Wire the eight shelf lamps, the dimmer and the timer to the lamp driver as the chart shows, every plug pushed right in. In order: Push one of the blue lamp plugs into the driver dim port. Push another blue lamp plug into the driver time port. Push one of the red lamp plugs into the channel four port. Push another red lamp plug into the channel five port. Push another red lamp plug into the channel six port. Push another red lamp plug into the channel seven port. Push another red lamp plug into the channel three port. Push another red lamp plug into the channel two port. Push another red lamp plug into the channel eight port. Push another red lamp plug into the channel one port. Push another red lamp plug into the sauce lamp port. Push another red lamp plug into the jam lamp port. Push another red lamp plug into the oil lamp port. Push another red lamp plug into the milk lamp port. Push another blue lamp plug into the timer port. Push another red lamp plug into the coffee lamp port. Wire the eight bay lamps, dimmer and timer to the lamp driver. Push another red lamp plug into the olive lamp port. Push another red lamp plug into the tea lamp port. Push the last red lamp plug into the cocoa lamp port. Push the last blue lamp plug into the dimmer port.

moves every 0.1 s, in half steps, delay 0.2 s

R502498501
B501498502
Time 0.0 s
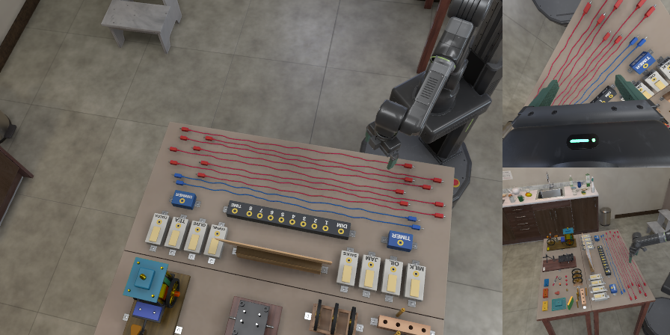C563 R578865438500600500549500413110e633764499

B503492508
B506485516
B510477524
R497500503 B514469531
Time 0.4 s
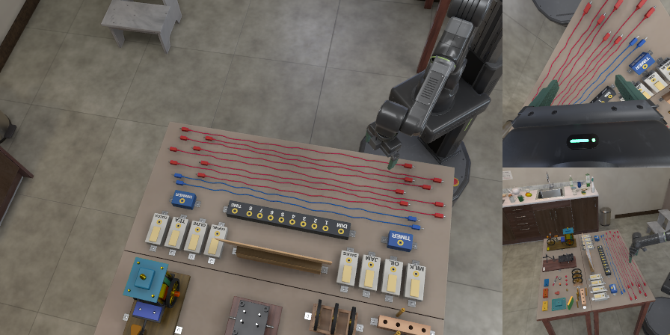C563 R578865438500600500551500414110e632764501

B517462538
R497500503 B520457544
B522452550
B525447555
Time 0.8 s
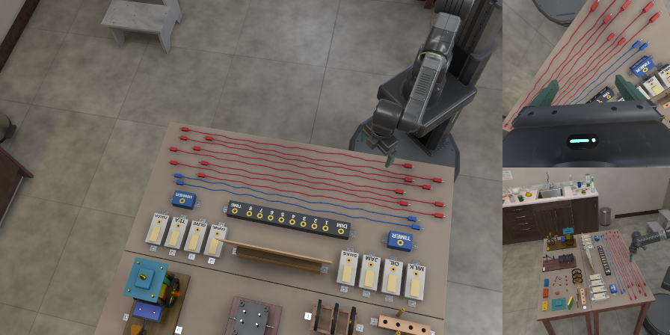C563 R575865440500600500560500420110e621764507

B527443559
B529440562
B530438565
B530437566
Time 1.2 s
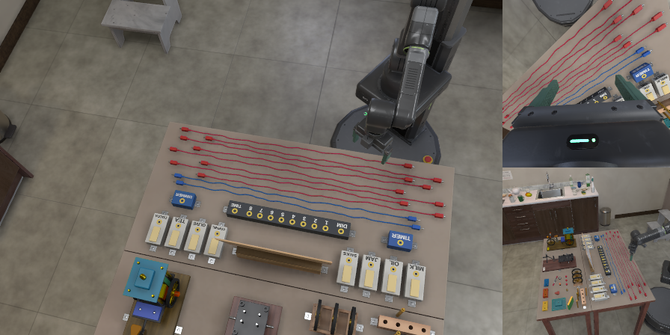C563 R569865441500600500573500432110e603764516

B530437566
B530437566
B530438565
B528441562
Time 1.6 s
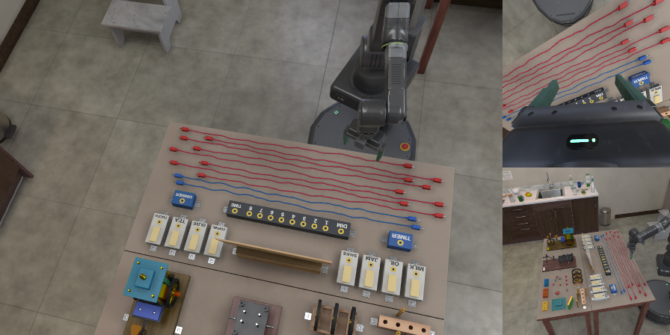C563 R563865441500600500585500448110e581764521

B526444558
B524448554
B522453549
B519458543
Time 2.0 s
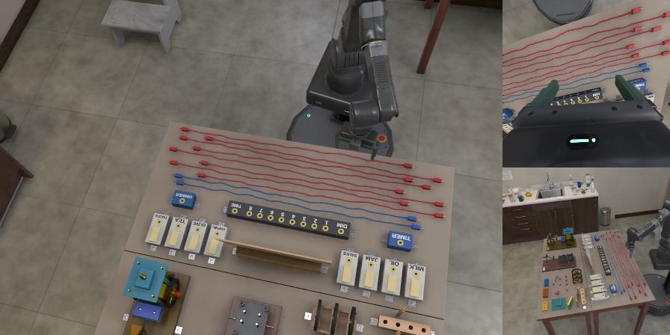C563 R558865440500600500593500464110e562764522

B516464537
B513471530
B510479522
B506486514
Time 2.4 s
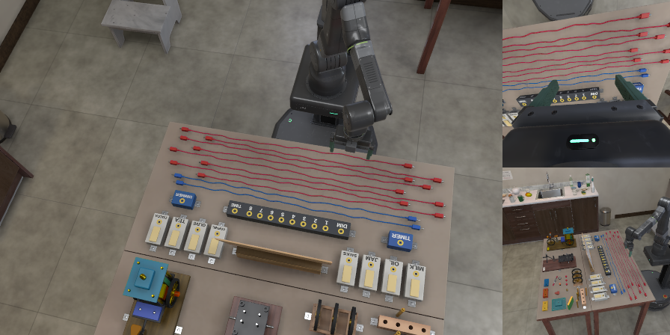C563 R554865439500600500597500475110e549764521

B502494507
hold
hold
hold
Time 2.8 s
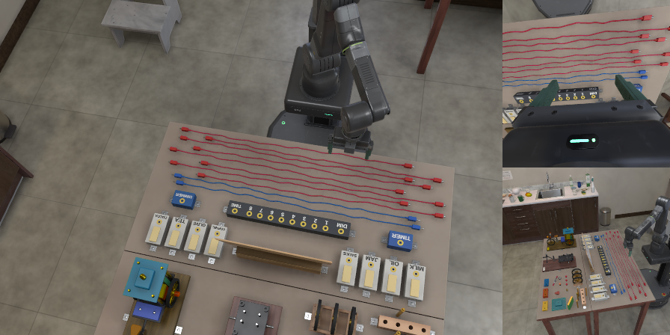C563 R554865439500600500597500478110e546764521

hold
R504496495501506498460
R513494490502512494460
R524488481505522488460
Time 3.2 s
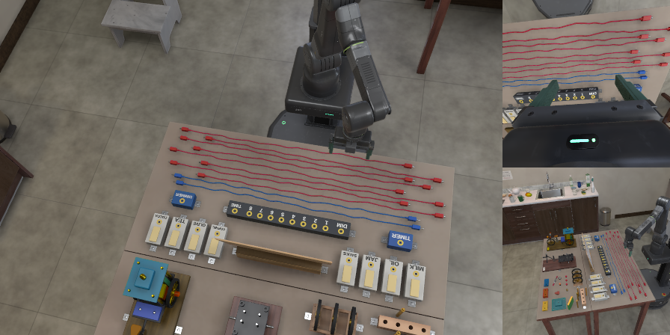C563 R554865438500600500597500476110e546764520

R535482469509532484500
R545478460513542479460
R553474453514550475460
R557472452515552473460
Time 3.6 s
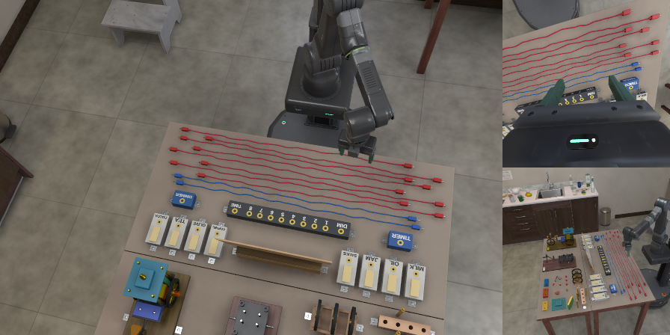C563 R562861432512599505588491454070e547766514

R559472450515552473460
R559472450513554472471
R557472452512554474500
R557472452514552475500
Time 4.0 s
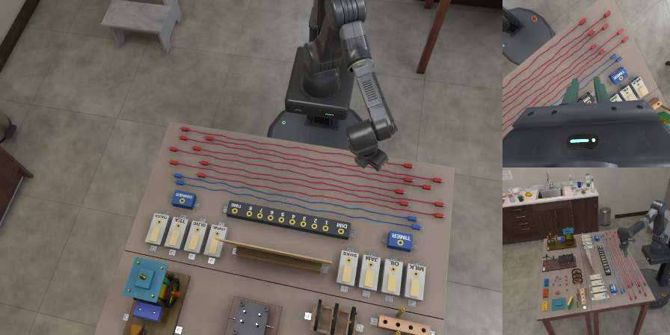C563 R575855421534594507561484422018e548769505

R559472453515552473500
R559472453513554472500
R557470452512554474500
R557472452512554474500
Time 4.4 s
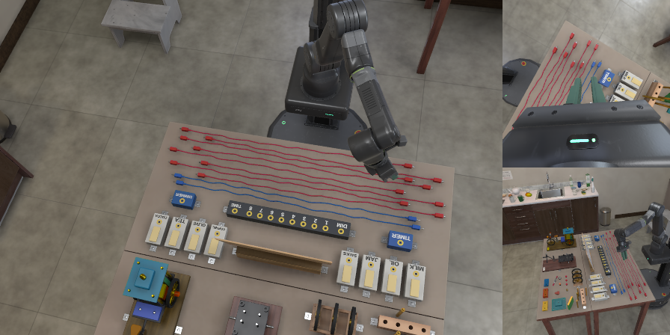C563 R588850410553585499522485404018e549772500

R556474453512552474500
R549474461512546476500
R540478466510538479500
R528484477506528487500
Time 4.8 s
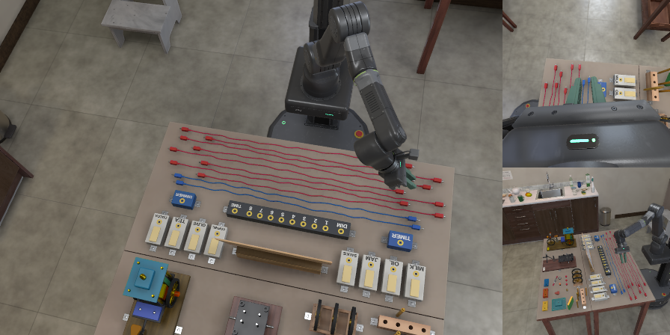C563 R600844399565575485483495402018e551773498

R516490487504516493500
R507494498501508496500
hold
R497498503
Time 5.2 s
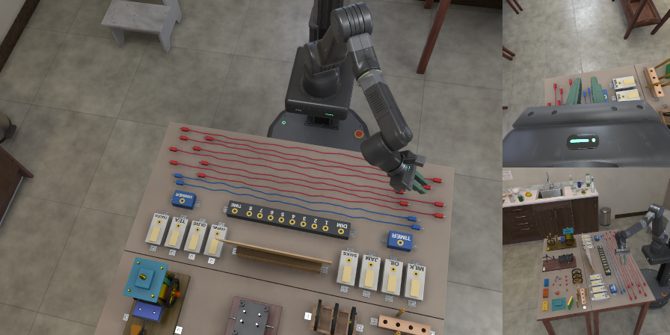C563 R604842395567571478468501405018e552773497

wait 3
R498498506
R498496506
hold
hold
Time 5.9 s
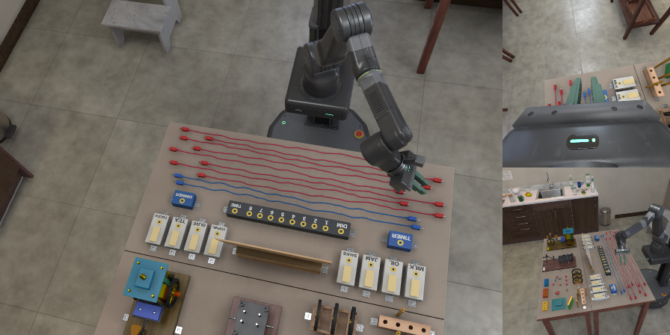C563 R604842396567571478468501405018e552773498

hold
R499500504
R499506504e500508500
R497514503e500518500
R499522502e500526500
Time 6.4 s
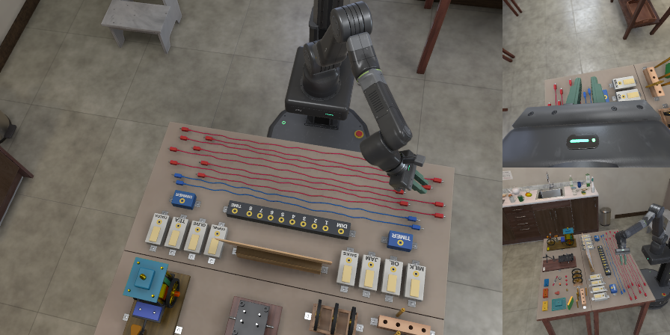C563 R604843396567571478468500405018e552773498

R499530502e500534500
R499538504e500540500
R497546503e500542500
R499548502e500542497
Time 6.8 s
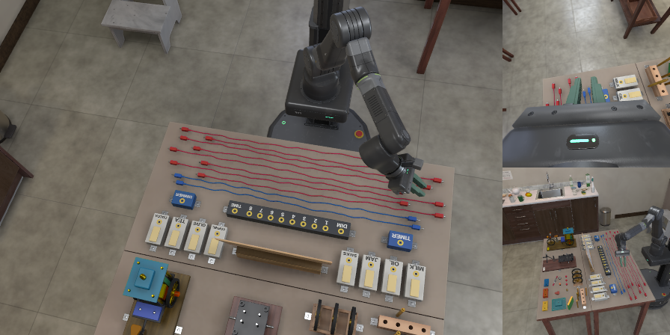C563 R604850396567571478468501405018e552780498

R499544502e501542498
R499542504e500542500
R499540504e500542500
R499540502e500542500
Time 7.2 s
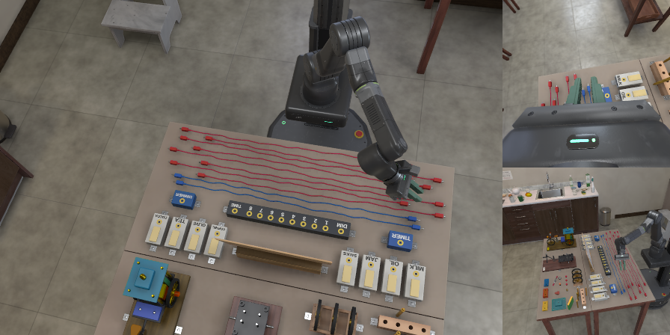C563 R604860396567571478468500405018e552790497

R499536502e500542500
R497538503e500542500
R499540504e500542500
R500540503e500542500
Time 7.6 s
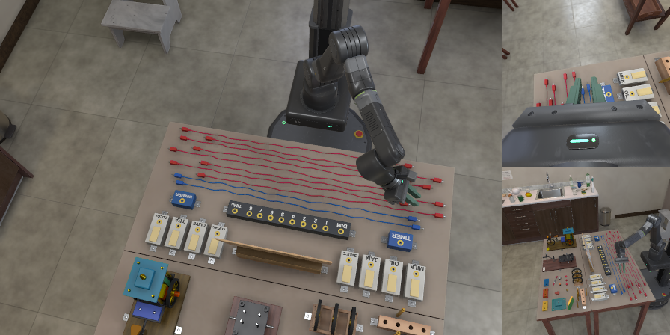C563 R604869396567571478468500405018e552799497

R500540503e500542500
R499538502e500542500
R497540503e500542500
R497538503e500542500
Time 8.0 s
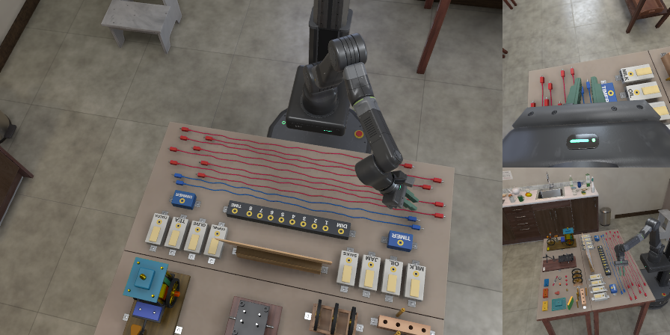C563 R604879396567571478468500405018e552808497

R499538502e500542500
R499540502e500542500
R500540503e500542500
R499538504e499542502
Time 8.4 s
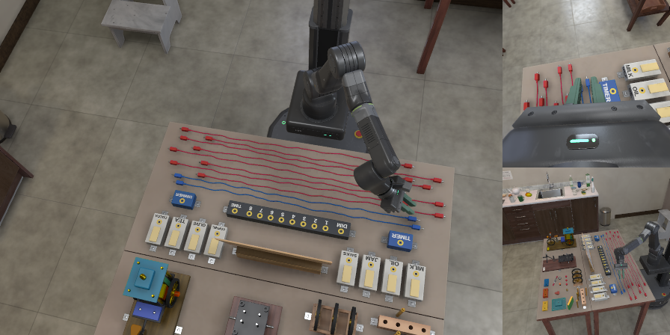C563 R604888396567571478468500405018e552817497

R497540503e500542500
R499540502e500542500
R499538502e500542500
R500540503e500542500
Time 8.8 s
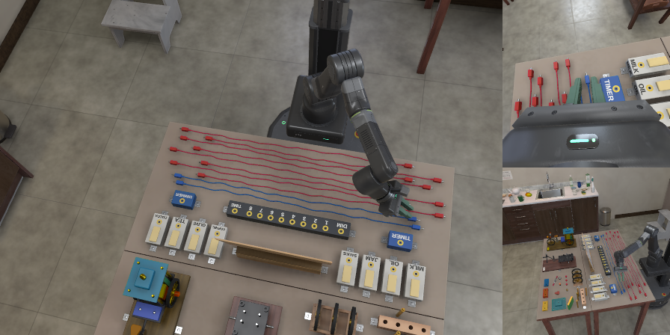C563 R604897396567571478468500405018e552826497

R499540502e500542500
R499538502e500542500
R497536503e499540502
R499532504e500540503
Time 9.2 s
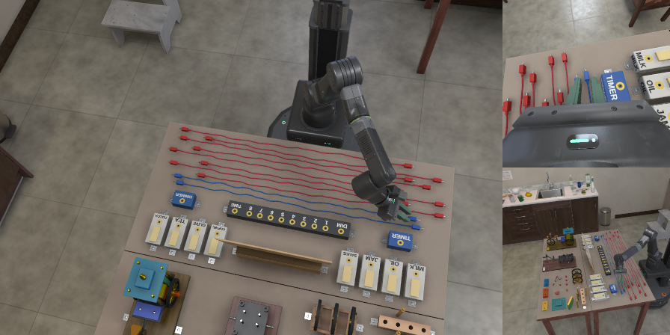C563 R604906396567571478468500405018e552835497

R500524503e500536503
R499514502e500524503
R499506502
hold
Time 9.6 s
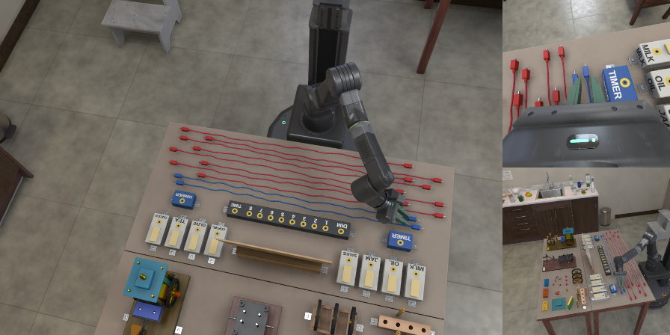C563 R604912396567571478468500405018e552843498

hold
hold
hold
R499498502500500500482
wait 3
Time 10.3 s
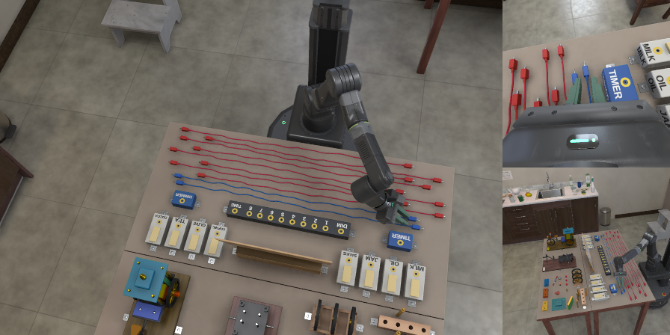C563 R604912396567571478468501405018e552843498

hold
hold
R503500503499498502500
R510502501499496504500
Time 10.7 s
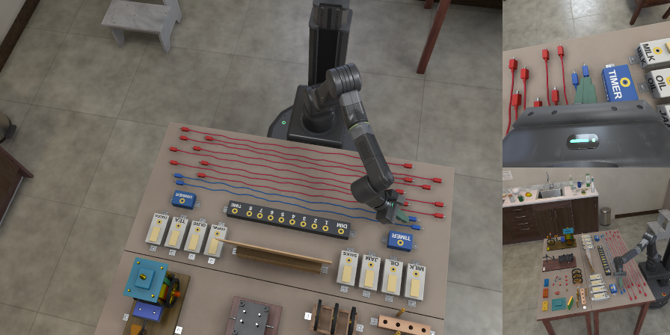C563 R604912396567571478468501405000e552843498

R521506497502494507500
R530508496503490508500
R534510495502490510500
R534514495499492507500
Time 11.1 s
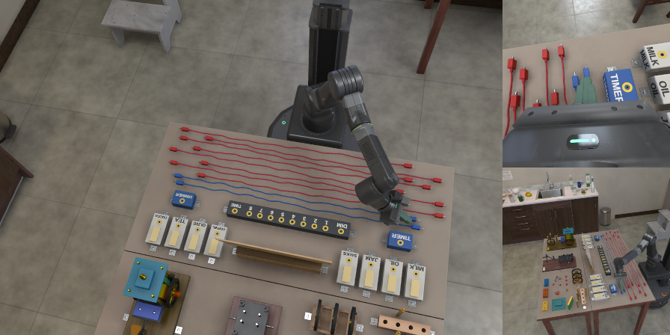C563 R608914395565574482473500404000e555845495

R528520495499496504500
R517522499502498501500
R507520501
R502514501
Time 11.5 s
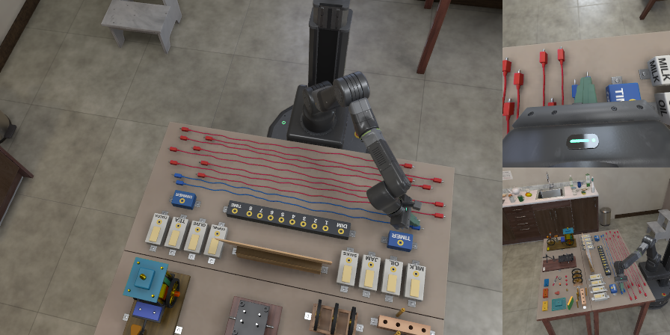C563 R614918394562577485477500403000e559848491

R499508502
hold
R498504499
R497504495
R497504492
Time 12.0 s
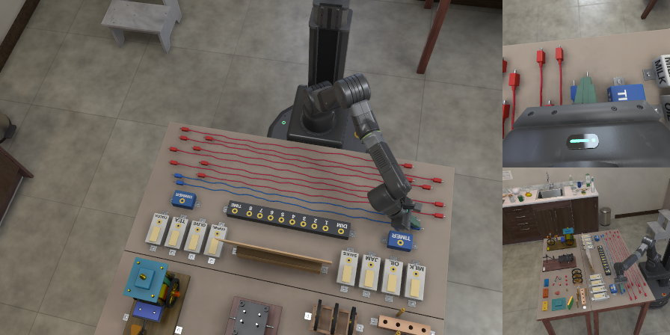C563 R615920394563576485477500403000e559848490

R495504490
R497502492
R498502493
R497498497
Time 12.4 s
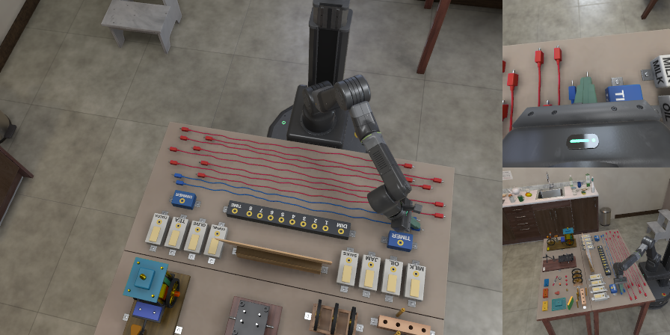C563 R614920392563576485477500403000e559849489

R497494500
R495486503
R482478508
R468476510
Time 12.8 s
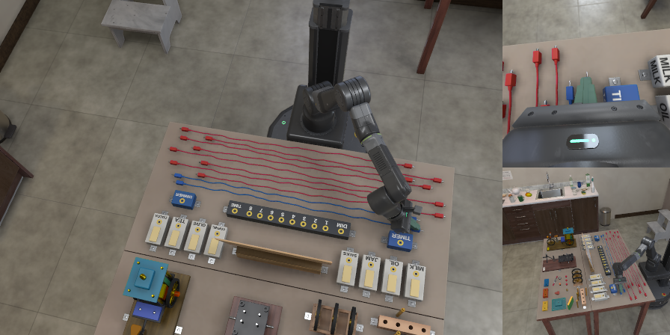C563 R614919391563577485477500403000e559849489

R464478508
R468482507
hold
R495496503
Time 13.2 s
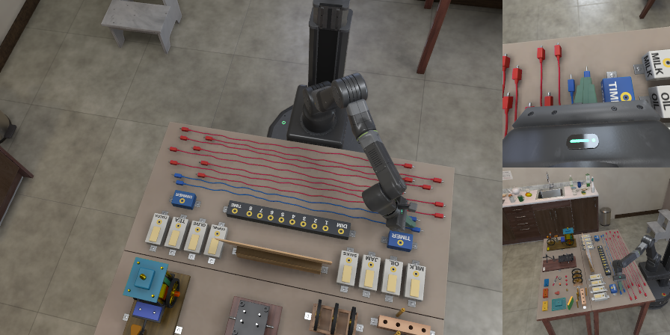C563 R608915393563577485477500403000e556847492

hold
hold
R499498502500500500524
hold
hold
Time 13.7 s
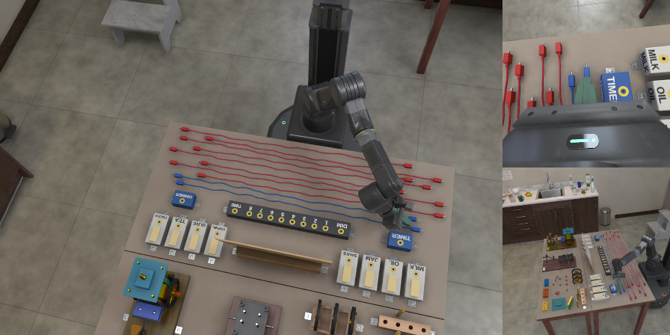C563 R607914393562577485477500403000e555847492

hold
hold
hold
hold
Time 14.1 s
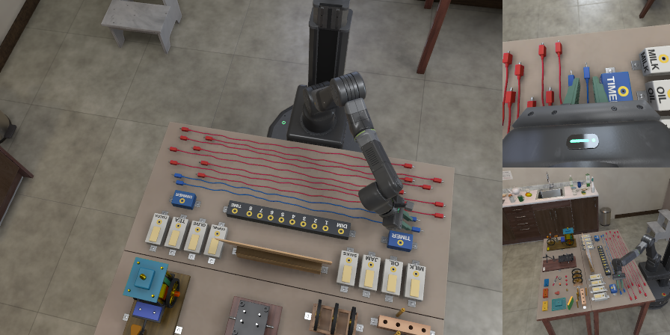C563 R607914393562577485477500403024e555847492

hold
R500500503
R504504501
R510510498
R517518496498502499500
R518522497
R518522497500502500500
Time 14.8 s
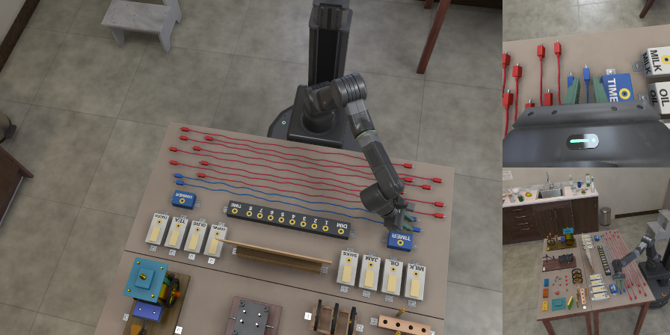C563 R609917392563577485476500403024e556848491

R518520497
R515518497
R511512499
hold
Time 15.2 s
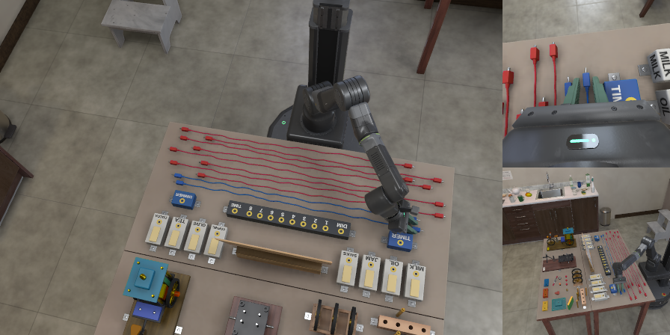C563 R613922391562577484475500403024e559849489

hold
hold
hold
R499498502500500500476
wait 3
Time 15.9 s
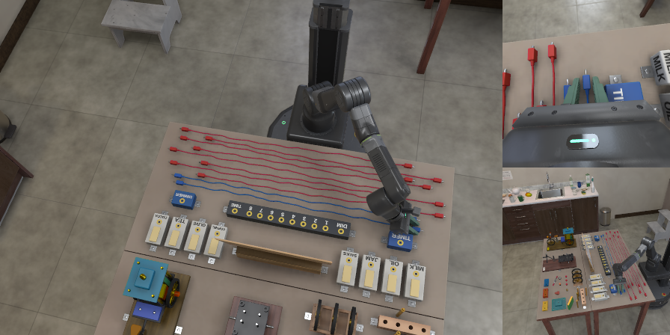C563 R614923391562577484475500403024e559850488

hold
hold
R497494503
R495484503
R492470503497498503500
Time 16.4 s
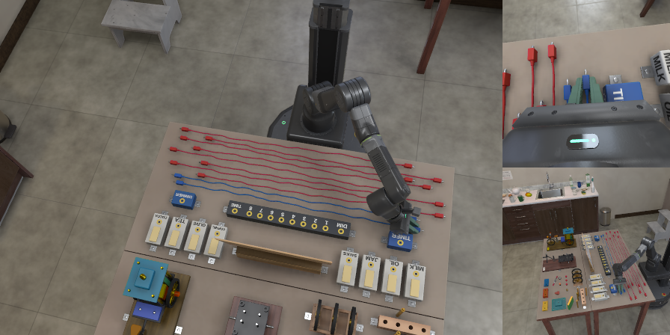C563 R614923391562577484475500403013e559850488

R487450502491490513500
R483432501485480524500
R480414502480472533500
R477404502477468539500
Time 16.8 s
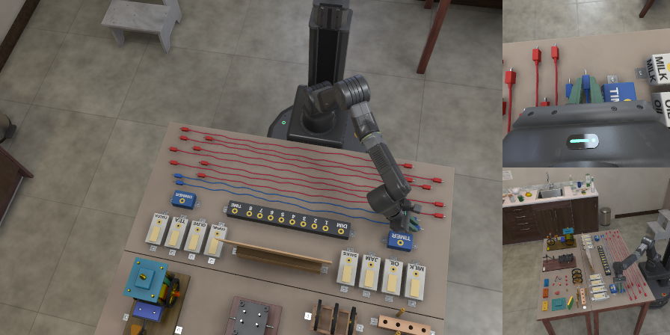C563 R612915391558580484481494402013e559848491

R469400505476468540500
R459404507476468540500
R447414513476466540500
R434432515475466542500
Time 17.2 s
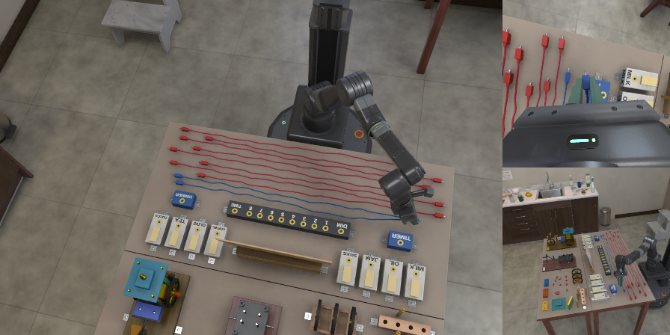C563 R606895392538591481508476403013e562847494

R422452517475466542500
R415468522476466540500
R412486522476466540500
R412496522475466542500
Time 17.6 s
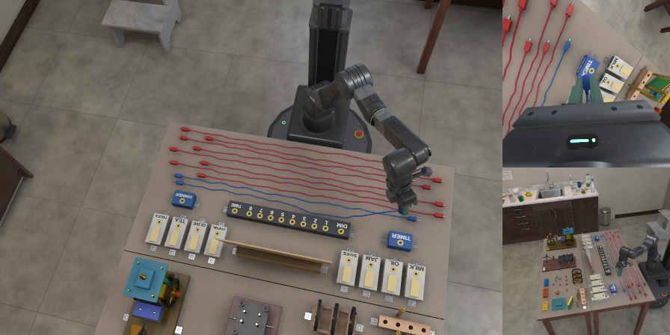C563 R591881395515594470541466415013e558842502

R413500525475468542500
R413502525475468542500
R414508521475466542500
R416518515476466540500
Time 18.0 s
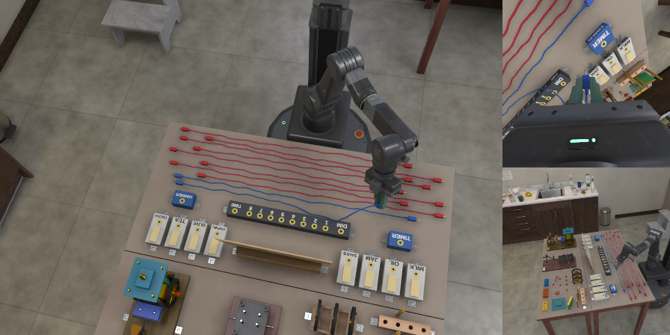C563 R572881399497589454570470436013e551835517

R421532503476468540500
R430548490475468542500
R446562474476468540500
R465568464480472533500
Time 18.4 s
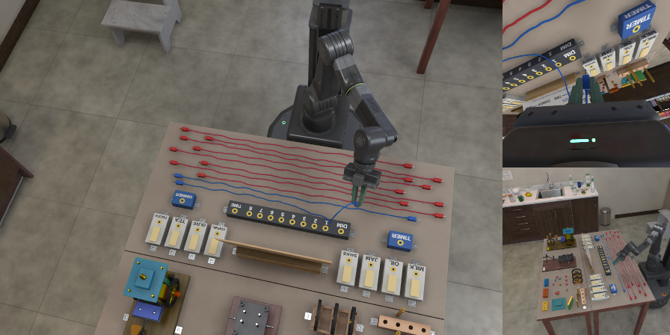C563 R555886401485576436591485461013e545832528

R478572458487484518500
R487564460
R492544469
R494524482
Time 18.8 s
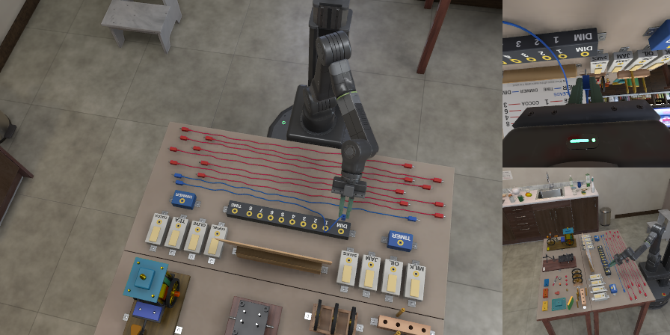C563 R548901393482564425597500477013e546834520

R498508493
hold
hold
hold
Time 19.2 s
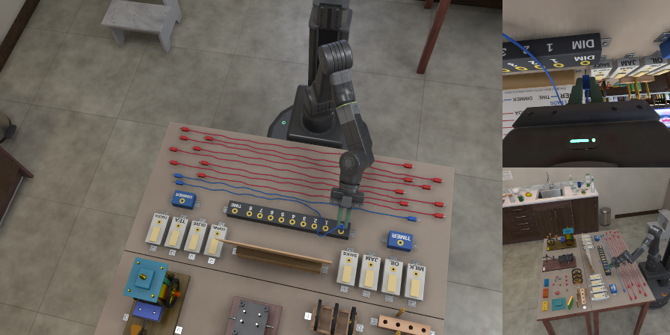C563 R547906389482564425597500477013e546835517

hold
R500498500
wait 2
R500504503
R499512504
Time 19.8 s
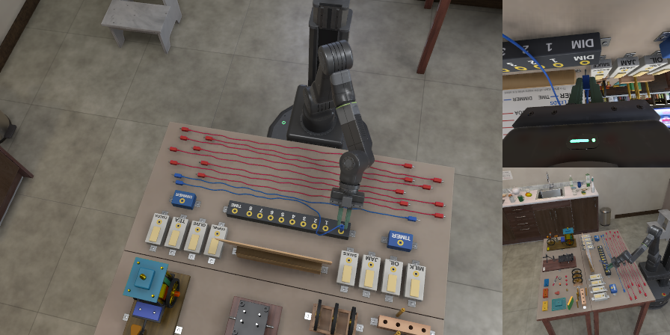C563 R547906389482564425597500477013e546835516

R499514504
R499512502
R500512500
R499512502
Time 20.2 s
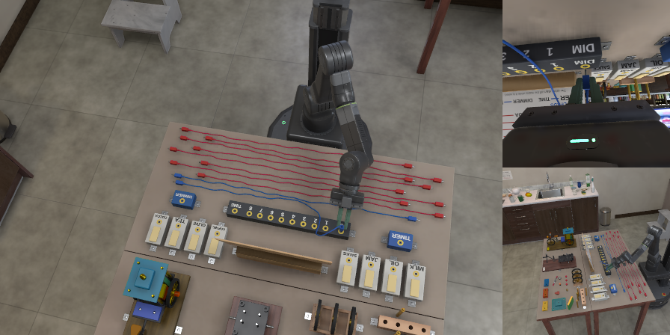C563 R547909389482564425597500477013e546835516

R499506502502500501500
hold
hold
R499510502
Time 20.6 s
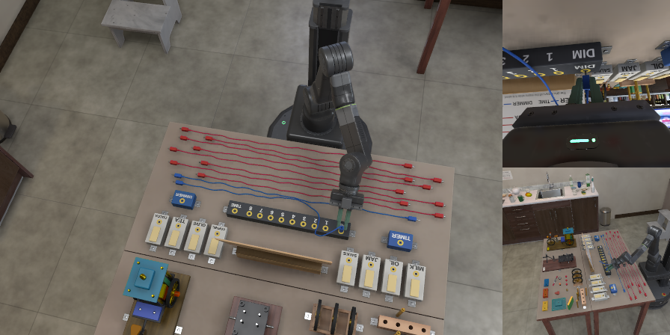C563 R547910389482564425597500477013e546835515

R499520502
R499526502503500500500
R500526500504500498500
R500530500507502498500
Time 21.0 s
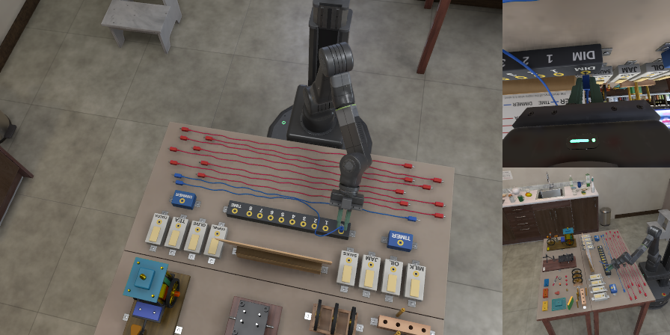C563 R547912389482564425597500477013e546835514

R498530499
R498526499507500498500
R498524499
R499518502506500500500
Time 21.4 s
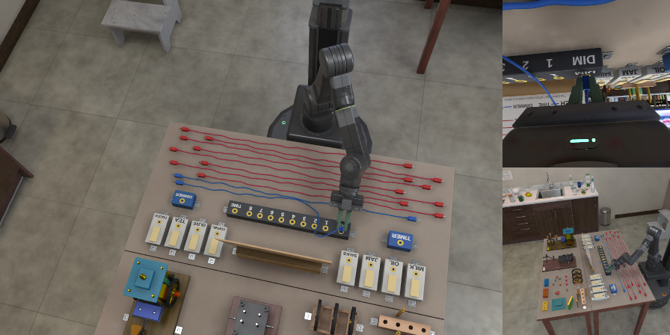C563 R547913389482564425597500476013e547836513

R499510502
R499504502503500500500
R499498502
R499496502
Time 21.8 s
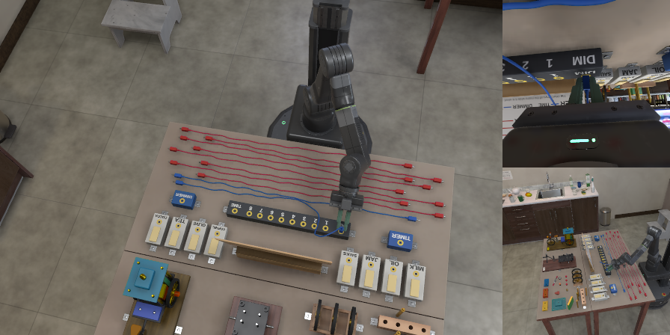C563 R547913389482564425597500477013e547836514

R499496502500500500500
hold
hold
R499496502500500500510
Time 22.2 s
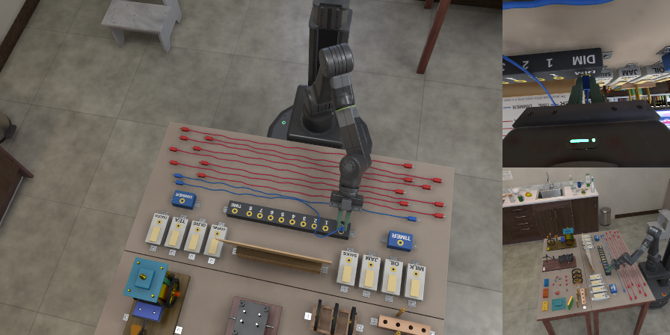C563 R547913389482565426597500477013e547836514

R499496502500500500505
hold
hold
hold
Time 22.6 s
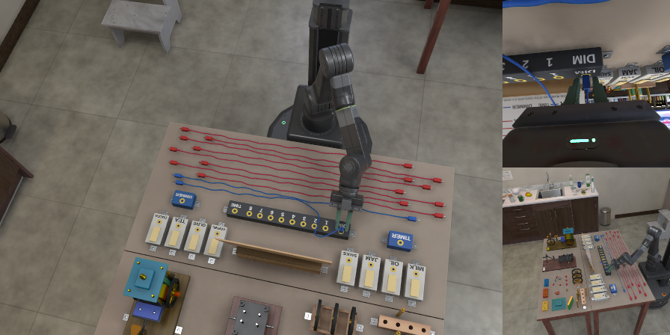C563 R547912389482565426597500477023e547836514

hold
R500498503
R502492510
R503482521
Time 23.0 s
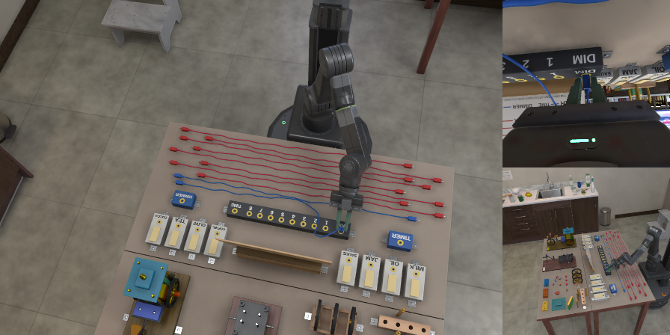C563 R547912389482565426597500477018e547835514

R499464541505496504500
R488452561512492508500
R456446573522484514500
R422450578533476520500
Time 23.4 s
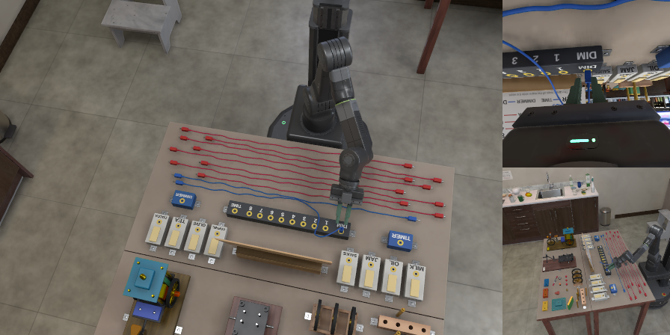C563 R546906397483567428598504480018e545833523

R401456573537472521500
R389464565539472523500
R381470559540472524500
R378474556540472524500
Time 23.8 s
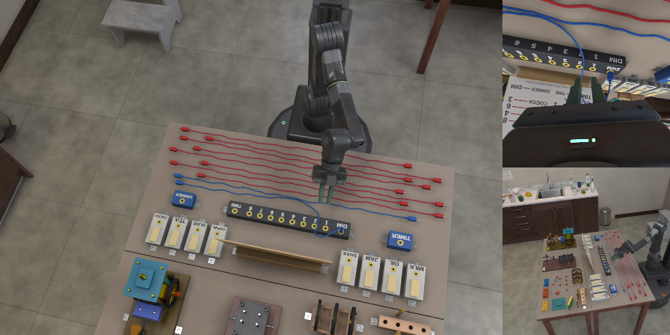C563 R527896413484581443598521502018e539831536

R375476556540472524500
R372480554539472525500
R369486551539472525500
R368492550539472525500
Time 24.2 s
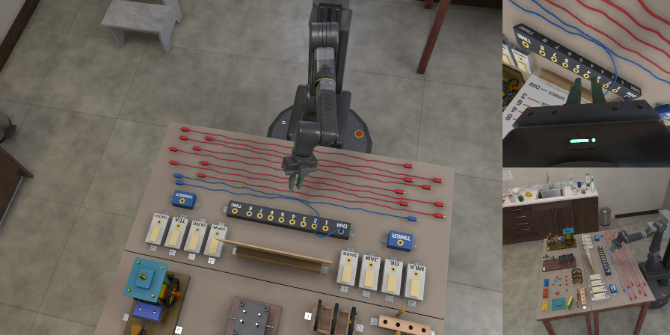C563 R501891424479591464589533531018e537831534

R365500547539472525500
R363506543539474525500
R363514540540474524500
R362520537540472527500
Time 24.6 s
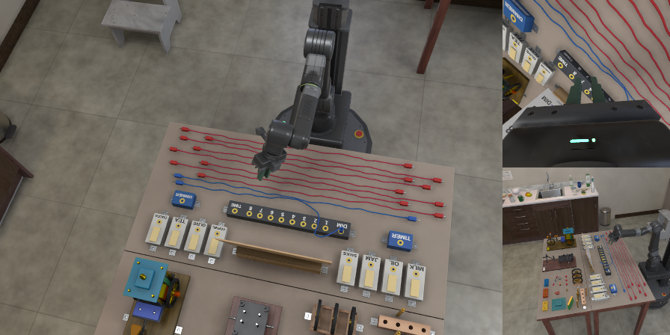C563 R472891434468594484573535559018e532832526

R365526534540472527500
R366530533539472525500
R365532532539472525500
R365532532539470525500
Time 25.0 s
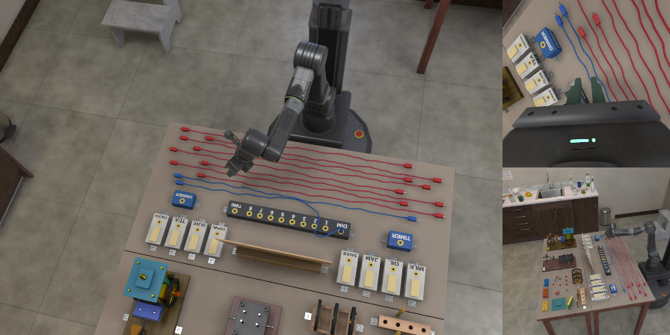C563 R444896441454589502553525581018e523836515

R369538533538470527500
R376544531536472526500
R397548525530478520500
R419550520521486515500
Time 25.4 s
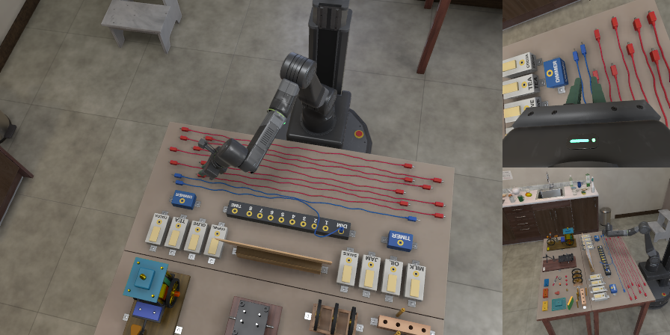C563 R416904448437577514530508595018e512841507

R447538513511492509500
R471526509
R488510505
hold
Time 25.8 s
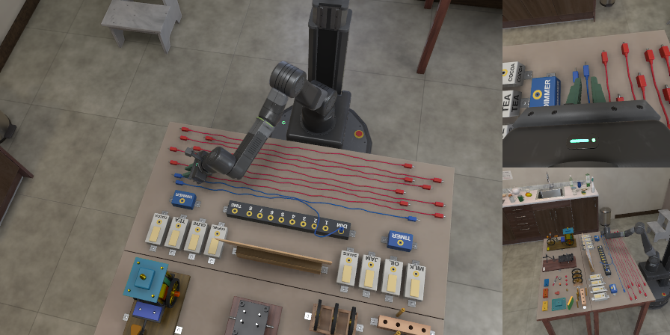C563 R404913451432571516523500597018e505845503

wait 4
R504498501
hold
R504498501
hold
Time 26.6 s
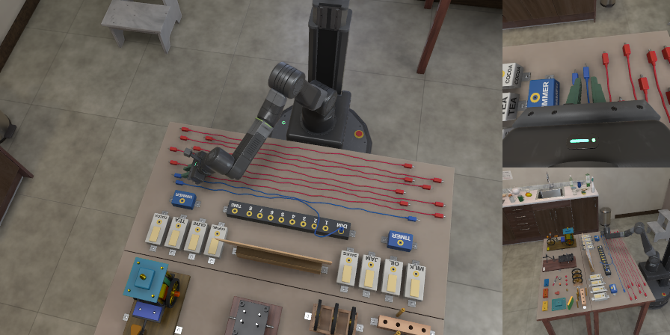C563 R403913451431571516523500597018e505845503

hold
R493500508498500499506
R485502514498500496500
R479504519498500490500
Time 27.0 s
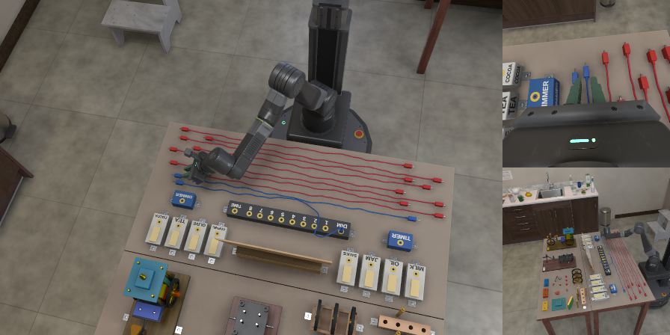C563 R403913451432571516523500597018e505845503

R476506519498500490500
R475510520498500493500
R479514519498500496500
R487520512
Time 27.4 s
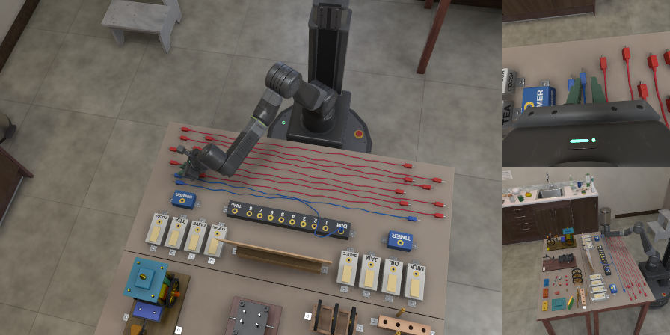C563 R397915455436576515523500597024e501846504

R493520505
R499514502500500500500
R502508501
R503502503
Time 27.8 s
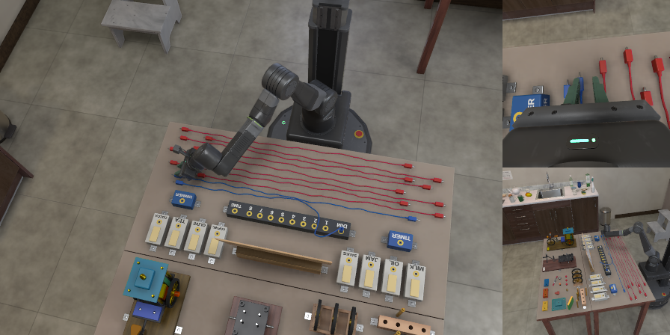C563 R395920456437576515523500597024e499847503

R502502504
R503502508
R504502511
R505502512
R504502511
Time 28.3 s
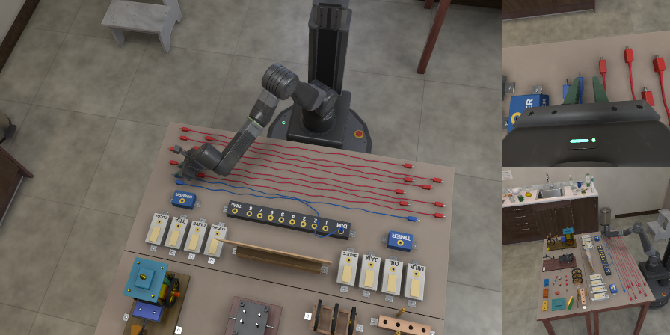C563 R395920457437576514523501597024e499847504

R502500510
R502498507
R503494503
R504488498
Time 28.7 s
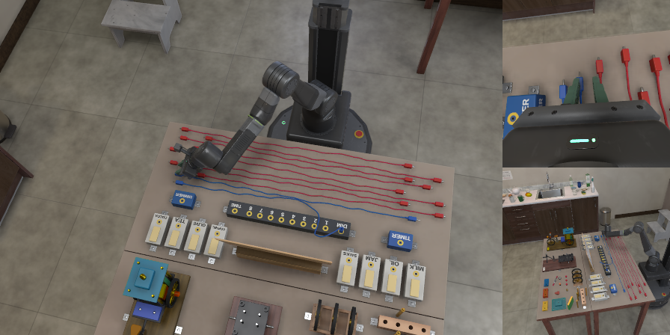C563 R396920458437576514523501597024e500846505

R509488489502500504500
R516492482502500510500
R520496477502500513500
R518496479504500511500
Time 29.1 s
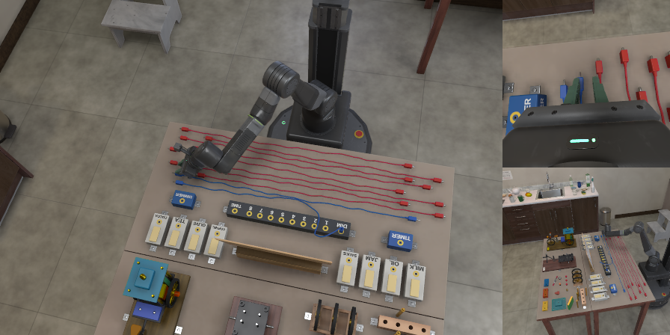C563 R397918457436575515523500597024e501846504

R512498489502500507500
hold
R502498501
hold
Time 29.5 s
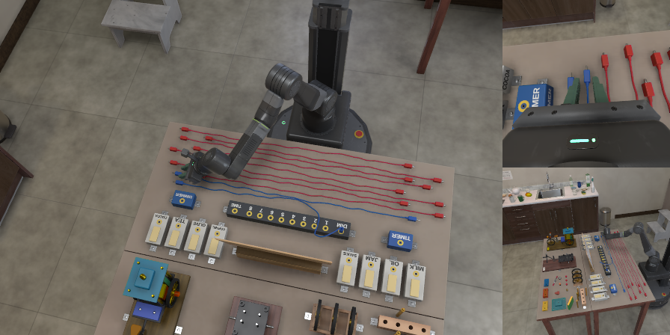C563 R399918453431570517523500597024e502846503

hold
R496500505498502496500
R490504505498502490500
R485512505498502487500
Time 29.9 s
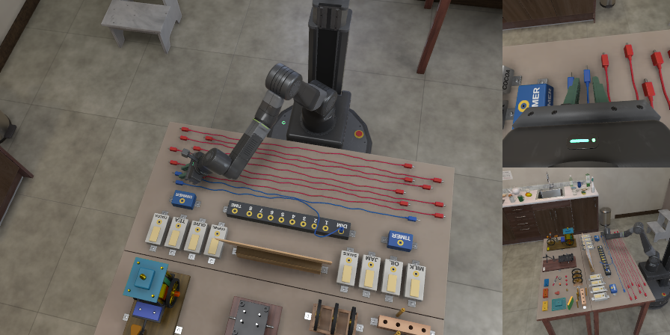C563 R399918453431571517523500597024e502847502

R485516505496504489500
R488514505498502493500
R490512505
hold
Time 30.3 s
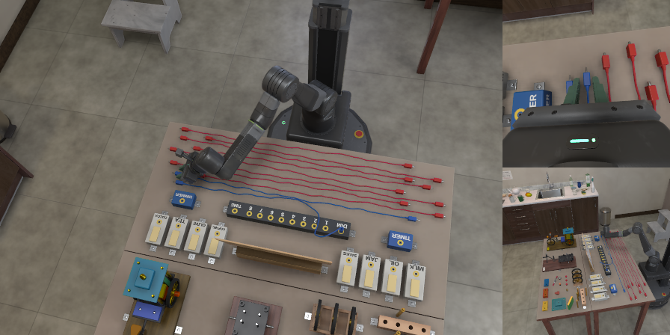C563 R396921454438576516526500597024e498849501

hold
hold
hold
R502498501499500502476
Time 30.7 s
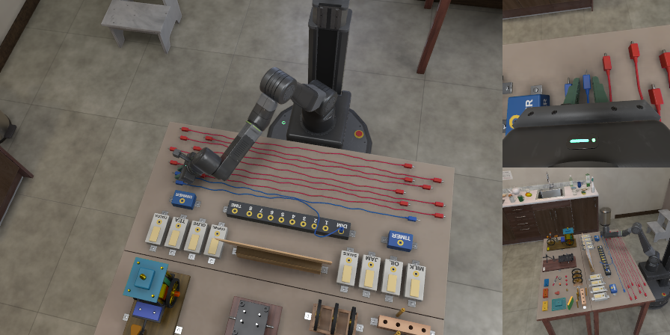C563 R395923454438577517525500597024e497849501

hold
hold
hold
R503496500
R506484500
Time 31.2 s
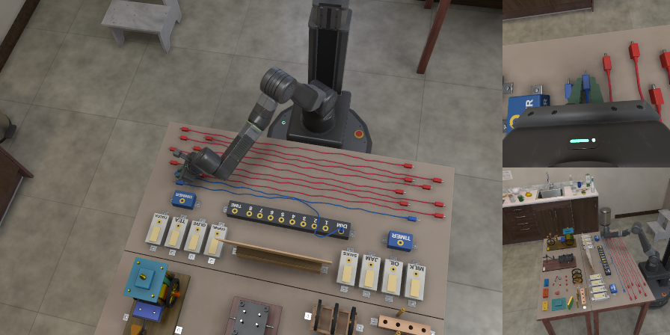C563 R395923454438577516525500597013e497849501

R508468499497502497500
R514446496487512491500
R516426493476522485500
R521404491464528480500
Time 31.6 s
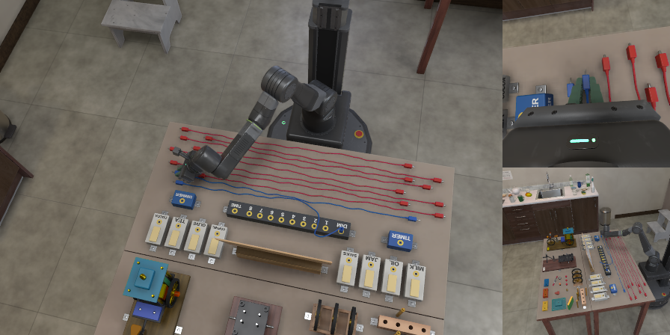C563 R396916454441579515529504596013e499848502

R525390490458534475500
R537390484457536474500
R549400476455536472500
R566418472454536474500
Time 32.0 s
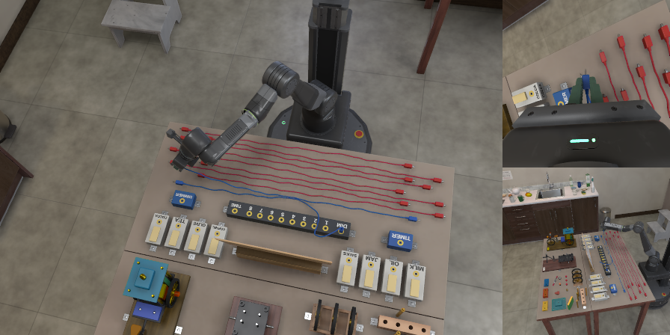C563 R402895451458591503553523582013e499846505

R580436468454536474500
R589462463457536474500
R592482460457536474500
R595494460455534472500
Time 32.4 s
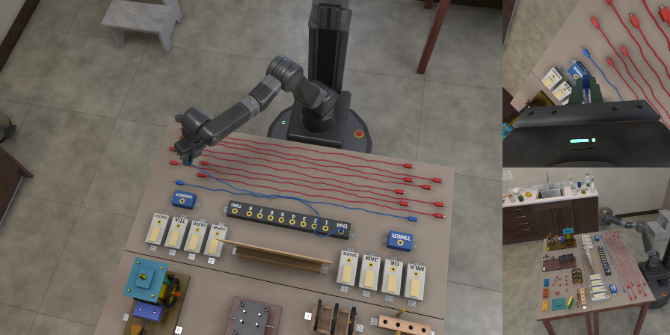C563 R418881444474594480577533554013e505842511

R595498463454534474500
R592504463454536474500
R592510460455536472500
R583524455455536472500
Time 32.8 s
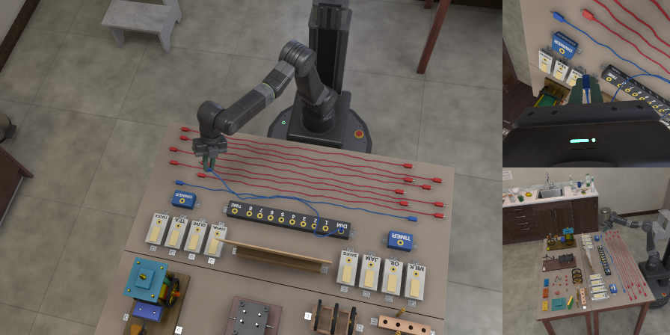C563 R438881435483588455594528520013e518835522

R570538449456536475500
R548556444456536475500
R528570443458532475500
R509576444472520484500
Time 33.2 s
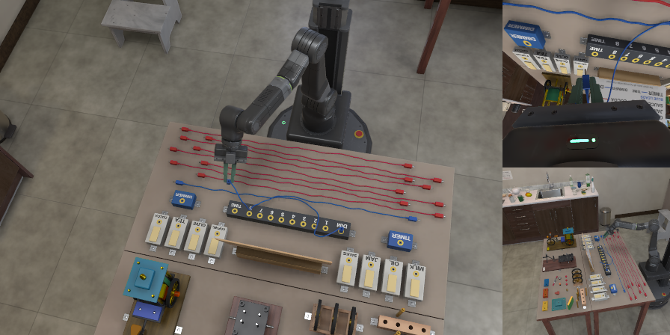C563 R452889424484572432599510487013e526832529

R495574448488508495500
R491558461
R494536476500500500500
R498514490
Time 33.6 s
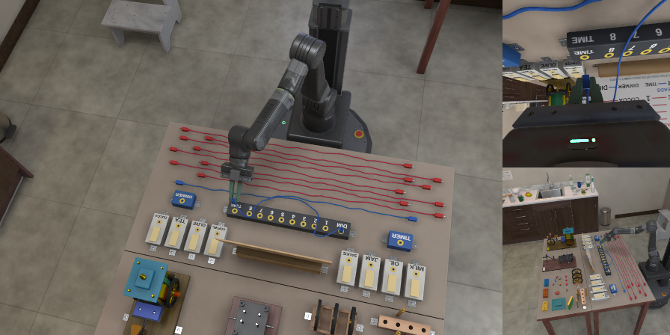C563 R453904413482564425597500477013e522834522

hold
hold
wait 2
R500504503
R500508503
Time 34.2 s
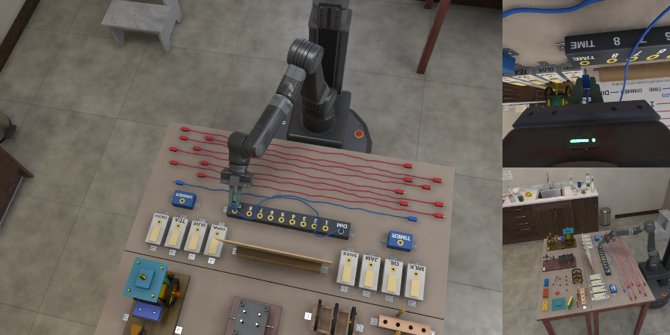C563 R452906412482564425597500477013e521835520

R500512503500502500500
R500512503
R502512501
R502512501
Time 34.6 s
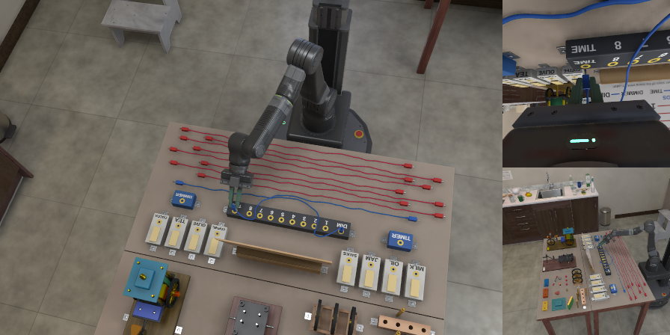C563 R452909412482564425597500476013e521835520

R502514501
R500522503
R500526503503500500500
R500526503506500500500
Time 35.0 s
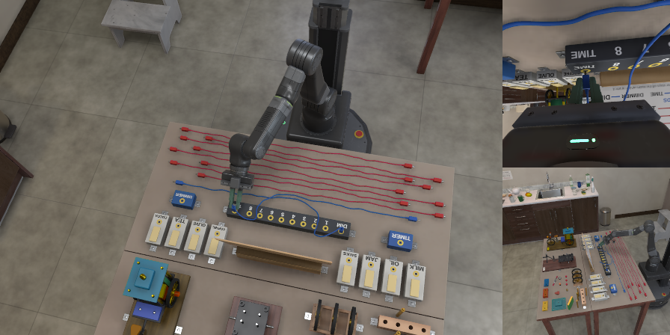C563 R452911412482563425597500476013e520835519

R499528502508500497500
R499526502
R500524503507500498500
hold
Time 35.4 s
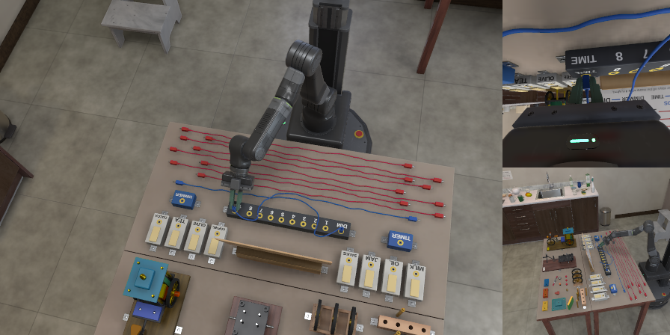C563 R452913412482564425597500476013e520836518

R500516503506500500500
R500510503503500500500
R500502503
R500498503
R500496503
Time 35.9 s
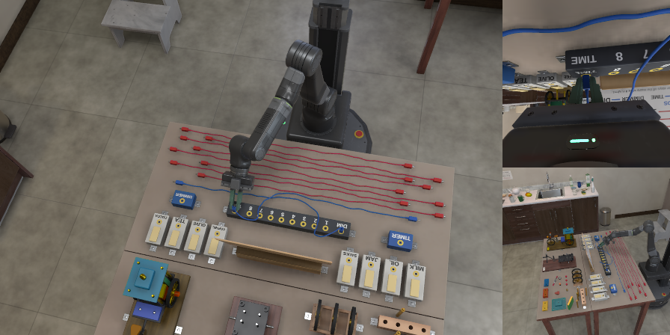C563 R452913412482564425597500476013e520836518

R500496503500500500500
hold
hold
R500496503500500500511
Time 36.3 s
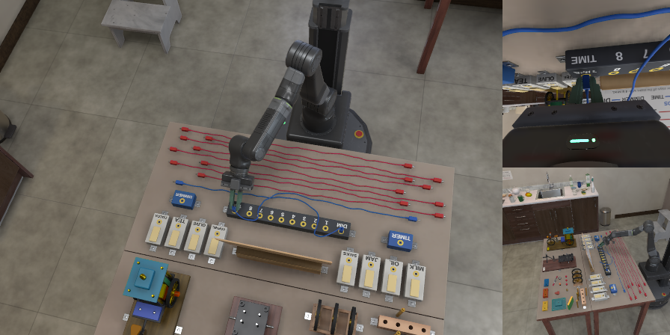C563 R452913412482564426597500477013e520836518

hold
hold
hold
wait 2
R502498504
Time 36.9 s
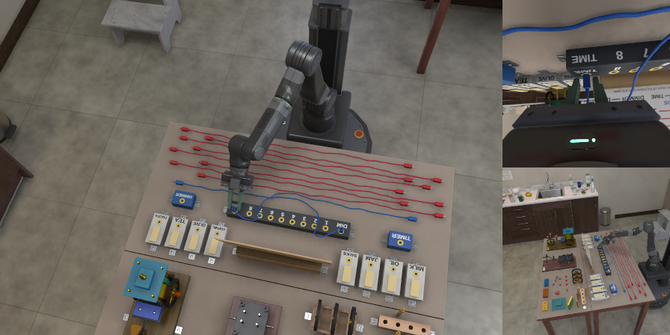C563 R452912412482564425597500477024e520835518

R504490511
R509480523
R523464541504504495500
R542450552508510488500
R576446552513516479500
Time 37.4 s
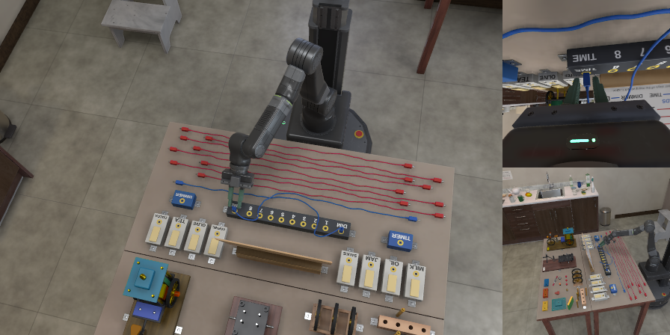C563 R453910415482565426597499476024e523834523

R607452547518522470500
R625460536520526467500
R634466525522526466500
R638472518522526466500
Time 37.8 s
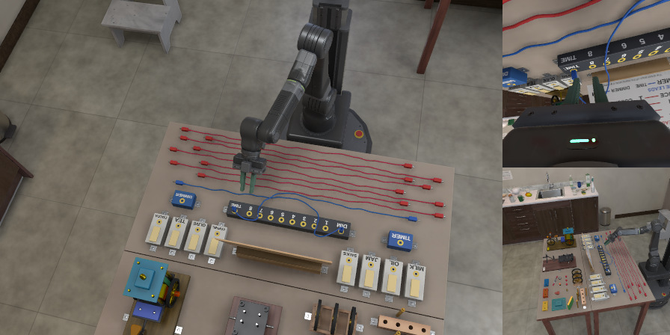C563 R471899426485575435592486463024e534831538

R639476516522526466500
R639476514521526463500
R640476512521524463500
R644480507521524463500
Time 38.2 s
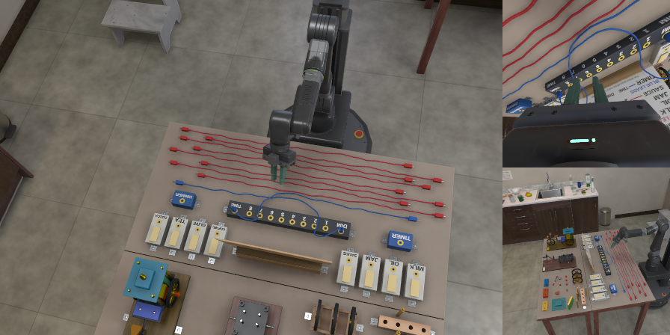C563 R500893430494586450577472442024e538830545

R645484503521526463500
R644492495523526464500
R645500488521524463500
R644508479521524463500
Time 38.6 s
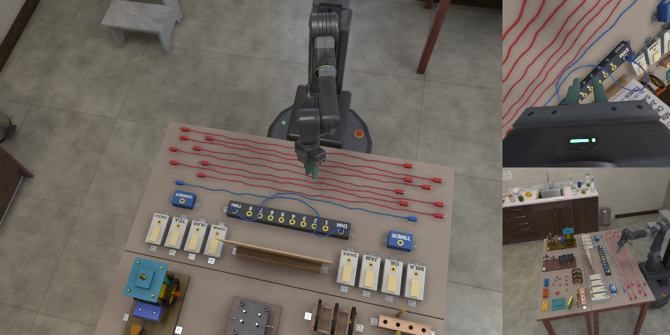C563 R531889432509593464555465424024e538830543

R641512471521526463500
R639520461521526463500
R637526457521526463500
R637530454521526463500
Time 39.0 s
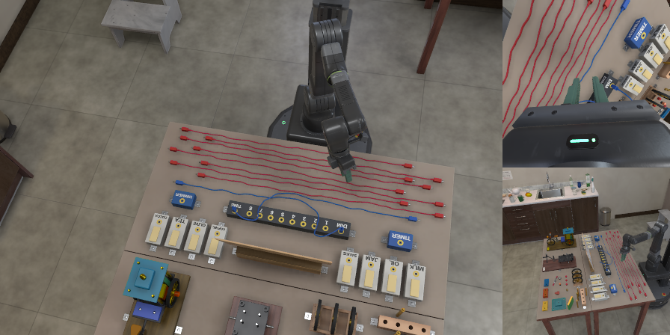C563 R561891427527593475530467410024e541831532

R635530453520526462500
R633530453520526462500
R631532455520526462500
R630540456521526463500
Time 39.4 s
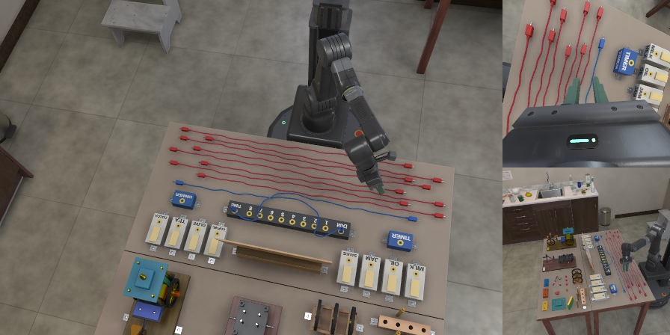C563 R589897417547587482504478403024e548835517

R626544458520524464500
R607548465515520471500
R583550474511514478500
R556540484505508488500
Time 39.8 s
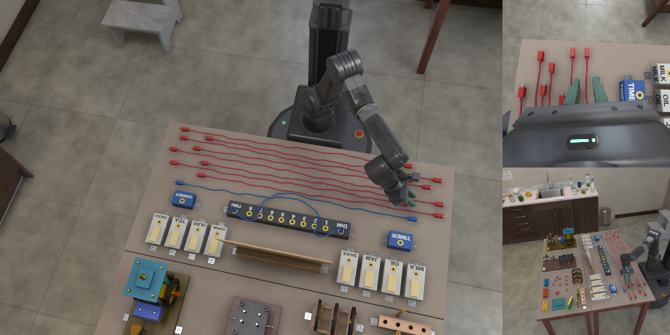C563 R616906408564575484482495402024e556840504

R532526493
R513510500
hold
hold
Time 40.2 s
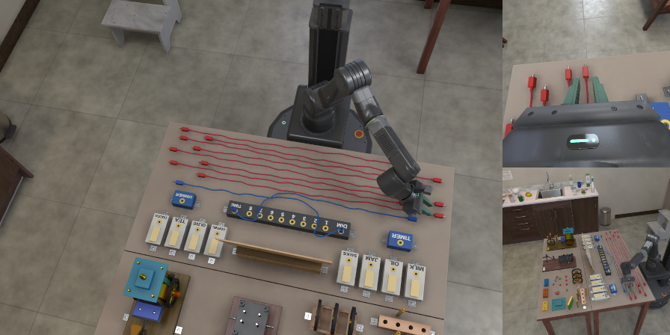C563 R627913405568571484477500403024e560843500

hold
hold
hold
R496498502
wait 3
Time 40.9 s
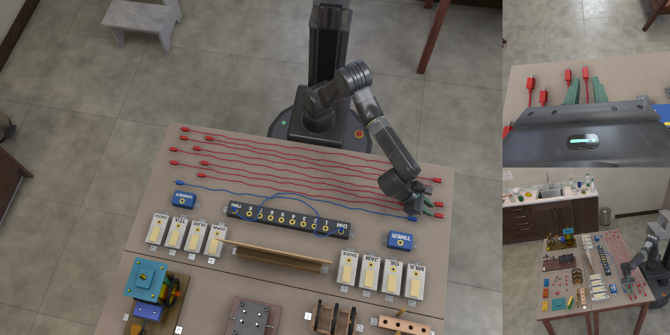C563 R627914405568571484477500403024e560843500

R506506502500500497500
R513512500
R518518500
R523520498500498500500
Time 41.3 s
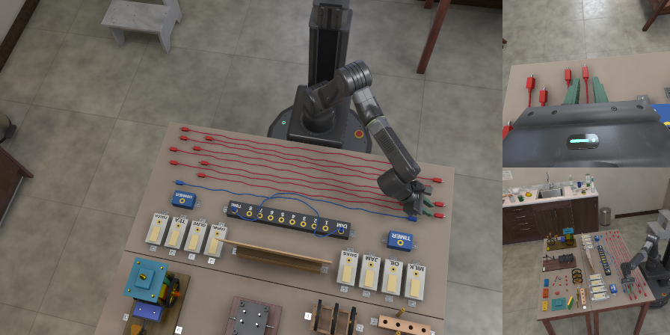C563 R628915405569571484477500403024e561844499

R523522498
R524522497
R520518498
R514514499
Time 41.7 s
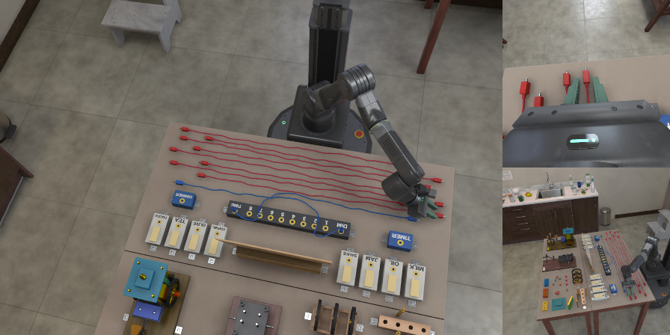C563 R633920404569571485478500402024e564846496

R507508501
hold
hold
hold
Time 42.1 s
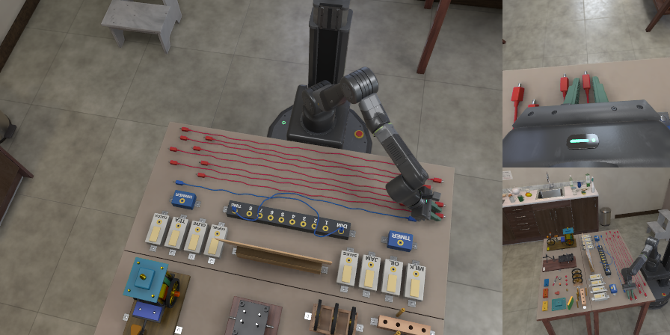C563 R636923403569571484478500402024e565847495

R499498502498500499476
hold
hold
hold
hold
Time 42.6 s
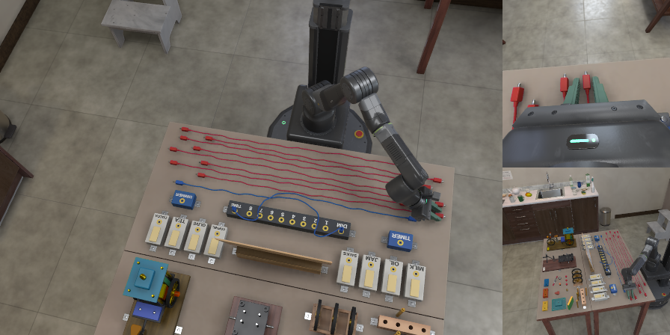C563 R636923403569570484478500403024e565847495

hold
R496490502
R495478503
R489456504499496504500
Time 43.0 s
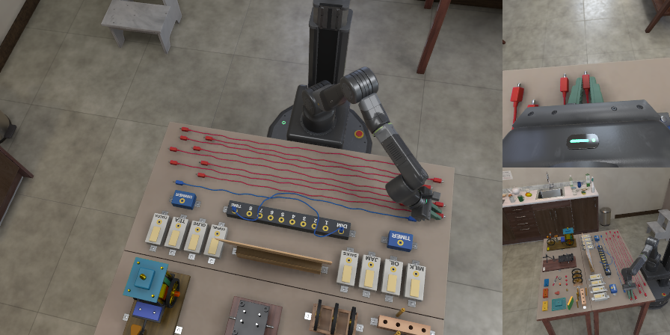C563 R635922403569570484478500402013e565847495

R483432504494490510500
R476406503487484521500
R468384504481478528500
R452380506480472533500
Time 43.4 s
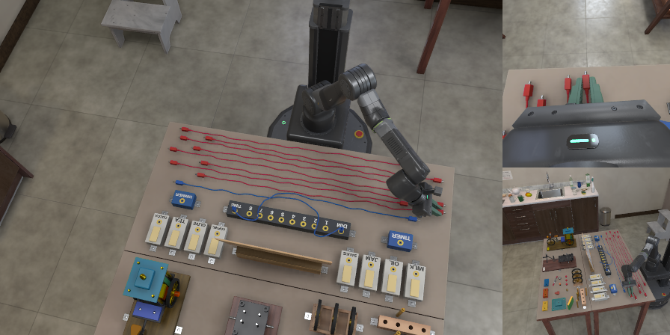C563 R632908404564575485485493401013e563845499

R431388507478470534500
R406410509477470536500
R382438512477470539500
R365466513476468540500
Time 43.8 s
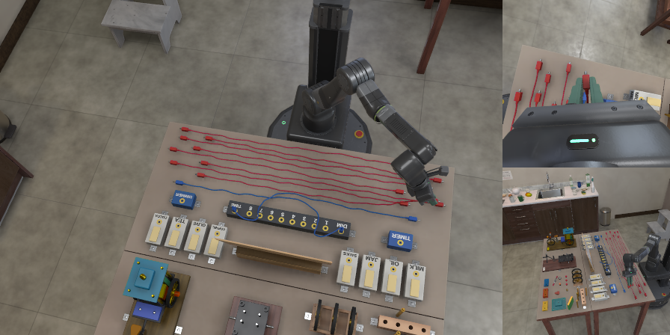C563 R618885405547587484510477403013e561842503

R358488512476468540500
R356498514476468540500
R356502514475468542500
R355504515475466542500
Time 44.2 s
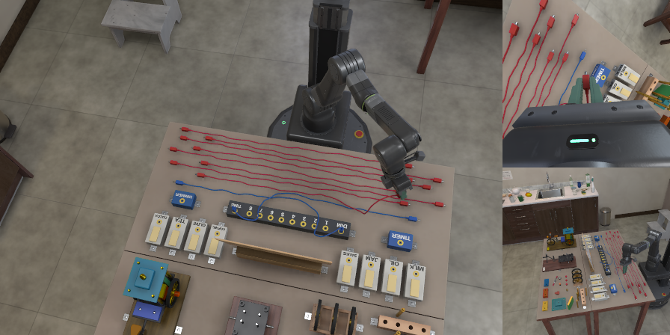C563 R588881407525594476540467415013e553837511

R357504517475466542500
R357504517475468542500
R358504518475468542500
R358504518475466542500
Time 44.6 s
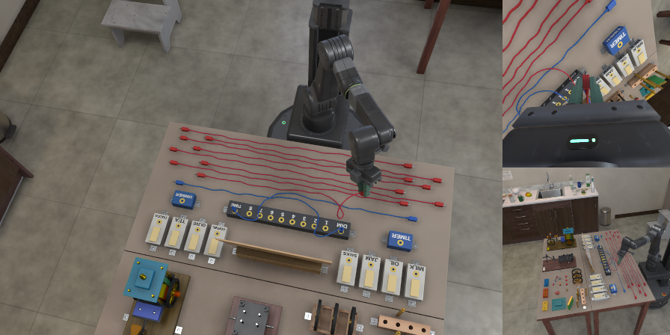C563 R558881410504592461569469434013e545833524

R358506518475466542500
R362514513475468542500
R367526504476468540500
R380550486477472536500
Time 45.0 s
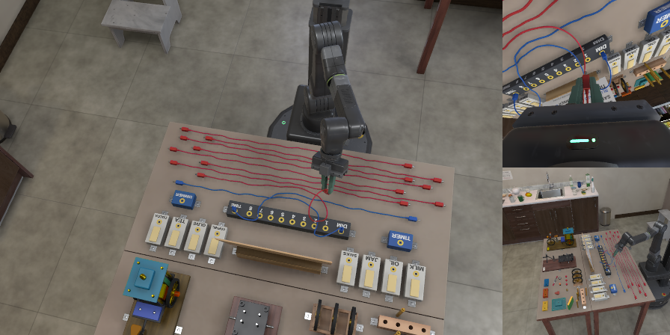C563 R528882413490582444590483459013e539830538

R404576465481478528500
R435590450489486519500
R462586446495494509500
R481570455
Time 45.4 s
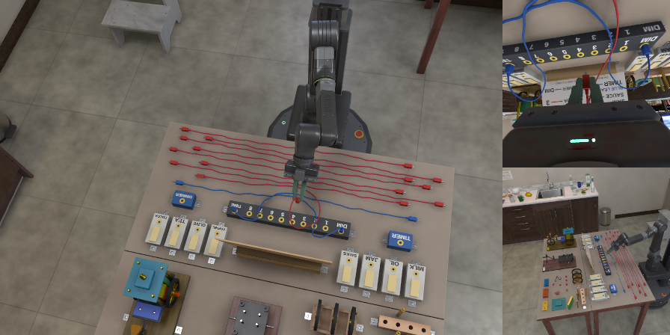C563 R507896407484572432597499476013e537831533

R491546471
R496524486
hold
hold
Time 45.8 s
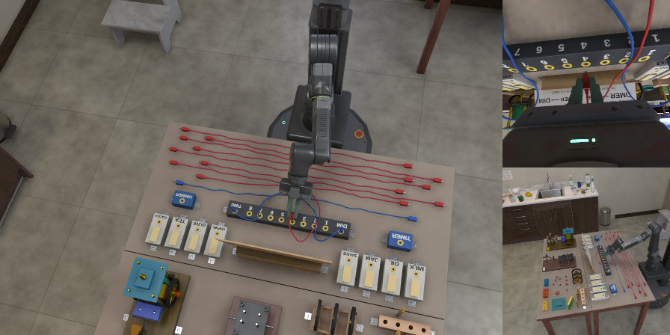C563 R504907400484571432597500477013e536833523

R502498501
hold
hold
hold
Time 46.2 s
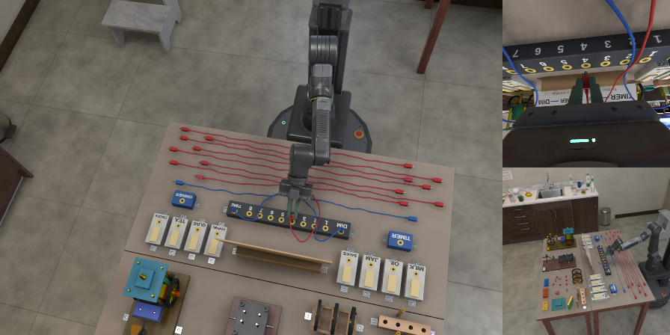C563 R504907399484571431597500477013e536833523

hold
hold
hold
hold
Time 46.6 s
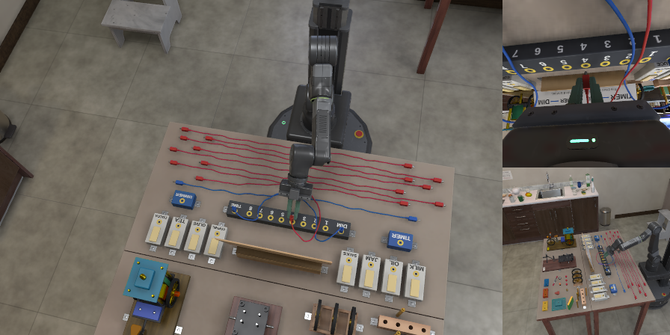C563 R504907399484571431597500477013e536833523

hold
hold
hold
R502506501
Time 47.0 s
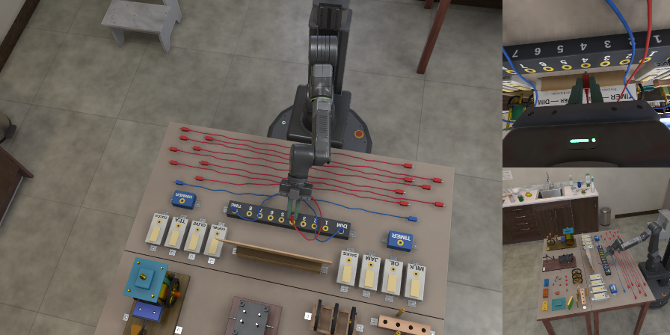C563 R504907399484571431597500477013e536833523

R503512500499500502500
R503514500
R502512501
R500512503
R500512503
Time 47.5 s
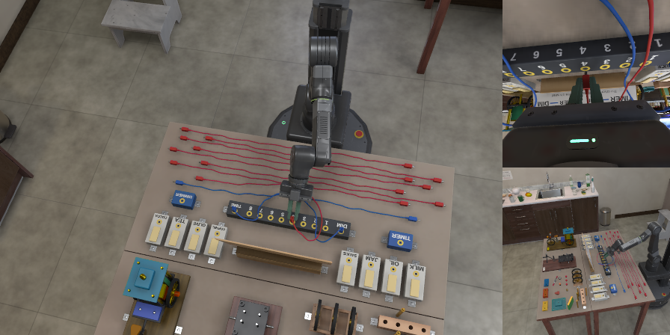C563 R505910399483571431597500477013e536833522

R499514502
R500520500
R500524500504500498500
R500528500507500498500
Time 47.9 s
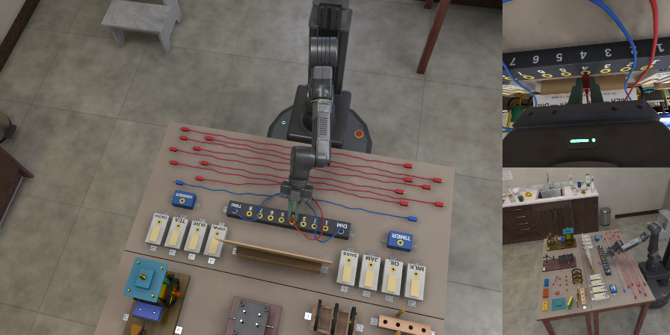C563 R504912399483570430597500476013e536833521

R500526500507500498500
R500528500
hold
hold
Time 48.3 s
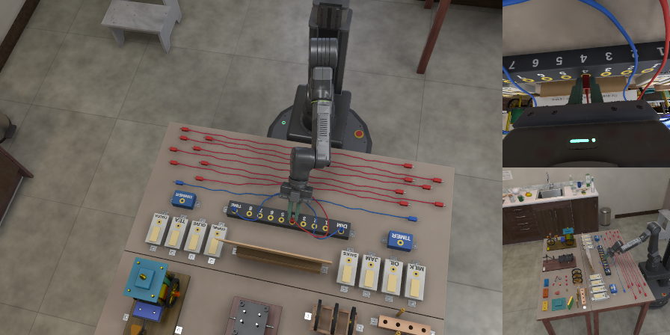C563 R504913399483570431597500477013e536833520

R500520500
R502512501504500498500
R502504501503500500500
R502500501500500500500
R502498501
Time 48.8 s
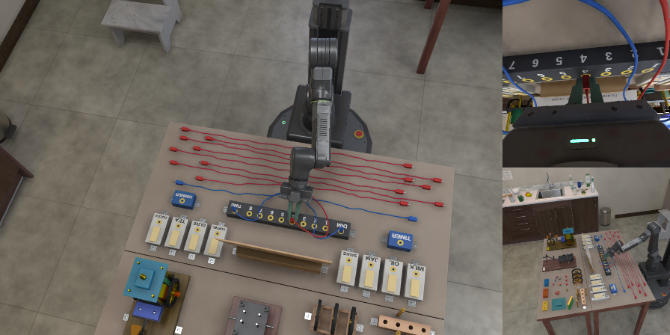C563 R504913399483570431597500476013e536833521

hold
hold
R502498501500498500511
hold
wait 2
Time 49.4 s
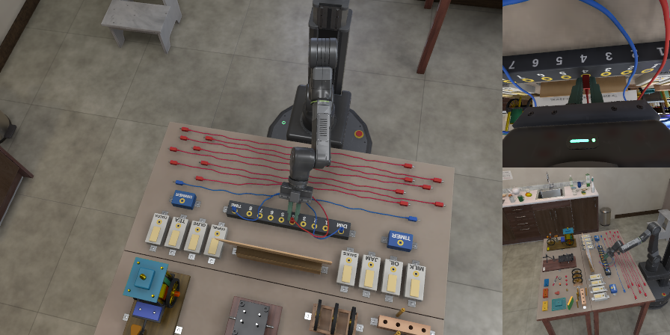C563 R504913399484570431597500477013e536833521

hold
hold
R500494506
R503484515
R501470533504498501500
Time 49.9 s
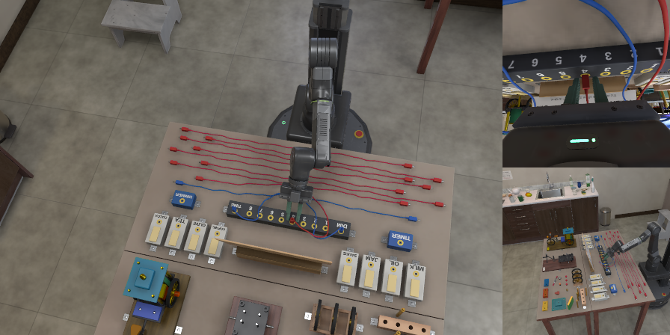C563 R505912399484570431597500477024e536833521

R495452551512492508500
R474444567522482514500
R441446578534472522500
R412452578542466525500
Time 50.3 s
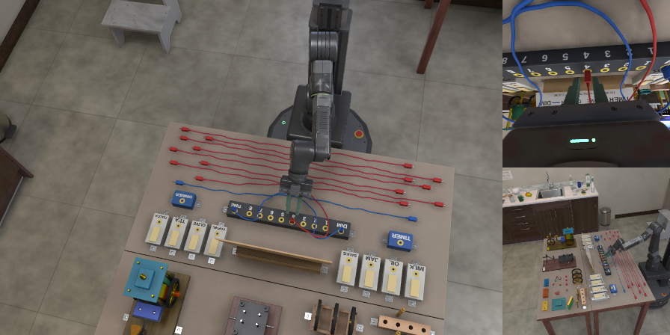C563 R504905408484574435598505482024e536831531

R398462573544464525500
R389472568546464526500
R386478565545464528500
R383486563545464528500
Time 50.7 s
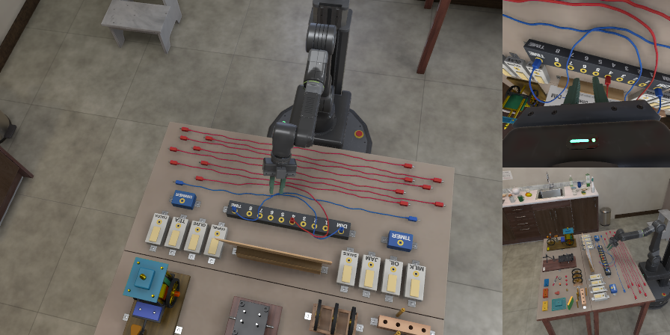C563 R485895424484588455596524511024e534831532

R382492564545464528500
R380500563546464529500
R380506563546466529500
R381514562545466528500
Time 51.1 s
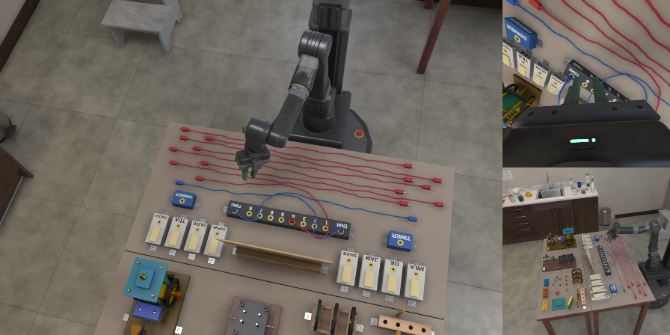C563 R460892437474594479583533546024e527833524

R383520560543464529500
R383528560543464529500
R382532557543464529500
R384538556545464528500
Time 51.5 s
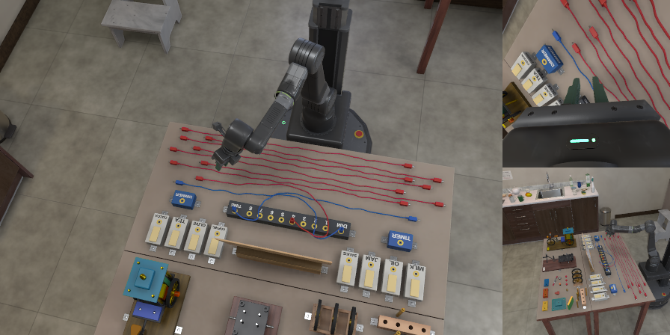C563 R435896450458591500560528575024e519836518

R385544554546464529500
R396548545540468527500
R413552534530474520500
R436546522520482514500
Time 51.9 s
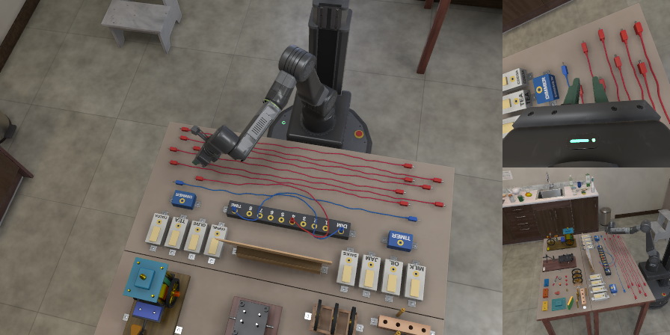C563 R411904461439578514534509594024e510839513

R460534513
R481520507
hold
R499500502
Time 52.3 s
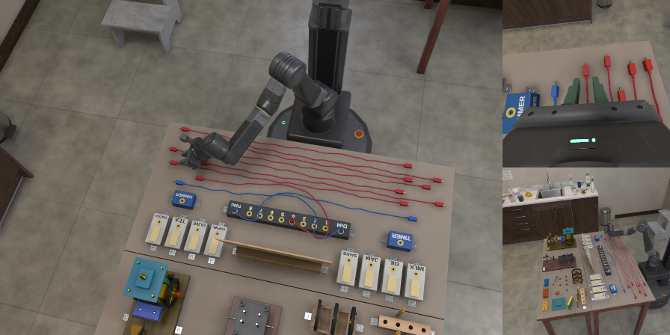C563 R398913465432571516523500597024e505842511

hold
hold
hold
hold
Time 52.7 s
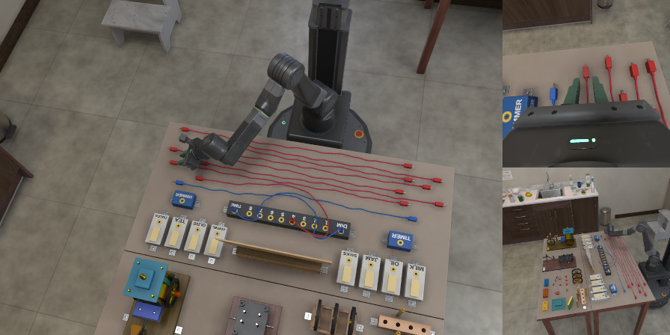C563 R398914465432571516523500597024e504842511

R506498500
hold
R504496501
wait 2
R495506503
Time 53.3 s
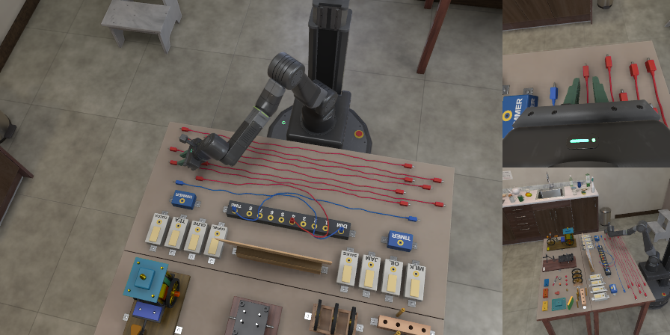C563 R398914465432571516523500597024e505842511

R486512504
R480518504502500501500
R478520505
R476524506
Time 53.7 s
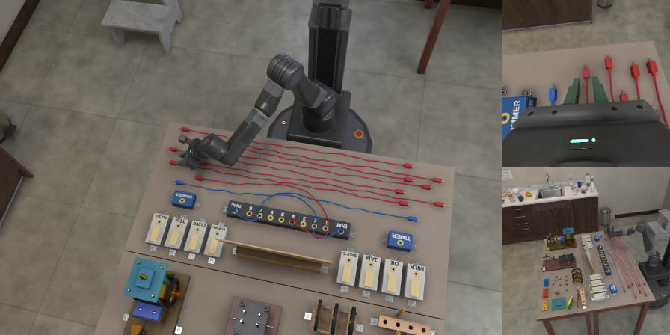C563 R396916466432571516523500597024e502843510

R476522506
R482518506
R486514504
R493506505
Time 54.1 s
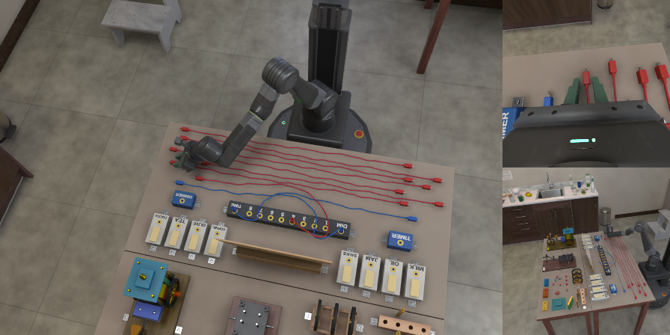C563 R391921467431571517523500597024e498846508

hold
hold
R503498500
R503498500500500500476
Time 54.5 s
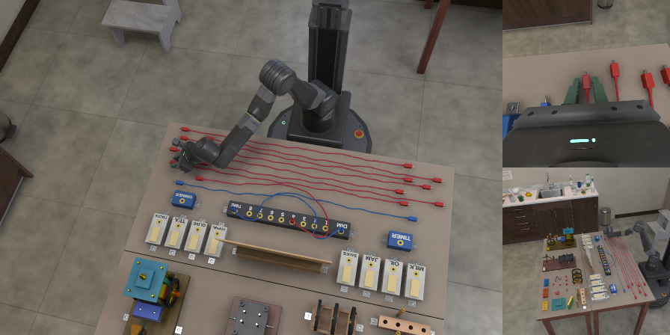C563 R389923467431571517523500597024e497846507

hold
hold
hold
hold
hold
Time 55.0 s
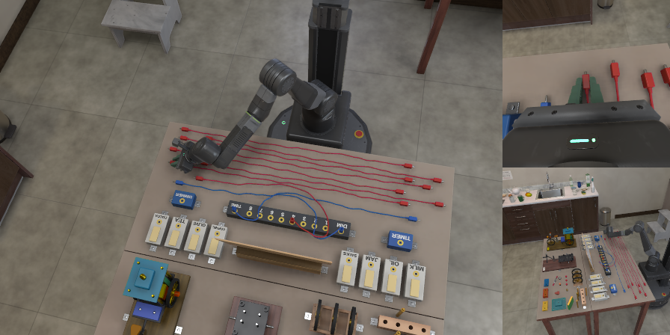C563 R389923467431571517523500597013e497846507

R502496501
R504486501
R508472499497500500500
R515446497493506496500
R520422496485514493500
R525400492476520485500
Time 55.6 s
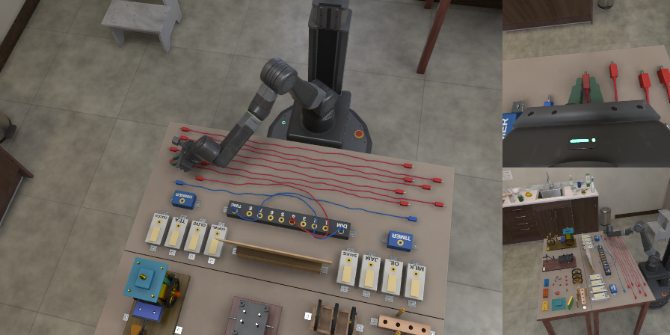C563 R391917467432572516525502597013e499845509

R532386488469526481500
R548386481466528478500
R566396472464530477500
R591418462464530477500
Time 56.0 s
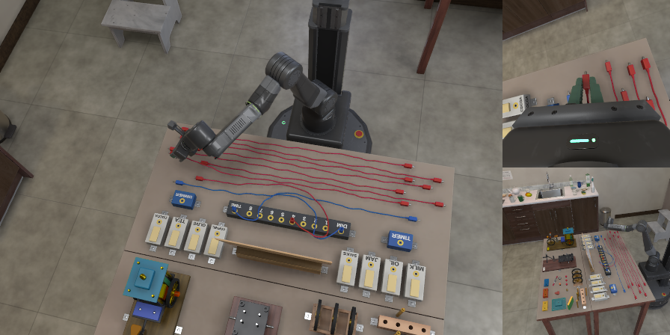C563 R398894464445583510543517589013e504842512

R608444451461532477500
R621470445460532476500
R625490444460532473500
R626500442460534473500
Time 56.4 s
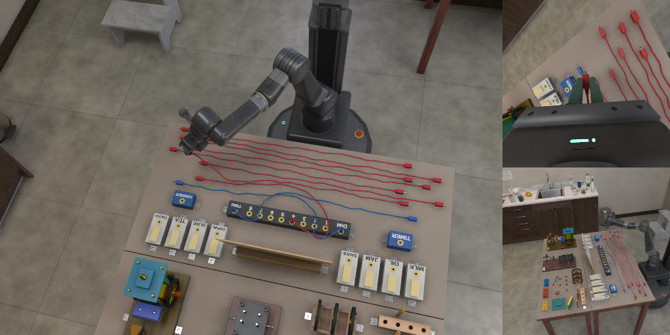C563 R419881454461592496566531569013e512838515

R626502442458534475500
R628502443458534475500
R628502446458534475500
R626504445460534473500
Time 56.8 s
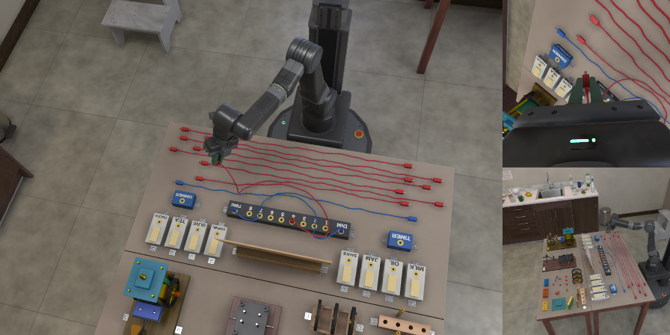C563 R446881441475594476586533540013e523834523

R625504447460534473500
R625506447458534475500
R622510447458534475500
R615524440458534475500
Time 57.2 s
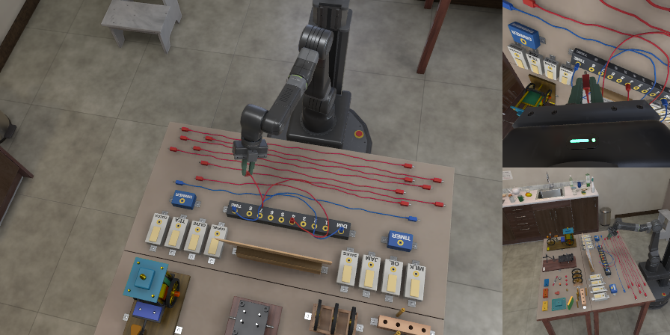C563 R473882429483587454597523507013e533831534

R600542433460532476500
R571566427467524480500
R541584425475518486500
R513586432487510494500
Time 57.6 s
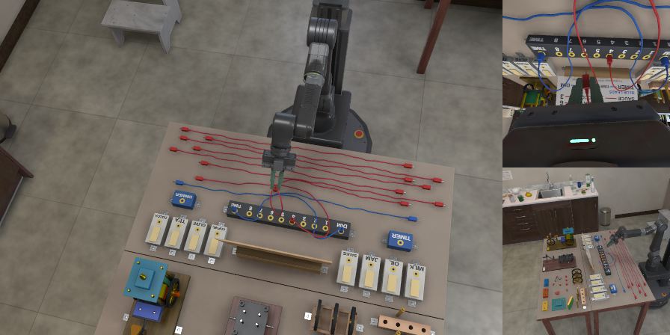C563 R494890415484574435598504481013e536830538

R499574446
R492552464498500499500
R494532479
R497514492
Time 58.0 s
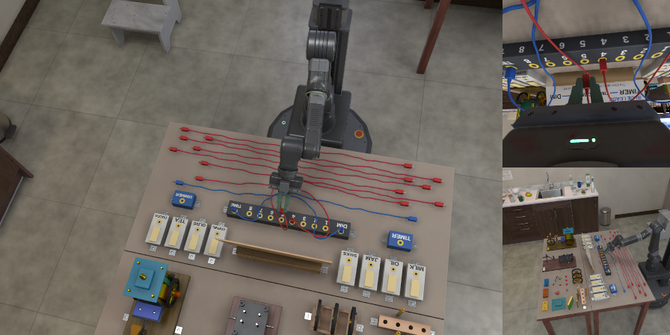C563 R495905403484571432597500477013e534832525

hold
hold
hold
hold
hold
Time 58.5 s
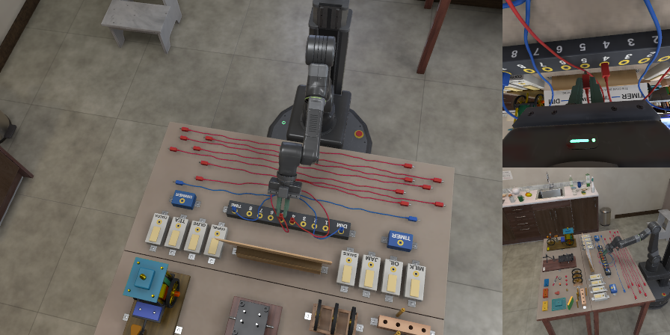C563 R495907402484571431597500477013e534833523

R500500503
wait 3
R506498502495500503500
R515498505492500503500
R512506505493500502500
R503514503
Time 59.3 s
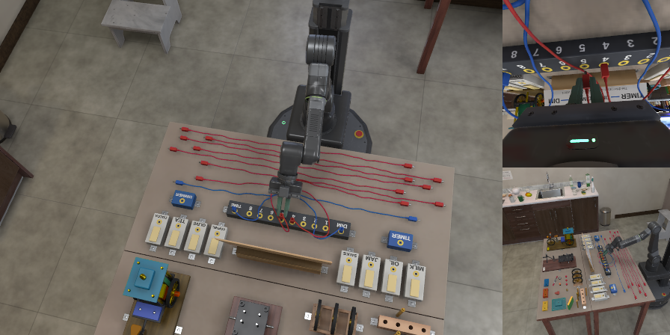C563 R496907402483569429597501477013e535833524

R502514501
R499508502
R487502497
R474500493
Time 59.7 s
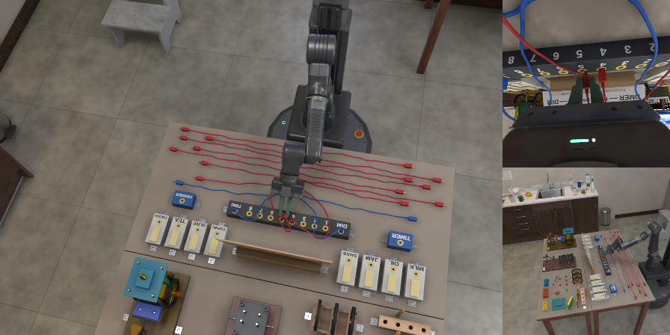C563 R497910402483568428597500477013e535833524

R470498492
R471498494
R483498496
hold
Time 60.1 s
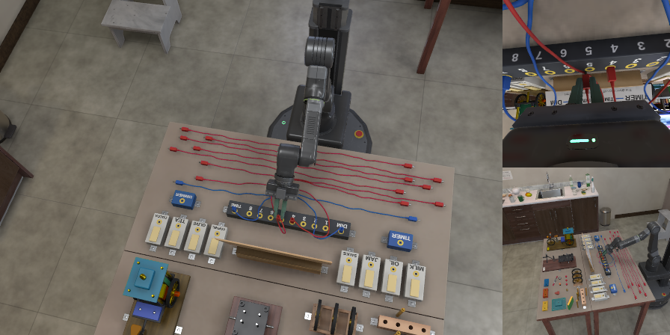C563 R491910401483568428597500477013e533833521

R512498505
R522498508
R522498508
R518500507
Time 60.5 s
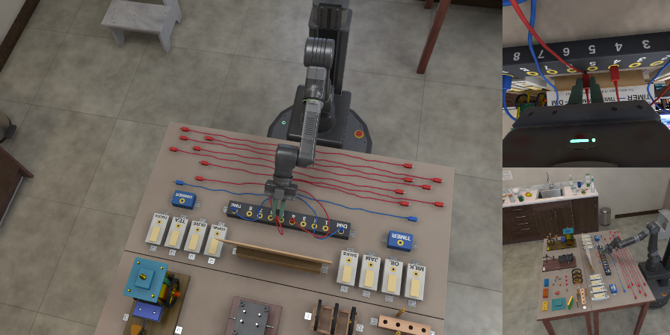C563 R492910401483568428597501477013e533833522

R510498503
hold
R502504501
R500508503
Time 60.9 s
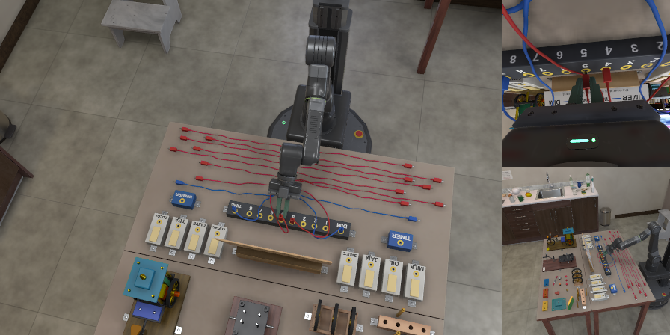C563 R495910402483568428597500477013e534833523

R499506502
R499504502
hold
hold
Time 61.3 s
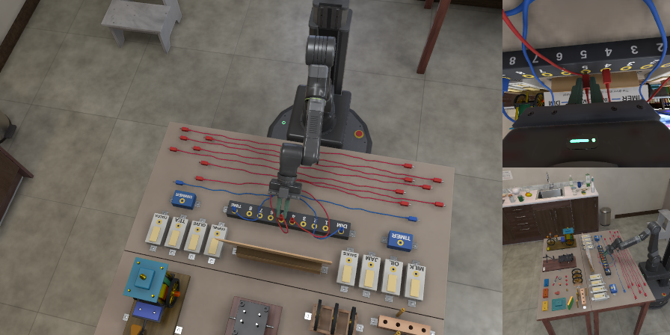C563 R495911402483567428597500477013e534833522

R499512502
R499520502
R498526499504500498500
R498528499507500498500
R498528499
R498528499
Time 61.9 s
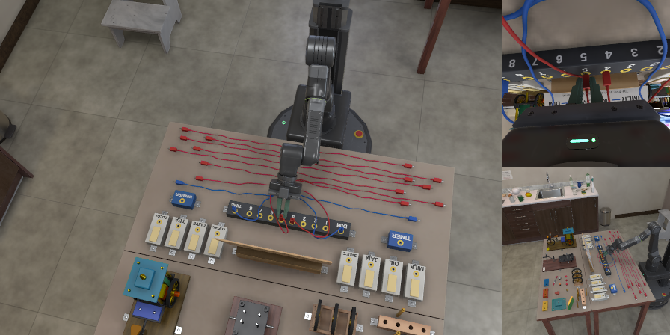C563 R495912402483567428597500477013e534833521

hold
hold
R498520499
R498512499506502500500
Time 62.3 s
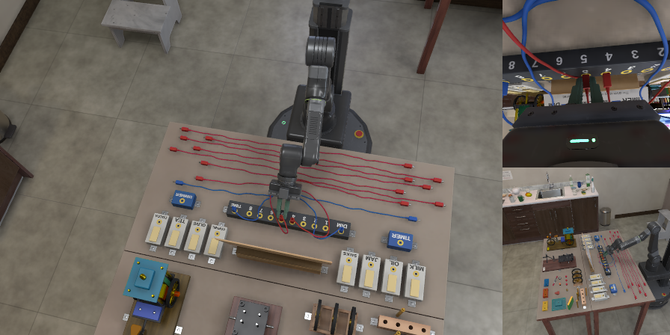C563 R495912402483567428597500477013e534833521

R499504502503502500500
R499498502500500500500
hold
hold
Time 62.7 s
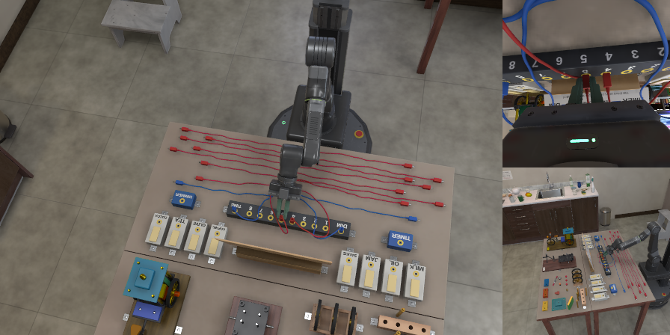C563 R495912402483567428597500477013e534833522

R499498502500500500511
hold
hold
hold
R502496501
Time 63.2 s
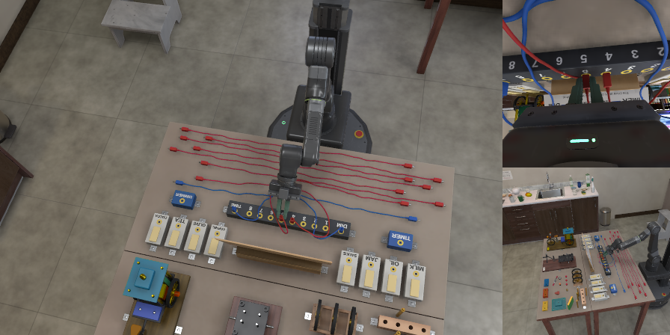C563 R495912402483568428597500477024e534833522

R502490510
R507478522500502500500
R521460539504506493500
R544448551510514482500
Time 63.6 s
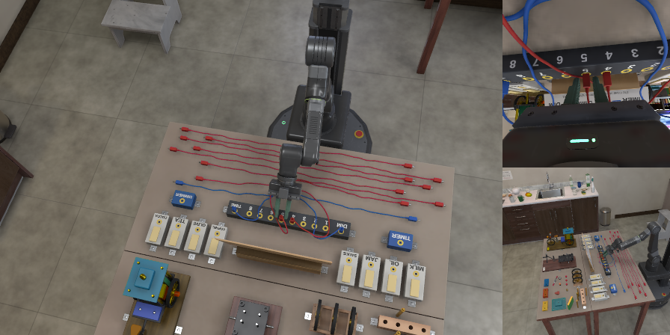C563 R495911403483568428597500477024e534832525

R577444548518524470500
R611448537525530461500
R629458524528534455500
R637466515528536455500
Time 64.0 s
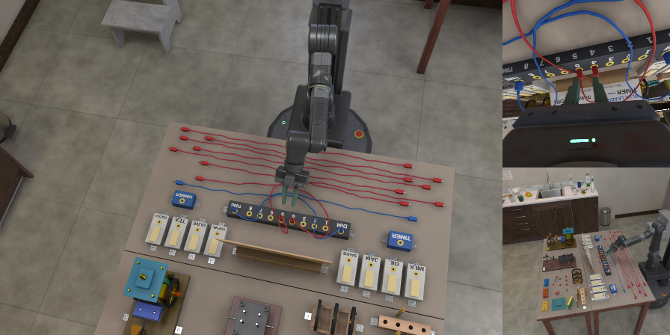C563 R507900413486576437592487463024e538831536

R640476509528536455500
R641482505529534454500
R642488503528534453500
R644494505528536453500
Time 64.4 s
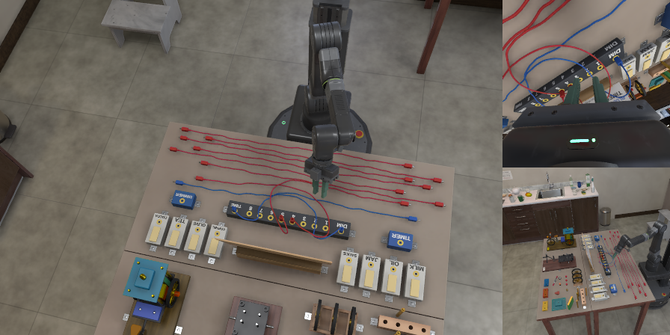C563 R536893416499590456572470437024e540831532

R644502505528536453500
R642510503528534453500
R642518503528534453500
R641526505529534454500
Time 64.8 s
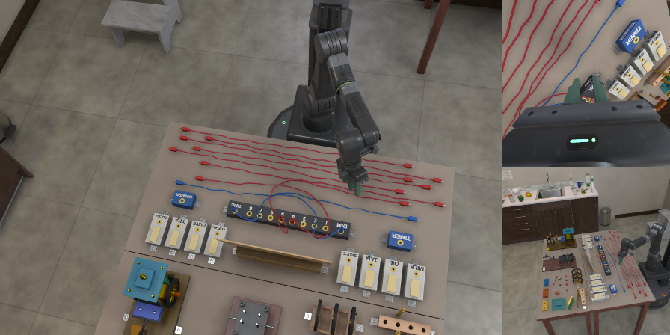C563 R567893417521594473540466415024e545833524

R639530504528536453500
R639536504526536454500
R636542501526536454500
R630546499526534454500
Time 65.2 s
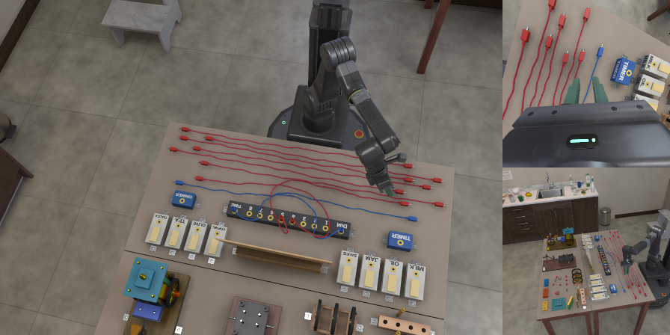C563 R597898417546587482506477403024e550835517

R610552494523528461500
R586552492516522472500
R556542493509512484500
R532528496
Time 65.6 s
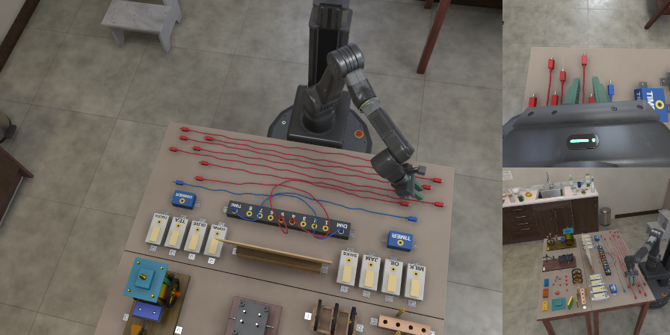C563 R623908417566574484480497402024e557838510

R513512498
R503504500
hold
hold
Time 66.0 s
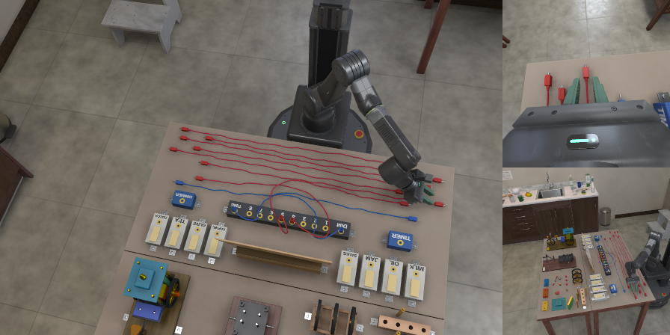C563 R629914416568571484477500403024e559839508

hold
hold
hold
R496496502
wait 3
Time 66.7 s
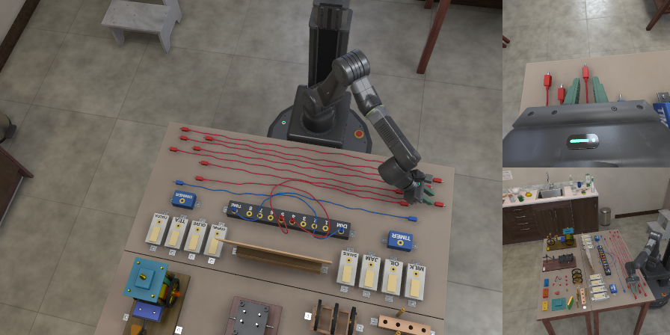C563 R629914416568571484477500403024e559839508

R506506502
R513512500498500499500
R518518500
R523520498
R524524497
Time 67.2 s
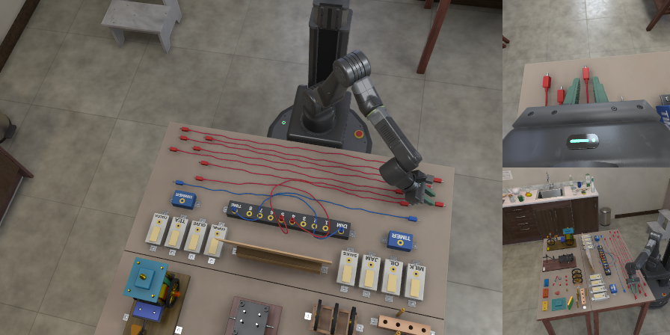C563 R631916415569571483477500403024e560840507

R522522495
R518518497
R514514499
R507506501
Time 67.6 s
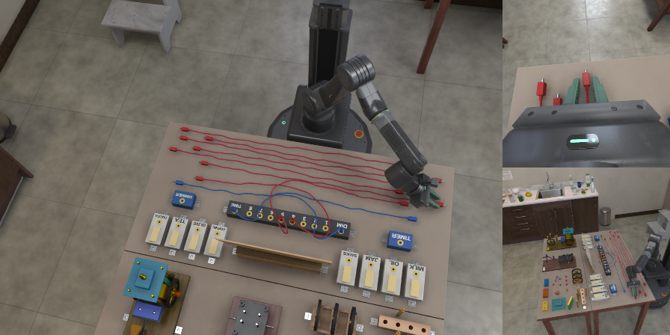C563 R636921414569571484477500403024e563842504

R502500501
hold
hold
R499498502501500498476
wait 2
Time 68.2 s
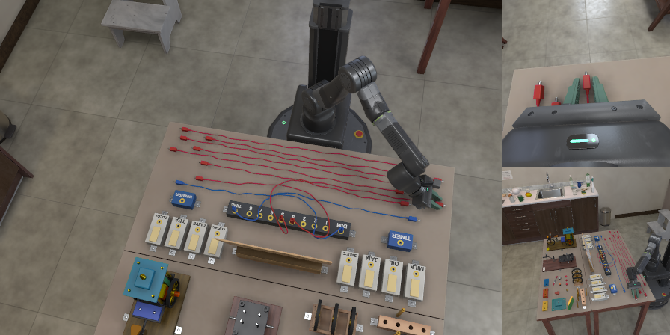C563 R638923414569571484477500403024e564843503

hold
hold
hold
R496492502
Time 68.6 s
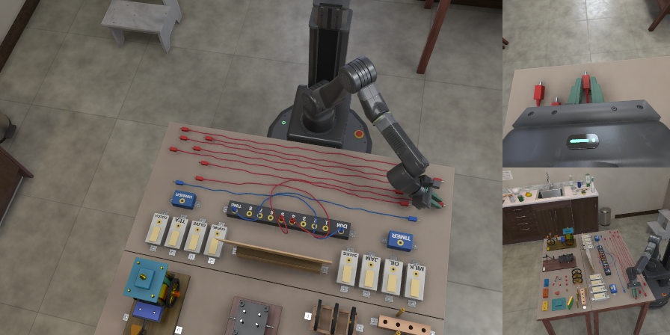C563 R638922414569570484477500403013e564843503

R493480502
R489460504497498503500
R485436505493494508500
R478412505490488515500
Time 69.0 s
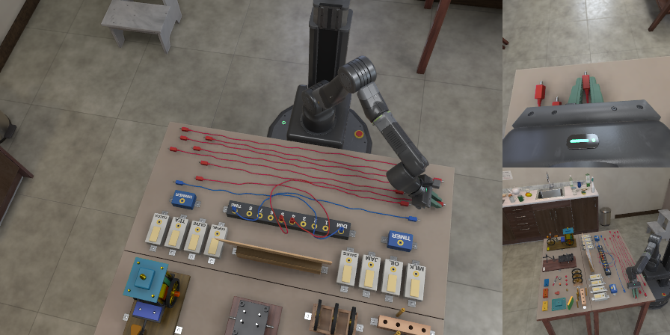C563 R637920414569571484477500403013e563842505

R470392504485480524500
R458384506482476530500
R439388506482476530500
R415406506481474531500
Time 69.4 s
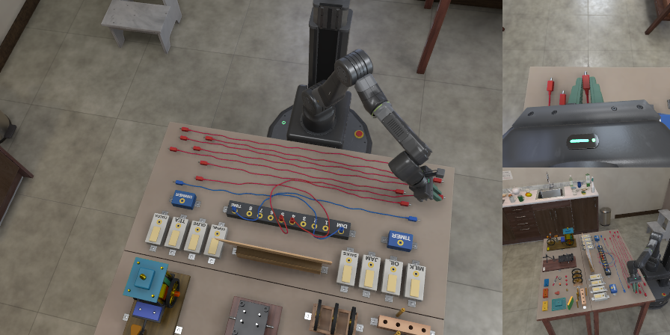C563 R631900415561578484489489401013e560839510

R391434504480474533500
R375460504480474533500
R367482504481472534500
R363496506480472536500
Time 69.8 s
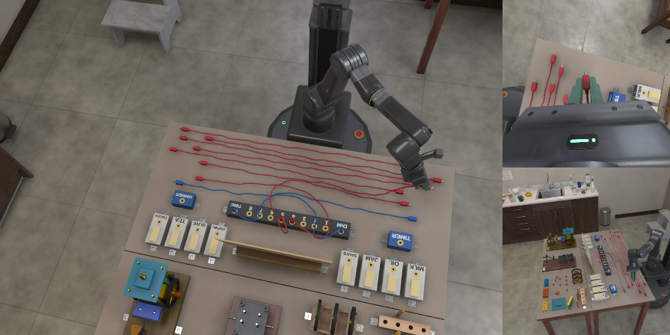C563 R612882416544588482512474404013e555836515

R361500505480472536500
R361502505480472536500
R361504505478472534500
R362502508477470536500
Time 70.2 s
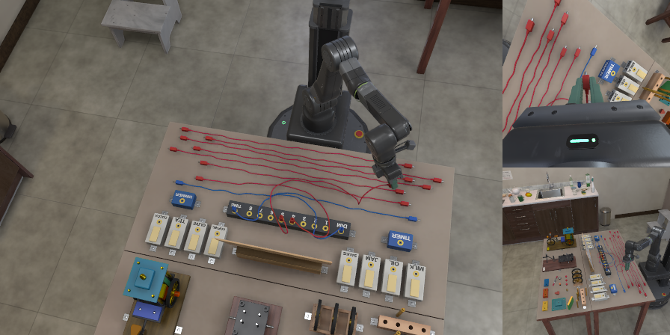C563 R582881417525594476539467414013e547833522

R362502508479470537500
R362504508480472536500
R363504506478472534500
R364504507477472536500
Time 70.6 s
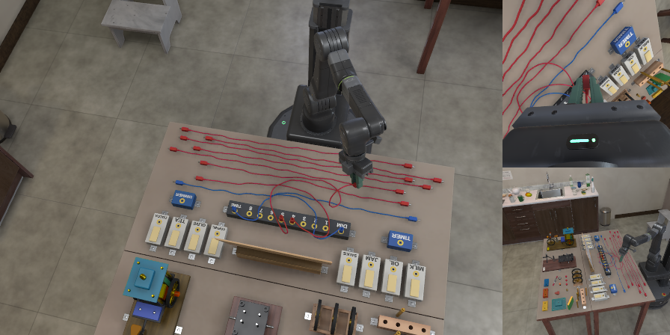C563 R553881418507593464565468431013e541831532

R363504509479472537500
R364506507480472536500
R366508509478472534500
R368516503477472536500
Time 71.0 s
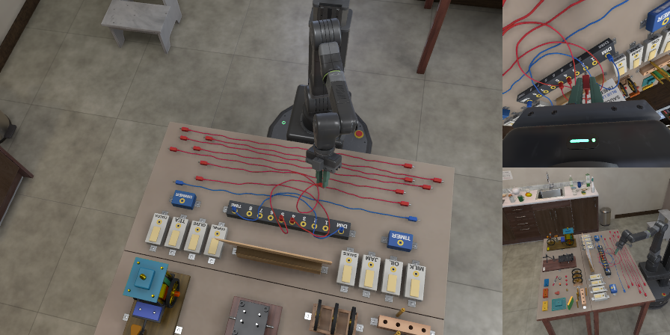C563 R524881419493586450584478451013e538830541

R375530493477474536500
R390554474482478530500
R414576455489486519500
R442586445494492510500
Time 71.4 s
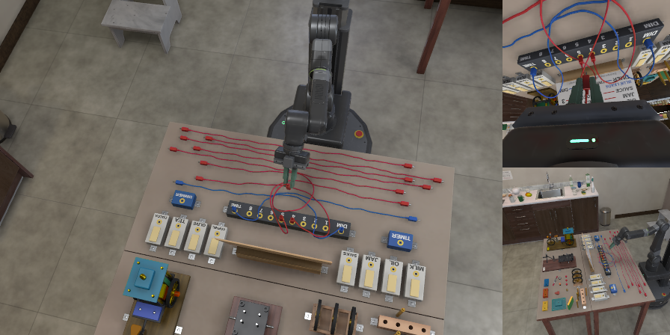C563 R496886418485574435596494471013e537830541

R468582446
R484564457
R494542474
R499522486
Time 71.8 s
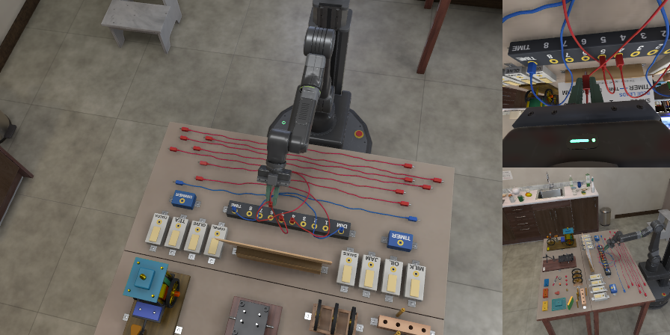C563 R485903407484571432597500477013e532832526

hold
hold
R500498503
hold
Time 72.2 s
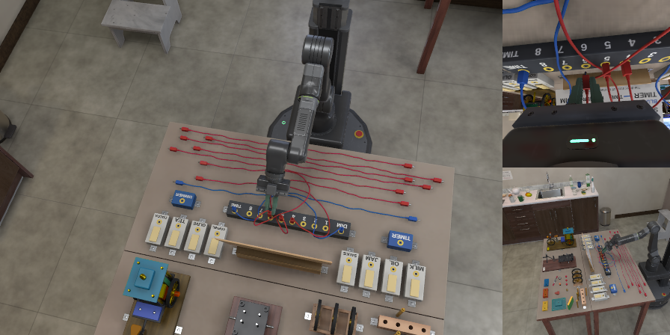C563 R485907404484571431597500477013e532833523

hold
hold
R502500501
hold
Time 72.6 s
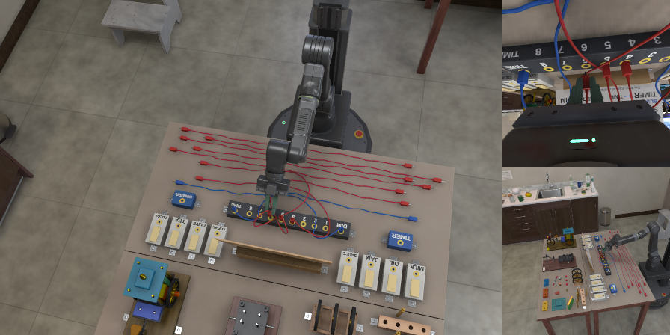C563 R485907404484571431597500477013e532833523

hold
R502498501
hold
R502500501
R501504498
R501510498
R500512500
R502512501
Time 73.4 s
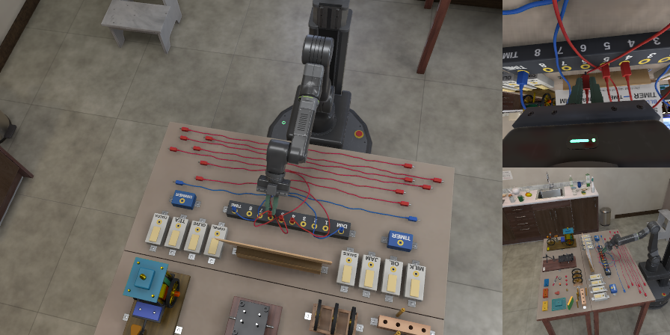C563 R485908404484571431597500477013e532833522

R502512501
R502512501
R499514502
R499520502
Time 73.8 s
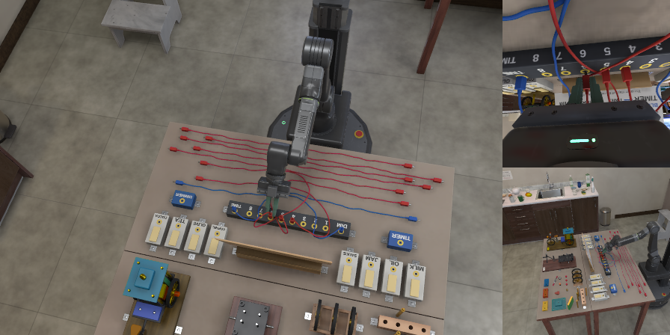C563 R485911404484571431597500477013e531833521

R502524501504500498500
R502528501507500498500
R502528501
R502528501507500498500
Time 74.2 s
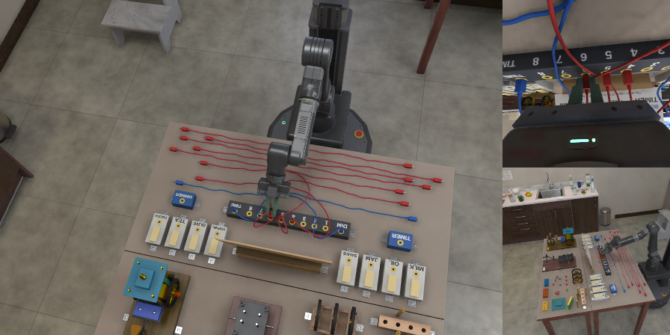C563 R485913404483570431597500477013e531834520

hold
R502526501
R502520501
R502512501504500498500
R502504501
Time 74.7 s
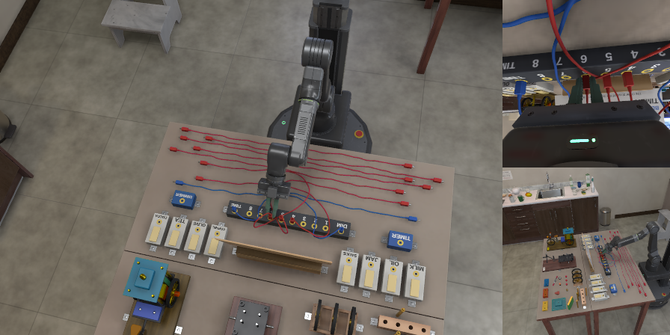C563 R485913404483570431597500477013e531834520

R502498501501500498500
hold
R502496501
hold
hold
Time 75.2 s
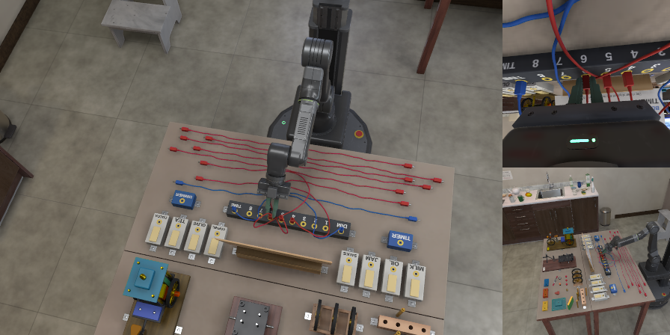C563 R485913404483571431597500476013e531834521

R502496501500500500511
hold
hold
hold
hold
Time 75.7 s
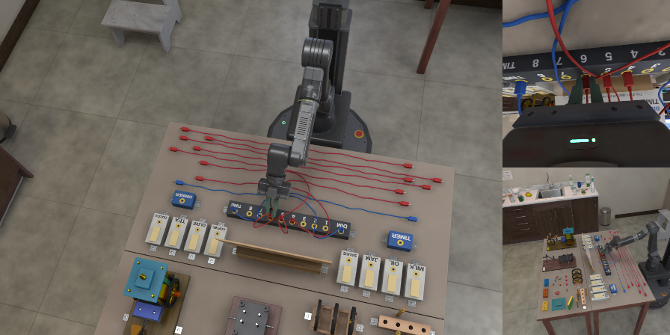C563 R485912404483571431597500476024e531834521

hold
R502496507
R503486515
R502470531503496503500
R500454550510490506500
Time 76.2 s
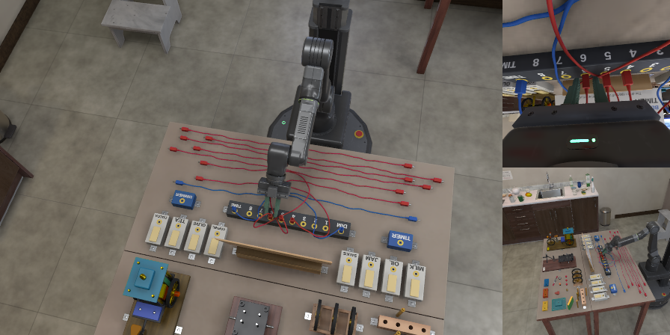C563 R485911405483571431597500476024e532833522

R484446568522482514500
R457446581534472522500
R433454585542466525500
R418464583543464526500
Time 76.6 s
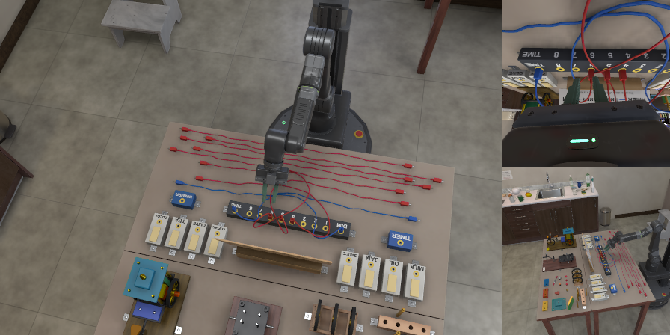C563 R481901419484579441599512491024e533831532

R411472579545464528500
R405478577546464526500
R402486574546464526500
R402492574545464528500
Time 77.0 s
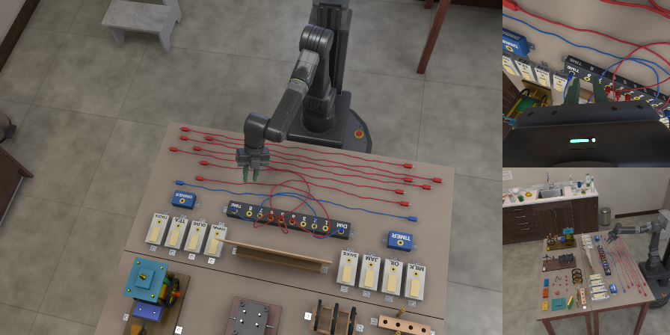C563 R463894436481591464593529524024e530832530

R402500577545464528500
R402506577545466528500
R402514574545466528500
R402520574546464529500
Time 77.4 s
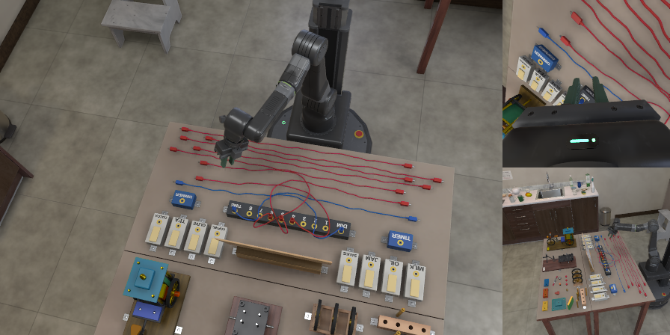C563 R442894452469594487575533557024e524833526

R403526573546462529500
R406530572543464529500
R406536570543464529500
R404542565545464528500
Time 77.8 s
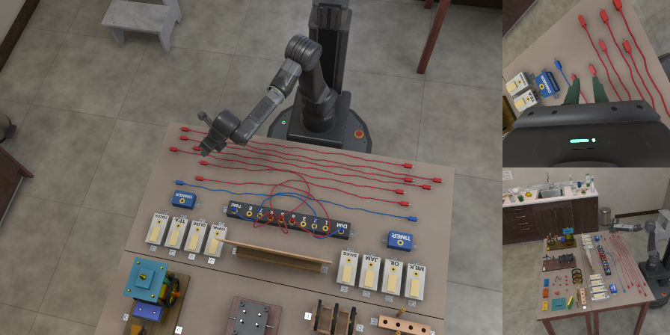C563 R421899468451587506550522584024e518835523

R411548555539468525500
R424552540530474520500
R442546524520482514500
R463534513510492506500
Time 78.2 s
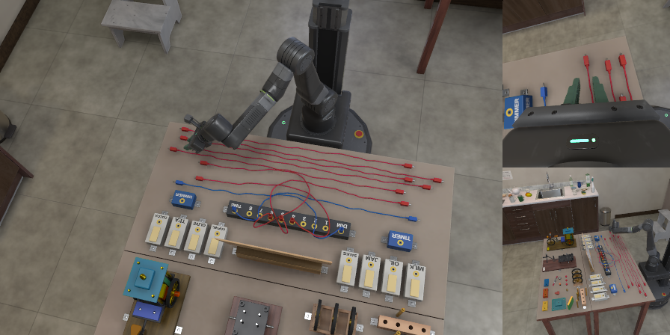C563 R402909479434574516527504596024e511837521

R482520506503498503500
hold
hold
R502498501
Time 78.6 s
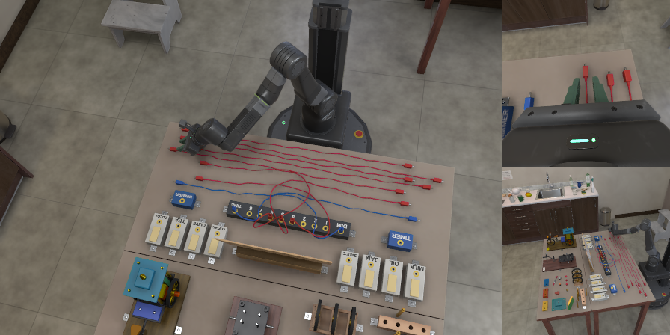C563 R397914481431571516523500597024e507839519

hold
R497502500
R492508501
R485514503500502500500
R479518503
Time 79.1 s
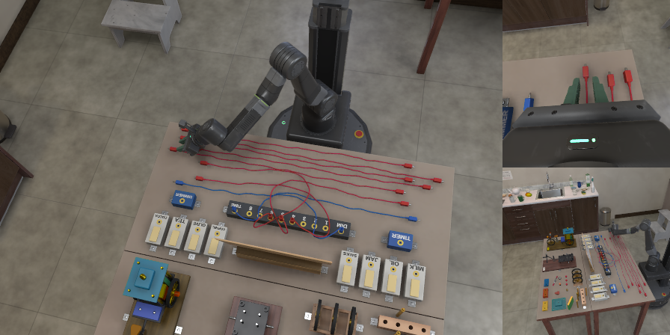C563 R396915481431571516523500597024e506839518

R476522503
R476524506
R479522506
R482516506
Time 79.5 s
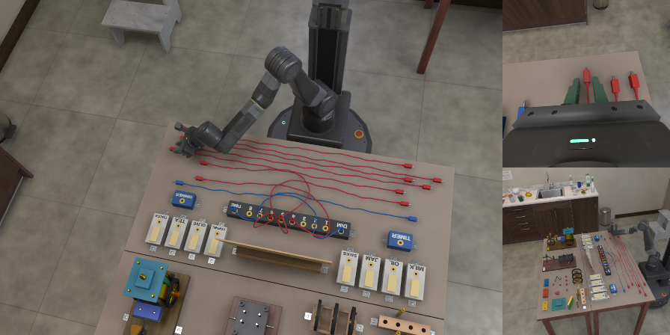C563 R390920481432571517524500597024e501841516

R489510504
hold
R502500501
hold
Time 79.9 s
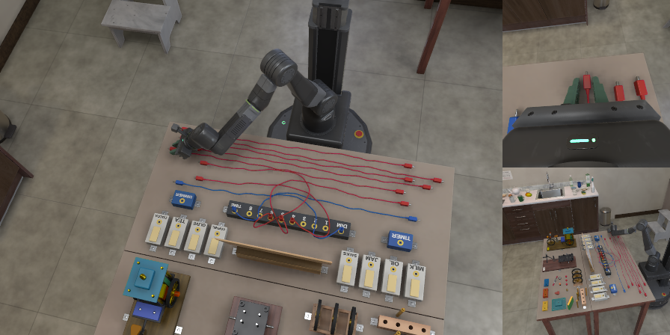C563 R387922482432571517524500597024e498843515

hold
R502498501500500500476
hold
hold
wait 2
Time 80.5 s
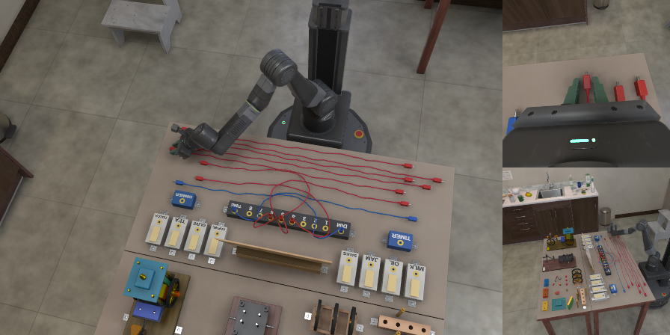C563 R387923482432571517524500597014e498843515

hold
R504490501
R508478499
R513456498496504499500
R515430495487512494500
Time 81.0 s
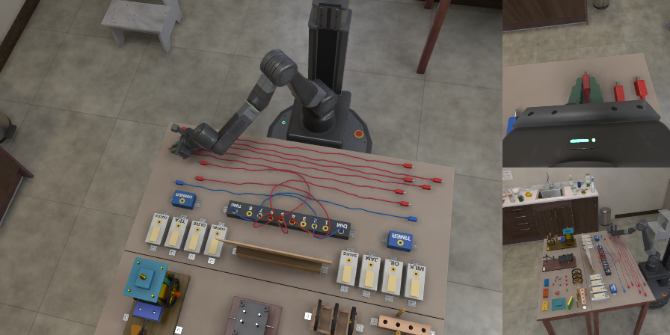C563 R388922482432571517524500597013e499842515

R523406491476520485500
R530386489467526480500
R544380480463530479500
R560386467461532477500
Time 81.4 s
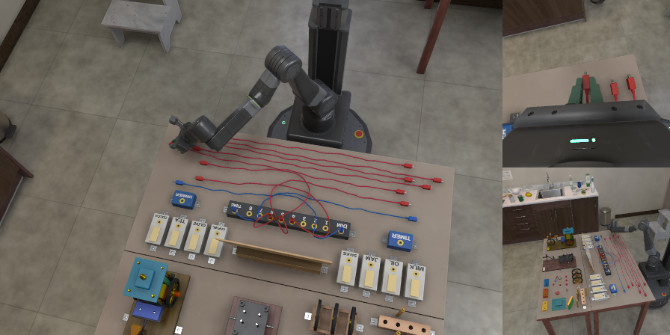C563 R391905481439578514535510593013e504839519

R581410451461534475500
R600440436457534474500
R611468426457536474500
R616488423457536474500
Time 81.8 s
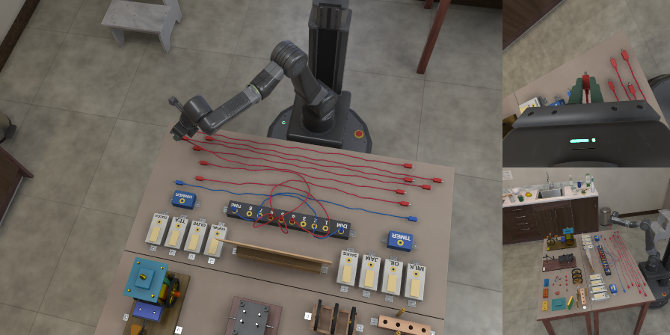C563 R406884472456590502559527576013e510837520

R616498423455536472500
R616502423455536472500
R616504423455536472500
R615504425457536474500
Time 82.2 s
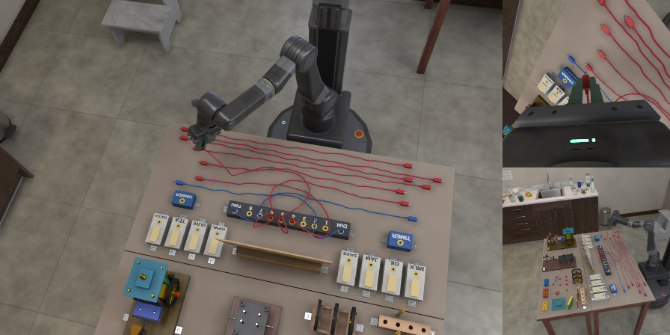C563 R430881455472594481582534547013e520834525

R614504426457536474500
R616506426455536472500
R610516424454536474500
R603528420454536474500
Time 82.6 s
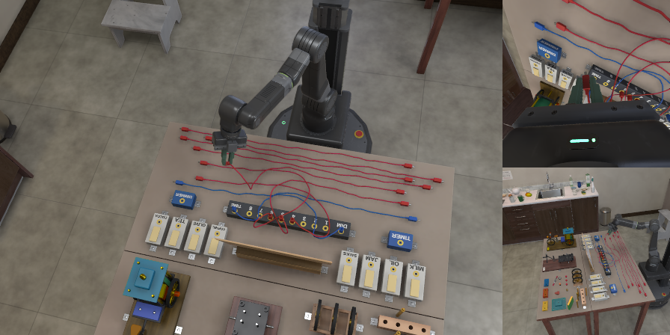C563 R455881439482589458596526513013e530831533

R583550416458532475500
R554574412464528477500
R526588417476520485500
R505586433487510494500
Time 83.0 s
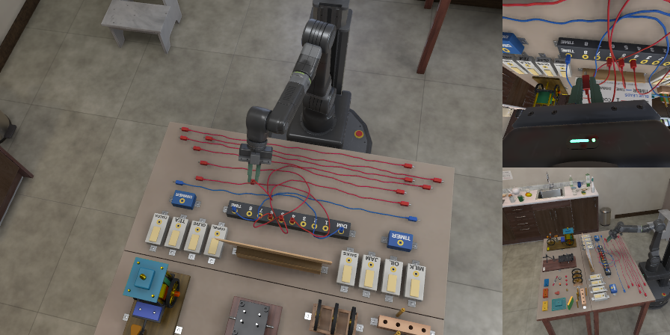C563 R475889421484575436598506483013e533831535

R494570452496502499500
R494546471
R497524485
R498508496
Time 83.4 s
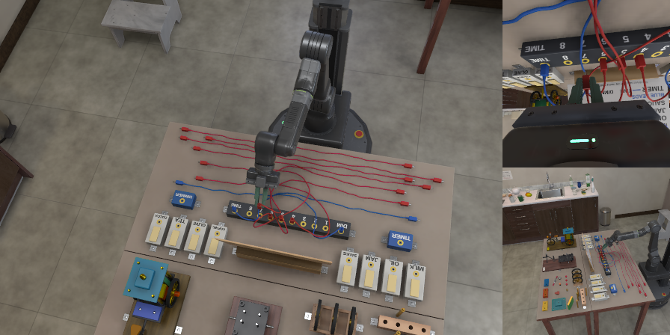C563 R476905408484571431597500477013e529833523

hold
R500500503
hold
hold
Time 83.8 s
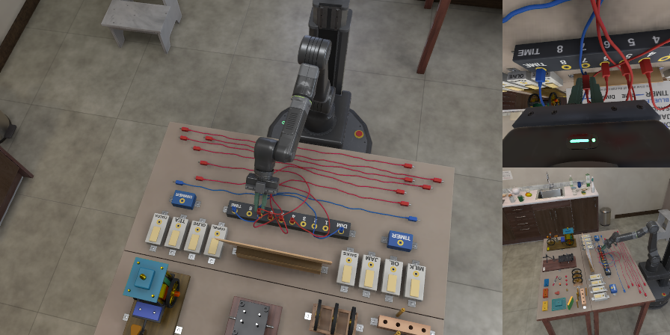C563 R475907407484570431597500477013e529833522

R507500501
R511504499
R508510499
R504516501
R502512501
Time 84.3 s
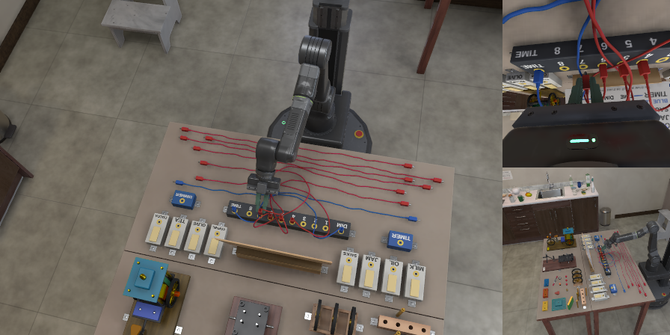C563 R477908406484571431597500477013e529833522

R502506501
R499502502
R494500500
R492498501
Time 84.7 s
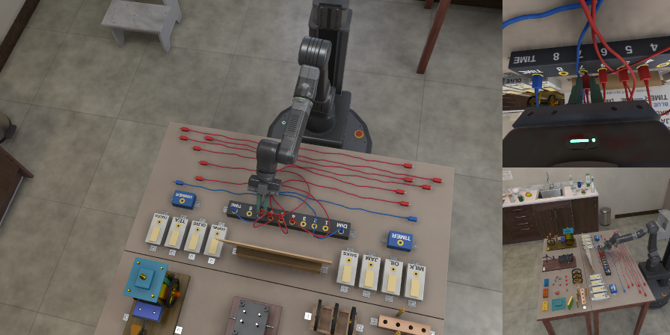C563 R477910406484571431597500477013e529834521

R493498502
hold
hold
hold
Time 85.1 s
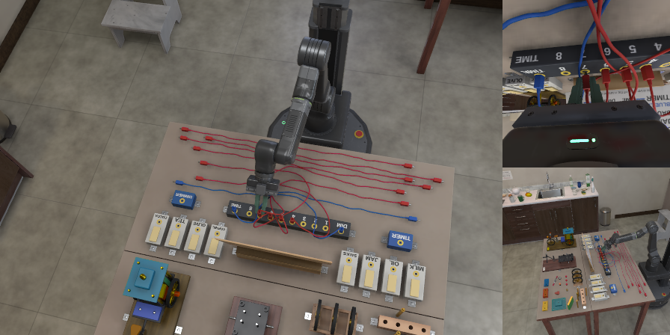C563 R475910406484571431597500477013e529834521

hold
R502504501
R502508501
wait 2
R500512503
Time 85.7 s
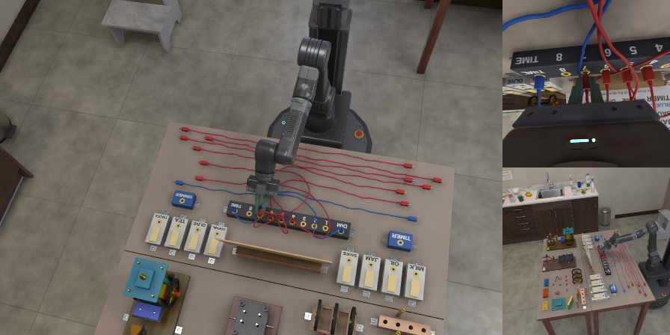C563 R475911406483570431597500477013e529834521

R500520503503500500500
R502528501506500500500
R502530501507500498500
R502534501508500497500
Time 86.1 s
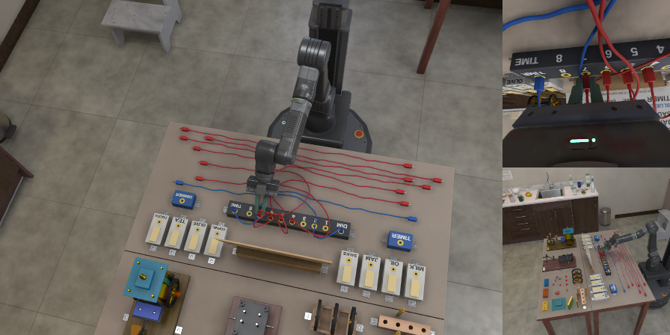C563 R475912406483569430597501477013e529834520

R502532501
hold
R502528501
R502520501
R500512503506500500500
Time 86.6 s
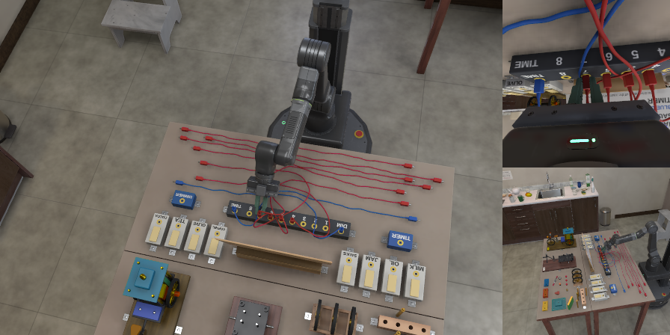C563 R475913406483569430597500477013e528834519

R500504503503500500500
R502498504
hold
hold
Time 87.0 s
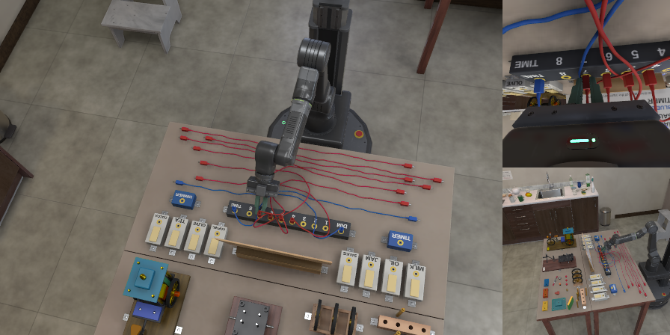C563 R475913406483570431597500477013e528834520

R502498501500500500500
hold
hold
hold
R500498503500500500511
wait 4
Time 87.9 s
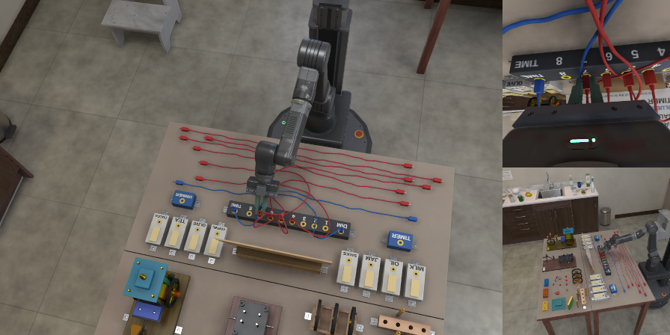C563 R475913406483570431597500477018e528834520

hold
R502496504
R505488512
R512474526501502498500
R524456542505506491500
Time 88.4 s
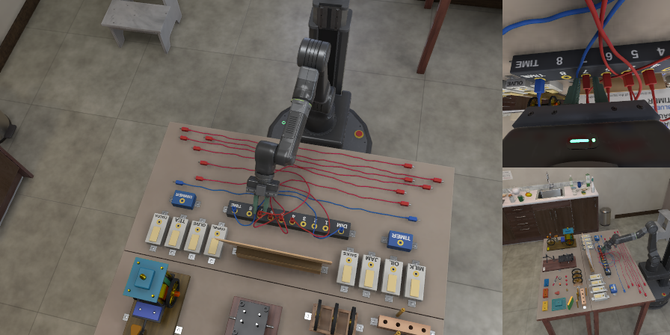C563 R475912407483570431597500477024e529834521

R546444550510514482500
R580444551516522472500
R610450544522528466500
R624460533524532463500
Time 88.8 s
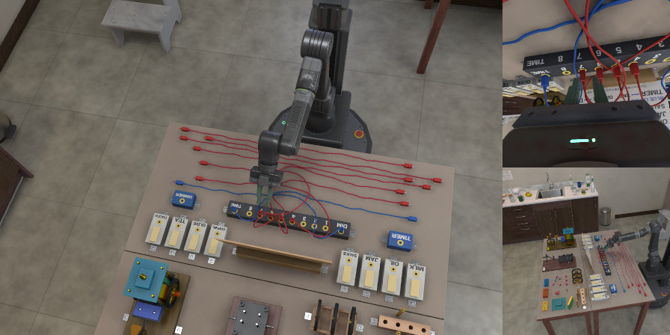C563 R483903416485575436595492469024e534831533

R632468524525532461500
R636474519525532458500
R638476518525532458500
R640482518525532458500
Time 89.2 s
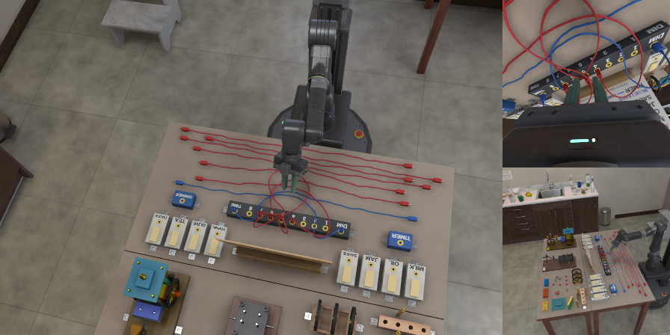C563 R510894423495588453580476445024e537830539

R643490517525532458500
R643496517525532458500
R643504517525532458500
R643512517524534457500
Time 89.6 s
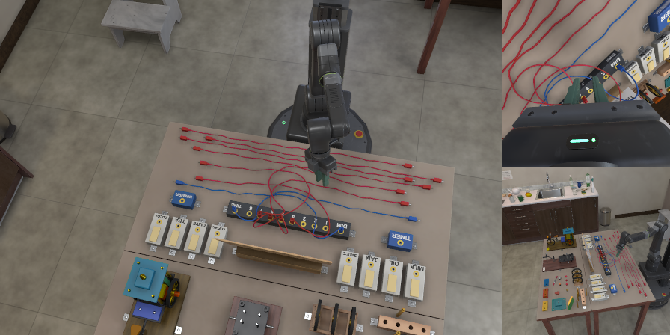C563 R540891427512594469555467423024e539831537

R643518517524534457500
R640524518524532457500
R640530518524532457500
R639534516525532458500
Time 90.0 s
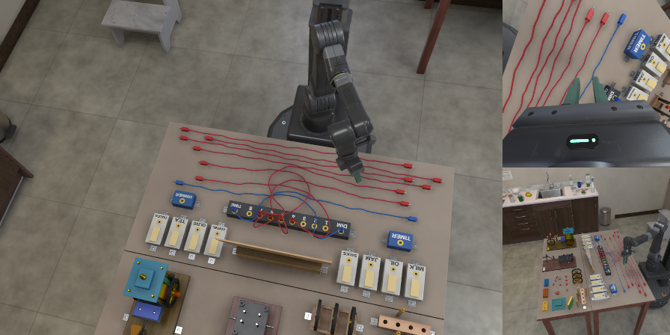C563 R570894430534592479524471407024e542831534

R636538514525532458500
R634542510524532457500
R622548505521530460500
R601552499518524470500
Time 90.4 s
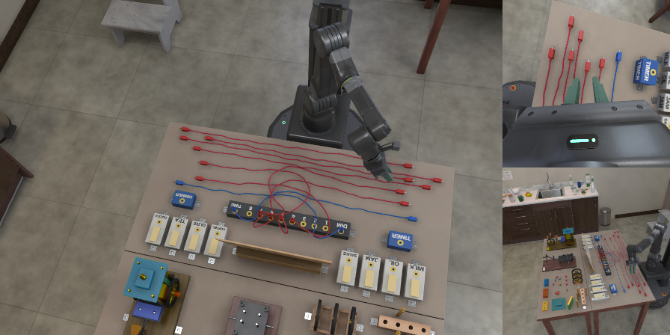C563 R599901434556581485494486401024e545832530

R573548494513516479500
R546536495505508488500
R522522495
R510508498
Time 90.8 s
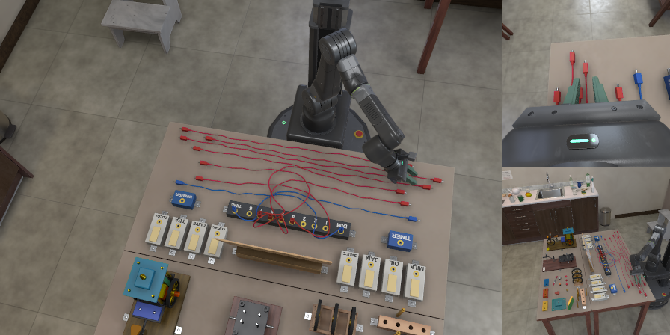C563 R619912433568572484477500403024e550833524

hold
R499500502
hold
R500502500
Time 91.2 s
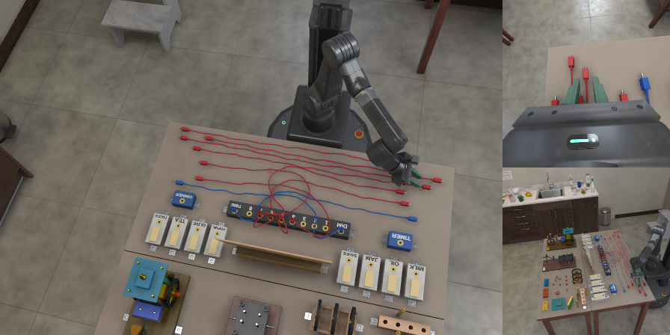C563 R621914433569571483477500403024e551834523

R507508501
R513514500
R517520499
R521524497500498500500
R524524497
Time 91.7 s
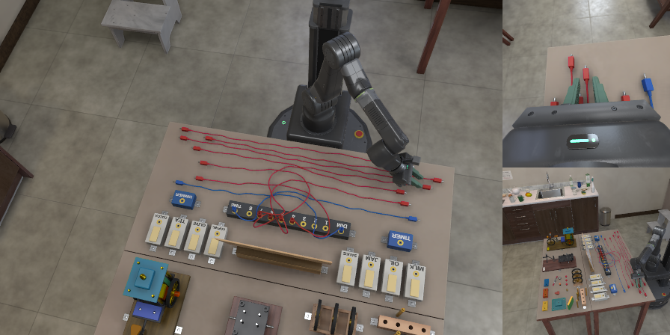C563 R623916433569571483477500403024e552834521

R522522495
R518518497
R511512499
R506504500
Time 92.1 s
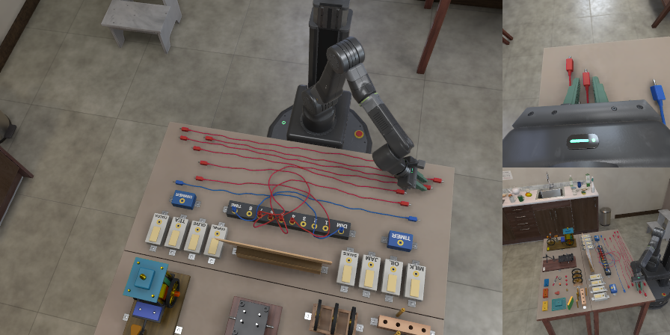C563 R628922432569571484478500403024e556836517

hold
hold
hold
hold
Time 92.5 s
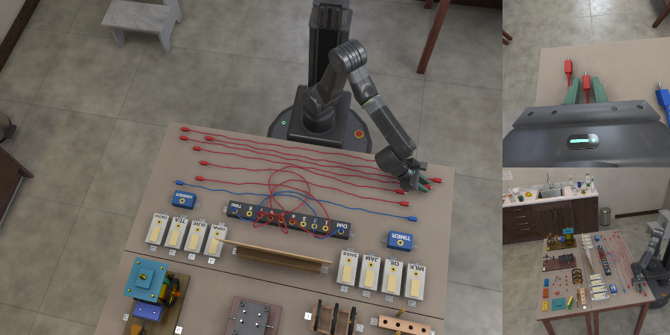C563 R629923431569571484478500403024e556836517

R496498502
hold
hold
R497498500
hold
hold
R499498502500500500476
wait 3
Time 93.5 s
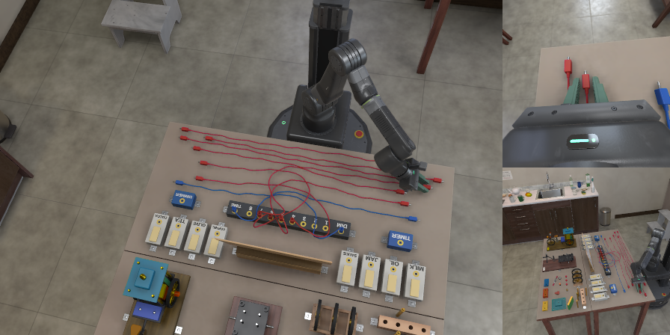C563 R629923431569571484478500403024e556836517

hold
hold
R499494502
R495482503
R489462504497498503500
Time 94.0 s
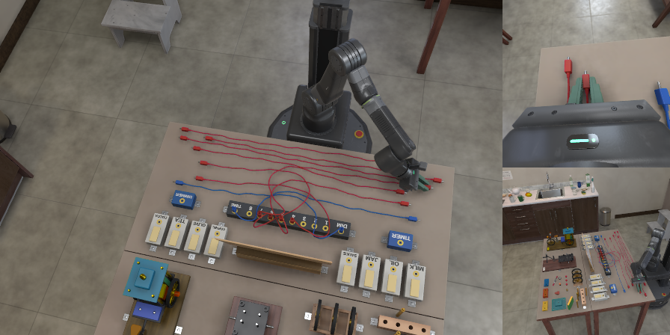C563 R629923431569571484478500403013e556836517

R482434503492490512500
R477410502487482521500
R472388502482476530500
R457380500477472536500
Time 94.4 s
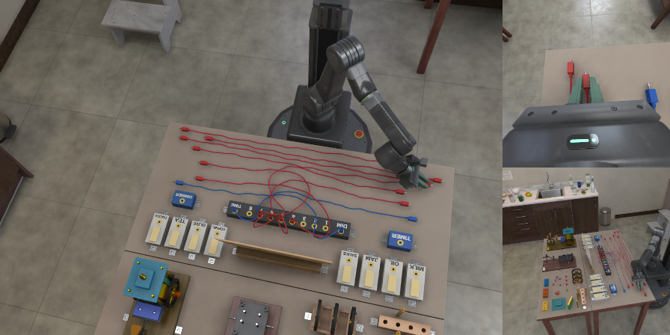C563 R626912432565574485483495402013e553834522

R433384495476468537500
R408404490476468540500
R384434482475466542500
R366464478475464542500
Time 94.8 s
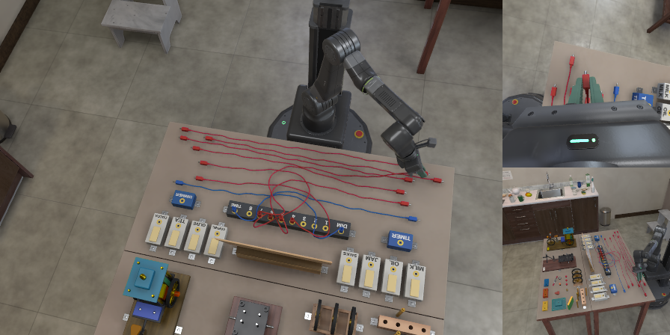C563 R615888431547587484508477403013e550833527

R359488474475464544500
R357498473474464546500
R357502473472464545500
R359504474472464545500
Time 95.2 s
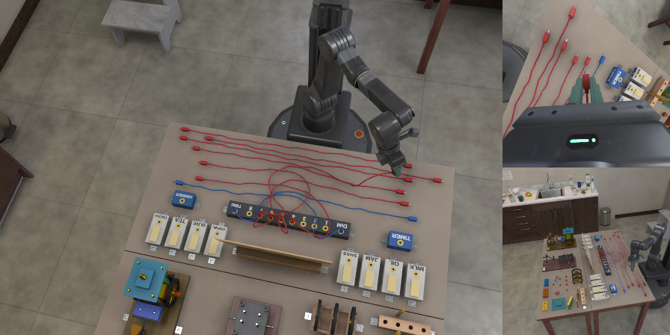C563 R587881426524594475541467415013e546832530

R359504477472464545500
R359506477472464545500
R359506477472464545500
R362512474474464546500
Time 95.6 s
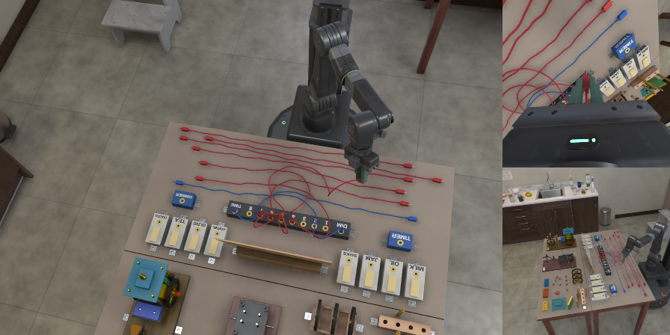C563 R557881420502591459572470437013e541831536

R367524468474464546500
R379544457474466543500
R402570445476470537500
R430586437482478527500
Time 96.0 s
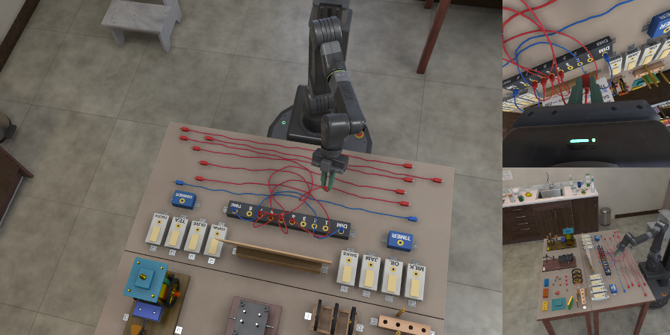C563 R528884414487580441592488464013e539830539

R460586439491488513500
R479576451
R490554465
R494530482
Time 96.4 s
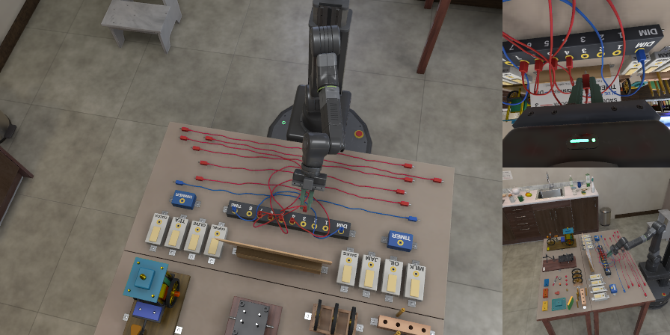C563 R515901401484571431597500477013e538832526

R497512495
hold
hold
hold
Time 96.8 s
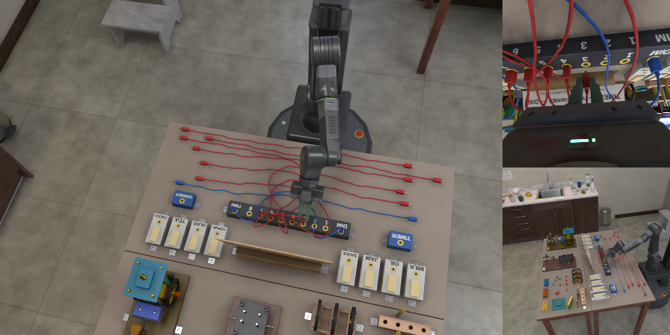C563 R514907397484571431597500477013e538833522

hold
hold
R502498501
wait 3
R502506501
R502512501
R502514501
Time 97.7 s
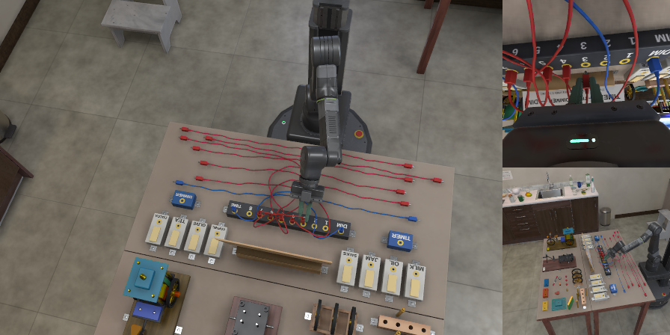C563 R514907397484571431597500477013e538833522

R502512501
R500512500
R500512500
R499514502
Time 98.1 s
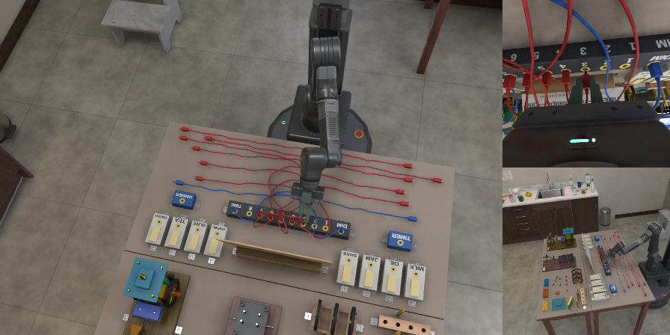C563 R514910397484571431597500477013e538833521

R500520503
R500524500503500500500
R500528500507502498500
R500528500
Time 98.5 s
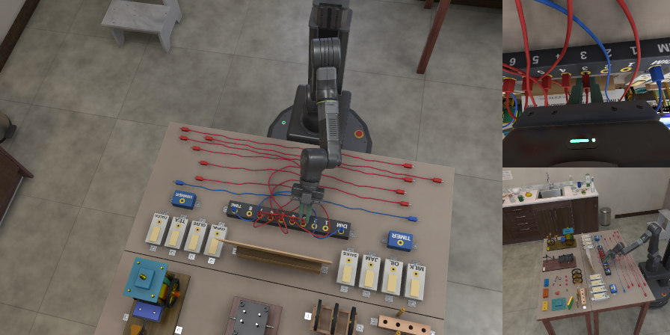C563 R514912397484570430597500477013e538833520

R500528500507500498500
hold
hold
R500520500506500500500
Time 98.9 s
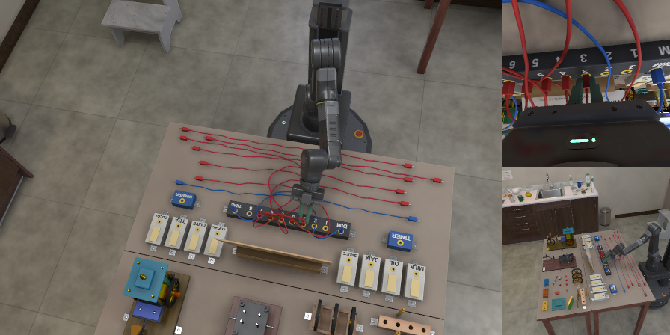C563 R514912397483570431597500477013e538834519

R500512500
R500504500503500500500
R500498500
R500498500500500500500
hold
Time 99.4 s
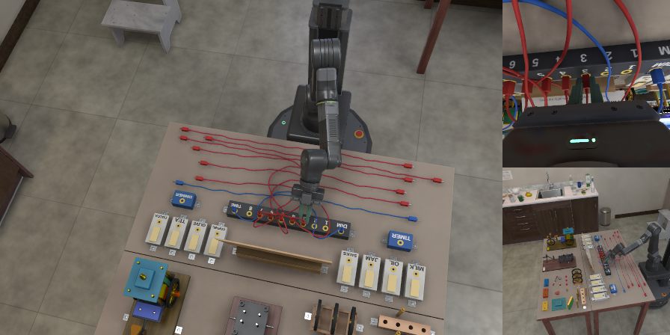C563 R514912397483571431597500477013e538834520

hold
R500498500500500500511
hold
hold
hold
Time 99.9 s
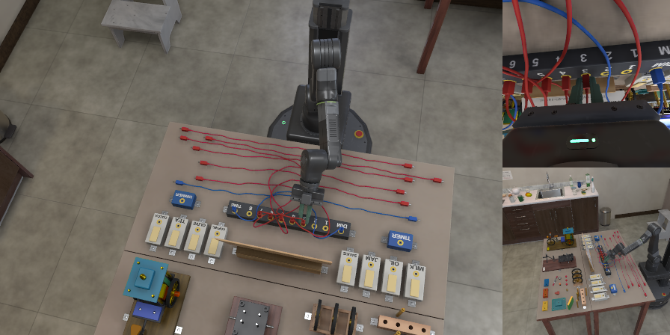C563 R514912397483571431597500477016e538834520

R500498503
R501490511
R503480521
R502464541505496504500
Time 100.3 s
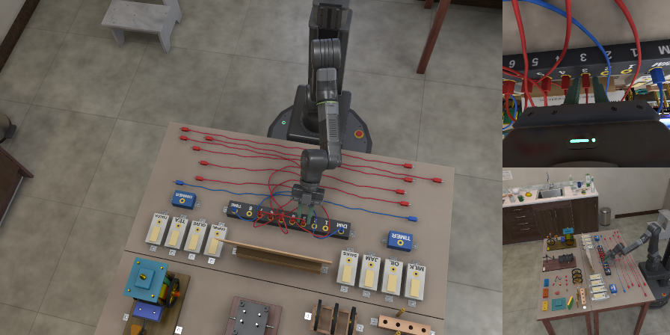C563 R514912397483571431597500477024e538833521

R493450560513490509500
R468444580524480515500
R440448591534472519500
R419456594539468523500
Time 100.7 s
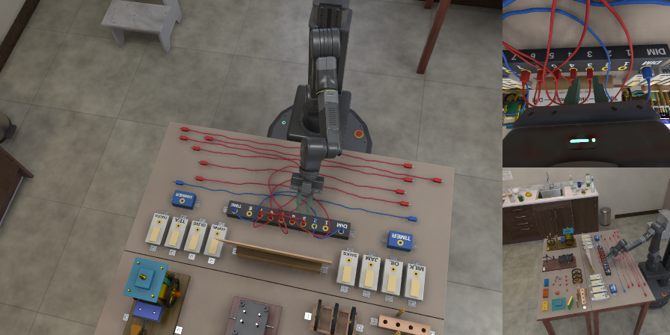C563 R512902409484576437598508485024e538831533

R406464591540468524500
R398472589542468525500
R395476589542468525500
R393482588542468525500
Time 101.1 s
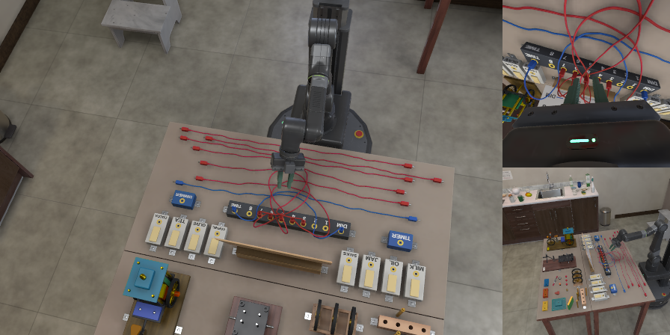C563 R493894429482588456596526513024e537830540

R390488588543468526500
R389496589543468526500
R391502591543466526500
R391510591543466526500
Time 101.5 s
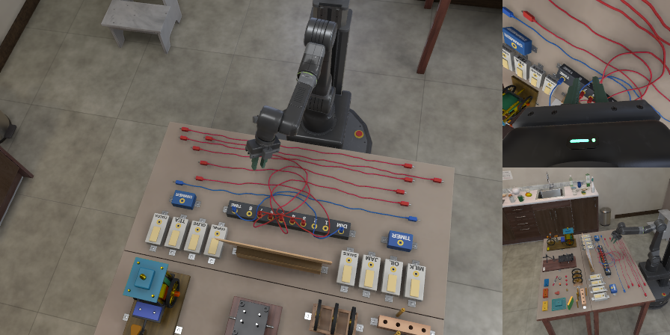C563 R470891448473594479583534545024e534831538

R390516588542468525500
R390522588542468525500
R392528589542468528500
R393532588542466528500
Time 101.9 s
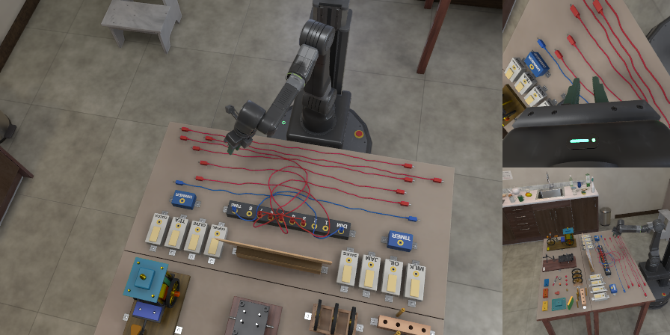C563 R446894467459591499562529573024e531831535

R394534583542466525500
R394542578542468525500
R398548570539470525500
R412550554531474522500
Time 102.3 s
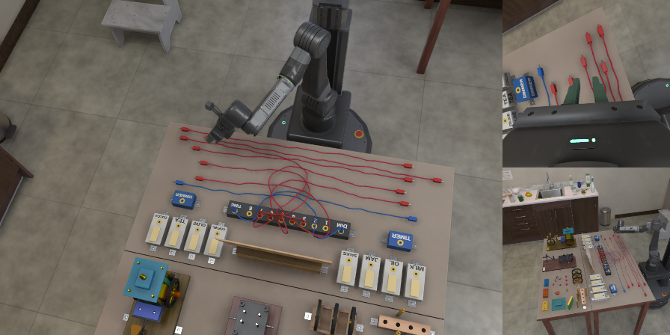C563 R424902484442580512537513592024e526832533

R430550535521482515500
R455540519511490509500
R474526509
R489512504
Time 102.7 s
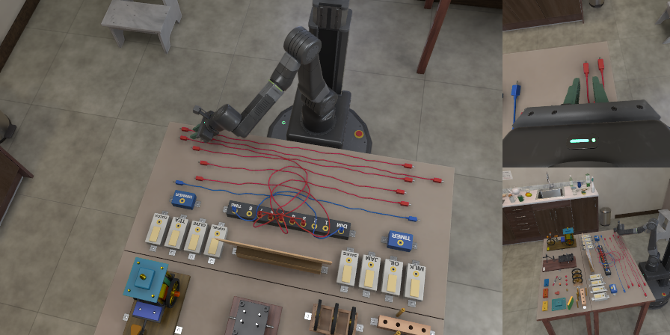C563 R408912493432571516524501597024e518834529

hold
hold
hold
hold
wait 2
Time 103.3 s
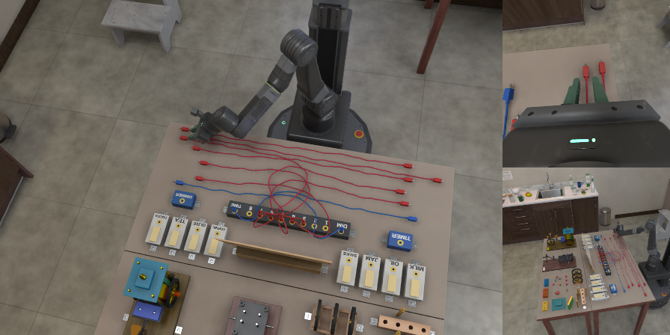C563 R407914493431571516523500597024e516834528

R501498498
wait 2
R502498501
hold
R496504502
R487512502501502498500
R480520504
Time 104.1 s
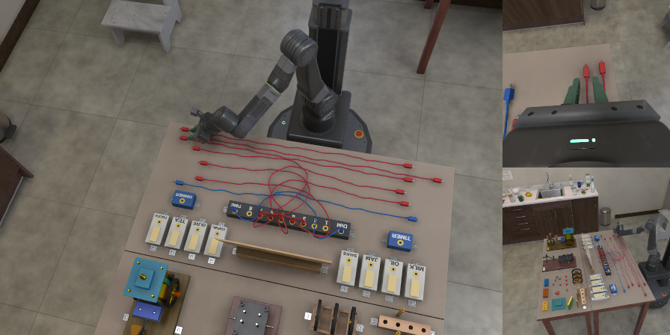C563 R406914493431571516523501597024e516834528

R476524506500502500500
R476524506
R478524505
R481520507
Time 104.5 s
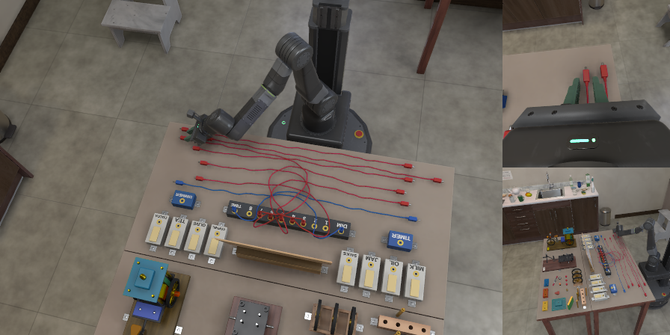C563 R401919494432571517525500597024e510836525

R485516505
R493508502
hold
hold
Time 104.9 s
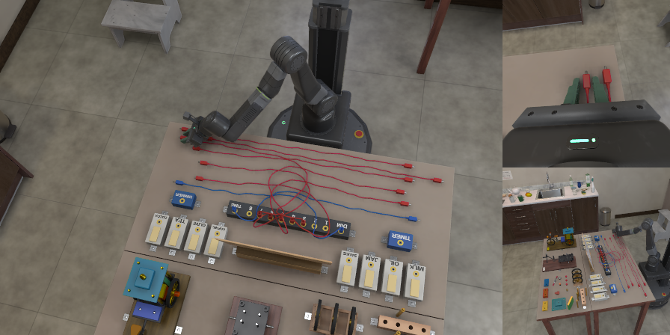C563 R397923495432571517525500597024e507837524

R502498501500502500476
hold
hold
hold
hold
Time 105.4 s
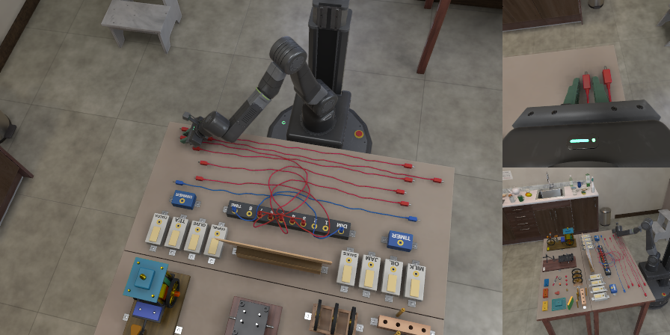C563 R397923495432571518525500597024e507837523

hold
R503496500
R506486500
R508470499
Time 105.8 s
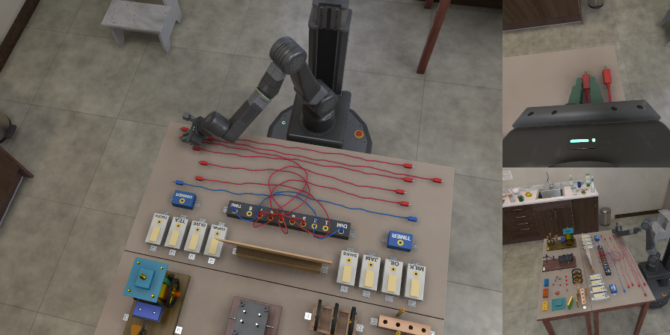C563 R397922495432571518525500597013e507837524

R514444496494504498500
R519420493488510492500
R528396489481516489500
R534382485473522485500
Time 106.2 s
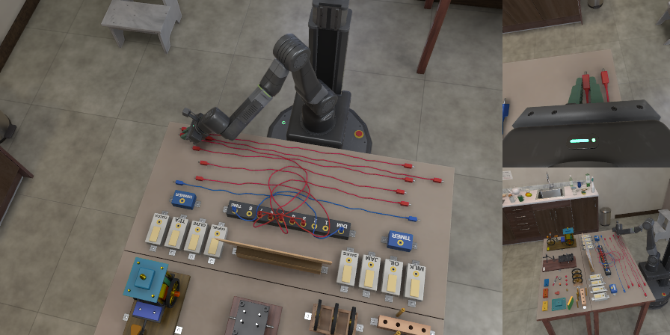C563 R400912494434573517529503596013e512835526

R551384475470524482500
R568398461470524480500
R589424445469526481500
R605452432467528480500
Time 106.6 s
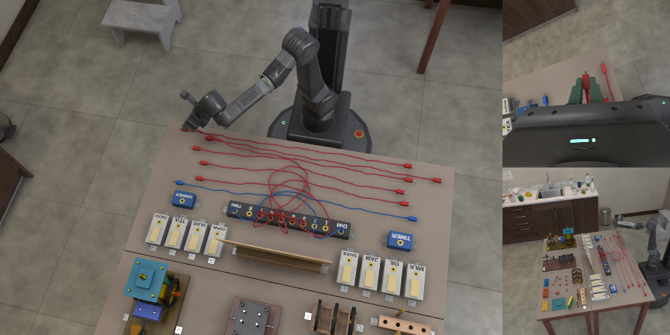C563 R410888488447584510546518587013e519833530

R615476425467528480500
R616492423467528480500
R617500422466528478500
R617500422464528477500
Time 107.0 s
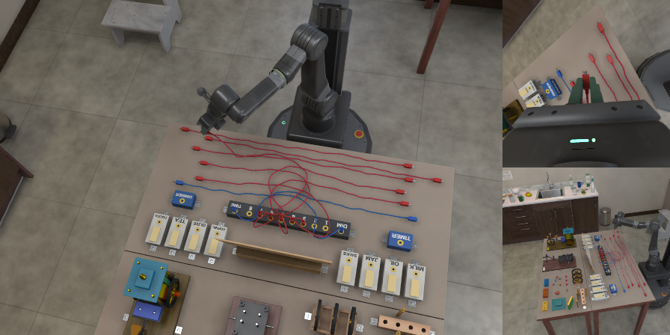C563 R434881473460592499565529570013e527832533

R617502422466528478500
R617502422464528480500
R617502422463528479500
R619502423464528477500
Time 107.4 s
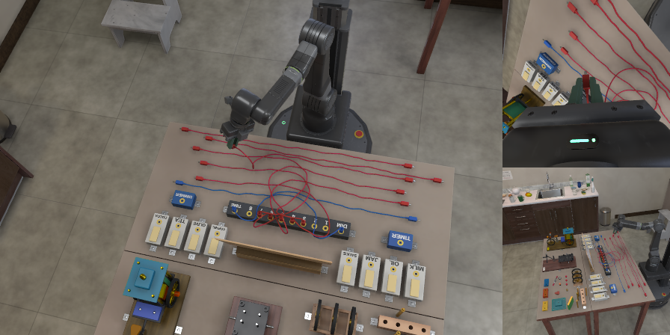C563 R459881456472594481582533546013e533831538

R617504422466528478500
R617504422466528478500
R618504424463528479500
R616504426463528479500
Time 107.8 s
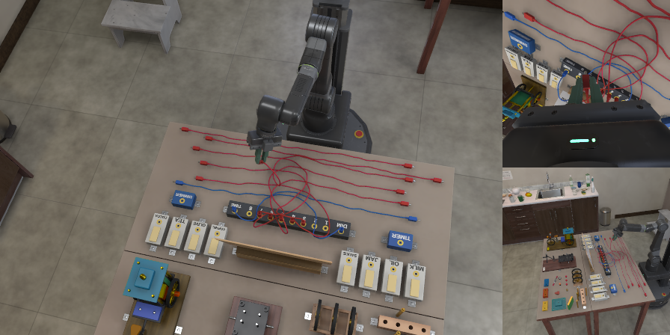C563 R485881439481591462594528520013e537830543

R616506426466528478500
R615510425466528478500
R606522420464528480500
R594538415464526480500
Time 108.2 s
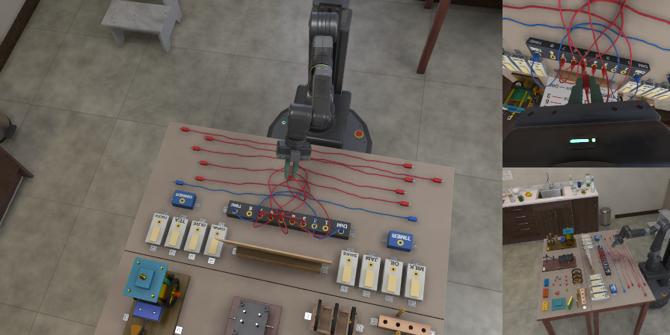C563 R510882423484581444599514493013e538830546

R568562411473520485500
R541582412484512491500
R514586422
R498578441496500499500
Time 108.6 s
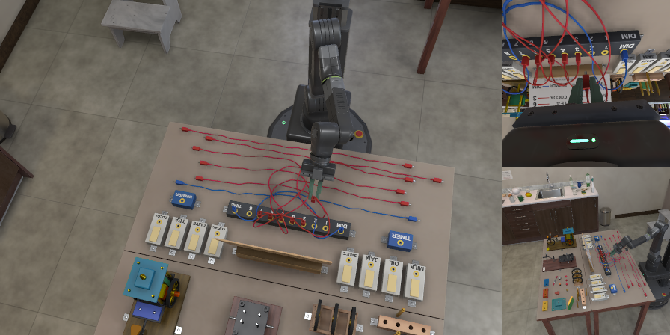C563 R525894405483571432597501477013e540831533

R491556461
R493534478
R497514492500500500500
hold
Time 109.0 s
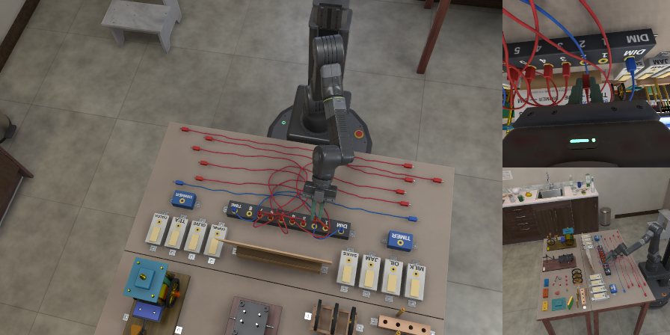C563 R524906395483570431597500477013e540833521

R499500502
hold
hold
hold
R499500504
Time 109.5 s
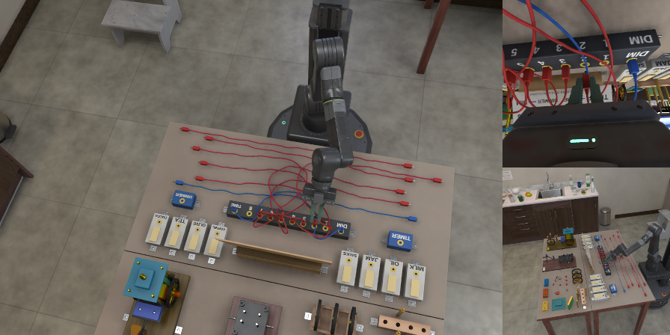C563 R524907394483571431597500477013e540833520

hold
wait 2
R492500503
R486502504
R489508504
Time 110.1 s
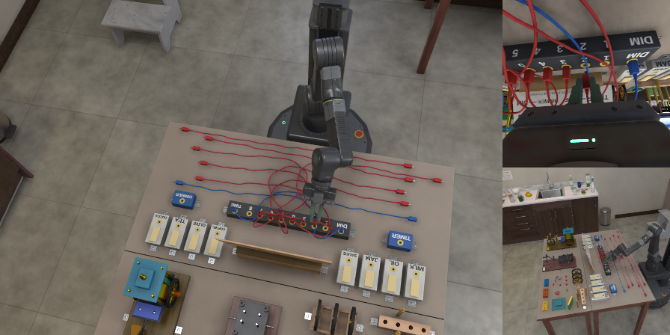C563 R523907395483571431597500477013e540833521

R497514503
R502512501
R500508500
R503502500
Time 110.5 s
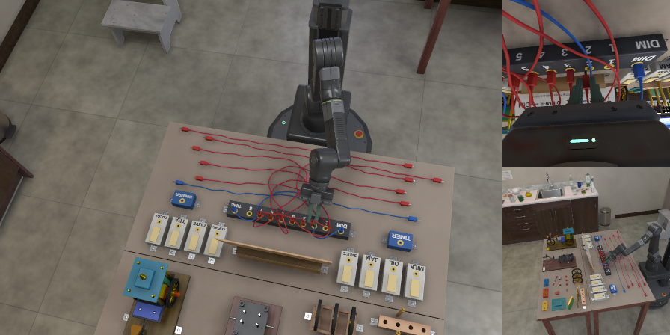C563 R522909395483571431597500477013e540833520

R506500500
R510498501
R510498501
hold
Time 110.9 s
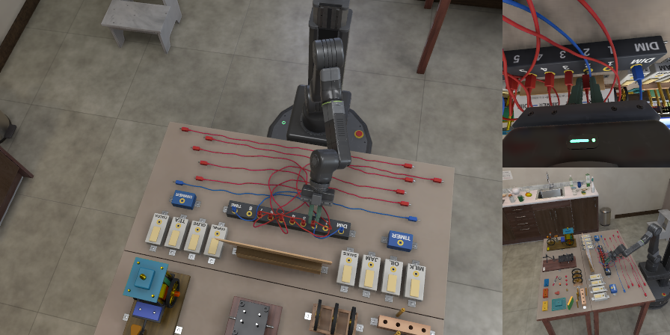C563 R523910395483571431597500477013e540834520

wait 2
R499500502
R499504502
R499508502
R499506502
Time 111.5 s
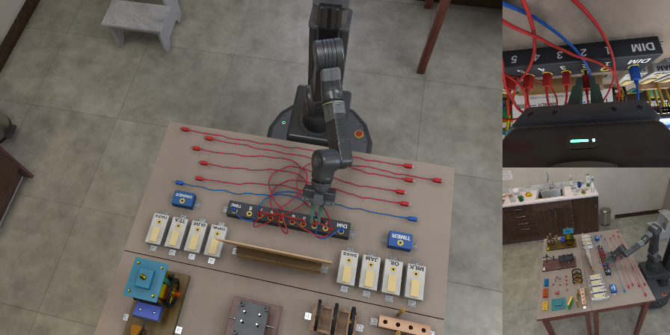C563 R524910395483571431597500477013e540834519

hold
hold
R499512502
R499518502503500500500
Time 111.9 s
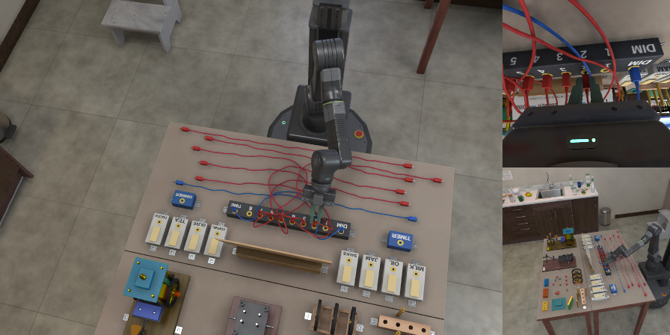C563 R524911395483570431597500477013e540834519

R499522502504500498500
R499526502506500500500
R499524502506500500500
R499528502
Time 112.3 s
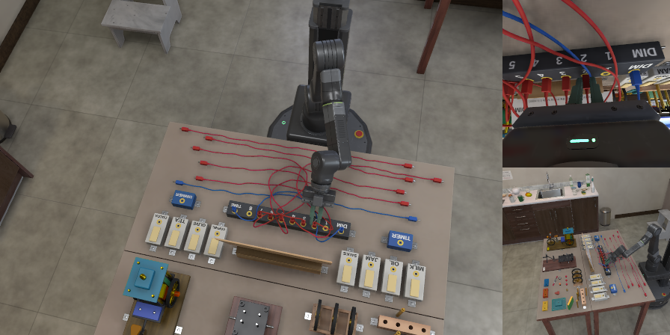C563 R524913395484570430597500477013e540834518

hold
hold
R499520502
R497512503504502498500
R497504503503502500500
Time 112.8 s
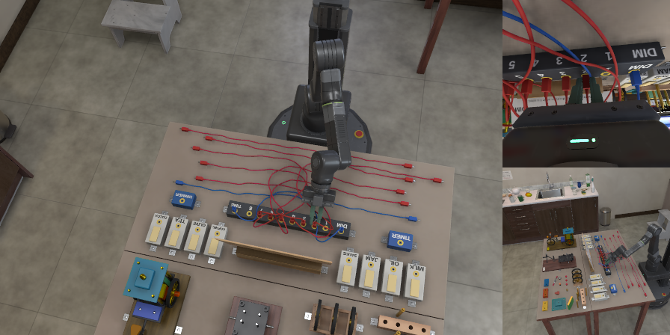C563 R524913395484570430597500477013e540834518

R497498503
hold
R499496502500500500500
hold
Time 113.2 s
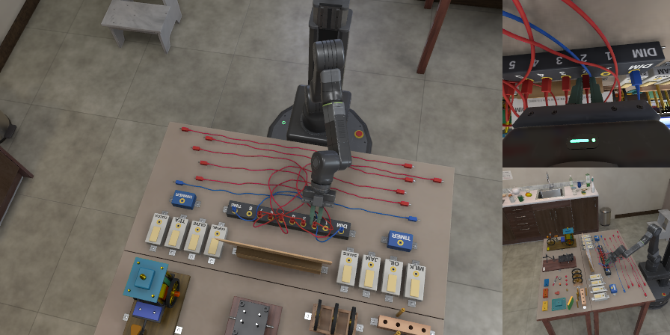C563 R524913395484571431597500477013e540834519

hold
R497496503500500500511
hold
hold
hold
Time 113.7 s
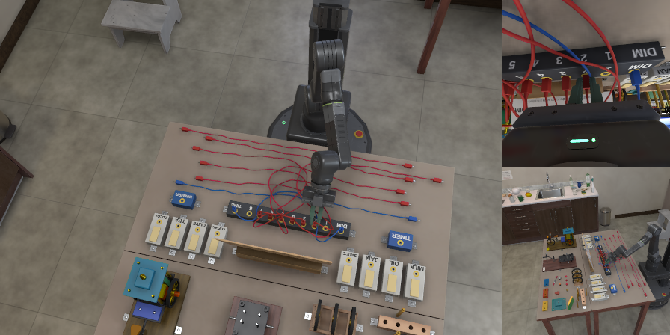C563 R524913395484571431597500477016e540834519

R500498503
R503492508
R506482518500502500500
R513466535502506494500
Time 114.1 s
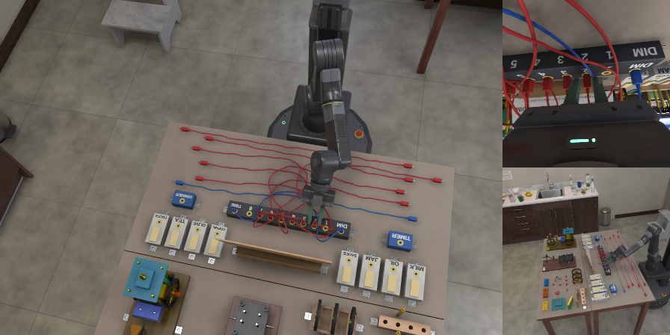C563 R524912395484571431597500477024e540834520

R524454549508510488500
R546448558514520475500
R568452559520530464500
R585460555524534460500
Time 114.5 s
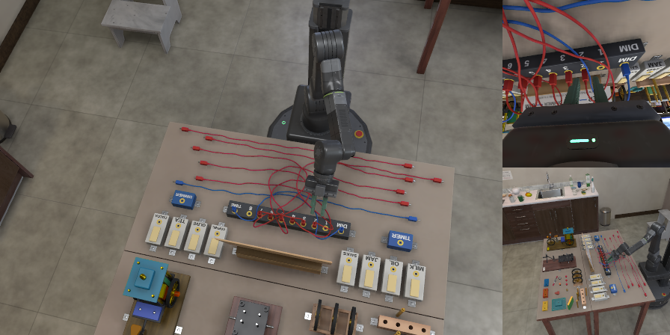C563 R529903405485576436594491468024e540831530

R595468550524534457500
R598474545524534457500
R603478543525534458500
R605484540525536458500
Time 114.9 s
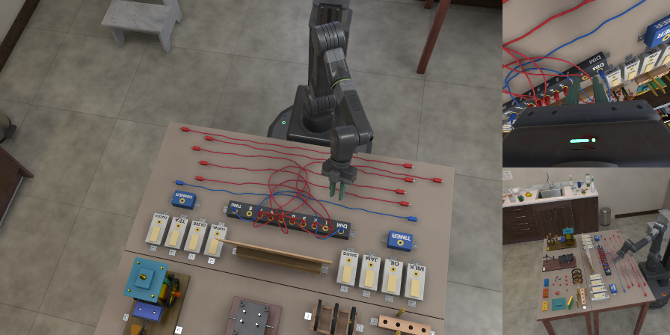C563 R549895416496588452577472443024e542831534

R605490540524536457500
R605498540524534457500
R605502540524534457500
R605508540524536457500
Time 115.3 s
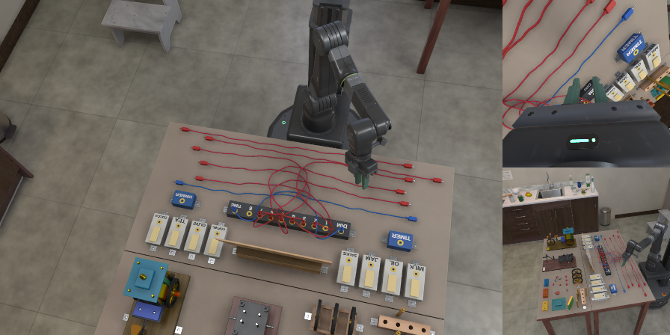C563 R571893425514593467550465421024e543831534

R604514542524536457500
R602520540524534457500
R604524539524534457500
R602528538524536457500
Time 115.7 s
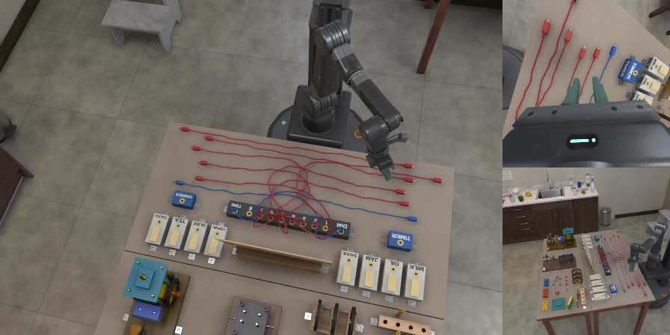C563 R594896433535591477516470406024e544831535

R600532533524536457500
R600538528522534456500
R595544521522532459500
R580548508517528467500
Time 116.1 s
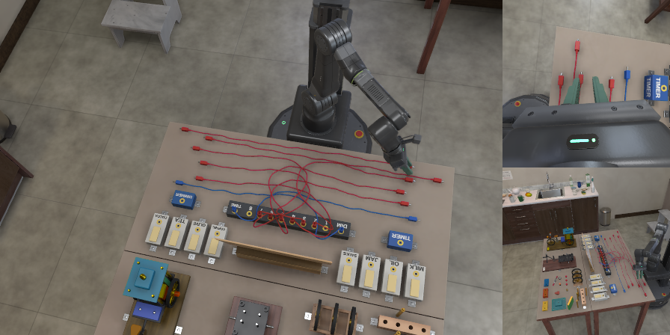C563 R616902440557580480484486402024e546831535

R564548497511520478500
R542538494506510487500
R524524494
R510512498
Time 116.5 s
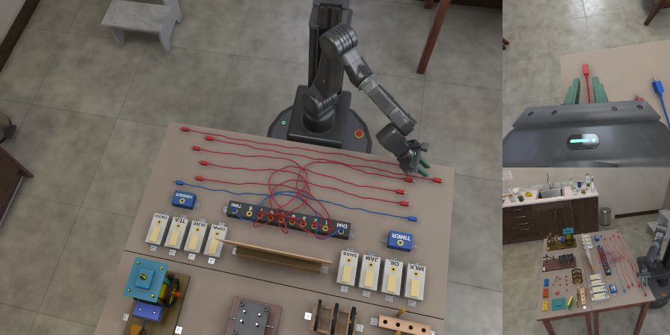C563 R630912441567571478469500405024e551832530

hold
hold
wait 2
R504506498500498500500
R511514496500494500500
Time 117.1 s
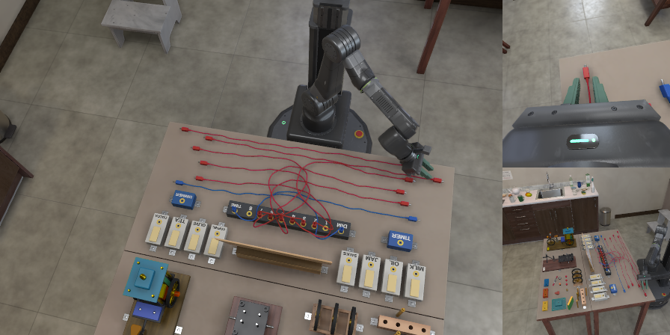C563 R631913441567571478468500405024e552833529

R516520493500490500500
R519522493500490500500
R522524493500494500500
R524522494
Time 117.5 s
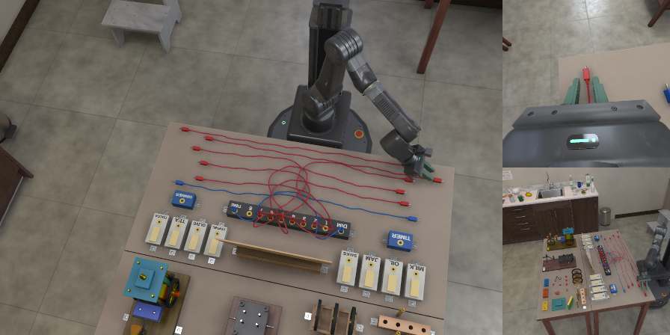C563 R634917439568571481473500404024e555834524

R520520496
R514514499
R507506498
R500500500
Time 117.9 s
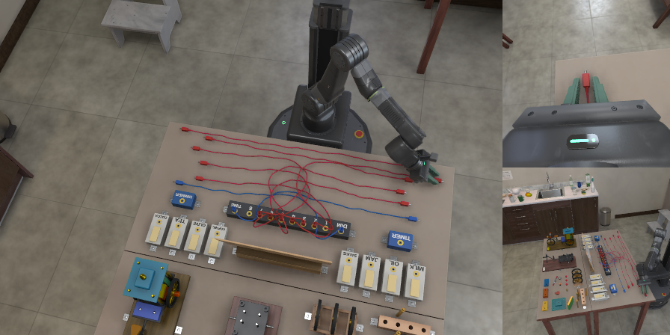C563 R639922438568571482475500403024e559836520

hold
R499498502
R500498500500500500476
hold
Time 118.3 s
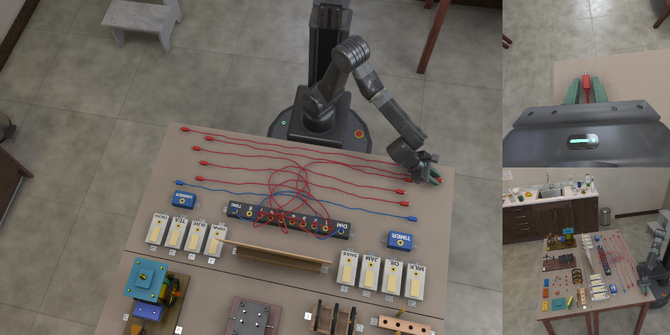C563 R640922438568571482475500403024e559836520

hold
hold
R496498502
R495486503
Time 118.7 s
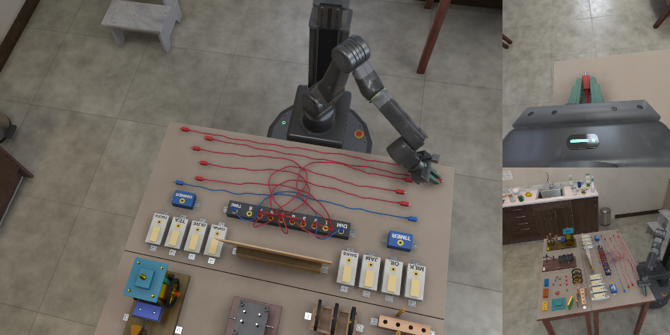C563 R640922438568571482475500403013e559836520

R492470503
R486444504496496505500
R479422503494490510500
R472396505489484519500
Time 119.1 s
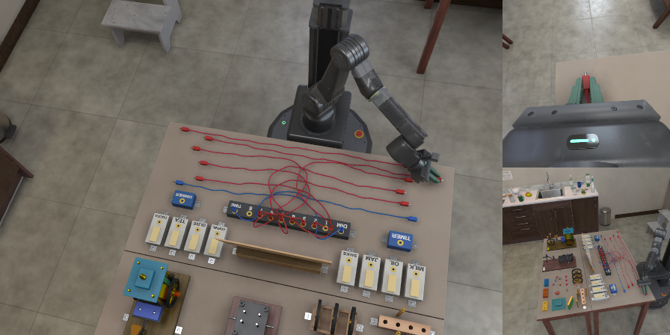C563 R639918438568571482475500403013e557835523

R462382504486480525500
R442384503482476527500
R419398499481476528500
R395426494482476530500
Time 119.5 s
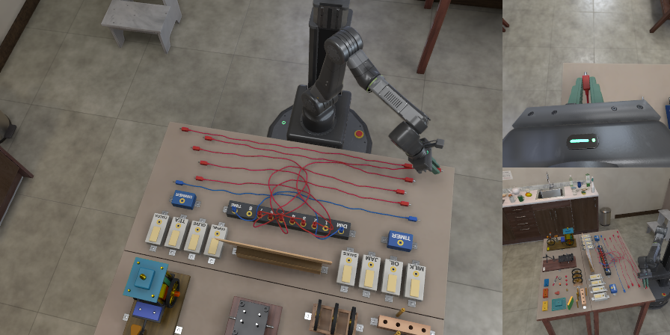C563 R632896439559579484489488401013e552832529

R374454490484476531500
R363478488483474533500
R359492487481474531500
R359502487481474531500
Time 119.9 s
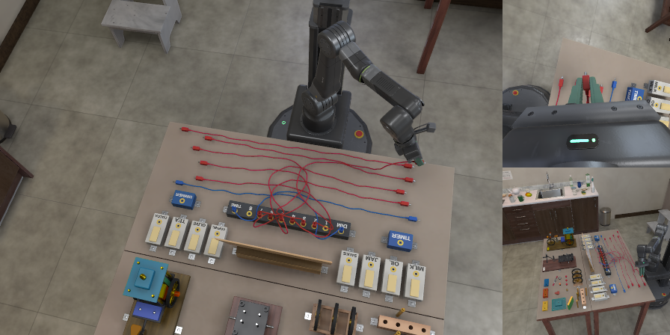C563 R608881437543588482511475404013e546831534

R359502487481474534500
R359502487481474534500
R356502487481472534500
R357504488480472533500
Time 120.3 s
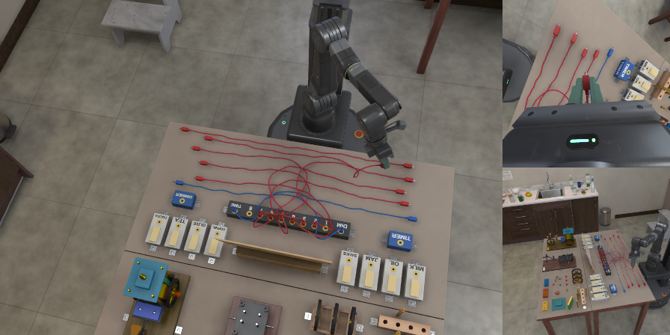C563 R578881434526593475536467413013e541830539

R359504487480474533500
R359504487481474534500
R359504489481474534500
R359504489480474533500
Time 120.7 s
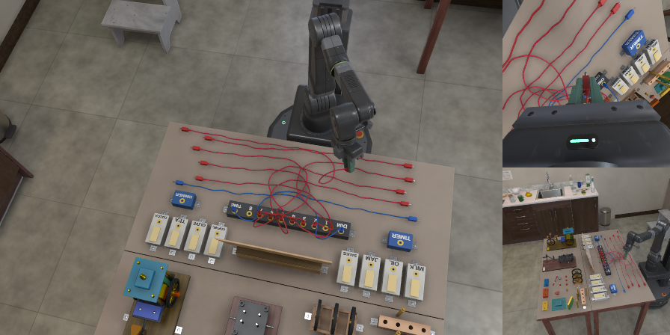C563 R547881432510593465560467427013e538830544

R359504489480474533500
R359504489481474534500
R360506491481474534500
R362508489480474533500
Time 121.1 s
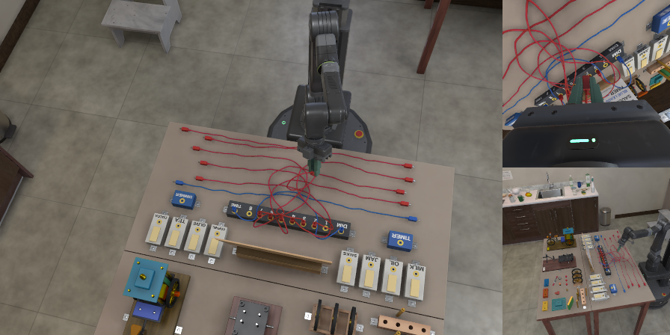C563 R517881429496588453580475446013e538830547

R363510488480474533500
R367520480480474533500
R374538471481476531500
R396564455486482522500
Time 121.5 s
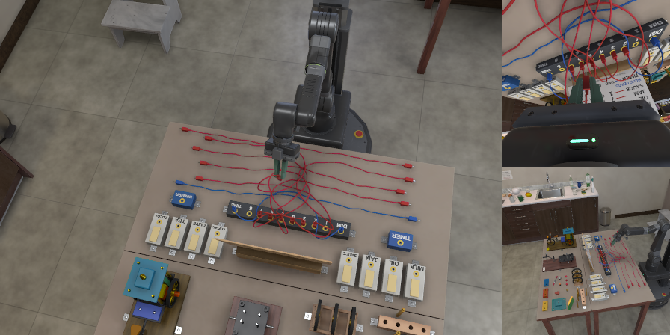C563 R488883427487578439593489466013e537830544

R422582441492490512500
R450586439
R475576447497500503500
R490554462
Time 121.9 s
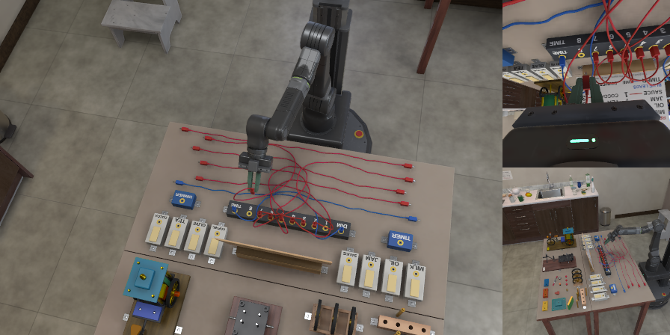C563 R468896416484571432597499477013e529832528

R495534478
R499516492
hold
hold
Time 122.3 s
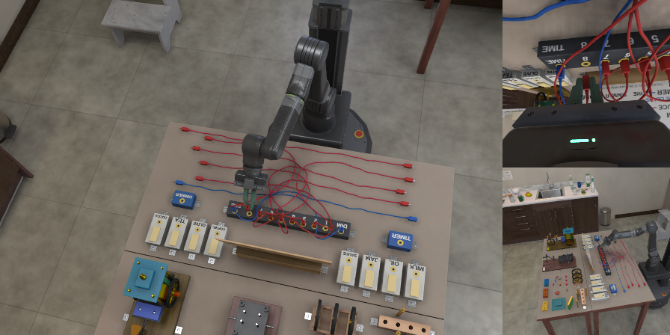C563 R465907409484570431597500477013e526834521

hold
hold
R500506500
R501514498501500498500
R501516498
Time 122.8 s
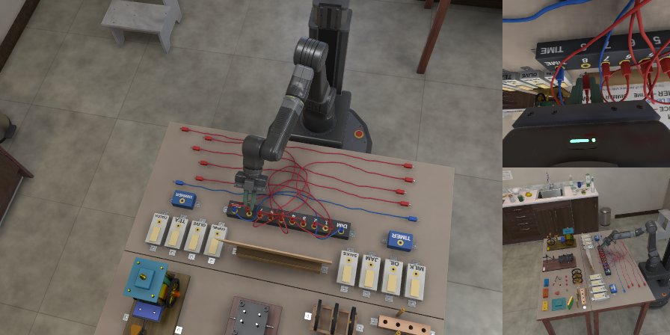C563 R465907409483570431597500477013e526834520

R502512501
R502512501
R502512501
R502514501
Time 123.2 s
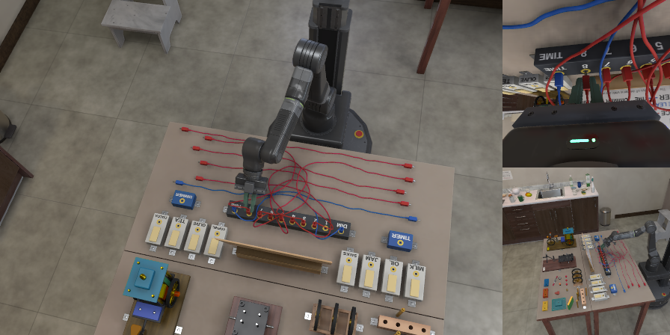C563 R465911409484571431597500477013e525834519

R502518501
R500524500504500498500
R500528500507500498500
R500524500
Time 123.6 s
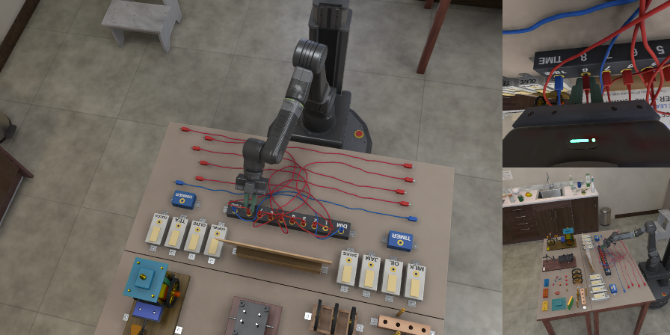C563 R466913409484571431597500477013e525835518

R500528500507500498500
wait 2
R500520500507500498500
R500512500504500498500
R500504500
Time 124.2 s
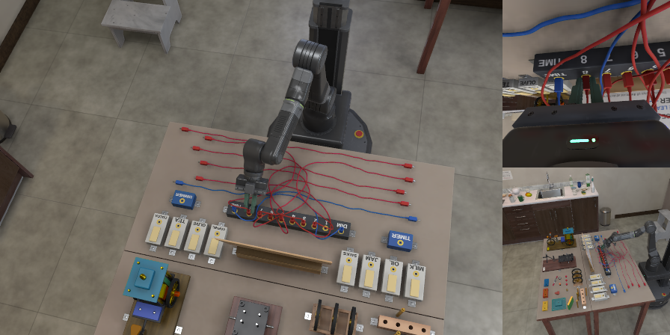C563 R466913409483570431597500477013e525835518

R500498500503500500500
hold
hold
R500498500500500500511
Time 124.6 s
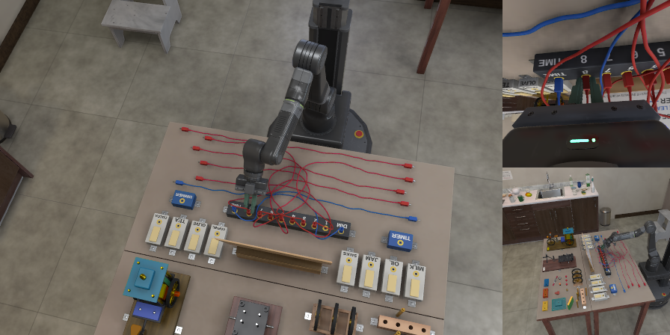C563 R466913409484571432597500477013e525835518

hold
hold
hold
hold
R500498503
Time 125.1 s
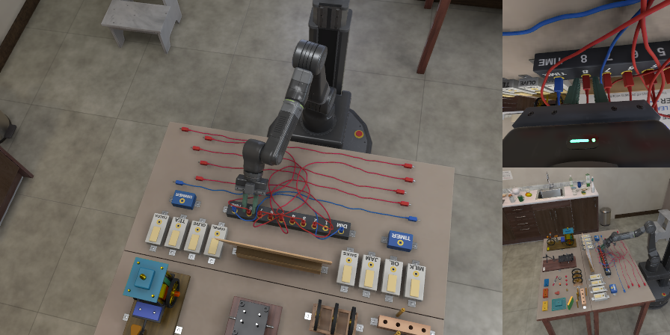C563 R465913408484571432597500477024e525835518

R502492507
R505484515
R505470531503498503500
R504456551510490506500
R494448571522480514500
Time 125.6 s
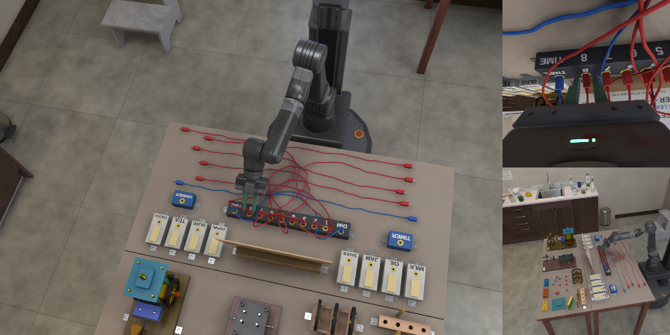C563 R466911411484571432597500477024e526834522

R480448588534472522500
R465454596542466525500
R454462597543464526500
R445472598543464526500
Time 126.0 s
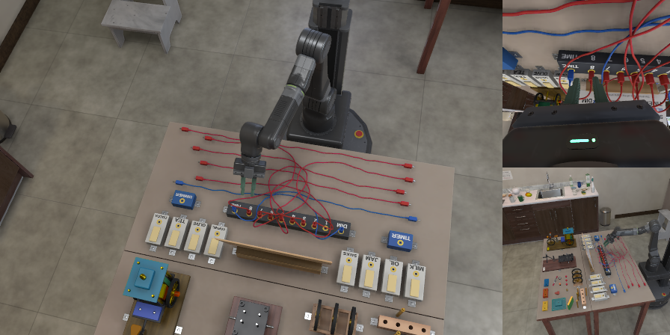C563 R463900427485581444599515495024e529832531

R442476598546464526500
R439482598546464526500
R439490598545464528500
R438498600545464528500
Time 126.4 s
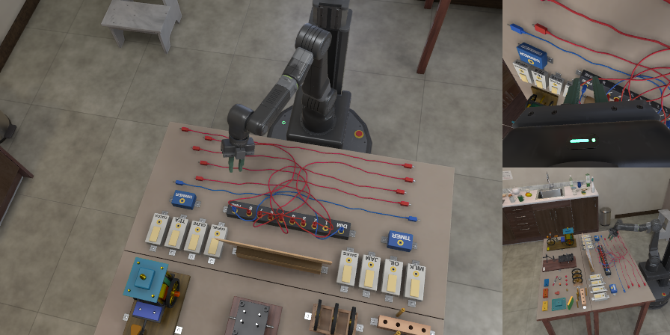C563 R451894448480592467591530528024e528832532

R438504600545464528500
R438512597545464528500
R439518598545464528500
R439524595545464528500
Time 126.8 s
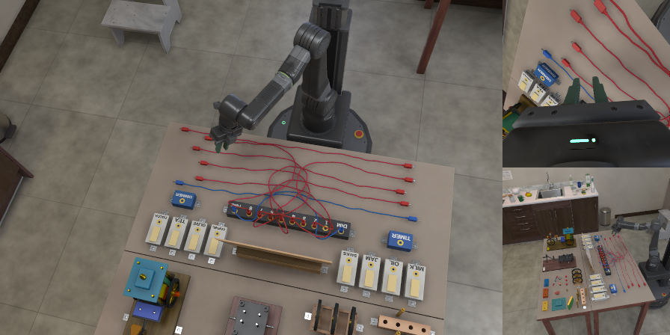C563 R438894469467594490572532561024e528831534

R438530594546464529500
R436536590546462529500
R433542585545462528500
R436546569539468525500
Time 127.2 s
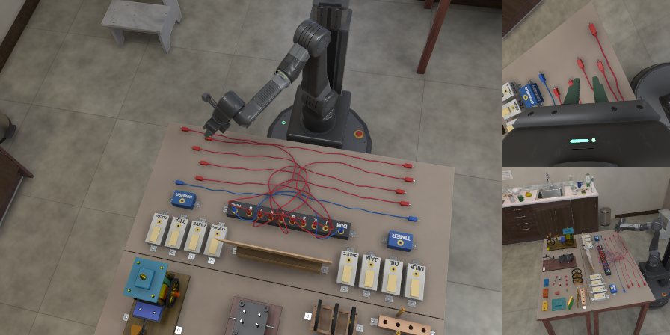C563 R425900489448585509547520586024e528831537

R440550549530474520500
R450546528521482513500
R465536513
R482522506
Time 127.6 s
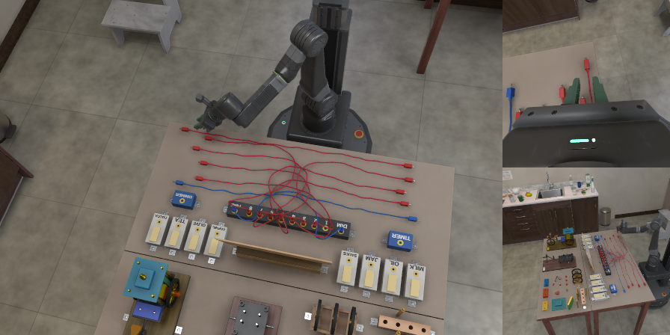C563 R411909503433572516525502597024e522832535

hold
hold
hold
hold
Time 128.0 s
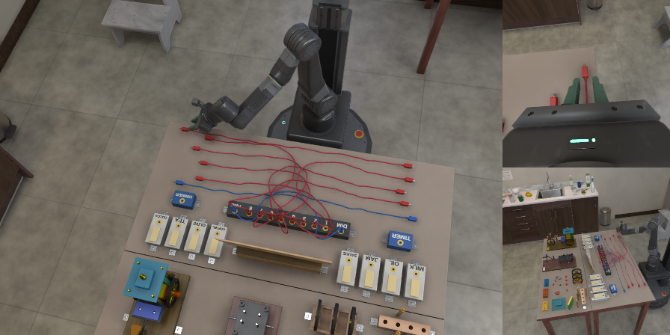C563 R407913504432571517523500597024e519833533

hold
R503500497
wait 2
R502498501
hold
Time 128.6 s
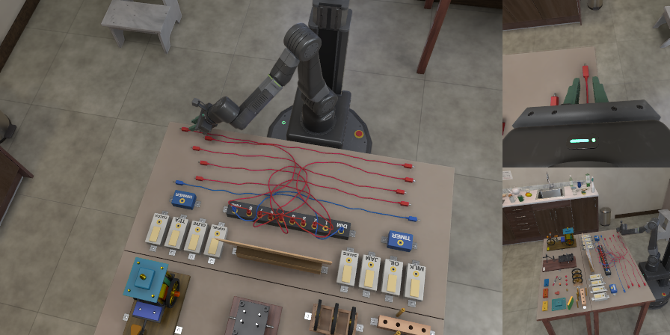C563 R407913503432571517523500597024e519833533

R500500500
R494506500
R487512502
R480518504
R476522503500500503500
R475524505
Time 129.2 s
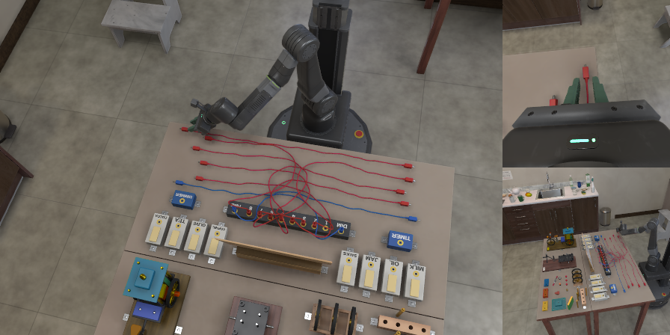C563 R405916504432571517523500597024e517833532

R476524506
R480520504
R486514504
R493506502
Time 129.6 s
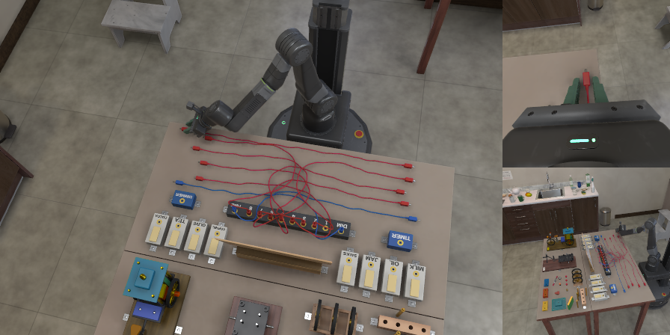C563 R399921505431570517523500597024e511835529

R499502502
hold
hold
R503498500500498500476
hold
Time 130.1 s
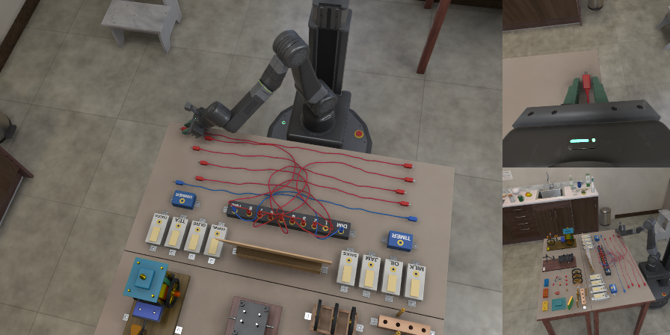C563 R398923505431570517523500597024e509835529

R502498501500500500500
hold
R501496498
R504486498
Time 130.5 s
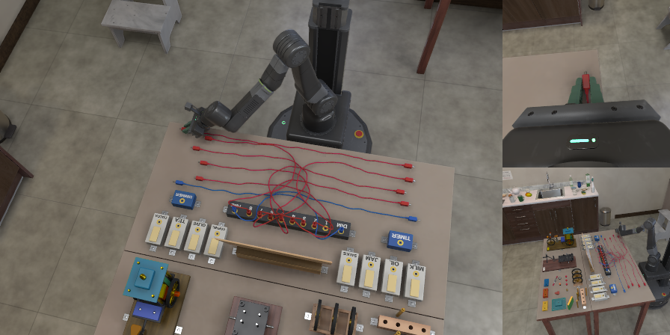C563 R398923505431570516523500597013e510835529

R510472498
R515446497494504498500
R520420496490510494500
R526396491482516490500
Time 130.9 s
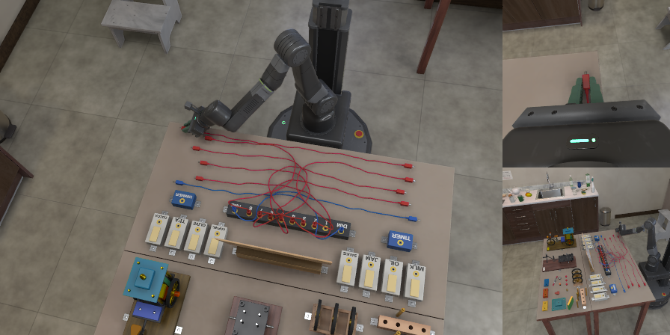C563 R399919505431571516523500597013e513834531

R536384483476520485500
R552384473473522482500
R569396459472524481500
R588424444472526481500
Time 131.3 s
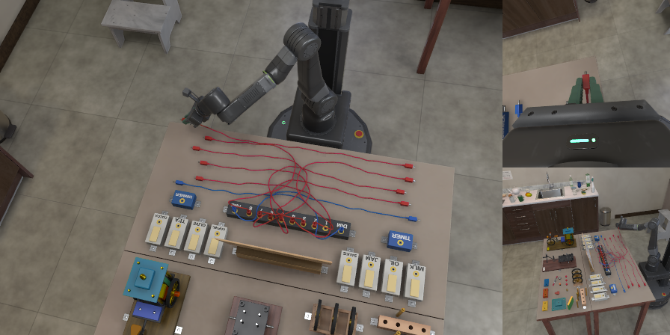C563 R405896502440579513536512593013e522832535

R601452428469526481500
R610478421469526481500
R614492419469526481500
R613500418470526480500
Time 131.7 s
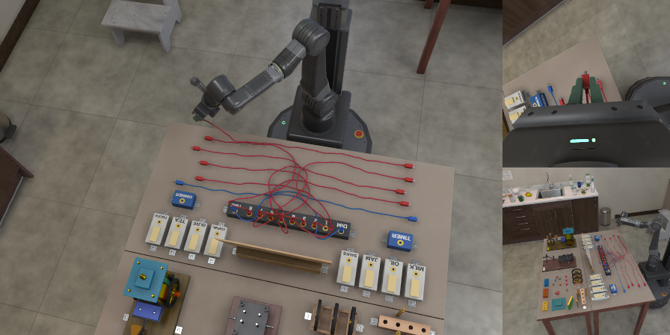C563 R425881489453588504554526580013e530831538

R613500418469526478500
R614502416467526480500
R616502417467526480500
R614502419467528480500
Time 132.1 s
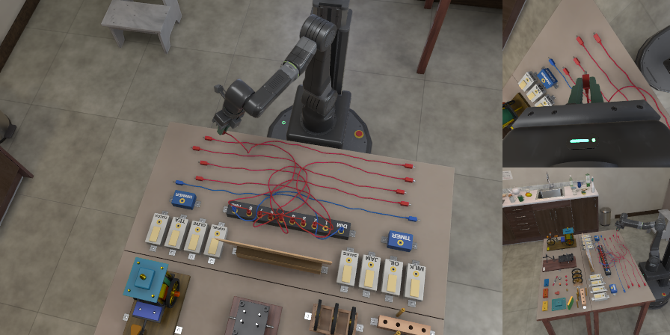C563 R449881471465593491572533561013e535830542

R614502419467528480500
R616504417467526480500
R614504419467526480500
R614504419467528480500
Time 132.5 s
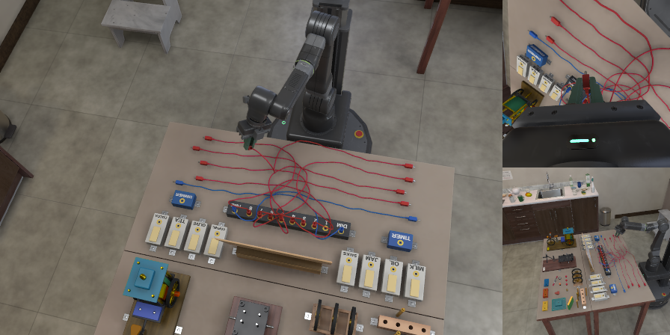C563 R474881454475594475587533537013e538830547

R614504419466528478500
R613504420466526478500
R613504420467526480500
R613506420467526480500
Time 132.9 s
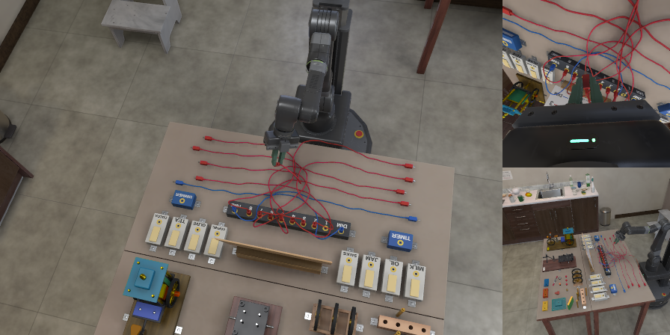C563 R499881436482588457596525512013e538830549

R612510419467526480500
R604522415467526480500
R591538409469524481500
R565562409478516486500
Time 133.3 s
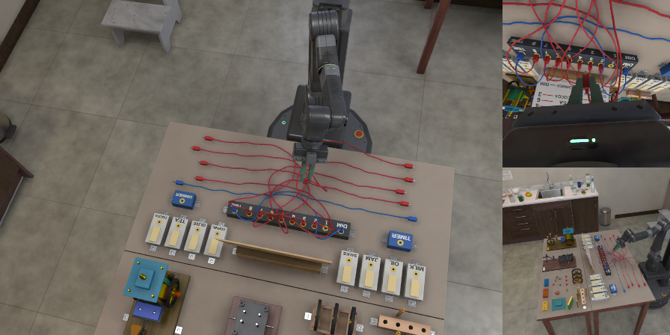C563 R523883419484579440599511488013e538830544

R538582409488508492500
R514586422494504498500
R497576442
R490556462
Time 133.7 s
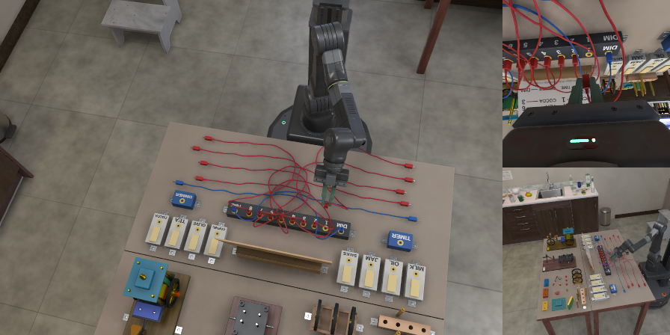C563 R535896400484572433597500477013e542832526

R493536478
R497516492
hold
hold
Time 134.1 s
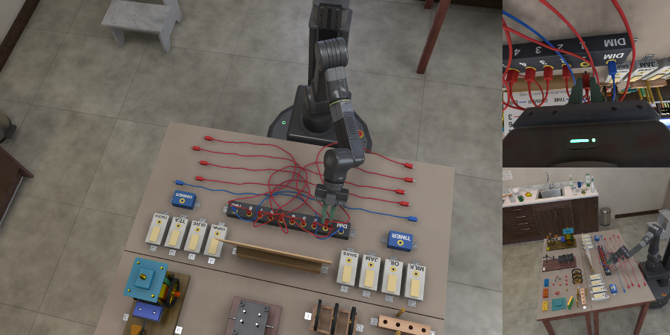C563 R534907392483571432597500476013e543834518

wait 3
R499498502
R497498503
hold
hold
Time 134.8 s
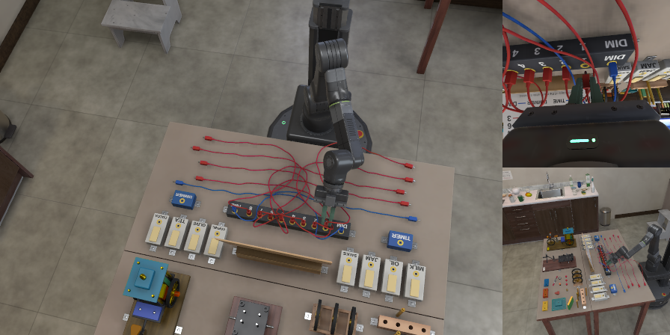C563 R534907393483571432597500476013e543834518

hold
R500504500498500499500
R502508501
R500512503
R499512502
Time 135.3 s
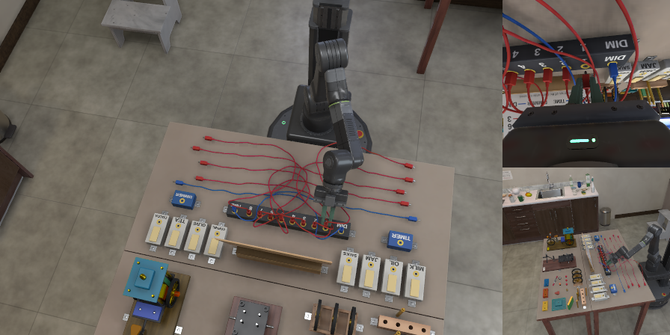C563 R534908393484571432597500476013e543834518

R499512502500498500500
R499512502
R499514502
R499518502
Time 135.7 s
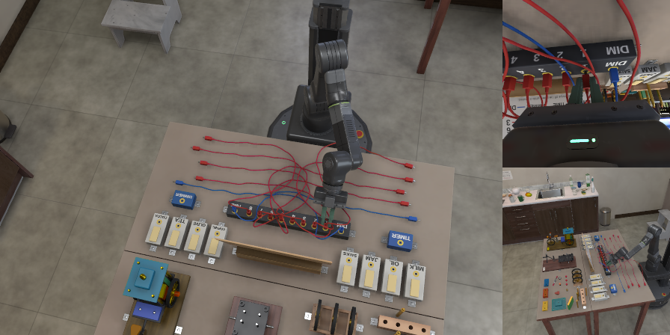C563 R534911393484571431597500477013e543834517

R499522502504502498500
R499526502507502498500
R499524502
R499526502
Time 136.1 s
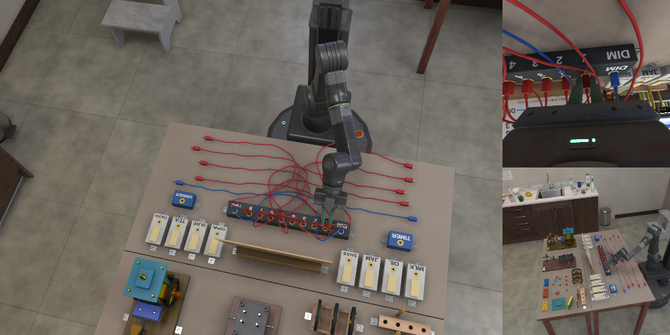C563 R534912392484571431597499477013e543835516

R499528502508500499500
R499526502
R499518502506500500500
R499510502504500498500
R499504502503500500500
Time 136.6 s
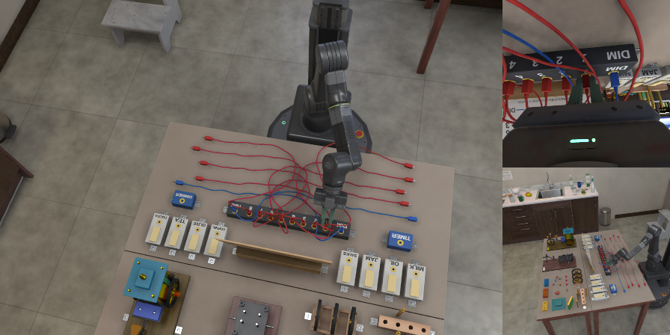C563 R534912392484571431597500477013e543835516

R499498502
R499496502500500500500
hold
hold
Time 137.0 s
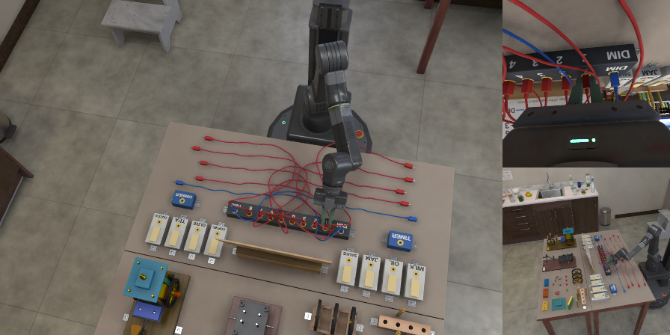C563 R534912392484571431597500477013e543835517

R500496503500500500511
hold
hold
hold
R499498504
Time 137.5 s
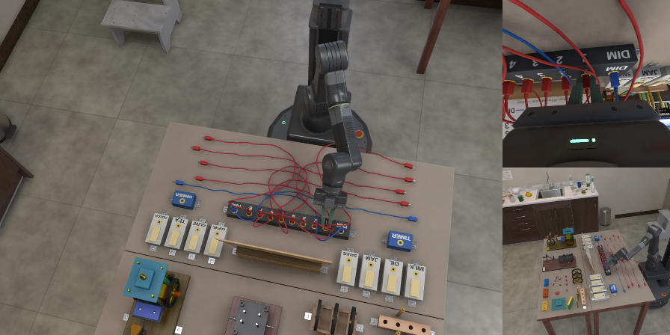C563 R534912392484571431597500477022e543834517

R501490511
R505478522501502498500
R513464537505508491500
R521452552510516482500
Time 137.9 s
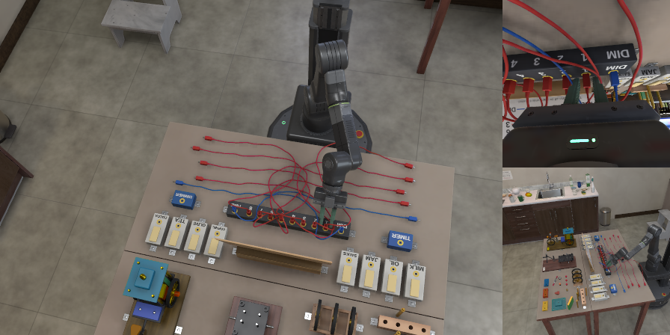C563 R534911394484571432597500477024e543834520

R536450565515526471500
R549454571521534460500
R562462572525536456500
R568470571526536454500
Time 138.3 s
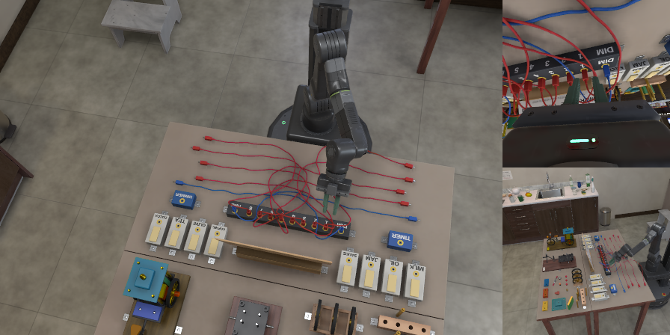C563 R540901406487579440592486462024e542831531

R572476570526538454500
R575482567526538454500
R576488568526538454500
R576494568526538454500
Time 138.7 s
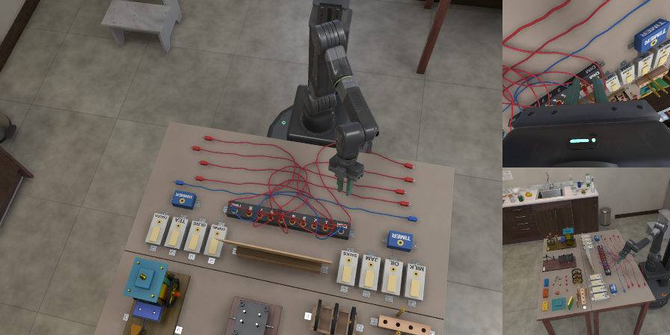C563 R555895421502591458569468435024e541831537

R578500569526536454500
R576506568526536454500
R576514568526538454500
R575520567526538454500
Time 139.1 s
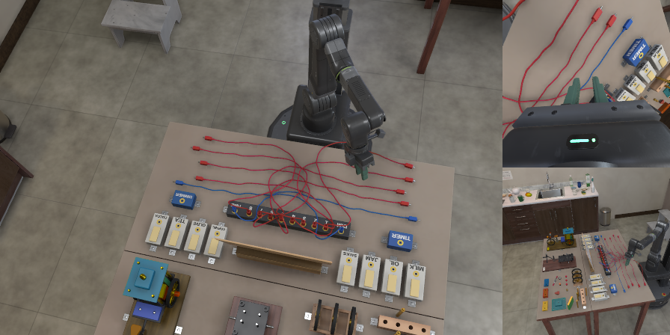C563 R571894436523593472537465414024e539830544

R576526565526538454500
R577532561526538454500
R578538554525538456500
R577544542525536456500
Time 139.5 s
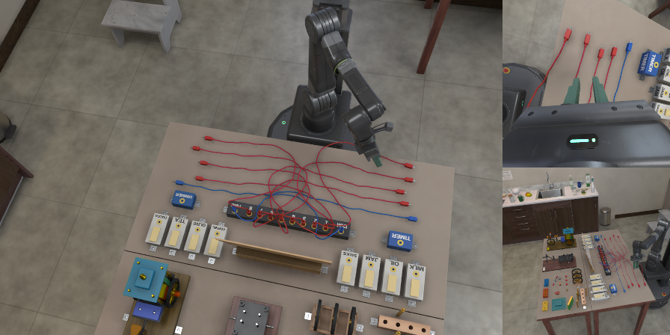C563 R588899450547586479500476403024e536830551

R570548526521532463500
R559548508516524472500
R544540498509512484500
R526528494502504494500
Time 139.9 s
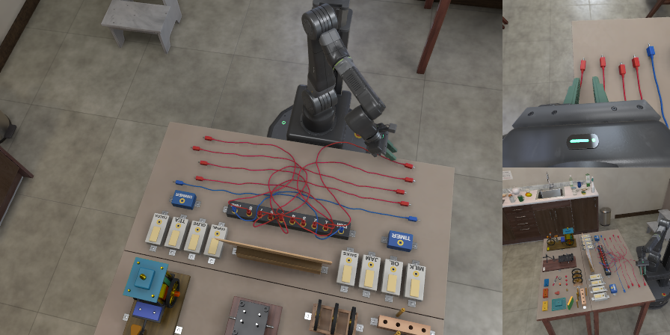C563 R603908457565573478472496404024e536830551

R512514495
hold
hold
hold
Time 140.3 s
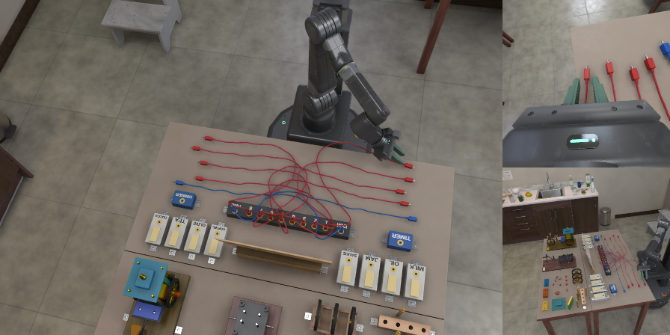C563 R609913456567571478469500405024e538830547

hold
hold
R498502499
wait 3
R504506501500504500500
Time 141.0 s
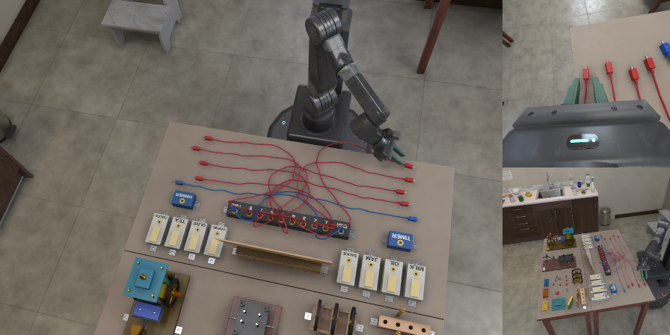C563 R609914456567571478469500405024e538830547

R510512501500508500500
R515520497500510500500
R520524496500512500500
R521526494
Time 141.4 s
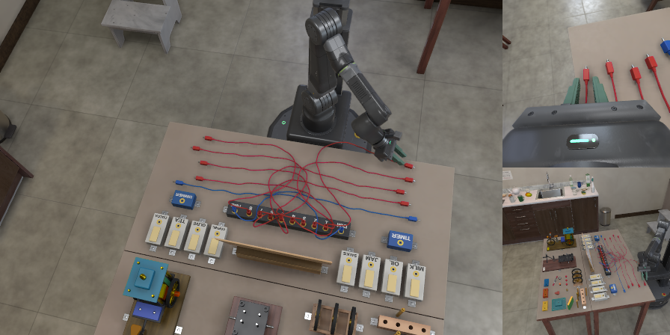C563 R611916456566571475464500407024e538830546

R522522493
R518520492
R514514493
R507508498
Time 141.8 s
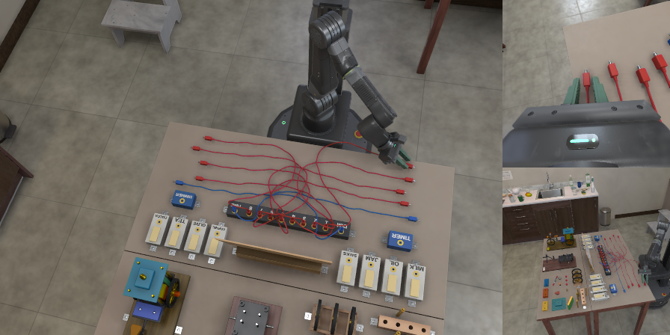C563 R615921454565571472461500408024e542830542

hold
hold
hold
R497498500500500500476
hold
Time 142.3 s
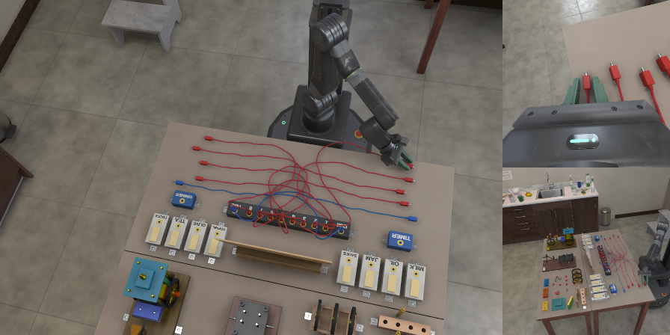C563 R616923454565571473461500408024e542830541

hold
R500500500
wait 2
R497492500
R495480503
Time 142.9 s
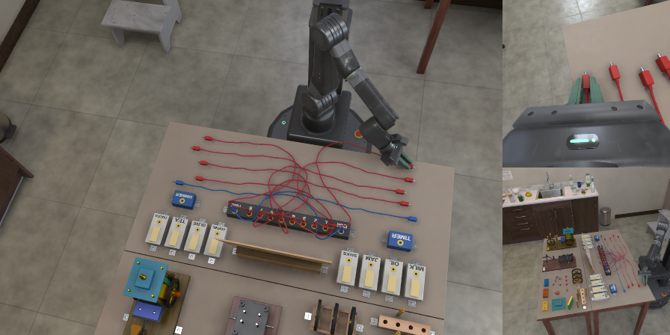C563 R616922454565571473461500408013e542830541

R488460505496496505500
R480440504491486516500
R469420497485476529500
R456406483480468538500
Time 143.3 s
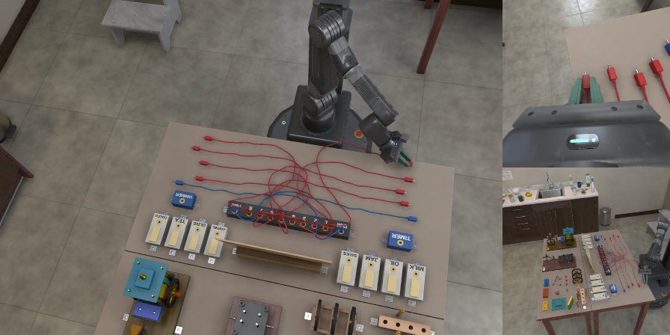C563 R614914455563573473465495406013e539830545

R445410463479464543500
R434430438479464543500
R431458417479464543500
R432478407478462544500
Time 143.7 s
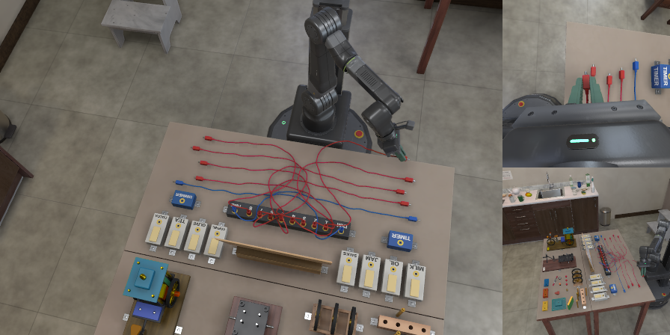C563 R602896447545586475495474403013e539830545

R433492403477462546500
R436498403478462544500
R439500403478464544500
R439500403477464546500
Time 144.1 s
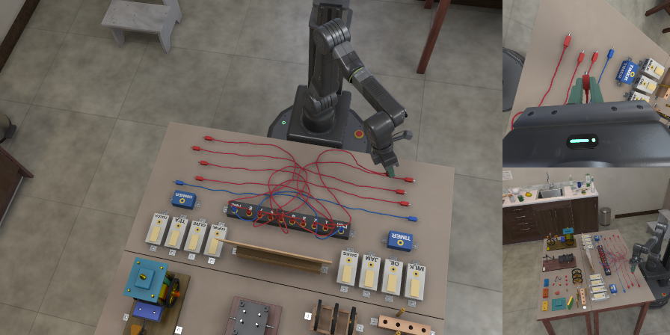C563 R588893427523592470532464412013e546831532

R437500404477462546500
R439500405476462543500
R439502405476462543500
R440502407478462544500
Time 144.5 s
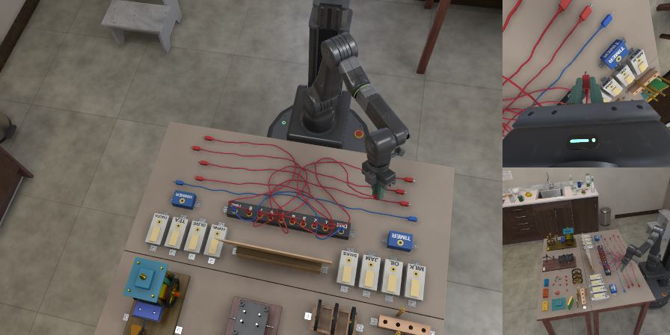C563 R575893406503591458565467432013e550834520

R440504407477462546500
R442508408475462544500
R443518409476462543500
R448532410479464540500
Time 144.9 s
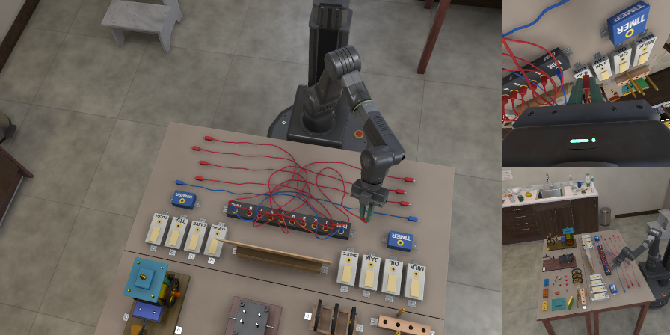C563 R562893386488581442589483458013e552838509

R457548418482474530500
R468560430491488513500
R481556449497496503500
R489542470
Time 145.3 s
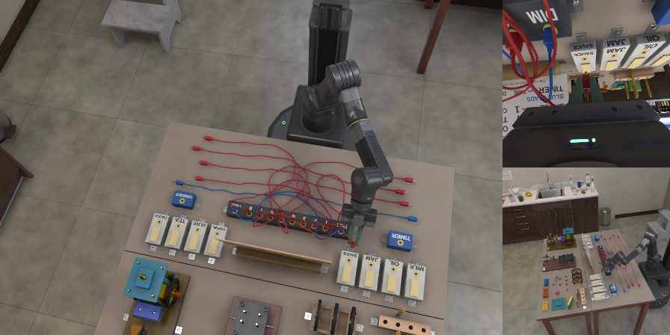C563 R553903368483571431597500476013e552843497

R498522487
R500510497
hold
hold
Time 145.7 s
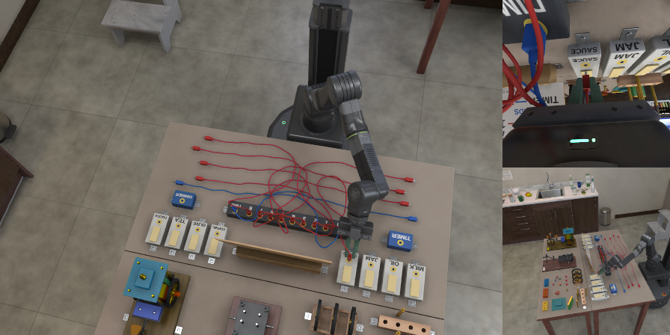C563 R552909363484571431597500477013e552846492

R499498502
hold
hold
hold
R499496504
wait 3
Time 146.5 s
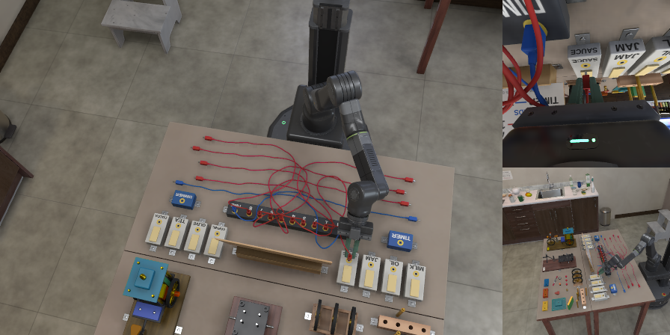C563 R552909364484571431597500477013e552846493

R500506500
R500512500
R500514500
R499510502
R499510502
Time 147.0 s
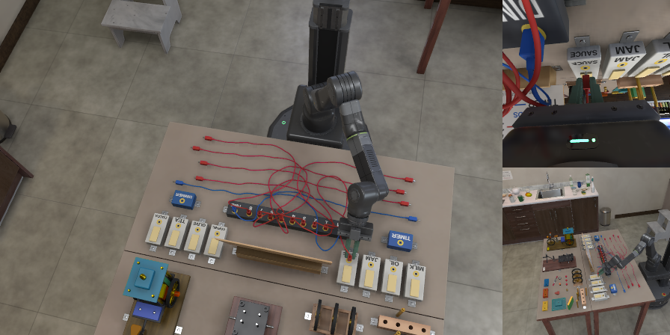C563 R552911363484571431597500477013e553846492

R499512502
R499514502
R499518502
R499526502503500500500
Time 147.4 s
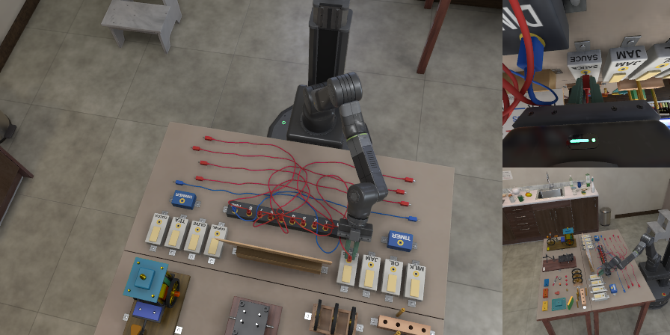C563 R552913363484570431597500477013e553846491

R498528499504500498500
R498528499
R498526499504500498500
R498528499
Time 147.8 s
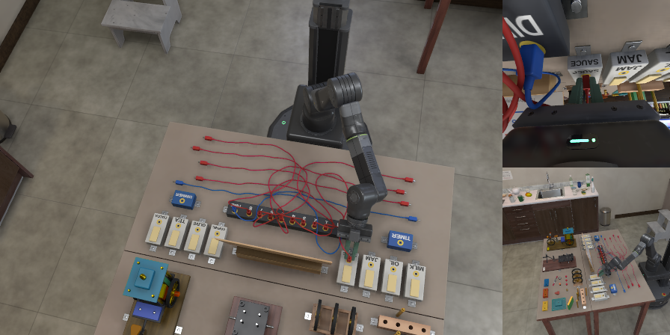C563 R552914364484571431597500477013e553847491

R498526499
R498518499
R498510499503502500500
R498504499
R500498500500500500500
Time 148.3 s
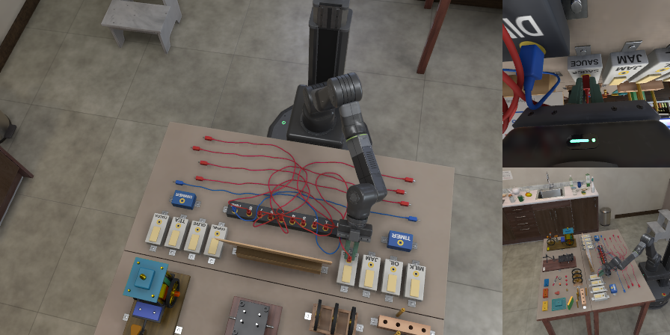C563 R552914364484571431597500477013e553847491

R500496500
hold
hold
hold
R499496502498500499511
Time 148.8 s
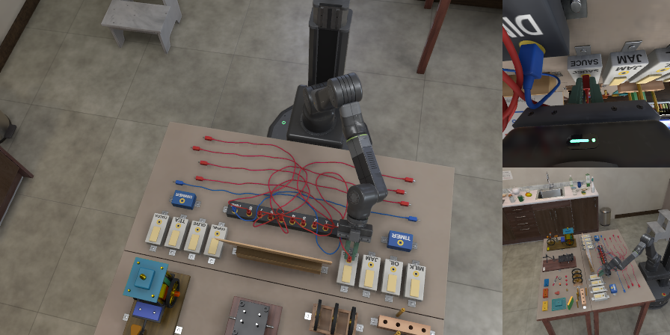C563 R552914364484571432597500477013e553847491

hold
hold
R499496502497500500500
R499498502
hold
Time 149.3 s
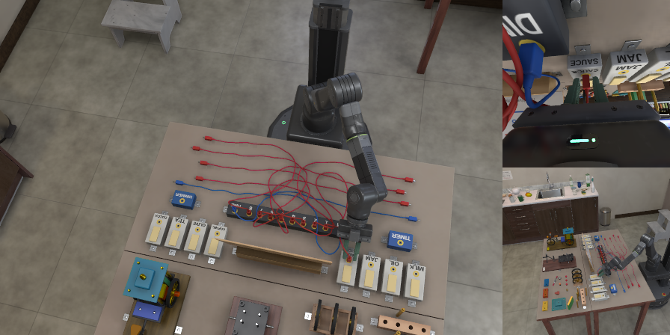C563 R552914364484571431597500477024e553847491

R500494506
R503484515
R506472529502504494500
R510460543506512487500
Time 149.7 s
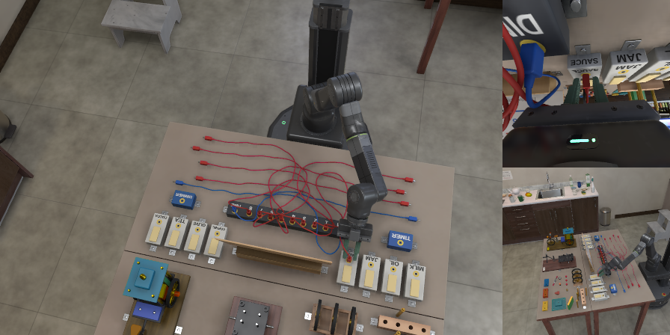C563 R552913365484570431597500477024e552846493

R516458556512520476500
R522462566520530464500
R527470570524536457500
R532478573525536456500
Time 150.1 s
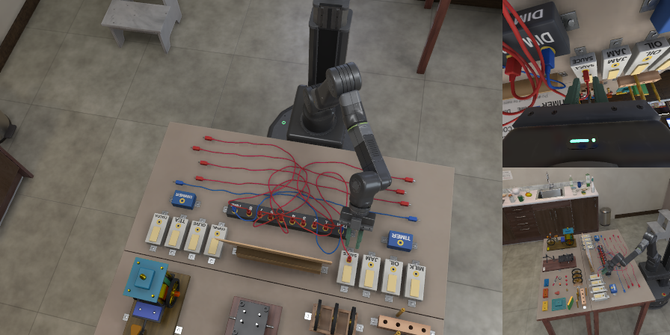C563 R556905376487579440592486462024e552841501

R534488574526536454500
R536494575526538454500
R537498574526538454500
R538500575526538454500
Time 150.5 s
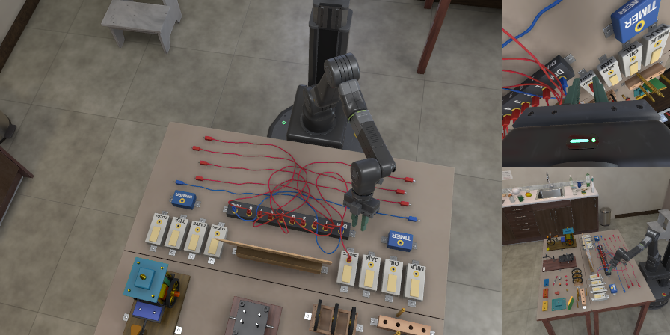C563 R563902391502590457569468435024e550838507

R537500574525538456500
R537500574525536456500
R537500574526536454500
R537500574526538454500
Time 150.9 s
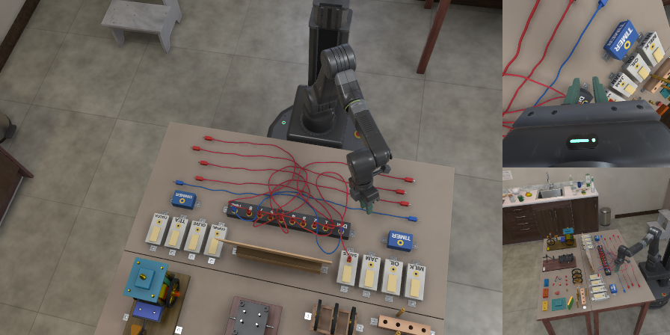C563 R571902407523593471536464414024e547835515

R537502574525538456500
R540504574525536456500
R543510566526536454500
R548518557525536456500
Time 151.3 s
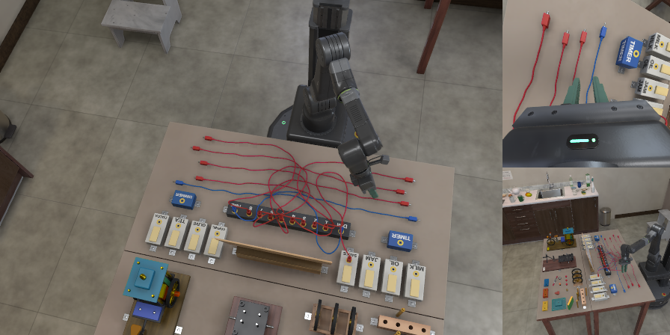C563 R580903423546586478500476403024e544832526

R551528541523532461500
R551536520517526467500
R541536504513518479500
R530530496505508491500
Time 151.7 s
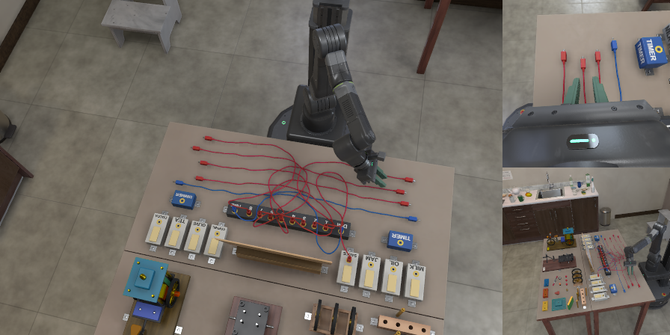C563 R591909432565573478472496404024e542831531

R520518496
hold
R500500500
hold
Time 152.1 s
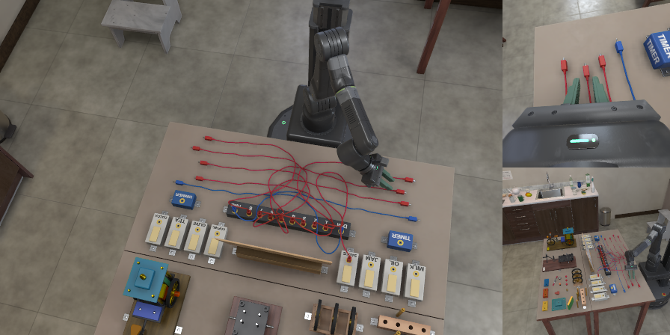C563 R596913431567571477468500405024e544832528

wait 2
R507506498501496498500
R514512496501494498500
R519520493500492500500
R524522494500490500500
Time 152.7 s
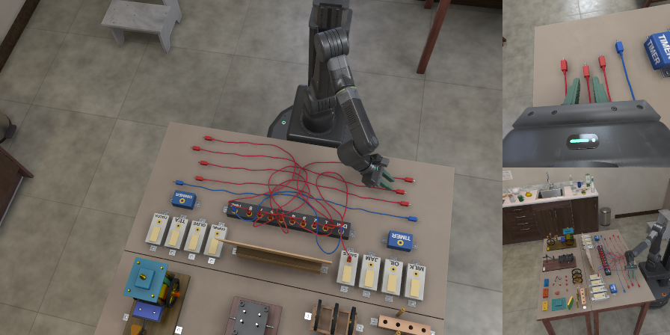C563 R597914430568571479470500405024e544832526

R525526492
R525524492
R522520495
R515514497
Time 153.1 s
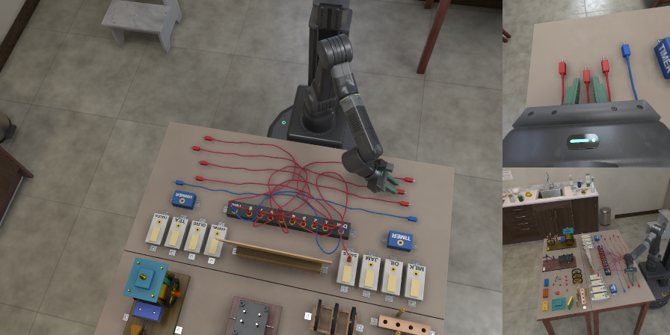C563 R602920429568571483475501403024e547834520

R508508499
hold
hold
hold
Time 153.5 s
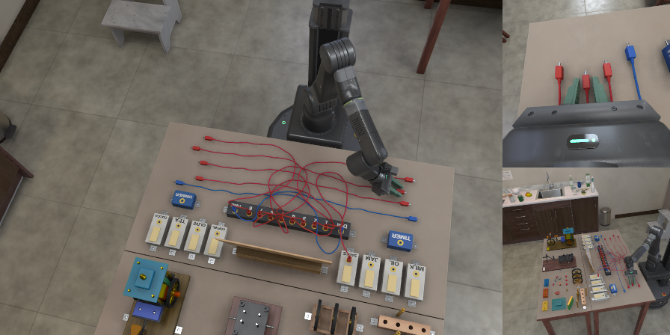C563 R605923428569571482475500403024e548834518

R499498502500500500476
hold
hold
hold
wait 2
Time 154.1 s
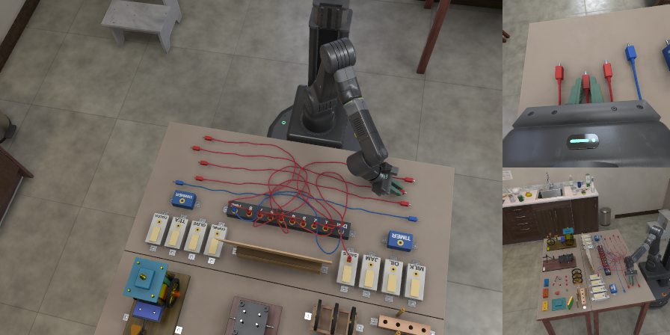C563 R605922428568571483475501403013e548834518

R496492502
R493480502500498500500
R487462502493492508500
R483446501486484520500
R479430497481474531500
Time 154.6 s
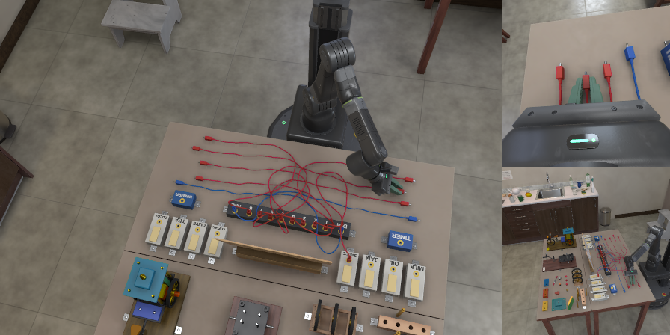C563 R604920428568571483476500403013e547834520

R471418491477468539500
R464418474475466542500
R458426456474464543500
R457444439474464543500
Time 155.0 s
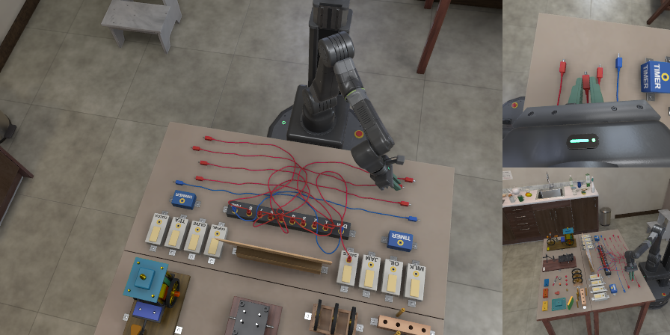C563 R599904426553583484498482402013e547833524

R458462427474464543500
R460480421472464545500
R463490418472464545500
R465496418472464545500
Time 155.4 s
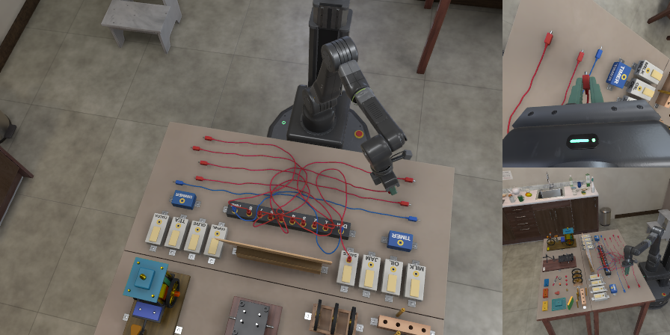C563 R589893412529593477533468411013e552836515

R465498418474464543500
R467500419474464543500
R466500420471464543500
R467504422471462543500
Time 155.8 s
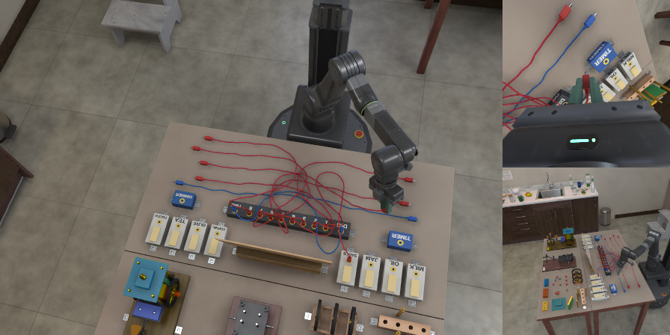C563 R582892394506593464566469431013e557841504

R469508423472462545500
R470518424472464545500
R473528427472464542500
R477542435477470533500
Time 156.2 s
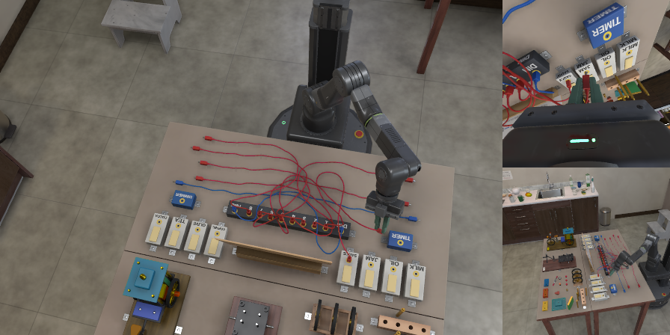C563 R575894377489583445590484459013e559844497

R481556442485482521500
R487554454492492509500
R489540470
R493522486
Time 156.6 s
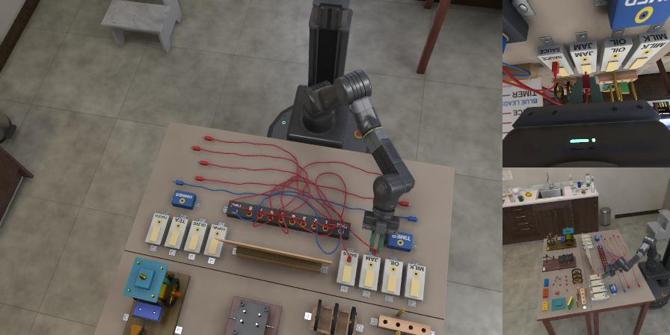C563 R571904362484571432597500477013e560849490

hold
hold
hold
hold
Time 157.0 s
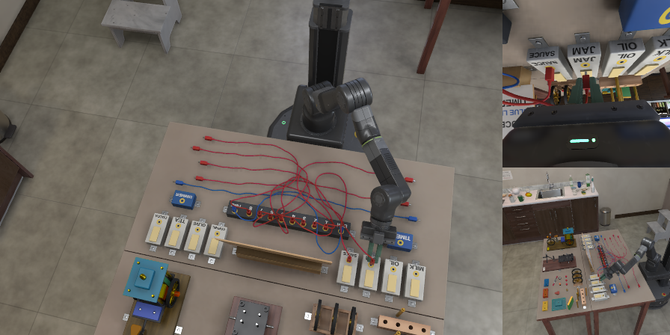C563 R570908359484571431597500477013e560850488

R499506502
R499512502500498500500
R499514502
R499512502
R499512502
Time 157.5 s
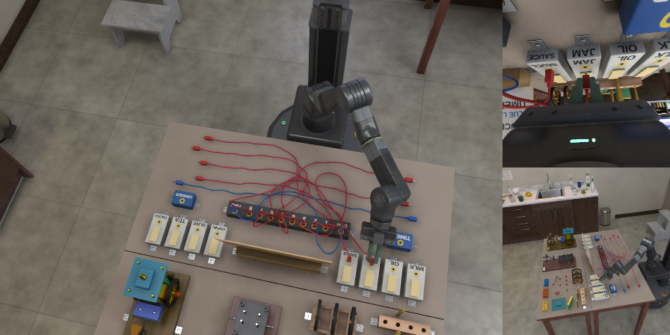C563 R570910359485571431598500478013e560851487

R499510502
R499512502
R499520502
R499528502504500501500
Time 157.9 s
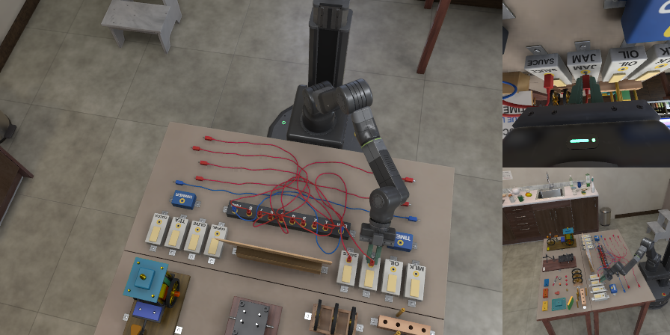C563 R570912359485570431598500478013e561851487

R500528500506500500500
R500530500507500498500
R500528500
hold
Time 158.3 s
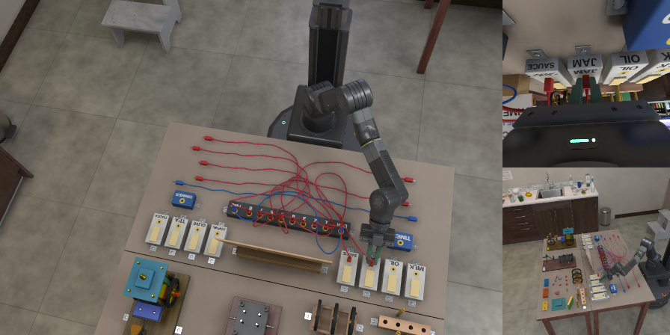C563 R570914359484570431598500478013e561851486

R498526499
R497520500
R499510502504502498500
R499504502503502500500
R499498502
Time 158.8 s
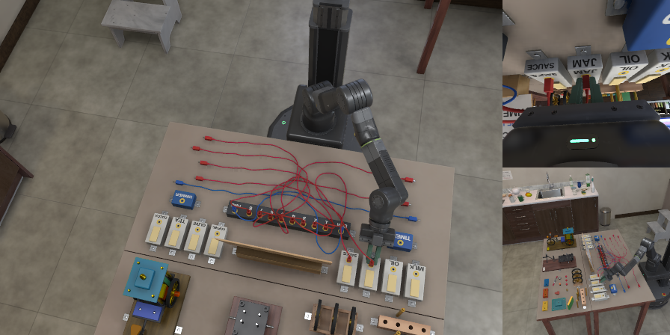C563 R570915359484570431598500478013e561851486

R499496502500500500500
R499496502500500500500
hold
hold
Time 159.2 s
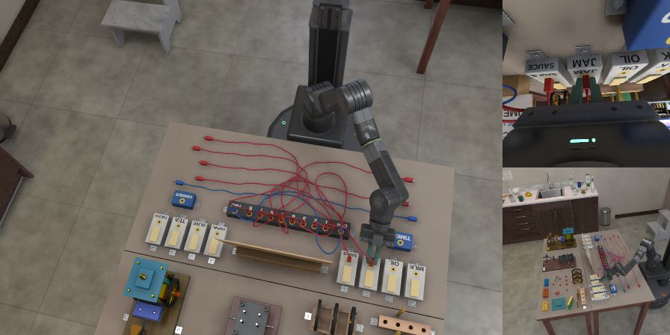C563 R570914359484571431597500478013e561851487

R499496502500500500511
hold
hold
hold
hold
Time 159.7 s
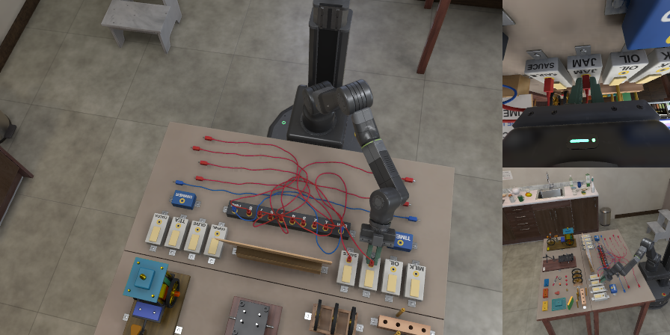C563 R570914359484571431597500478024e561851486

hold
R500496506
R501486514
R505474528500502497500
R509462542505508491500
R513458556511516481500
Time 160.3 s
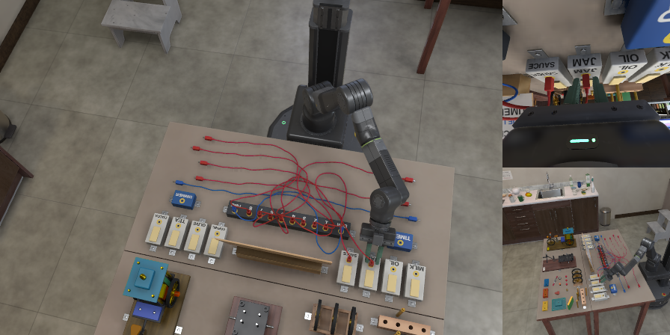C563 R570912361484571431597500477024e560849489

R515460566516526469500
R518468574520532462500
R522478579524534460500
R523486583525534458500
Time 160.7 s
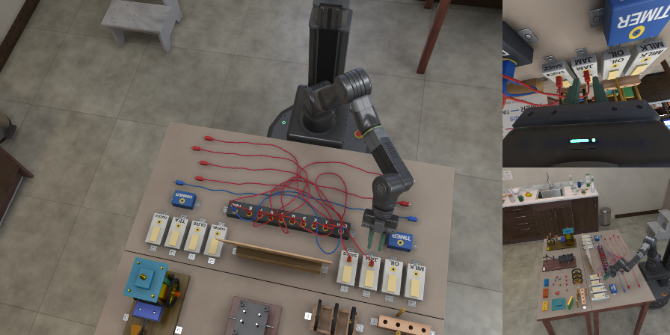C563 R574904373488579440592486463024e559844498

R523492583524536457500
R523498583524536457500
R523500583525534458500
R523500583524534460500
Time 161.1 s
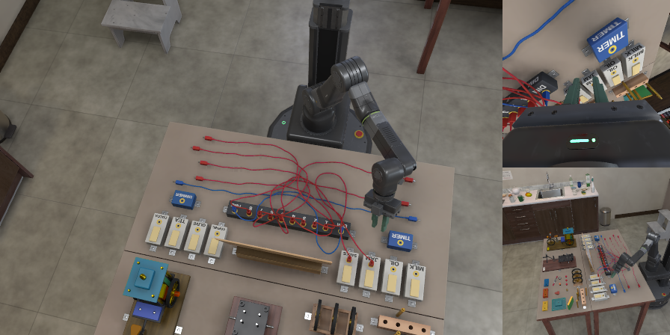C563 R579902391501590456571469437024e556840506

R522500585524534460500
R524500586525534458500
R523498583524534457500
R525498582522536459500
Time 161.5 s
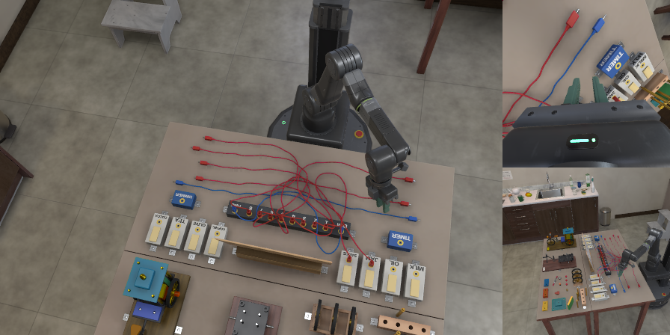C563 R584902409520593470542465416024e551835517

R523500583524534460500
R526502583524534460500
R527502582522534459500
R531510577522534459500
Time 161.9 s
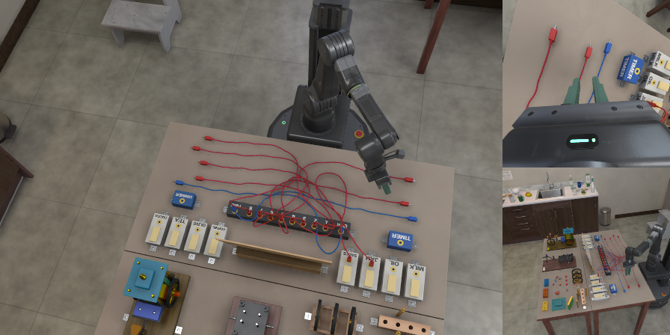C563 R590903426542588478508473404024e545832530

R539520568524534460500
R545530546520528464500
R546538521515520473500
R540536503509512484500
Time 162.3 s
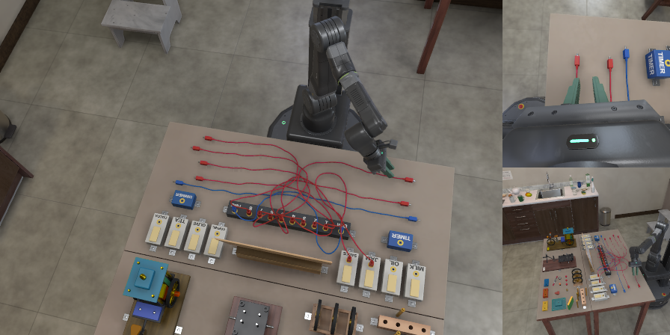C563 R598906442561576479477492403024e541830540

R528528495504506493500
R514516496
R504506498
hold
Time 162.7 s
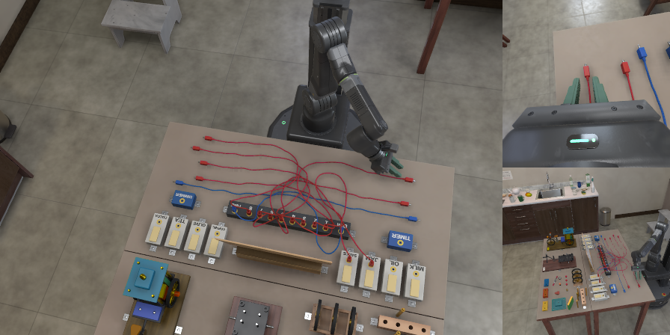C563 R605913442567571478468500405024e543831537

hold
R507506498500496500500
R512512495500494500500
R519520493500492500500
R522524493500490500500
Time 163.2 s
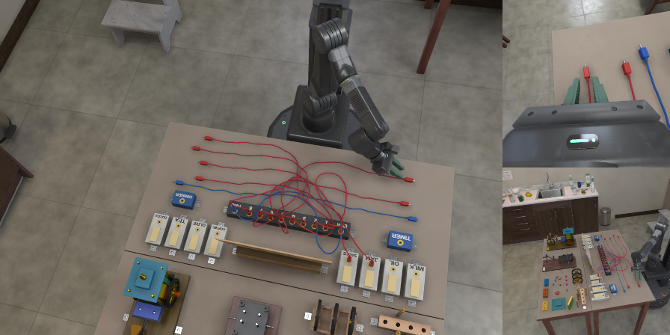C563 R607914442568571479470500405024e544831534

R522526493
R522524493
R520520496
R515516497500500500500
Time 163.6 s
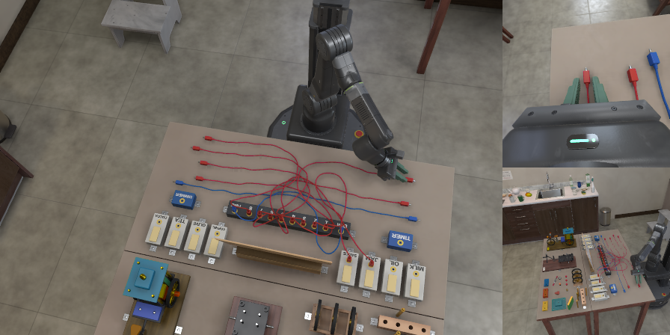C563 R612920440568571482475500403024e547832528

R508508499
hold
hold
hold
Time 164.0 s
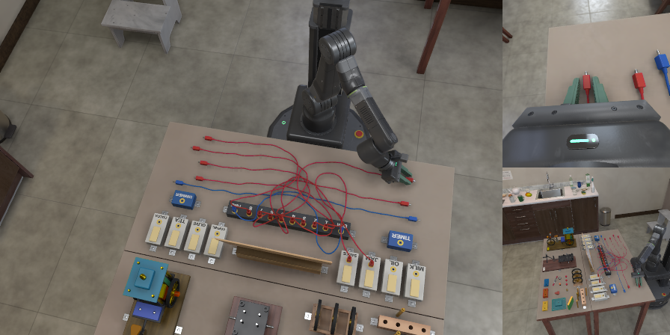C563 R615923440568571483475500403024e549833526

R499498502500500500476
hold
hold
hold
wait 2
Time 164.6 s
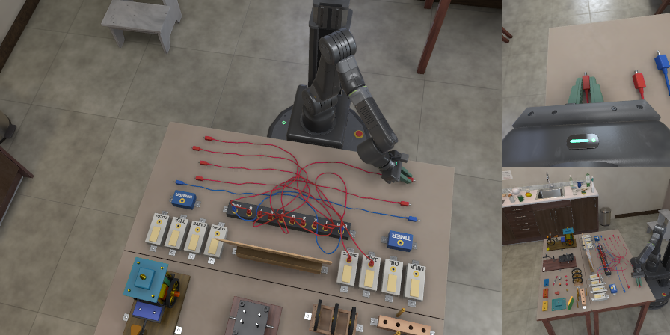C563 R615923440568571483475500403013e548833526

R496492502
R493482502
R487464502496494505500
R483446501488484516500
R479430497482476527500
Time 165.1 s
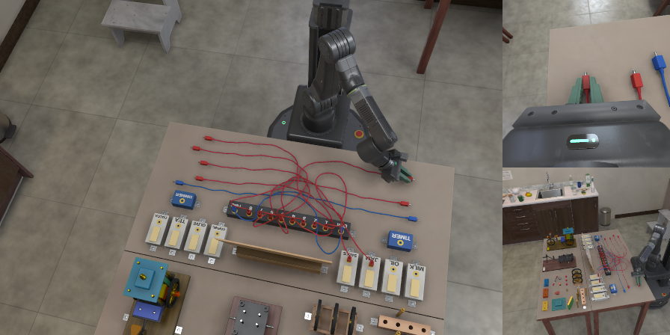C563 R613919440568572483477499403013e547832528

R472418489477470533500
R467416471473464538500
R465426449472464539500
R468446430473464540500
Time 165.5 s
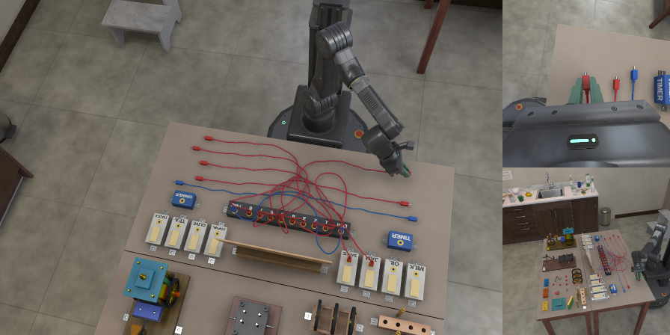C563 R607902437553583483501479402013e546831532

R470464419472464539500
R473480411472464539500
R476490408472464539500
R479496408472464539500
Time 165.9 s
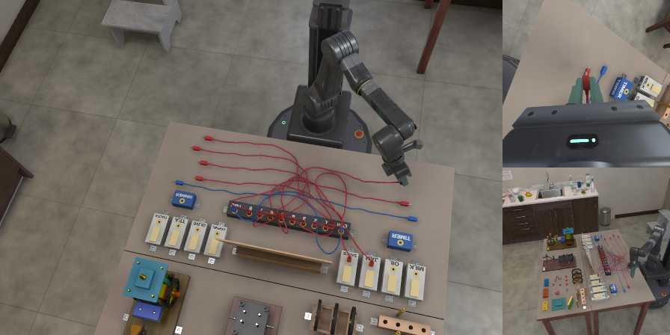C563 R601893420532592477535466413013e552834521

R478498410472464539500
R479500411472464539500
R479500411470464538500
R479500411470464538500
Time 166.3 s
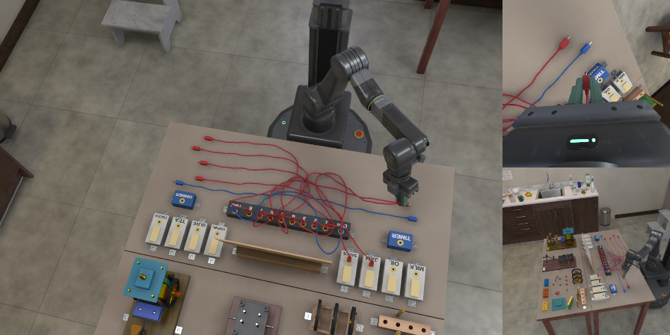C563 R596893400513593464567465434013e559839508

R481500412472464539500
R482504413472464539500
R481508415470464538500
R482518419470464538500
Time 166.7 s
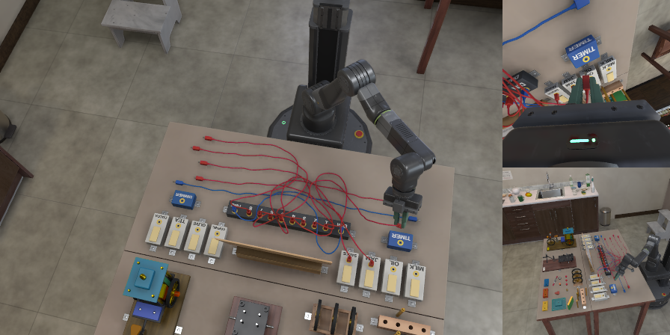C563 R593894380499585447590478462013e564845498

R486528422470464538500
R487542429478472529500
R488554437488486514500
R492554454
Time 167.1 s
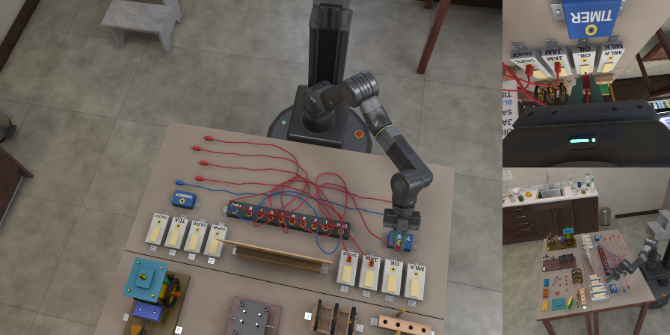C563 R589900363493572431599499488013e566850490

R495538472
R498518487
R498506496
R499500502
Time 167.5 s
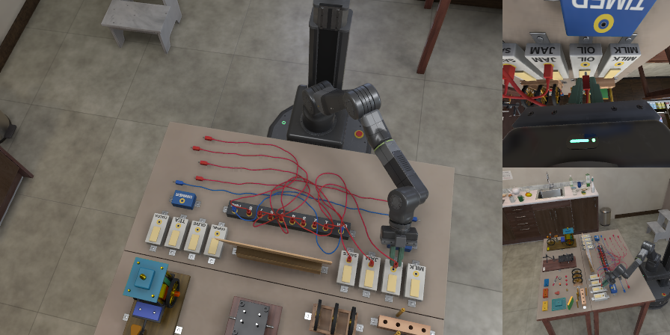C563 R588909355493571430600500490013e567855484

hold
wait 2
R499504502
R499510502
R499512502
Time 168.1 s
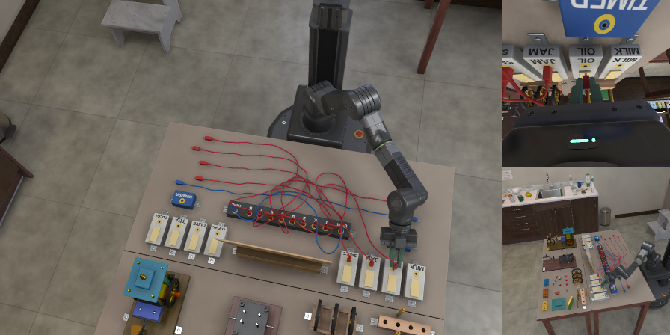C563 R588909355493571430600500490013e567856483

R500510503
R500512503
R499512502
R499512502
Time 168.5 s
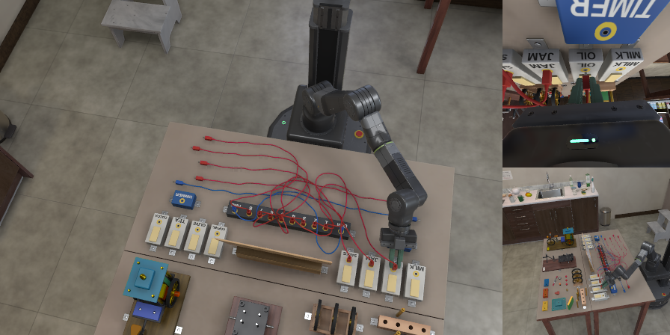C563 R588912355493571430600500490013e568856483

R499518502502500501500
R499524502504500501500
R499528502506500500500
R499532502507500498500
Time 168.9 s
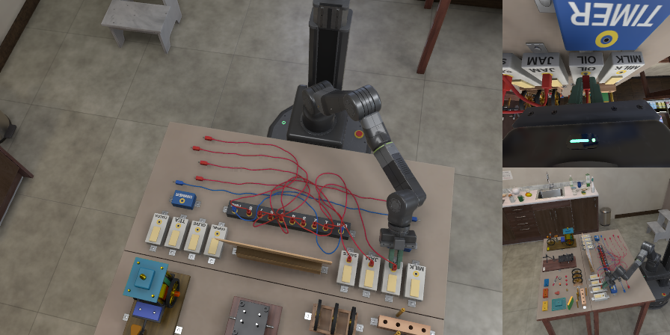C563 R588913355493570429600500490013e568856483

R499532502508500499500
R499526502
hold
R499518502506500500500
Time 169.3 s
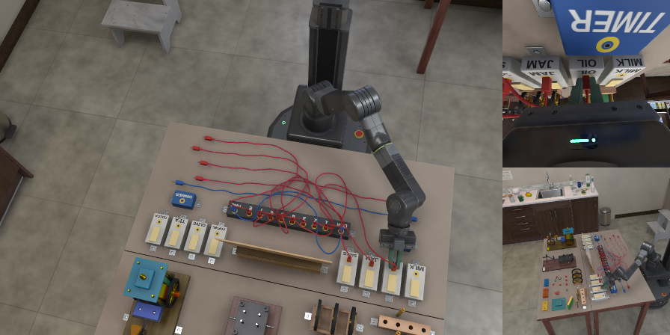C563 R588915355493570429600500490013e568856482

R499510502503500500500
R499502502
R499496502502500501500
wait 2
R499496502498500499511
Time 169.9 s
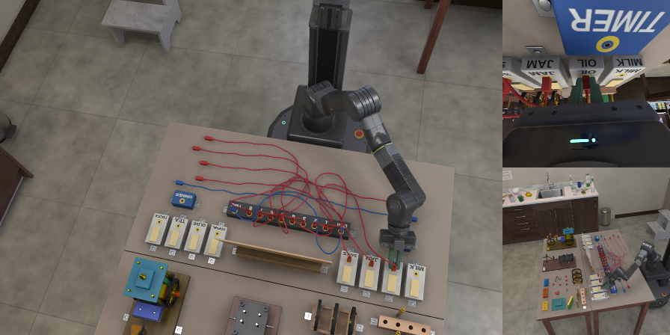C563 R588915355493571430600501490013e568856483

hold
hold
hold
hold
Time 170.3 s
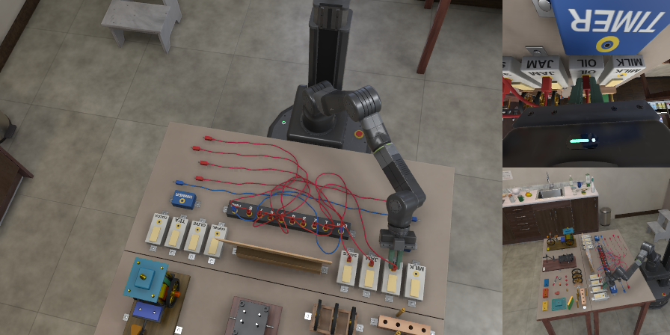C563 R588915355493571429600500490013e568856483

hold
R499496504
R501490511
R502480520501500498500
R501468533505506494500
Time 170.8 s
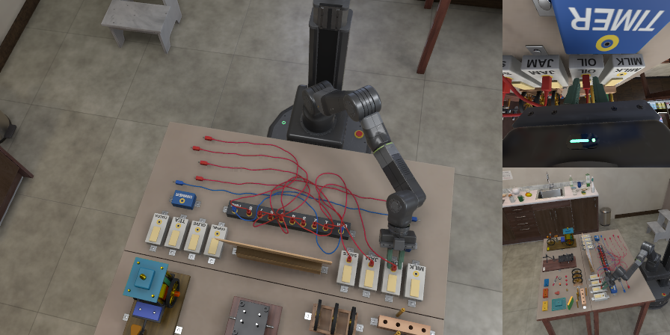C563 R588914356493570429600500490024e567856484

R500462543510514485500
R501464551517524475500
R501468554522532466500
R502474559525536461500
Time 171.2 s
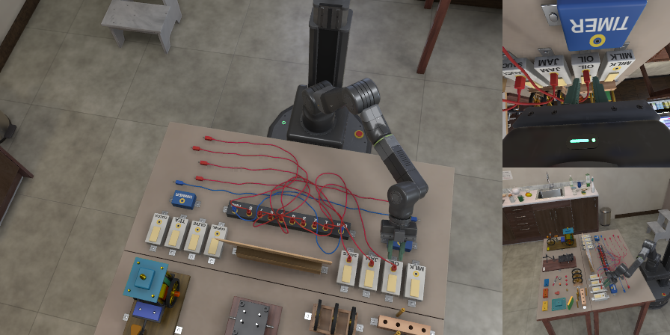C563 R589907364494576435597490480024e566851489

R500480561527536460500
R499486562525536461500
R496490563525538461500
R495494564527538460500
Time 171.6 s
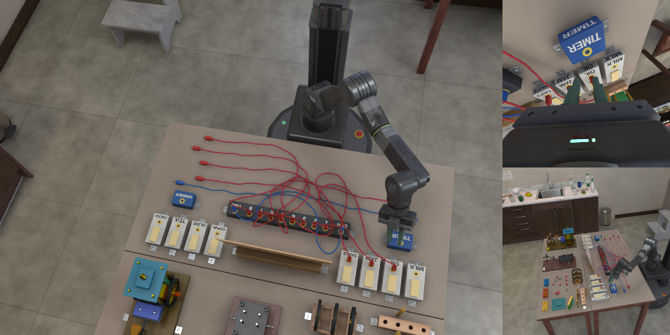C563 R589903376503587451582470451024e563847494

R496498566527536460500
R498498564525536461500
R498498564525536461500
R496500566527536460500
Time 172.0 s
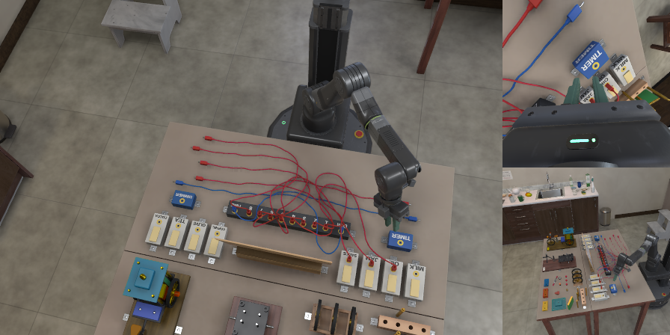C563 R589902390518592466554461425024e558843500

R495498564527536460500
R495498564525536461500
R498500564525536461500
R501502564527536460500
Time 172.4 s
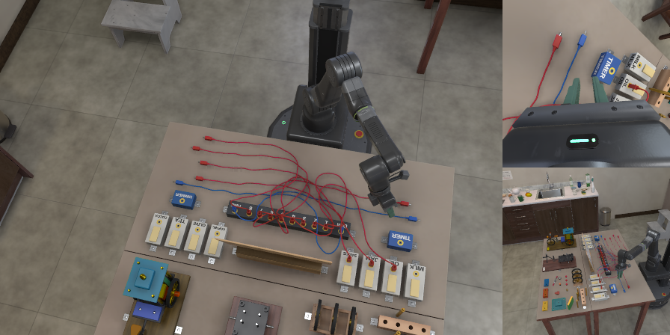C563 R588903404538589476519467408024e551838509

R505508562527536460500
R513516556525536461500
R521524547524534463500
R529532528519528469500
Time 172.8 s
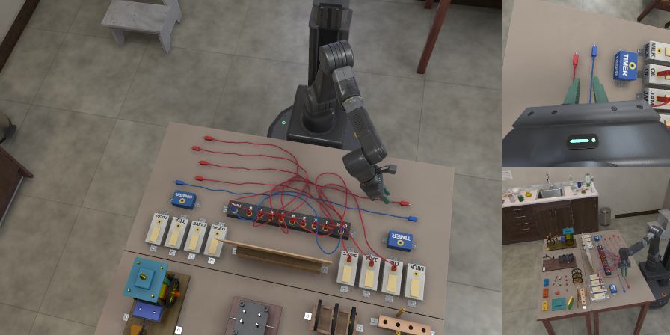C563 R590905416557579479485485402024e546834519

R532534509514520478500
R528530498508510488500
R521522494
R511512499
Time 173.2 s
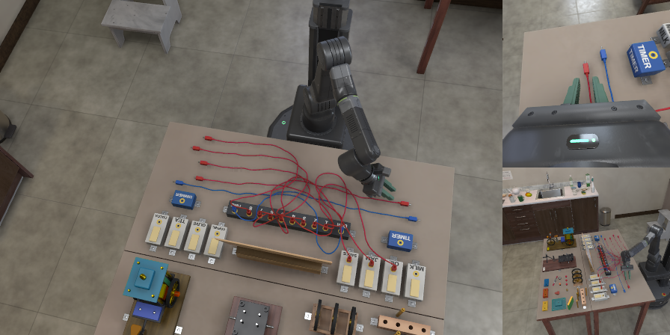C563 R596912419567571478468500405024e546834519

hold
R499498502
hold
R500500500
R507504498500496500500
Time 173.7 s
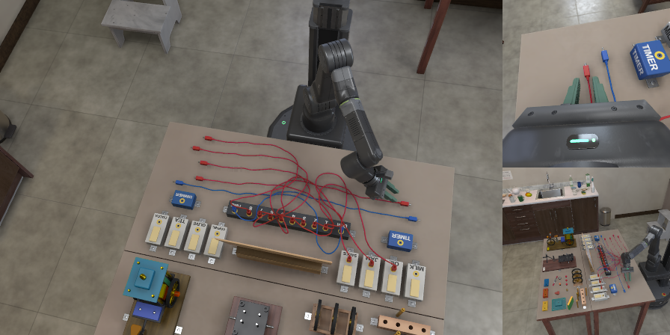C563 R598913419567571478469500405024e546834517

R514512493500492500500
R519518493500488500500
R523522491500488500500
R525524492500492500500
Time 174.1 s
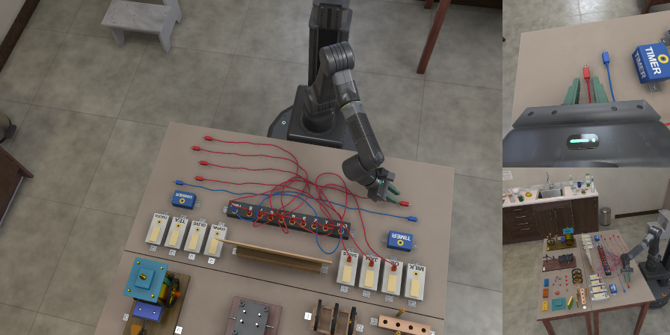C563 R600916418568571481474500404024e548836513

R525524495
R521520497
R517516499
R508508499
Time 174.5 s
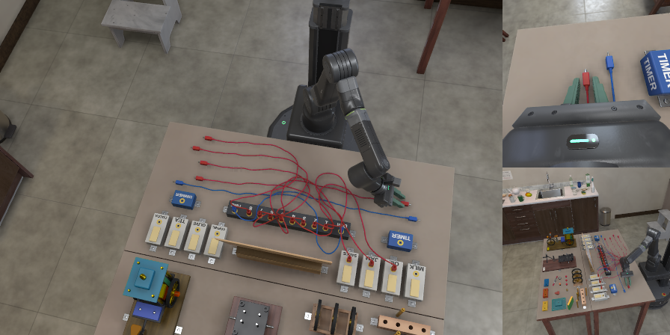C563 R606921416569571484477500403024e551838508

hold
R499498502
hold
R499498502500500500476
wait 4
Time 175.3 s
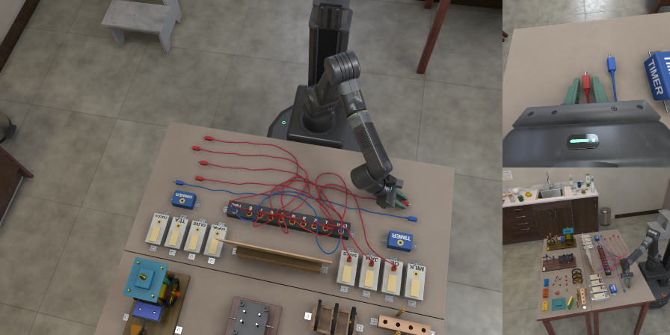C563 R607923416569571484477500403024e551838508

hold
R499496502
R496486502500498500500
R492474503497496503500
R487462502491488511500
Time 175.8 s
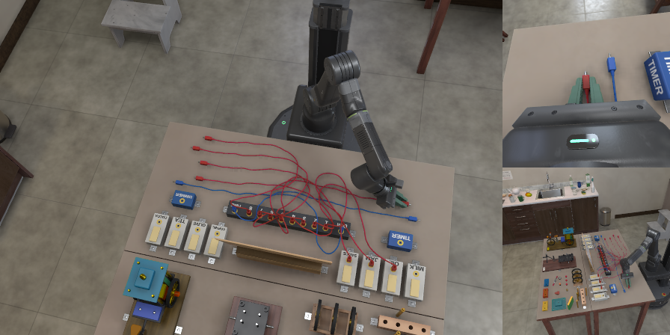C563 R607922416569571484477500403013e551838508

R486450501483480520500
R483438496475472529500
R481428492473466535500
R481426479472462536500
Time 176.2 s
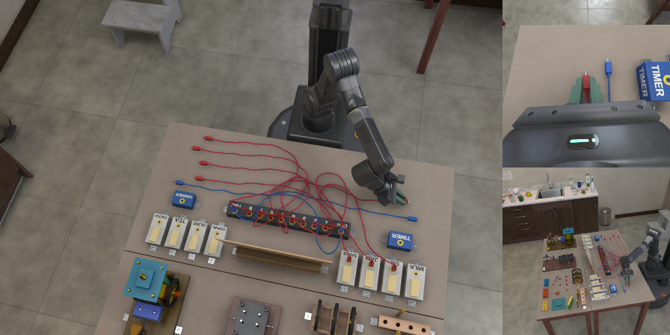C563 R604913416563577485489490401013e551837512

R485432466469462536500
R488446450469462536500
R492458438472464536500
R500472429472464536500
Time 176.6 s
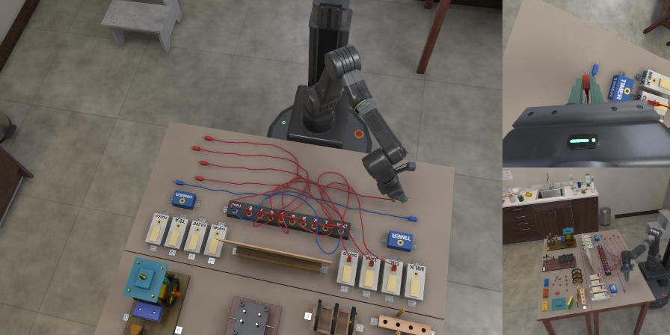C563 R601898410544588481522469408013e554838510

R503482426469462536500
R506490429469462536500
R506496429469464536500
R509498428469464536500
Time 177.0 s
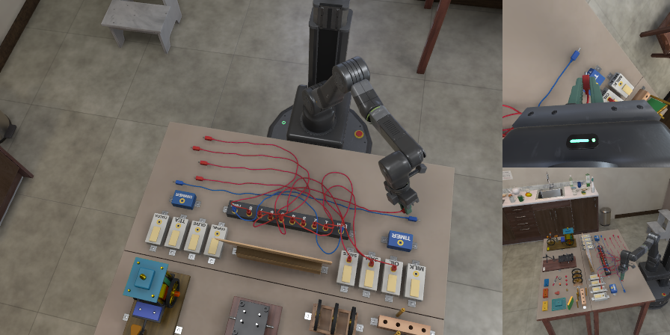C563 R601893394526592472556462427013e561844499

R510498430470462535500
R509500431470462535500
R508504433467462535500
R509510434467462535500
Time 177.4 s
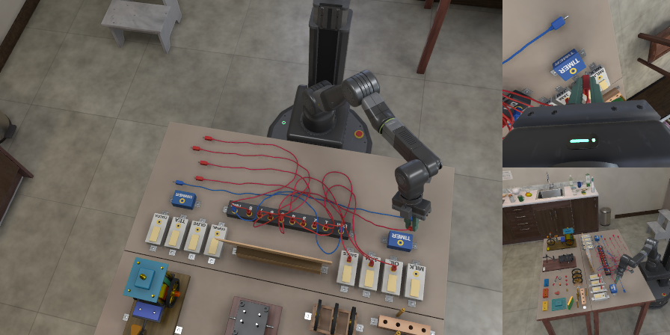C563 R603893378511589457583467455013e569851490

R508514436469464536500
R508524438469464536500
R507532443471466533500
R505542449480476523500
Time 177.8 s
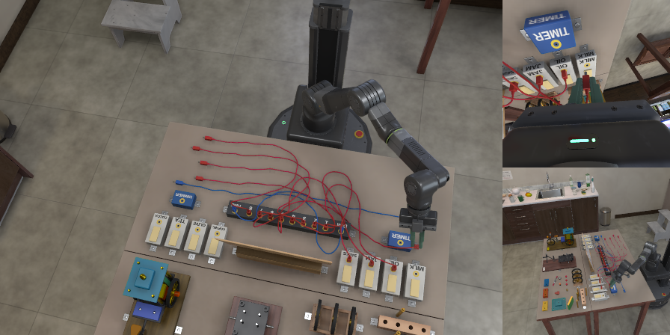C563 R605896363503579439598486486013e573856485

R502550454490486512500
R499542467493494505500
R497528482
R498512493
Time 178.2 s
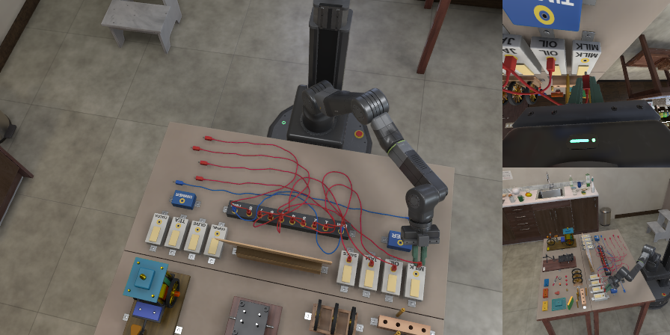C563 R607906352502571430600500503013e575862480

hold
hold
hold
hold
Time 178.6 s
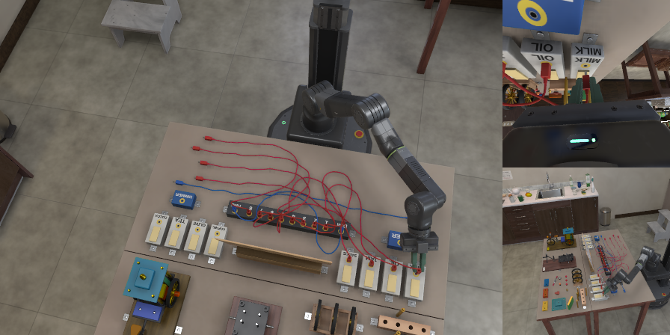C563 R606909350502570429600500503013e575863479

R500504503
R500510503
R500512503
R499510504
R497510503
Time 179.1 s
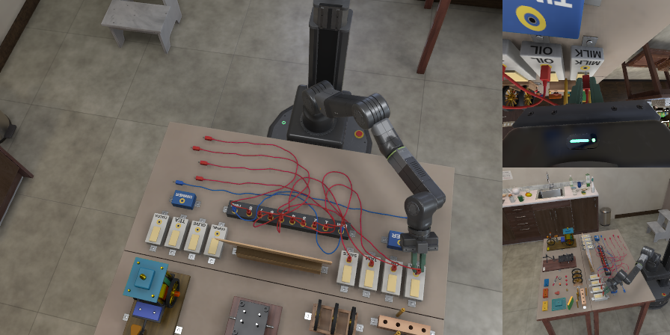C563 R607911351502570429600500503013e575863479

R499510502501500498500
R499514502
R499518502503500500500
R499524502504500501500
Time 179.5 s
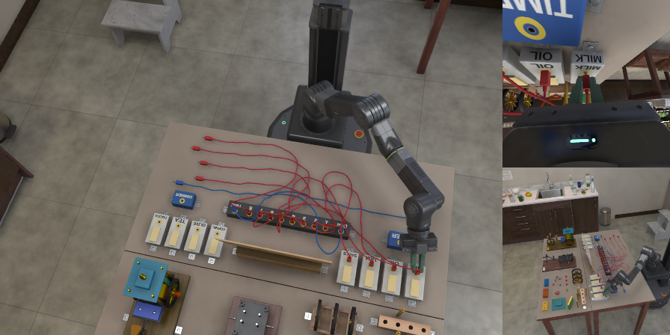C563 R607913351502570429600500503013e575863479

R500528503507500501500
R500532503
R499534502
R499532502
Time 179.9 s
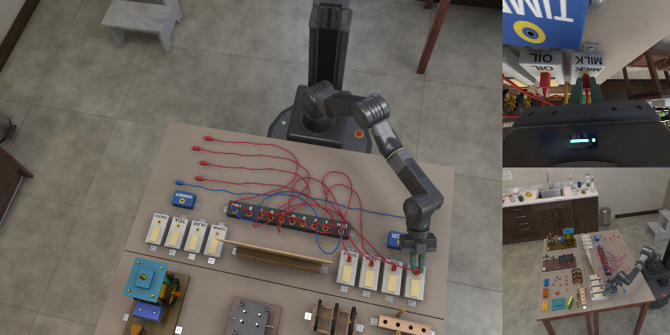C563 R606914351502570429600500503013e575863478

R499524502
R500518503
R500508503504500501500
R500502503503500500500
R500496503
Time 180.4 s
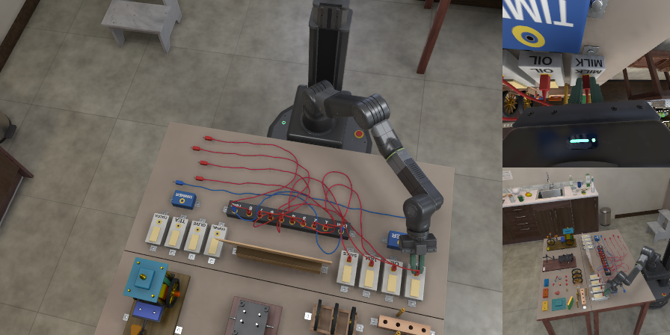C563 R606915351502570429600500503013e575863478

R499494504500500500500
hold
hold
R500494503501500498511
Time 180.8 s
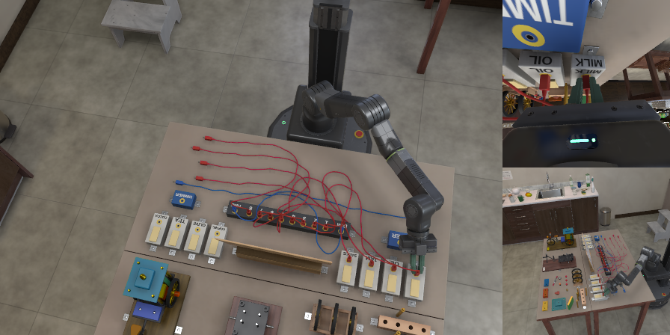C563 R607915351502571429600500503013e575863478

hold
hold
hold
R497498503
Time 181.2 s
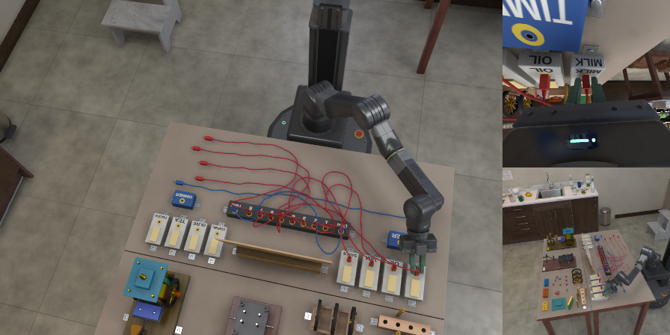C563 R607914351502571430600500503024e575863478

R497490510
R496480520
R497470531505506494500
R497466540512516486500
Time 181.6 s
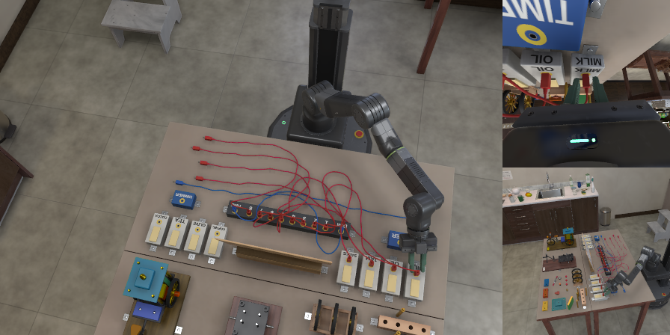C563 R606912353502571430600500503024e575861480

R495466543518526476500
R493470544526532467500
R491476548531536464500
R488480551531538464500
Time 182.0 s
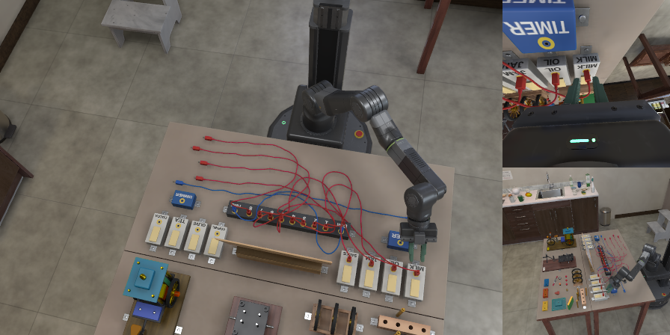C563 R606906361504579439597484485024e573857484

R487486552530538465500
R485488551528536464500
R485492551530536462500
R484494552531538464500
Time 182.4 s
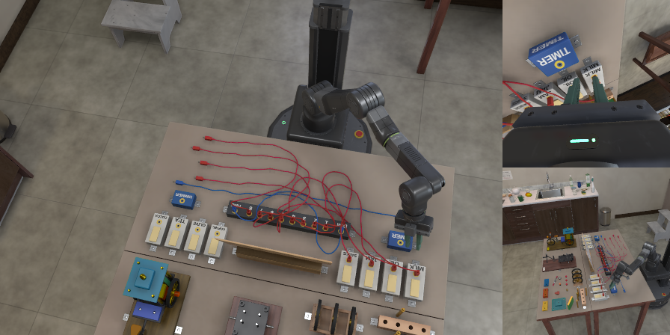C563 R603903372512589456581466453024e569854486

R484496552531538464500
R483498551528536464500
R483498551528536464500
R484498552531536464500
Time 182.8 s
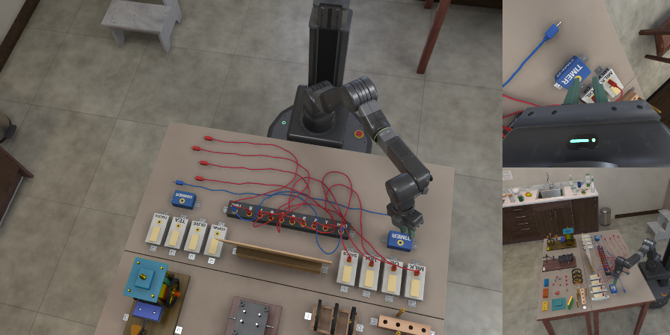C563 R600902383527592471554461425024e562849490

R484500552531536464500
R485502551530538462500
R488506553528538464500
R493510552530536465500
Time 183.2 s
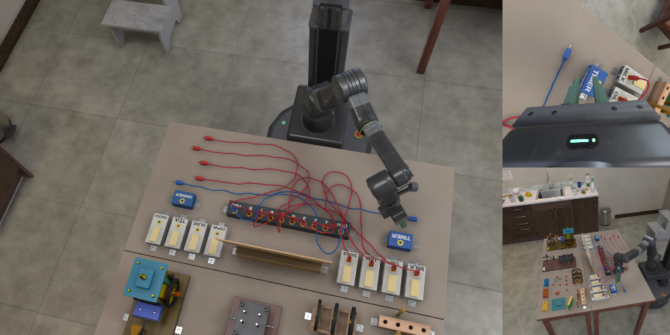C563 R597903393546587481520470407024e555844496

R501516545531536464500
R510524538528536464500
R520530523522528471500
R528532508517520480500
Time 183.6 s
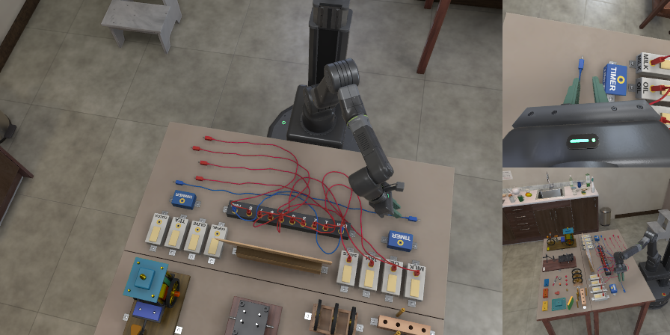C563 R597907403563576484487491401024e550840503

R525528498509512489500
R520520498
R510510501
hold
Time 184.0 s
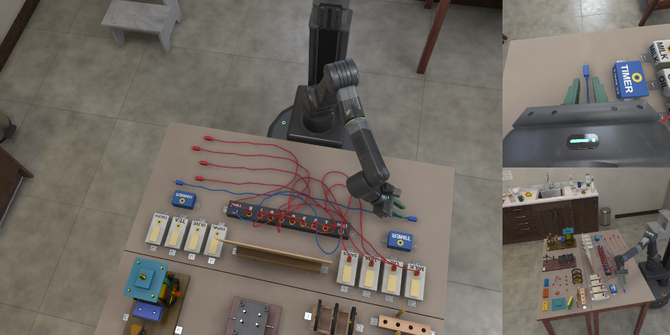C563 R603913403569571484476500403024e550841501

hold
hold
R507504501
R514512499500498500500
R521520497
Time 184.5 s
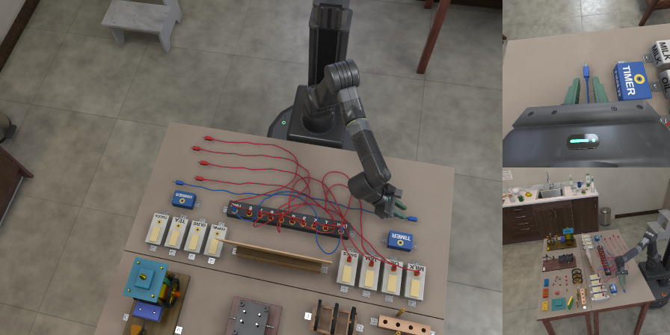C563 R604914403569571483477500403024e551841501

R522522495
R524524497
R524522497
R521520497
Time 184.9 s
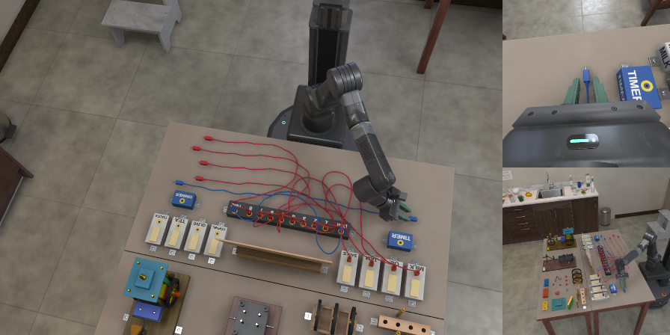C563 R609919402569571484478500403024e553843498

R515514497
R507506501
hold
hold
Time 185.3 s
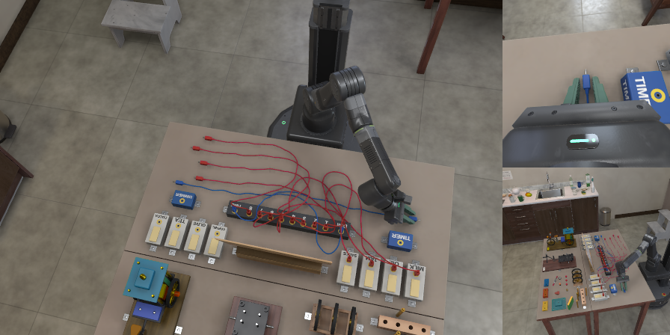C563 R612922401569571484478500403024e555844496

R499498502
R499498502500500500476
hold
hold
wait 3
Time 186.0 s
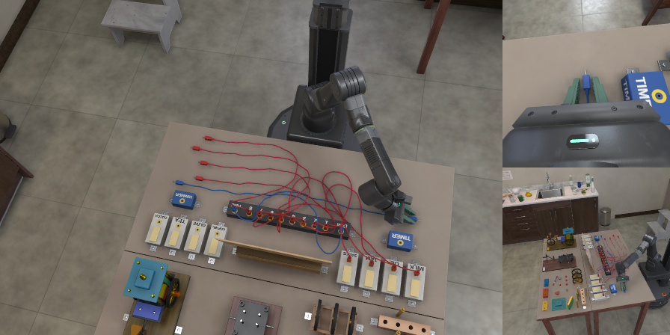C563 R612922401569571484478500403013e555845496

hold
R496490502499498502500
R493478502496496505500
R490468502491488513500
R490460502485480524500
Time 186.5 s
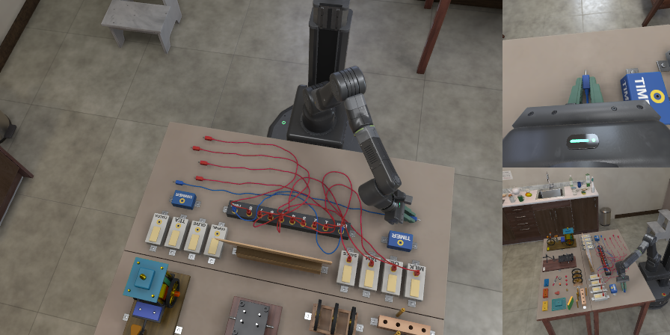C563 R612921401568572484479499402013e555844496

R489452501480472533500
R486444498475468539500
R487442497473466540500
R487442497475466542500
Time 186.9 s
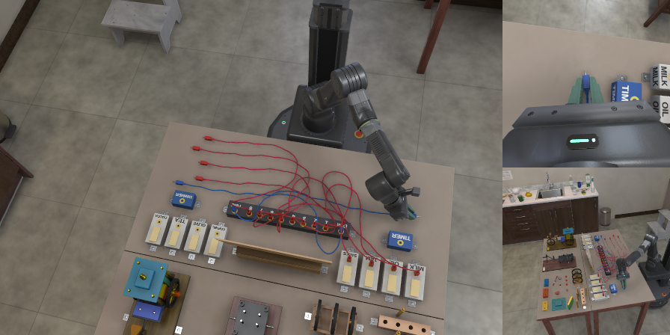C563 R609911401553584485500482402013e557843499

R485444495474466543500
R482444493474466543500
R481446489475466542500
R479454485475466542500
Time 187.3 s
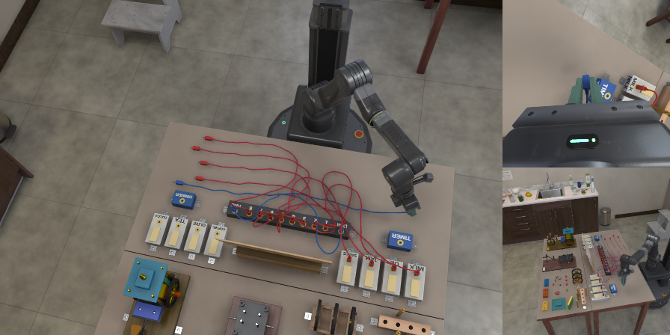C563 R606899399529593478533469411013e561843501

R477466478473464540500
R475476471473464540500
R477490465472466542500
R482502463472466542500
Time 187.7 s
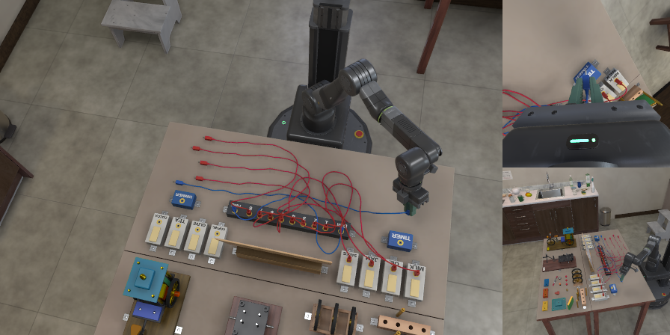C563 R601891394508593465565468431013e565844501

R485514466474466543500
R488520468474466543500
R491528471473466540500
R494532474475466539500
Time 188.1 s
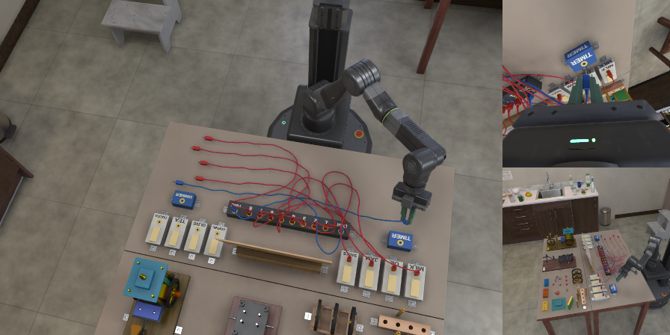C563 R598894386490584447588482456013e567844501

R497536476478474531500
R497538476485482521500
R496534480494490510500
R493526486
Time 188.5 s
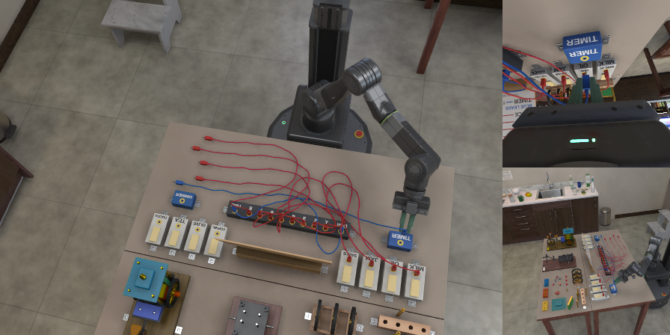C563 R598902380484571432597499476013e568845501

R495512493
hold
hold
hold
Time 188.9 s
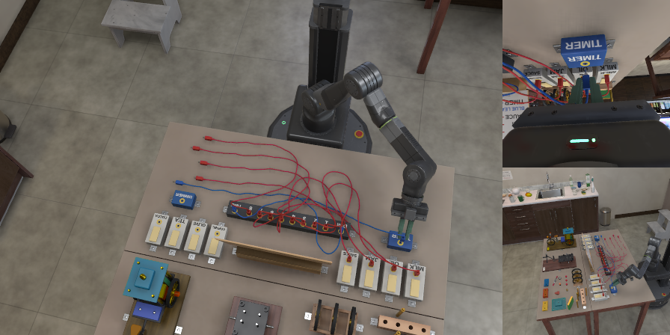C563 R597906378484571431597500477013e569846499

hold
R499506502497500500500
R499514502497502500500
R499514502
R499512502
R499512502
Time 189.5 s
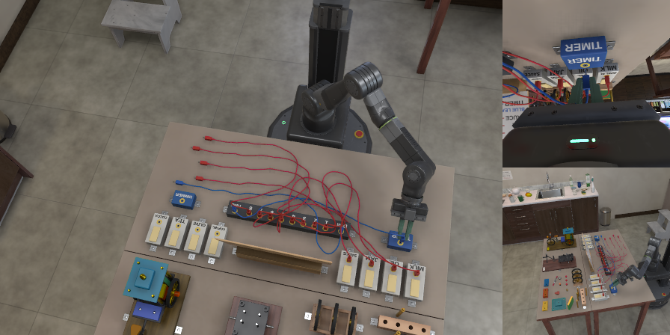C563 R597908378483570431597500476013e569846499

R499512502
R499514502
R499520502
R499526502503500500500
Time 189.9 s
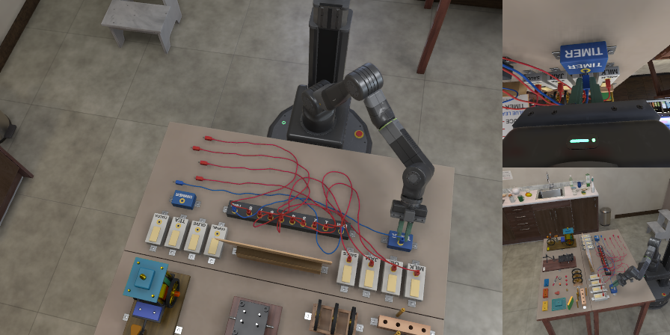C563 R597910378483570430597500476013e569847498

R499526502506500500500
R499530502507500498500
R499532502
R499526502507500498500
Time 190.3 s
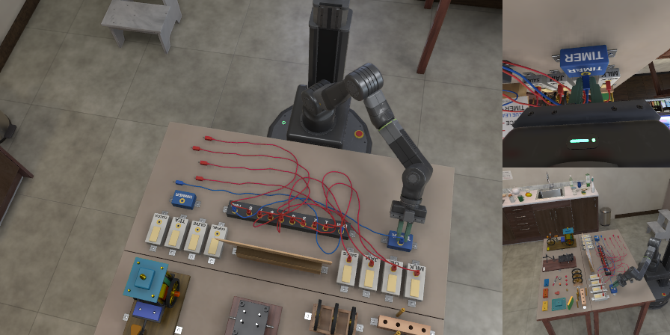C563 R597912378483569430597500477013e570847498

R499524502
R499518502506500500500
R499510502
R499502502503500500500
R499498502
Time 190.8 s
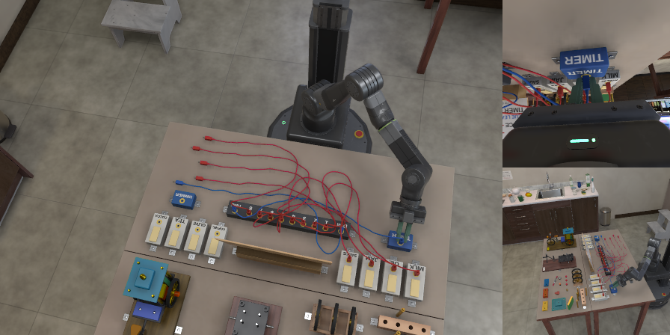C563 R597913378483570430597500477013e570847498

R499496502
R499496502500500500500
hold
hold
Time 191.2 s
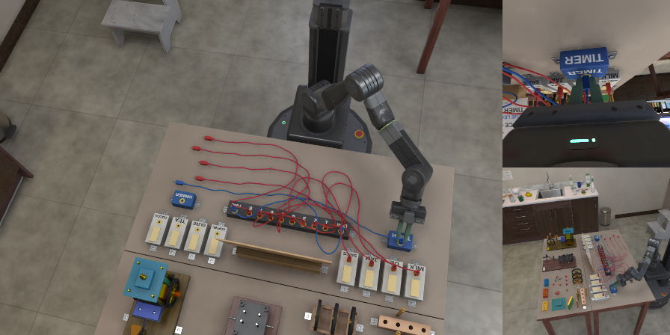C563 R597913378483570431597500477013e569847498

hold
hold
R500496503500500500511
hold
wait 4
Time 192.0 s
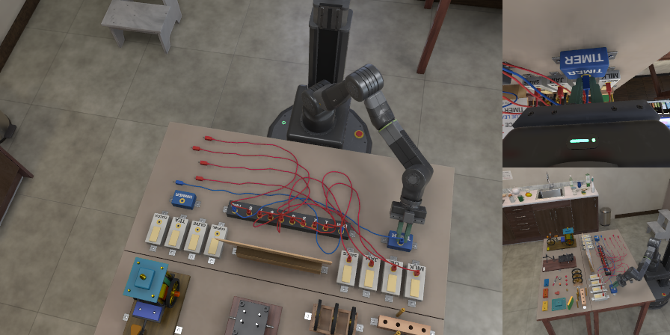C563 R597913378483570431597500477018e570847498

R498496506
R501486514
R500470531502498501500
R497456550506494502500
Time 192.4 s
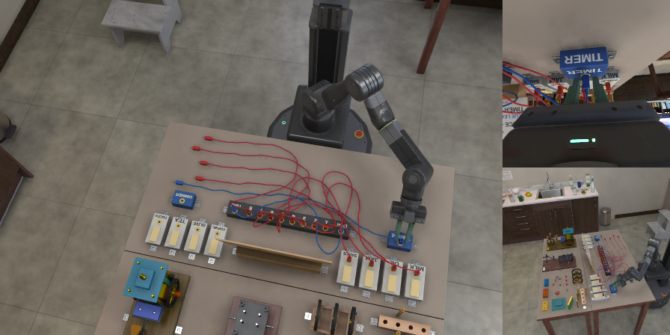C563 R597912378483570431597500477024e569846499

R477446567513490506500
R447446581521484513500
R417450584527480515500
R400460583529480515500
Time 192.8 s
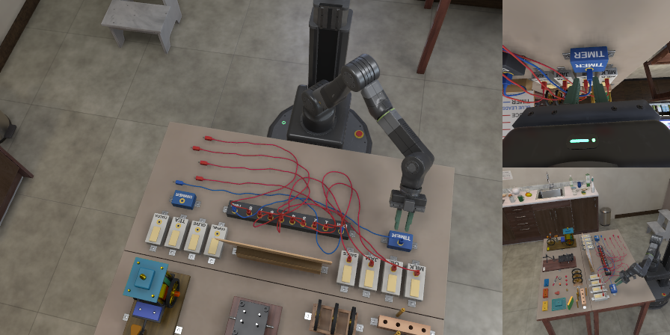C563 R594903390484574435598505482024e562839510

R392470576528480516500
R388474572530478518500
R386476571531478516500
R385476573531478516500
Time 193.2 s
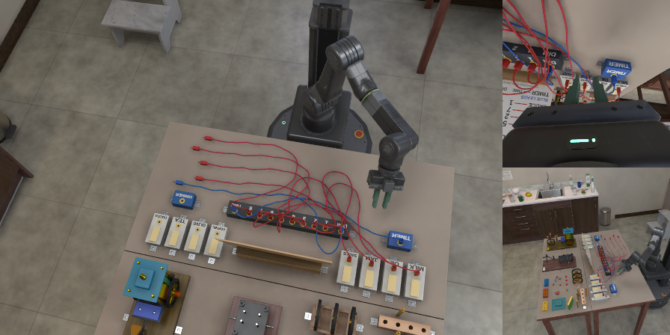C563 R573895407484584448598519501024e550833524

R385476573530480518500
R383478571530480518500
R383480571530478518500
R382484573530478518500
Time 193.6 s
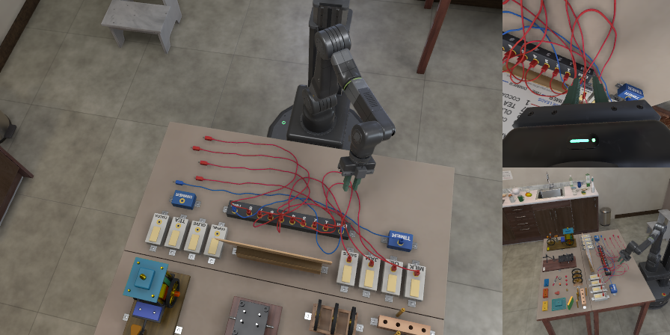C563 R549890422481592465594528522024e542831534

R382490573530478518500
R382498573530480518500
R379504573530480518500
R379510573531478519500
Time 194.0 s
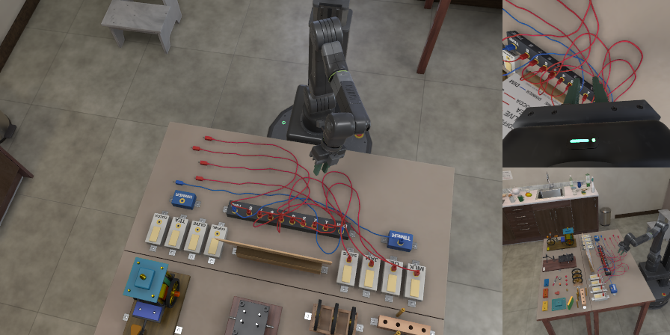C563 R524887437475595481584531544024e539830541

R381516571531478519500
R383522571531478519500
R383524571530478518500
R383526571530478518500
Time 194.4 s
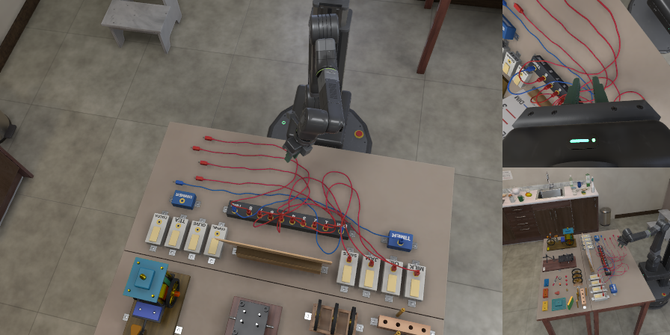C563 R499890453465593497572529563024e538830545

R383526571530478518500
R383528571531478519500
R385528570531478519500
R383530568528478519500
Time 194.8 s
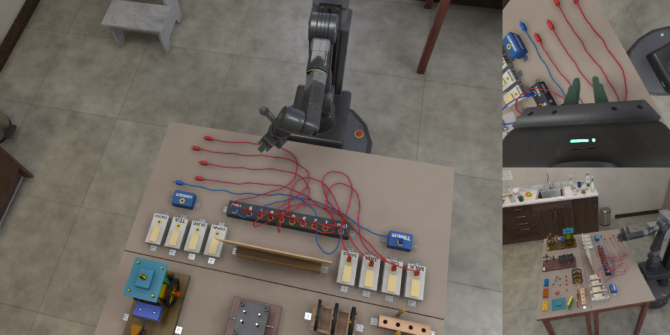C563 R474895468453588509556521580024e538830545

R385534567528478519500
R387540564530478518500
R399546553527482515500
R418550540518486513500
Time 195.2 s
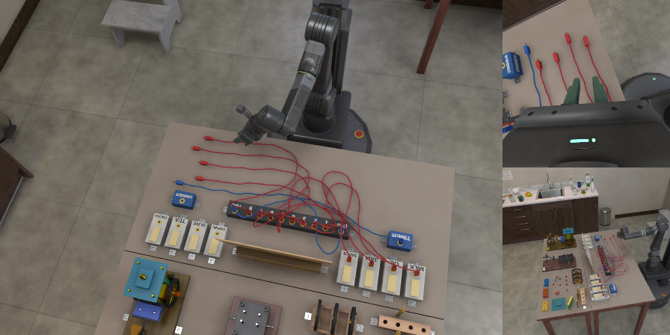C563 R449902483440578519540509591024e535830541

R441544526511490509500
R461532514
R479518506
R493506502502500501500
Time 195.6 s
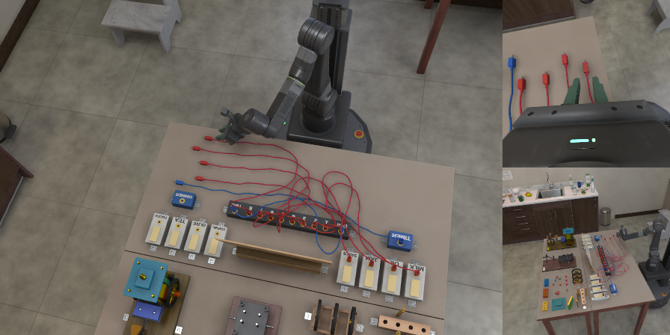C563 R434912490433571522531500595024e530831536

R499500502
hold
hold
hold
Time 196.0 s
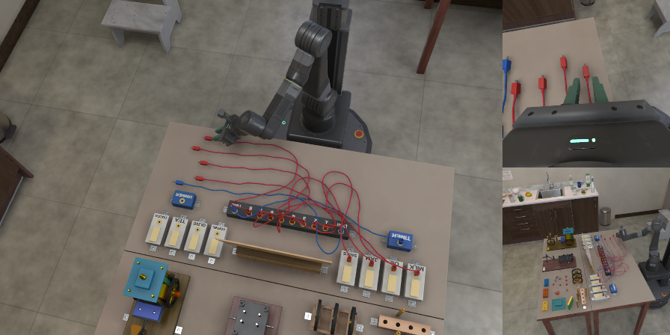C563 R432913491433571522531500595024e529831535

hold
R504500498
hold
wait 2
R493506502500498500500
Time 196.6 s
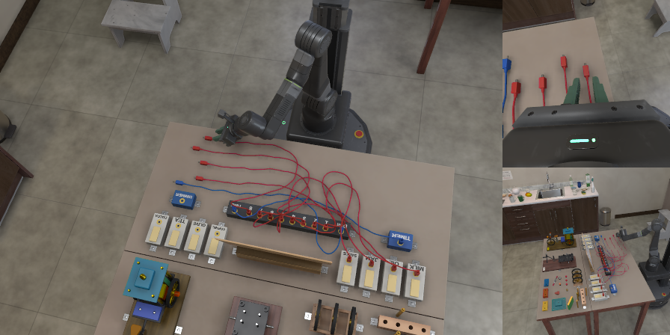C563 R432914490433571522531500595024e529831535

R486514504500494500500
R481520507500492500500
R478524507500490500500
R475524508
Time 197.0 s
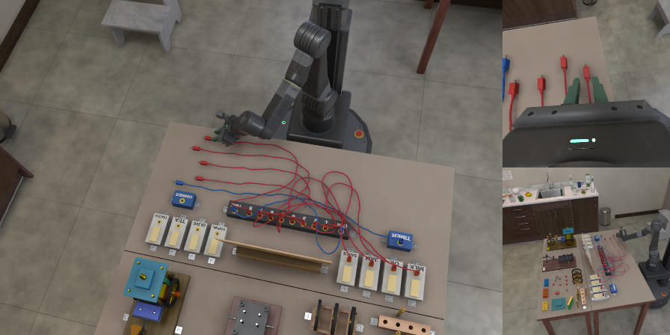C563 R429916491432571520528500596024e527831534

R475524508
R479520506
R485516505
R492508503
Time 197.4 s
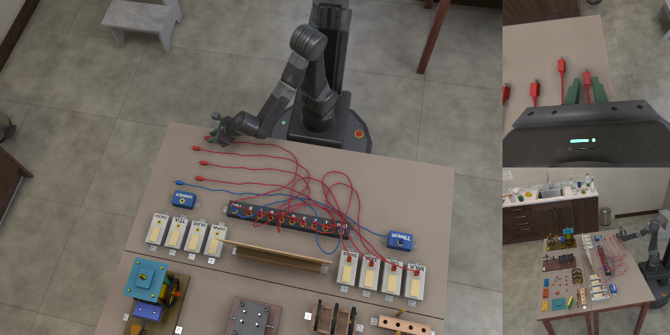C563 R424922493432571518525500597024e523832531

hold
hold
hold
R503500500499500502476
hold
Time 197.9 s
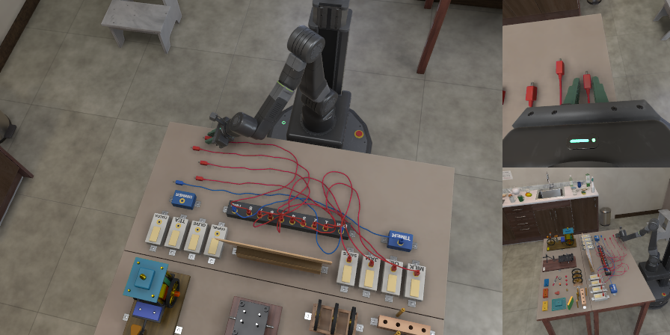C563 R423923493432571518525500597024e522833530

hold
hold
hold
hold
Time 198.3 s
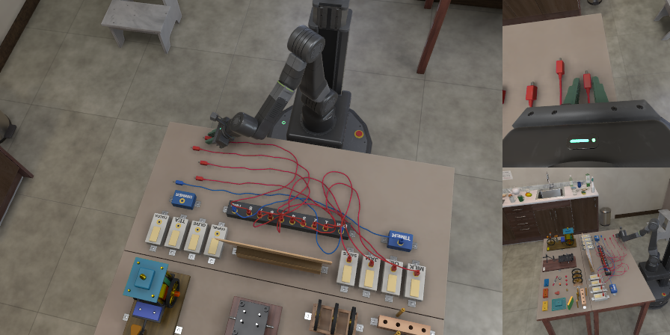C563 R423923493431571518525500597013e522832531

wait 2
R503492500
R506482500
R511462496495504496500
R516442493485512490500
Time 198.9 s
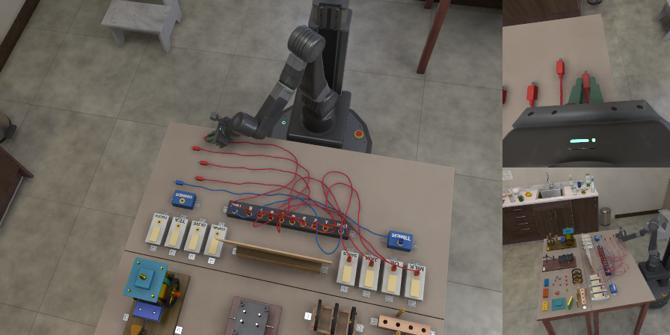C563 R423921493431571518525501597013e523832531

R521422484473522485500
R528410471464528480500
R529412448461532475500
R528426424461532475500
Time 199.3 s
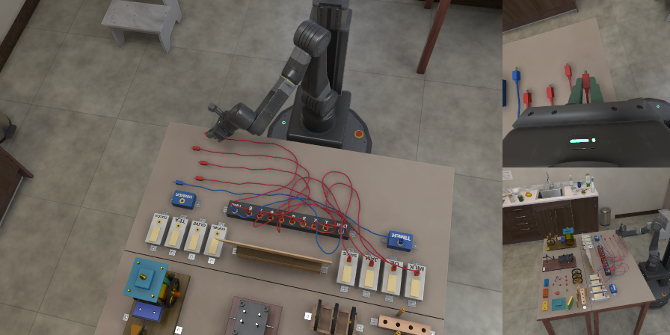C563 R428906489442580513540514591013e529831537

R523450406460534476500
R518470397458534475500
R512486391458534475500
R509494392458532475500
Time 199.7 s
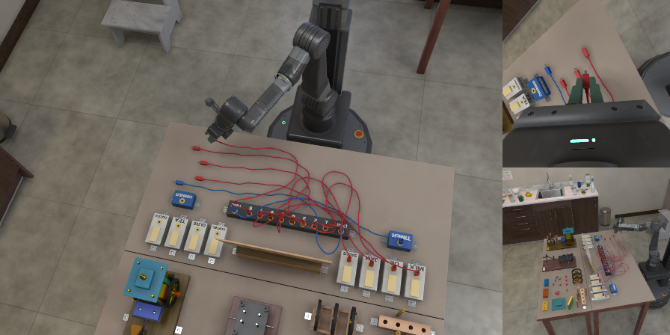C563 R433894470460591499564529571013e525832531

R509496394458532475500
R508496396457534476500
R508498396457534476500
R509498397457534476500
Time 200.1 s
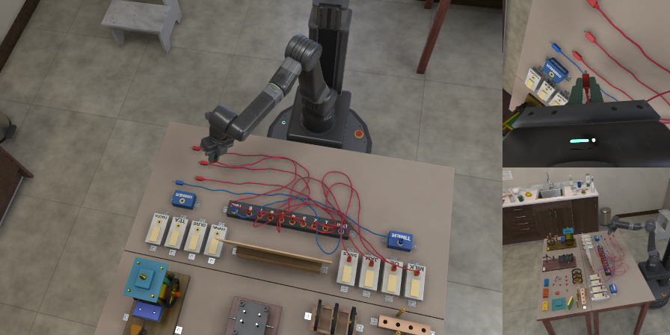C563 R435893447475594479585532542013e518835521

R508500399457534476500
R508500399457534476500
R508502399457534476500
R507508400457534474500
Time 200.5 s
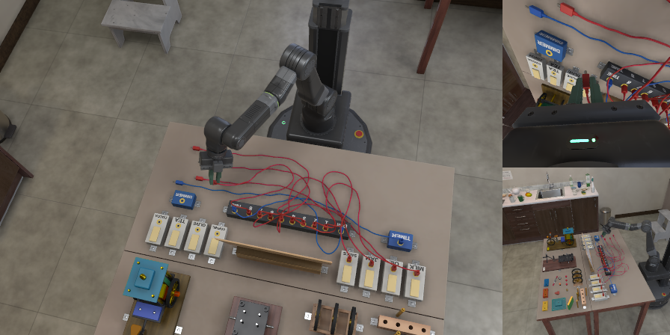C563 R436893424483588455597524510013e514838514

R504520403458532475500
R501534406460530479500
R498546416471524485500
R495556435
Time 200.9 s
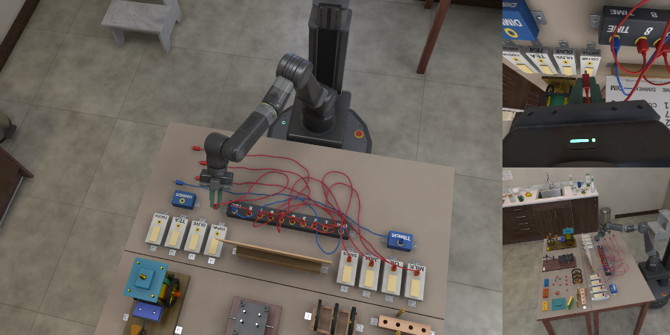C563 R438897402485574434598504482013e511841507

R494554455
R494538474
R496518489
R500506497
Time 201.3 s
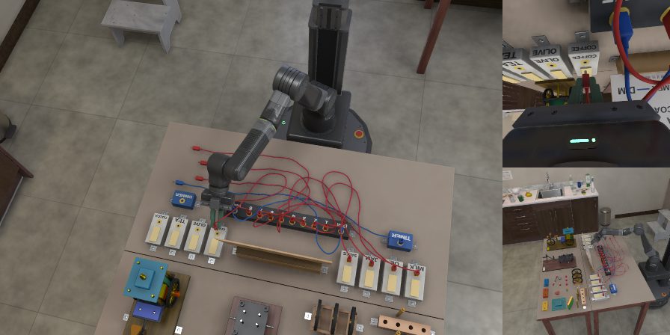C563 R436908391484571431597500477013e507846499

hold
hold
hold
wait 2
R502496504
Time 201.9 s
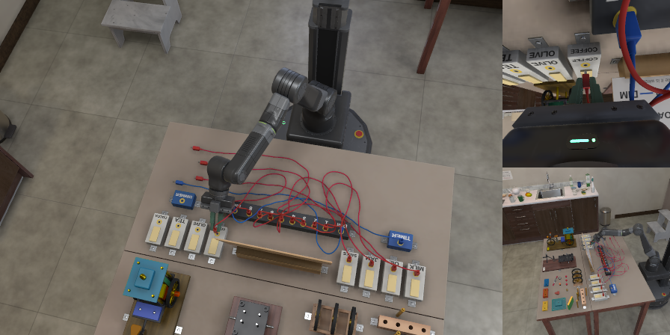C563 R436909391484571431597500477013e507847498

hold
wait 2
R503504500
R503510497
R501512498
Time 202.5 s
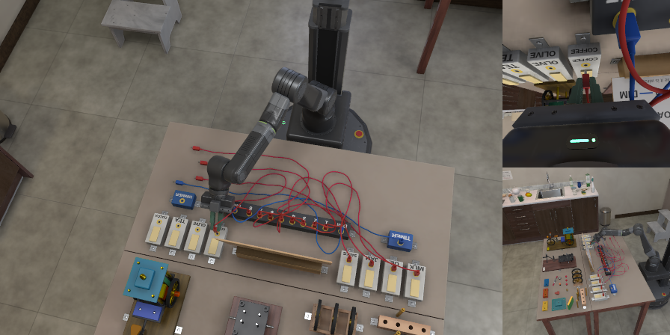C563 R436908391484571431597500477013e507846499

R502512501
R502510501
R502512501
R502514501
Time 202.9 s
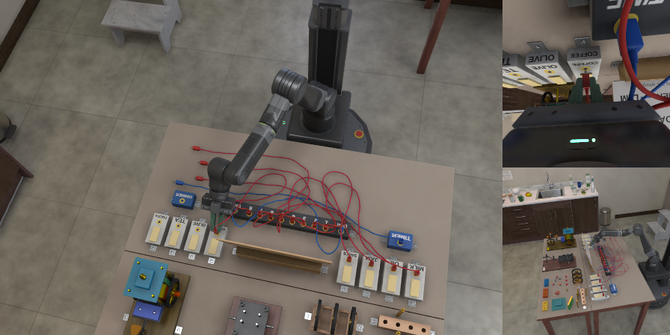C563 R436911391484571431597500477013e507847498

R502518501
R502524501503500500500
R502528501506500500500
R502530501507500498500
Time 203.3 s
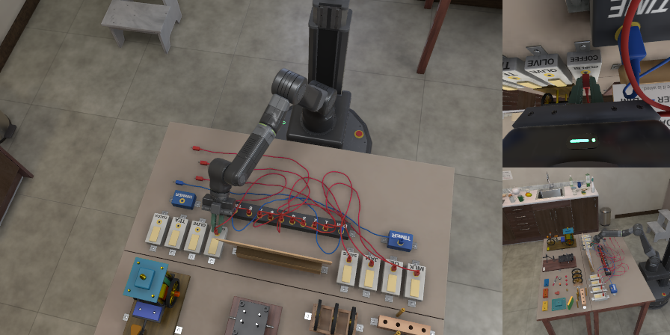C563 R436913391483570430597500477013e507847498

R502526501
R502528501
R502526501
R502518501
R502510501503500500500
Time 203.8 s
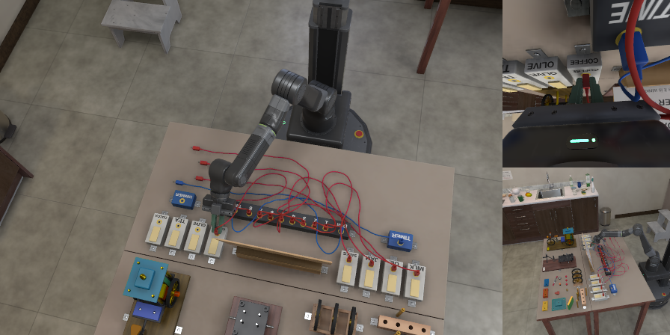C563 R436914391483570431597500477013e506847497

R502504501
R502498501500500500500
R502496501
hold
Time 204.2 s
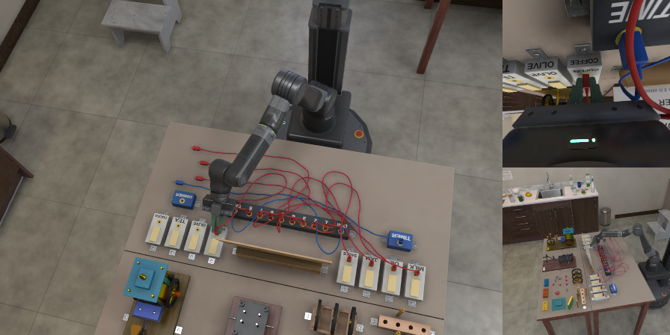C563 R436914391483571431597500477013e507847497

hold
hold
hold
R502494501
hold
hold
R502494501500500500511
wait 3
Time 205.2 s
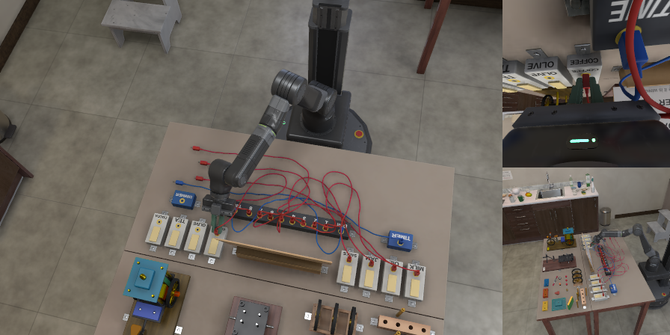C563 R436914390484571432597500477013e507847497

hold
hold
R503496505
R505486515
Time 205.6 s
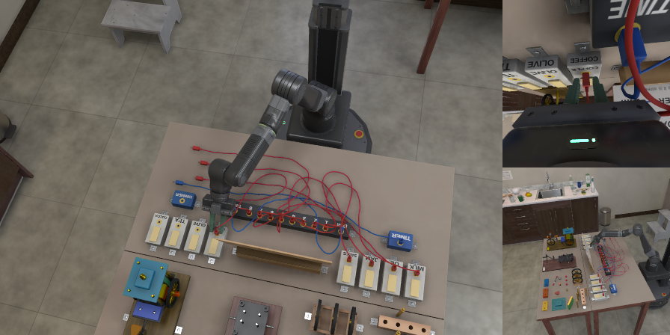C563 R436913390483571431597500477024e507847497

R508474528503496503500
R510466538512490508500
R509464545522480514500
R508468549534472522500
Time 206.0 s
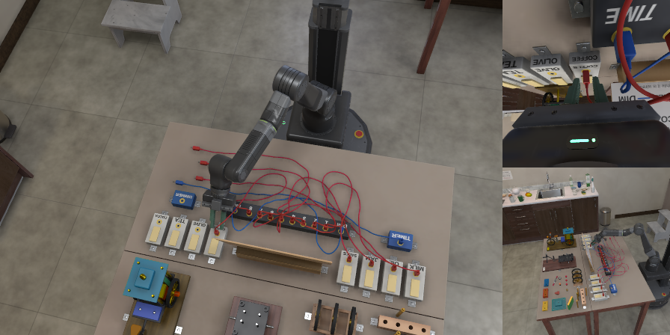C563 R437909396484573433598503480024e509845501

R505474552542466525500
R504480554543464526500
R500486555543464526500
R499488557543464526500
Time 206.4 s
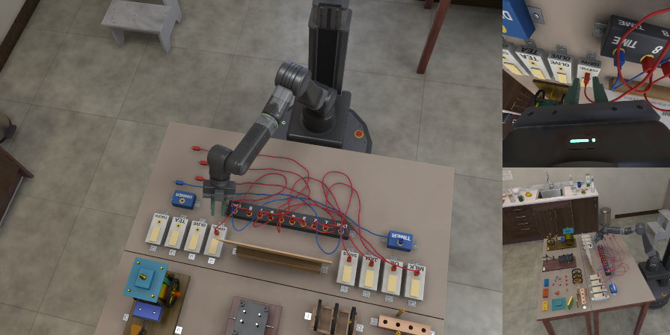C563 R438903407484586452597522507024e510843503

R499494560543466526500
R497496558543466526500
R497500558543464526500
R495500559545464528500
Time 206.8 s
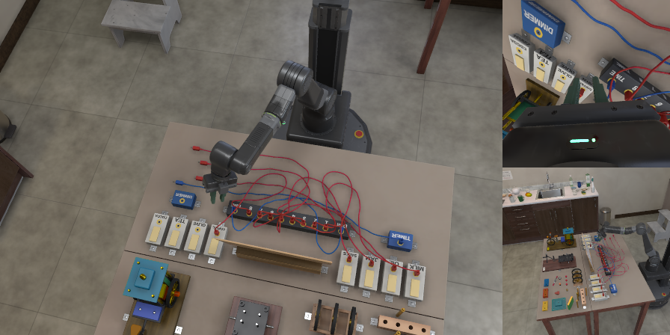C563 R438902419475594476585533541024e512843503

R495500559545464528500
R495502559543466526500
R490506557543466526500
R487510555543464526500
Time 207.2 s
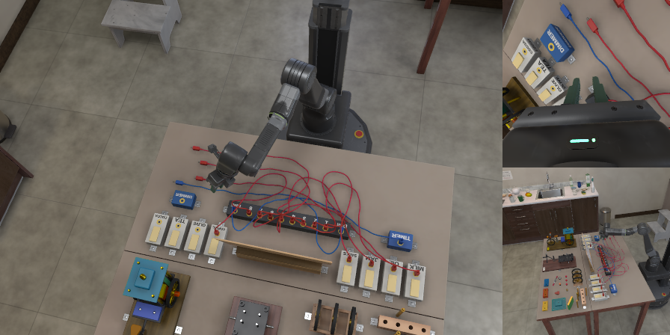C563 R436902432459591498563529572024e516841505

R484516552543464526500
R478520547543466526500
R473524538537470524500
R469530526528474519500
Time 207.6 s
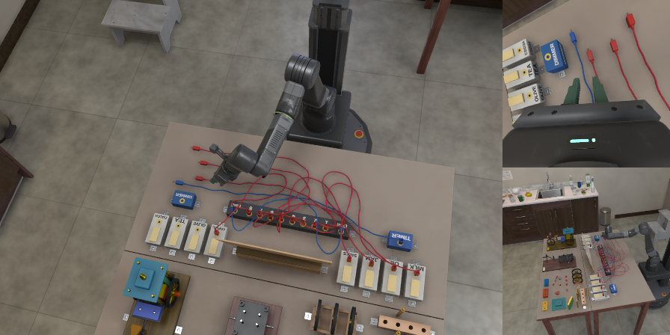C563 R432906443441579513536512593024e518839508

R470530519518484513500
R474526512509494505500
R484518507
hold
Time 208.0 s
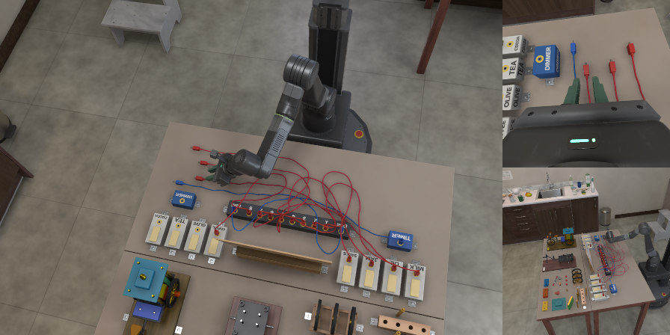C563 R426912447431571516523500597024e516840507

R502500501499500502500
hold
R502498501
R496502502
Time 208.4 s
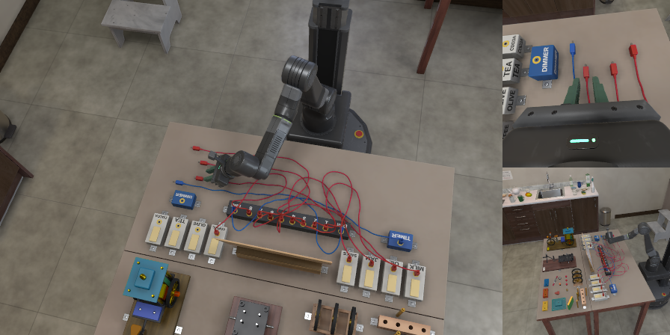C563 R425913447431571516523500597024e516841506

R490508502
R485516503
R480520504
R476524506
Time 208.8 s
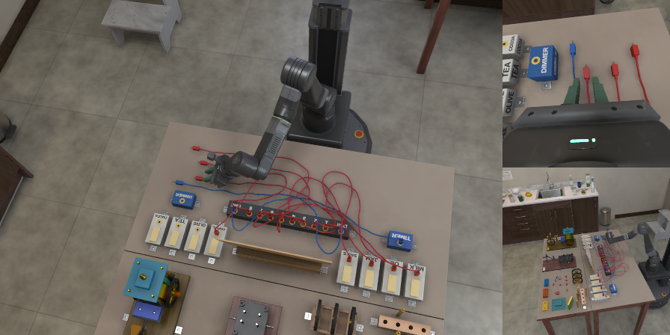C563 R423915447431571516523500597024e514841505

R475524508
R479522506
R485518505
R489512506
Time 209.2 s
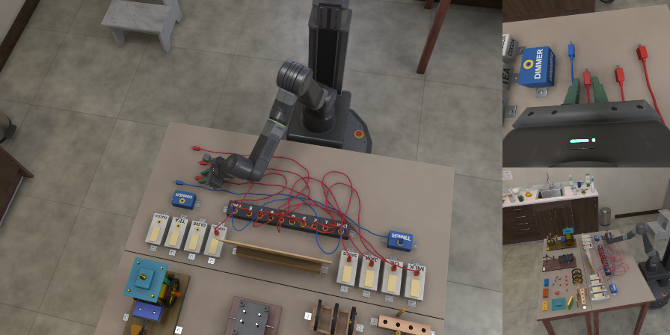C563 R417921448431571516523500597024e511843503

R495504503
hold
hold
hold
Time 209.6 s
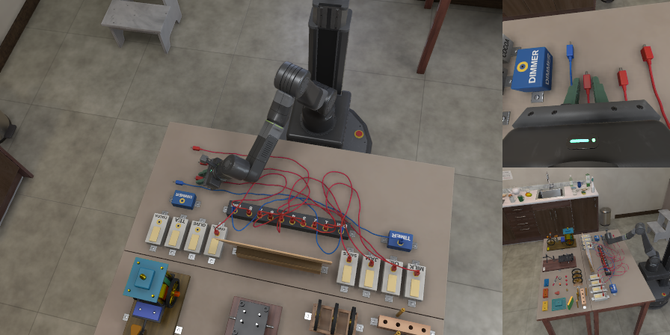C563 R416923448431571516523500597024e509844502

R502496501500500500476
hold
hold
hold
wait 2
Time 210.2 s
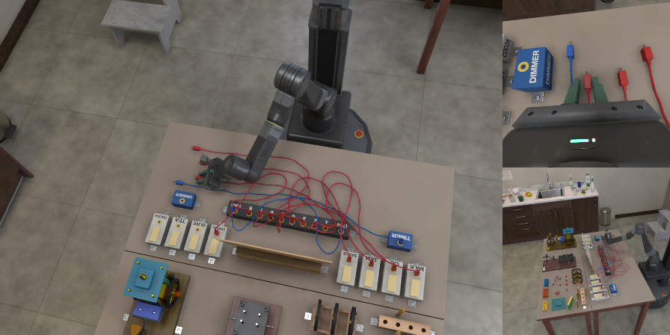C563 R416923448431571516523500597013e509844502

R504492501
R507482501498502499500
R510468498491506495500
R512456495481516489500
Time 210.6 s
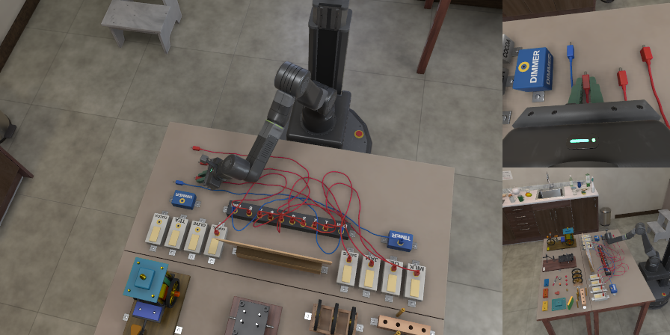C563 R416921448432571516524500597013e510843503

R514444493470526482500
R516434490463532476500
R518430482458534475500
R518432470457534474500
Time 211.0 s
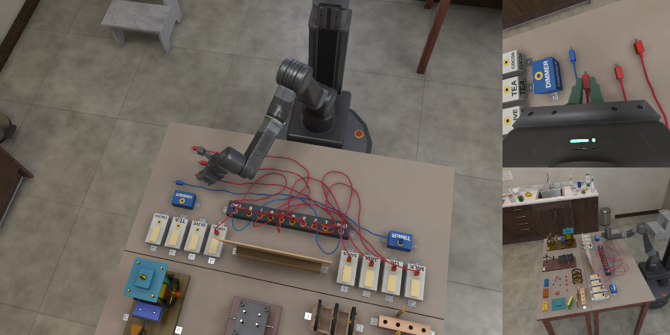C563 R419910446444582511541516590013e512842506

R515438461457536474500
R510448451457536474500
R507462443457534474500
R504472437457534474500
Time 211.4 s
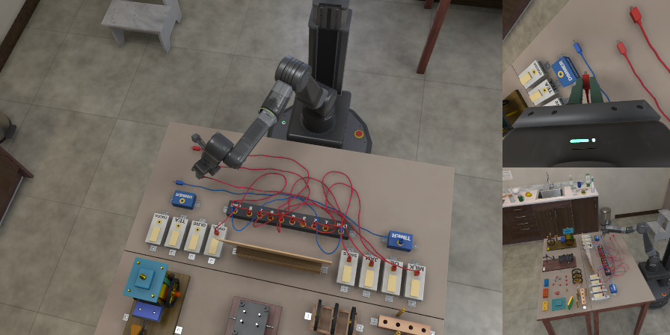C563 R422897438462592495567531567013e509842506

R502482436457536474500
R499490436457536474500
R497498436458534475500
R495502438457534476500
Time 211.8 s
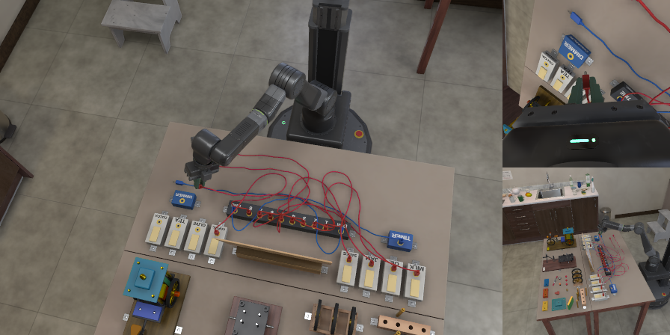C563 R422893424477594474588532536013e504846502

R495508438456536475500
R495512441456536475500
R494520442457536474500
R493528447457534474500
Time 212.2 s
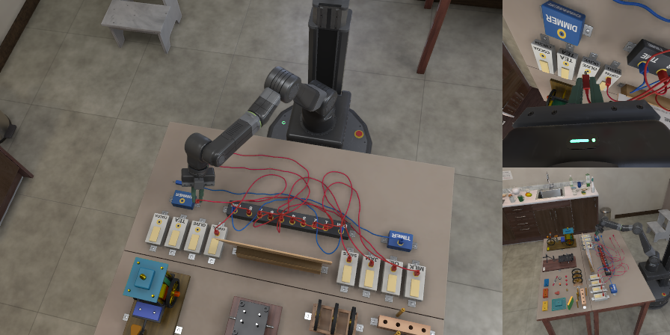C563 R421895410484585450598520502013e500848500

R491536452463530479500
R491546458475520486500
R496546465487510494500
R497536476494504498500
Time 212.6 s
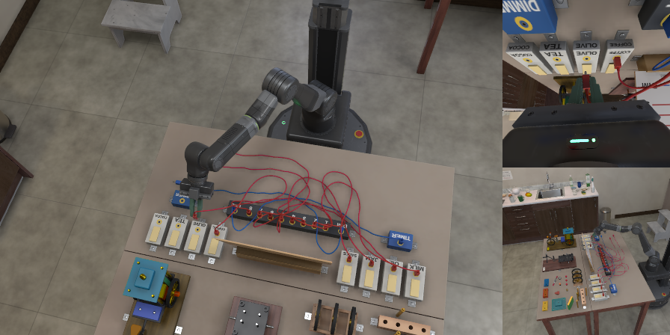C563 R419903399484572433598501478013e498850499

R498520487
hold
R503498500
R503498503
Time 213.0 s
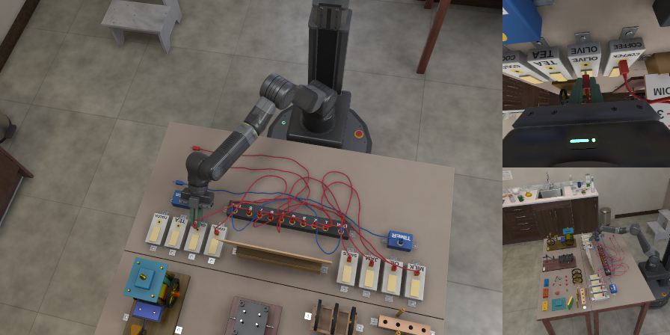C563 R418908395484571431597499477013e497852496

hold
R502502501
R503508500
R506512500502500501500
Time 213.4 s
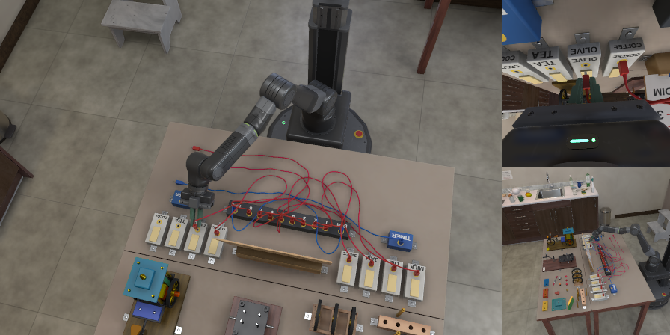C563 R418909395484571431597500477013e497852496

R504512501
R502512501
R502512501
R502512501
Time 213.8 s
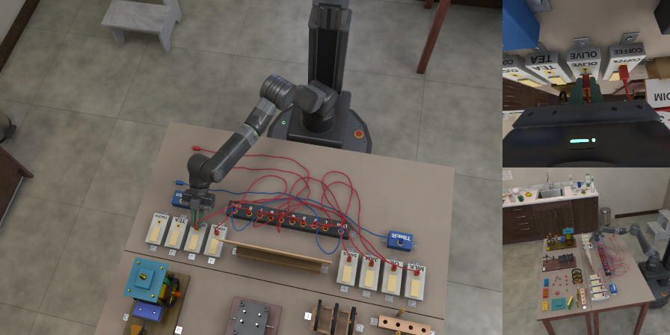C563 R418912395483571432597500477013e497852496

R502514501
R503520500
R503524500504500498500
R503526500
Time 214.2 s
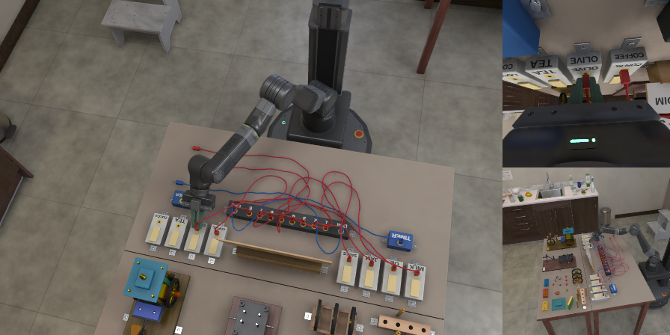C563 R418914395483570431597501477013e497852496

R503526500507500498500
R501528498
hold
R503522500505500497500
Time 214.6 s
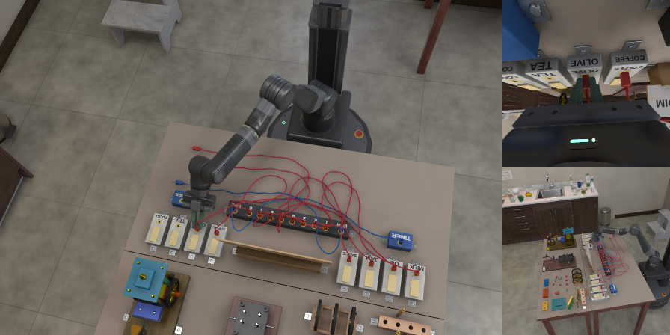C563 R418914395483571431597501476013e496853495

R503514500504500498500
R503506500503500500500
R503500500501500498500
R503496500
hold
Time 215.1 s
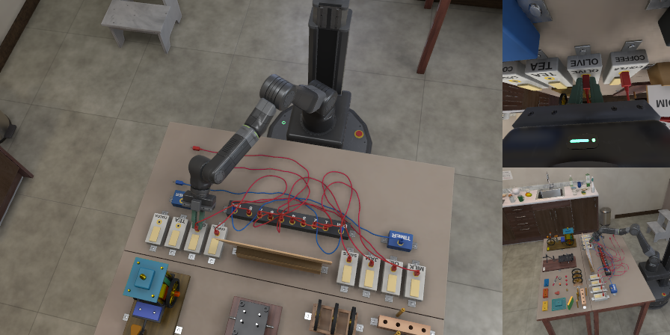C563 R418914395483570431597501476013e497852496

hold
R503496500499500502511
hold
hold
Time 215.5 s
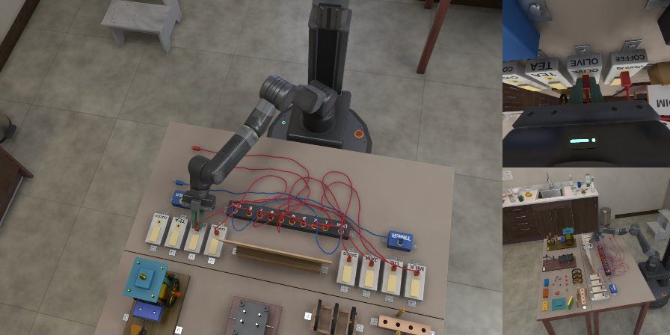C563 R418914395483571432597501476013e497852496

hold
R502494507
R505484515
R508472528504496501500
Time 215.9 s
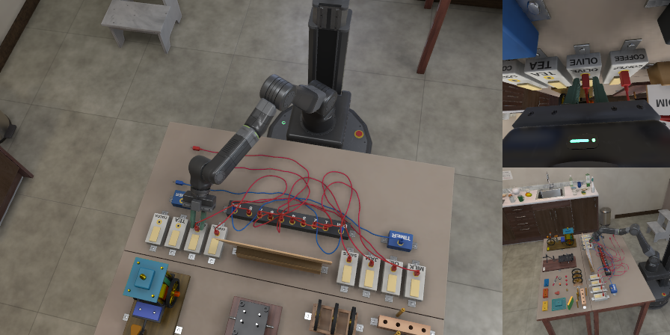C563 R418914395483571431597501476024e497852496

R512462542512490508500
R514460551522480514500
R519464558534470522500
R520472562542466525500
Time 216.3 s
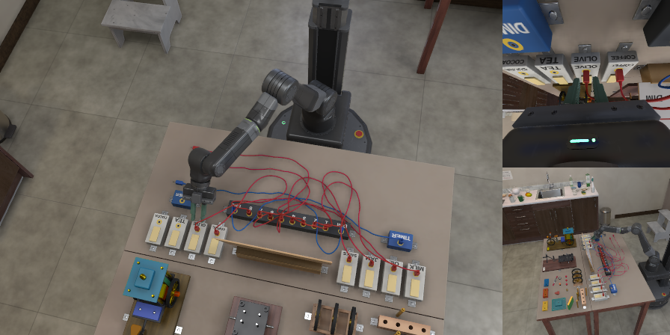C563 R420907403484576437598508484024e500848501

R523478565543466526500
R524484568543464526500
R524492568546464526500
R522496569546464526500
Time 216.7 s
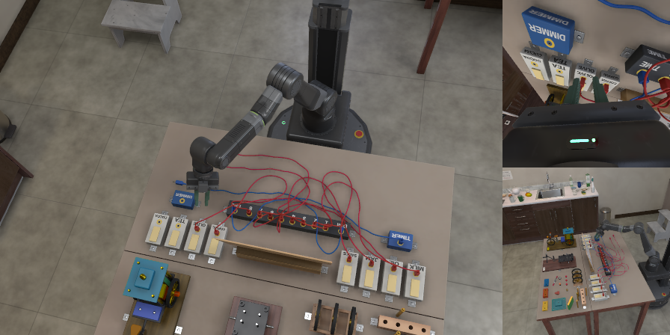C563 R424902417482589458595527515024e504845504

R524500571545464528500
R527500570543464526500
R525500569543464526500
R524500568543466526500
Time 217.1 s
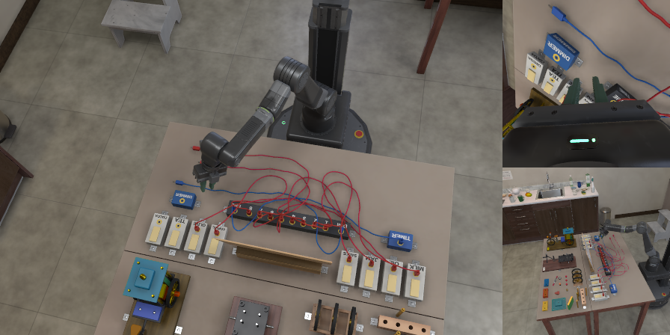C563 R429902432471594482580534550024e511841508

R522500569543466526500
R522502569543464526500
R519504569545464528500
R512512569545466528500
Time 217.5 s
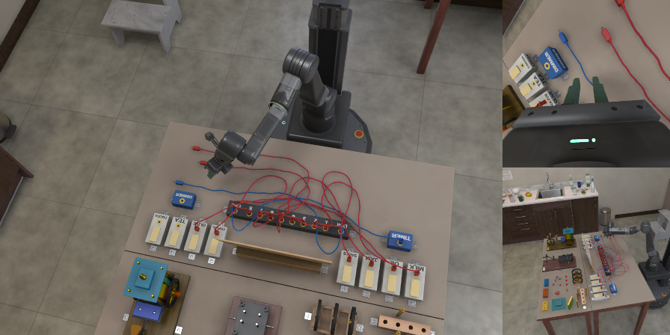C563 R434903447454589502556527578024e519837515

R502520568544466525500
R489528556539468523500
R476536537530476518500
R470536522519484511500
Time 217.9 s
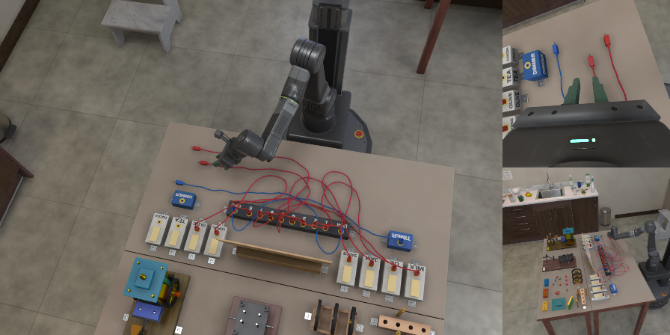C563 R434907461436575514530507595024e524834521

R474530512
R484516507
R493506502
hold
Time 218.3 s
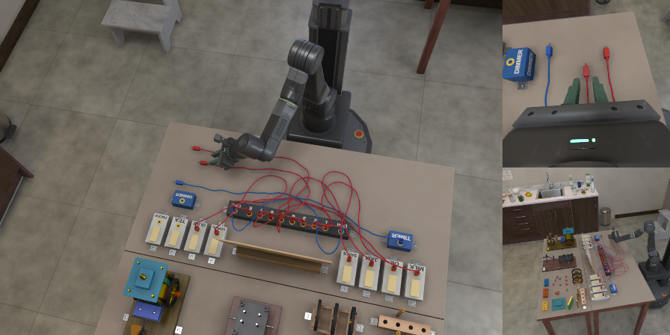C563 R428913464431571516523500597024e521835519

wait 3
R502500501
hold
hold
R502500501
hold
hold
R493506502
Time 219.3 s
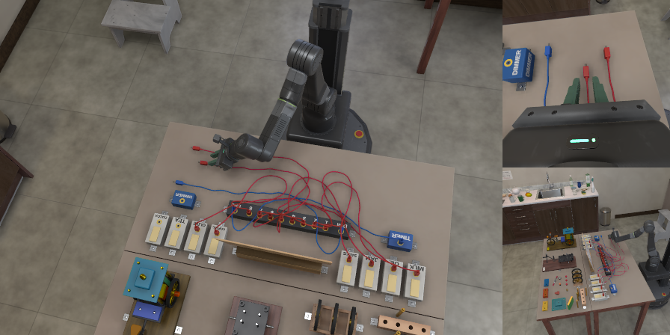C563 R428914464431571516523500597024e521835519

R487512502502500501500
R480518504
R478522505
R476524506
R476524506
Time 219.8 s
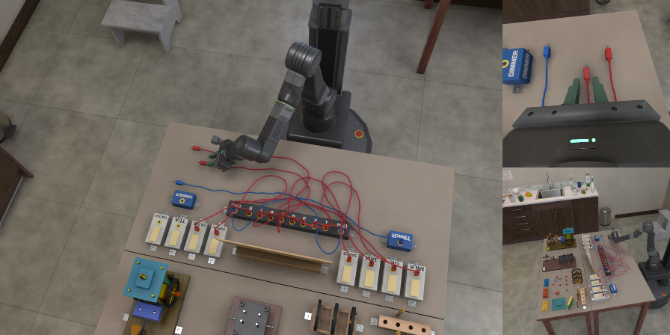C563 R425917464431571517523500597024e518836516

R481520507
R485516505
hold
hold
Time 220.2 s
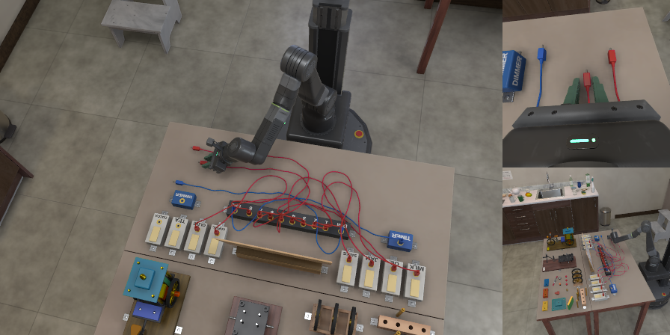C563 R420922465431571517523500597024e514838514

R502498501
hold
R502498501500500500476
hold
hold
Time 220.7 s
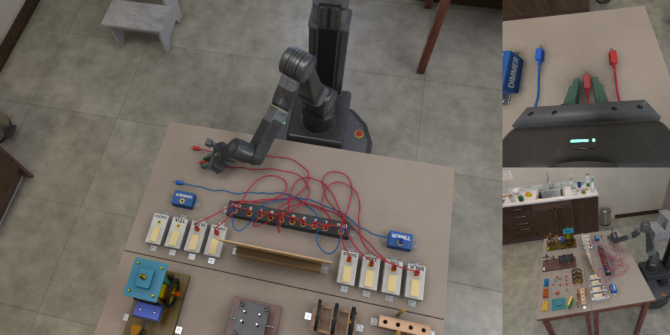C563 R419923465431571517523500597024e514838514

hold
hold
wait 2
R504488501
R508474499497502500500
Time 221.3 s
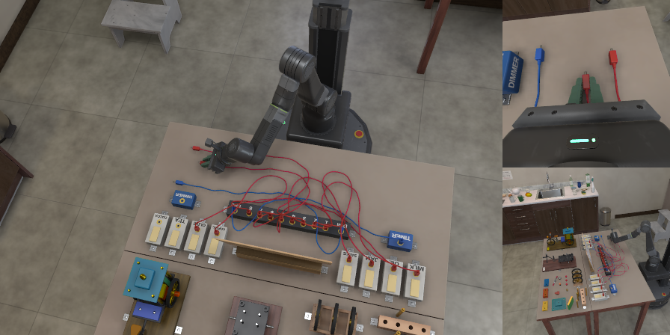C563 R419923465431571517523500597013e514838514

R511460496487510494500
R514450493476520488500
R516436487467528483500
R516426482462532480500
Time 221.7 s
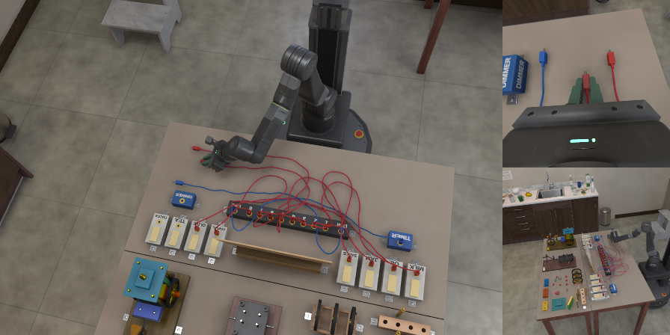C563 R421917465434574515528505596013e517836517

R512426471460534479500
R505430457459536478500
R494444442459536478500
R485458434459534478500
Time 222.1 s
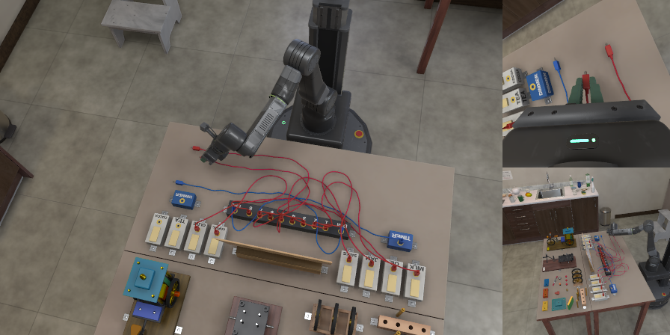C563 R424901459449586507552525582013e517836518

R479474429459534478500
R476484429457536479500
R472492431457536479500
R469494431457534479500
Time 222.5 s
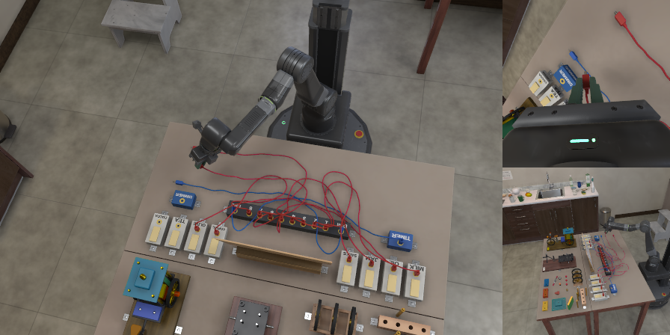C563 R420894445464593490576535555013e509841511

R469496431457534479500
R471498433457536479500
R472500434457536479500
R471504436457534479500
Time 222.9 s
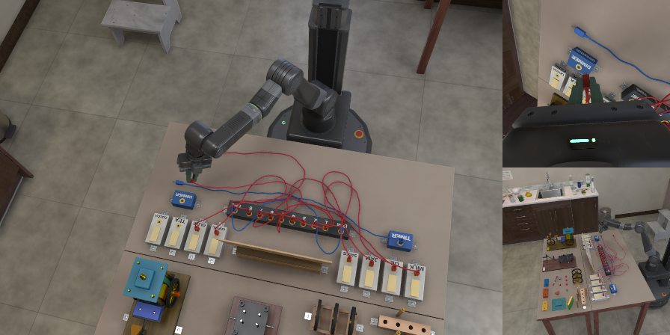C563 R413893429474591469592533521013e500846504

R472508437457534479500
R473514440457534479500
R473522442457536479500
R475534447462534480500
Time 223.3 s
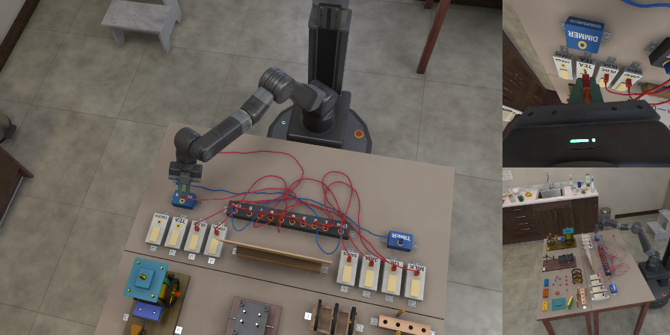C563 R407895415477582448597519487013e494851501

R479544451474522488500
R484552457487510494500
R490542468
R494526482
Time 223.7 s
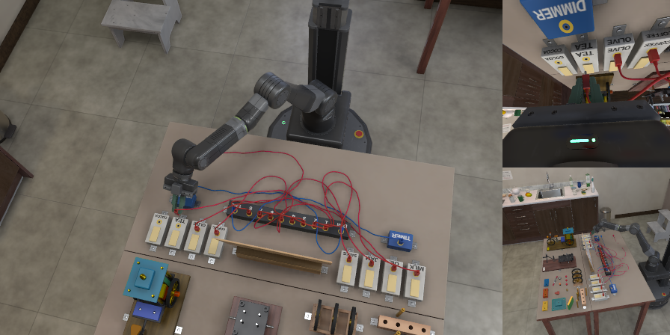C563 R401903403475572435594501465013e490855496

R500510494
hold
hold
hold
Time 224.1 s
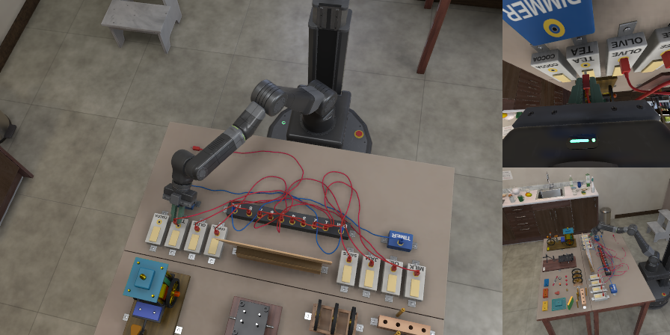C563 R400909399475571434593500464013e489858494

R502498501
R503502500
R503506500
R503510500
R502510501
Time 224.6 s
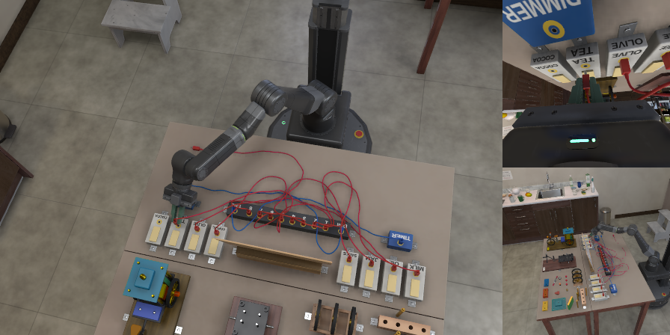C563 R400910399475571434593500464013e489858494

R502510501
R502510501
R502512501
R503514503
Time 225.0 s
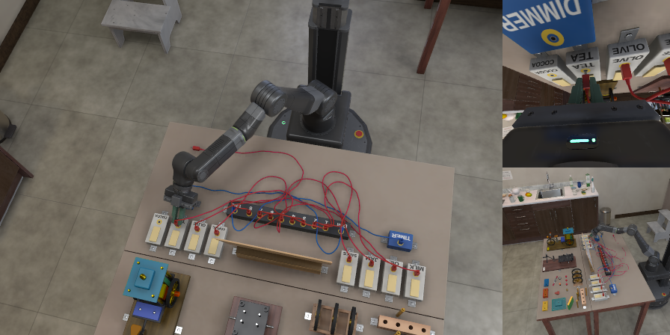C563 R400912399475571434593500464013e488858494

R502520501
R502524501504500498500
R502524501505500497500
R503524500
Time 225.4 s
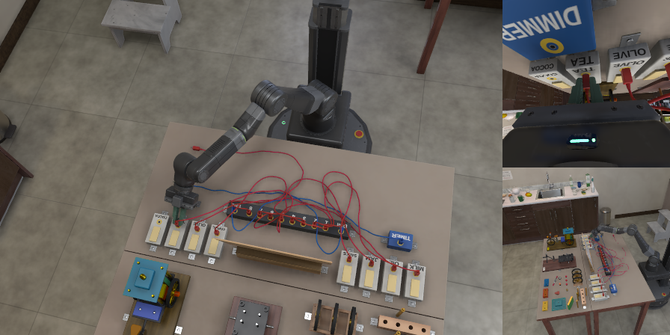C563 R400914399475570434593500464013e488858494

R503526500507500498500
hold
R502522501505500497500
R502514501
R502506501503500497500
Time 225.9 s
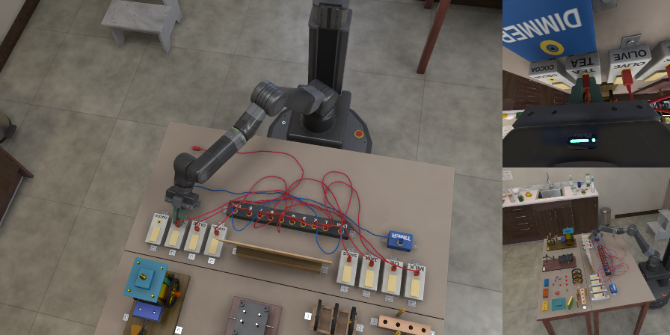C563 R400914399474570434593500464013e488858494

R502498501501500498500
R502496501500500500500
hold
hold
hold
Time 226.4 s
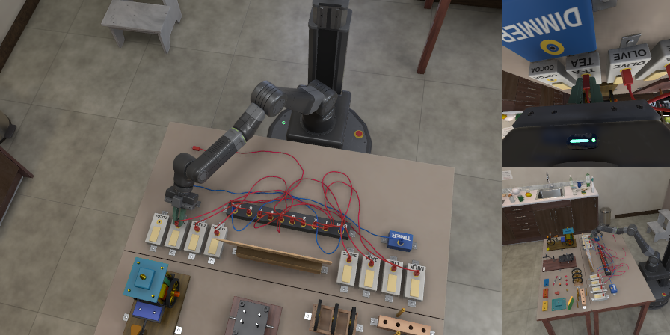C563 R400914399475571434593500464013e488858494

hold
R502494501
hold
R503492503
hold
hold
R503496503500500500500
hold
hold
hold
R502498501
hold
hold
hold
R502498501500500500511
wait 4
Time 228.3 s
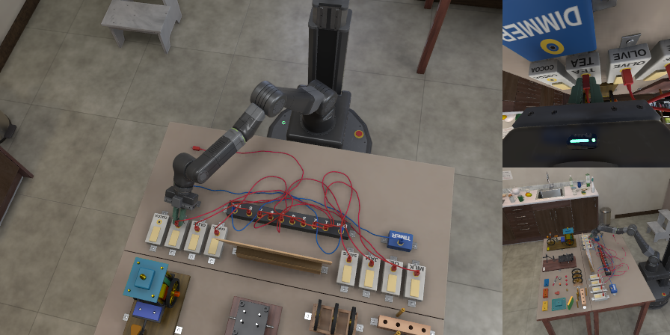C563 R400914399475571434593500464013e488858494

hold
R505496504
R506484511499500502500
R510472522500498503500
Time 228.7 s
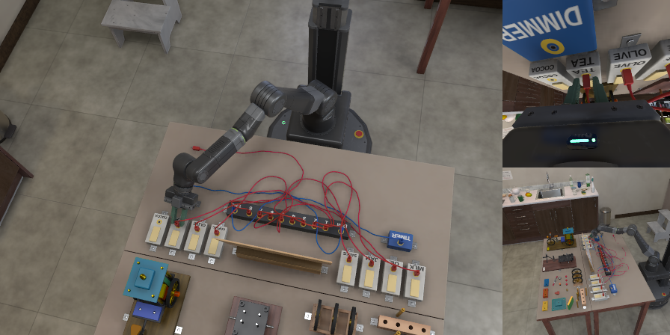C563 R400914399475571434593500464024e488858494

R516460537509492505500
R522458551519484508500
R526458562532476515500
R529466570543468521500
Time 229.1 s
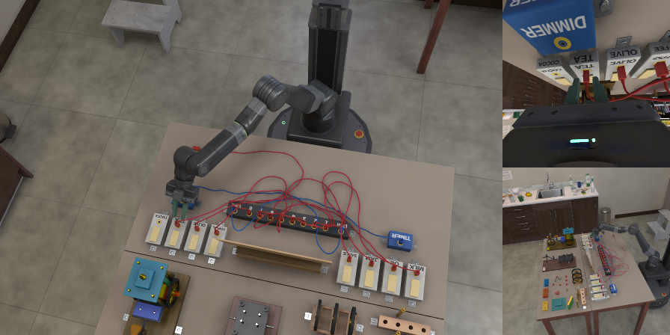C563 R403907407476574438595506470024e492853499

R533476576547464522500
R533484578547462522500
R534494580547462522500
R534498580547464522500
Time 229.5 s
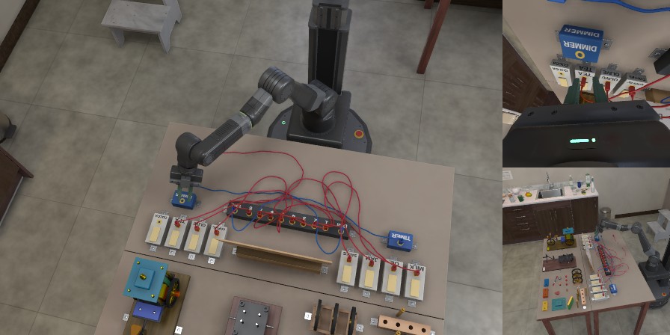C563 R409902423477588458597526501024e497848503

R533500581547464522500
R533500581547464522500
R534500580547464522500
R534500580547464522500
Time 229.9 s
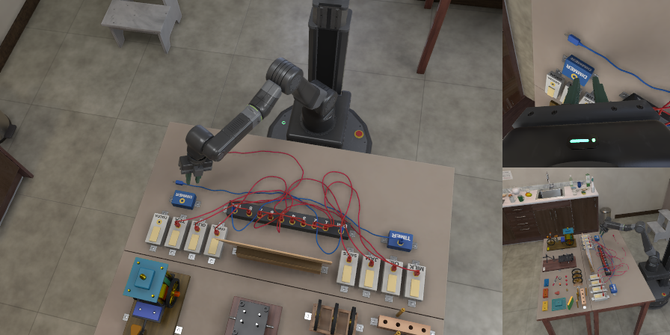C563 R416902440470594482586535537024e505843508

R534502580547464522500
R533502581547464522500
R532502580547464522500
R527506582547464522500
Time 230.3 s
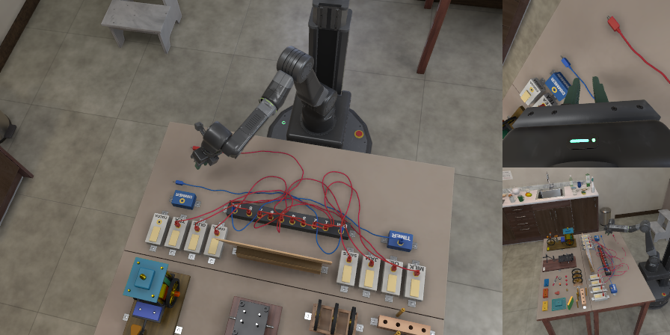C563 R423902457456590505566529569024e515837516

R519514579547464522500
R504524575544466519500
R487536558537472516500
R475540539526480512500
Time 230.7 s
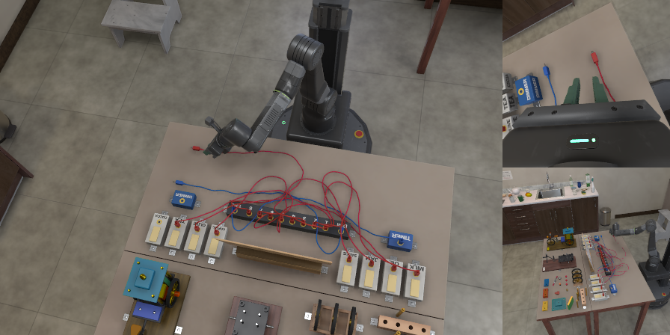C563 R426906474439577519541510591024e522833525

R472534521513490506500
R478524510
R489510506500500500500
R499502502
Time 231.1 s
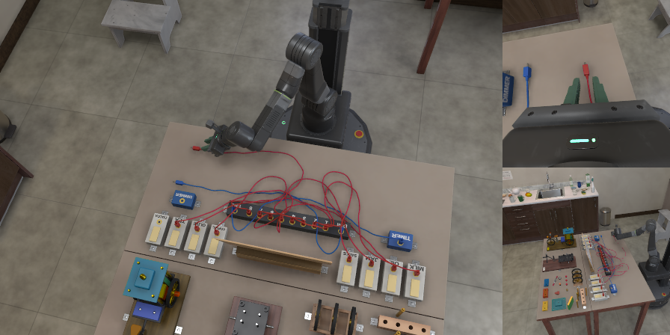C563 R421913479433571522532500595024e520834524

hold
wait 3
R502500501
R502502501
hold
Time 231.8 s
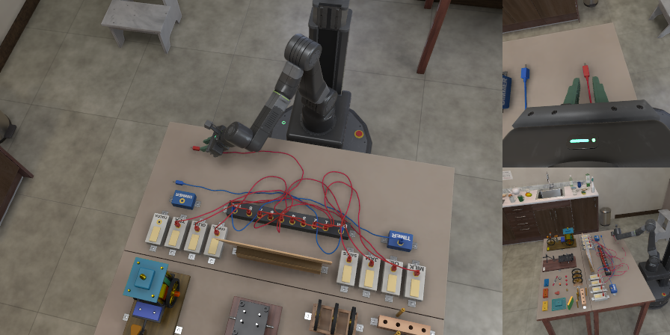C563 R420913479433571522532500595024e519834524

hold
R499498502
R493504502500496500500
R488512505500492500500
R481518507500488500500
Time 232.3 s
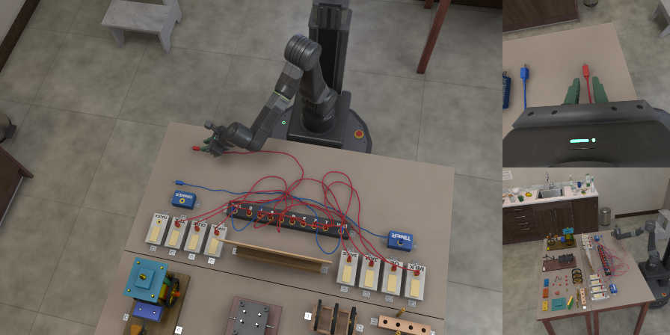C563 R420914480433571522531500595024e519834523

R475520508499486502500
R475524508
R477524509
R479520506
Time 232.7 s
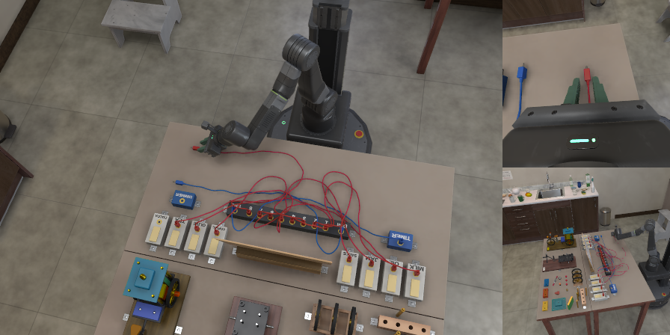C563 R415918481431571516523500597024e516835523

R485516505
R493508502
hold
hold
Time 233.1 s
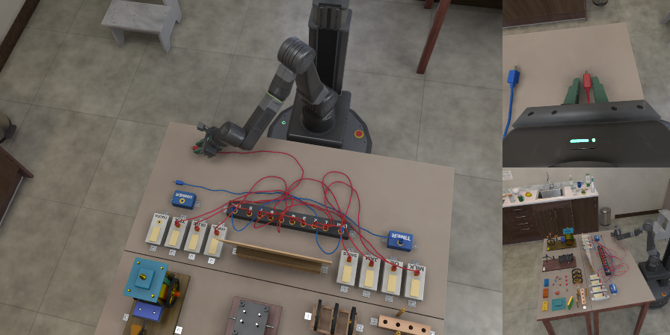C563 R411923482431571516523500597024e513836521

R502498501
R502498501502500501476
hold
hold
hold
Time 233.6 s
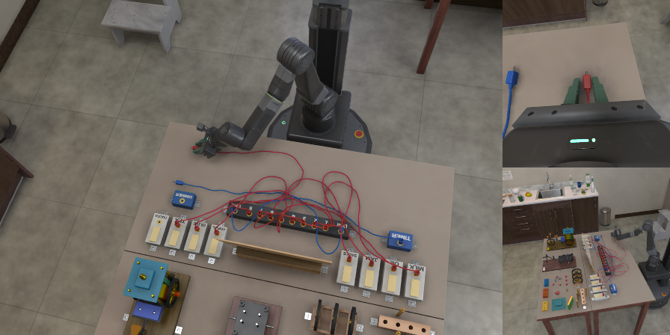C563 R411923482431570517523500597022e513836521

R502496501
R506486500
R510472498497502497500
R514456496487510494500
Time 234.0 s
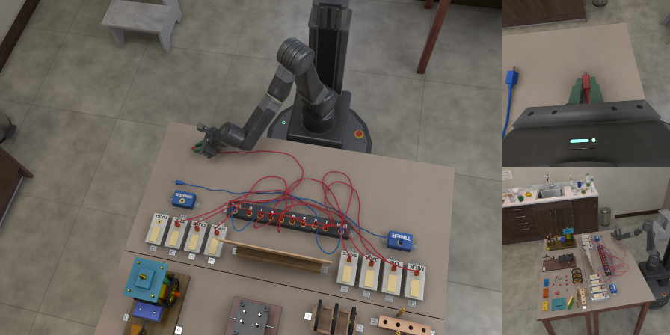C563 R411922482431570517523500597013e514836522

R516440493475522489500
R517426483466530484500
R515416471460534482500
R505422454456538481500
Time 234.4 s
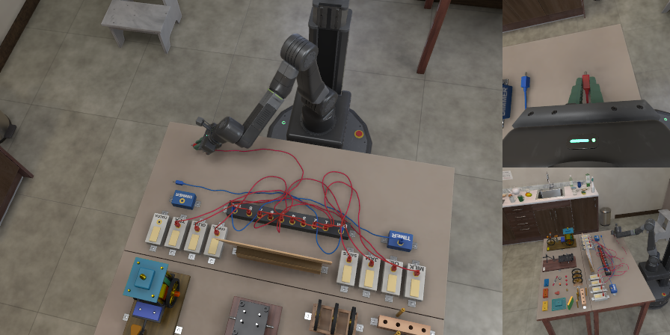C563 R414912481437576514534511593013e518834525

R495432438456538481500
R482452426457538479500
R474468420456538481500
R465484418456538481500
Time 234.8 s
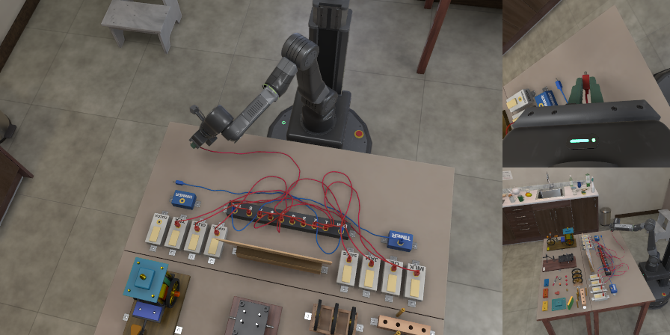C563 R414896469451587503561531573013e514836521

R463490418456538481500
R461496419456538481500
R461496422455536482500
R463496423455536482500
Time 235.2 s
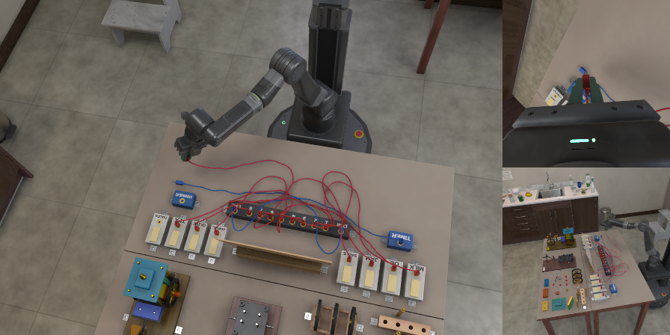C563 R406893451464592486583539540013e502843511

R463496423455538482500
R463498423456538481500
R463500426456538481500
R463506426455538482500
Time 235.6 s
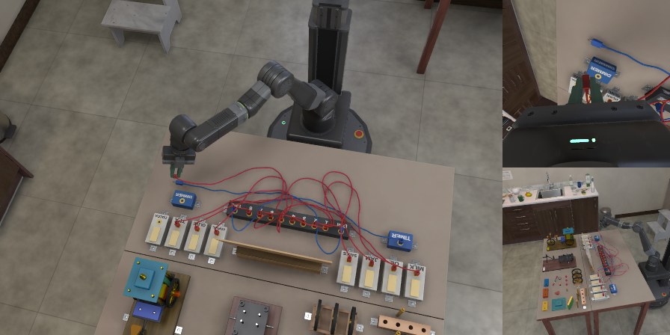C563 R398893434470589465595533502013e491851504

R465510428456538483500
R465520430456538483500
R467532434459534483500
R470548443472522489500
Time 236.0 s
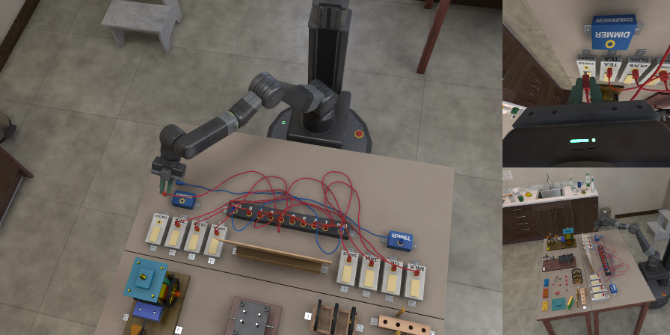C563 R389895418469579446593514467013e485857498

R475554449487510497500
R483546464
R492528482
R497512495
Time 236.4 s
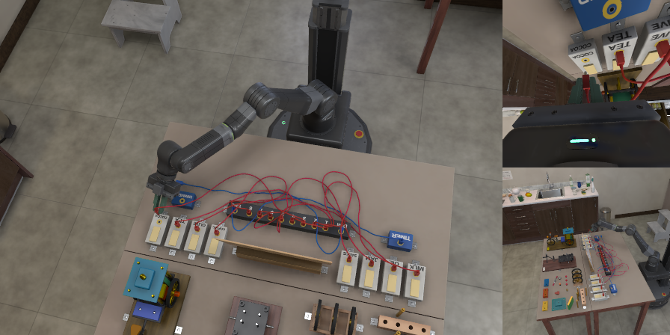C563 R383906405467571438588500453013e480865492

hold
hold
hold
hold
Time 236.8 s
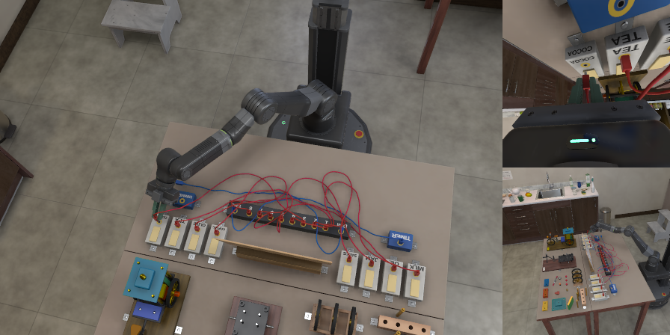C563 R382909404466571438588501453013e479866492

hold
R503496503
hold
hold
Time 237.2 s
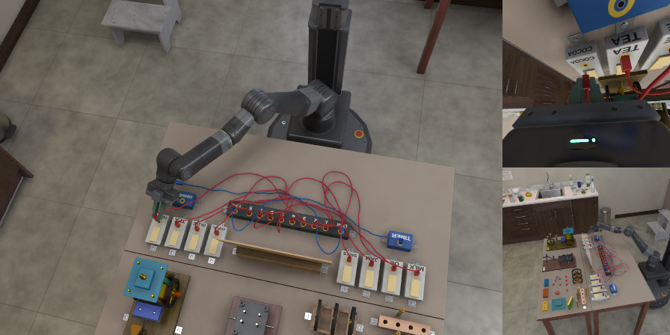C563 R382909404466571438588501453013e479866492

hold
R503504500498502499500
R503510500
R502514501
R503512503
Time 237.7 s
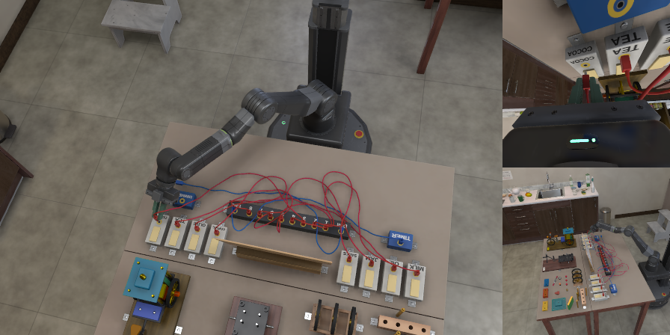C563 R382909404466571438588500452013e479866492

R503510503
R502510501
R502512501
R502518501501500498500
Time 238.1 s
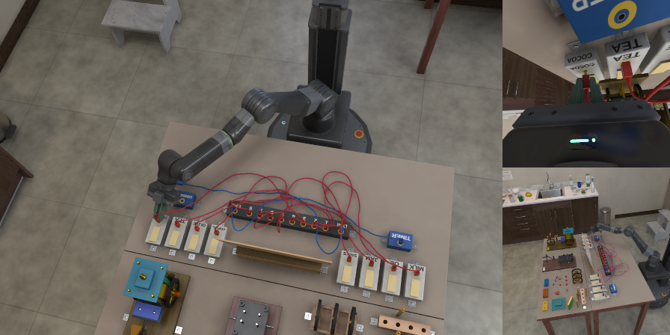C563 R382912404466571438588500452013e479866492

R502522501503500497500
R502528501505500497500
R503530500507500495500
R503532500
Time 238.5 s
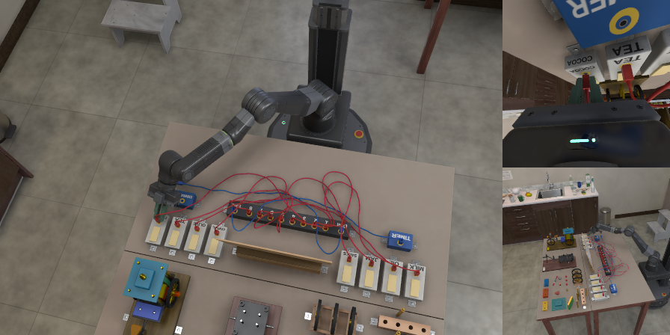C563 R382913404466570437588500452013e479866492

hold
hold
R502518501
R502508501503500497500
R502502501501500498500
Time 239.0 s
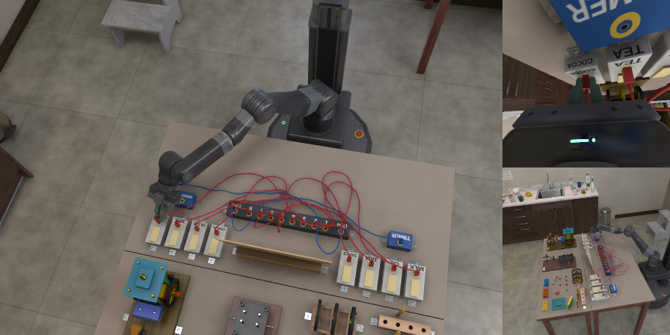C563 R382914404466571438588500452013e479866491

R502496501500500500500
hold
R502494501
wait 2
R502494501500500500511
hold
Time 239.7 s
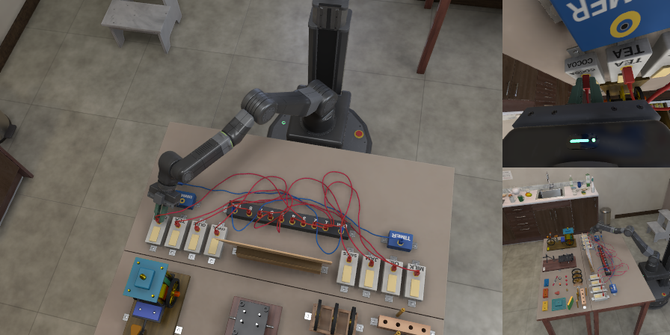C563 R382914404467571438588500452013e479866492

hold
hold
hold
hold
R506496505
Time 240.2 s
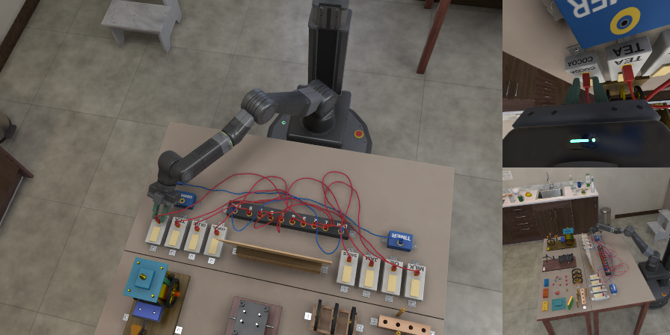C563 R382914404467571438588500452024e479866492

R510486513
R513474522503496503500
R518466528510490506500
R522468532522480511500
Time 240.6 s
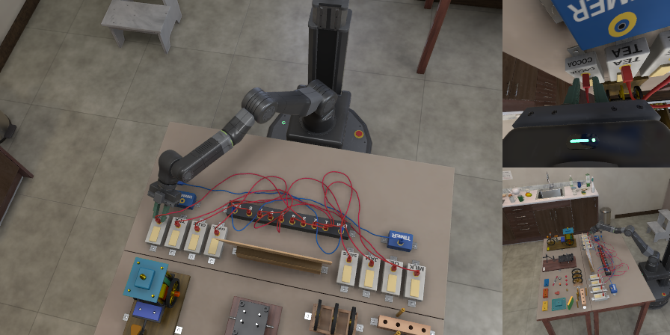C563 R383912405467571438588500452024e480864493

R524470534534470516500
R525476532541464517500
R528480532543464518500
R529484533544464519500
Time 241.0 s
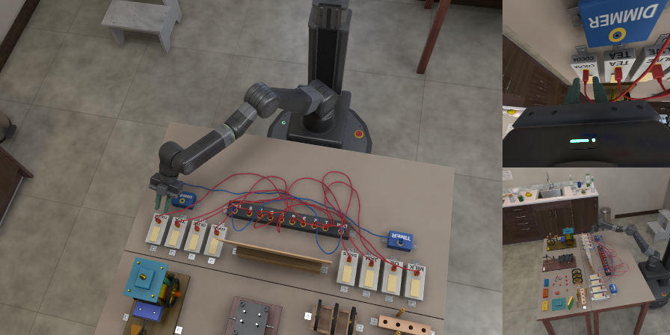C563 R387906412470579447594516470024e483862494

R531484535544462519500
R534490534544462519500
R534492534543464521500
R535494533543464518500
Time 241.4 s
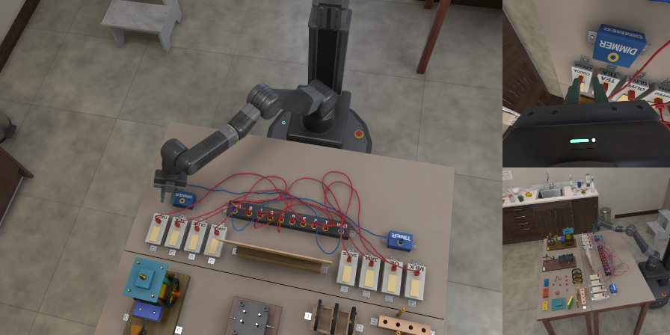C563 R393903419470589466594534505024e486860493

R535496533543462518500
R535498533544462519500
R535498533543464521500
R535502533544464519500
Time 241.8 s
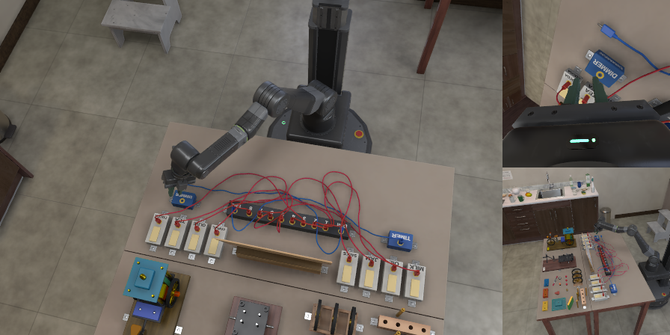C563 R400902426463592486582539543024e494855493

R534502534543464518500
R531504535543462518500
R530508536543462521500
R521516537543464521500
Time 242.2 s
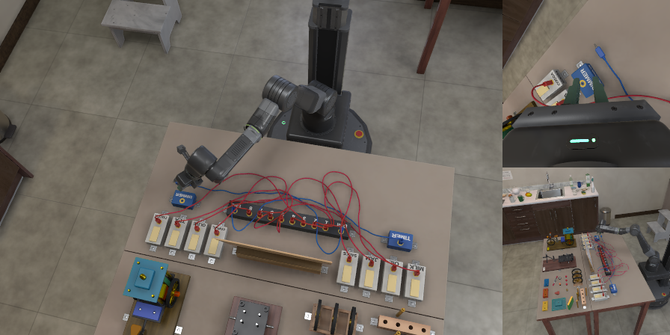C563 R407903433451587504560530574024e502850496

R511522533543464518500
R497528529537468516500
R485530521528474513500
R478528513519484508500
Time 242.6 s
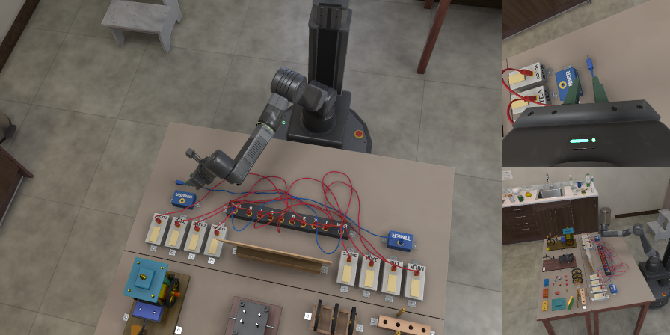C563 R410907441437576514533510594024e507846500

R478524507
R485516505
R493504505499500502500
hold
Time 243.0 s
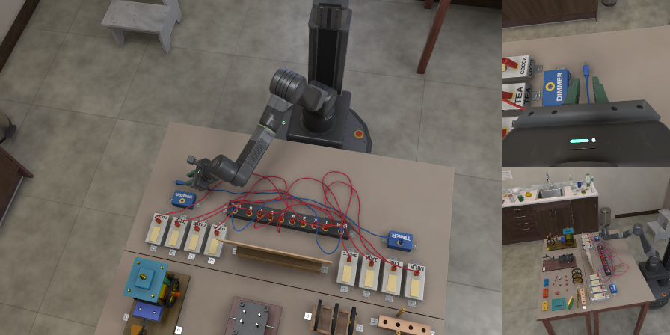C563 R406913443432571516523500597024e504847498

hold
R503498500
hold
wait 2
R503498500
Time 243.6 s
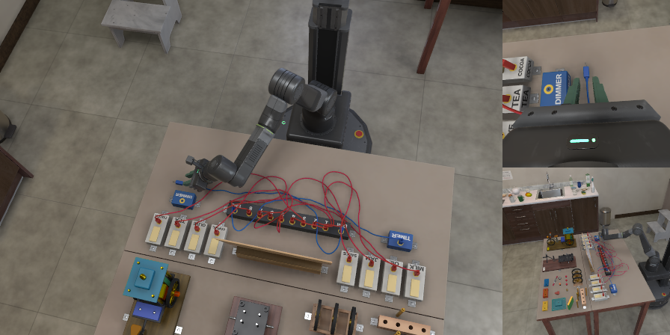C563 R405913443431571516523500597024e504847499

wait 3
R495506503
R486512504
R480520504
R479522506
R477524509
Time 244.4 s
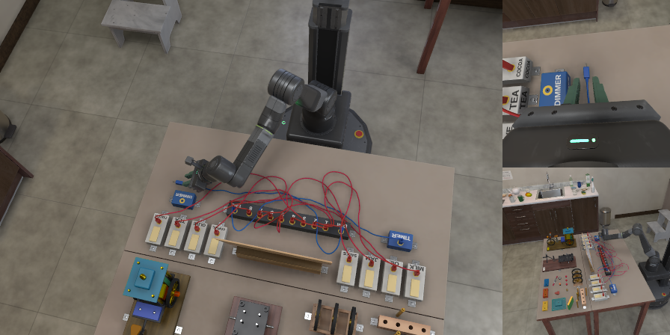C563 R403915443431571516523500597024e503849498

R478522507500502500500
R482520506
R485516505
R490506505
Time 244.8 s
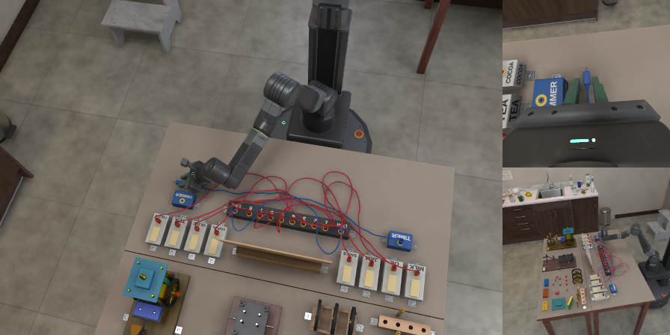C563 R398921444431571517524500597024e499851496

hold
hold
hold
R503498500500498500476
hold
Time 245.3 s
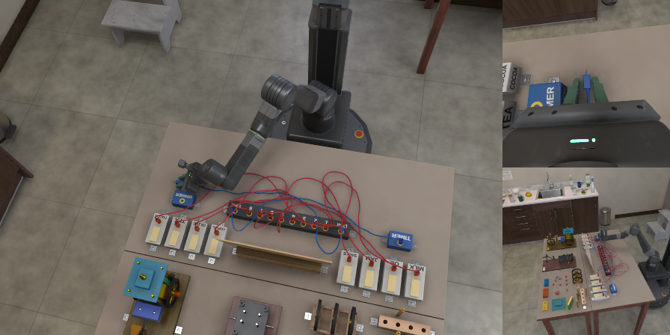C563 R396923445431571517524500597024e498852495

hold
hold
hold
hold
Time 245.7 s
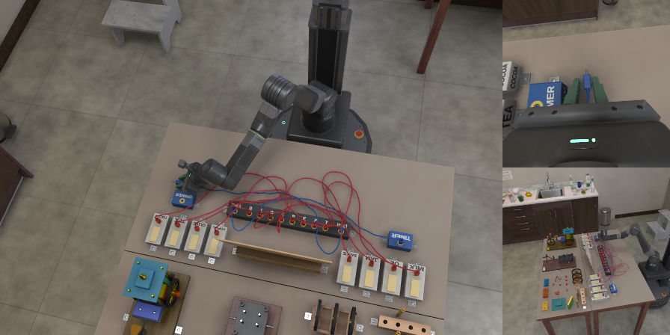C563 R396923445431571516523500597013e498852496

R503494503500502500500
R507486501498504499500
R508474497490508494500
R508466497481516489500
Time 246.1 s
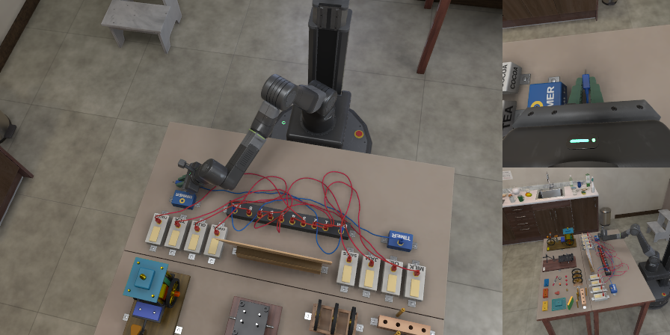C563 R397922445432571517525500597013e498852496

R508458497470524482500
R511452494463530479500
R512446492460534476500
R511446494460534473500
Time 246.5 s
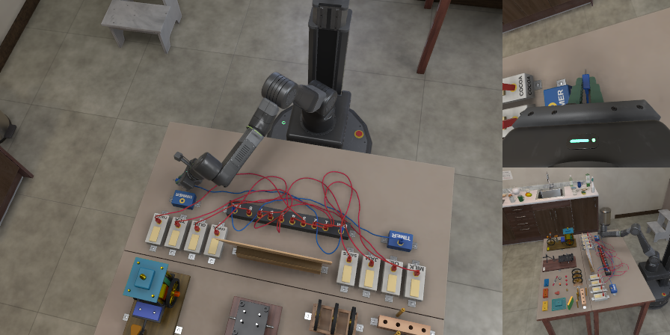C563 R398913443444582511541516590013e498851498

R511446494458534475500
R512446492458534475500
R512446492458534475500
R512448489457534474500
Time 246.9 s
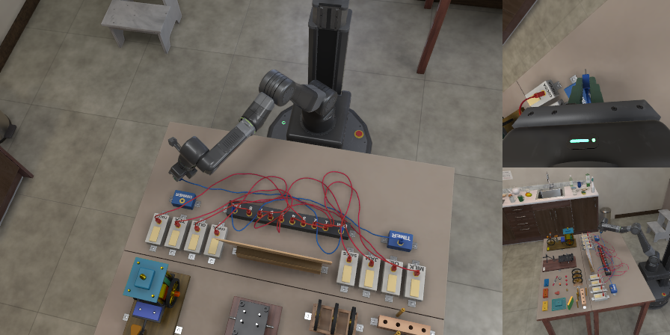C563 R400902441462592496567530568013e496850500

R515452486457534474500
R517460480458534475500
R517476475458534475500
R513494469458534475500
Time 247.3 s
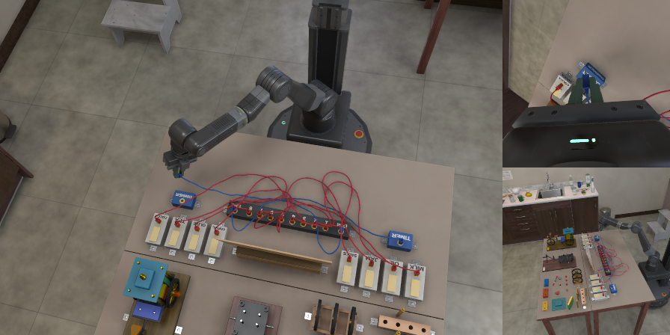C563 R403892438476594475587532538013e494849504

R509508468458534475500
R505518470458534475500
R500526476458534475500
R496530480457534476500
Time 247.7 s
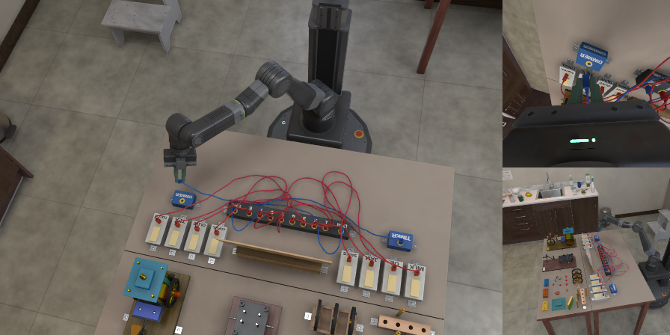C563 R405894431484586451598521505013e494848508

R493532481463530479500
R493536481472524484500
R496536480482514490500
R497528485491506495500
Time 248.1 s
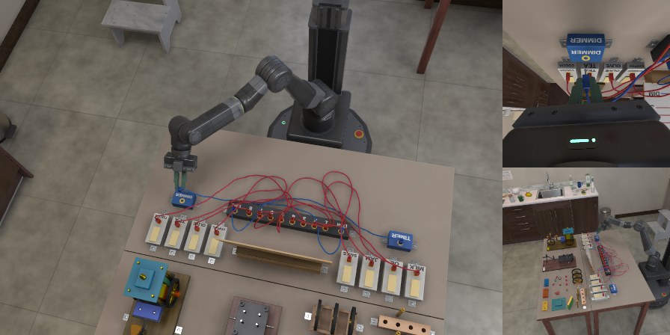C563 R403901426484573433598503480013e493846511

R498518490
hold
R503498500
hold
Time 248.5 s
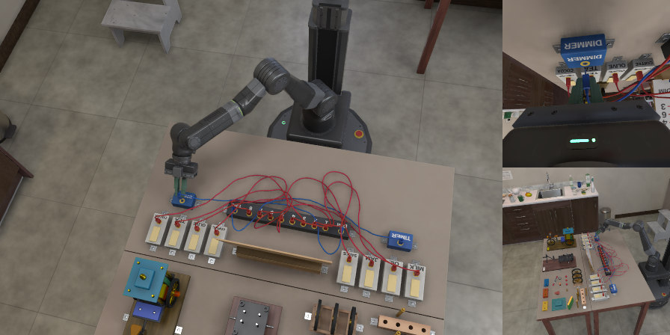C563 R402906424484570431597499477013e492848510

hold
R502502501502500501500
R502508501
R503510500
R503510500499500502500
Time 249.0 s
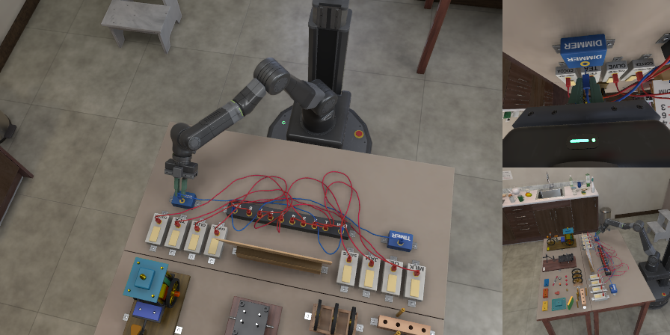C563 R402907424484571431597500477013e492848510

R502510501
R503512503
R503514503
R502518501
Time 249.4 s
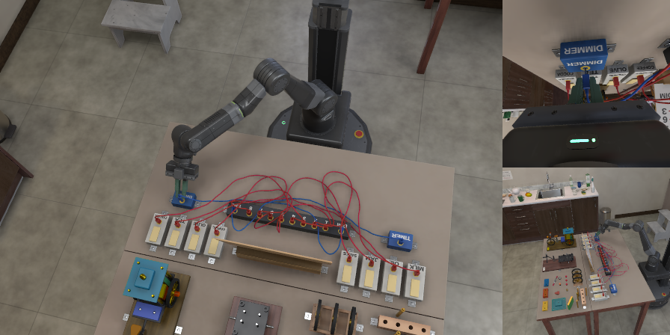C563 R402909423483570431597501477013e492848510

R502522501504500498500
R502524501
R502526501507500498500
R502522501
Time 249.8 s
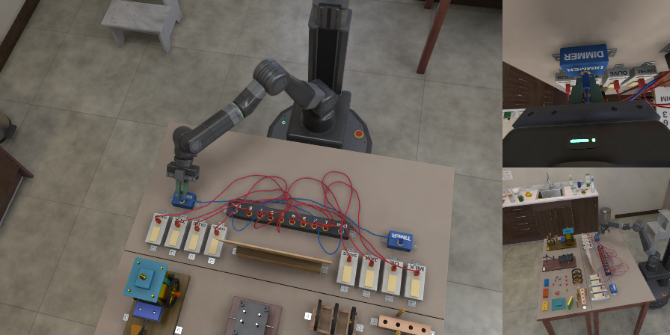C563 R402912423483570431597501477013e491848509

hold
hold
R502516501504500498500
R502508501
R502500501503500500500
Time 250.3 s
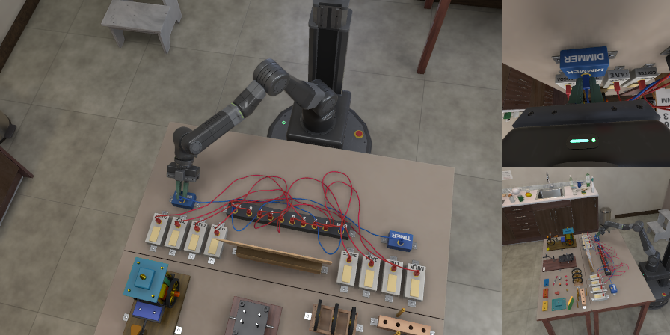C563 R402912423483570431597501477013e491848509

R502496501
R503494503500500500500
hold
hold
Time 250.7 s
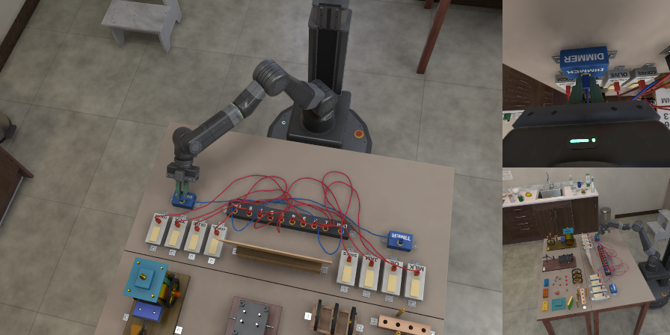C563 R402912423484571431597500477013e491848509

R503494503500500500514
hold
hold
hold
hold
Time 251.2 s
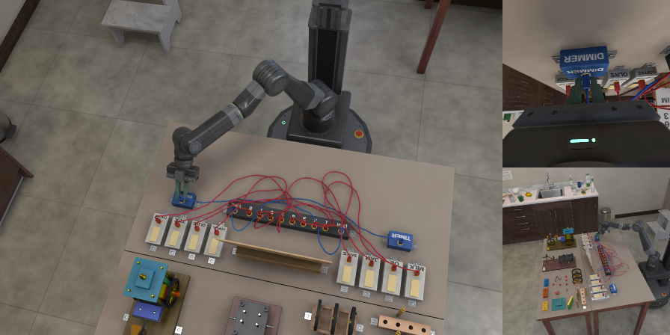C563 R402912424483571431597500477027e491848509

R502494507
R505482515
R510466532
R513452546
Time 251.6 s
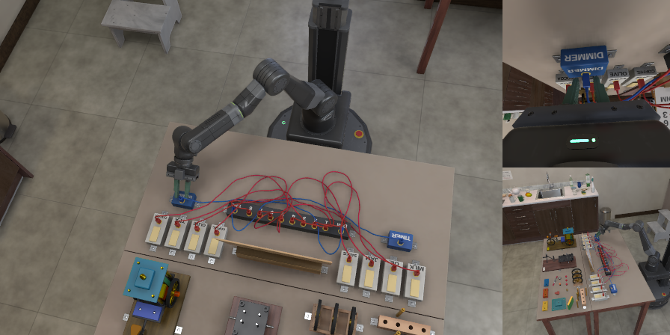C563 R403910425484571431597500477027e492847510

R516440556
R517430560
R516426561
R516426558
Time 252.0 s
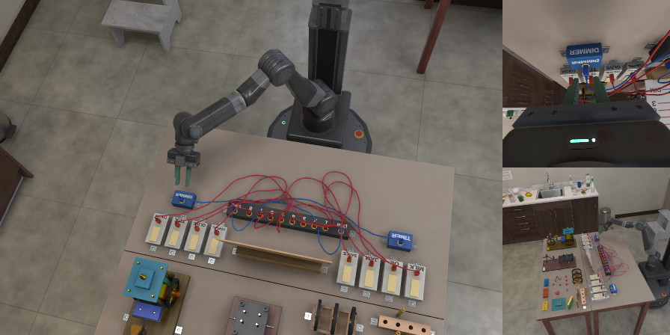C563 R405898436483571431597500477027e498842518

R515432550
R512440542
R508456528
R506472518
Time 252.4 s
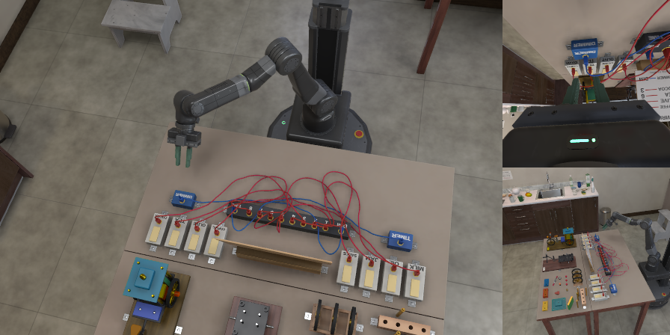C563 R408884447483571431597500477027e504838525

hold
R503496503
hold
hold
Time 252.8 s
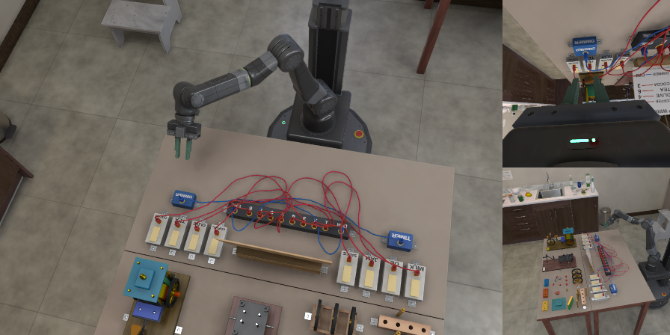C563 R409880449484571431597500477027e505837526

hold
hold
hold
hold
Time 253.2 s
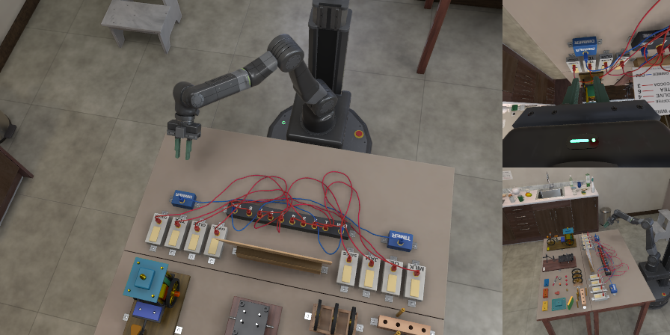C563 R409881449484571431597500477027e505837526

hold
hold
hold
hold
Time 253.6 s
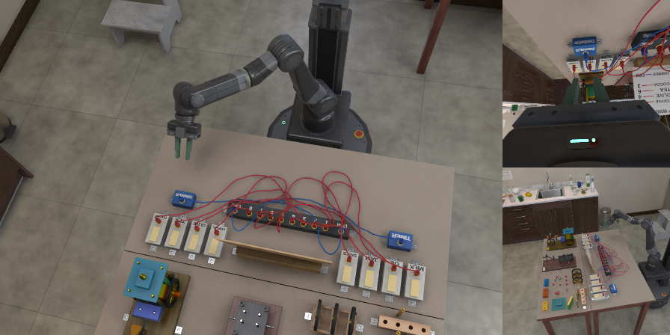C563 R409881449484571431597500477027e505837526

done
